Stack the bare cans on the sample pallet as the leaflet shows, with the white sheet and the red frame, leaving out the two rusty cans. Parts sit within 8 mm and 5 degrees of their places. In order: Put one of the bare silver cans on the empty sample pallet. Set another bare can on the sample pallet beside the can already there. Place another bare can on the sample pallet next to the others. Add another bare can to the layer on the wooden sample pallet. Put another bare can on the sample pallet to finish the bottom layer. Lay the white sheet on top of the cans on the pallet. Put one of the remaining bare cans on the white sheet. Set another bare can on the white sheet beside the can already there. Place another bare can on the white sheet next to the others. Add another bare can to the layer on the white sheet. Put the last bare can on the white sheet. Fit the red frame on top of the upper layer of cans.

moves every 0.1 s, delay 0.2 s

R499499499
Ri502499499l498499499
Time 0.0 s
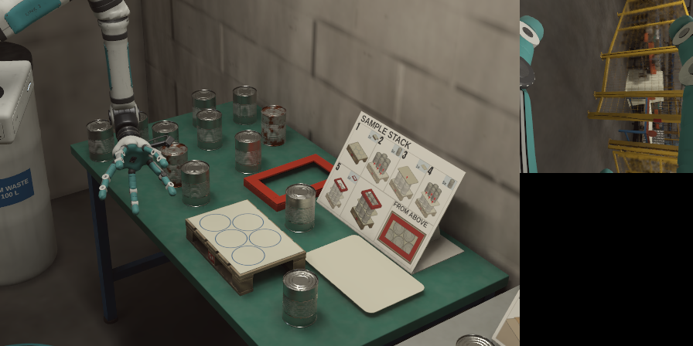C532 R426773675525529408416459464158t500410647i585472647m553573647r447573647l415472647e398654726

Ri510497495l490497495
Ri519494489l481494489
Ri518494489l482494489
Ri516495489l484495489
Ri512496491l488496491
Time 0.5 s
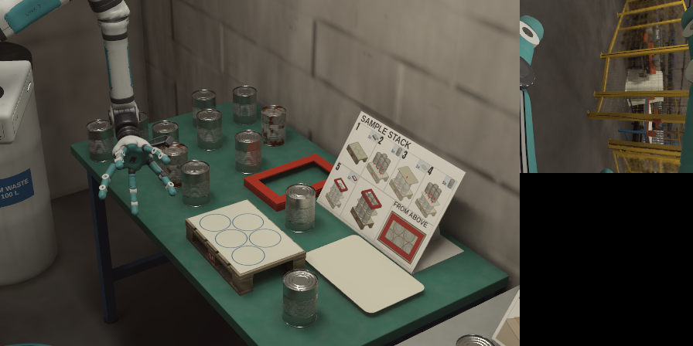C532 R426773675525529408416459464158t500410647i601467638m553573647r447573647l399467638e398654726

Ri507498494l493498494
Ri504499496l496499496
hold
R491492498502502500500t500504500m498497500r502497500
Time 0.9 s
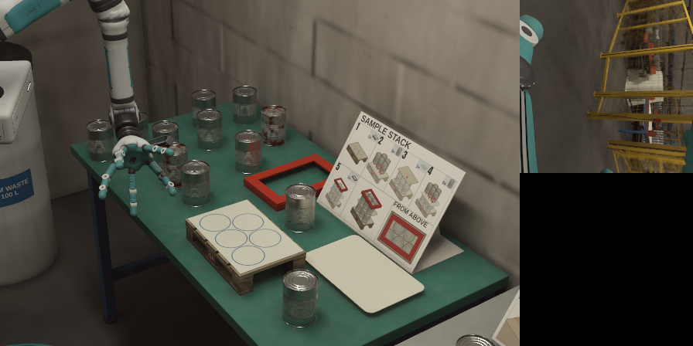C532 R426773675525529408416459464158t500410647i611464630m553573647r447573647l389464630e398654726

R479480498504504500500t500507500m496494500r504494500
R467470502507506500500t500510500m494492500r506492500
R458465510510508499500t500510500m494492500r506492500
R452469518515510498500t500509500m494492500r506492500
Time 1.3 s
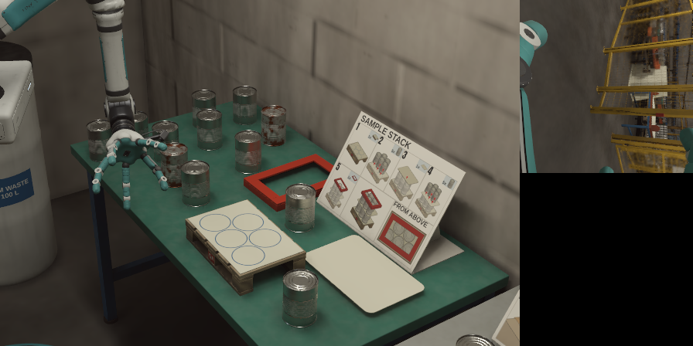C532 R417766675520535408414461467149t500417647i613464629m549567647r451567647l387464629e392643725

R448478525519512498500t500507500m494491500r506491500
R449487528521515498500t500505500m494491500r506491500
R453494529523519497500t500505500m494491500r506491500
R464498529523522497500t500506500m494493500r506493500
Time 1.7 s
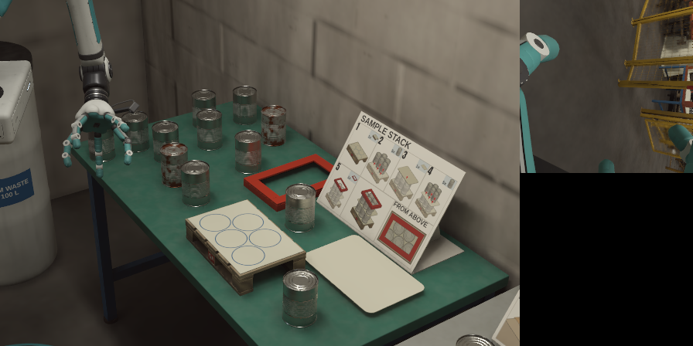C532 R395756686507557418408473473126t500427647i613464629m541556647r459556647l387464629e370622720

R477500529523523496500t500507500m497497500r503497500
R492500530523524494500t500508500m498498500r502498500
R505499533523525492500t500500499i500500501m498497500r502497500l500500501
R519497537523525491500t500508500i498500502m493489499r507489499l502500502
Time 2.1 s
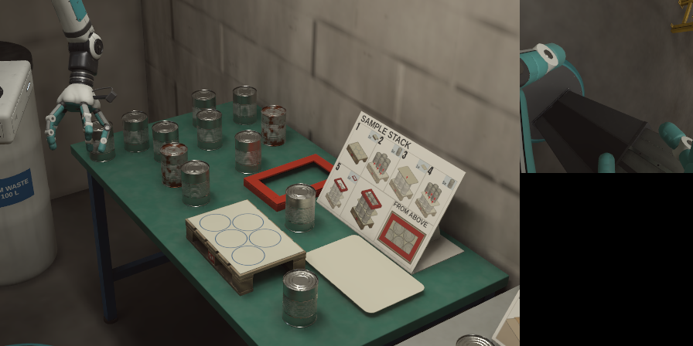C532 R383757700489582444401485497110t500435647i613464629m537551647r464551647l387464629e358612709

R531495541523524490500t500499500i500500501m500499500r500499500l500500501
R540492542521522489500t500503500
R546489541519519489500m503505500
R548487540518516489500
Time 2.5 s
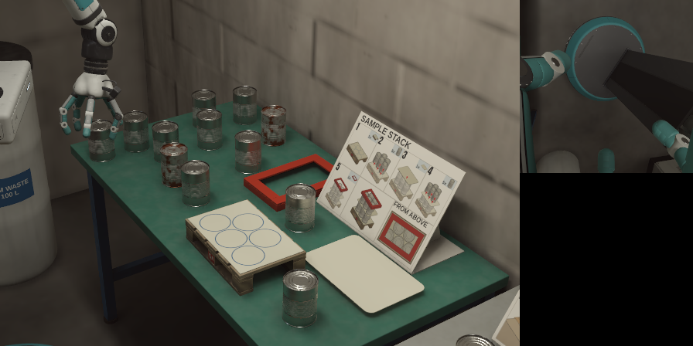C532 R393756716488596474404494526100t500438647i612463630m533545647r467545647l388463630e355610703

R548486539516514490500
R548485538515512490500
R549484538514510490500
R548482538513509490500
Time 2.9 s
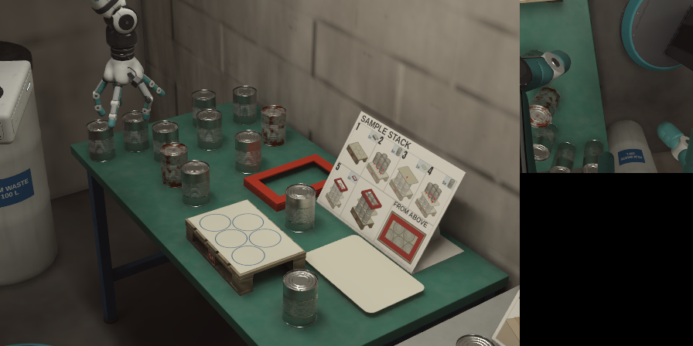C532 R417750737501600503413500549105t500439647i613463629m536549647r464549647l387463629e357611702

R547481538513508491500
R545481538512507491500
R542481537511506492500
R537482535510504492500
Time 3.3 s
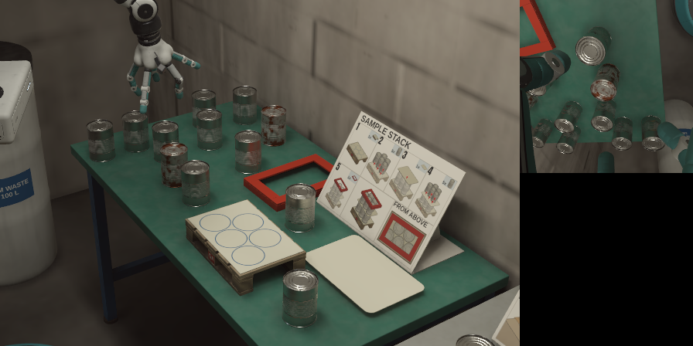C532 R438742755516597520420501560105t500439647i613463629m536549647r464549647l387463629e362613705

R531484530509503493500
R521488520506502495500
R508494507503501498500
hold
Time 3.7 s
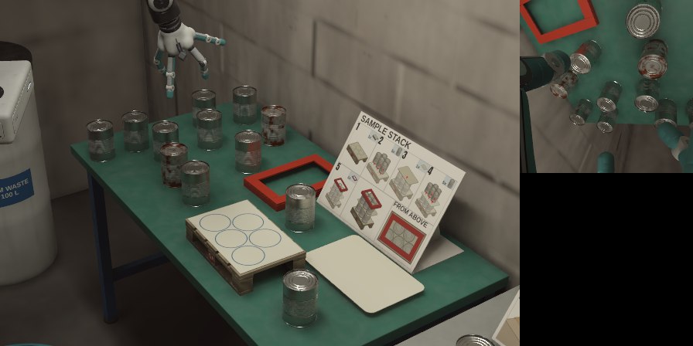C532 R452735769526592530423500564105t500439647i613463629m536549647r464549647l387463629e366616708

hold
hold
hold
hold
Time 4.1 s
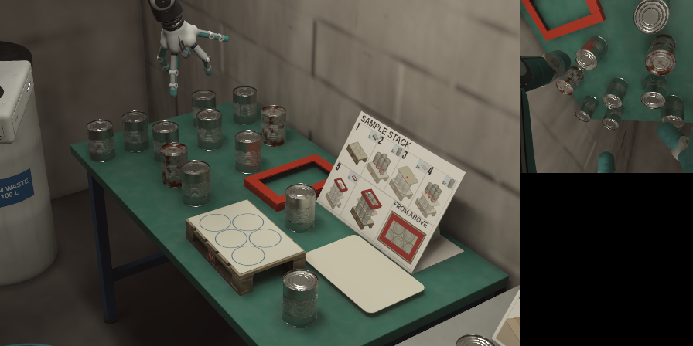C532 R452735769526591531423500564105t500439647i613463629m536549647r464549647l387463629e366616708

R498499498
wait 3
R499500499
R499503499e500505501
R499507499e500510500
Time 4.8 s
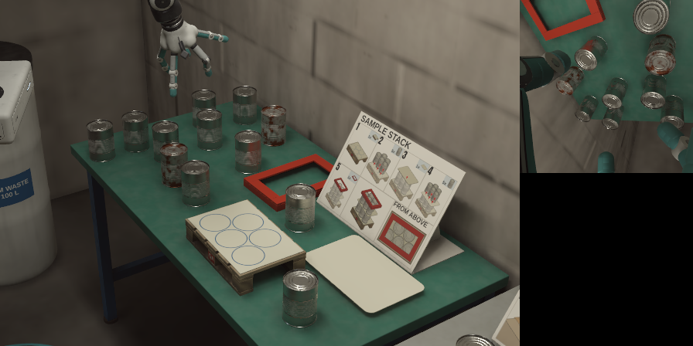C532 R452735769526591531423500564105t500439647i613463629m536549647r464549647l387463629e366616708

R499512499e500514500
R499516499e500518500
R499520498e500521500
R499523498e501522501
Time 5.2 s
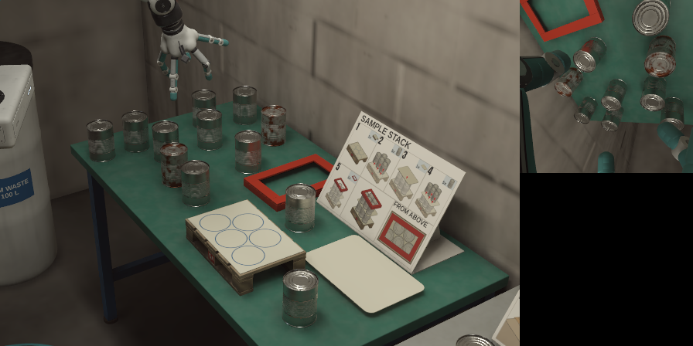C532 R452739769526591531423500564105t500439647i613463629m536549647r464549647l387463629e366619708

R499525499e503522502
R499522499e502521502
R499519499e500520500
R499518498e499520500
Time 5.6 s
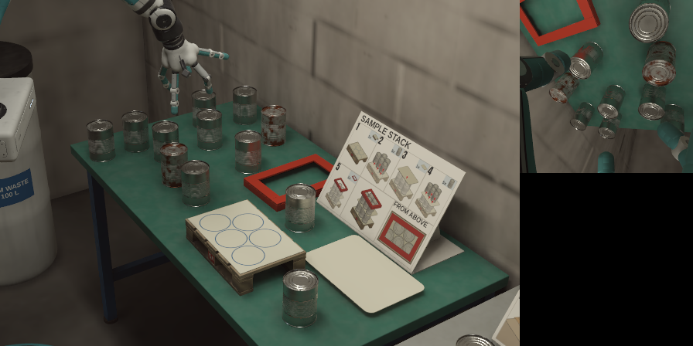C532 R452751769526591531423500564105t500439647i613463629m536549647r464549647l387463629e367631709

R498519498e500521500
R499519499e500521501
R499518499e500521501
R499519499e500521501
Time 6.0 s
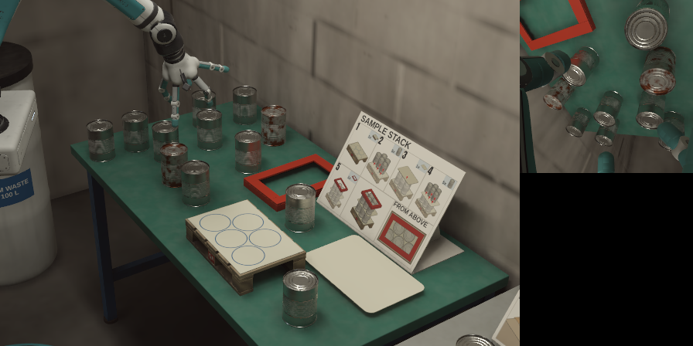C532 R452759769526591531423500564105t500439647i613463629m536549647r464549647l387463629e367638709

R499521499e501521501
R499520499e501521501
R499518499e500520500
R499518499e500520500
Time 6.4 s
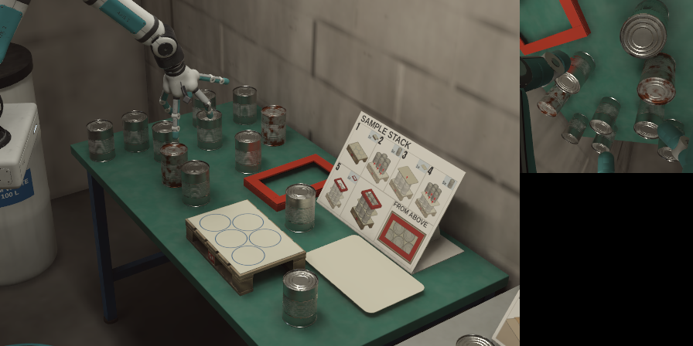C532 R452768769526591531423500564105t500439647i613463629m536549647r464549647l387463629e367647709

R499518499e500520500
R499519499e500520500
R499519499e500520501
R499518498e500520500
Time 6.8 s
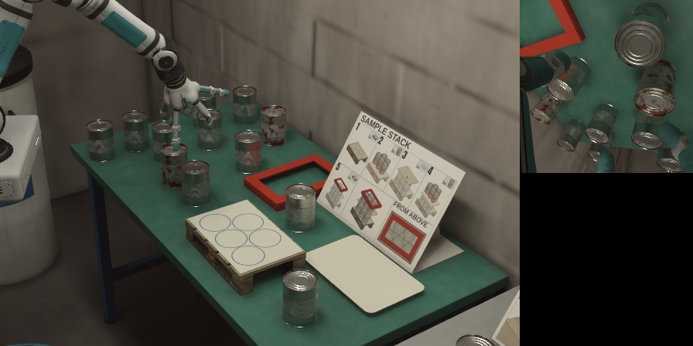C532 R452778769526591531423500564105t500439647i613463629m536549647r464549647l387463629e367658709

R499519498e500520500
R499519499e500520501
R499519499e501520501
R499517499e500519500
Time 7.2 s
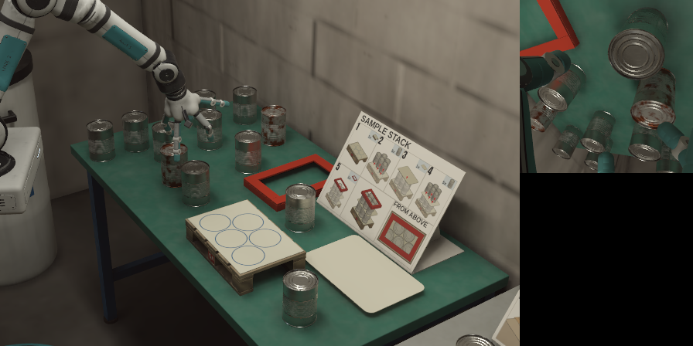C532 R452787769526591531423500564105t500439647i613463629m536549647r464549647l387463629e367667709

R499517499e500520500
R499518499e500520500
R499518499e500520500
R499516499e499519500
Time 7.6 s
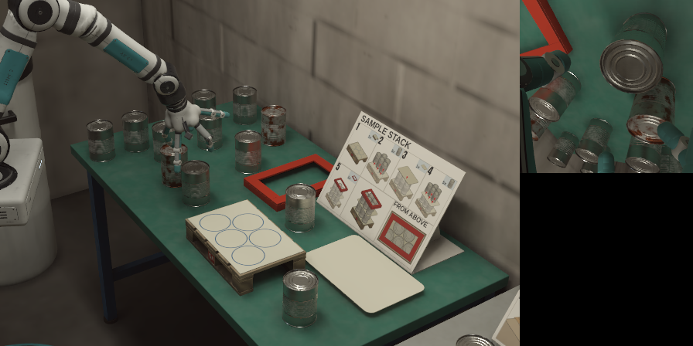C532 R452795769526591531423500564105t500439647i613463629m536549647r464549647l387463629e366676709

R499512499e498517499
R499507499e498512499
hold
R500500499
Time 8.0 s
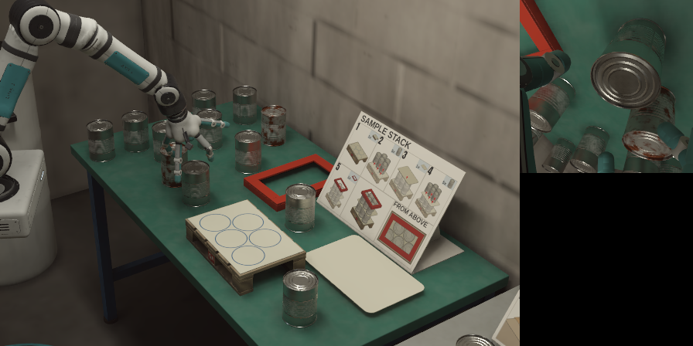C532 R452802769526591531423500564105t500439647i613463629m536549647r464549647l387463629e366683708

hold
hold
hold
R497516502
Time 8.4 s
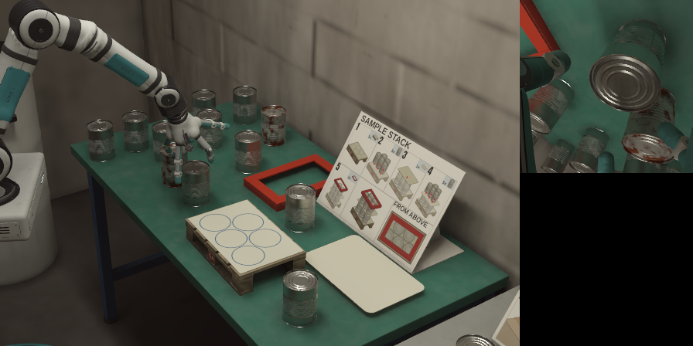C532 R452802769526591531423500564105t500439647i613463629m536549647r464549647l387463629e366683708

R496532504
R497535504
R497529502t500502500m499499500r501499500
R497521500t500505500m497496500r503496500
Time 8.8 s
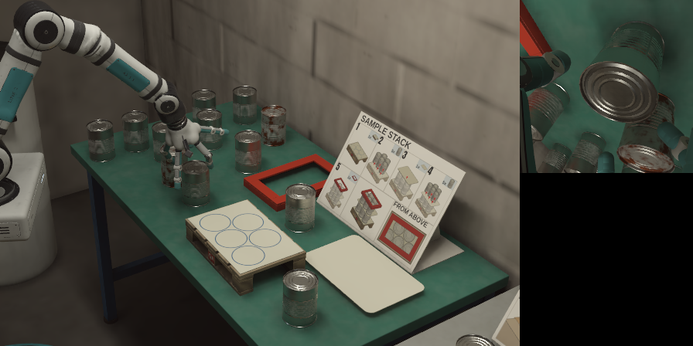C532 R451810770526591531423500564105t500439647i613463629m536549647r464549647l387463629e369686711

R498514499t500509500m495493500r505494500
R499508499t500511500m494491500r506492500
R499504499t500511500m493490500r507491500
Rt500504500m493490500r507490500
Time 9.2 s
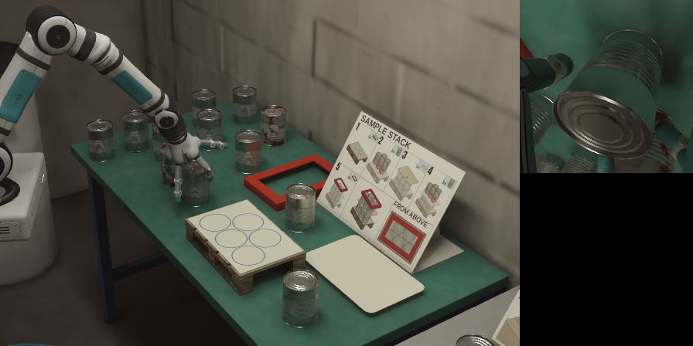C532 R451821771526591531423500564094t500446647i613463629m532545647r467545647l387463629e374690714

Rt500498500m495494500r507490500
Rt500506499m498496499r502497499
Rt500518496i496501503m493490497r507491497l504501503
Rt500529491i494502505m488483493r512485493l506502505
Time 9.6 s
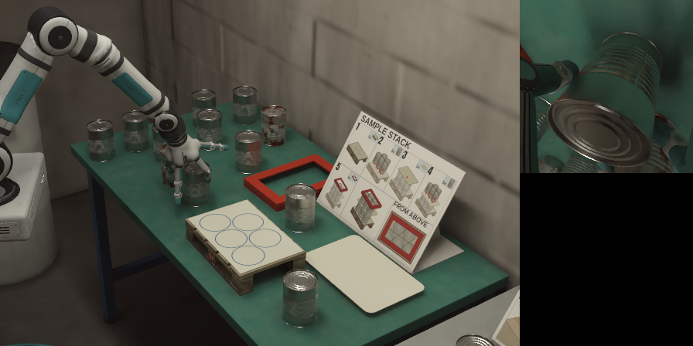C532 R451821771526591531423500564082t500448647i613463629m529539647r472538648l387463629e374690714

Rt500530490i494502505m485480492r514481492l506502505
Ri494502505l506502505
Ri494502505l506502505
Ri494502505m486479493l506502505
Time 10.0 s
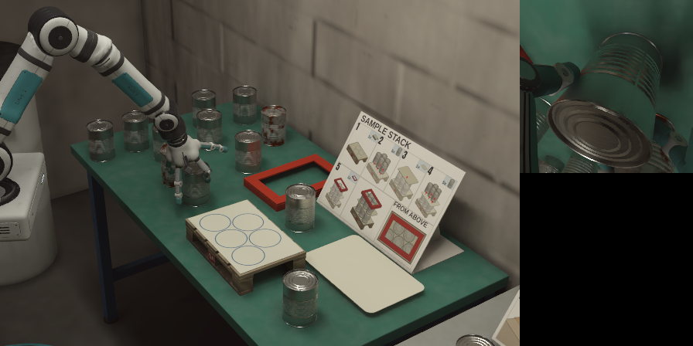C532 R451821771526591531423500564080t500451646i608465633m528539646r473537647l392465633e374690715

Ri494502504l506502504
Ri494502504l506502504
R499498500i494502504l506502504
Ri494502504m487479493l506502504
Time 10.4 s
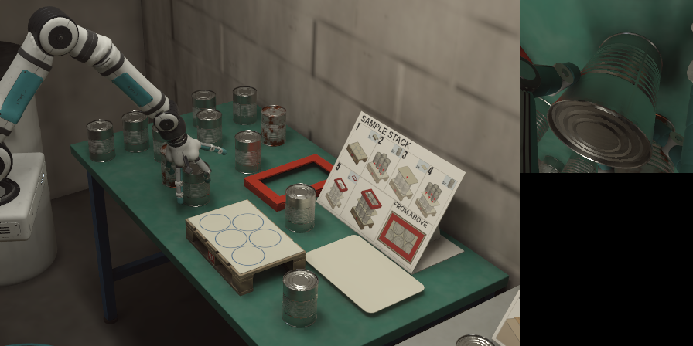C532 R451821771526591531423500564080t500451646i600468639m528539646r473537647l400468639e375690715

hold
hold
R501482496500501499500
R504465492500503499500
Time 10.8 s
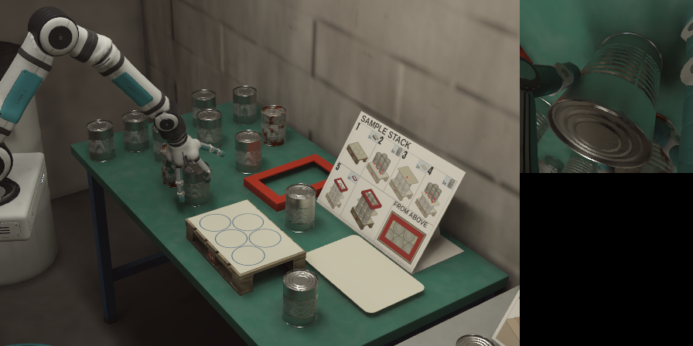C532 R451821771526592531423500564080t500451646i594470644m529539646r473537647l406470644e374690715

R509456484500506500500
R515457475500508500500
R523463466500511500500
R528471458500514500500
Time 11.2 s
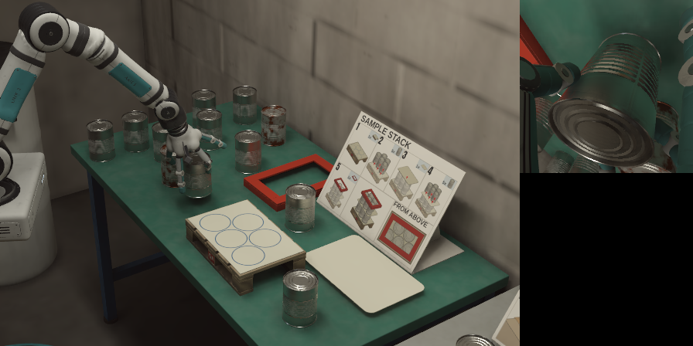C532 R453810768527592529426500568080t500451646i593470644m529539647r474538646l407470644e369685710

R531480452500515500500
R533485450500516500500
R535489449499517501500
R535492448499518500500t500528491i501500499m484480492r511480493l499500499
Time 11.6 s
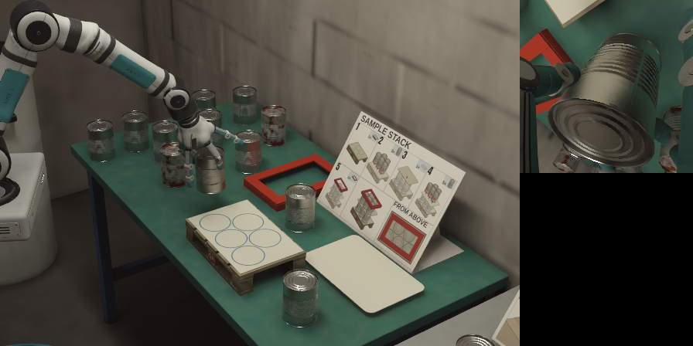C532 R465798750532592524441500581080t500451646i593470644m529539647r474538646l407470644e367683703

R534494448499518500500
R534493448500517500500
R534493448500516500500i498500501l502500501
R533493449499514500500
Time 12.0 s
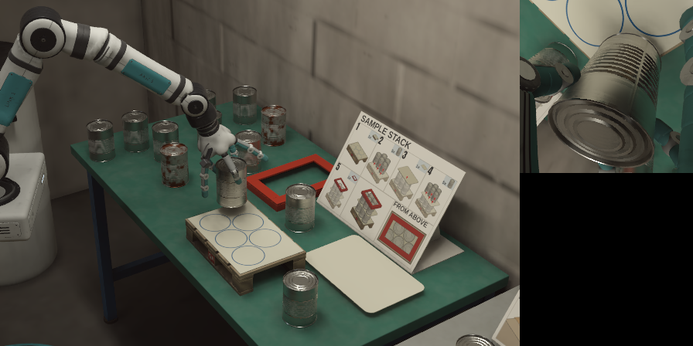C532 R483795725536592513468499595080t500451646i593470643m529539647r473537646l406470643e375686696

R531495454499512500500
R526498460500509500500
R517506472500506499500
R509512485
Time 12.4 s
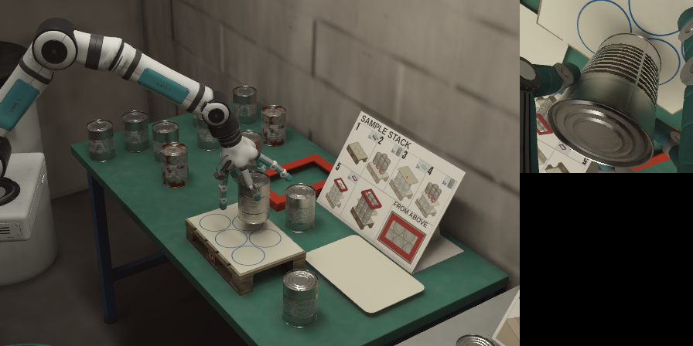C532 R497793706537593506486499599080t500451646i592470644m529539647r473537646l408470644e382690692

R503509494
hold
Rm486479492
hold
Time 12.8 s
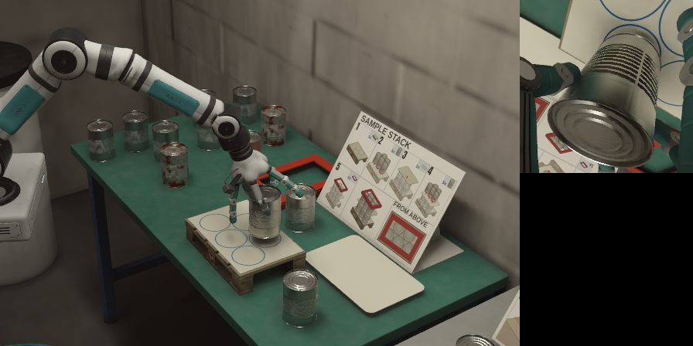C532 R503798697538592504491499600080t500451646i591470644m528539647r473537646l409470644e387694690

R499499500
R499506500
R498513499
R498513499
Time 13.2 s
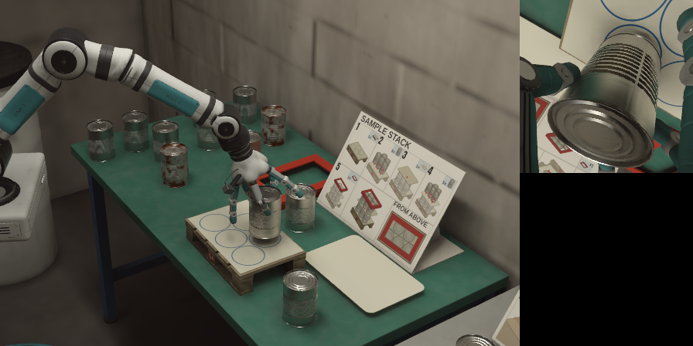C532 R502798697538592504491500600080t500451646i591470644m529539647r473537646l409470644e387694690

R498508499
R498504499
R498503499
hold
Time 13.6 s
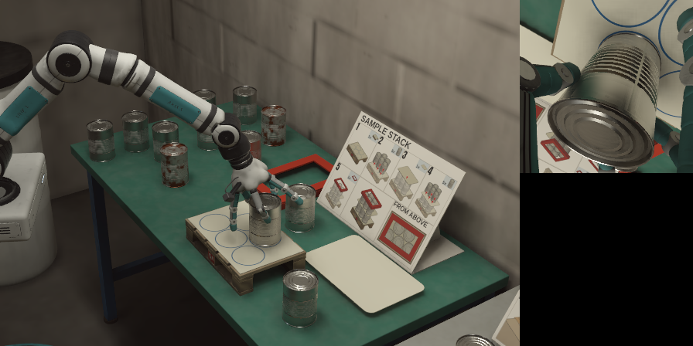C532 R502805697538592504491500600080t500451646i591470644m529539646r473537646l409470644e389696690

hold
R499503499t500521494m489484495r509485495
R499502499t500507499m496494499r503495499
Rt500499500m501500500r500500501
Rr500501500
Rt500499500m501500500
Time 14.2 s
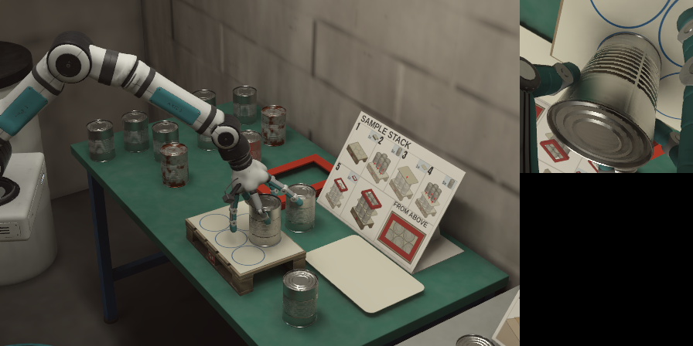C532 R502805697539592504491500600082t500450646i591470644m529540646r472538647l409470644e390696690

Rm500501500r500500499
Rt500498500m501502500r499502500
Rt500494500i507498496m504505500r495507500l493498496
Rt500494500i512496492m504505500r494508500l488496492
Rt500497500i513496492r496505500l487496492
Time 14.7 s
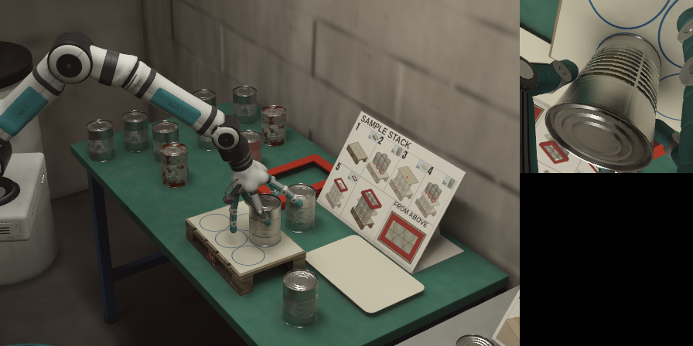C532 R502805697538592504491500600085t500448646i591470644m530541646r471539646l409470644e390697690

R499496500i512496491m501501500l488496491
R499482500t500501500i510497492l490497492
R499467499501501500500i505499496l495499496
R500457495503508500500i503499497l497499497
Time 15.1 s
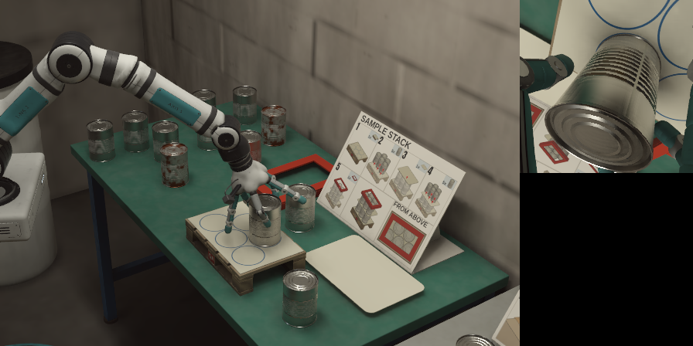C532 R502804698538592504491500600097t500443646i606465635m533545646r467546647l394465635e389695690

R503456489506516500500i504499497l496499497
R506464480511526500500i504499496l496499496
R508477472515534500500t500498500m501502500r499501500
R510489468517539500500t500495500m502504500r497504500
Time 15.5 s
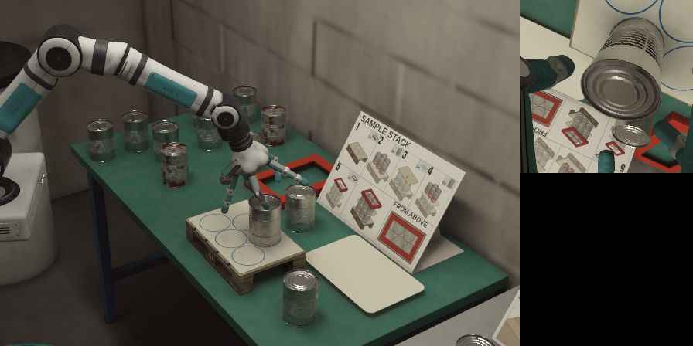C532 R503787695539592503509493599097t500444646i610464632m533545646r467546647l390464632e384691688

R510497467518541500500
R510502468518542500500m502503500
R509506469518542500500
R508508471519542499500
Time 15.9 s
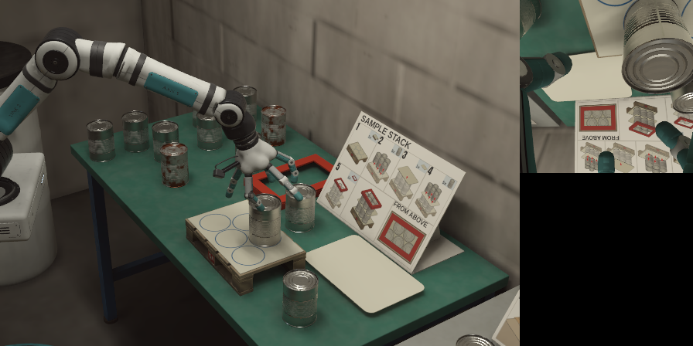C532 R508783681541591504563469572105t500439646i612464629m535549646r464549647l387464629e386693683

R508509472519542499500
R508510472519542500500
R508511473519542500500
R508511473519542499500
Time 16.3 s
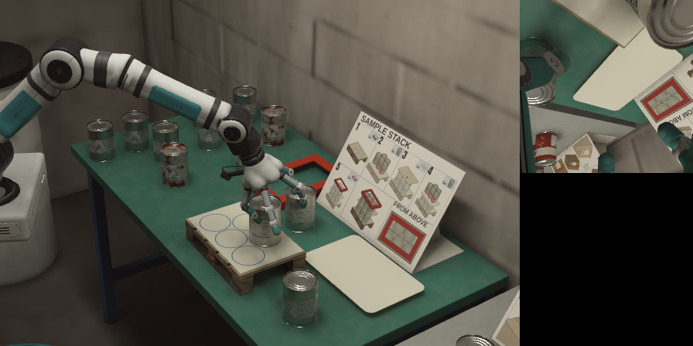C532 R512786670543590503589458517106t500439646i613464629m536549646r464550647l387464629e389696679

R507511472519542499500
R508511471520542499500
R509513469520541498500
R510515467520541498500
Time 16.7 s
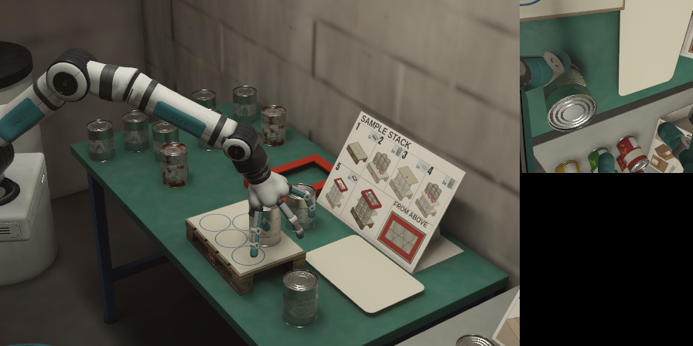C532 R517792656544590501573465441107t500439646i613464629m536549646r464550647l387464629e395703673

R510515467519540499500
R508518471515531499500
R506519478510521498500
R503511488505511499500
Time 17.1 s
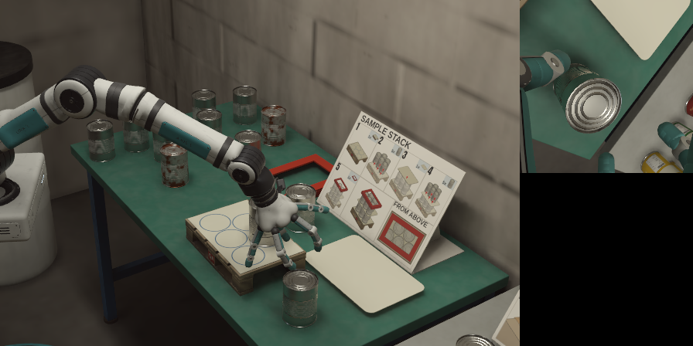C532 R522799642546589500523489403107t500439646i613464629m536549646r464550647l387464629e400712667

R500502497
hold
hold
hold
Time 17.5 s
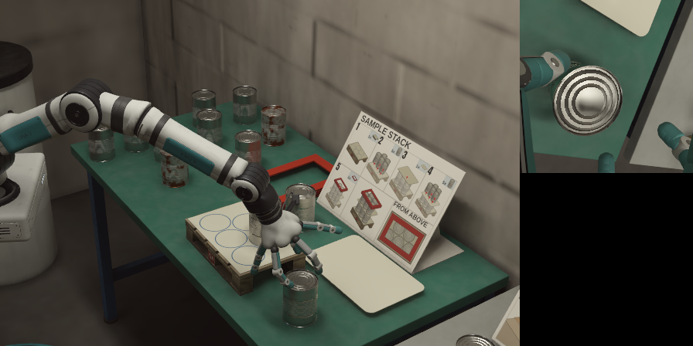C532 R523804637546589500509495401107t500439646i613464629m536549646r464550647l387464629e401715665

hold
R499499501
hold
R499499501
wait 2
R499513499
R499527498
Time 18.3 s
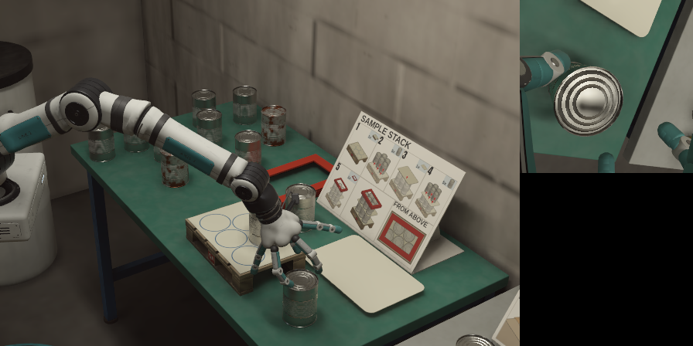C532 R523804637547588500509495401107t500439646i613464629m536549646r464550647l387464629e401714665

R499532498
R499528499t500502500m499498500r501499500
R498521500t500506500m497496500r503496500
R498514500t500509500m495493500r505493500
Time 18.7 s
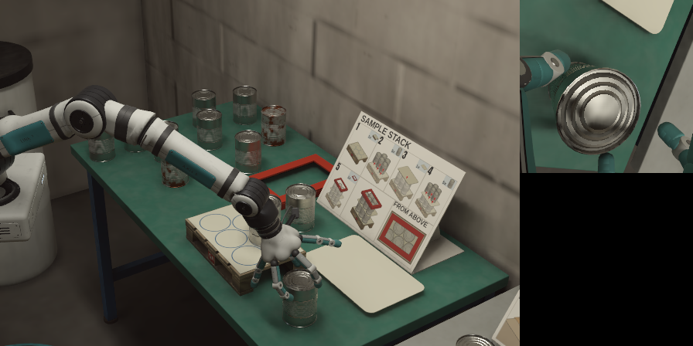C532 R523817637546589500509495401106t500439646i613464629m536549646r464550647l387464629e404720664

R499508500t500511500m494491500r507491500
R499503500t500511500m493490500r507490500
Rt500511500m493490500r507490500
R499499500t500499500m500501500r507490500
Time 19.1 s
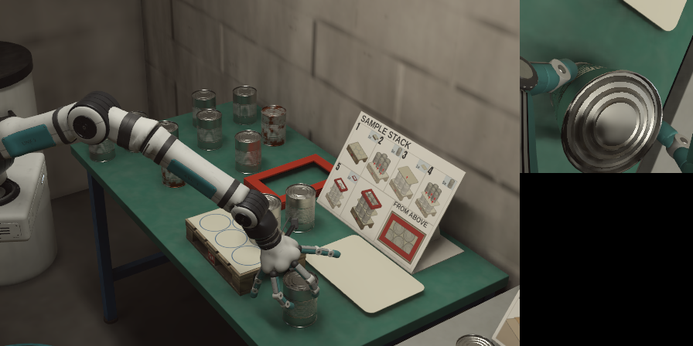C532 R523821637547589500509495401088t500449646i613464629m531542647r469542647l387464629e405722664

Rt500510497i498500502m495493498r505494498l502500502
Rt500521494i495501504m490485495r510487495l505501504
Rt500530490i494502505m485479493r513482493l506502505
Ri494502505r513481493l506502505
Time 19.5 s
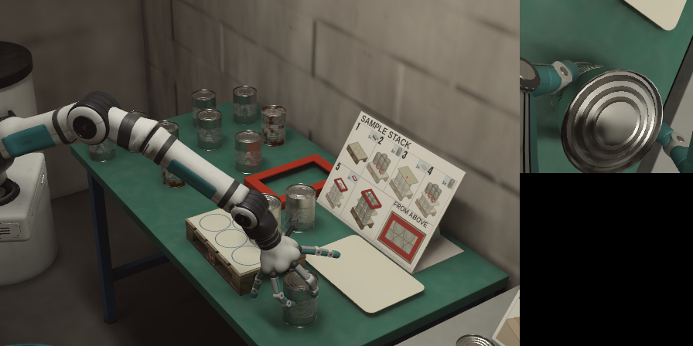C532 R523821637547589500509495401083t500450647i612464630m529540647r472539647l388464630e405722664

Ri494502505m486479493r513480493l506502505
R499498500500500499500i494502505l506502505
Ri494502504m487478493l506502504
Ri494502504l506502504
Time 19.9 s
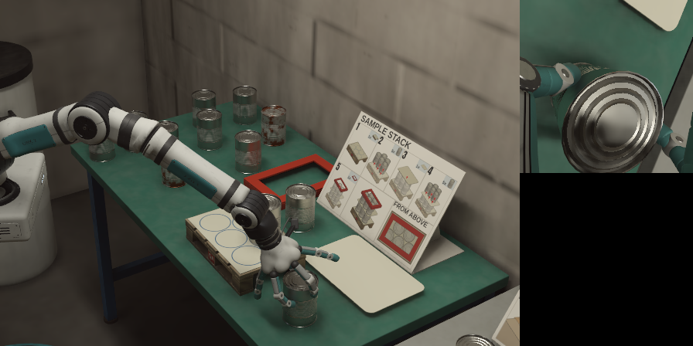C532 R523821637547588500509495401081t500451646i604466637m528540646r472539646l396466637e405722664

Ri494502504l506502504
Ri493502504l507502504
Ri493502504l507502504
hold
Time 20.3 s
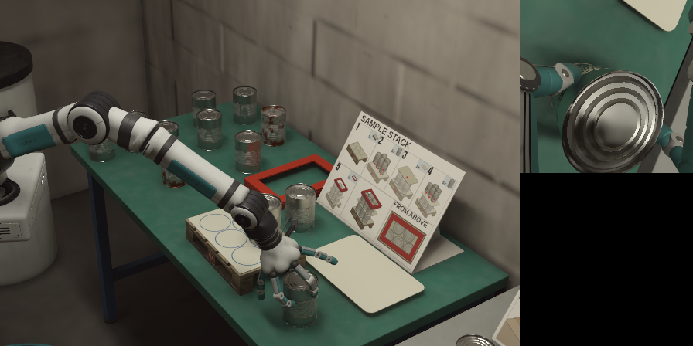C532 R523821637547588500509495401081t500451646i597468641m528540646r472539646l403469641e405722664

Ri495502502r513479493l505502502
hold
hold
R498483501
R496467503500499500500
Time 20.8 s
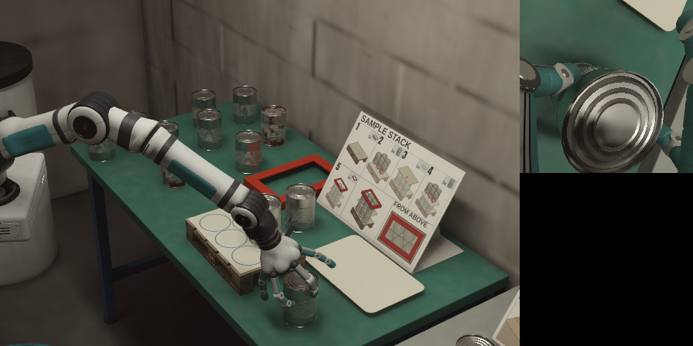C532 R523821637547588500509495401081t500451646i590471645m528540646r472539646l410471645e405722664

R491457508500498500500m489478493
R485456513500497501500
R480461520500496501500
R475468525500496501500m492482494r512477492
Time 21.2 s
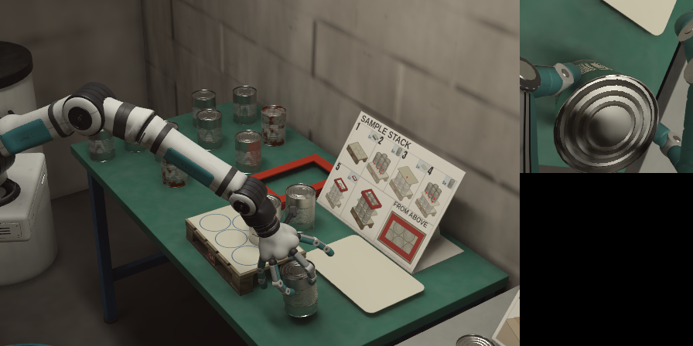C532 R521811638547589501511495401079t500451646i589471645m526538646r473539647l411471645e402715665

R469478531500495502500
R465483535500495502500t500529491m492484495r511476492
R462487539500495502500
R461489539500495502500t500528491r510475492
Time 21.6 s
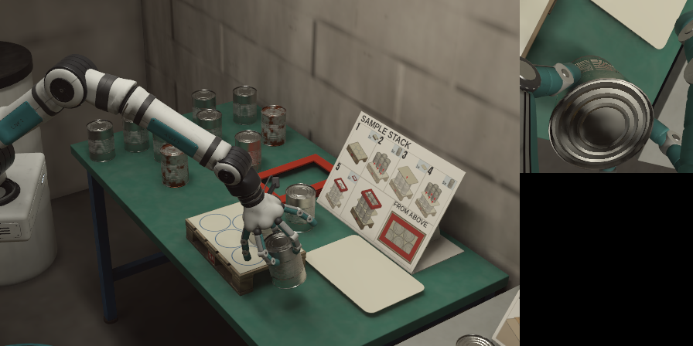C532 R509797651544590504518495402078t500451646i589471645m526536646r473540647l411471645e389697672

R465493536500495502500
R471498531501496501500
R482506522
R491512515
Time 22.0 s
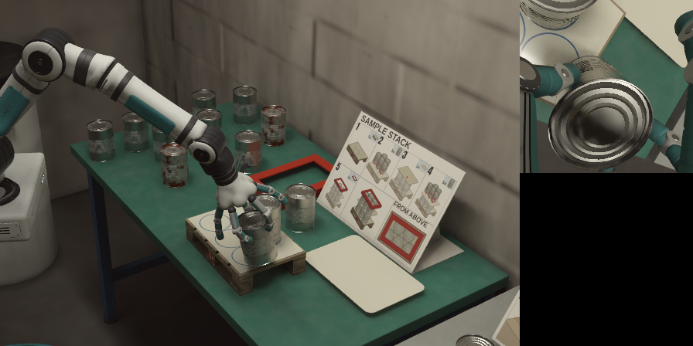C532 R493794668542590506526495403078t500451646i589471645m526536646r472539647l411471645e377687679

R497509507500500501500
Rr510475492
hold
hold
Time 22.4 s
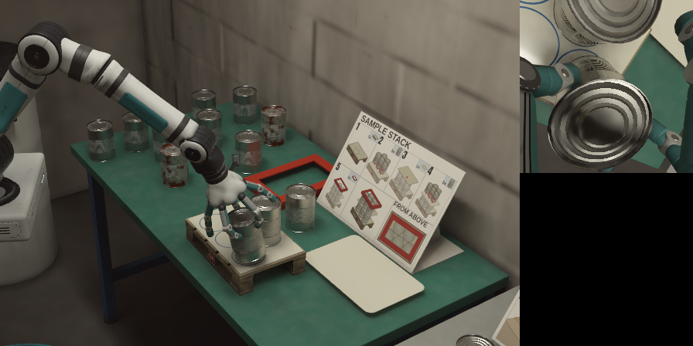C532 R489799673541591507526496404078t500451646i589471645m525536646r472539647l411471645e378687680

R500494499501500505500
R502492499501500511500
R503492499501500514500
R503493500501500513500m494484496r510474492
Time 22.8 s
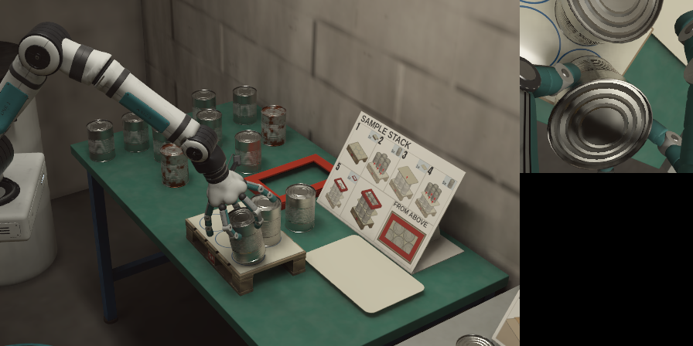C532 R490797673536593508527498404078t500451646i589471645m525536646r471539647l411471645e380689680

R504500505501500508500
R504508509
R503510508
R502506505
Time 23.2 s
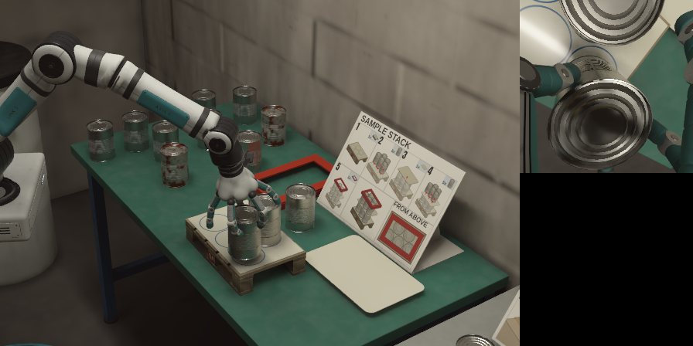C532 R491798675521597509527503404078t500451646i589471645m525535646r470539647l411471645e387694680

R501504502
R499503501
hold
Rm494486496r512474491
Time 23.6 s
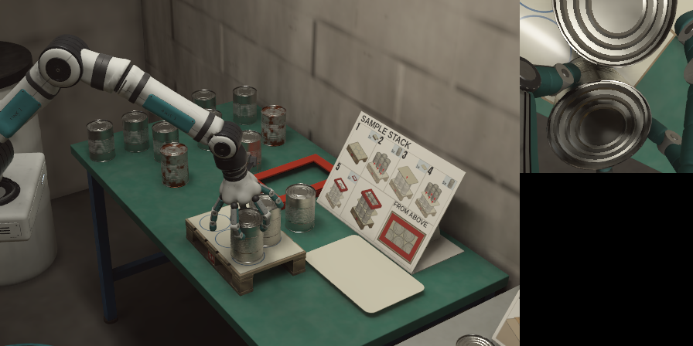C532 R493802677521597509527503404078t500451646i589471645m525534646r469539647l411471645e388695681

hold
hold
R499500499t500515497m497493499r506486497
Rt500499500m499500500r500500501
Rm500501500r500501500
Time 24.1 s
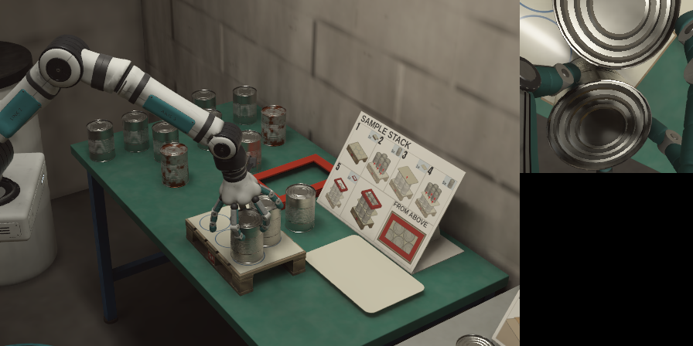C532 R492802677522597508527502404078t500451646i589471645m526534646r469539647l411471645e388695681

Rm500501500r499501500
Rt500501500m501501500
Rt500501500i501499499m501502500r499501500l498499499
Rt500497500i503499499m503505500r497504500l497499499
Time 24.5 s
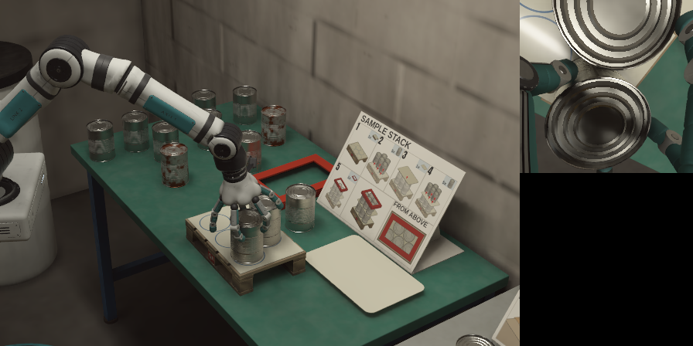C532 R493802677521597509527503404082t500448647i589471645m526535646r468540647l411471645e388695681

Rt500493499i513496493m507510500r496507499l487496493
Rt500492499i514495492m506510500r498506499l484495490
Rt500496500i513496492m505507500l485495490
Rt500501500i511496492r501501500l489496492
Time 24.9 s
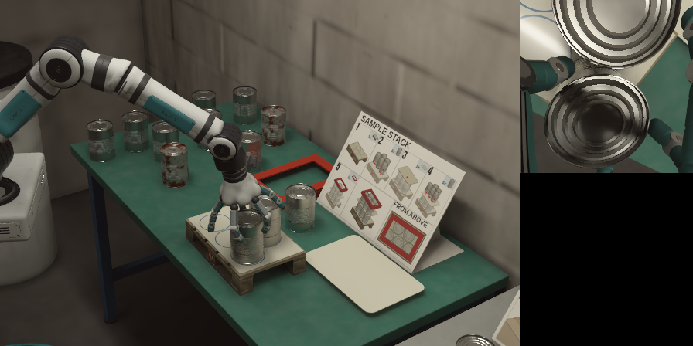C532 R492802677521597509527503404097t500441646i599468640m532543646r465545647l401468639e388695681

Ri509497493l492497494
Rt500502500
R499500500i503499497l498499498
hold
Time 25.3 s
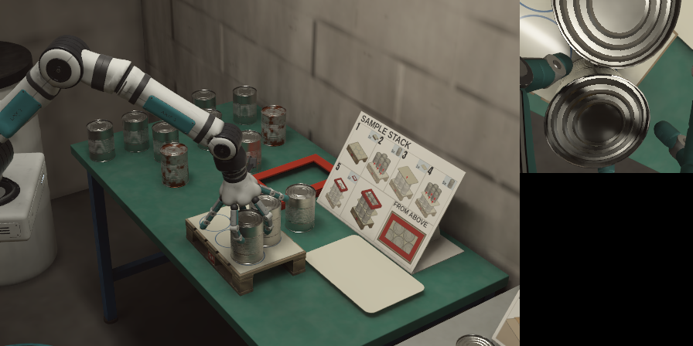C532 R492802677521597509527503404099t500442646i611464631m534546646r466546646l389464631e388695681

Rl498500498
Ri503499497
hold
R497490501l497499497
R494475505i502499498
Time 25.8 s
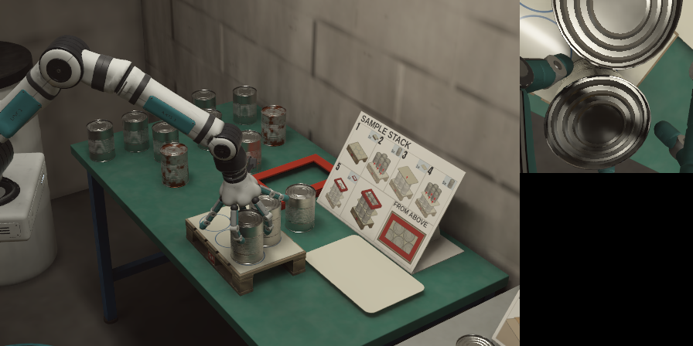C532 R492802677521597509527503404099t500442646i611464631m534546646r466546646l389464631e388695681

R486467513499496500500
R476468523498489499500l498499498
R467475532497481498500
R460484540496474497500
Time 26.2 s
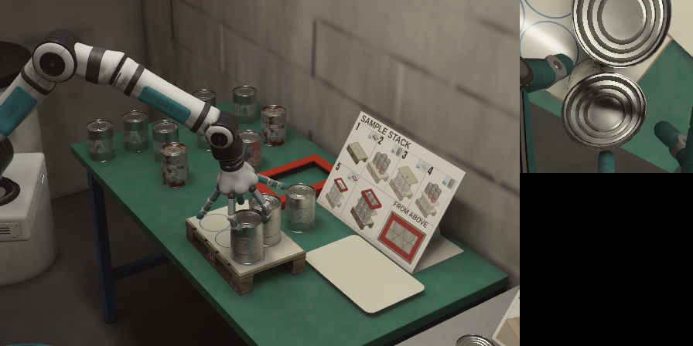C532 R488792681521597509531502405099t500442646i613463629m534546646r466546646l388464630e380688683

R456493544496470497500t500497500m502503500r498503500
R454499545495467496500
R454502545495464495500
R455504545494462495500
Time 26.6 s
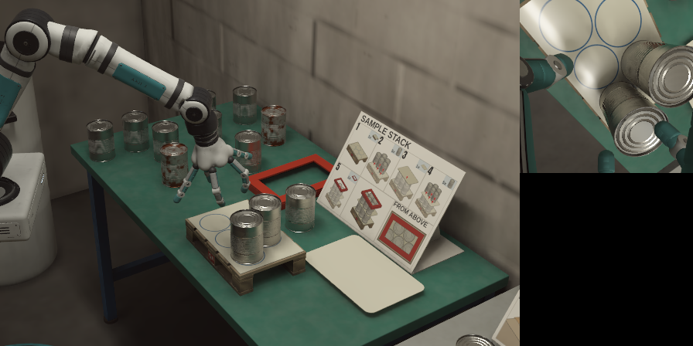C532 R473786697522597511562495421100t500442646i613463629m534546646r466547646l387463629e367681688

R455505544494460495500
R455505545494458494500
R456504546494457493500l501500500
R457504546494457493500
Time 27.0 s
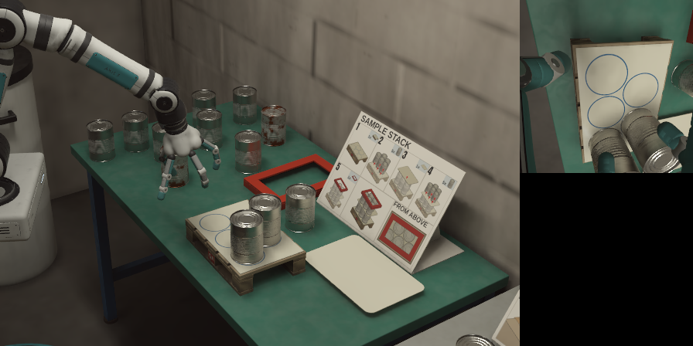C532 R450789720523596516595481477105t500440646i613463629m536549646r464549646l387463629e349675692

R458504547494456493500
R459504548494455492500l496499497
R460504549494454491500l496499496
R461505549494454490500
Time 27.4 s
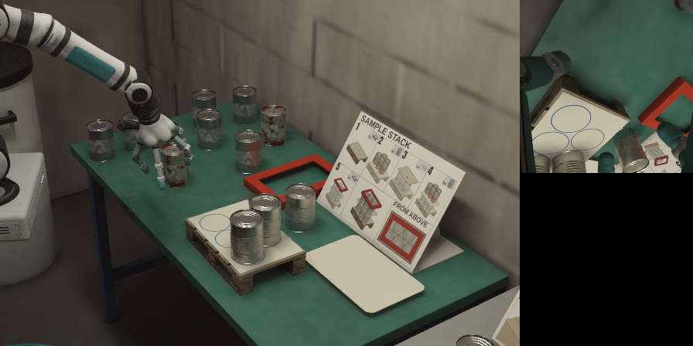C532 R431791741522595521585471544105t500440646i613463629m536549646r464549646l391464633e340673693

R463505550495455490500l499500499
R463504551495455490500
R464504552495455490500
R465504553496456489500
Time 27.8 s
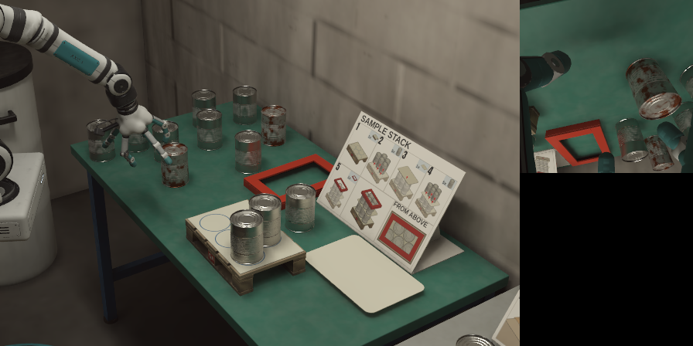C532 R414793763521594526531468589105t500440646i613463629m536549646r464549646l387463629e338673695

R466504554496458489500
R467504554496459489500
R468504555497460489500
R468504555498462489500
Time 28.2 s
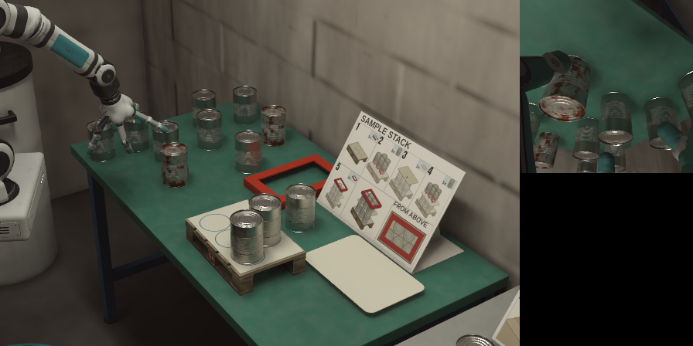C532 R398796787518593531464477590105t500439646i613463629m536549646r464549646l387464629e340675703

R468505555498464489500
R468505556498466490500
R469504554499469491500
R471504551500473492500
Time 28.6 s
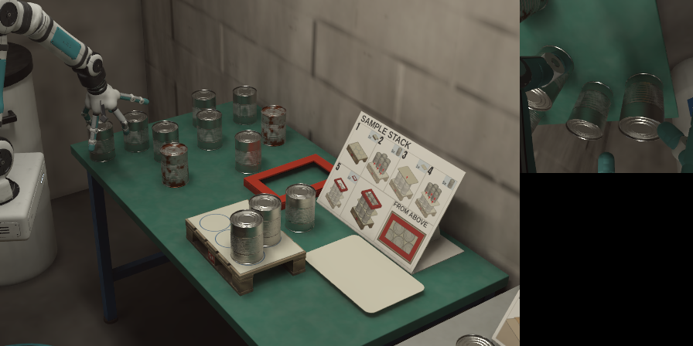C532 R383798811514592536417491556105t500439646i613463629m536549646r464549646l387464629e342679717

R475506544500479493500
R481511533500486495500
R489510520500492498500
R496504508
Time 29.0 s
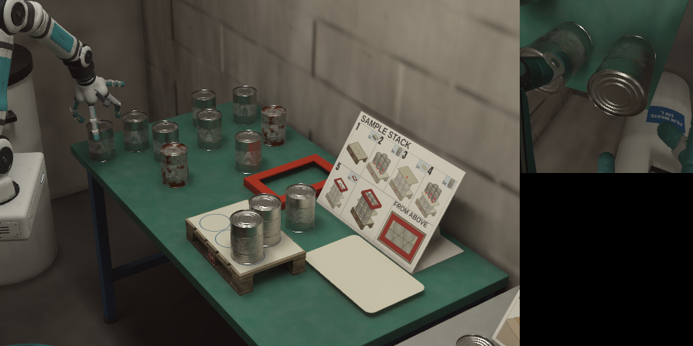C532 R372800830511592538403502524105t500439646i613463629m536549646r464549646l387464629e341683727

R499500501501499500500
hold
hold
hold
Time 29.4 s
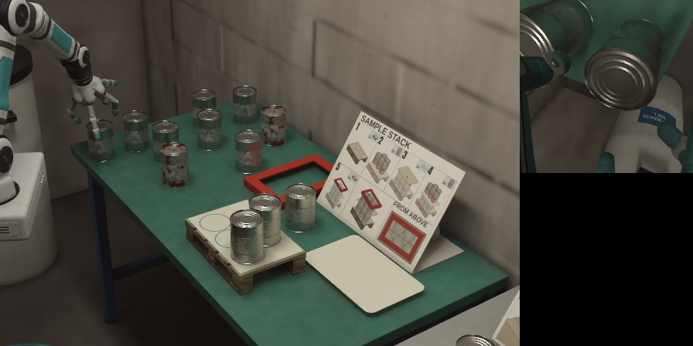C532 R369803836510591539401504516105t500439646i613463629m536549646r464549646l387464629e341685732

hold
R501499499
hold
R501499499
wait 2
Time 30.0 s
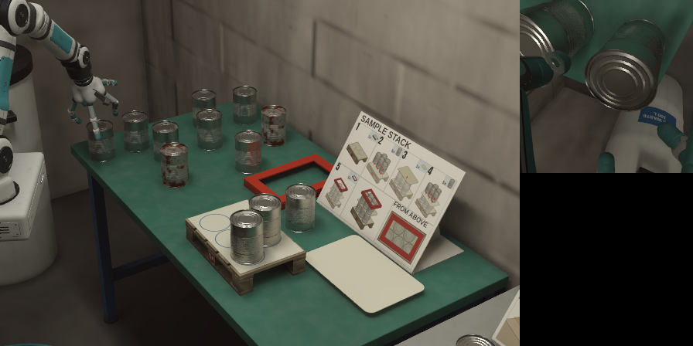C532 R369803836510591539401504516105t500439646i613463629m536549646r464549646l387464629e341685732

R500513499
R500528499
R500532499
R500528499t500502500m499498500r501498500
R500521499t500506500m497496500r503496500
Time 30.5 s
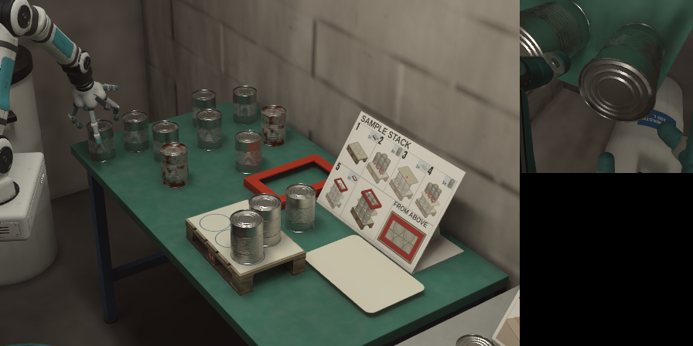C532 R369811836510591539401504516105t500439646i613463629m536549646r464549646l387464629e343689737

R500514499t500509500m495493500r505493500
R500507499t500511500m493491500r506491500
R499503499t500511500m493490500r507490500
Rt500511500m493491500r507490500
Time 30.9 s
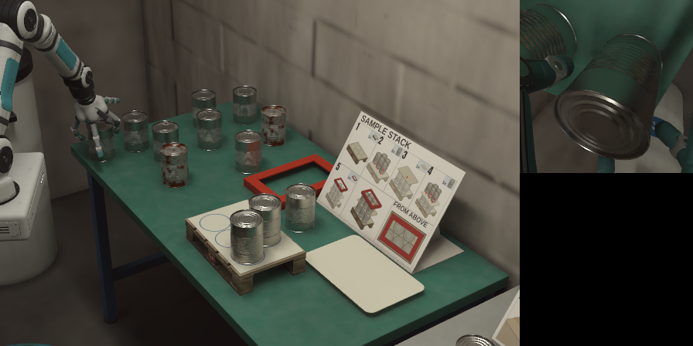C532 R369820836510591539401504516096t500445646i613463629m533545646r467546646l387464629e344691740

Rt500501500m500500501r501500500
Rt500511497i498501502m495494498r505494498l503501502
Rt500521493i496502504m490486495r511486495l506502505
Rt500529490i493503506m486480493r515480493l506502505
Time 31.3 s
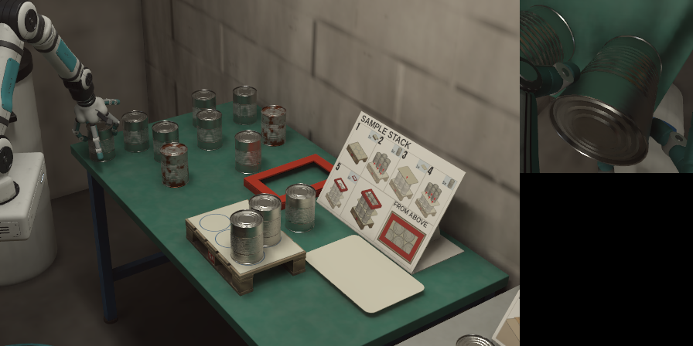C532 R369820836510591539401504516083t500450647i613463629m529539647r471540647l388464630e344692741

Rt500527491i493502506l506502505
Rt500528491i494502505m486479493r515479493l506502505
Ri494502505l506502504
Ri494502505l506502504
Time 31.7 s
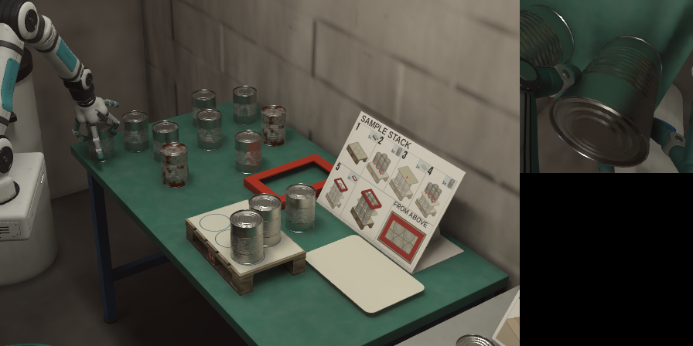C532 R369821836510591539401504516080t500452646i606466635m528539646r472539646l394466635e344692741

Rr514479493l506502504
R502491495500501500500l507502504
R506478489500502500500l507502504
R513469477501504500500l507502504
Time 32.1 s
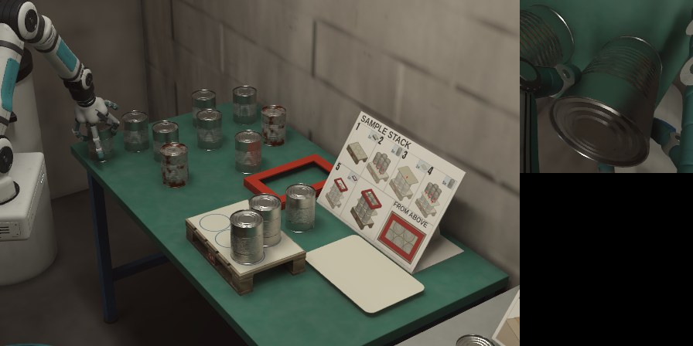C532 R370820835510592538401504517080t500452646i600468640m529539646r472539646l402468640e344691740

R520467461501508500500
R525473451500512500500l505501503
R528481447499514500500
R529487445499515500500
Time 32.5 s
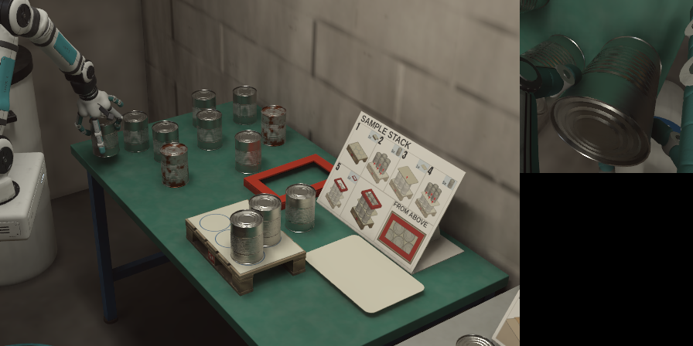C532 R378808820515591538404504528080t500452646i600468640m529539646r472539646l409470644e343682725

R530490444499516500500
R531491444499517500500
R531492444499518500500
R532492445499519500500
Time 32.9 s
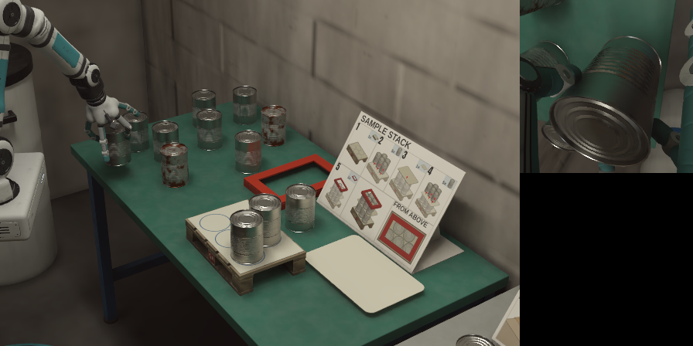C532 R390804799521592533412503547080t500452646i600468640m529539646r472539646l411471645e342677713

R533492445499520500500
R535492446499520499500
R536492447499520499500
R538492448499521500500m485480493r512478493
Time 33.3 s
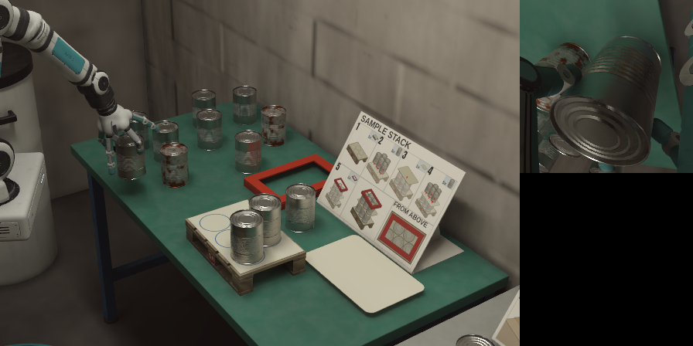C532 R405802775529592526429503570080t500452646i600468640m529539646r472539646l411471645e340674702

R539491449499521500500
R540491450500520500500
R541492451500520500500
R543492452499520500500
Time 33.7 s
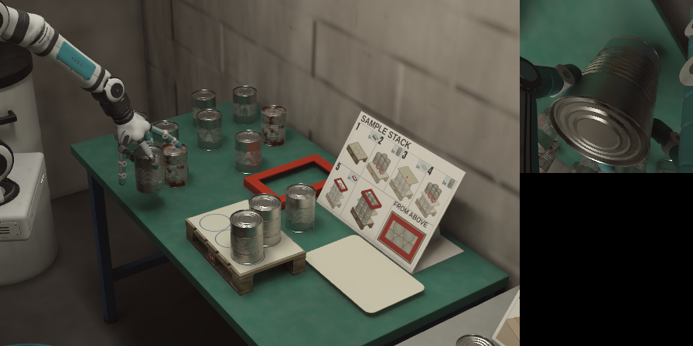C532 R424799750535592514456503590080t500452646i600468640m528539646r472539646l411471645e340674695

R544491453499519500500
R545491453499518500500
R545492453499518500500
R546492454499517499500
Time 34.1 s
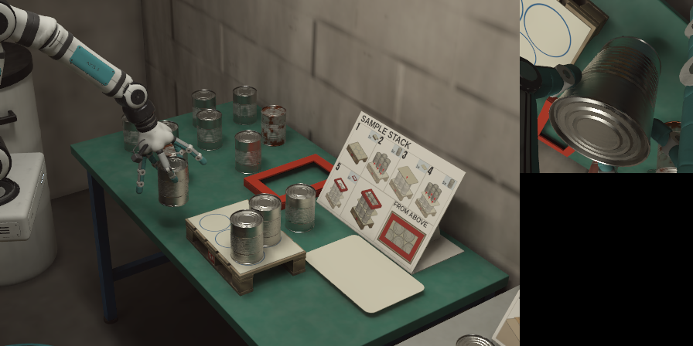C532 R444797729536593503483503599080t500452646i600468640m528539646r472539646l411471645e348675695

R546491455499515499500
R544492456500514499500
R541494459500512499500
R534500467499509500500
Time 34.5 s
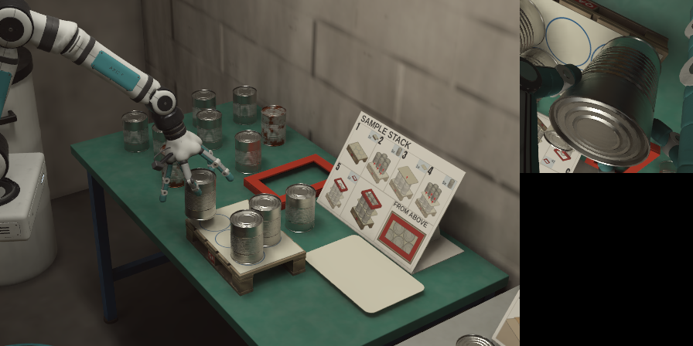C532 R464794709536593495507503600080t500452646i600468640m528539646r472539646l411471645e359678694

R525509477499506500500
R514512487
R505505494
R500498498500500499500
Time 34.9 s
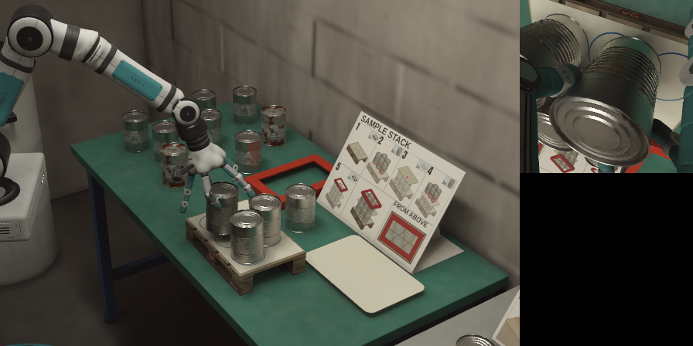C532 R475798699535593491516504599080t500452646i600468640m528539646r472539646l411471645e370682693

hold
hold
R504505497500500499500
R509511495500500498500
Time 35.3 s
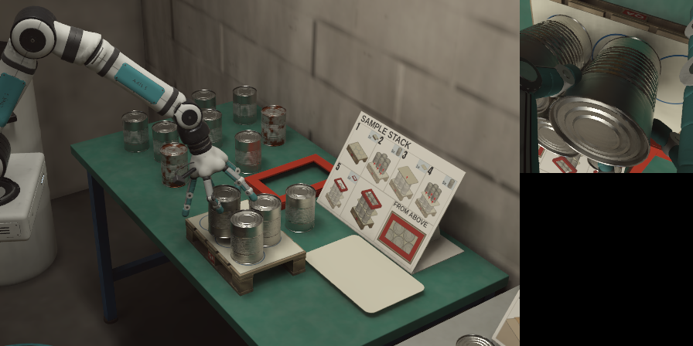C532 R475798699535593491516504599080t500452646i600468640m528539646r472539646l411471645e370682693

R508510494
R504506496
R501503498
R500503499
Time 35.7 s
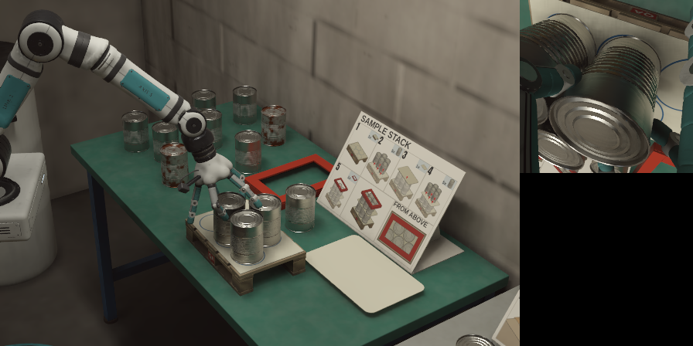C532 R479803697537593491516504599080t500452646i600468640m528539646r472539646l411471645e374685692

hold
Rt500527491m486479493
hold
hold
R499501499t500514496m493489497r507489497
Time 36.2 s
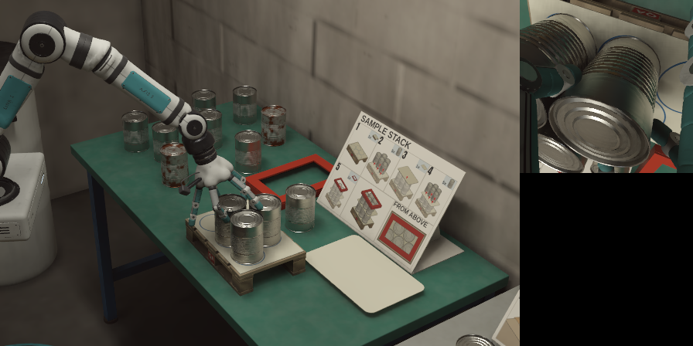C532 R479804697537592490516504599081t500452646i600468640m528539646r471539646l411471645e375685693

Rt500501500m500500501r501500500
Rt500499500m500501500r500501500
Rm500501500
Rt500499500m500500499r499500500
Rm501500500r499500500
Rt500496500i501500499m503504500r497504500l498500499
Rt500493500i507498495m505506500r496506500l488496493
Rt500494500i508497494m504505500r497505500l485495491
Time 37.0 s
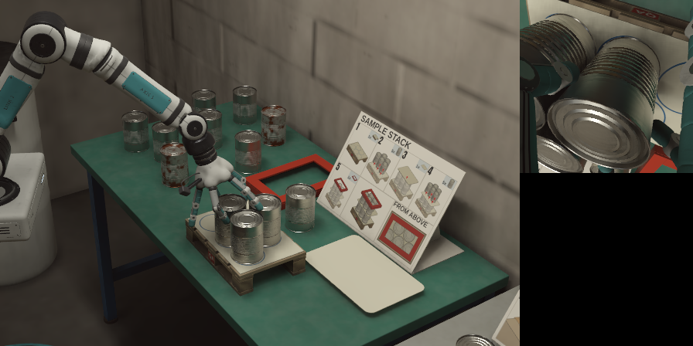C532 R479805697537593491516504599085t500449646i600468640m529541646r470541646l411471645e375685693

Rt500497500i509497493m502502500l485495490
Ri506498495l488496491
Ri505498496l490497492
R499498499i504499496l493498494
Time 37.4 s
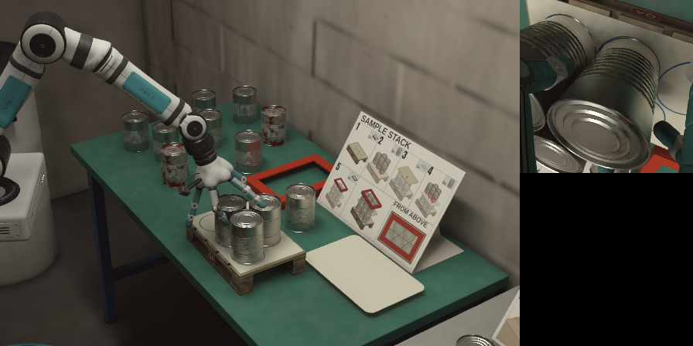C532 R479805697537593491516504599097t500443646i608465634m533546647r467546646l396466637e375685693

Ri503499497
Ri503499497
Rl499500499
Ri504499496
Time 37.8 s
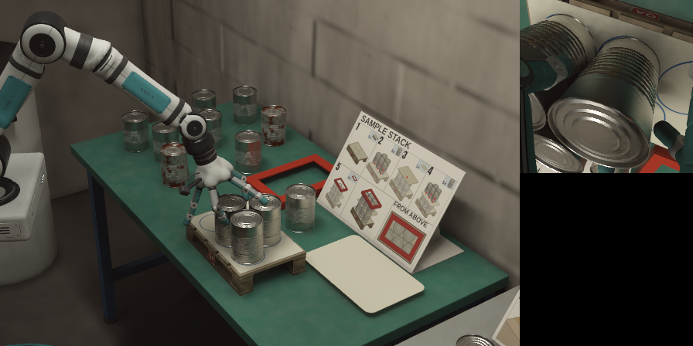C532 R479804697537593491516504599097t500444646i610464632m533546647r467546646l388463630e375685693

hold
R497491501
R496476504
R491466511
R485465521500498499500
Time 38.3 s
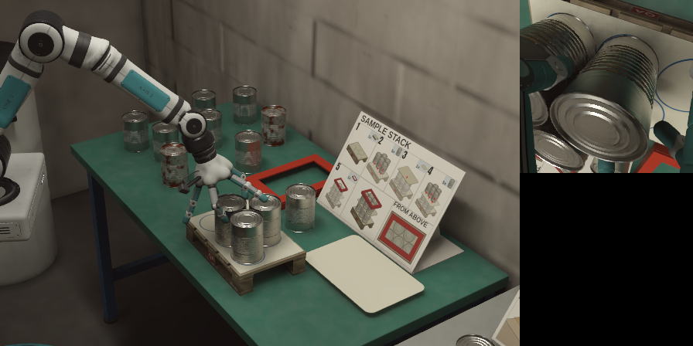C532 R479802697537593491516504599097t500444646i611464631m533546647r467546646l388464629e374685693

R479471533501496499500
R473480543501493500500
R469490549501491500500t500496500m502503500r498503500
R467498551501490499500t500495500m503504500
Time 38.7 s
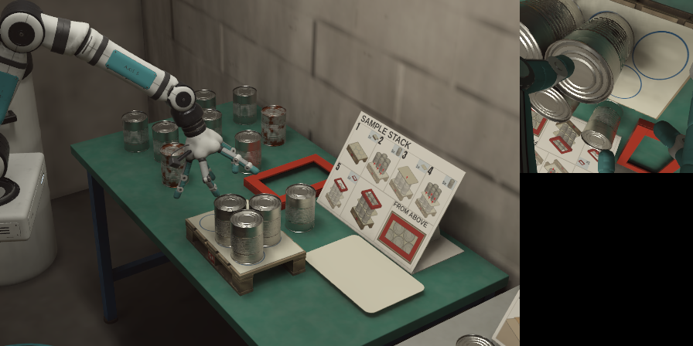C532 R470787712538592493510503599097t500444646i611464631m533546647r467546646l388464629e360678695

R467503551501489499500r498503500
R468506552501488499500
R469507552502487499500
R470506553502486499500
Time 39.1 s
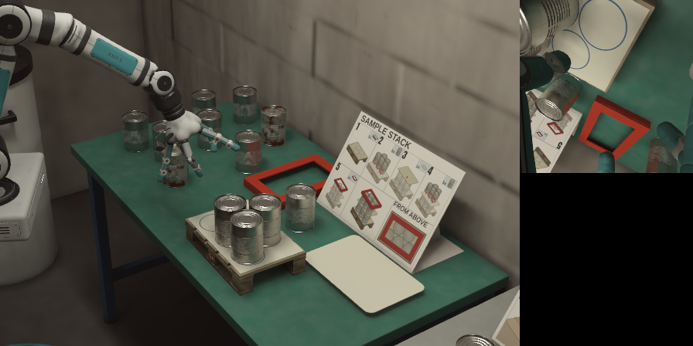C532 R455788735541591500494502600105t500439646i611464631m536549647r465549646l388464629e352676698

R472506554502486499500
R474507555502486499500
R476507555502486500500
R478507556503486500500
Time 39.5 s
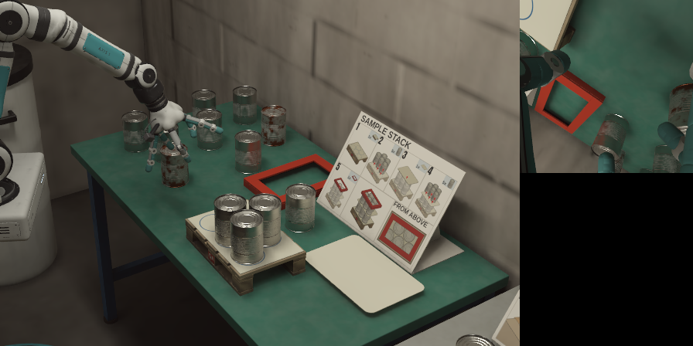C532 R444791757541591509476501597106t500439646i611464631m536549647r464549646l388464629e350676701

R480507557503486499500
R482506558503486499500
R484507559503487500500
R485507559502487500500
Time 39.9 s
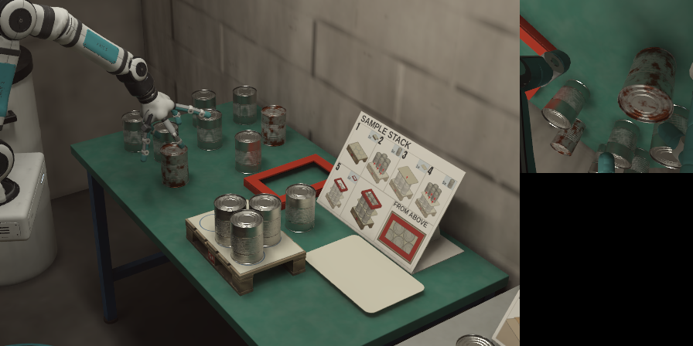C532 R434794786539590522454499589106t500439646i611464631m536549647r464549646l388464629e352679712

R486506559502488500500
R487506559503489500500
R488506557503490500500
R488506553502491500500
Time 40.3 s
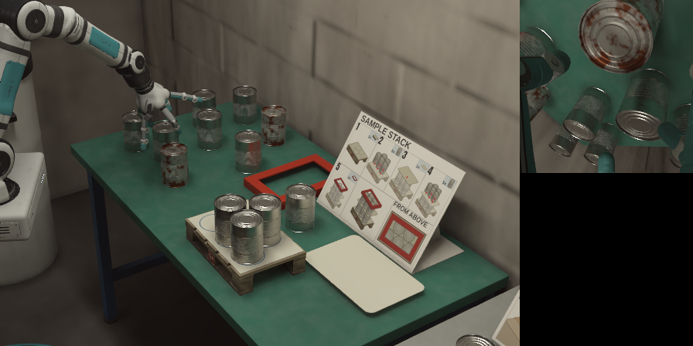C532 R427798813534589530438497579106t500439646i611464631m536549647r464549646l388464629e356685725

R490508544502493500500
R493511533502495500500
R496510519
R498505507
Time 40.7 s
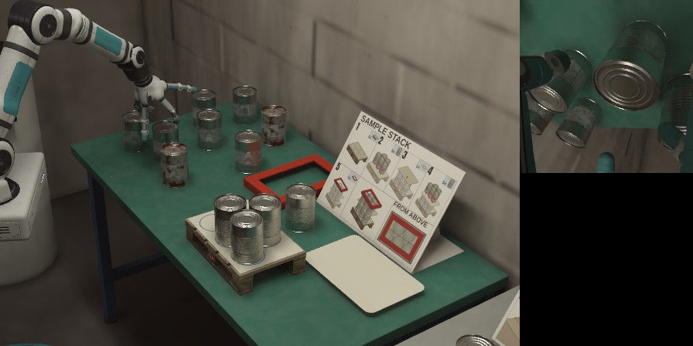C532 R423802833530589535430495572106t500439646i611464631m536549647r464549646l388464629e359693736

hold
hold
hold
hold
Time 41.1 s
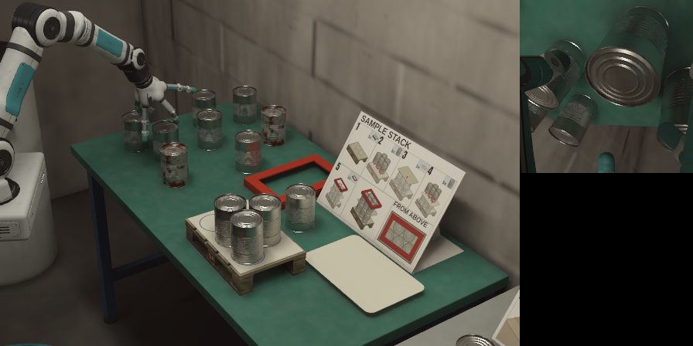C532 R422804835530588536430495571106t500439646i611464631m536549647r464549646l388464629e359694737

R499513499500499500500
R500527499
R500531499
R499527499t500502500i502499498m499498500r501498500
R499521499t500506500m497496500r503496500
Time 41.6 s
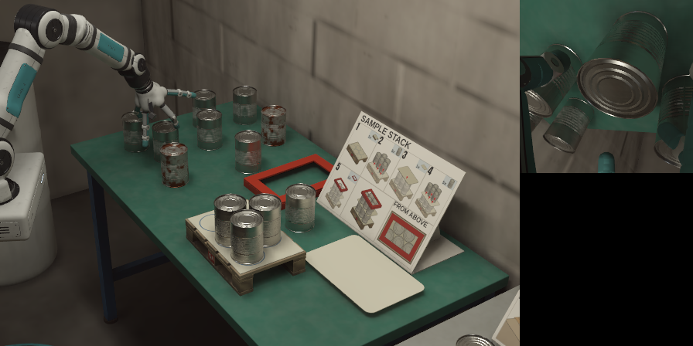C532 R422810835530588536429495571106t500439646i611464631m536549647r464549646l388464629e360697740

R499514499t500509500m495493500r505493500
R499507499t500511500m494491500r506491500
R499502499t500511500m493490500r507490500
Rt500511500m493490500r507490500
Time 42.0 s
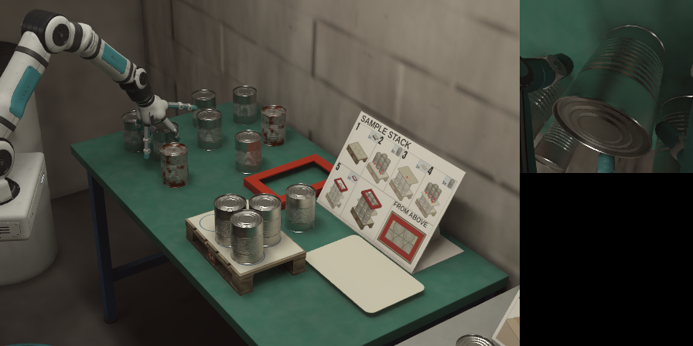C532 R422820835530588536429495571097t500444646i611464631m534546647r467546646l388464629e363701743

R499499499t500498500m493490500r502497500
Rt500509498i500500499m495494498r505493498l502500502
Rt500521494i497501502m490487495r510486495l504501503
Rt500531490i495502505m487482493r515481493l506502505
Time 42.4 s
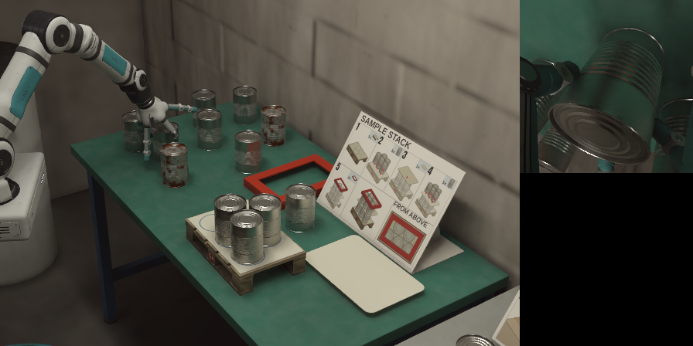C532 R422821835530588536429495571083t500448647i611464631m528539647r471539647l388464629e363702744

Ri494502505r515481493l506502505
Ri495501503m486480493r515480493l506502505
Ri496501503l506502505
R499496499i495501503l506502504
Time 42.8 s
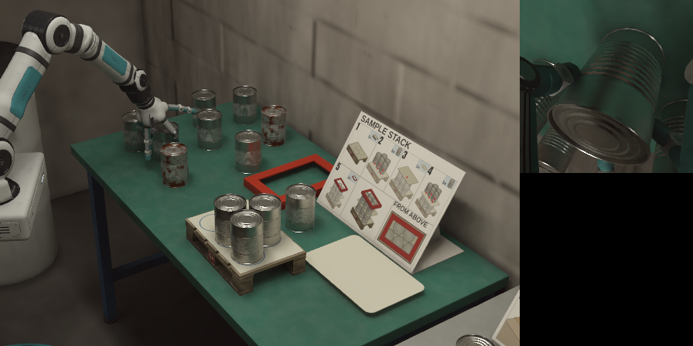C532 R422821835530588536430495571081t500451646i604466637m528539646r472539647l394465634e363702744

R499481499500502500500i494502504l506502504
R500462499500505499500i496502503l506502504
R501446497501509499500i496502502r513479493l507502504
R504440492500514500500l507502504
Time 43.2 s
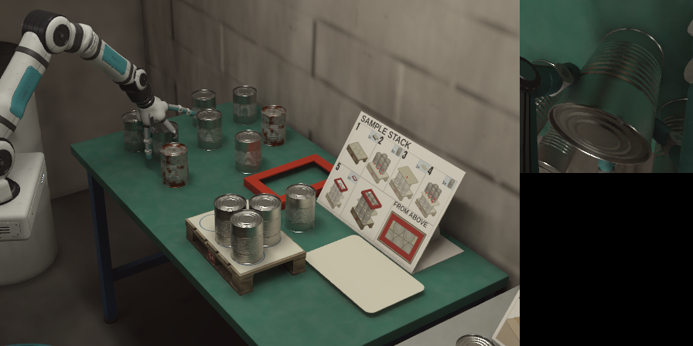C532 R422819835530589535431495572080t500451646i599468640m529538647r473539647l400467639e362701743

R512444484500517500500l507502504
R521454475500518500500i496501502l505502503
R532466464500521501500
R538476456500523501500i495501502
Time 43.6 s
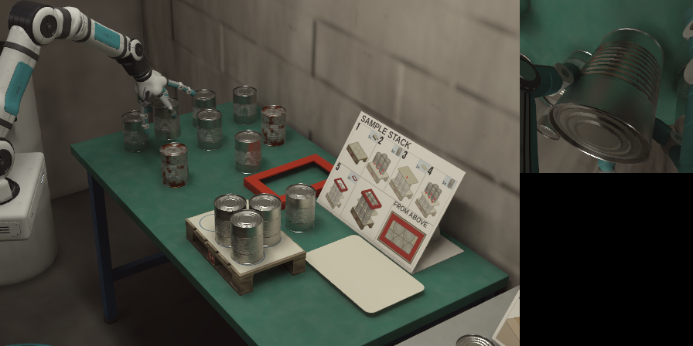C532 R427794830538588528449495586080t500451646i595470642m529538647r472539647l408470644e357690733

R541486452499525500500
R541492451499527500500
R540495450500527500500
R539497449500528500500
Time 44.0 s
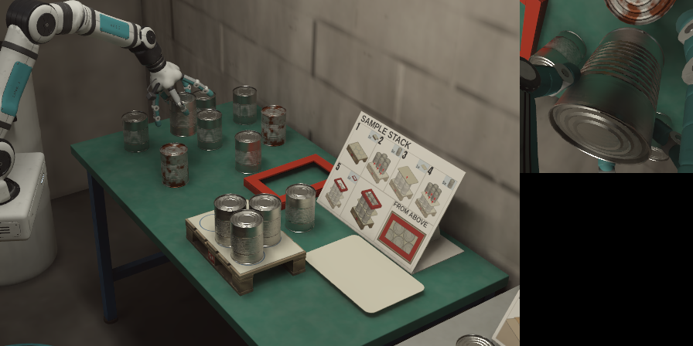C532 R444785811544589512483495598080t500451646i589471645m529538647r472539647l411471645e361689727

R537497447500528501500
R535498446500528501500
R533497444499528500500
R530497443499528500500
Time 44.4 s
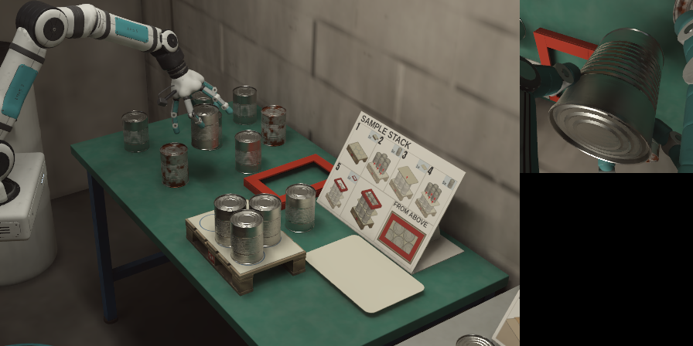C532 R462785787543590494525494597080t500451646i589471645m529538647r472539647l411471645e368691724

R528497441500527500500r512478493
R526498440500526500500
R524498439500525500500
R522498440500524500500
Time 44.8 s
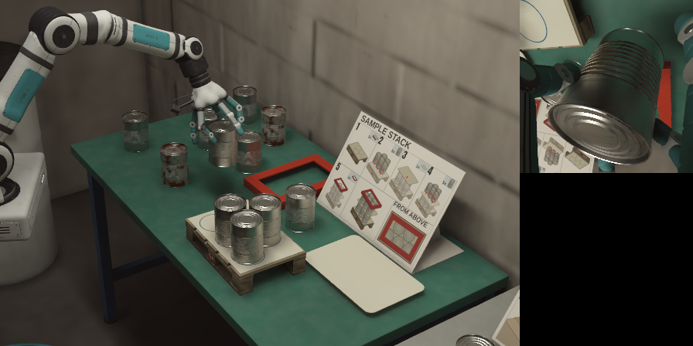C532 R474785765537590478559495581080t500451646i589471645m529538647r472539647l411471645e374692721

R522499439500523500500
R521502441500521500500
R516507452500516500500
R511512466500511500500
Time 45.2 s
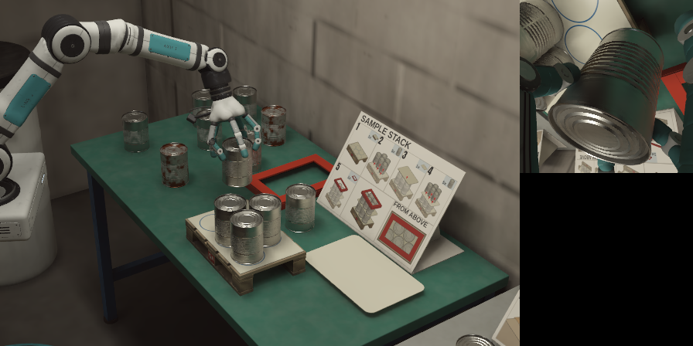C532 R486786734525591466587495550080t500451646i589471645m528539647r472538647l411471645e385697713

R505522479500508500500
R501529488500505500500
R499519495
R499504499500501499500
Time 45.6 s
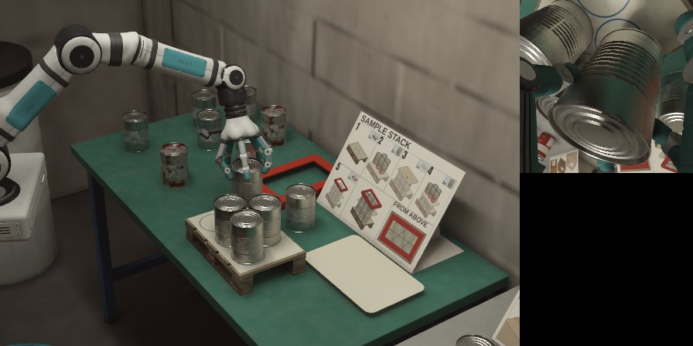C532 R491793722519591463593496536080t500451646i589471645m528539647r472538647l411471645e389700710

hold
hold
R499504493499499499500
R499510488498499499500
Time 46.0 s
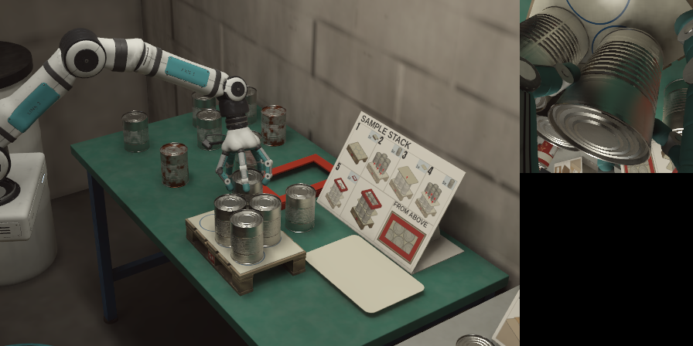C532 R491799720518591462594495533080t500451646i589471645m528539647r472538647l411471645e391702711

R499510489498500499500
R499506493
R499504496
R499502498
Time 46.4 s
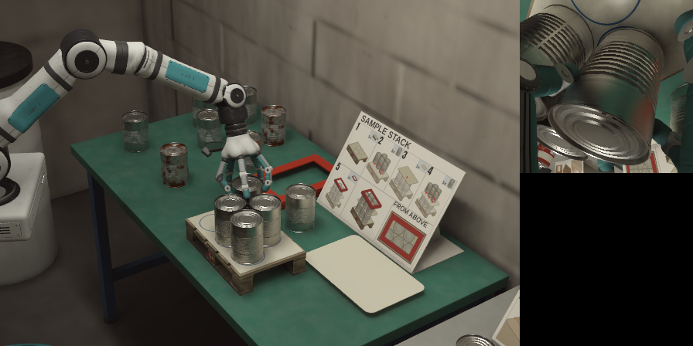C532 R491803717519590460594495534080t500451646i589471645m528539647r472538647l411471645e392703710

R499500499
hold
Rm487479493
hold
R499501499t500522494m490484495r510483495
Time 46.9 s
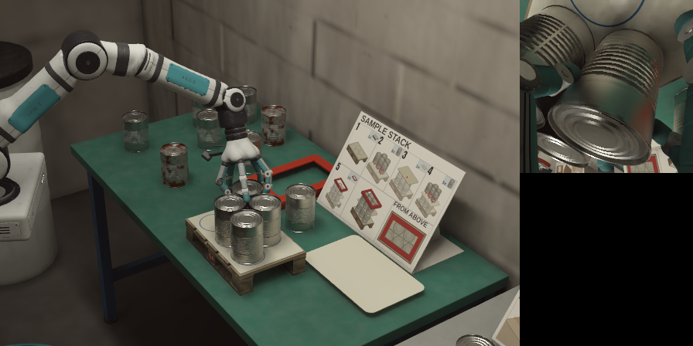C532 R491804716520589460594495534081t500451646i589471645m528539647r471539646l411471645e393703710

Rt500507499m496494499r503494499
R499500499t500499500m500501500r500500501
Rr500501500
Rm501501500
R499499498t500499500r500501500
Rt500498500m502502500r499502500
Rt500493500i508498496m505506500r495506500l492497496
R499499499i513496493m505506500r496505500l487496492
Rt500497500i513496492m503504500l487496492
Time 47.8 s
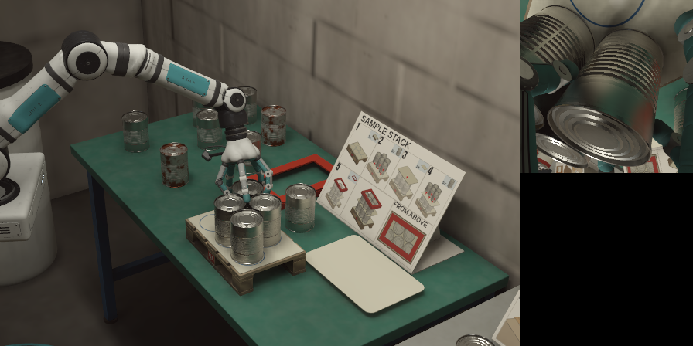C532 R491805716520589460594495534087t500447646i589471645m530541647r470541647l410471645e393703710

Ri513496491l487496491
R498496500i511496492l489496491
R497483502l491497493
R494469506i505498495
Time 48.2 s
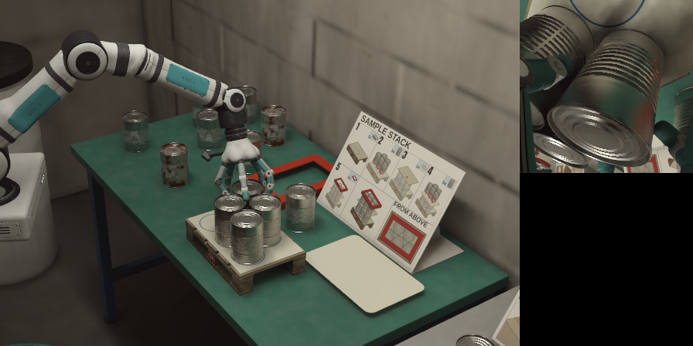C532 R491805716520589460594495534098t500443646i605466636m534546647r467545647l395466636e392703710

R487464516501497500500l497499497
R480466527501494500500i502500498
R472475538500488501500l499500499
R466484545500483501500t500498500m501501500r499502500
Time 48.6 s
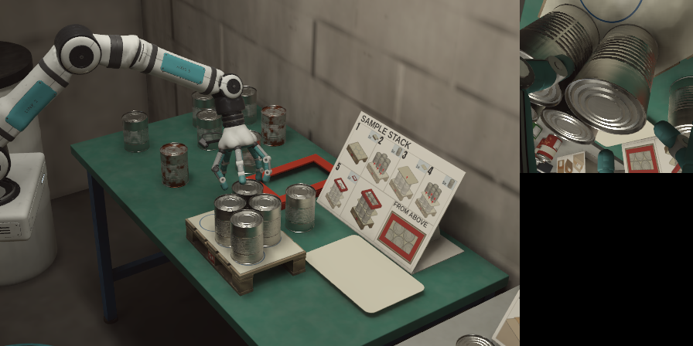C532 R488794720521590461593494536098t500443646i611464631m534546647r466546647l388464630e387698710

R464493548500480501500t500496500m502503500r498504500
R464499549500477501500
R464504549500475501500
R463505549500474501500
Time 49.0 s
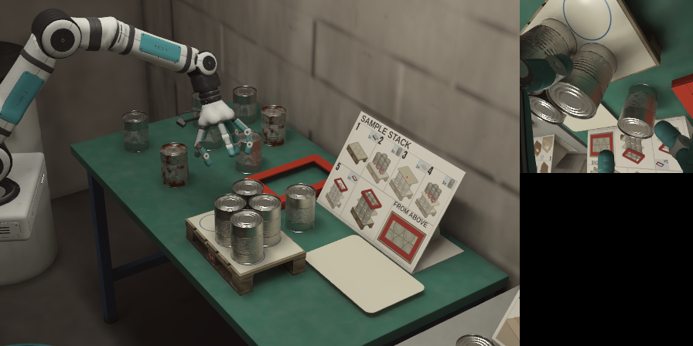C532 R473787742530590468579495561102t500441646i613464629m535548647r465548647l387463629e372689714

R463505550500473501500
R463505550501472501500
R463505549501471501500
R464505548500470501500
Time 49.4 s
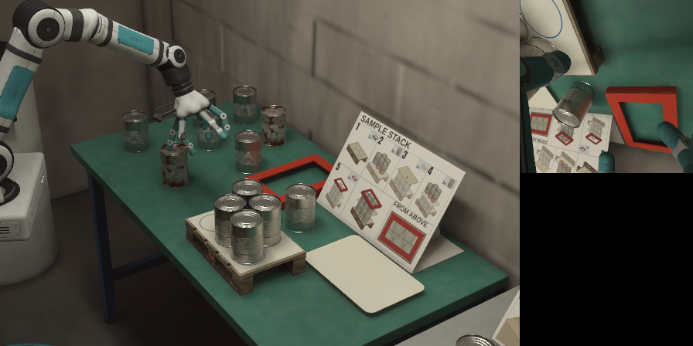C532 R457789765540590481548497587105t500439646i613464629m535549647r465549647l387463629e363685718

R464505549500470501500
R464505549500470501500
R464505549500470501500
R465505549500470501500
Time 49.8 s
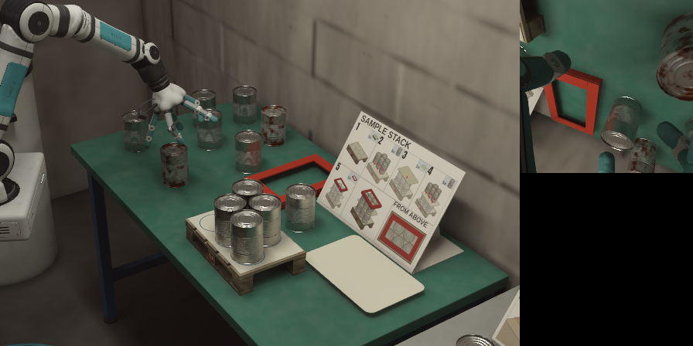C532 R441792788543590500505498600105t500439646i613464629m535549647r465549647l387463629e356684721

R465505549500471501500
R465505549500472501500
R465505549500473501500
R465505550500474500500
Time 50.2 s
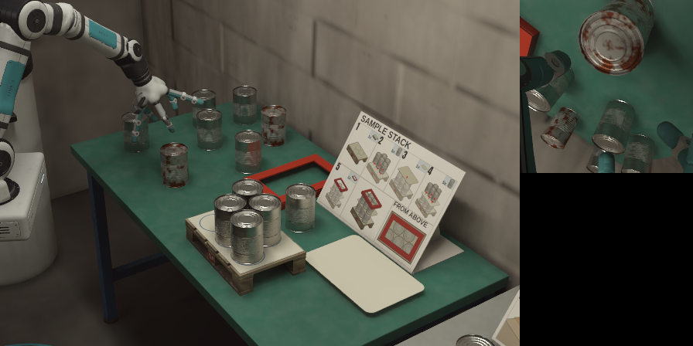C532 R425795811538591517460499592105t500439646i613464629m535549647r465549647l387463629e354686727

R465506550500475500500
R465505550501477501500
R467505547501480501500
R471505542500483500500
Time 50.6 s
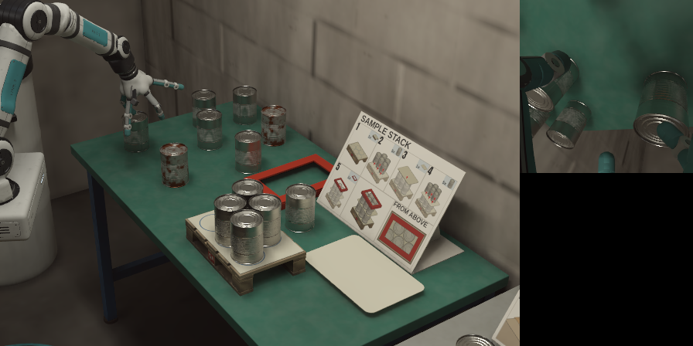C532 R409798834529591529428500570105t500439646i613464629m535549647r465549647l387463629e352691736

R477509533500488500500
R484511523501493500500
R492507511501496500500
R497501502
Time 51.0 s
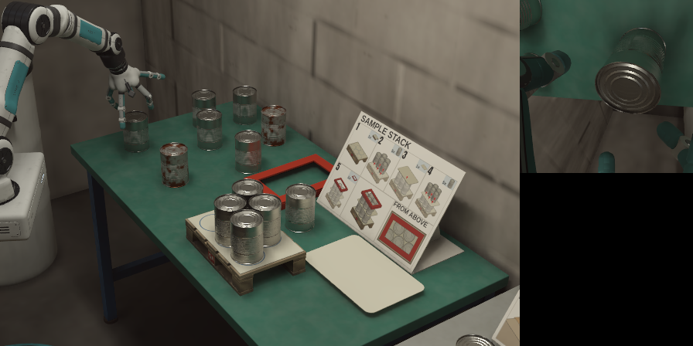C532 R397802851521591534414501552105t500439646i613464629m535549647r465549647l387463629e351697745

hold
hold
R500514499
R500529499
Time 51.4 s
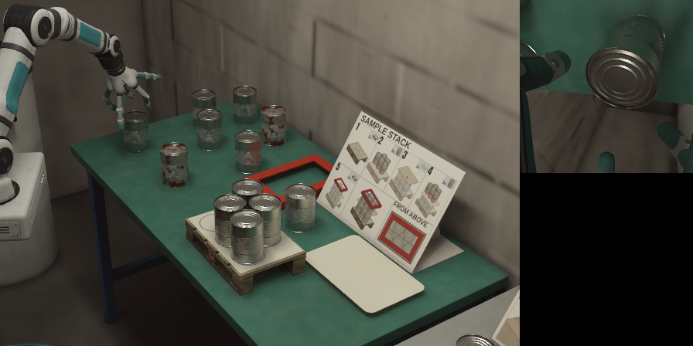C532 R395803853521591535413500550105t500439646i613464629m535549647r465549647l387463629e351698745

R500533499500500501500
R500527499t500502500m499499500r500499500
R499521498t500506500m497496500r503496500
R499515498t500509500m495493500r505493500
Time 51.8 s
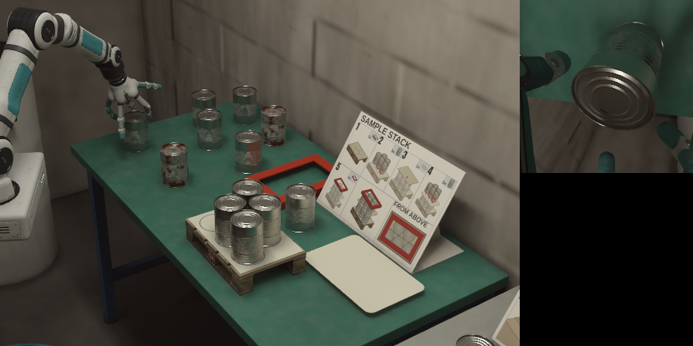C532 R395814853520591535413500550105t500439646i613464629m535549647r465549647l387463629e353703750

R499507499t500511500m494491500r506491500
R500502499t500511500m493490500r507491500
Rt500511500m493490500r507490500
Rt500498500m495494500r505494500
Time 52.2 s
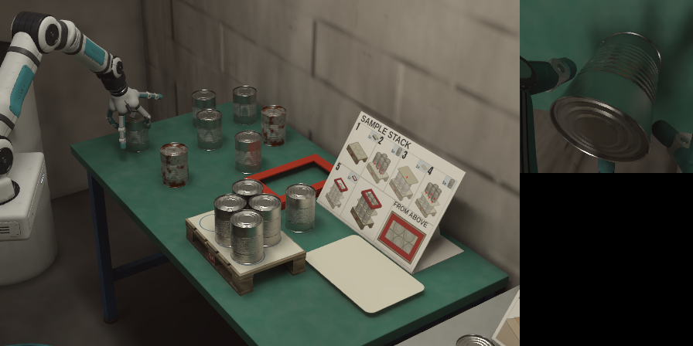C532 R395820853520591536413499550087t500449646i613464629m530542647r469542647l387463629e353705751

Rt500509498i498500502m495493498r505493498l502501502
Rt500521494i495501505m490486495r510486495l506502505
Rt500530490i494502505m485481492r514481492
Ri494502505l506502505
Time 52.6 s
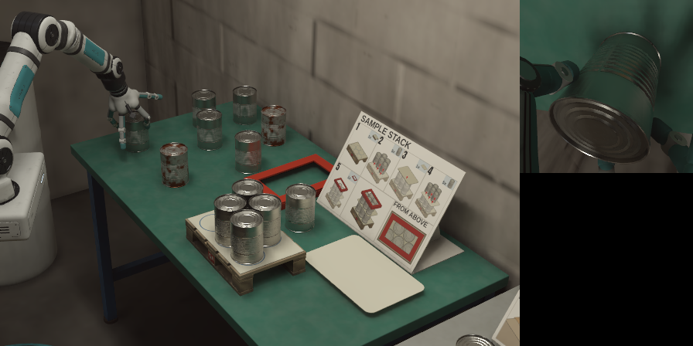C532 R395820853520591535413500550081t500450647i612464630m529538647r472539647l388464630e353705751

R499499499i494502505m486480493r514480493l506502505
Rt500527491i494502505l506502505
R499496498i494502505l506502504
R500485491500501500500i494502504l506502504
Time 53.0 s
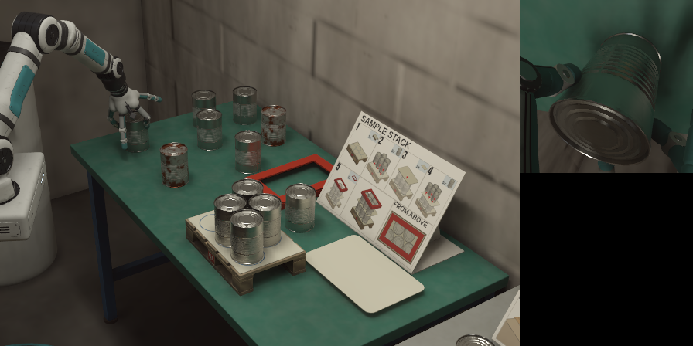C532 R395821853520591535413500550080t500452646i605466636m528539647r472539647l395466636e353705751

R501472481500503500500i497501502l507502504
R503466466501506499500r513480493l507502504
R504468451501509499500i497501502l507502504
R505476442500511500500l507502504
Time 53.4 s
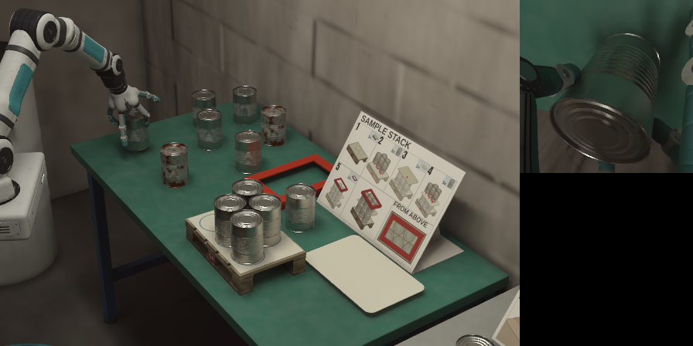C532 R396814847521591535415500553080t500452646i599468641m528538647r472539647l403469641e352697744

R505483439499512501500
R506489437499514501500
R506490437499515500500
R508491438499515500500
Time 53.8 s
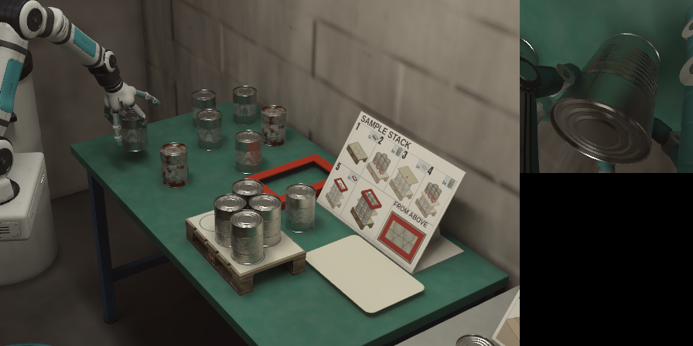C532 R399805821526591531425499566080t500452646i596469642m529538647r472539647l410471645e348684726

R511491438499516500500
R515491438499516500500
R519491440499517500500
R523492442499517500500
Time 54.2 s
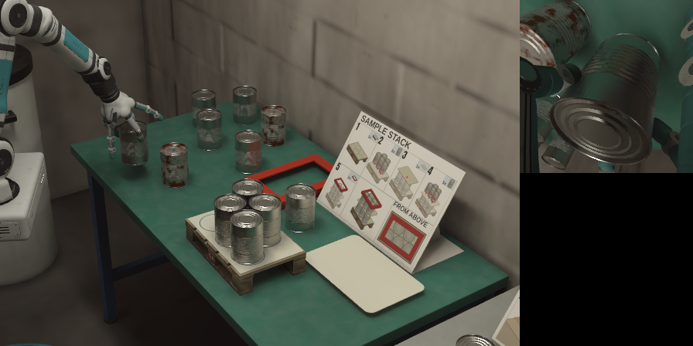C532 R403803797532592525440499580080t500452646i596469642m529538647r472539647l411471645e345678715

R526492443499517500500
R531491445500517500500
R535490447500517500500
R538491449499517500500
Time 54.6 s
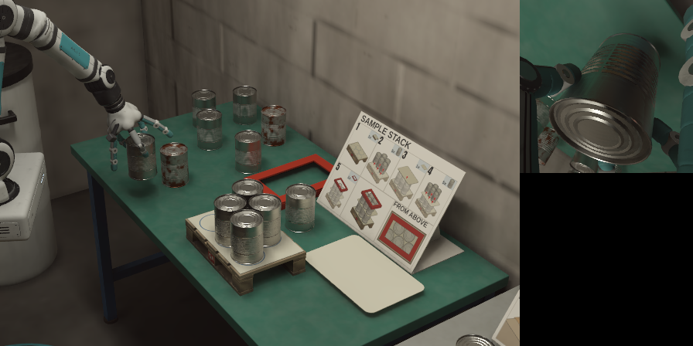C532 R415800769537592515465499594080t500452646i596469642m529538647r472539647l411471645e342674700

R541491451499516500500
R543491454499516500500
R545491455499515500500r512479493
R546491455500514500500
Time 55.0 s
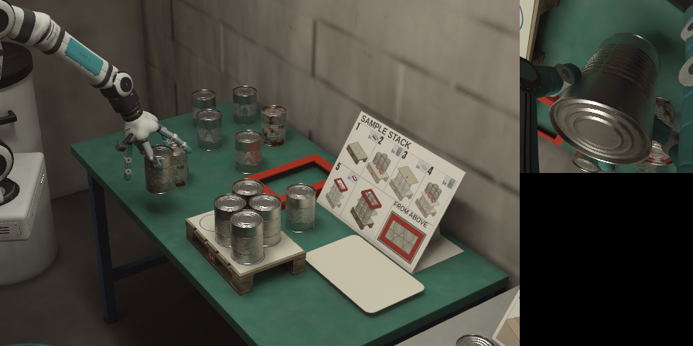C532 R432797747538592505489499599080t500452646i596469642m529538647r472539647l411471645e345674697

R546491456500513500500
R542492459499511499500
R538496464499509499500
R529505472500506500500
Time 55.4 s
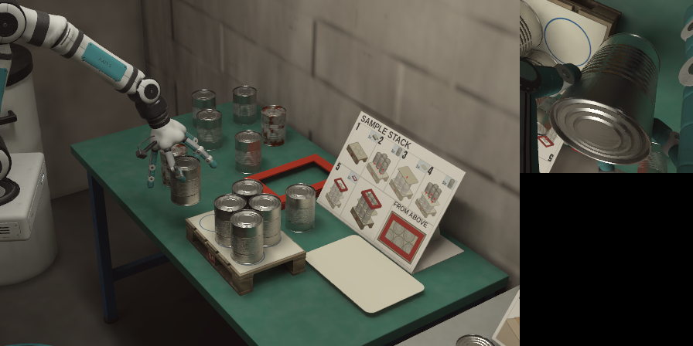C532 R452794728537593498510499600080t500452646i596469642m528538647r472539647l411471645e354676697

R520512482500503500500
R510508491
hold
R499497499
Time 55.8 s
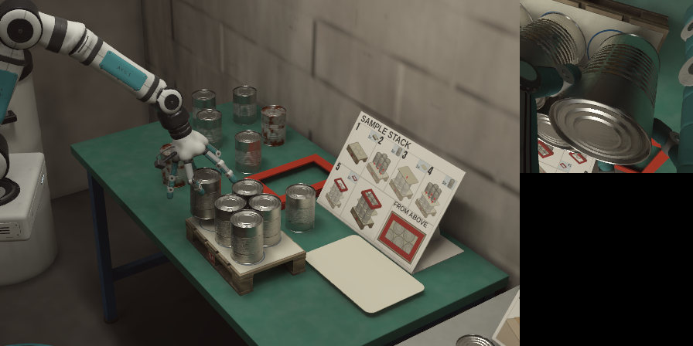C532 R464798717537593495517499599080t500452646i596469642m528538647r472539647l411471645e362679697

R499498499500501499500
hold
hold
R504503497
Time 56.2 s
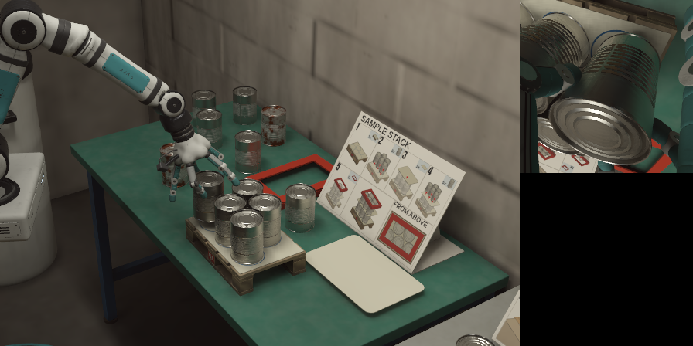C532 R464798717538592494518499598080t500452646i596469642m528538647r472539647l411471645e362679697

R508509494500500499500
R507510494
R505506496
R501504498
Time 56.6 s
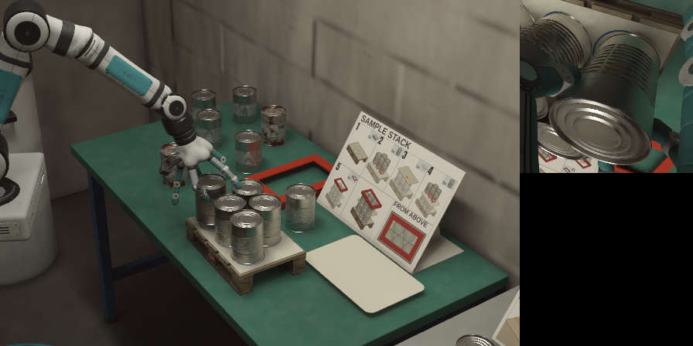C532 R466801716538592494518499598080t500452646i596469642m528538647r472539647l411471645e365681697

R500503499
hold
hold
R499501498t500521494m490484495r509484495
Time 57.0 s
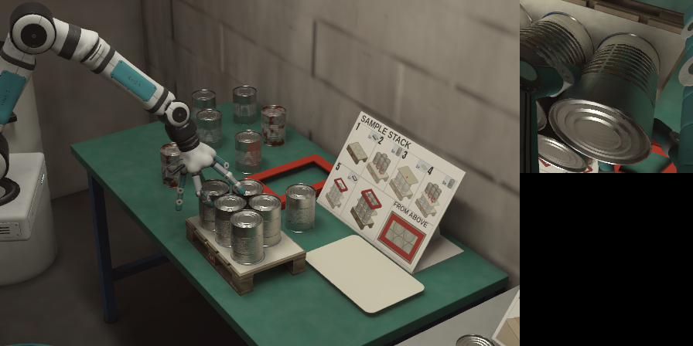C532 R468804715538592494518499598080t500452646i596469642m528539647r472539647l411471645e368682698

Rt500507499m496494499r503495499
R499500499t500499500m501500500r500500501
Rr500501500
Rt500499500m501500500
R499500499500499500500m500501500r500500499
Rt500498500m501502500r498502500
Rt500494500i506498496m504506500r496506500l492497496
Rt500493500i509497494r496505500l487496492
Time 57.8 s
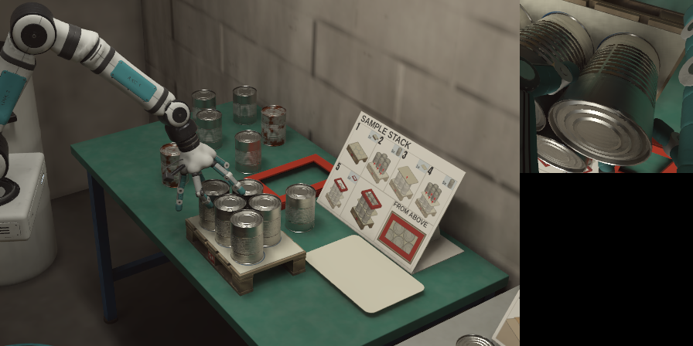C532 R468804715538592494517499599085t500449646i596469642m530541647r471541647l411471645e368682698

Rt500496500i512496491m502503500r498503500l484495489
R499496499t500499500i510497492l485495489
R499484499t500501500i508497493
R500469498500501500500i505498495l493498494
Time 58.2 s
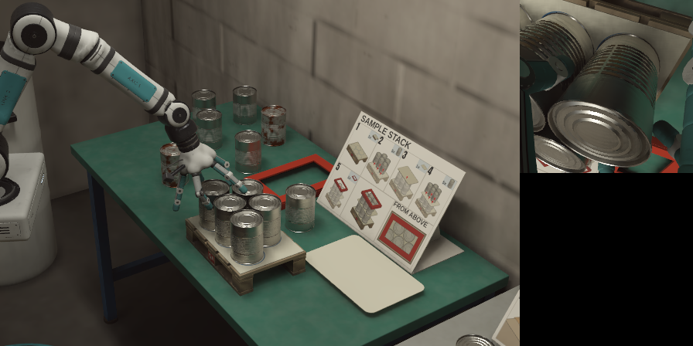C532 R468804715538592494517499599096t500443646i605466636m533545647r467545647l398467637e367682698

R501459494501502499500i503499497l496499497
R502457489502503498500
R506464480504504497500i502500498
R511474470505505496500t500502500i501500499m499498500r501498500
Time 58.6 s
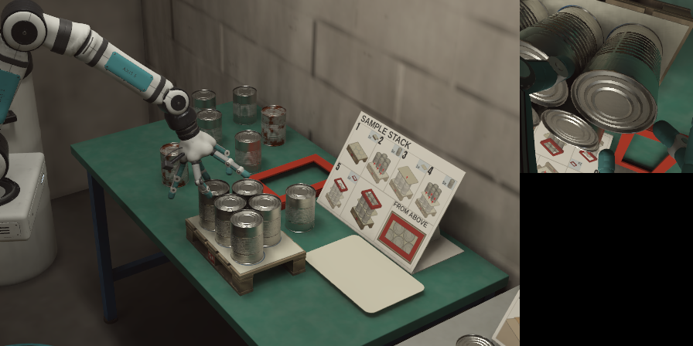C532 R468793715539592494518498598096t500444646i611464631m533545647r467545647l389464631e362679696

R515487459507507495500t500505500m497496500r503496500
R518497450509509494500t500508500m495493500r505493500
R519507446511510493500t500510500m494491500r506491500
R519512446513511492500t500511500m493490500r507490500
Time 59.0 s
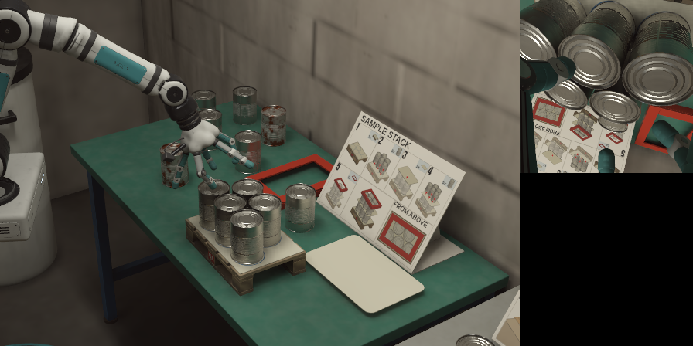C532 R473781702544590498526489596093t500446647i612464629m532544647r468544647l387464629e357677691

R517514451513510493500t500512500m493490500r507490500
R515513456513509494500t500512500m493490500r507490500
R514513459513508495500t500511500m493491500r507490500
R514514458514508495500t500511500m493490500r507490500
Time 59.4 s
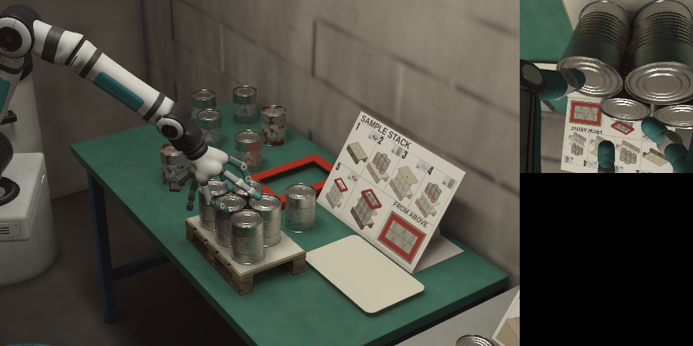C532 R483787678554584509539466586063t500461647i612464629m524532647r477532647l387464629e365680682

R516516454517508496500t500505498i499500501m496495498r503496498
R518518449519508497500t500501500i501500500m499499499r501499499
R520520447520508498500t500501501m498498500r502498500
R520521447520507499500t500505499i499500501m497496499r504495499l501500501
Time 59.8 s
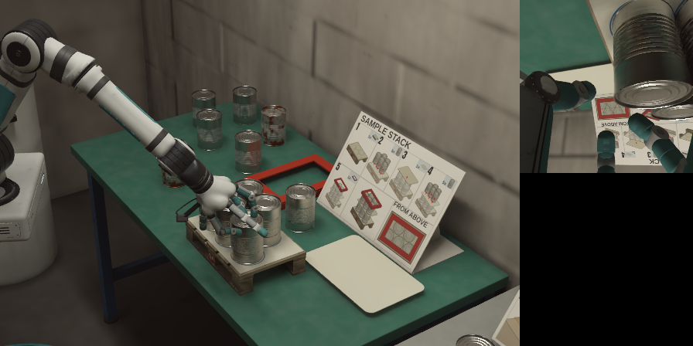C532 R491794658560577521547445569040t500472646i612464629m517523646r483523646l387464629e376688670

R518523450518506500500t500500501i499500500m500500501r500500501l500500499
R516524455515505501500t500501500m500499500r500499500
R512524466512504501500t500508497i500500499m496495497r504495497l501500501
R508524477509503501500t500501500i502499498m500499500r500499500l498499498
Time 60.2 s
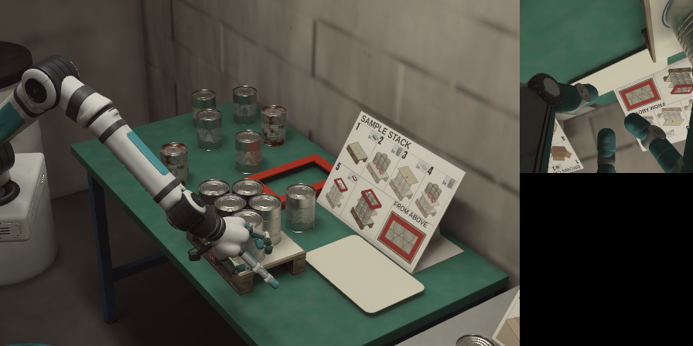C532 R500804636563569536553428546037t500473646i611464631m515521646r485521646l388464630e389705653

R504516488505502500500i502499498r500501501
hold
R498499501i504499496
hold
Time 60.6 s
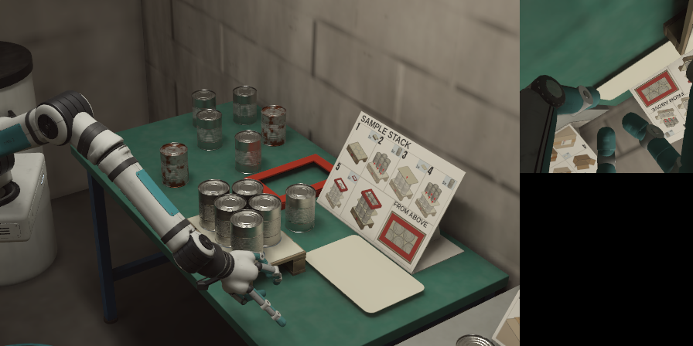C532 R504813627563566542555424535034t500475646i609464633m515520646r485520646l389464631e393714646

Rm500501500
hold
hold
R500499502
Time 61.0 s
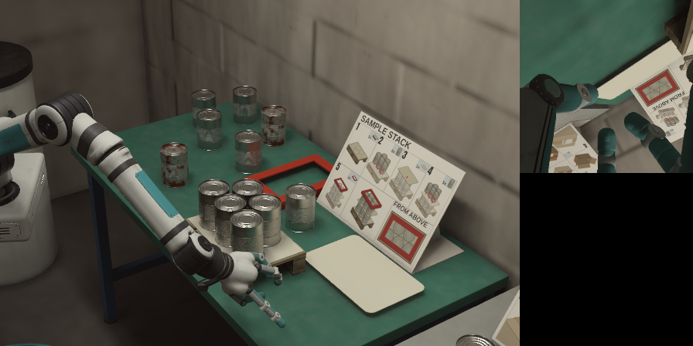C532 R503813627563566541555425535036t500474647i609465633m515521646r485521647l389464631e393714647

hold
hold
hold
B502501500
B508504500
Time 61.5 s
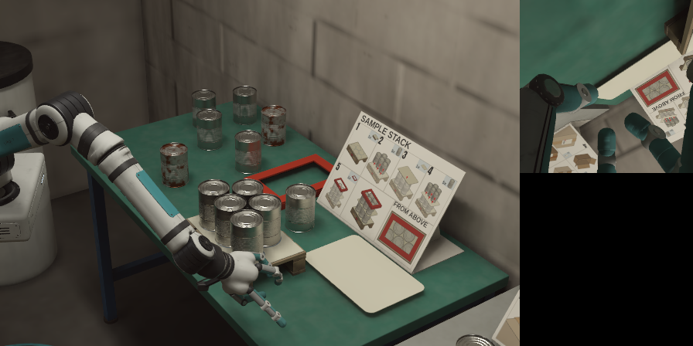C532 R504813628563566541555425535036t500474647i609465633m515521646r485521647l389464631e393714647

B517510500
B527515500
B536519500
B542523500
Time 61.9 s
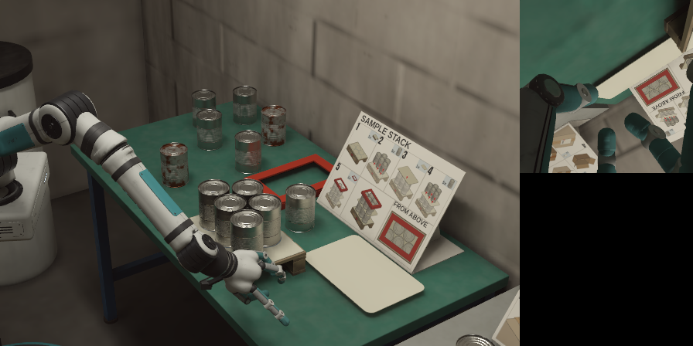C532 R508812631563565541555424535036t500474647i609465633m515521646r485521647l389464631e399714651

B545525499
B545525499
B544524500
B540522500
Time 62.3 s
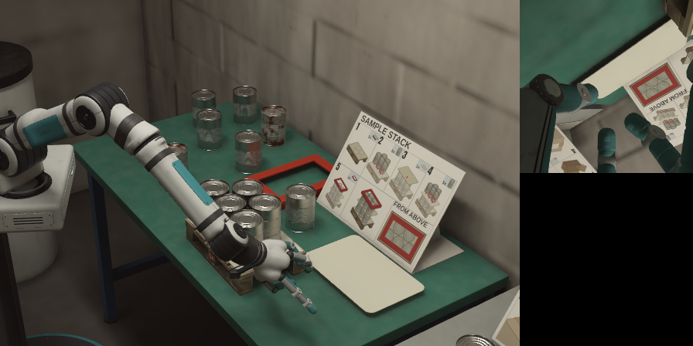C532 R527813643563566541555425535036t500474647i609465633m515521646r485521647l389464631e418714663

B534518500
B525514500
B515509500
hold
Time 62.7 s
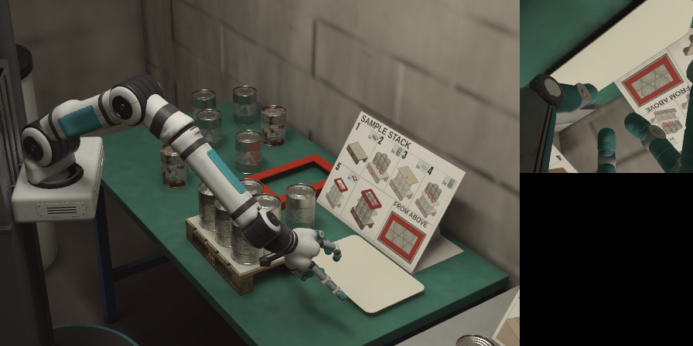C532 R542813653563566541555425536036t500474647i609465633m515521646r485521647l389464631e432714673

R498498499
hold
hold
hold
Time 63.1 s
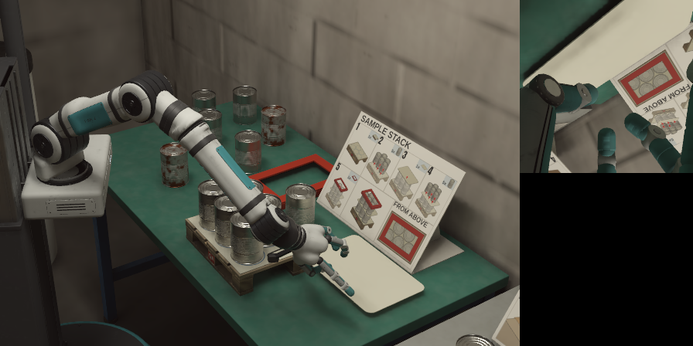C532 R544812655563565541555424535036t500474647i609465633m515521646r485521647l389464631e433714674

hold
hold
R499501500
R499513500
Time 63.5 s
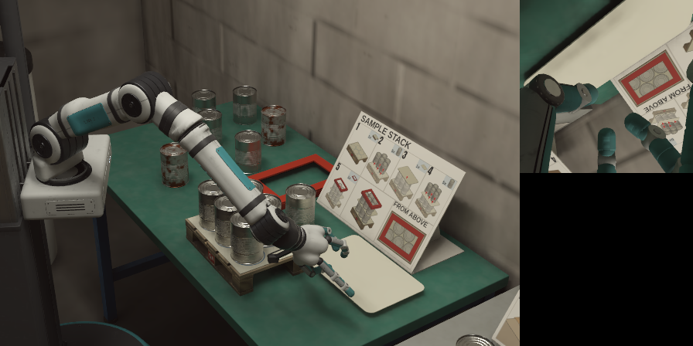C532 R544813655563566541555425535036t500474647i609465633m515521646r485521647l389464631e433714674

R499525500
R499531500
R499529500
R499517500
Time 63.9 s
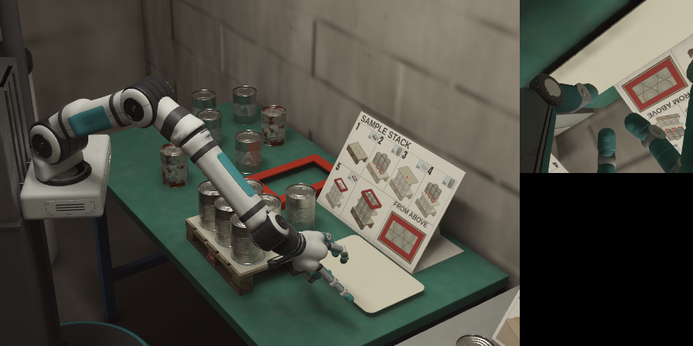C532 R544820655563566541555425535036t500474647i609465633m515521646r485521647l389464631e436719672

R499505500
hold
hold
R499512501
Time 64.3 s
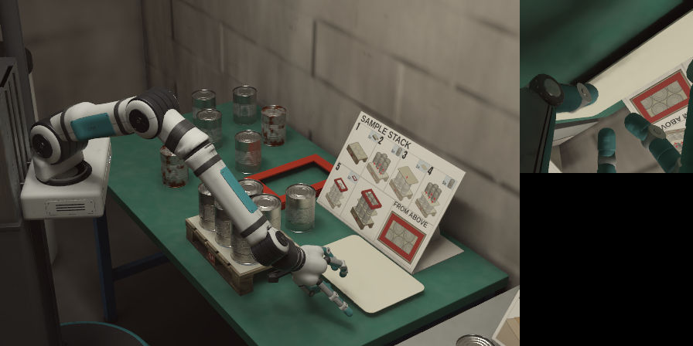C532 R544827654563566541555424535036t500474647i609465633m515521646r485521647l389464631e437722671

R499525501
R499523501
R500512500
R499504500
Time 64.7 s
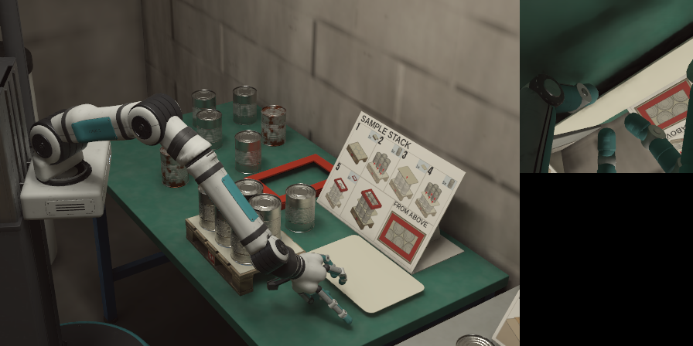C532 R544834655563566541555425535036t500474647i609465633m515521646r485521647l389464631e439726671

hold
R499500501
hold
hold
R499499501t500498501
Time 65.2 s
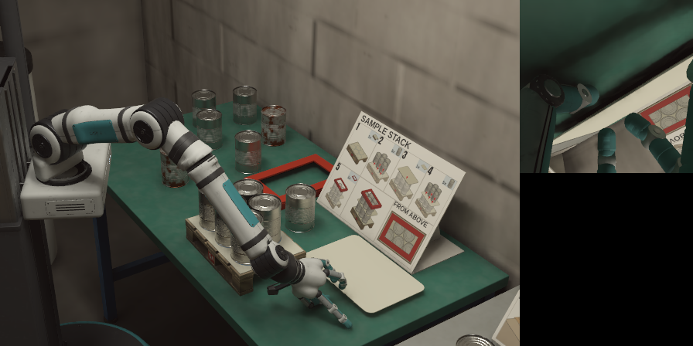C532 R544837654563566541555425535035t500475646i609465633m515521646r485521647l389464631e439729670

R513499510
R538499526499499500500
R542499528t500498501
R521499515
R503498503t500497501
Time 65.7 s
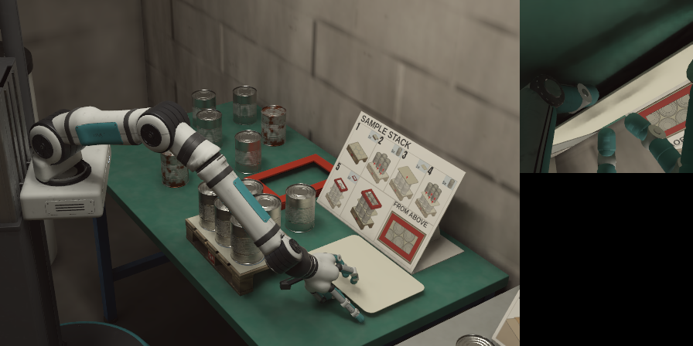C532 R557837663562566541555425537035t500475646i609465633m515521646r485521647l389464631e445734675

hold
Rt500497501
hold
hold
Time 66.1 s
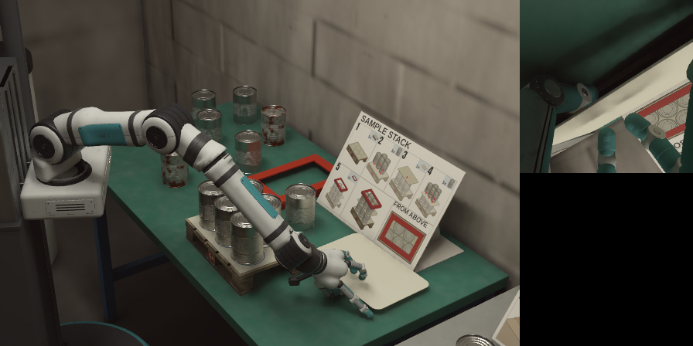C532 R558836663563566541555425537036t500474647i609465633m515521646r485521647l389464631e445735675

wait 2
Rt500503500m498498500r502496500
Rt500505500m497496500r503495500
Rt500505500
R499499500t500499500m497496500r504495500
Rt500498500m497496500r504495500
Rm497496500r504495499
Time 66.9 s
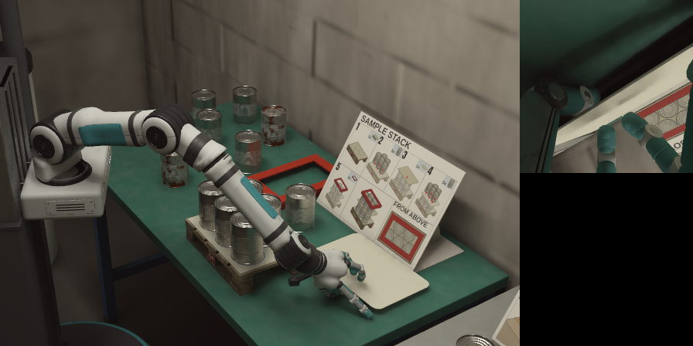C532 R558837663563566541555425537027t500478647i609465633m513518646r488517647l389464631e445735675

Rm497496500r504495499
Rm497496500r503495500
Rm497496500r503496500
Rm497496500r503496500
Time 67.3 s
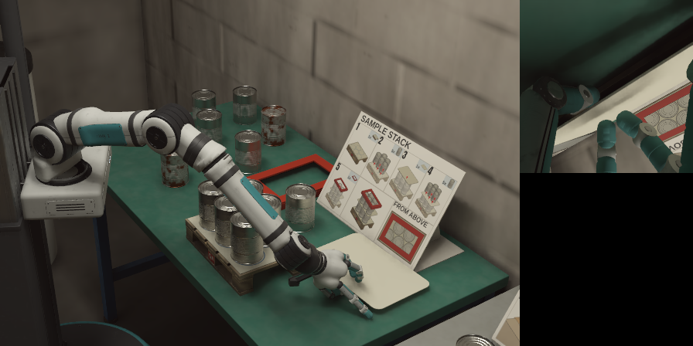C532 R558837663563566541555425537021t500476647i609465633m510514647r492512647l389464631e445735675

Rm497495500r504495500
Rm497495500r504494502
Rm496495499r504495501
Rm494494501
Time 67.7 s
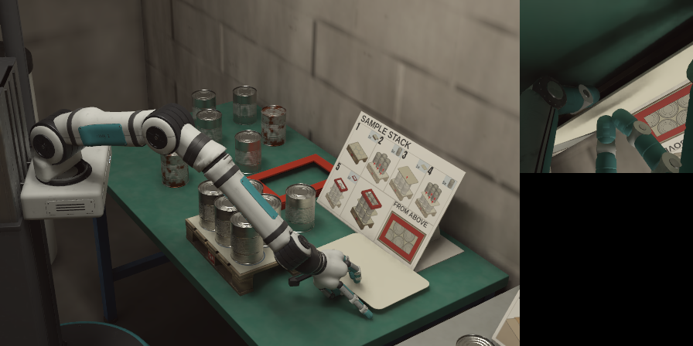C532 R558837663563566541555425537014t500476647i609465633m508509648r494507648l389464631e445735675

Rt500507497i503499497m494495496r506494494l499500499
Rt500515492i501500499m490490489r511488489l501501501
Rt500523487i498501502m486484482r516483483l504501504
Rt500523486i495501504m485484483r517481482l506502505
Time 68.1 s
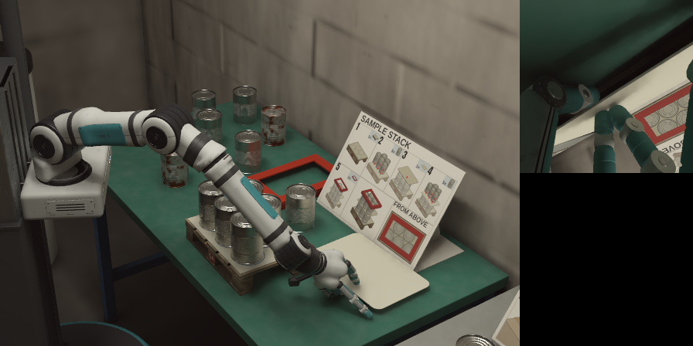C532 R558837663563566541555425537008t500478646i609465633m506505649r495502649l390464631e445735675

R499494501500500500500i495501504l506502505
R499486501i495501504m487488487r517482482l506502504
R500477501l505502504
R504469502t500519488i497501502l504501503
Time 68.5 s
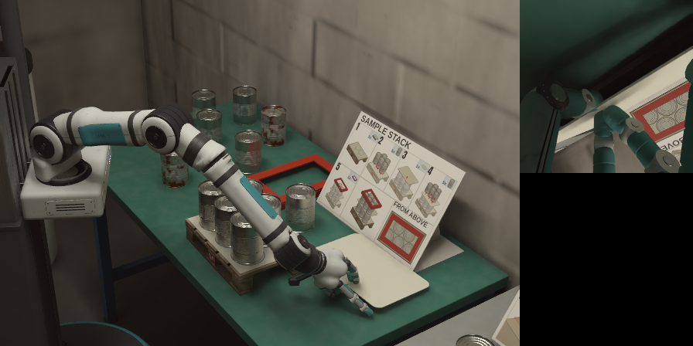C532 R558834663564565541554424536003t500482644i604466637m505501644r495502648l396466637e444733675

R509464505m487488487r517482484l505502503
R515460510l501500501
R521461516i497501502
R526463519l502500501
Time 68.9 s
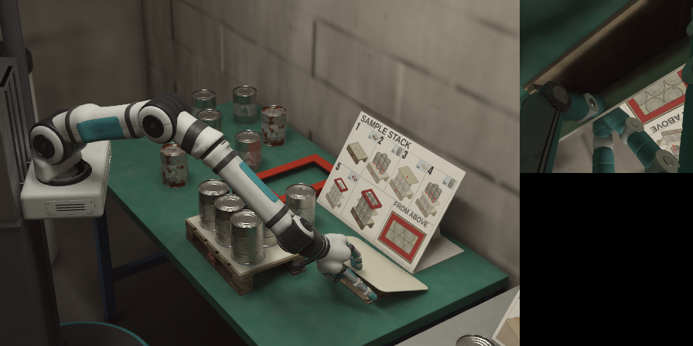C532 R561821665563565541555424536000t500486643i600467640m505500643r495501647l402468641e443726678

R529468521t500514491i497501502r517482484l501500501
R531472523
R524474519l501501500
R511472509t500512492m486488487l499500500
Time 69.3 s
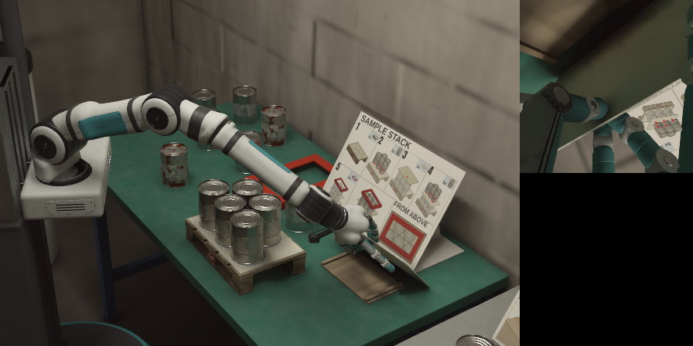C532 R571807672563566541555425537000t500488642i598468641m505500643r495500648l403468641e445726683

R501476501l500501500
R498487500t500512493m485487486r517482484l503501501
Rm486488487l503501501
Rl503501501
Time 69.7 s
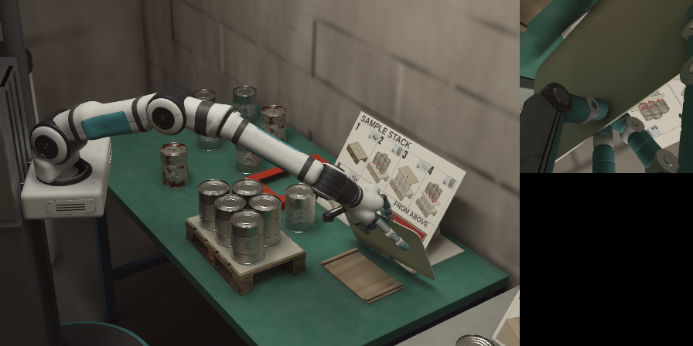C532 R578797677563566541555425537000t500488641i597468642m506500644r496500648l402468641e446727685

Rl504501502
R497490500m485488487l505502503
R495474501
R488460502r517481484l503501501
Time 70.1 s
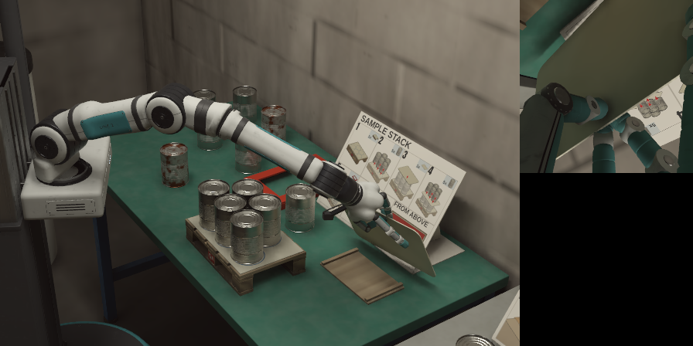C532 R578796677563566541555425537000t500488642i597468642m506500644r496500648l406470643e446726686

R479454503
R469455505t500513492r518481483
R461458507501501500500m485487486
R455464507
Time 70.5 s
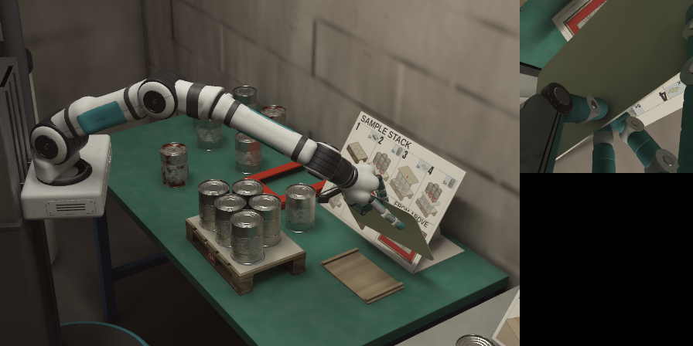C532 R573782678563566541555425536000t500488642i597468642m506500644r496500649l411472645e441715687

R451469507
R448474508
R447477509
R446478509500500501500
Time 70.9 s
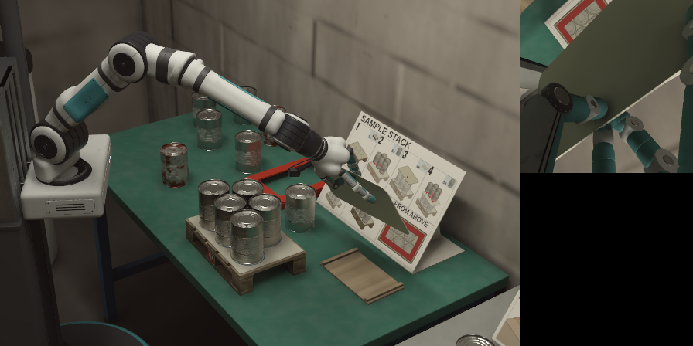C532 R554766680564565540555424535000t500488642i597468642m506500644r496500648l411471645e424694692

R445479509
R445480509
R445480508
R445481508500500500500
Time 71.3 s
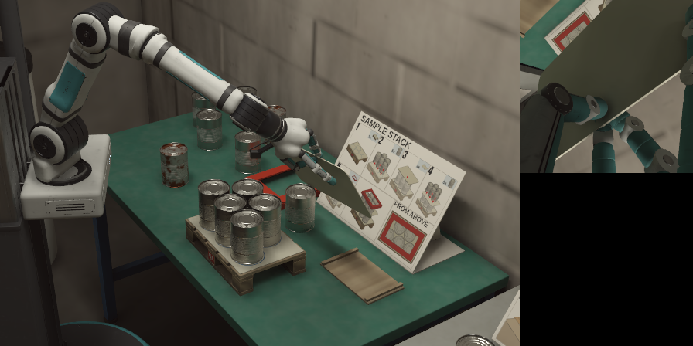C532 R530756684564565540555424535000t500488642i597468642m506500644r496500648l411471645e403680699

R445483509
R446487508501500501500
R449493508
R458501506
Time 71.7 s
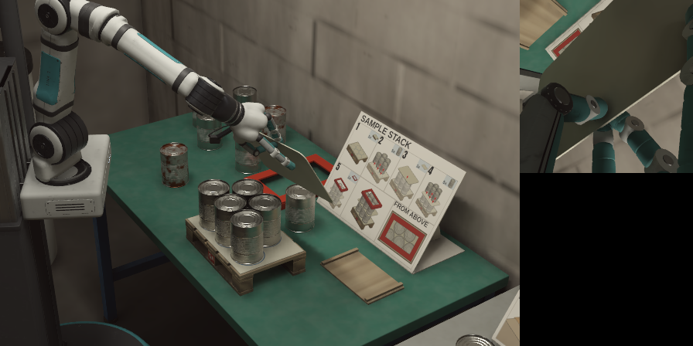C532 R503747688565565539555424535000t500488642i597468642m506500644r496500648l411471645e376673711

R472510504
R485513502
hold
hold
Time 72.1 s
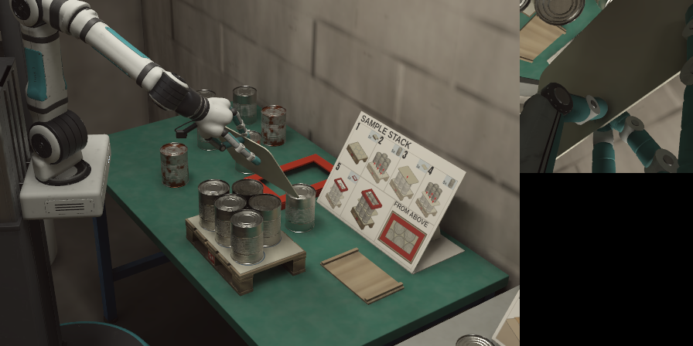C532 R488748691565565540555424534000t500488642i597468642m506500644r496500648l411471645e367672716

hold
hold
hold
hold
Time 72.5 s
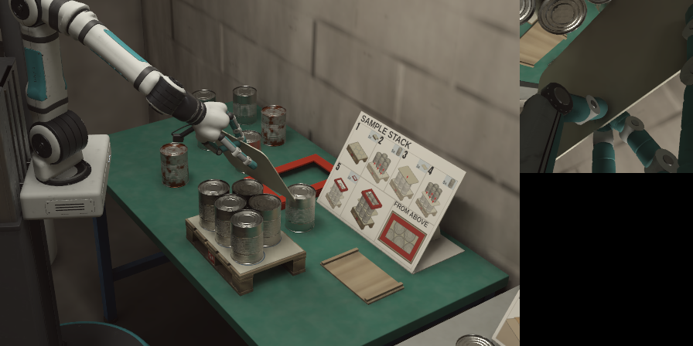C532 R487750691564565540556424534000t500488642i597468642m506500644r496500648l411471645e366672716

R500500498
hold
R500499499
hold
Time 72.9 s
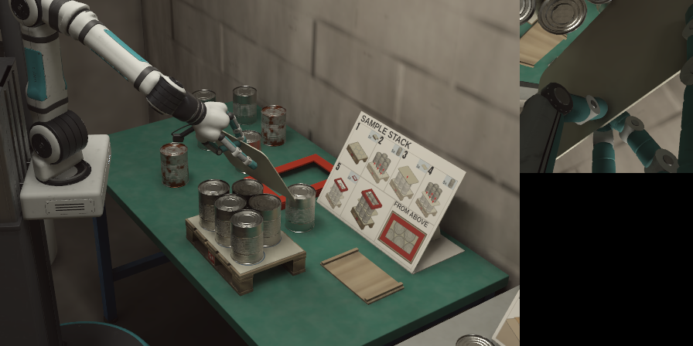C532 R487750691564565540556424535000t500488642i597468642m506500644r496500648l411471645e367672716

hold
R493514496
R486528492500501500500
R479528488
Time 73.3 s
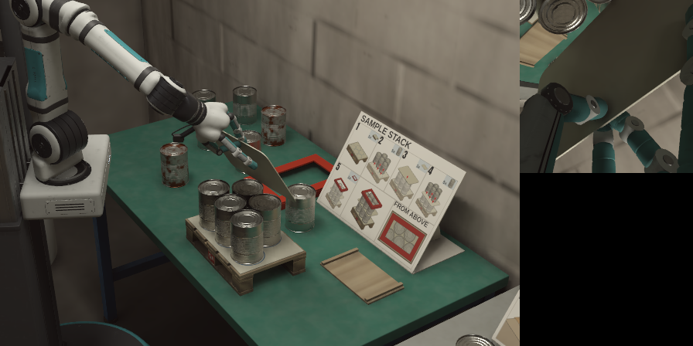C532 R487751691564565540556424535000t500488642i597468642m506500644r496500648l411471645e367672716

R475523485
R476524486
R481527489
R488531492
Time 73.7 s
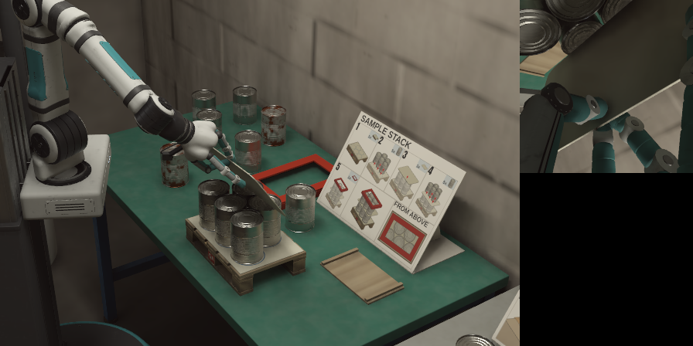C532 R479762686565565539556424534000t500487642i597468642m506500644r496500648l411471645e368672716

R493533495t500515490
R497534498m485488487r518481483
R500534500t500517489
R502533502
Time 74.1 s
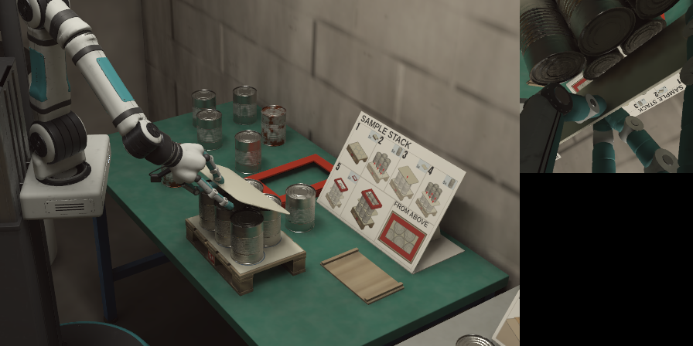C532 R473775682565565540556424534000t500486644i597468642m506499644r496500648l411471645e373672712

R504529502
R503524502t500520487
R501519501t500521486
R500513501t500522485
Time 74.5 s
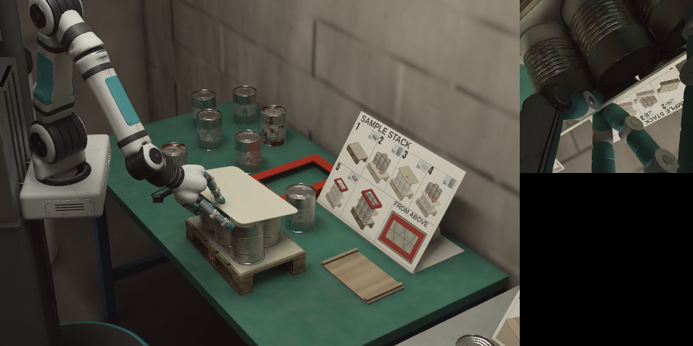C532 R474791683565565540555424534003t500482646i597468642m506499644r496499648l411471645e384674702

R500509500
R500505500t500524484m486489488
R500502500499500502500
hold
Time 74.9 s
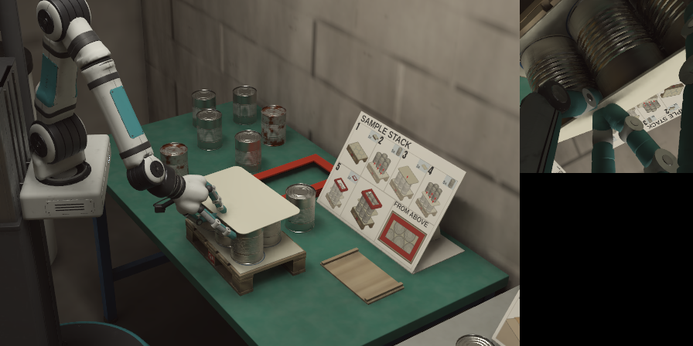C532 R474796683566564540554423534004t500480647i596467642m506499644r496499648l411471645e387675699

hold
R500501502499502503500m487489489r517482484
R501501503499504503500
R502502504499505502500
R503502503499505502500
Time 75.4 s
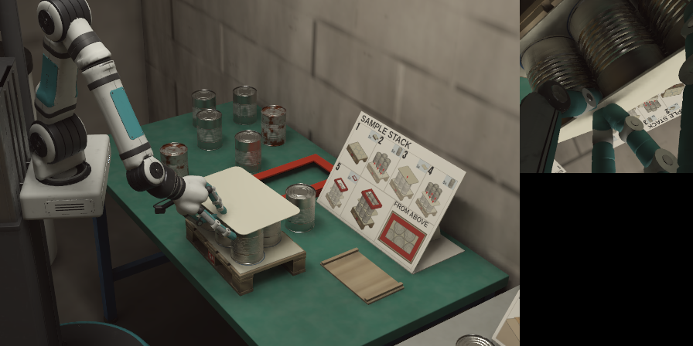C532 R474796683566564539555423533004t500480647i596466642m506499644r496499648l411471645e386675700

R502501502499504503500m485488487r518482483
hold
hold
hold
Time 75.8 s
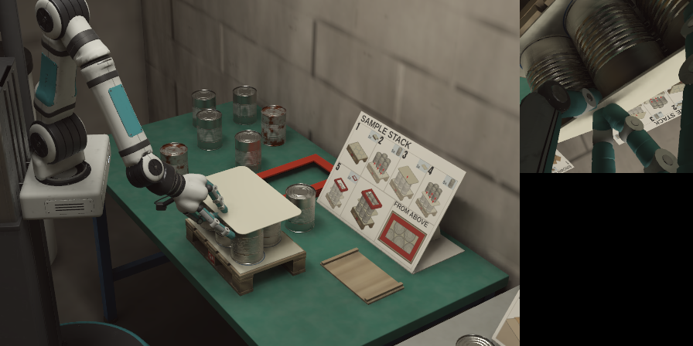C532 R475796684568564535557423530004t500480647i597466642m506499644r496499648l411471645e385675702

Rt500513493i500501500m492494494r509490493
R500502499t500499500i499500500m500499500r500499500
Ri500501500m500501500r500501500
Ri500501500m501501500r498504501
R500501500t500500499i499501501r497504499
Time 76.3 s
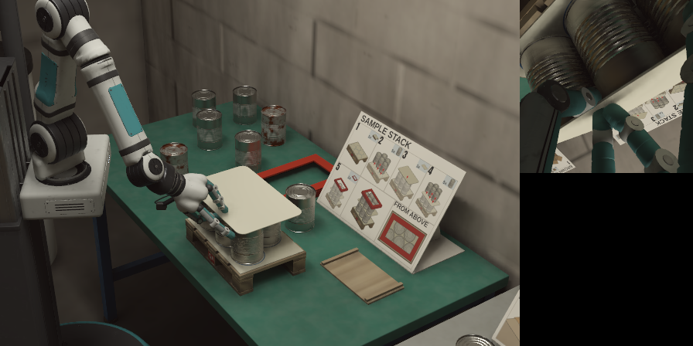C532 R475796684568565535557424530006t500478647i596466642m506500645r495501649l411471645e385675702

Rt500499500i501500500m501500500r499501497
Rt500495500i502499499m503504500r497503497l498499499
Rt500495500i509498494m506511501r496507499l489496494
R501500500500500500500i510499493m507516501r494512501l484495491
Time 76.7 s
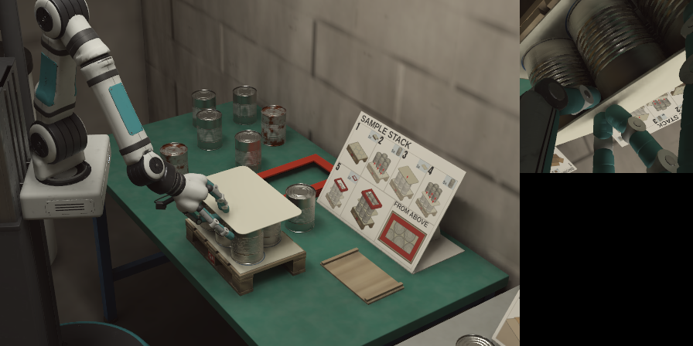C532 R475796684567566534558424530010t500476647i598466641m507502644r493504647l411471645e385675702

Rt500500499m504513502r496510500
R498498499t500502500i505500496m501506502r498507500l488496491
R491493495t500503500i504499496l491497492
R485486489499500499500t500503500i505499495l492497494
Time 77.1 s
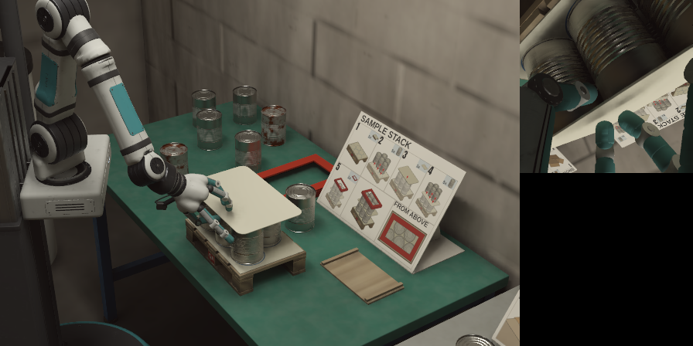C532 R475796684567566534558424530027t500474646i607465635m513516646r489514647l395466636e385675702

R492476485496500497500t500503500i506498495
R503469486493499496500t500499500m502503500r498504500
R508471496492497496500t500494500m504506500r496506500
R507477510493495497500t500491500m506509500r494509500
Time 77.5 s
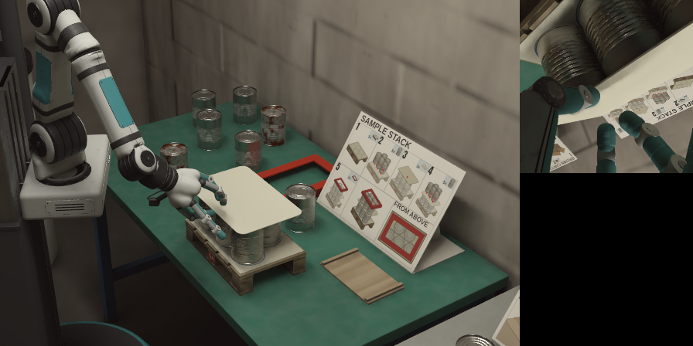C532 R472788679569565531556424533026t500477647i612464630m512516647r488516647l388464630e379673705

R503486530495490499500t500489500m507510500r493509500
R500493548495485501500t500489500m507510500r493510500
R498499557495483502500t500489500m507510500r493510500l499500500
R496503559496482503500t500489500m507510500r493510500
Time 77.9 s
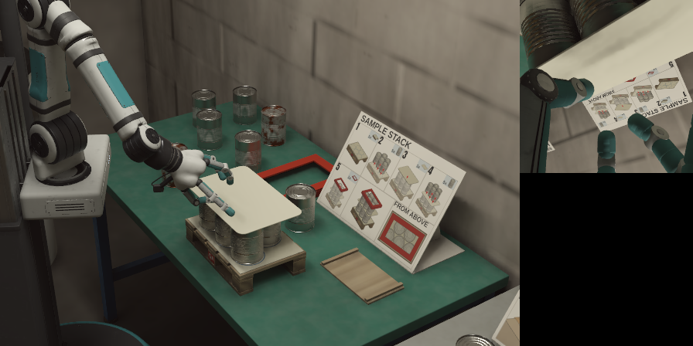C532 R474780691566567534548427549051t500465647i613463629m519526647r481526647l388464629e370672714

R493507559496480504500t500489500m507510500r493510500
R492509559495479505500t500489500m507510500r493510500
R490511559495478505500t500489500m507510500r493510500
R489512559494478505500t500488500m507510500r493510500
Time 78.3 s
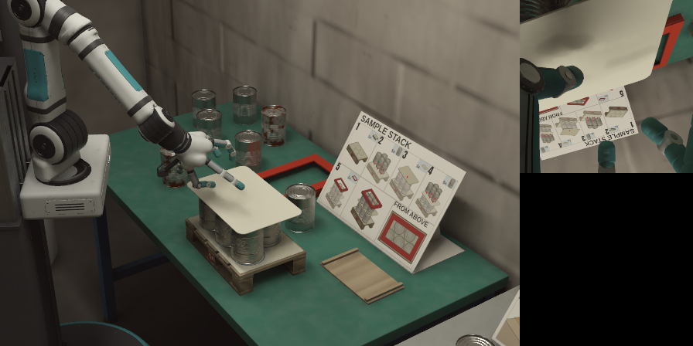C532 R471783717550573546535434567079t500451647i613463629m528538647r473538647l387463629e366673716

R488512559493477504500t500490500m506508500r493509500
R487512559492475504500t500495500
R486514559491474503500t500496500m502503500
R488514559491474502500r499501500
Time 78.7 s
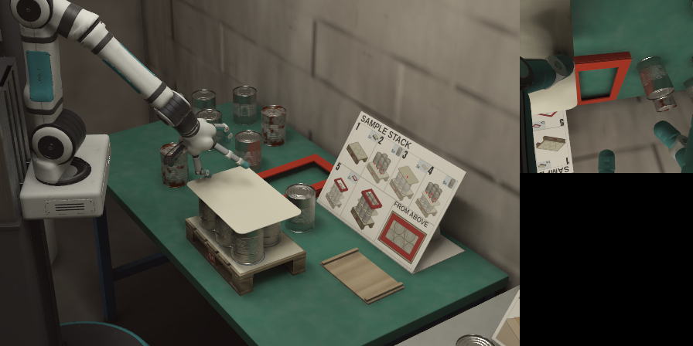C532 R465788744528582550512445583103t500441647i613463629m535548647r465548647l387464629e369672714

R489512559490474500500
R491512560489474498500
R493511561490475496500
R495509562491476494500
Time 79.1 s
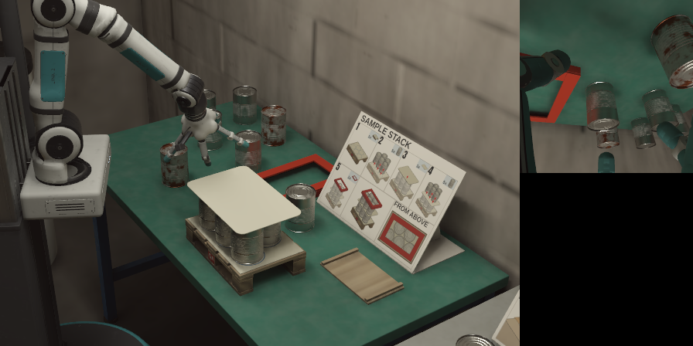C532 R460794767511589544482458589106t500439647i613463629m535549647r464549647l387464629e376673716

R497508562492477492500
R499507561493479491500
R500505561495482490500
R499504561496483490500
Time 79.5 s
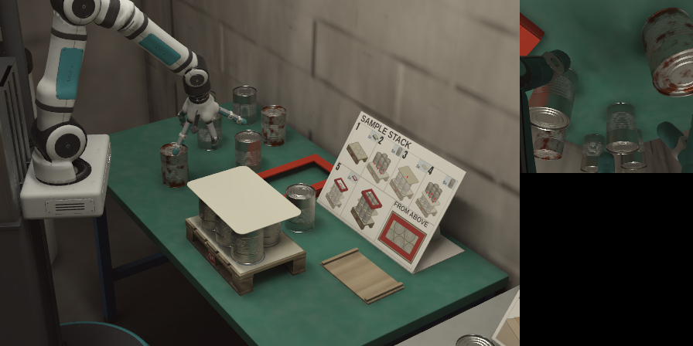C532 R458798797507594532444477580106t500439647i613463629m535549647r464549647l387464629e390676729

R499503562498485490500
R500502562499486491500
R500501561501487491500
R500500560502489491500
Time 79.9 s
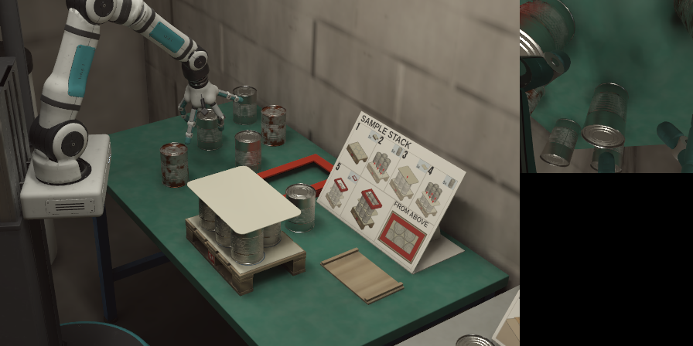C532 R458800822513595530426489567106t500439647i613463629m535549647r464549647l387464629e394680740

R499500555503491492500
R498501548503493494500
R498506534502495496500
R497510521500497498500
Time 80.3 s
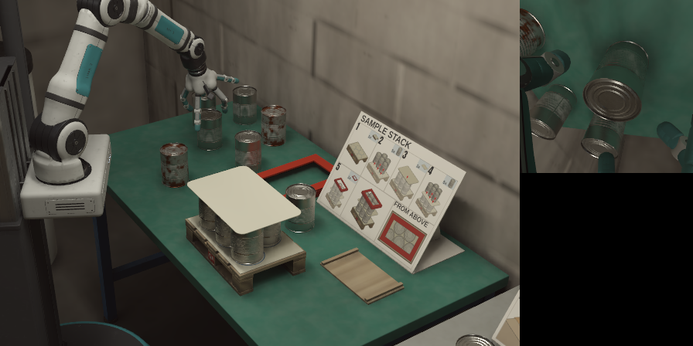C532 R457801850519592534415498553106t500439647i613463629m535549647r464549647l387464629e398688756

R498507509500498499500
R499502501
hold
hold
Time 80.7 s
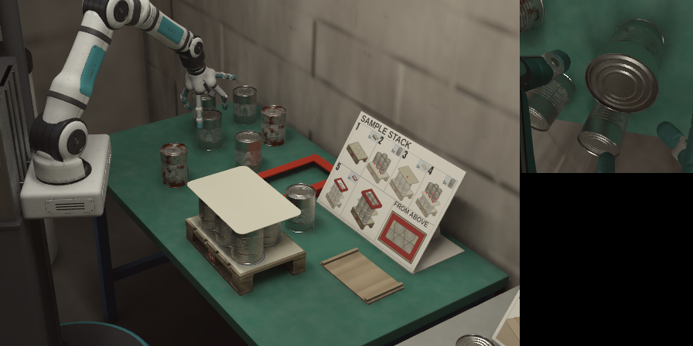C532 R457804856520592535413500550106t500439647i613463629m535549647r464549647l387464629e399691761

hold
hold
R499513501
R498527502
R498531502
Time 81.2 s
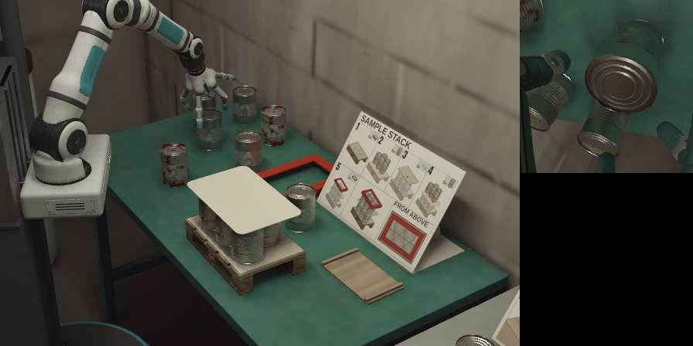C532 R457804856520592535413500550106t500439647i613463629m535549647r464549647l387464629e399691761

R499527500t500502500m499499500r501499500
R499521499t500505500m497496500r503496500
R499514499t500509500m495493500r505493500
R499507499t500511500m494491500r506491500
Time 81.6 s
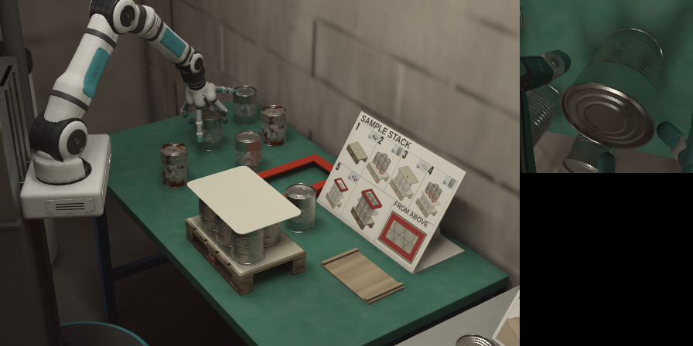C532 R457819857520592535413500550103t500441647i613463629m535548647r465548647l387464629e402697767

R499502499t500511500m493490500r507491500
R499500499t500511500m493490500r507490500
Rt500499500m500500499r507490500
Rt500506499m497495499r503496499l501500501
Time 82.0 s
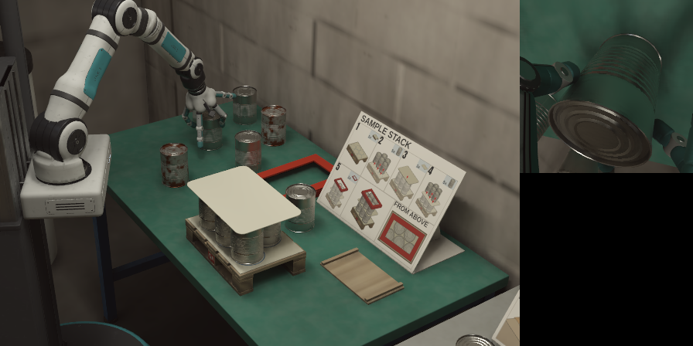C532 R456821857520592535413500550083t500451647i613463629m529540647r471539647l387464629e403698768

Rt500517495i497501503m491488496r508490496l504501504
Rt500528491i494502505m486481494r512483493l506502505
Rt500529490i493502506m485479493r514481493l507502506
Ri494502505r514481493l506502505
Rt500527491i494502505l506502505
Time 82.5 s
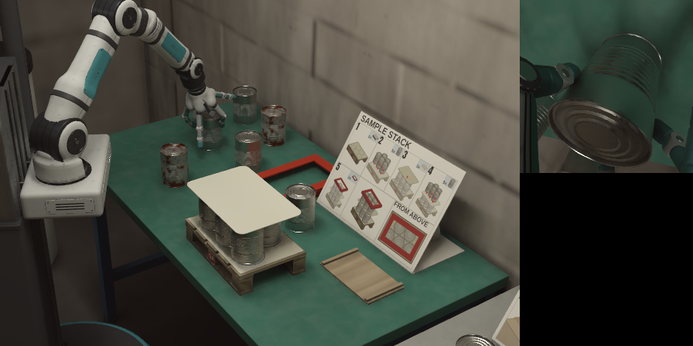C532 R456821857520592535413500550080t500452646i609465633m529540646r472538647l392465633e403699768

Ri494502505l506502505
Ri494502504l506502504
R499498498i497501502l503501502
hold
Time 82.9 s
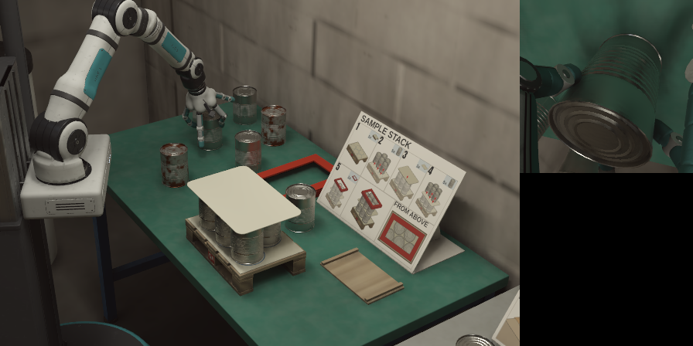C532 R457821857520592535413500550080t500452646i603466638m529540646r472539647l397467638e403699768

Ri497501502
hold
hold
R500481499502500499500
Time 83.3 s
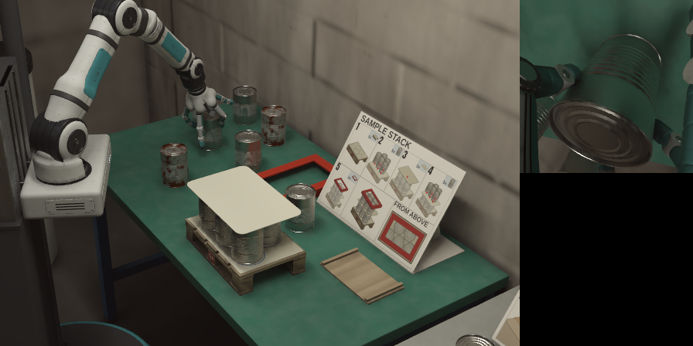C532 R456821857520592535413500550080t500452646i598468641m528540646r472539647l403469642e403698768

R501463497503501498500
R504450491504502497500
R504448480503502498500
R504452466502504498500
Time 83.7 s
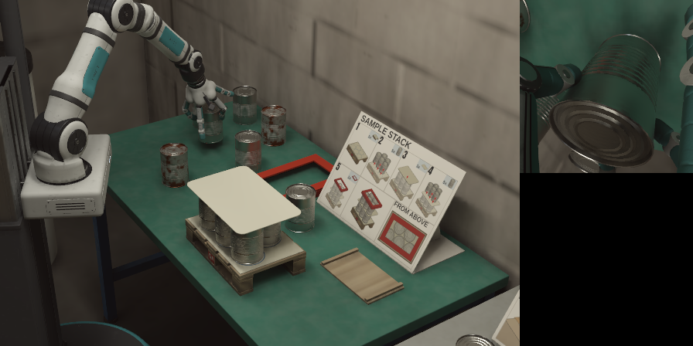C532 R457809855522590538414500551080t500452646i597468642m529540647r473539647l403469642e399692761

R503460453501505499500
R502469444499506501500
R502476440498507502500r512480493
R502481438497508502500
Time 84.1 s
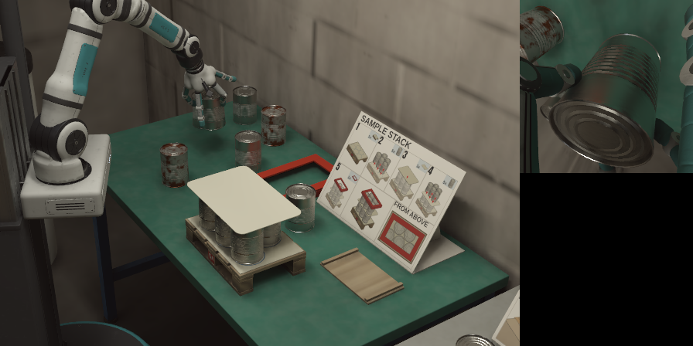C532 R459792836526589537418500557080t500452646i596468642m529540647r473539647l403469642e392680744

R503483437497509502500
R505484437498510501500
R507484437498511501500
R510483438499512501500
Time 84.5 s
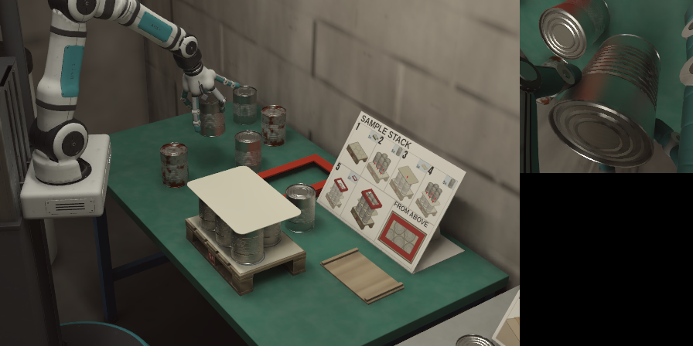C532 R461785809528591531426500568080t500452646i596468642m529540647r473539647l403469642e383674727

R513482439499513500500
R516481440499514500500
R519481440499515500500
R521482441500515499500
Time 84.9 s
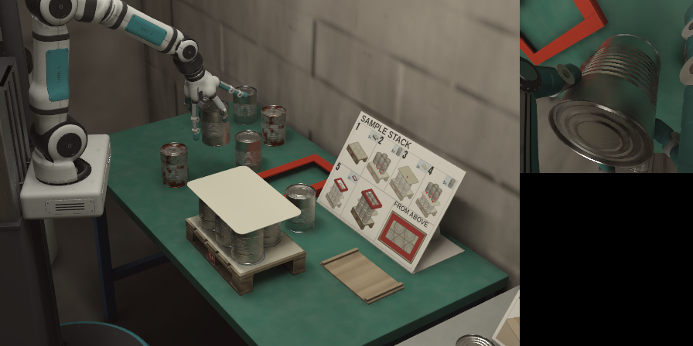C532 R467778782532591525441499580080t500452646i596468642m529540647r473539647l403469642e373672716

R522482441500515499500
R523482441499515499500
R525482442499516499500
R526482443499516499500
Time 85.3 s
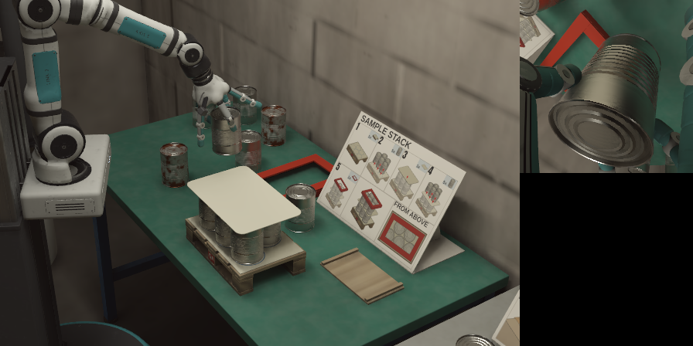C532 R477771756538591517460499592080t500452646i596468642m529540647r473539647l403469642e366672713

R527482443499515499500
R527483442500514499500
R527483442500514498500
R526486441499514499500
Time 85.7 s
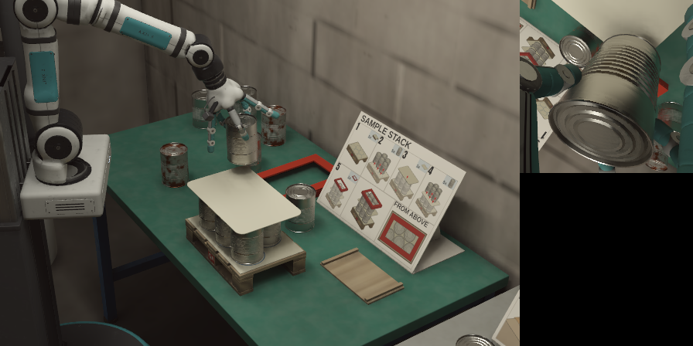C532 R488765735541591509479499598080t500452646i596468642m529540647r473539647l403469642e367672714

R525490442499514500500
R520498446499512501500
R514506453499510502500
R506517466500507503500
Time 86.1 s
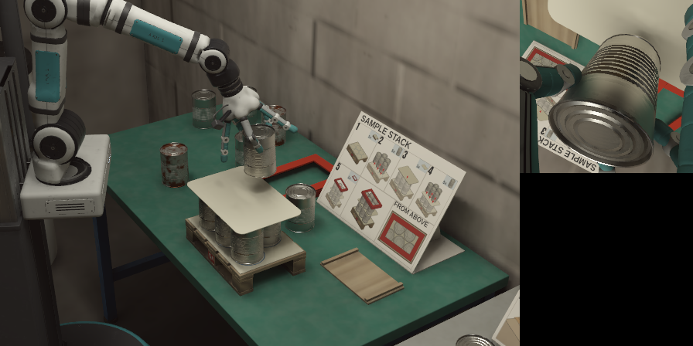C532 R500761707542591500501499600080t500452646i596468642m529540647r473539647l403469642e377673714

R501522480500504503500
R499515491500502502500
R499503497
hold
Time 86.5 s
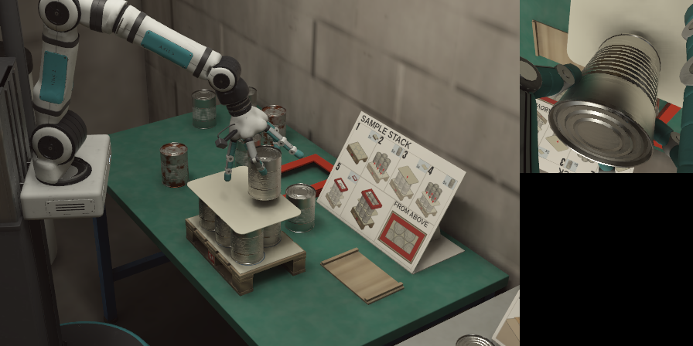C532 R502769697538593498508499600080t500452646i596468642m529540647r473539647l403469642e384674712

hold
R500504499
R501511499
R500511500500500499500
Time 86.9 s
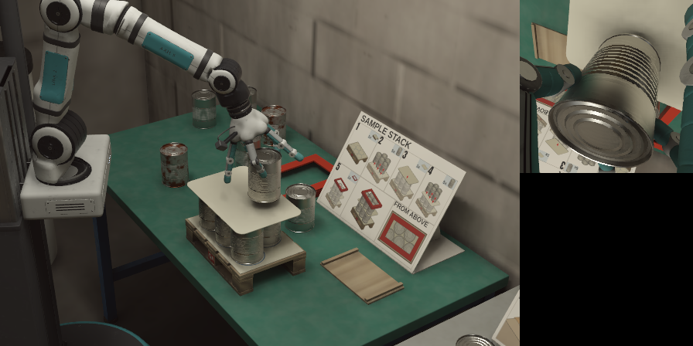C532 R502771697538593497508499600080t500452646i596468642m529540647r473539647l403469642e385674712

R499506500
R498503499
R498503499
R499501500
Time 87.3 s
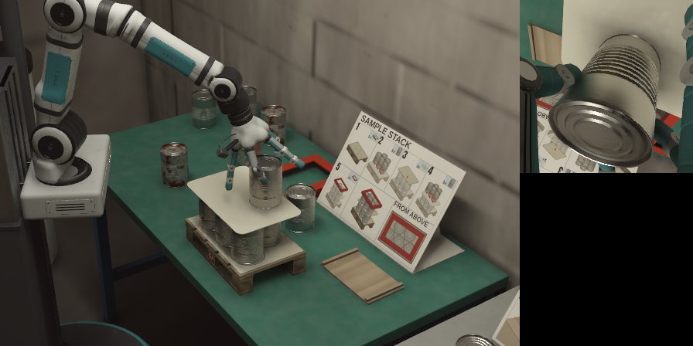C532 R502775697538592497508499600080t500452646i596468642m529540647r473539647l403469642e387674712

R499500500
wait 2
R499501499t500514496m493489497r506489497l499500499
Rt500500501m500499500r501500500l499500500
Rt500499500m501500500r500501500
Rm501500500l498499499
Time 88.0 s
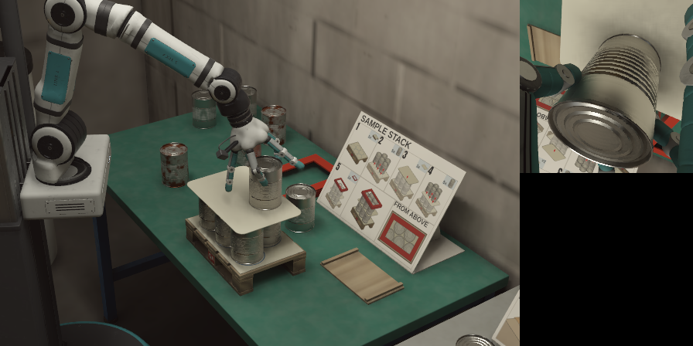C532 R502776697538592497508499600082t500451646i596468642m529540647r472539647l404469643e387674712

Rt500500499m500501500r500501500
Rt500499500i501500499m501501500r499501500l499500499
R499499500t500496500i502499499m503504500r497504500l499500499
Rt500492500i509497494m505507500r495507500l491497493
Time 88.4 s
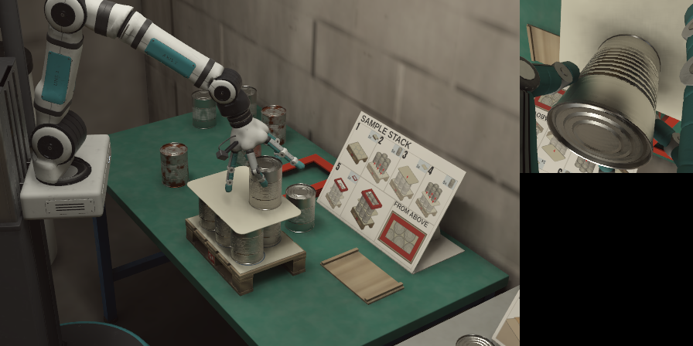C532 R502776697538592497508499600085t500450646i596469642m530542647r471541647l403469642e387674712

Rt500494500i510497493m503505500r496505500l491497494
Ri507498495m501502500l486495489
R499496499i504499496l490497492
R499482499i504499496l494498495
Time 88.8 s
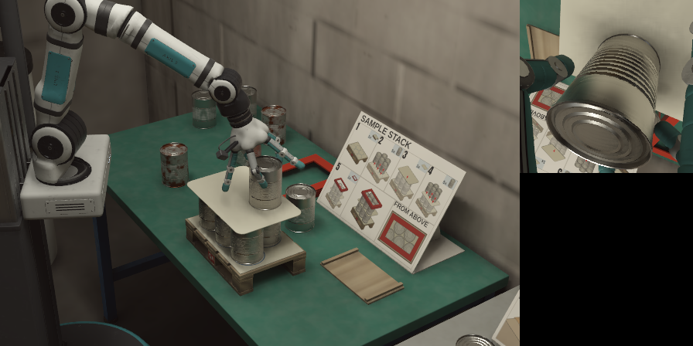C532 R502776697538592497508499600098t500443646i605466637m534547647r467546647l400468640e387674712

R500467499501501500500i506498494l496498496
R505460499502504498500i506498495
R513459498503508496500l496499497
R526461498506515493500
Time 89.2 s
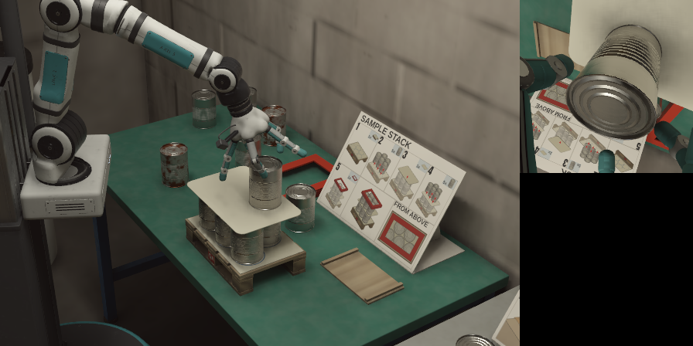C532 R503766697539592498510498599098t500443646i610464632m534547647r467546647l395466636e385674712

R538467499510522490500t500498500m501501500r498501500
R544482500515529491500t500496500m502503500r497503500l496499497
R546496501518533492500l496499496
R544508502521536493500m502502500l496498496
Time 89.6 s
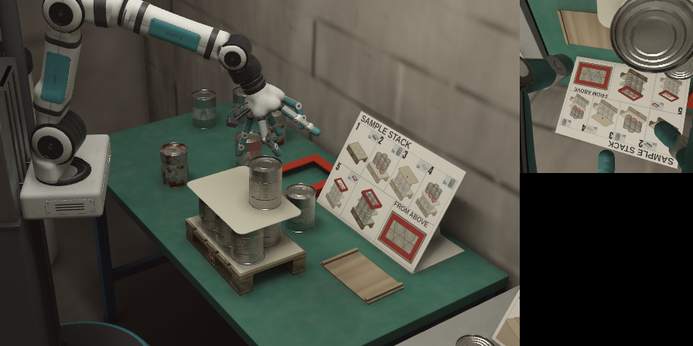C532 R516751696548588496536484592100t500442646i613463629m534547647r466546647l392465634e386674712

R540515502524539494500
R536519502525540495500
R533520502525540495500
R530523502526540495500
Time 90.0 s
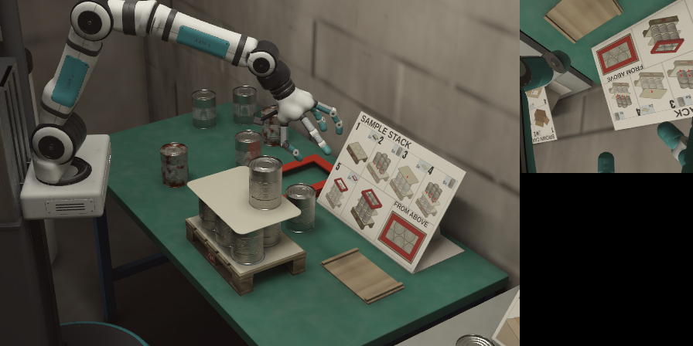C532 R538756698553585496578453540106t500439646i612463630m536549647r464549647l388463630e406680710

R528525502526540496500
R524529501526539497500
R520532501526539497500
R515537501526540498500
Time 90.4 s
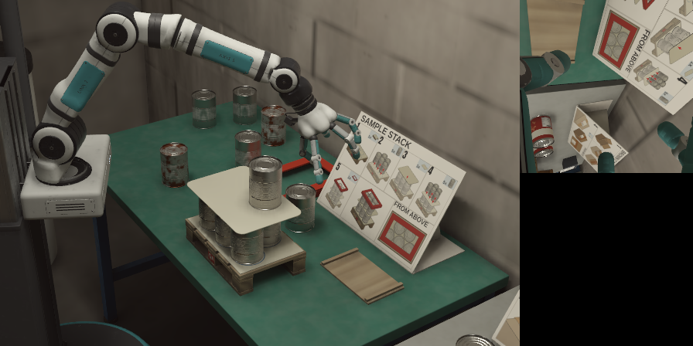C532 R551768699555584496579447469106t500439646i612463630m536549647r464549647l388463630e419687710

R510542501526540499500
R503547501524538501500
R495550501522536502500
R490547501518530503500
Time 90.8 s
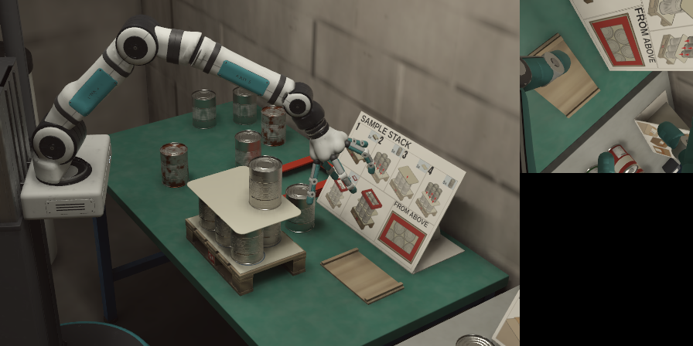C532 R556787700552585496541470414106t500439646i612463630m536549647r464549647l388463630e429695710

R489538501513522503500
R492521500507512502500
hold
hold
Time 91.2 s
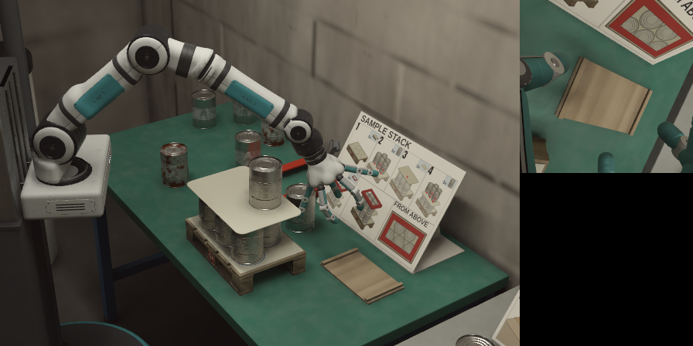C532 R552803700547588496511490401106t500439646i612463630m536549647r464549647l388463630e433699709

hold
hold
B497506500
B491516500
R498498502 B485527500
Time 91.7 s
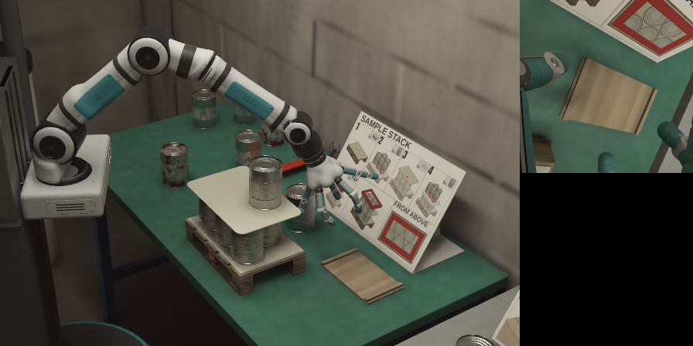C532 R552804700547588496510491401106t500439646i612463630m536549647r464549647l388463630e433699710

B480536501
B477542501
B475544500
B475544500
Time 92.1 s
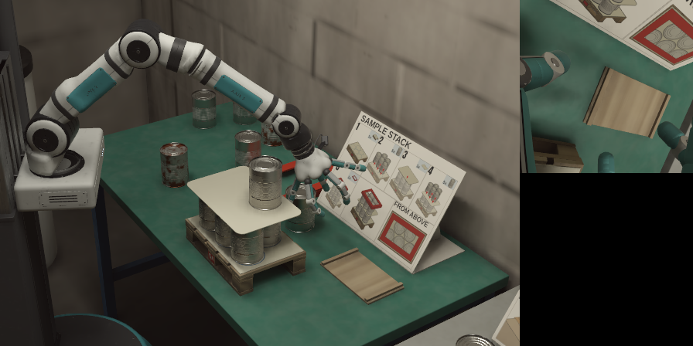C532 R542804715547588496510491401106t500439646i612463630m536549647r464549647l388463630e423699724

B477541501
B480536501
B485527500
B491517500
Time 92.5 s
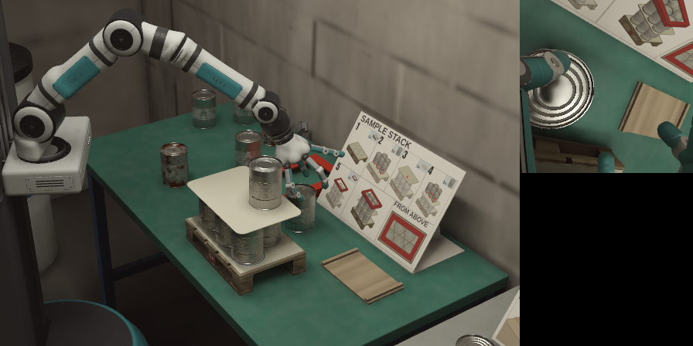C532 R530804733547588496510490401106t500439646i612463630m536549647r464549647l388463630e412700742

hold
hold
hold
hold
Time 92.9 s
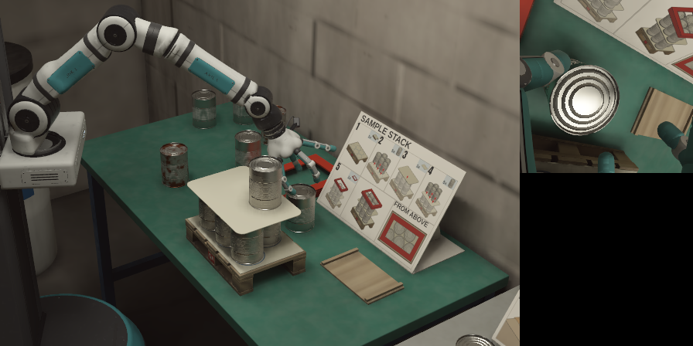C532 R528804737547588496510491401106t500439646i612463630m536549647r464549647l388463630e409700746

hold
hold
hold
R499501499
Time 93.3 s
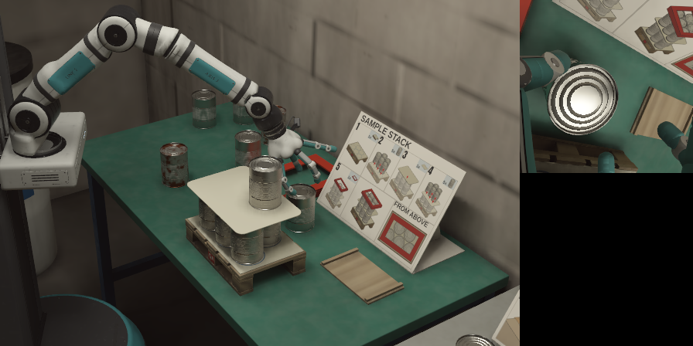C532 R528804737547588496510491401106t500439646i612463630m536549647r464549647l388463630e409699746

R498513500
R497526501
R497531501
R498528500t500502500m499499500r501499500
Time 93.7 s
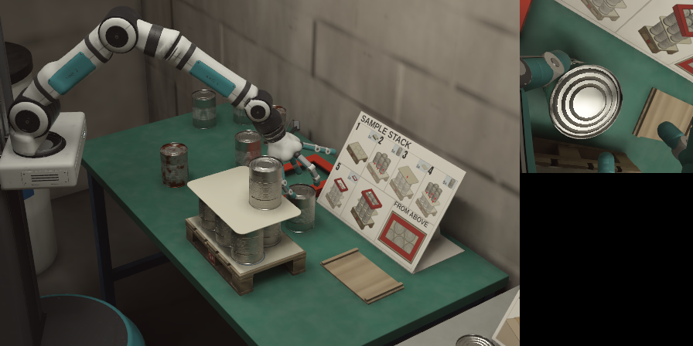C532 R527810737547588496510491401106t500439646i612463630m536549647r464549647l388463630e411702746

R498521499t500506500m497496500r503496500
R499514499t500509500m495493500r505493500
R499507500t500511500m493491500r507491500
R499502500t500511500m493491500r507491500
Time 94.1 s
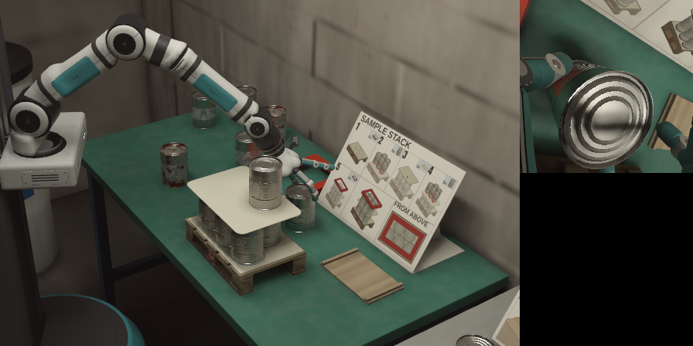C532 R527819737547588496510491401100t500443646i612463630m534547647r466547647l388463630e414705745

R499500500t500511500m493490500r507490500
Rt500501500m500499500r503497500
Rt500510498i499500501m495493498r505493498l502501502
Rt500520494i496501503m489485495r510486495l505502504
Rt500529490i494502506m484479492r514480492l506502505
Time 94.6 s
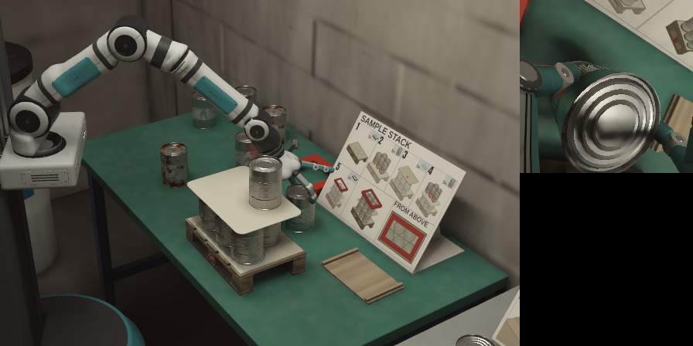C532 R527821737547588496510491401084t500450647i612463630m530541647r471540647l388463630e415706745

Ri494502505m485480493r514480493l506502505
R499499499t500527491i494502505l506502505
Ri494502505l506502505
R499496499i494502505l506502504
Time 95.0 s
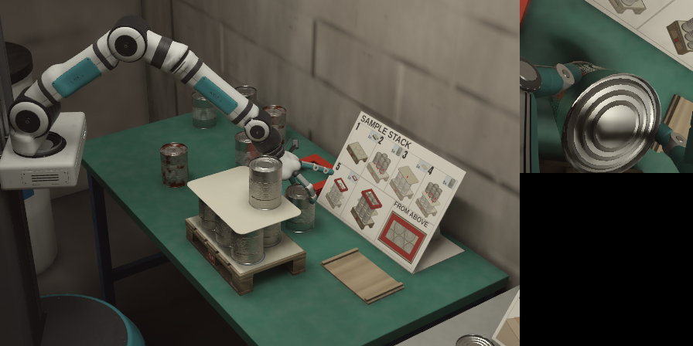C532 R527821737547588497510491401081t500452646i607465635m529540646r472539646l394465635e415706745

R502483499499499498500i494502504l506502504
R506465499499499496500i497501502m486480493l506502504
R509447499499498494500m487480493l506502504
R510439499498497493500i497501502r515481493l505502503
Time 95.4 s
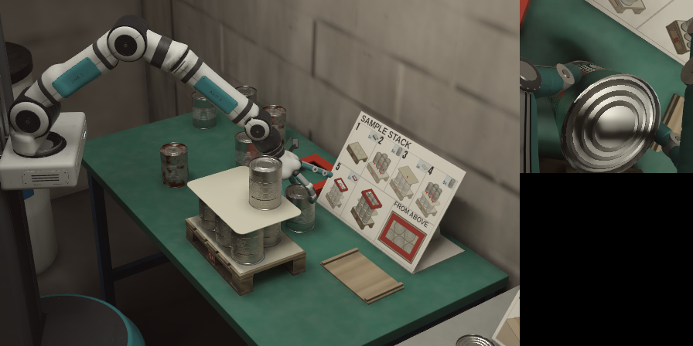C532 R528819737547588496511490401081t500452646i601467640m528540646r471539646l401468640e414705745

R512435499498496493500
R512435500498495493500
R512436499498495493500
R511436498498495493500m488480493l502500501
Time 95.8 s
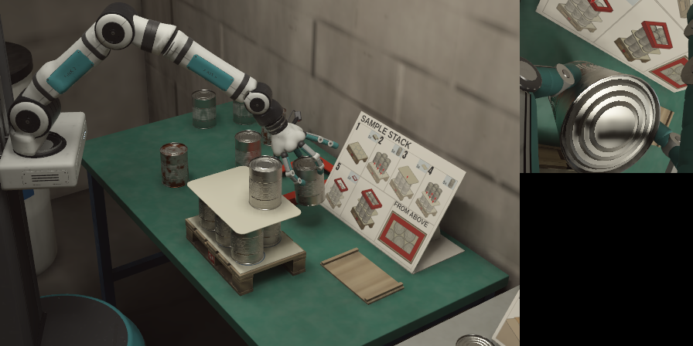C532 R534791737556582497515486402081t500452646i597468642m528540646r471539646l407470644e405695746

R508437494497496493500
R504438488497497493500
R496443476497497495500
R488449465497498497500
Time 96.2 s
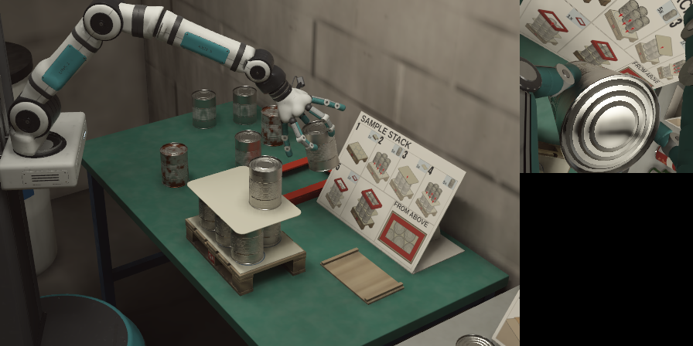C532 R538767736564577498519482404081t500452646i596469642m528540646r471539646l408470644e400691746

R481458457497500499500
R476465452497501500500
R473473448497502501500
R471478447498502502500
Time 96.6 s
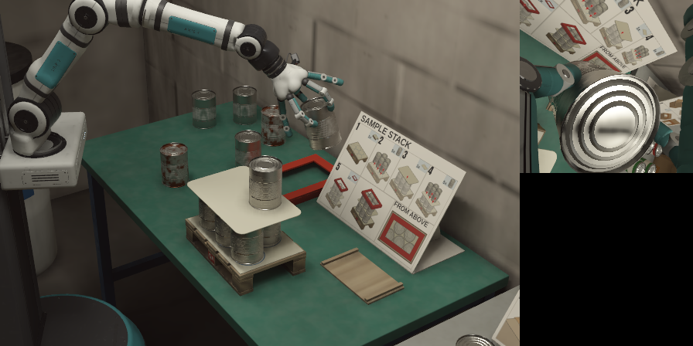C532 R533744719567574496521476405081t500452646i596469642m528539646r471539646l409470645e390685741

R469482447498502502500
R469484446498502502500
R468486446498502502500
R468488446498503502500
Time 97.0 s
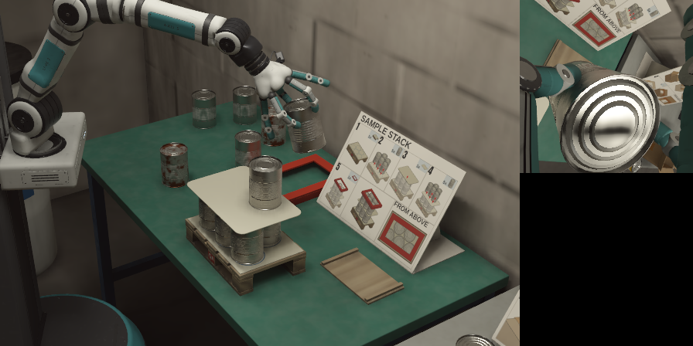C532 R522736699565575492519473406081t500452646i596469642m528539646r471539646l409470645e385683737

R467494448499503503500m489479494
R468502452500503504500
R471512464501502505500
R475522479502501506500
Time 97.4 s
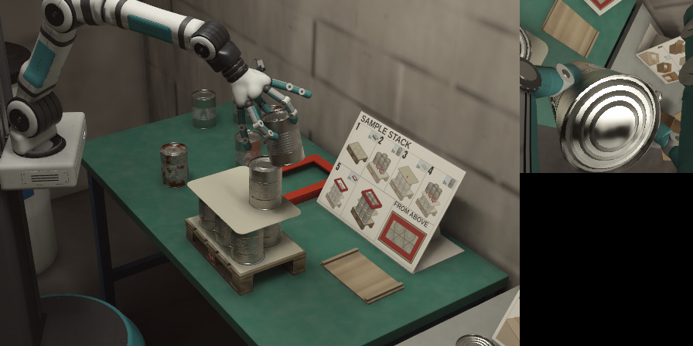C532 R507732672561578488517472405081t500452646i596469642m528539646r471539646l409470645e380682729

R478534495504499508500
R480543507506497509500
R481548515507496510500
R483547518507496510500
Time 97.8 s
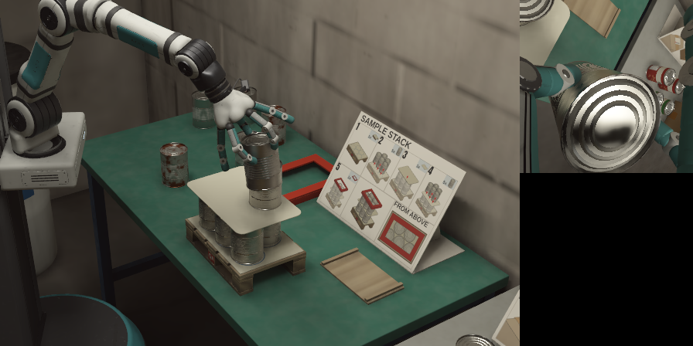C532 R496746664553585493520479404081t500452646i596469642m529539646r472539646l409470645e380683726

R487541517505496508500
R492531514503497505500
R495516509502499502500
hold
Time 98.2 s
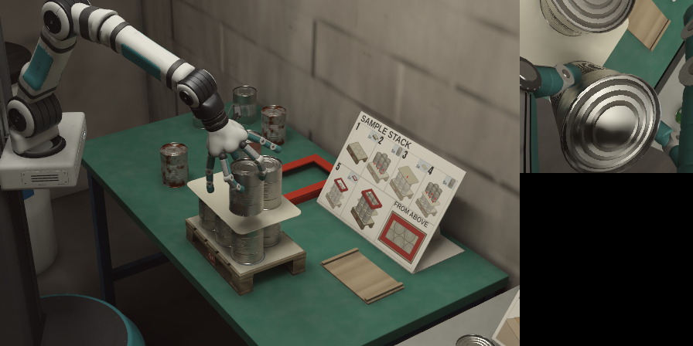C532 R490766671541591503528491404081t500452646i596469642m529539646r472539646l409470645e383685725

hold
hold
hold
hold
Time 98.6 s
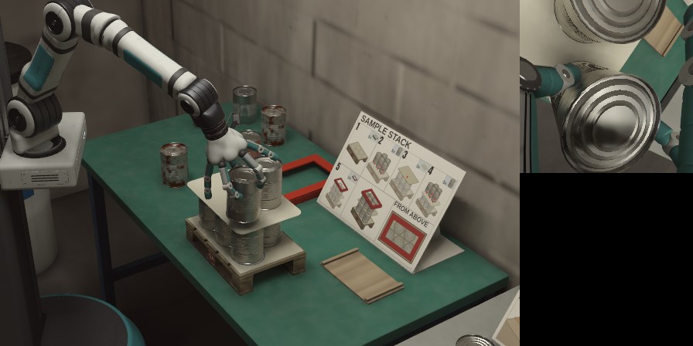C532 R490769673541591504528492404081t500452646i596469642m529539646r472539646l409470645e383685725

hold
R499497502
hold
Rm487480493
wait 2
R499498501498500497500
R499499502496500495500
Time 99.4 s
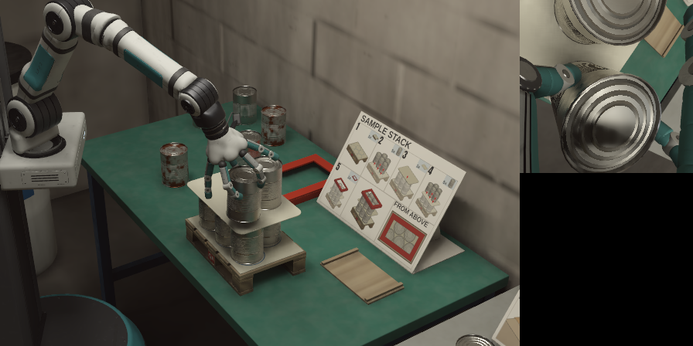C532 R490769673540591504528492404081t500452646i596469642m529539646r472539646l409470645e383685725

R501503506497500496500
R503508510
R504510509
R502507506
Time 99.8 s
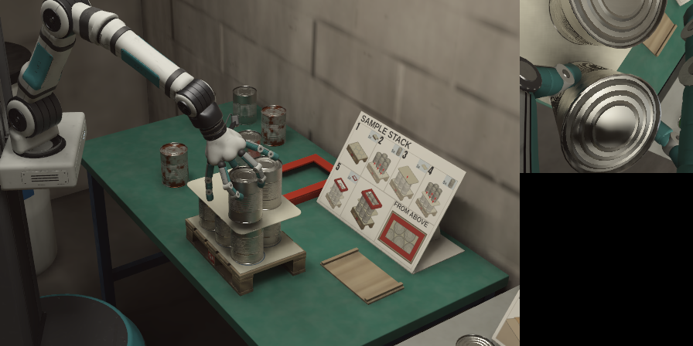C532 R491771675545589501528487405081t500452646i596469642m529539646r472539646l409470645e382684727

R500504503
R499502501
hold
Rr513480493
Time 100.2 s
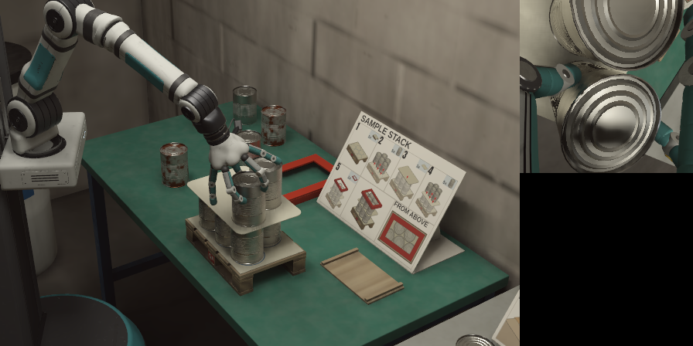C532 R492775677545589501528487405081t500452646i596469642m529539646r472539646l409470645e383684727

R499501501
hold
R499502501t500520494m490484495r510484495
R499501501t500507499m497494499r504494499
Rt500499500m500499500r500500501
Rm501500500r499500500
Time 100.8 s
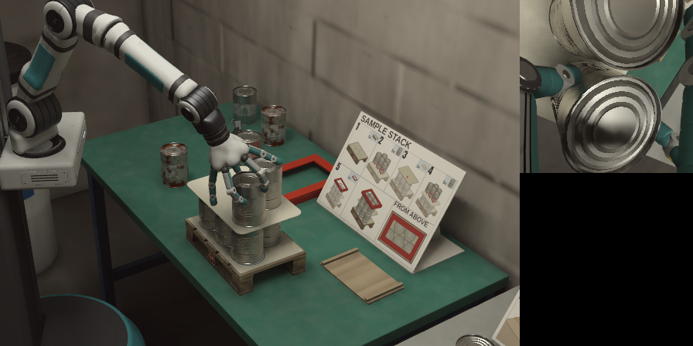C532 R492775677545589502528488405082t500452646i596469642m529541646r471540646l409470645e383684727

Rt500499500
Rt500499500m500499500r500500499
Rt500497500m501501500r499501500
Rt500492500i506498496m504504500r496505500l493498496
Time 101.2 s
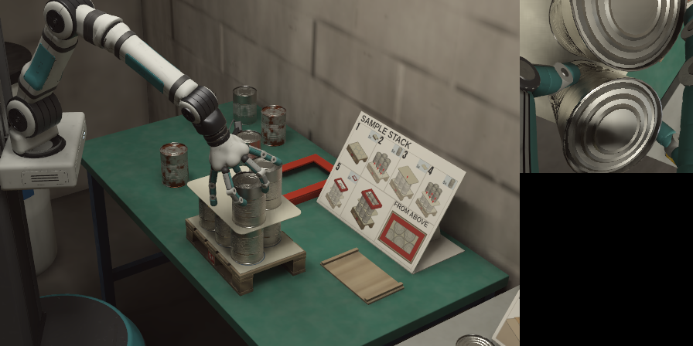C532 R492776677545589501528487405086t500450646i596469642m530542647r470542647l409470645e383684727

Rt500494501i509497494m504505500r496505500l488496492
Ri512496491r497503500l487496492
Rt500499500i510497492m501501500r499501500l488496491
R499496500i508498493l489497492
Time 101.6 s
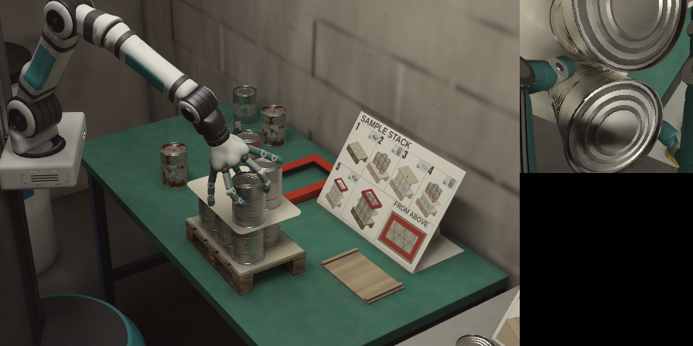C532 R492776677545589501528487405098t500444647i604466637m534546647r467546647l399467639e383684727

R499482500i506498495m499499500l495499496
R499466501
R497457507l496499496
R496457515501499500500l497499497
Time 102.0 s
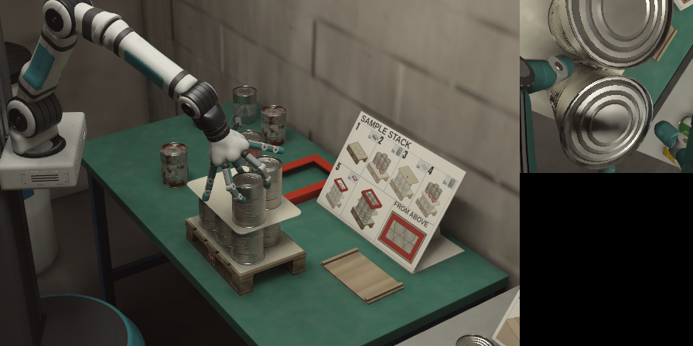C532 R492771677545589501528487405098t500443646i612464630m534546647r467546647l391465633e382684727

R494464527501498500500i502500498l497499497
R492474539501497500500t500498500m501501500r499501500
R490487551501497500500t500496500m502503500r498503500
R488498558501496501500i503499497l496499496
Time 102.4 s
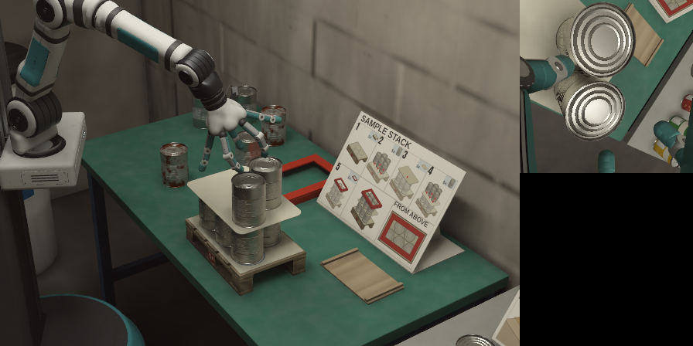C532 R490753688545589503530488405098t500443646i611464631m533546647r466546647l390464632e374678735

R487506560502495501500l497499497
R488510560502496501500m501501500l497499497
R488513559502496501500i502499498
R488514559502495500500
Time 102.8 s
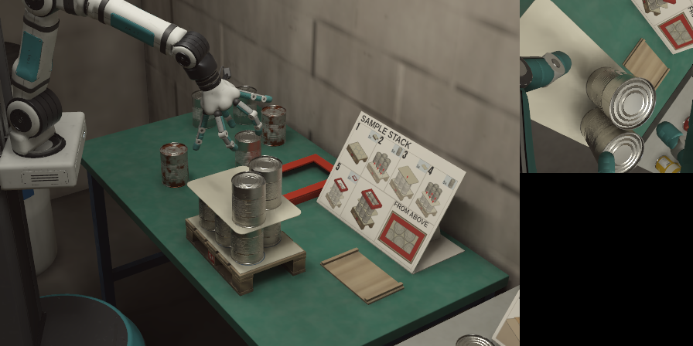C532 R485754711544589507535490407104t500440646i612464630m535548647r465549647l389464631e366675742

R488514559502495500500
R488514559502494501500i500500499
R488514558502494501500
R488514558502495501500
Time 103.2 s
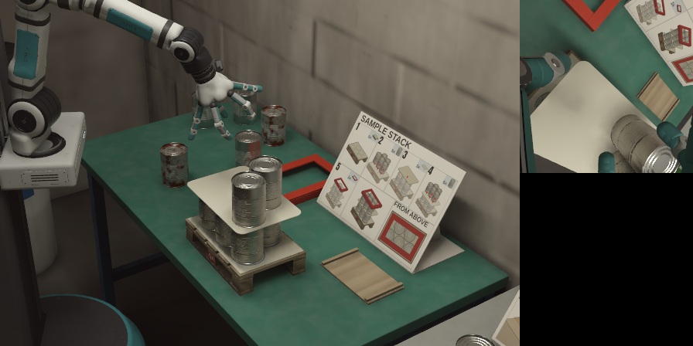C532 R479762742543590512542492410105t500440646i613463629m535549647r465549647l389464631e357673749

R488514559502494501500i503499497
R488514559502494501500i504499496
R488514558502494501500i504499496
R488514558502494501500i504499496
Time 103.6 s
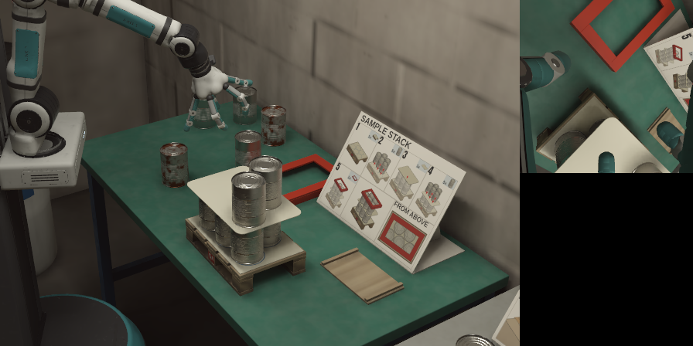C532 R475767765540590516549494413105t500440646i610464632m535549647r465549647l389464631e355673751

R488514558502494501500
R489514558502494502500
R489514559502494502500
R489514559502495501500
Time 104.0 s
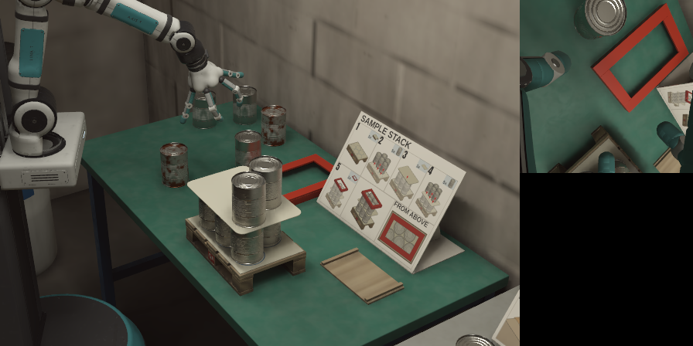C532 R469775795536591522557497418105t500440646i611464631m535549647r465549647l389464631e358673754

R488514558502495501500
R489514558502494501500
R489514558502494501500
R489513559502495501500
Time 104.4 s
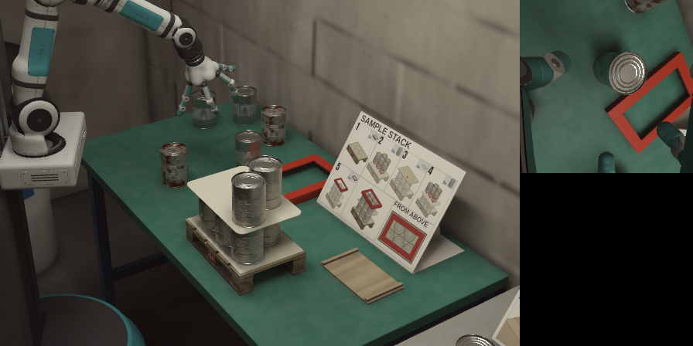C532 R463782821533591526564499423105t500440646i611464631m535549647r465549647l389464631e365675761

R489514559501495501500
R489514559501495501500
R489514558502495501500
R488513558502495501500
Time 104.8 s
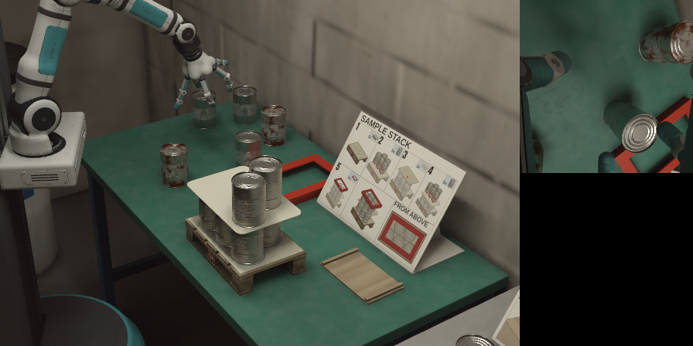C532 R458788848529591529569501428105t500440646i611464631m535549647r465549647l389464631e372680773

R489513558501496501500
R489514558501496501500
R489514556502496501500
R490513552502497501500
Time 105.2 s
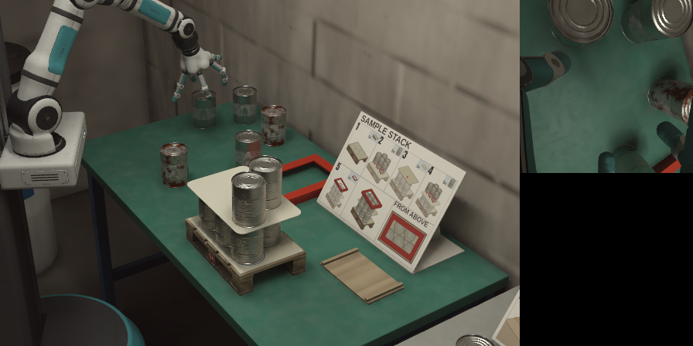C532 R453795874525592531574502432105t500440646i611464631m535549647r465549647l389464631e378688788

R492515542501498500500
R494516531501498500500
R497510516
hold
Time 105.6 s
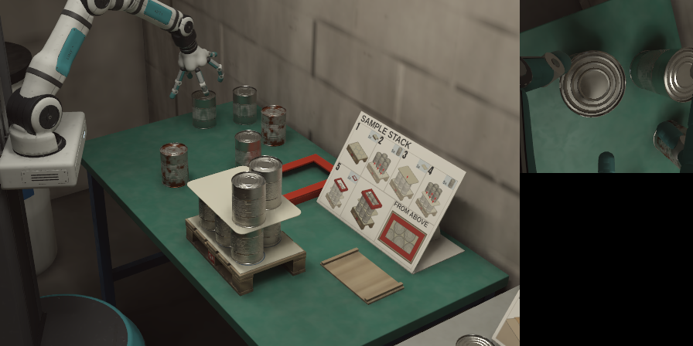C532 R449802893524592532576503435105t500440646i611464631m535549647r465549647l389464631e381695798

R499498498
hold
hold
hold
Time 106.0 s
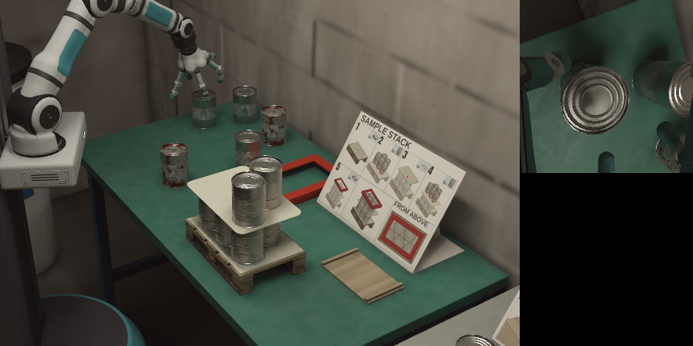C532 R449803895523591533576504435105t500440646i611464631m535549647r465549647l389464631e382698801

R500499498
hold
R500498498
hold
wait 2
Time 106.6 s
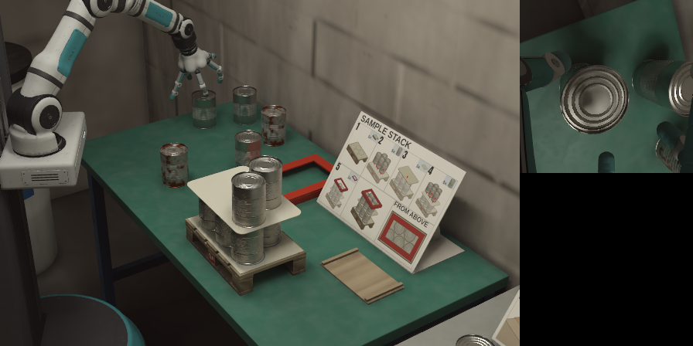C532 R449803895523591533576504435105t500440646i611464631m535549647r465549647l389464631e382698801

R499513499
R500527499
R500532499
R500527499t500502500i502499498m499499500r501499500l499499499
R499521499t500505500m497496500r503496500
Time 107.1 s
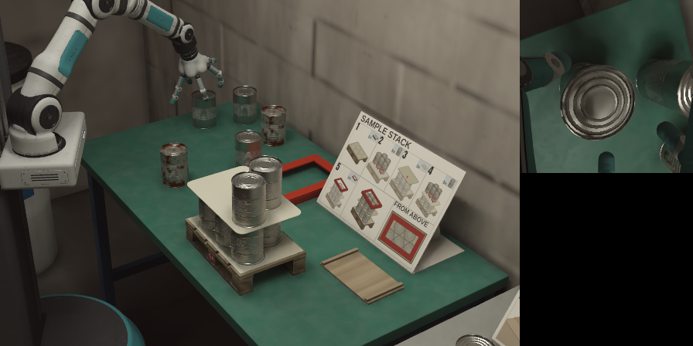C532 R449811895523591533576504435105t500440646i611464631m535549647r465549647l389464631e384701804

R499514499t500509500m495493500r505493500
R499507499t500511500m494491500r506491500l499500499
R499503499t500511500m493491500r507490500
Rt500511500m493490500r507490500
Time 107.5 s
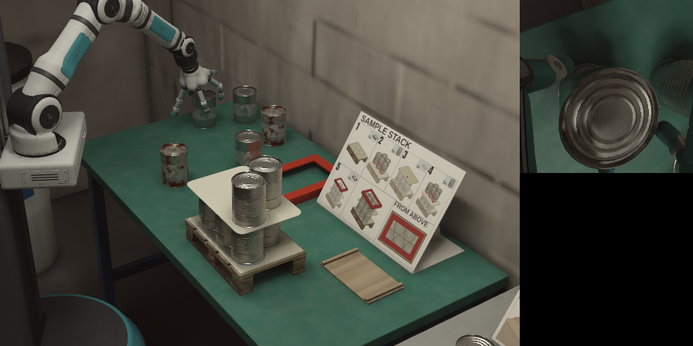C532 R449820895523591533576504435093t500446646i612464630m532544647r468544647l388463630e386705806

Rt500501500m499499500r502497500
Rt500510498i499500500m494492498r505493498l500500499
Rt500521494i497501503m489485495r510486495l502501502
Rt500529490i494502505m484479492r514480492l505502504
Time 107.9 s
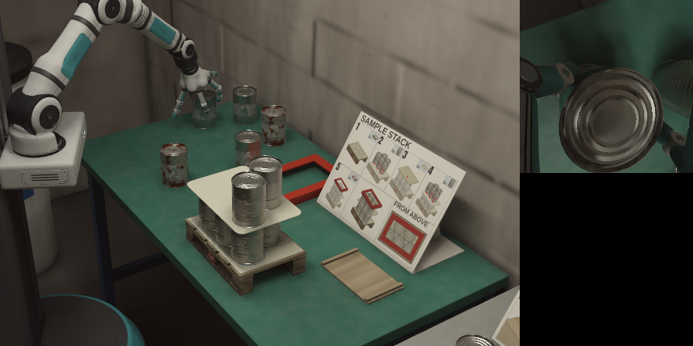C532 R449821895523591534576504435083t500451647i611464631m530540647r471539647l390464631e386705806

Ri494502505l506502505
Rt500527490i494502505l506502505
Ri494502505l506502505
R500496497
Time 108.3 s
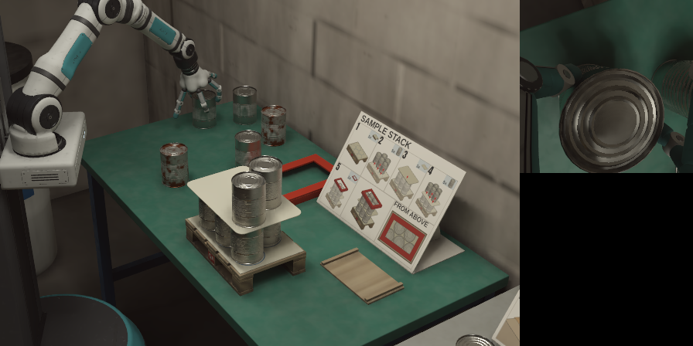C532 R449821895523591533576504436080t500453646i604466637m529540647r472539646l396466637e386705806

R500483491500501500500
R501469483500503500500
R503461469501505499500t500526491m487478493r515481493
R504461455500508500500
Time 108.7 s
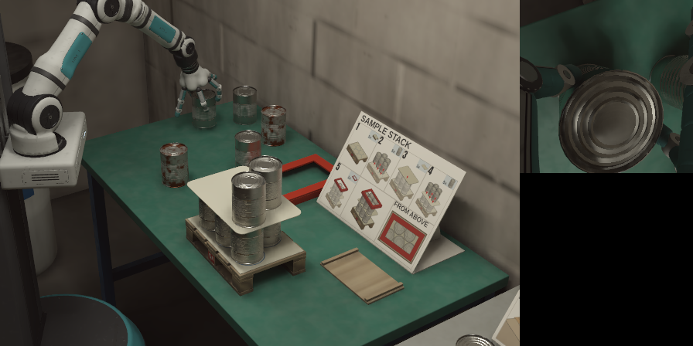C532 R450817893523592533575504435080t500453646i600468640m528540647r471539646l400468640e385703805

R505467446500510500500
R506473442500511500500
R506478440499512501500
R506479440499513501500
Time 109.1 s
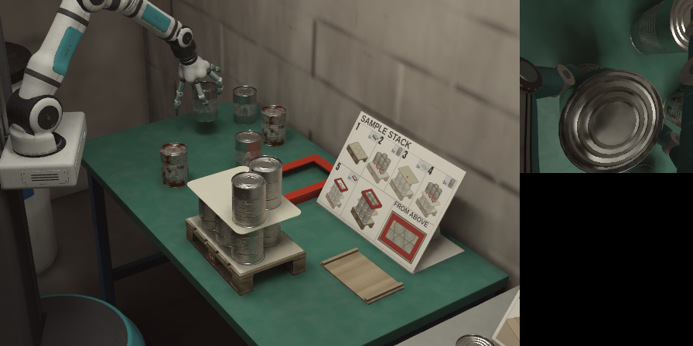C532 R453802869528591530565504424080t500453646i600468640m528540647r472539646l400468640e378687787

R506481439499514500500
R507481438499514500500
R507481438500515500500
R506481439500516500500
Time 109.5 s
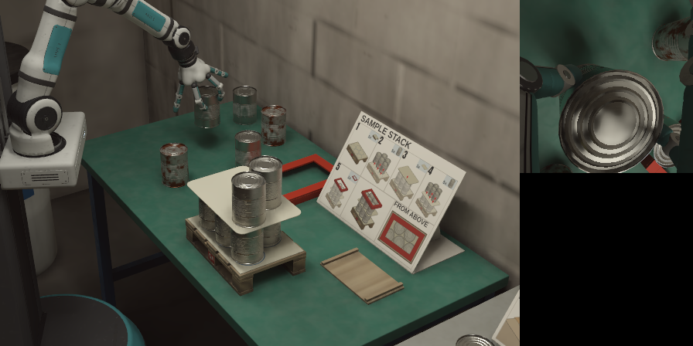C532 R456795846532592524551504414080t500453646i600468640m528540647r472539646l400468640e373681776

R506481439499516500500
R507481439499516500500
R507481439499516501500
R507481439499516501500
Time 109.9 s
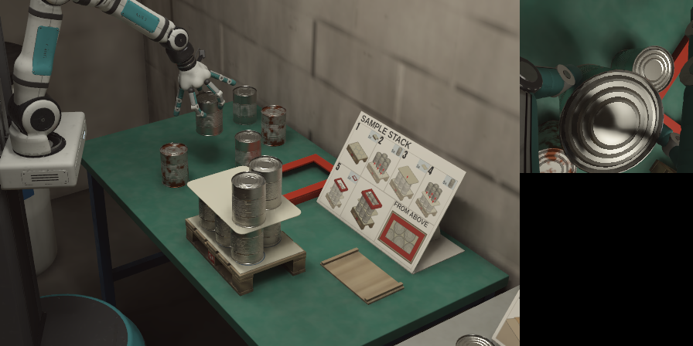C532 R459788819537592516529505404080t500453646i600468640m528540647r472539646l400468640e365676763

R507481438499517500500
R506480438499517500500
R506480439499517500500
R507481439499516500500
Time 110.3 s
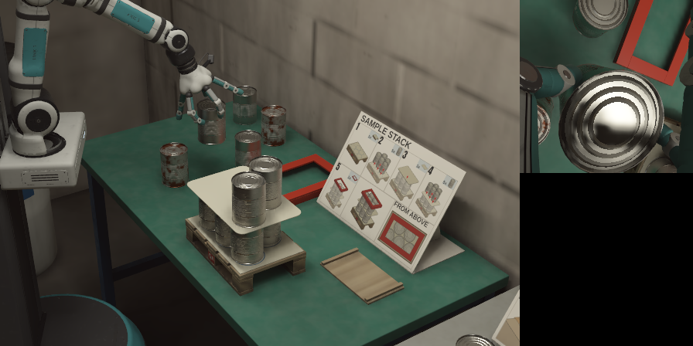C532 R463780788538592505502505400080t500453646i600468640m528540647r472539646l400468640e355673754

R508481438500516500500
R508481438500516500500m488478493r515481493
R507480438499516500500
R507481438499515500500
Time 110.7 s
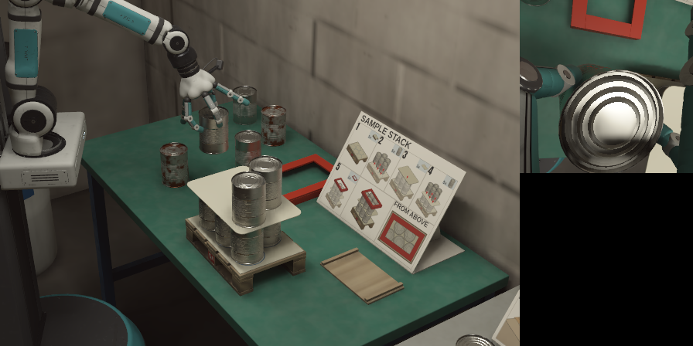C532 R466774765538592497481505402080t500453646i600468640m528540647r472539646l400468640e351673752

R507481438499515500500
R507481438499514500500
R508481438499513500500
R508482438499513500500
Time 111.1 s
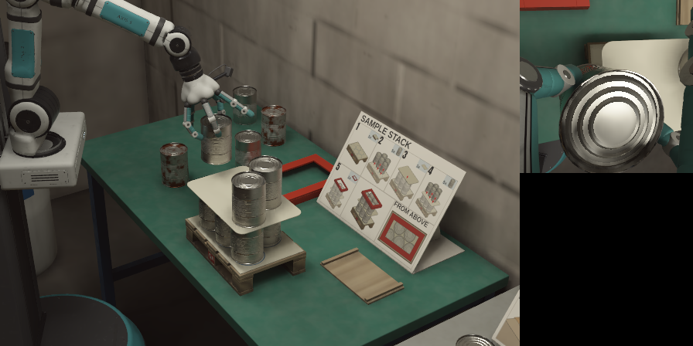C532 R470766734535593488457505410080t500453646i600468640m529540647r472539646l400468640e352673750

R508483438500512500500
R507486441500511500500
R505495454499509500500
R503505469499506500500
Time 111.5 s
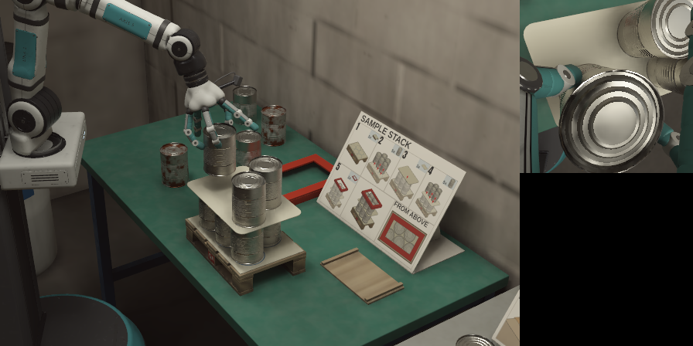C532 R473760711532593483443505418080t500453646i600468640m529540647r472539646l400468640e357673748

R504518483499504500500
R505526493499503499500
R503518498
hold
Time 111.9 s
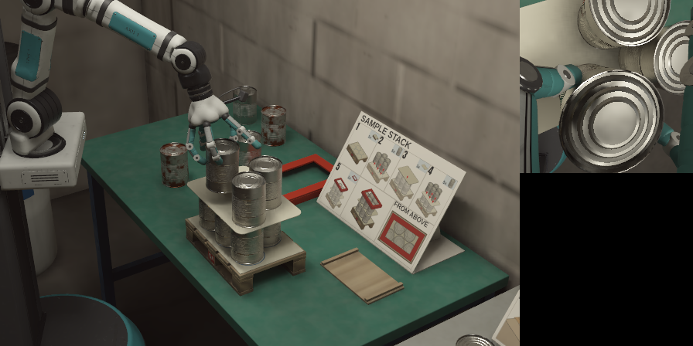C532 R476768698530593479436504424080t500453646i600468640m529540647r472539646l400468640e366675743

hold
R498497500
hold
hold
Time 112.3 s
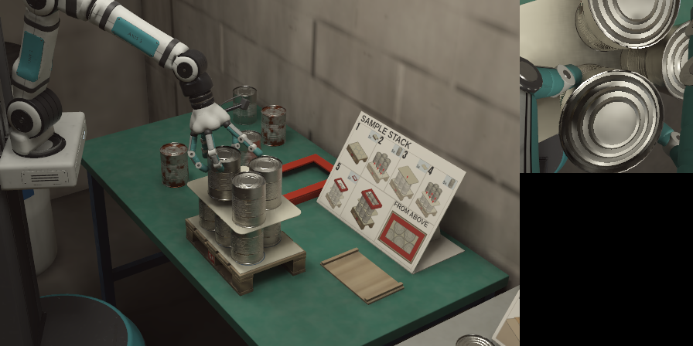C532 R476769698531593479435504424080t500453646i600468640m529540647r472539646l400468640e366675743

hold
hold
R498498501
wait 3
R504504497499500500500
R509510494
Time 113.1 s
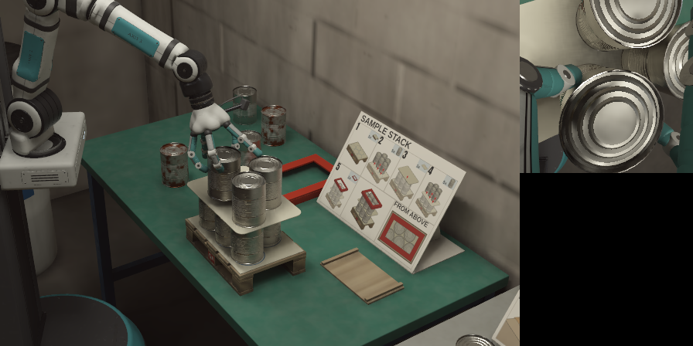C532 R476769699531593479435504424080t500453646i600468640m529540647r472539646l400468640e366675743

R509510495
R505506496
R500504498
R499503500
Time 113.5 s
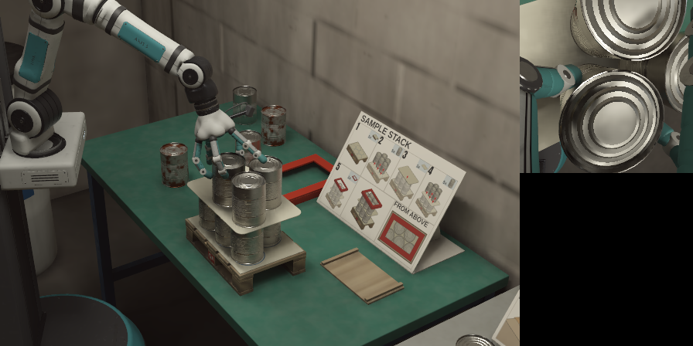C532 R479774697530593478435503424080t500453646i600468640m529540647r472539646l400468640e371677741

hold
R499500500
hold
hold
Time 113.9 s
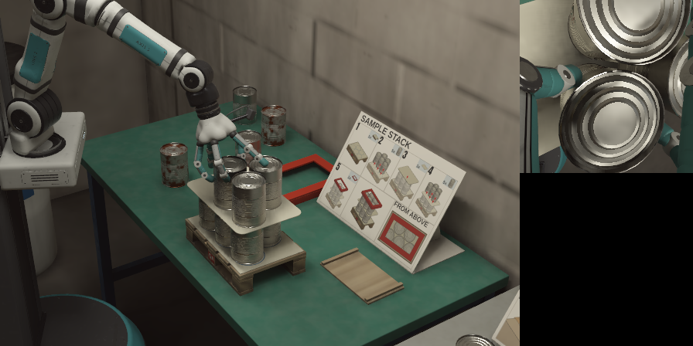C532 R479775696531593478435504424080t500453646i600468640m529540647r472539646l400468640e372677741

R499501500500500501500t500513496m493489497r507490497
R499500500t500499500m500499500r500499500
Rm500500501r499500500
Rm500501500r500501500
Rt500499500r500501500
Rm500500499r500501500
Rt500495500i501500499m503503500r497503500l499500499
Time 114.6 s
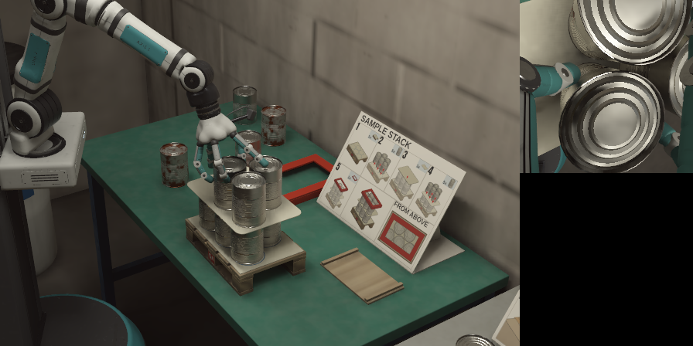C532 R479775696530593478435503424085t500450646i600468640m531542647r471541647l400468640e372677741

Rt500492500i507498495m505506500r494506500l493498495
Rm504506500r495505500l490497492
Rt500496500i508497493m501503500r497503500
R499496499i507498494l493497494
R499483500i506498494m499499500l495498496
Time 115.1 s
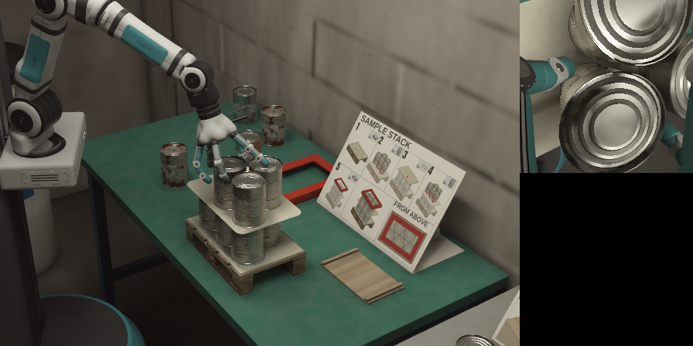C532 R480776696530593478435503424099t500443646i605466636m534547647r467546647l394466635e372677741

R499469502
R498469509500499500500
R497478519499496500500i502499499l498499498
R496491536497489501500
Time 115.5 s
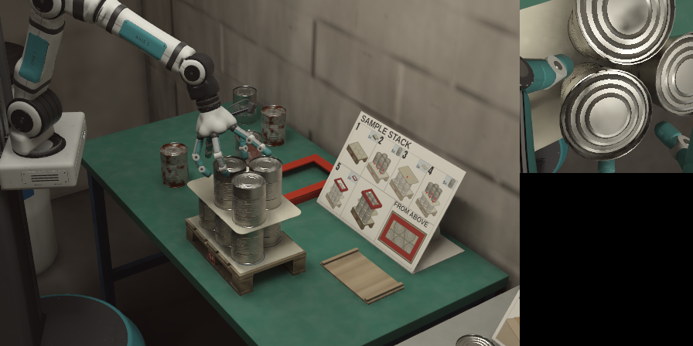C532 R479767697530593478436503424099t500443646i611464630m534547647r466546647l389464631e368676743

R495502552495481503500t500498500m501501500r499501500
R494507561493476504500t500496500m502503500r498503500l499500499
R494509564493473504500
R493509564493470504500m502502500
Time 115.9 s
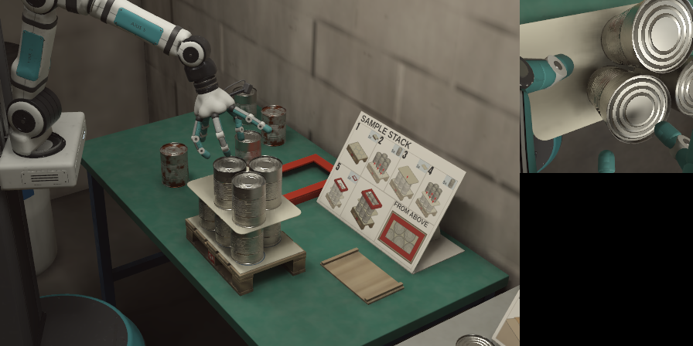C532 R478765716532592479453496412100t500442646i613463629m534547647r466547647l387463629e362674748

R493509563492468504500r499501500
R494509563491466504500
R494510563491464504500
R495510564490463504500
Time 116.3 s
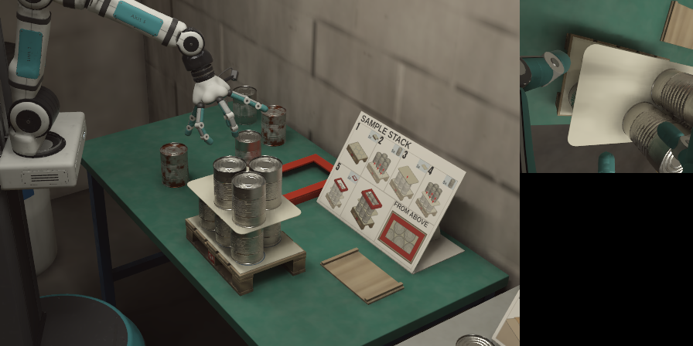C532 R475769744536592482499482402106t500439646i613463629m536549647r464549647l387463629e358673751

R496509564489462503500
R497509564489461503500
R498510563489460503500
R500509563488460502500
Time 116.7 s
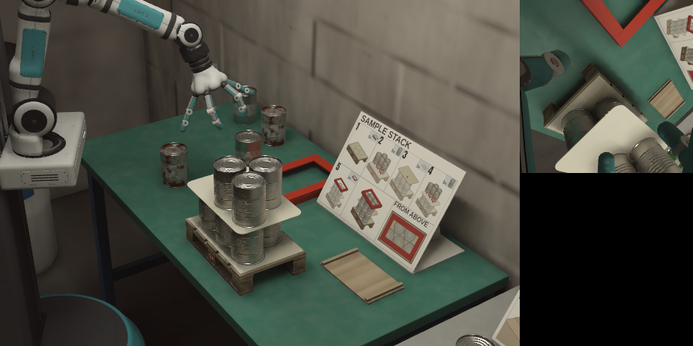C532 R473773770539591487546468417106t500439646i613463629m536549647r464549647l387463629e359674754

R501509563488459501500
R502509563488459501500
R503509563487459500500
R504509563487460499500
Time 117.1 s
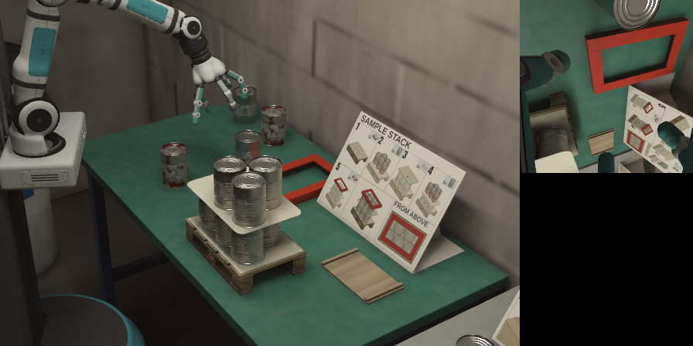C532 R473778802542591495587458475106t500439646i613463629m536549647r464549647l387463629e367676763

R504510563487460499500
R506509562488461499500
R507509562488462498500
R508509562488462497500
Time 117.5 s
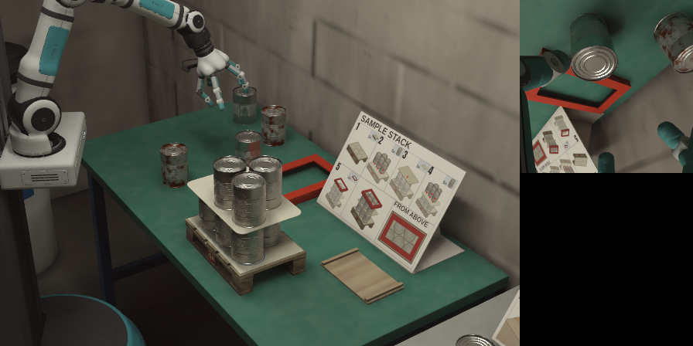C532 R475782831543590502583459539106t500439646i613463629m536549647r464549647l387463629e376682775

R509509562488463496500
R509508562489465496500
R509509563490467496500
R510510562491469496500
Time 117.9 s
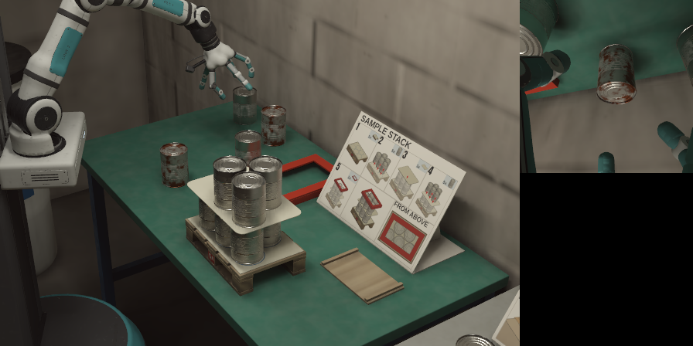C532 R478786856544589509551467580106t500439646i613463629m536549647r464549647l387463629e383689786

R510512561491471496500
R510516557492473495500
R508521552493476495500
R507525540495482497500
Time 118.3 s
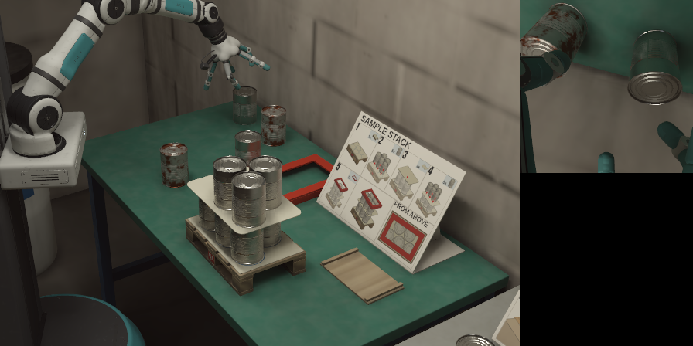C532 R483792888543589516500483598106t500439646i613463629m536549647r464549647l387463629e392710806

R505527526497488498500
R503517511
R500504502501499499500
hold
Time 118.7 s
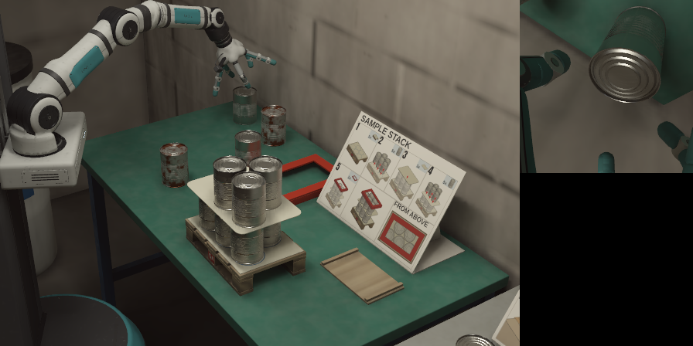C532 R485803904542589519476491597106t500439646i613463629m536549647r464549647l387463629e396725813

hold
hold
hold
R500498498
hold
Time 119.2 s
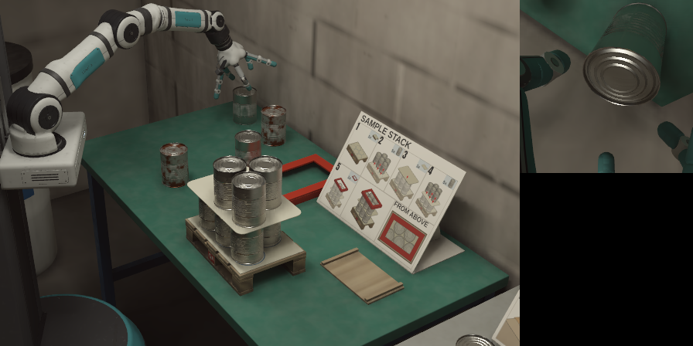C532 R485804904542589520475490596106t500439646i613463629m536549647r464549647l387463629e396726814

hold
hold
R499513498
R499527498
R499531499
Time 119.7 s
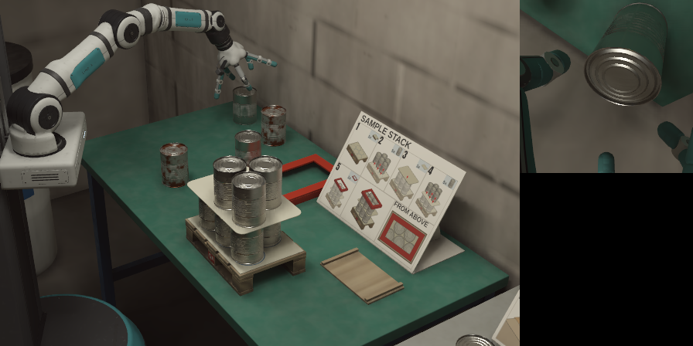C532 R485804904542589520475490596106t500439646i613463629m536549647r464549647l387463629e396726814

R499526499t500502500m499499500r501499500
R499521498t500506500m497496500r503496500
R499514498t500509500m495493500r505493500
R499507499t500511500m493491500r507491500
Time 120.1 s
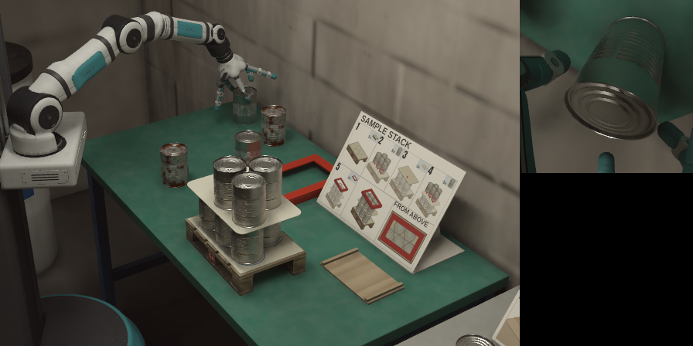C532 R485818904542589520475490596105t500440646i613463629m536549647r464549647l387463629e398732816

R499502499t500511500m493491500r507490500
Rt500511500m493490500r507490500
Rt500501500m500499500r500499500
Rt500510498i497501502m495492498r505493498l503501503
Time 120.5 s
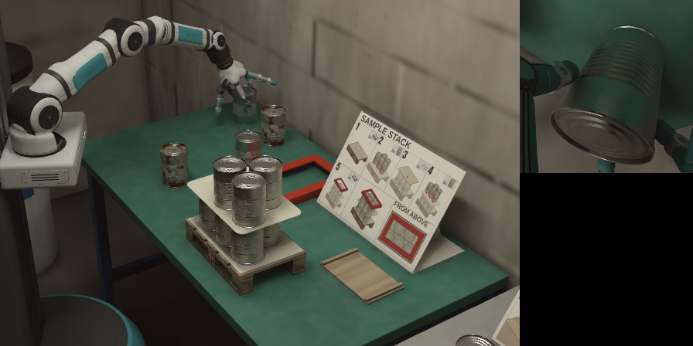C532 R485821904542589520475490596084t500451647i613463629m530541647r471540647l387463629e398733816

Rt500520494i494502505m489485495r511485495l506502505
Rt500528490i494502505m485479492r515480492l506502505
Ri494502505r515480493l506502505
Rt500528491i494502505m485478493r515479493l506502505
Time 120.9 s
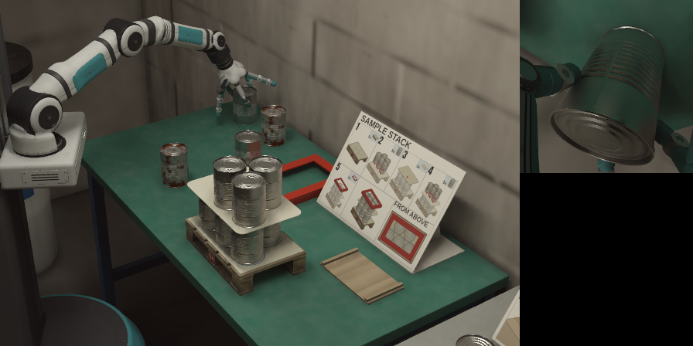C532 R485821904542589520475491596081t500452646i608465633m529540647r471539646l392465633e398733816

Rt500527491i494502505l506502505
Ri494502504l506502504
Ri494502504l506502504
R498498499i494502504l506502504
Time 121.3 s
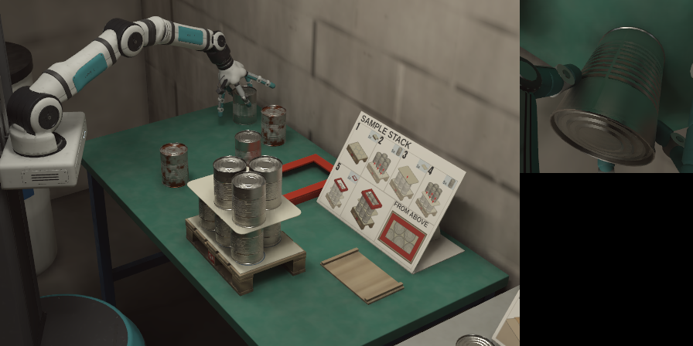C532 R485821904542589519475491596081t500452646i601467638m529540646r471539646l398467639e398733816

Ri493502504r516480493l506502504
hold
R498498499
Ri496501502
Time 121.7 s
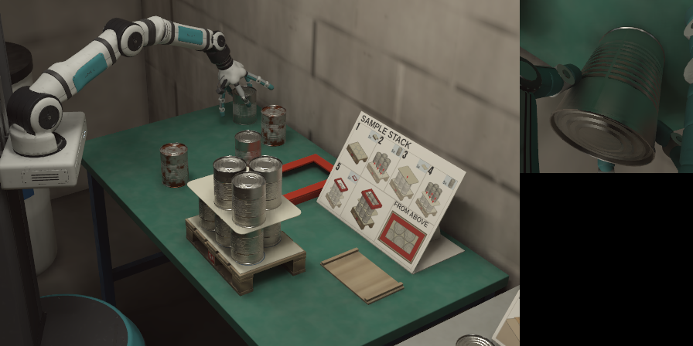C532 R485821904542589519475491596081t500452646i594469643m529540646r472539646l405469643e398733816

hold
R499489498
R498473495500501499500
R498457486501504499500
R495448474501507500500
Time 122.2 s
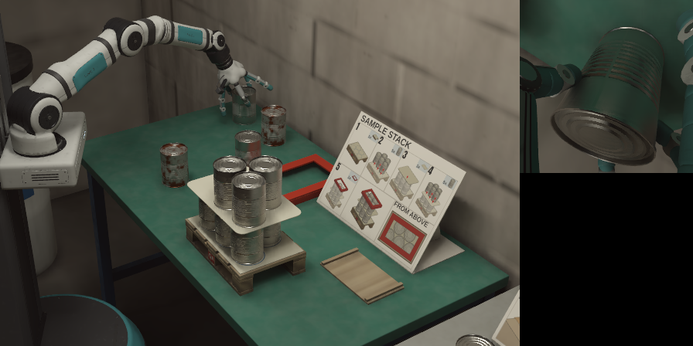C532 R485819904542589519475491597081t500452646i590470645m530540647r473539646l406470643e397729815

R493452461500509500500i499501500m483478492r513479493
R492460451499510500500
R492470444499512501500
R492476441500513501500
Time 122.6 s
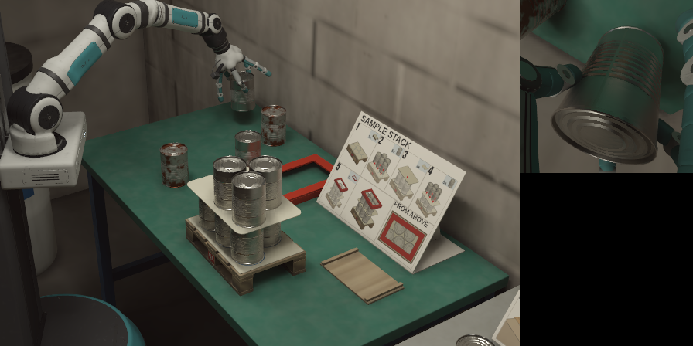C532 R483802893544588516484490598081t500452646i590471645m530540647r473539646l406470643e394714808

R491481439500514501500
R490484438499514501500
R491485438499515501500
R491486438499515501500
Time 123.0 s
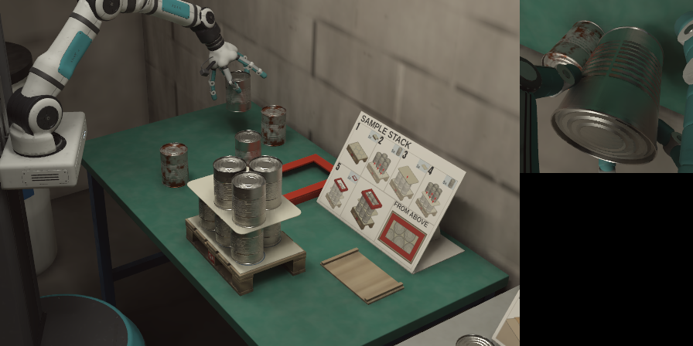C532 R480791864546589506506490599081t500452646i589471645m530540647r473539646l406470643e385693791

R491486438499516502500
R492486437500516502500
R492486438500516501500
R492486438499517501500
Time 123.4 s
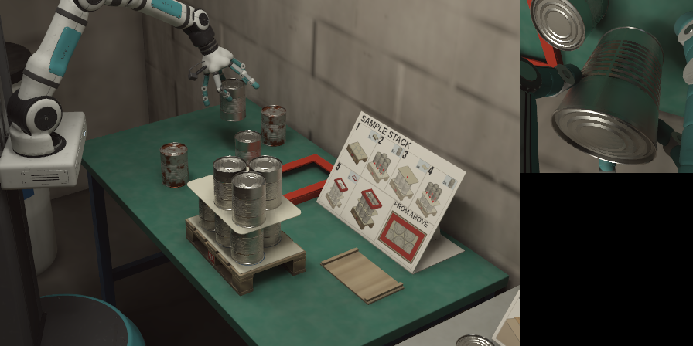C532 R476786837544590496529490595081t500452646i589471645m530540647r473539646l406470643e378683778

R492486438499517501500
R494486438500517501500
R495485437500516501500
R496485437500516501500
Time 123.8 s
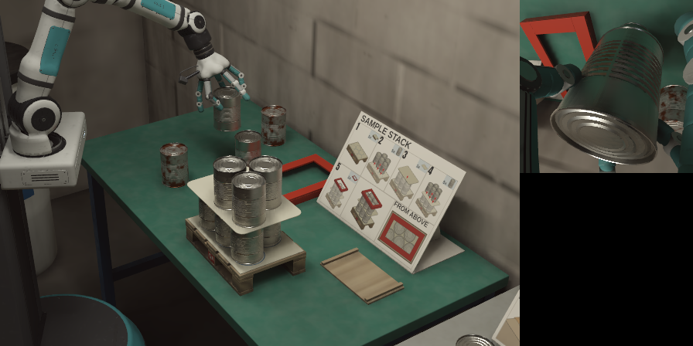C532 R473781809541590485551491585081t500452646i589471645m530540647r473539646l406470644e371678767

R496486437500516501500
R498486438500516501500
R501486438500516501500
R504485438500515500500
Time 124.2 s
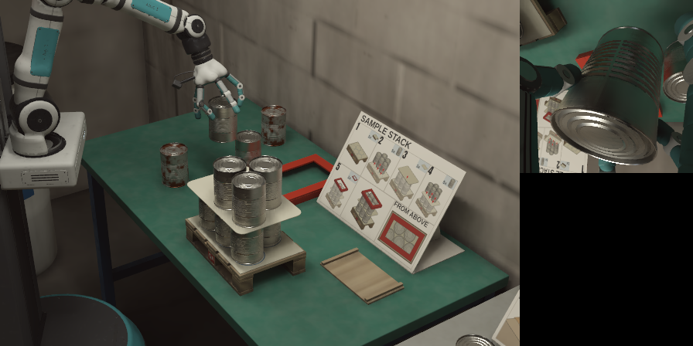C532 R472776785536591478568491572081t500452646i589471645m530540647r473539646l406470643e366675760

R507485438499514500500
R511486438499514501500
R518486440500513501500
R524487442500512500500
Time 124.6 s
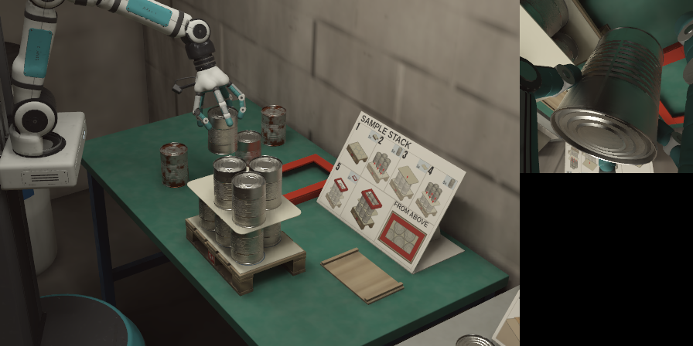C532 R474770754528591470584491553081t500452646i589471645m530540647r473539646l406470644e365675754

R527488446500510500500
R527490451500509500500
R522497461500507499500
R513508473
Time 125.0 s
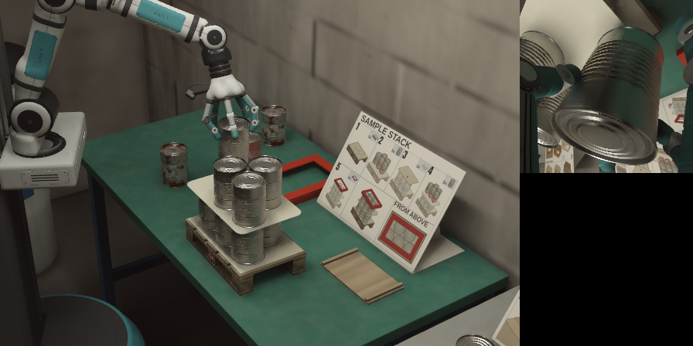C532 R484767732522592467592492539081t500452646i589471645m530540647r473539646l406470644e373677751

R506510484499501500500
R501504493
hold
hold
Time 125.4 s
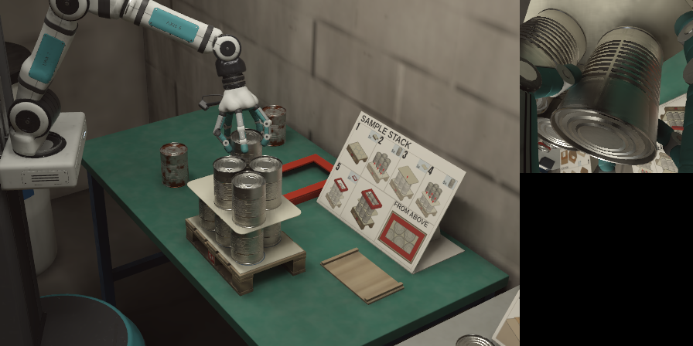C532 R491769719520592466594492533081t500452646i589471645m530540647r473539646l406470643e381680748

Rr512479493
hold
R500498500
R500498501
R500498501
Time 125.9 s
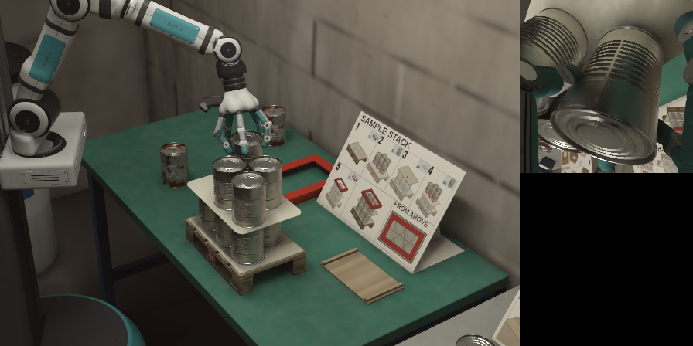C532 R491770719520592466594492533081t500452646i589471645m529540647r472539646l406470644e381680748

hold
hold
hold
R498504494500500498500
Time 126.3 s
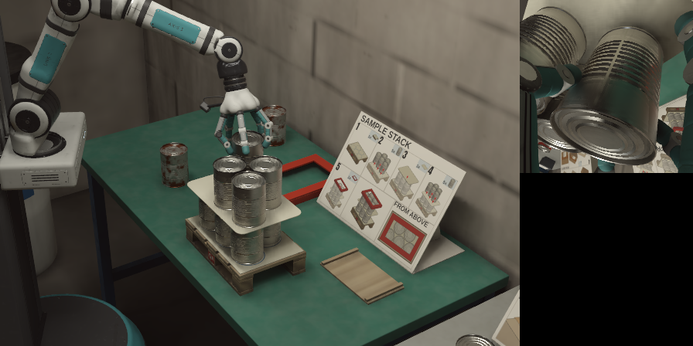C532 R491770719520592466594492533081t500452646i589471645m529540647r472539646l406470644e382680748

R498510489
R498510489500500499500
R499507493
R498505497
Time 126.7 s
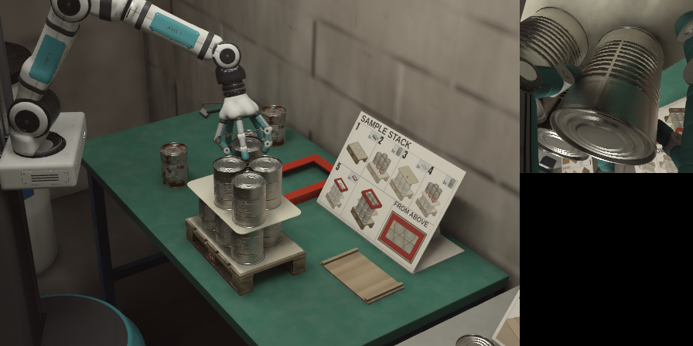C532 R491773717522591466594490533081t500452646i589471645m529540647r472539646l406470644e382680747

R498503499
hold
hold
hold
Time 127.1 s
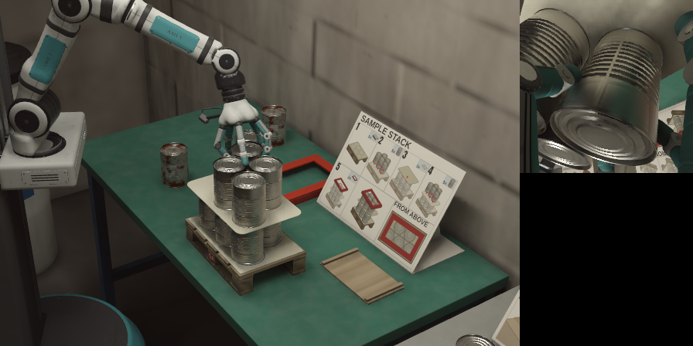C532 R491776715522591465594490533081t500452646i589471645m529540647r472539646l406470643e383681747

R499501498t500521494m488483495r511485496
Rt500507499m496494499r504495499
R499500499t500499500m500500501r500500501
Rm500501500r499500500
Rt500499500r499500500
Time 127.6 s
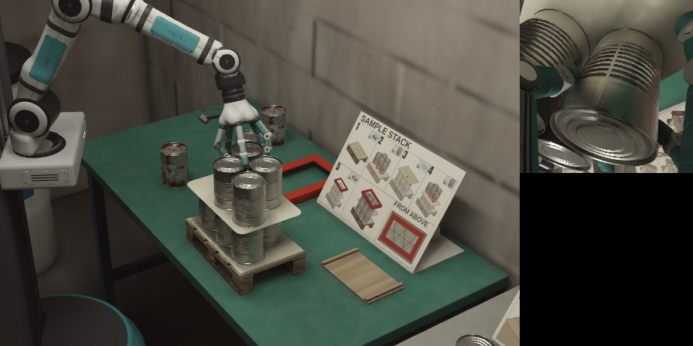C532 R491776715522591465594490533082t500452646i589471645m530541647r472539646l406470644e383681747

Rm500500499r499500500
Rt500497500m501502500r498502500
Rt500493500i508497496m504505500r496506500l494498496
R499499499t500493500i515495491m504505500l490497493
Rt500496500i516495491m502502499l486495490
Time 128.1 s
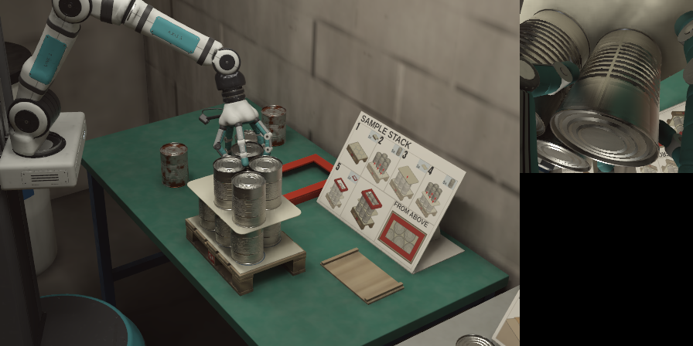C532 R491776715522591465594490533090t500448646i590471644m532544647r469542647l405469643e383681747

R499496500i515495489l489496492
R499484503i510497492m499499500l491497492
R499471509l495498495
R499469520500498500500i506498494l496499496
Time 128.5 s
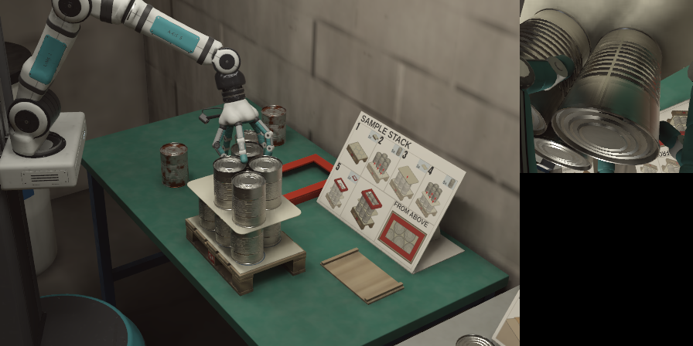C532 R491773716522591465594490533097t500444646i608465634m533546646r467546647l391464633e382680747

R499476530500495500500l496499496
R499488543499488500500l496499496
R498499554499481501500t500498500i504499496m501501500r499501500
R497509559499475502500t500496500i504499496m503503500r498504500
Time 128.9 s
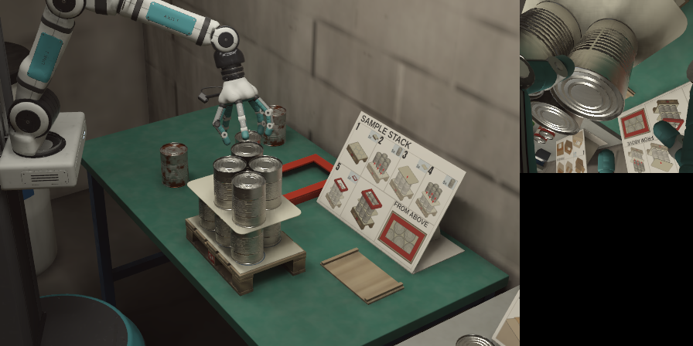C532 R491763726524591466592490539097t500444646i609465632m533546647r467546647l391465633e378679749

R498516559499472502500
R498519558498470502500
R498520557498468501500r499501500
R498521557498466501500
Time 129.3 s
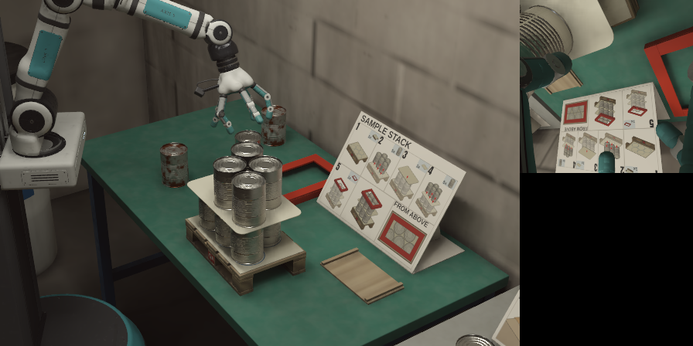C532 R490770756534591476566495575104t500440646i610465632m535548647r465549647l391465633e374677755

R498521557498466501500m500501500
R498522557498466501500
R499522557498466501500
R499523556499468501500
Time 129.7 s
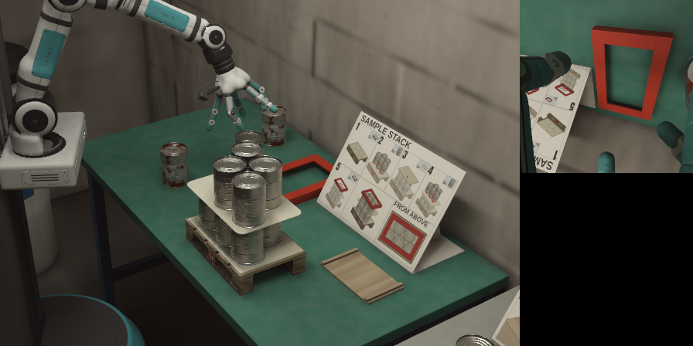C532 R490779783541591492520500598105t500440646i610465632m536549647r465549647l391465633e376679760

R499525554499470500500
R499528551499473499500
R499530546499477499500
R499532533500483500500
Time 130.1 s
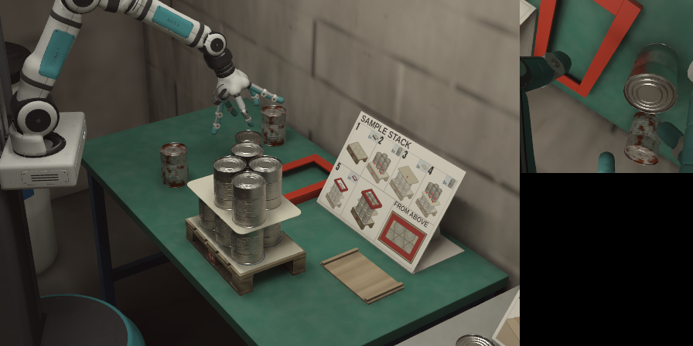C532 R489791808540591507474504597105t500440646i610465632m535549647r465549647l391465633e383683767

R499530521500489500500
R499519509
R499505502501498499500
R499499498
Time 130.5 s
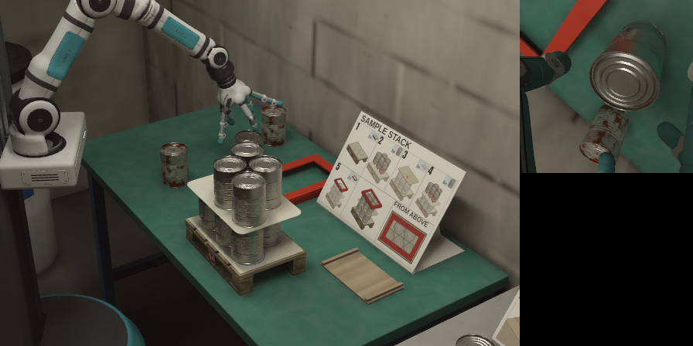C532 R489803819538591513457505590105t500440646i610465632m535549647r465549647l391465633e390688773

R500499498500500500500
hold
hold
R499513499
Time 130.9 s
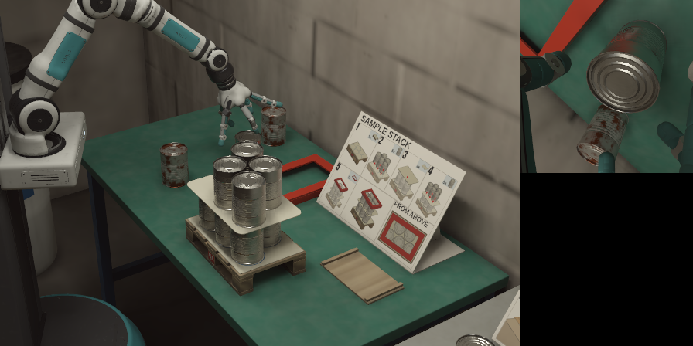C532 R489803819538591514457505590105t500440646i610465632m535549647r465549647l391465633e390688773

R499527499
R499531499
R499527499t500502500i503499497m499499500r501499500
R499521499t500505500m497496500r503496500
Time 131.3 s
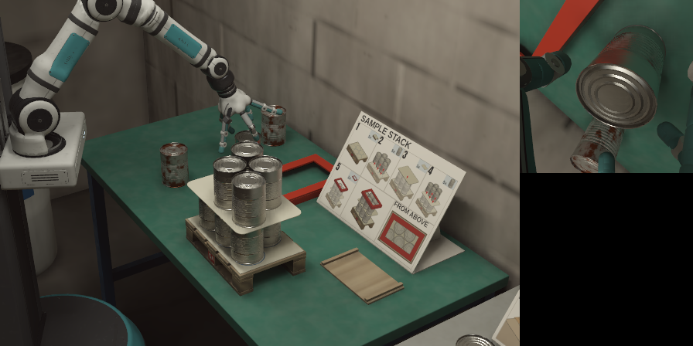C532 R489811819538591514457505590105t500440646i610465632m535549647r465549647l391465633e393690774

R499514499t500509500m495493500r505493500
R499508499t500511500m494491500r506491500
Rt500511500m493490500r507490500
R499500499t500511500m493490500r507490500
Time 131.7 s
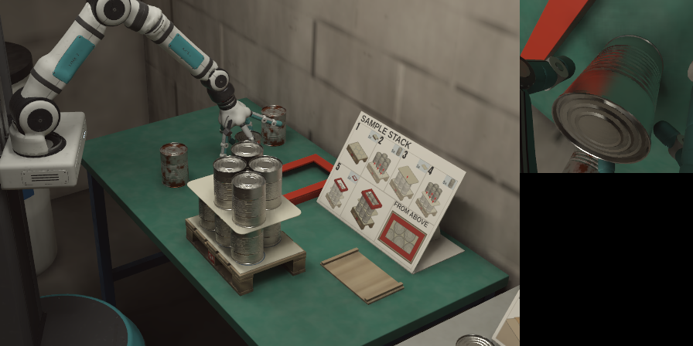C532 R489821819538591514457505590090t500448646i610465632m531543647r469543647l391465633e398694777

Rt500499500m500500499r505494500
Rt500510498i502499498m495493498r505493498l497499497
Rt500521494i499500501m489485495r510486495l500500499
Rt500529490i496501503m485479493r514480492l503501502
Ri494502505l505501504
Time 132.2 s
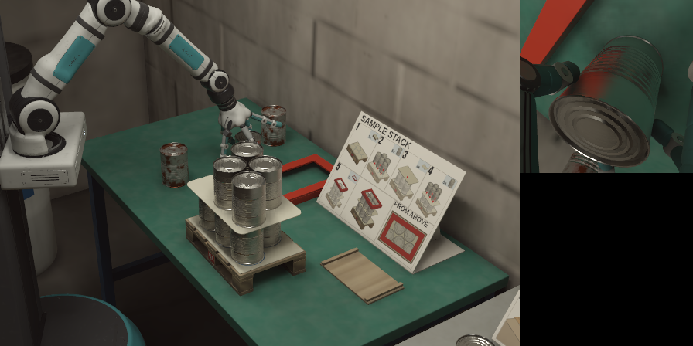C532 R489821819539591514457505590082t500450647i609465632m529540646r472539647l392465633e398694777

Rt500529490i494502505m486478493r515479492l504501503
Ri494502505
R498496498i496501503l501501501
R496483494500501500500
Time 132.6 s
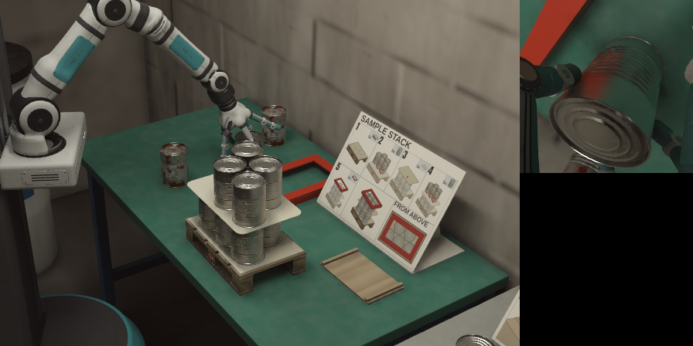C532 R489821819538591514457505590081t500452646i603467638m528540646r472539647l400467640e398694777

R493467487501502500500
R488456476501504499500
R480454464500506500500i499500501r512479493
R476458457500508501500
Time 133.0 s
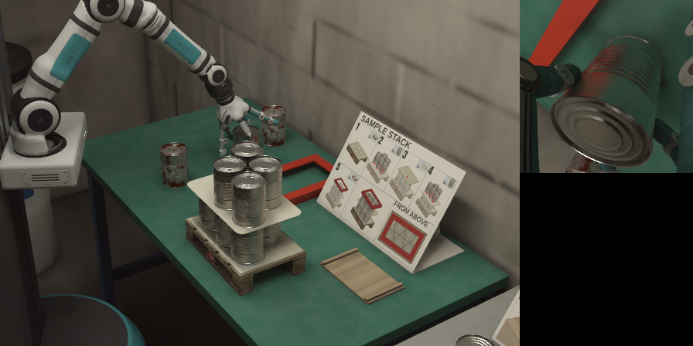C532 R487812815538591513459504591081t500452646i601467639m529540646r473539647l400468640e394691774

R474463453500510501500
R474467450499511501500
R475468448499511500500
R477469447499511501500
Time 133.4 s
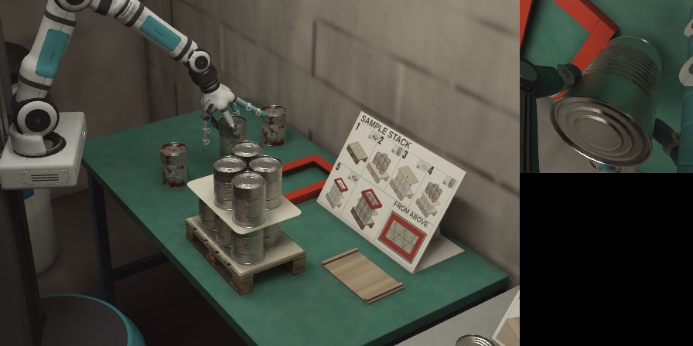C532 R475794793539592507473504596081t500452646i599468640m529540646r473539647l400468640e372677760

R480469446500512501500
R484469445500512501500
R486469443499512501500
R490469443499513501500
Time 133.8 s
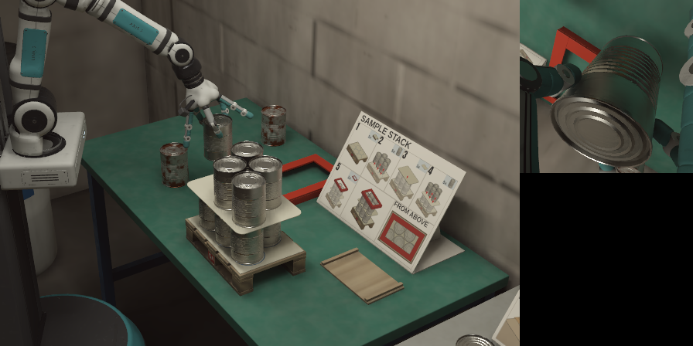C532 R467782770539592501490503599081t500452646i600468640m529540646r473539647l400468640e355673752

R493469442499512501500
R495469441499511501500r512478493l501500500
R497470441499511500500
R498472441499511500500
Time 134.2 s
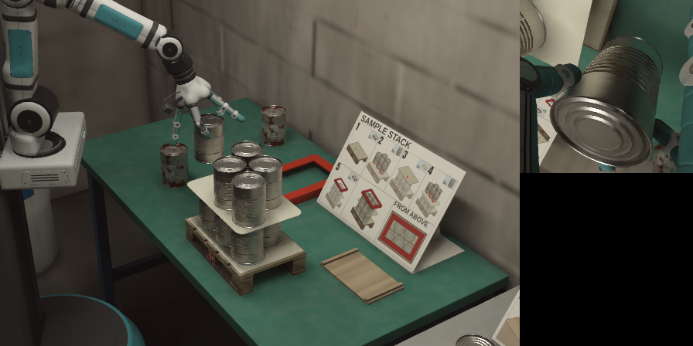C532 R463771747537593495506504600081t500452646i600468640m529540646r473539647l400468640e347672750

R499475443500509501500l504501502
R499486456500507500500l506502503
R500499471499505500500
R502516484499503500500l505502503
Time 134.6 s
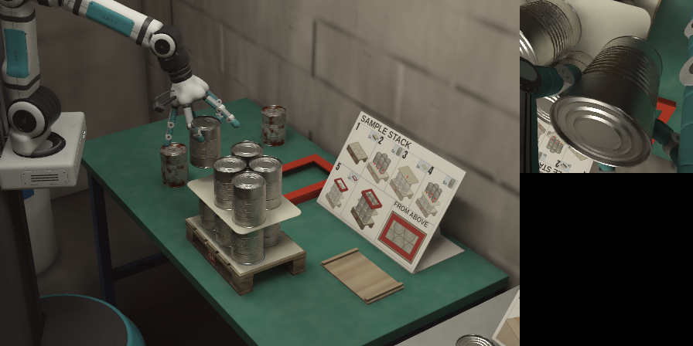C532 R463761723536593490520503598081t500452646i600467640m529540646r473539647l403468641e345672750

R505526492499502500500l505502502
R503519498
hold
R498497500
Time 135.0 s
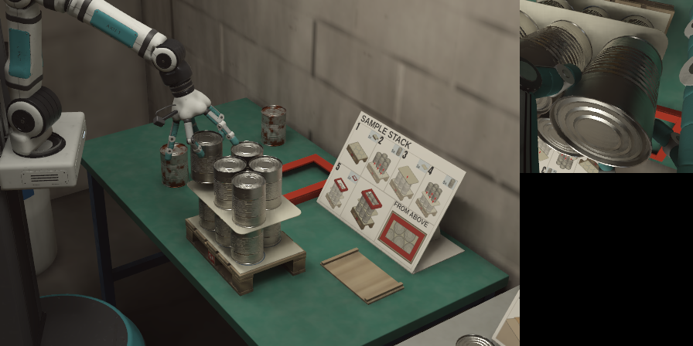C532 R465770717535593488524504597081t500452646i600467640m529540646r473539647l410471645e352673749

hold
R500499499
R505504496500501499500
R509509493500501498500
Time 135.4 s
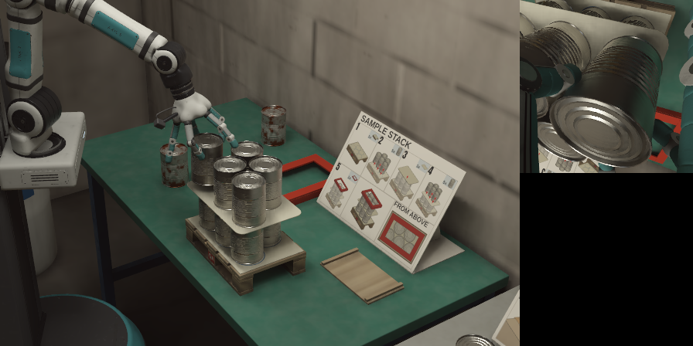C532 R464770717535593487524504597081t500452646i600467640m529540646r473539647l411471645e351673749

R508509494
R504507497
R501504498
R499503499m487477493r512478492
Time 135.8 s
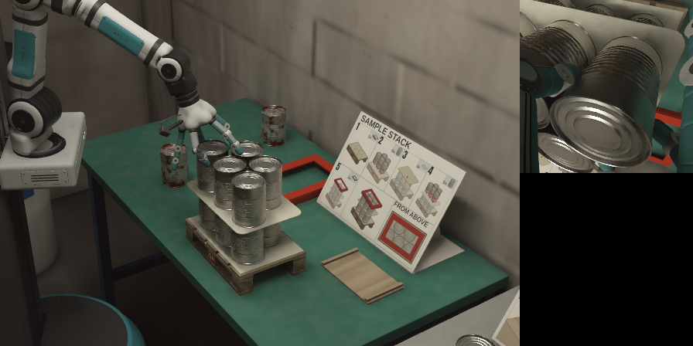C532 R468775715536592487525504597081t500452646i600467640m529540646r473539647l411471645e357673747

hold
R499500500
hold
hold
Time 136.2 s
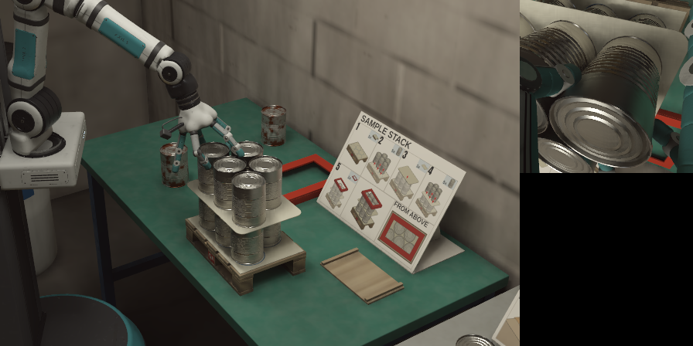C532 R468775715536592487525504597080t500452646i600467640m529540646r473539646l411471645e357673747

R499501499t500522493m490483495r509483495
Rt500507499m497494499r503494499
Rt500499500m501500500r500500501
Rr500501500
Rm501500500
Rt500499500m500501500r500500499
Rt500497500i501500499m502502500r498502500l498499499
Rt500493500i505498496m504505500r495506500l491497496
Ri508498494m505506500r494507500l484495491
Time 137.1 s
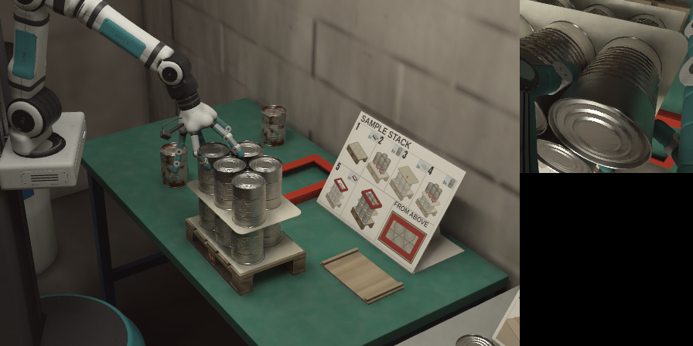C532 R468776715536592487525504597086t500449646i599468640m530542647r471541647l411471645e357673747

Ri509497493m502503500r496504500l487496492
R499496500i508497493r499501500l488496491
R499482500i506498495l490496492
R500466500
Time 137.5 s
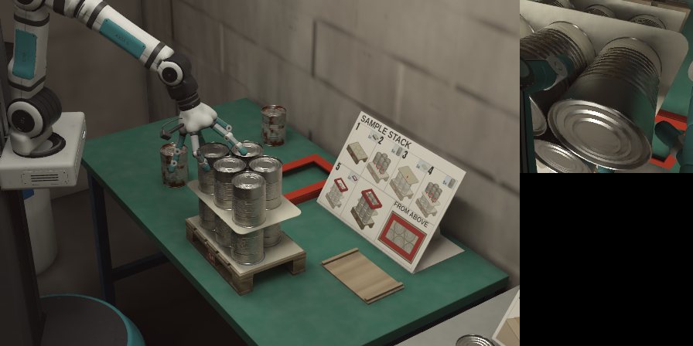C532 R468776715536592487525504597099t500443646i607465634m534547647r466546647l397467637e357673747

R504459502501501498500i503499497l495498496
R509459506501503496500
R512466514502504496500l499500499
R514477523504505496500t500502500i501500499m499499500r501499500
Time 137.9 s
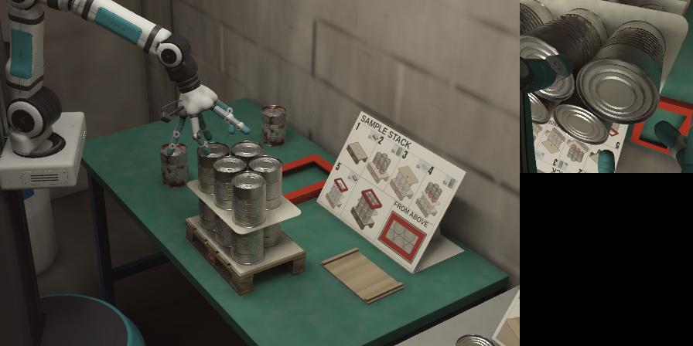C532 R470761716538592487526503596098t500443646i612464630m534546647r466546647l388463630e353673748

R513492535506507498500t500505500m497496500r503496500
R509506545508509501500t500509500m495493500r505493500
R505520551510513504500t500511500m494491500r506491500
R501530553511517506500t500511500m493490500r507490500
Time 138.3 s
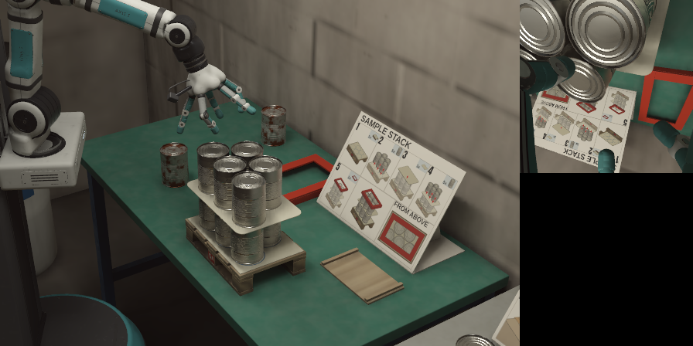C532 R476754728540591489536495593093t500446646i613463629m532544647r468544647l390464631e352673749

R499536551511521508500t500511500m493490500r507490500
R498538549510525509500t500511500m493490500r507490500
R501539547508530509500t500504499i499500501m498497499r502497499
R504539545507534508500t500501500i500499500m499500500r501499500
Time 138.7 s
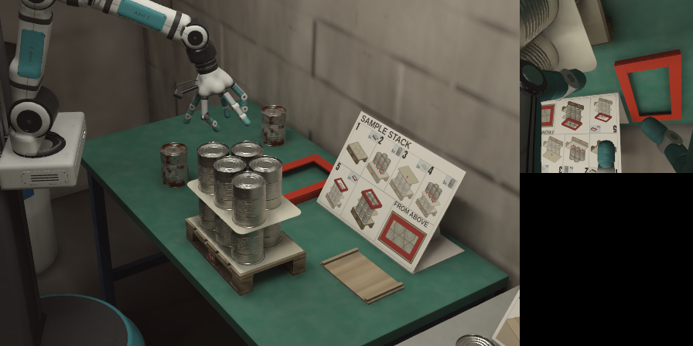C532 R476770755526596494566487574063t500461647i613463629m523532647r477532647l390464632e364674752

R509538541505536507500t500501500i501500500m499499500r502498500
R513536537503538505500t500505499i499500501m497496499r503496499l498499498
R519535535502540502500t500500501i500501500m500499500r500499500l497499497
R524535533501540500500t500501500m499498500r501499500
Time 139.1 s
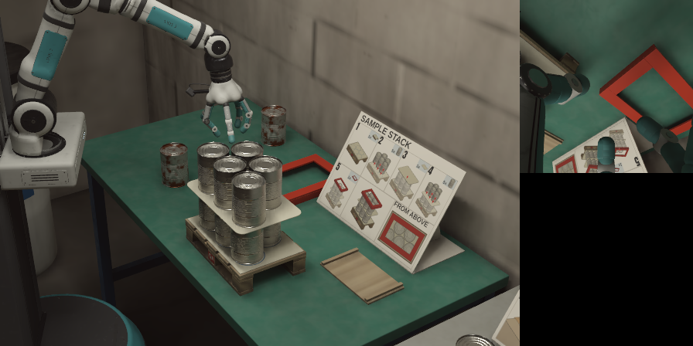C532 R479788773511599490596492527056t500464646i613463629m522530646r479529647l390464632e383681759

R530535532500541498500t500506498i500501500m497496498r504495498l499500498
R536536532499541496500t500501500i501499499m500501500r500501500l498499498
R540535531500539494500i502499497m500500501r501500500
R542534530501536492500i504498496r498502501
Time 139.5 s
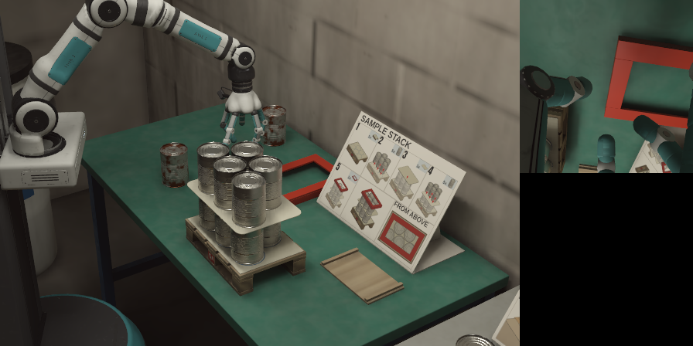C532 R492804789504599484593490466048t500468645i610465632m520527645r481526645l391465632e403696769

R542531529501530490500i503499497l497499497
R541528528502525490500
R533526522502518491500
R523526515502512494500
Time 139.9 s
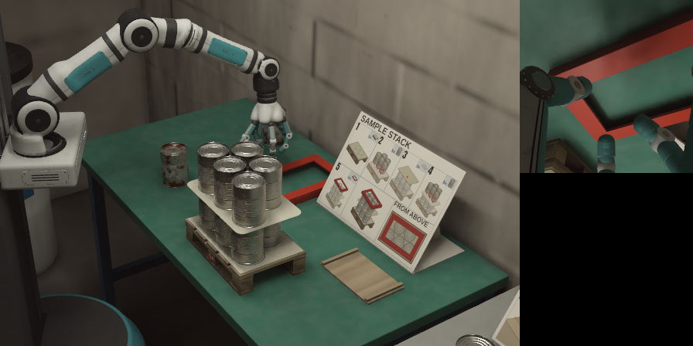C532 R509817801507598482569482430053t500466646i612464630m521528647r480528646l389464631e415713777

R512517508502506496500
R504506502
hold
hold
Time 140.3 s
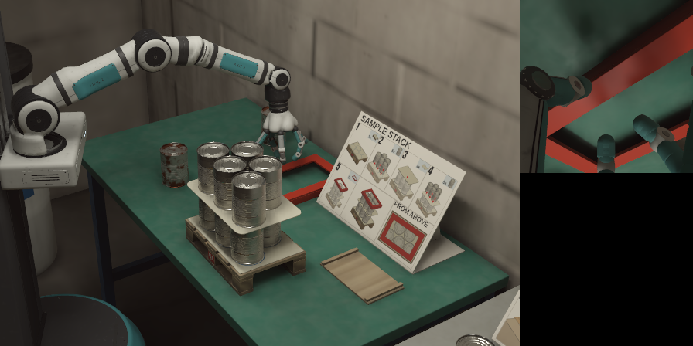C532 R518827807511598483555480419053t500466646i612464630m521528647r480528646l389464631e422729782

hold
hold
R499498498
hold
R500498498
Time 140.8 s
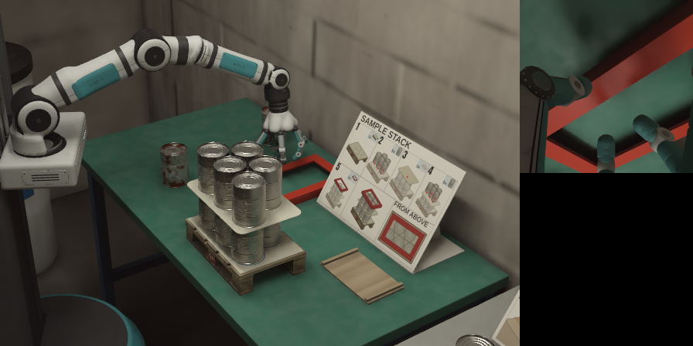C532 R518826807512598483555480419053t500466646i612464630m521528647r480528646l389464631e422728781

hold
hold
R498512499
R498524499
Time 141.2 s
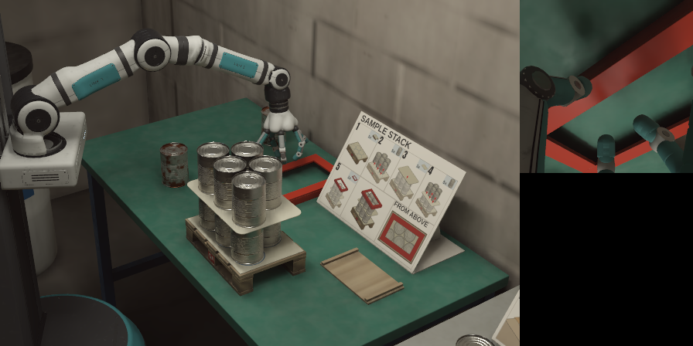C532 R518826807512598483555480419053t500466646i612464630m521528647r480528646l389464631e422728781

R499525499
R500517499t500501500i501500499m498498500r501499500
R499509499t500505500m497495500r503497500
R499504499m497495500
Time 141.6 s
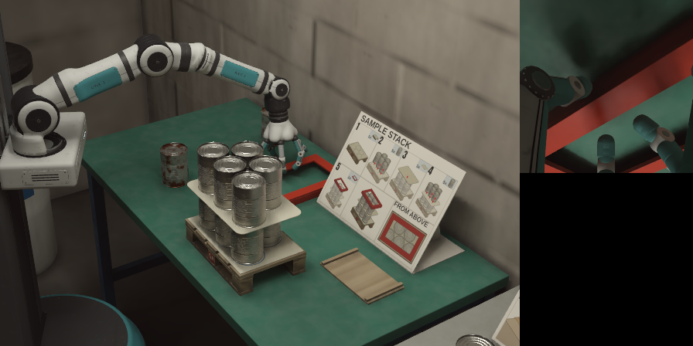C532 R518836807511598483555480419053t500466646i611464631m520528647r480528646l389464631e424734782

Rt500505500i502499498m497495499r503497500
R499499499t500505500m496495499r502496500
Rt500505500m496496500r502496500
R499498499500501500500t500505500m497497500r502496500
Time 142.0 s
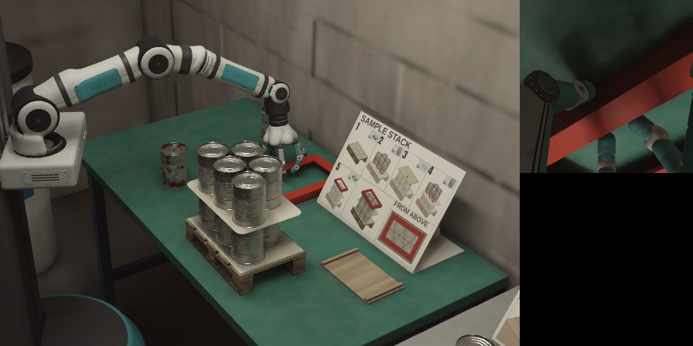C532 R518838807512598483555480419042t500471646i611464631m517523647r483524646l389464631e424735782

Rt500499500m497496500r503496500
R499499499t500499500m500500499
Rt500506498m498496498r502497499
Rt500517493i498501502m493490494r506492495l501501501
Rt500525487i495502504m488483490r511485490l504502503
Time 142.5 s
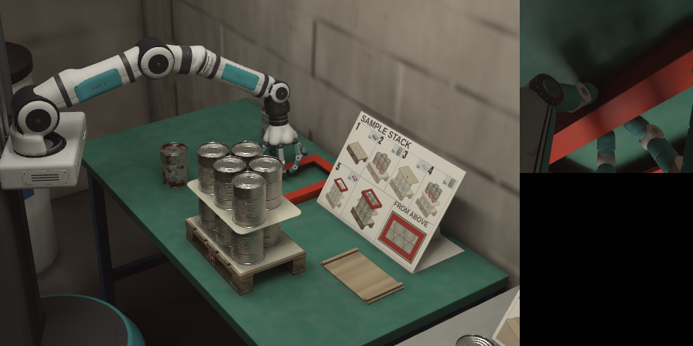C532 R518838807511598483555480419036t500473647i612464630m514520647r485520647l389464631e424735782

Rt500526485i493502506m487481488r512482488l506502505
Ri492502506m488480488l506502505
Ri495501504m490480488r510481489l504501503
Ri497501502
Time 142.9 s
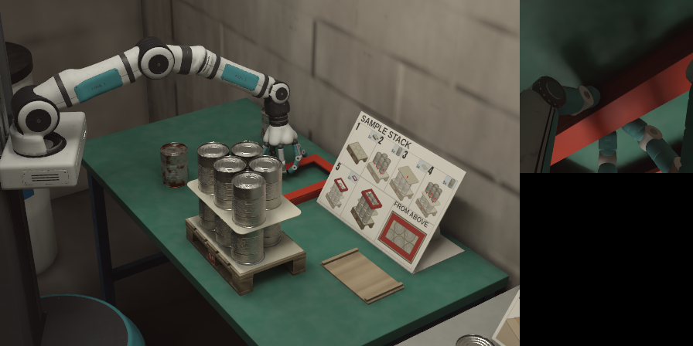C532 R518838807511598483555480419030t500477646i605466636m512520646r487520646l396466637e424735782

Rr509481489l502500501
hold
R499497500i498501501m491479488l503501502
Ri497501502l504501502
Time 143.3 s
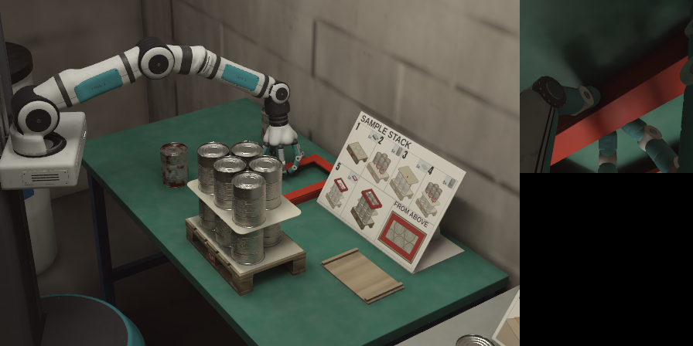C532 R518838807511598483555480419030t500477646i600467640m512520646r487520646l400467640e424735782

Ri496501502
Ri496501502r508481489l503501502
Rm491479488l504502502
R499489499499499499500i496501502
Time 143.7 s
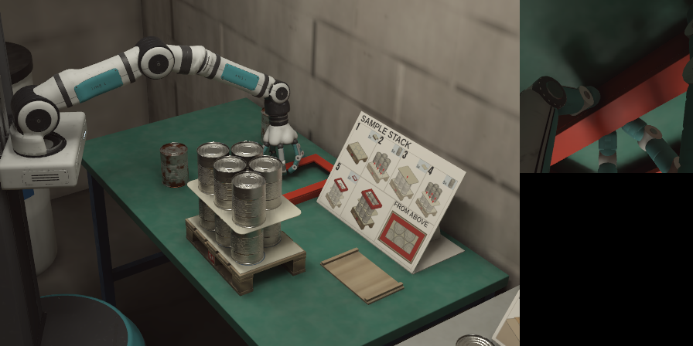C532 R518838807511598483555480419030t500477646i596469642m512519646r487520646l404468642e424735782

R499472499500497499500
R499455499500495500500i496502502m492478488r508480489l503501501
R498446498500493500500
R499443499500491500500l503501501
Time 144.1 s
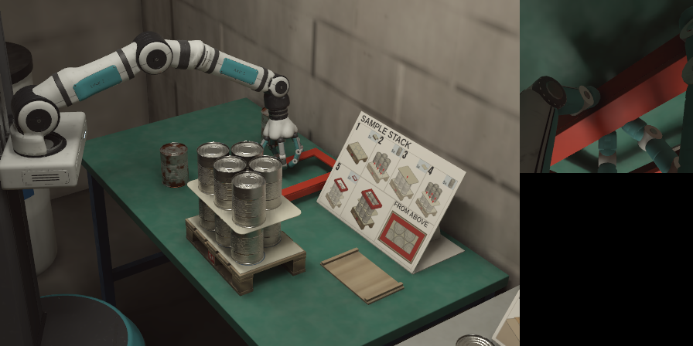C532 R518830807512598484557480420030t500477646i592470644m512519646r487520646l408470644e423731782

R499442499499490500500
R499442499499489500500
R499442499500488500500
R499442499500488500500
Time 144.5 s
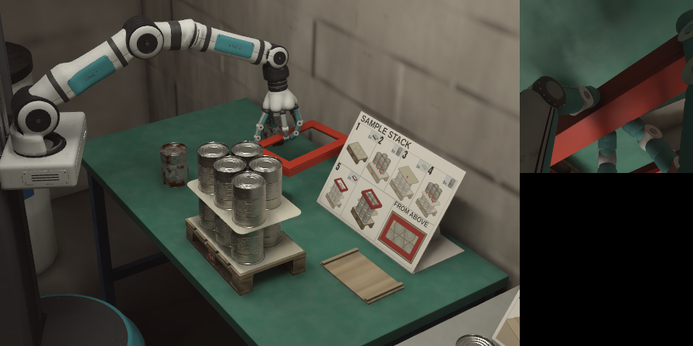C532 R518805807514598486568480430030t500477646i590471645m512519646r487519646l411471645e418718779

R499442499500487500500i499500500m493478488r507480489
R497442497500487500500
R495444493500487500500
R490448486500486500500
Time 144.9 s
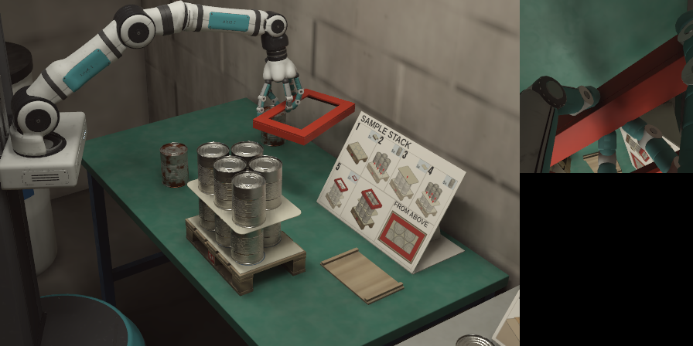C532 R517777807516598490582481446030t500477646i589471645m513519646r487519646l411471645e412708776

R484454475500486500500
R478464464500486500500r506479489
R473475458500486500500
R470484454499485500500
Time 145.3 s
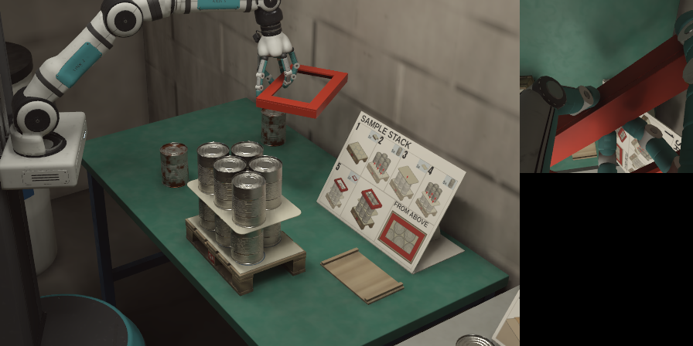C532 R511758797518598494592481465030t500477646i589471645m513519646r487519646l411471645e402696769

R469491452499485500500
R470496452500485501500
R471498451500486501500
R472498449500486500500
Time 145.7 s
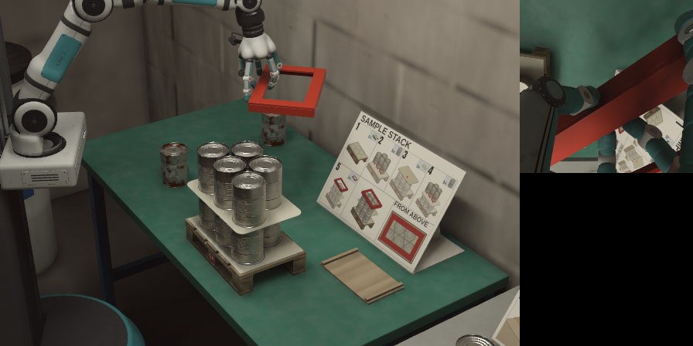C532 R498754776518598498598482488030t500477646i589471645m513519646r487519646l411471645e387683758

R474498448500485500500
R476498448499486500500
R479498447499486500500m494478488r505479489
R481498446499486501500
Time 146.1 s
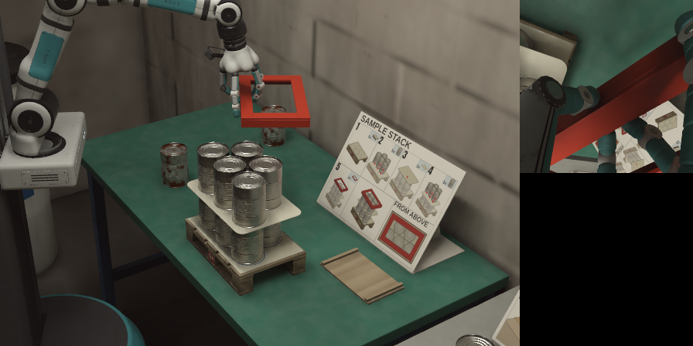C532 R487754754518598502598482509030t500477646i589471645m513519646r487519646l411471645e375677751

R483498445500487501500
R485499445500488500500
R487498445499488499500
R488498445499489500500
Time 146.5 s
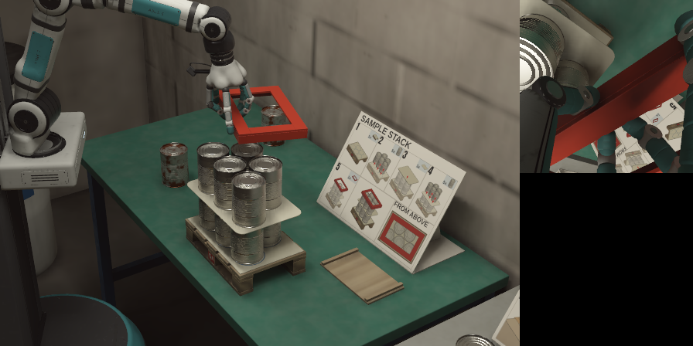C532 R481753733516599505595483527030t500476646i589471645m513519646r487519646l411471645e371676747

R489498444500489500500
R489499445500490500500
R489500447499491500500
R491505456499493500500
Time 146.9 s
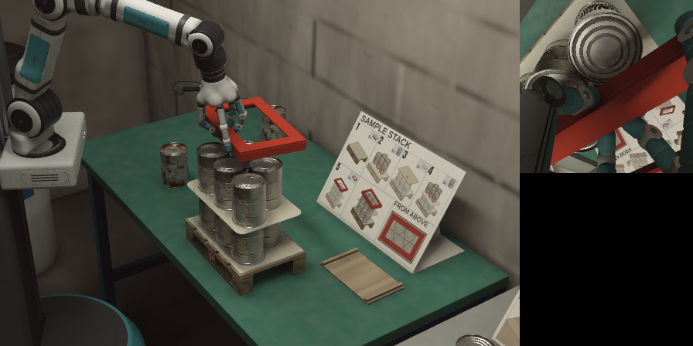C532 R475753705515599508588483545030t500476646i589471645m513519646r487519646l411471645e373678739

R494513471
R497513485500499499500
R498505495
hold
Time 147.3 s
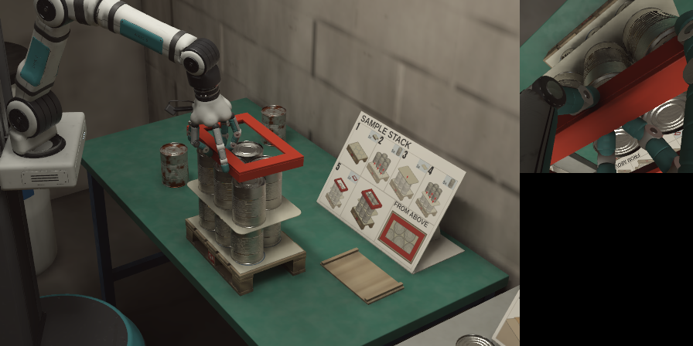C532 R473758691514599509584484551030t500476646i589471645m513519646r486519646l411471645e376680734

Rm495478488r504480489
hold
R499499500
hold
R499500501
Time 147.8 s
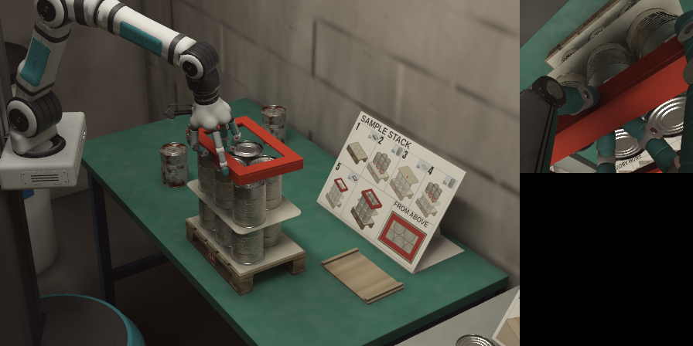C532 R473758691514599509584483551030t500476646i589471645m513519646r486519646l411471645e376680734

R499500501
hold
hold
R500502501
R501504502501499500500
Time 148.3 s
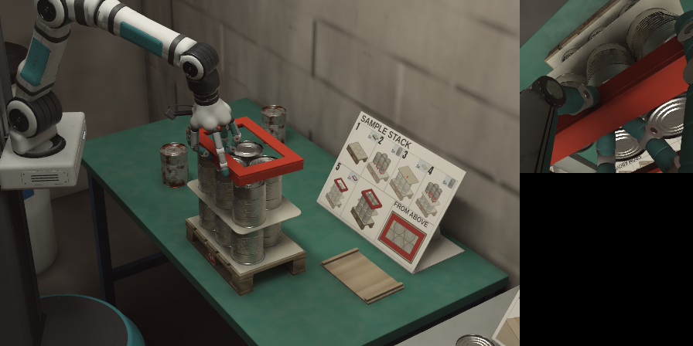C532 R473759691514599509584483551030t500476646i589471645m513519646r486519646l411471645e376680734

R500504501m496478489r503480490
R499503500
R498505500
R499509500
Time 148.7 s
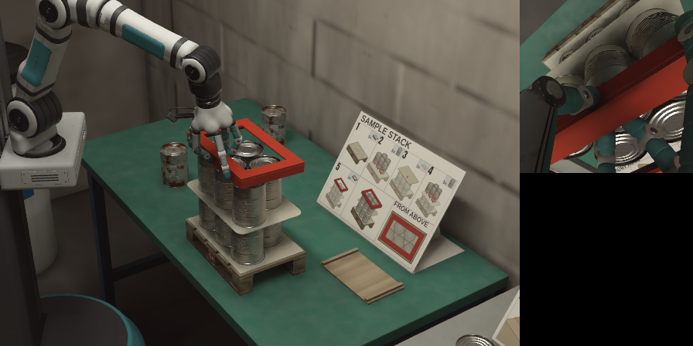C532 R474761691513599509584484552031t500476646i589471645m513519646r486519646l411471645e377680733

R499511500
R499510500
R499507500
R499505500
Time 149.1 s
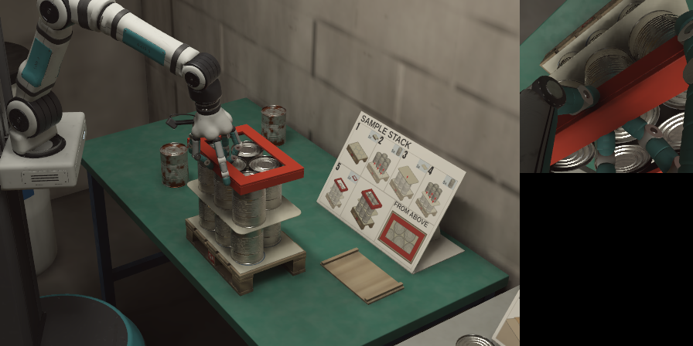C532 R474766691513599509584484552031t500476646i589471645m513519646r486519646l411471645e378680733

hold
hold
R499500500500500500500t500513494m496490496r503491496
Rt500499500m500499500r501500500
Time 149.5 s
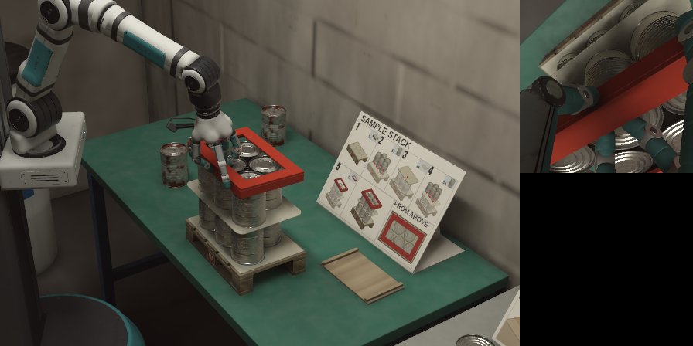C532 R474767691514599509584483551030t500476646i589471645m513519646r486519646l411471645e378681733

Rm501500500r499500500
Rm501501500r499500500
Rt500501500r499501500
Rt500500499m501501500r498501500
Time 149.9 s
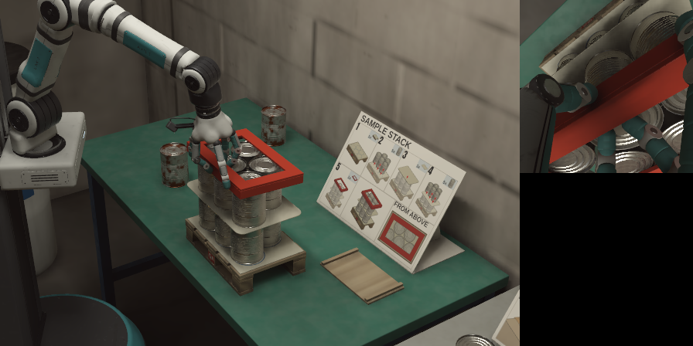C532 R474767691514599509584484552033t500473647i589471645m513519646r486520646l411471645e378681733

Rt500497499i502500499m504505500r496505500l498499499
Rt500493499i511496494m508509501r493509501l489496494
Rt500493500i516495491m509510501r492510501l487496492
Rt500496500m508509501r493509501l484495490
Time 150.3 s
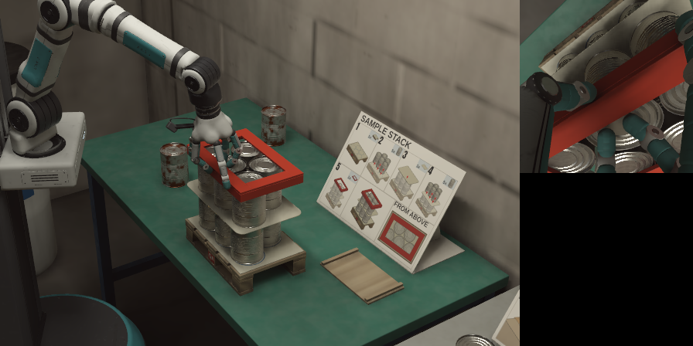C532 R474768691514599509584483552042t500470646i592470644m516523646r483523646l409470644e378681733

R499497500i512496491m504505500r495506500l486495490
R497485499i509497493m499500500r497504500l489496492
R494472497i507498494m498497500r501498500
R489465494501500497500m497497500r503496500l497499497
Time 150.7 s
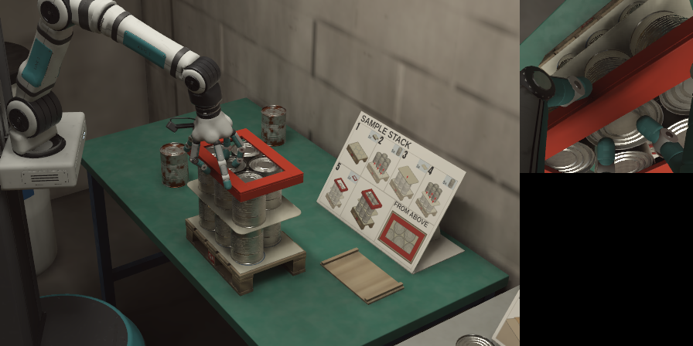C532 R474765691514599509584484552059t500466646i609465633m523531647r477532646l391464632e378680733

R484464490503500495500l499500499
R477467486505500492500i502499498m499499500l499500499
R472472483507500490500l497499497
R470477481506500491500r501499500
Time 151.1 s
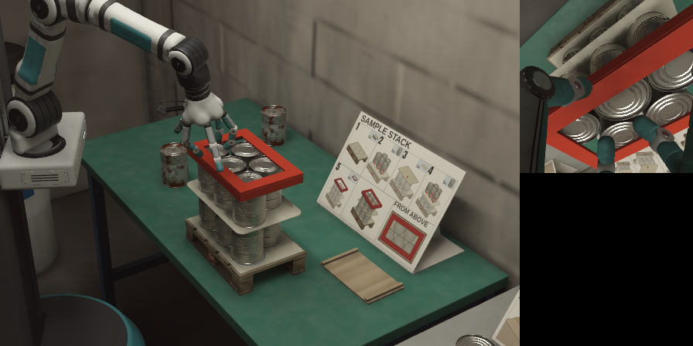C532 R469752688519597512583477551053t500466646i611464631m520528647r479528646l390464631e372678734

R473483483505500493500
R484491490
hold
R500500500500500500500
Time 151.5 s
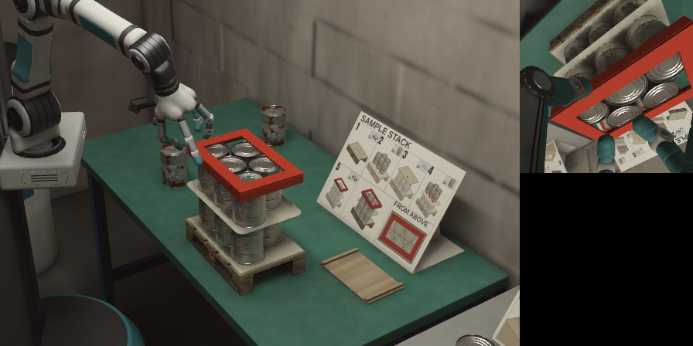C532 R457743680531593521579463548052t500466646i613463629m520528647r480527646l389464631e362675735

hold
hold
hold
hold
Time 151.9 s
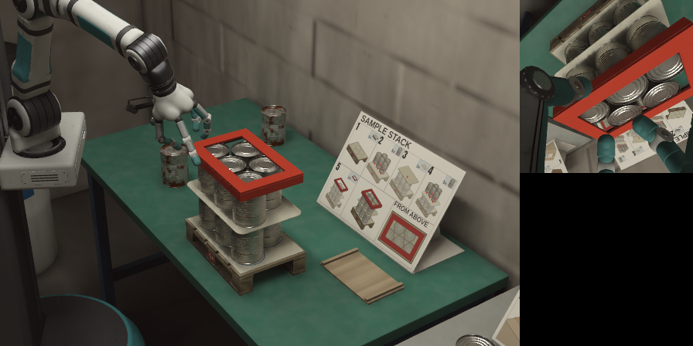C532 R457743680531593521579463548052t500466646i613463629m520528647r480527646l389464631e362675735

hold
hold
hold
hold
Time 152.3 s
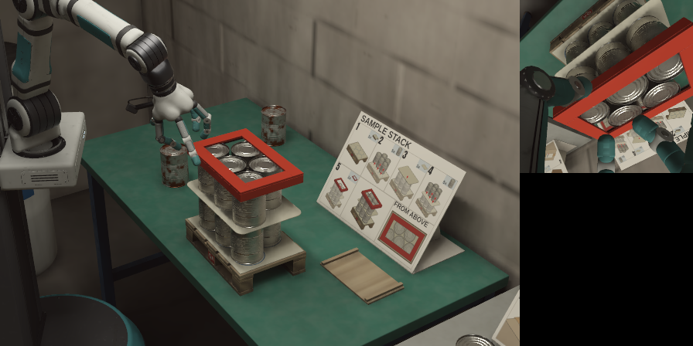C532 R457743680531593521579463548052t500466646i613463629m520528647r480527646l389464631e362675735

hold
hold
hold
hold
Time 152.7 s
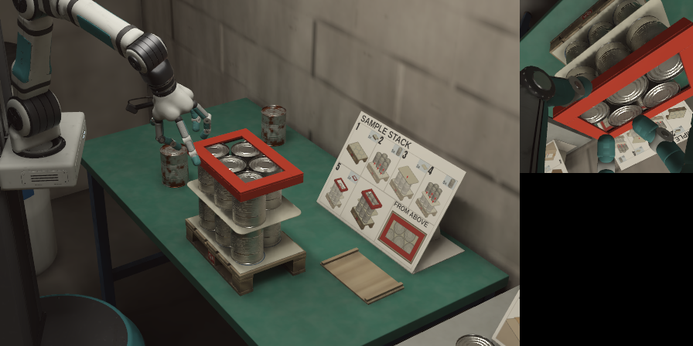C532 R457743680531593521579463548052t500466646i613463629m520528647r480527646l389464631e362675735

done
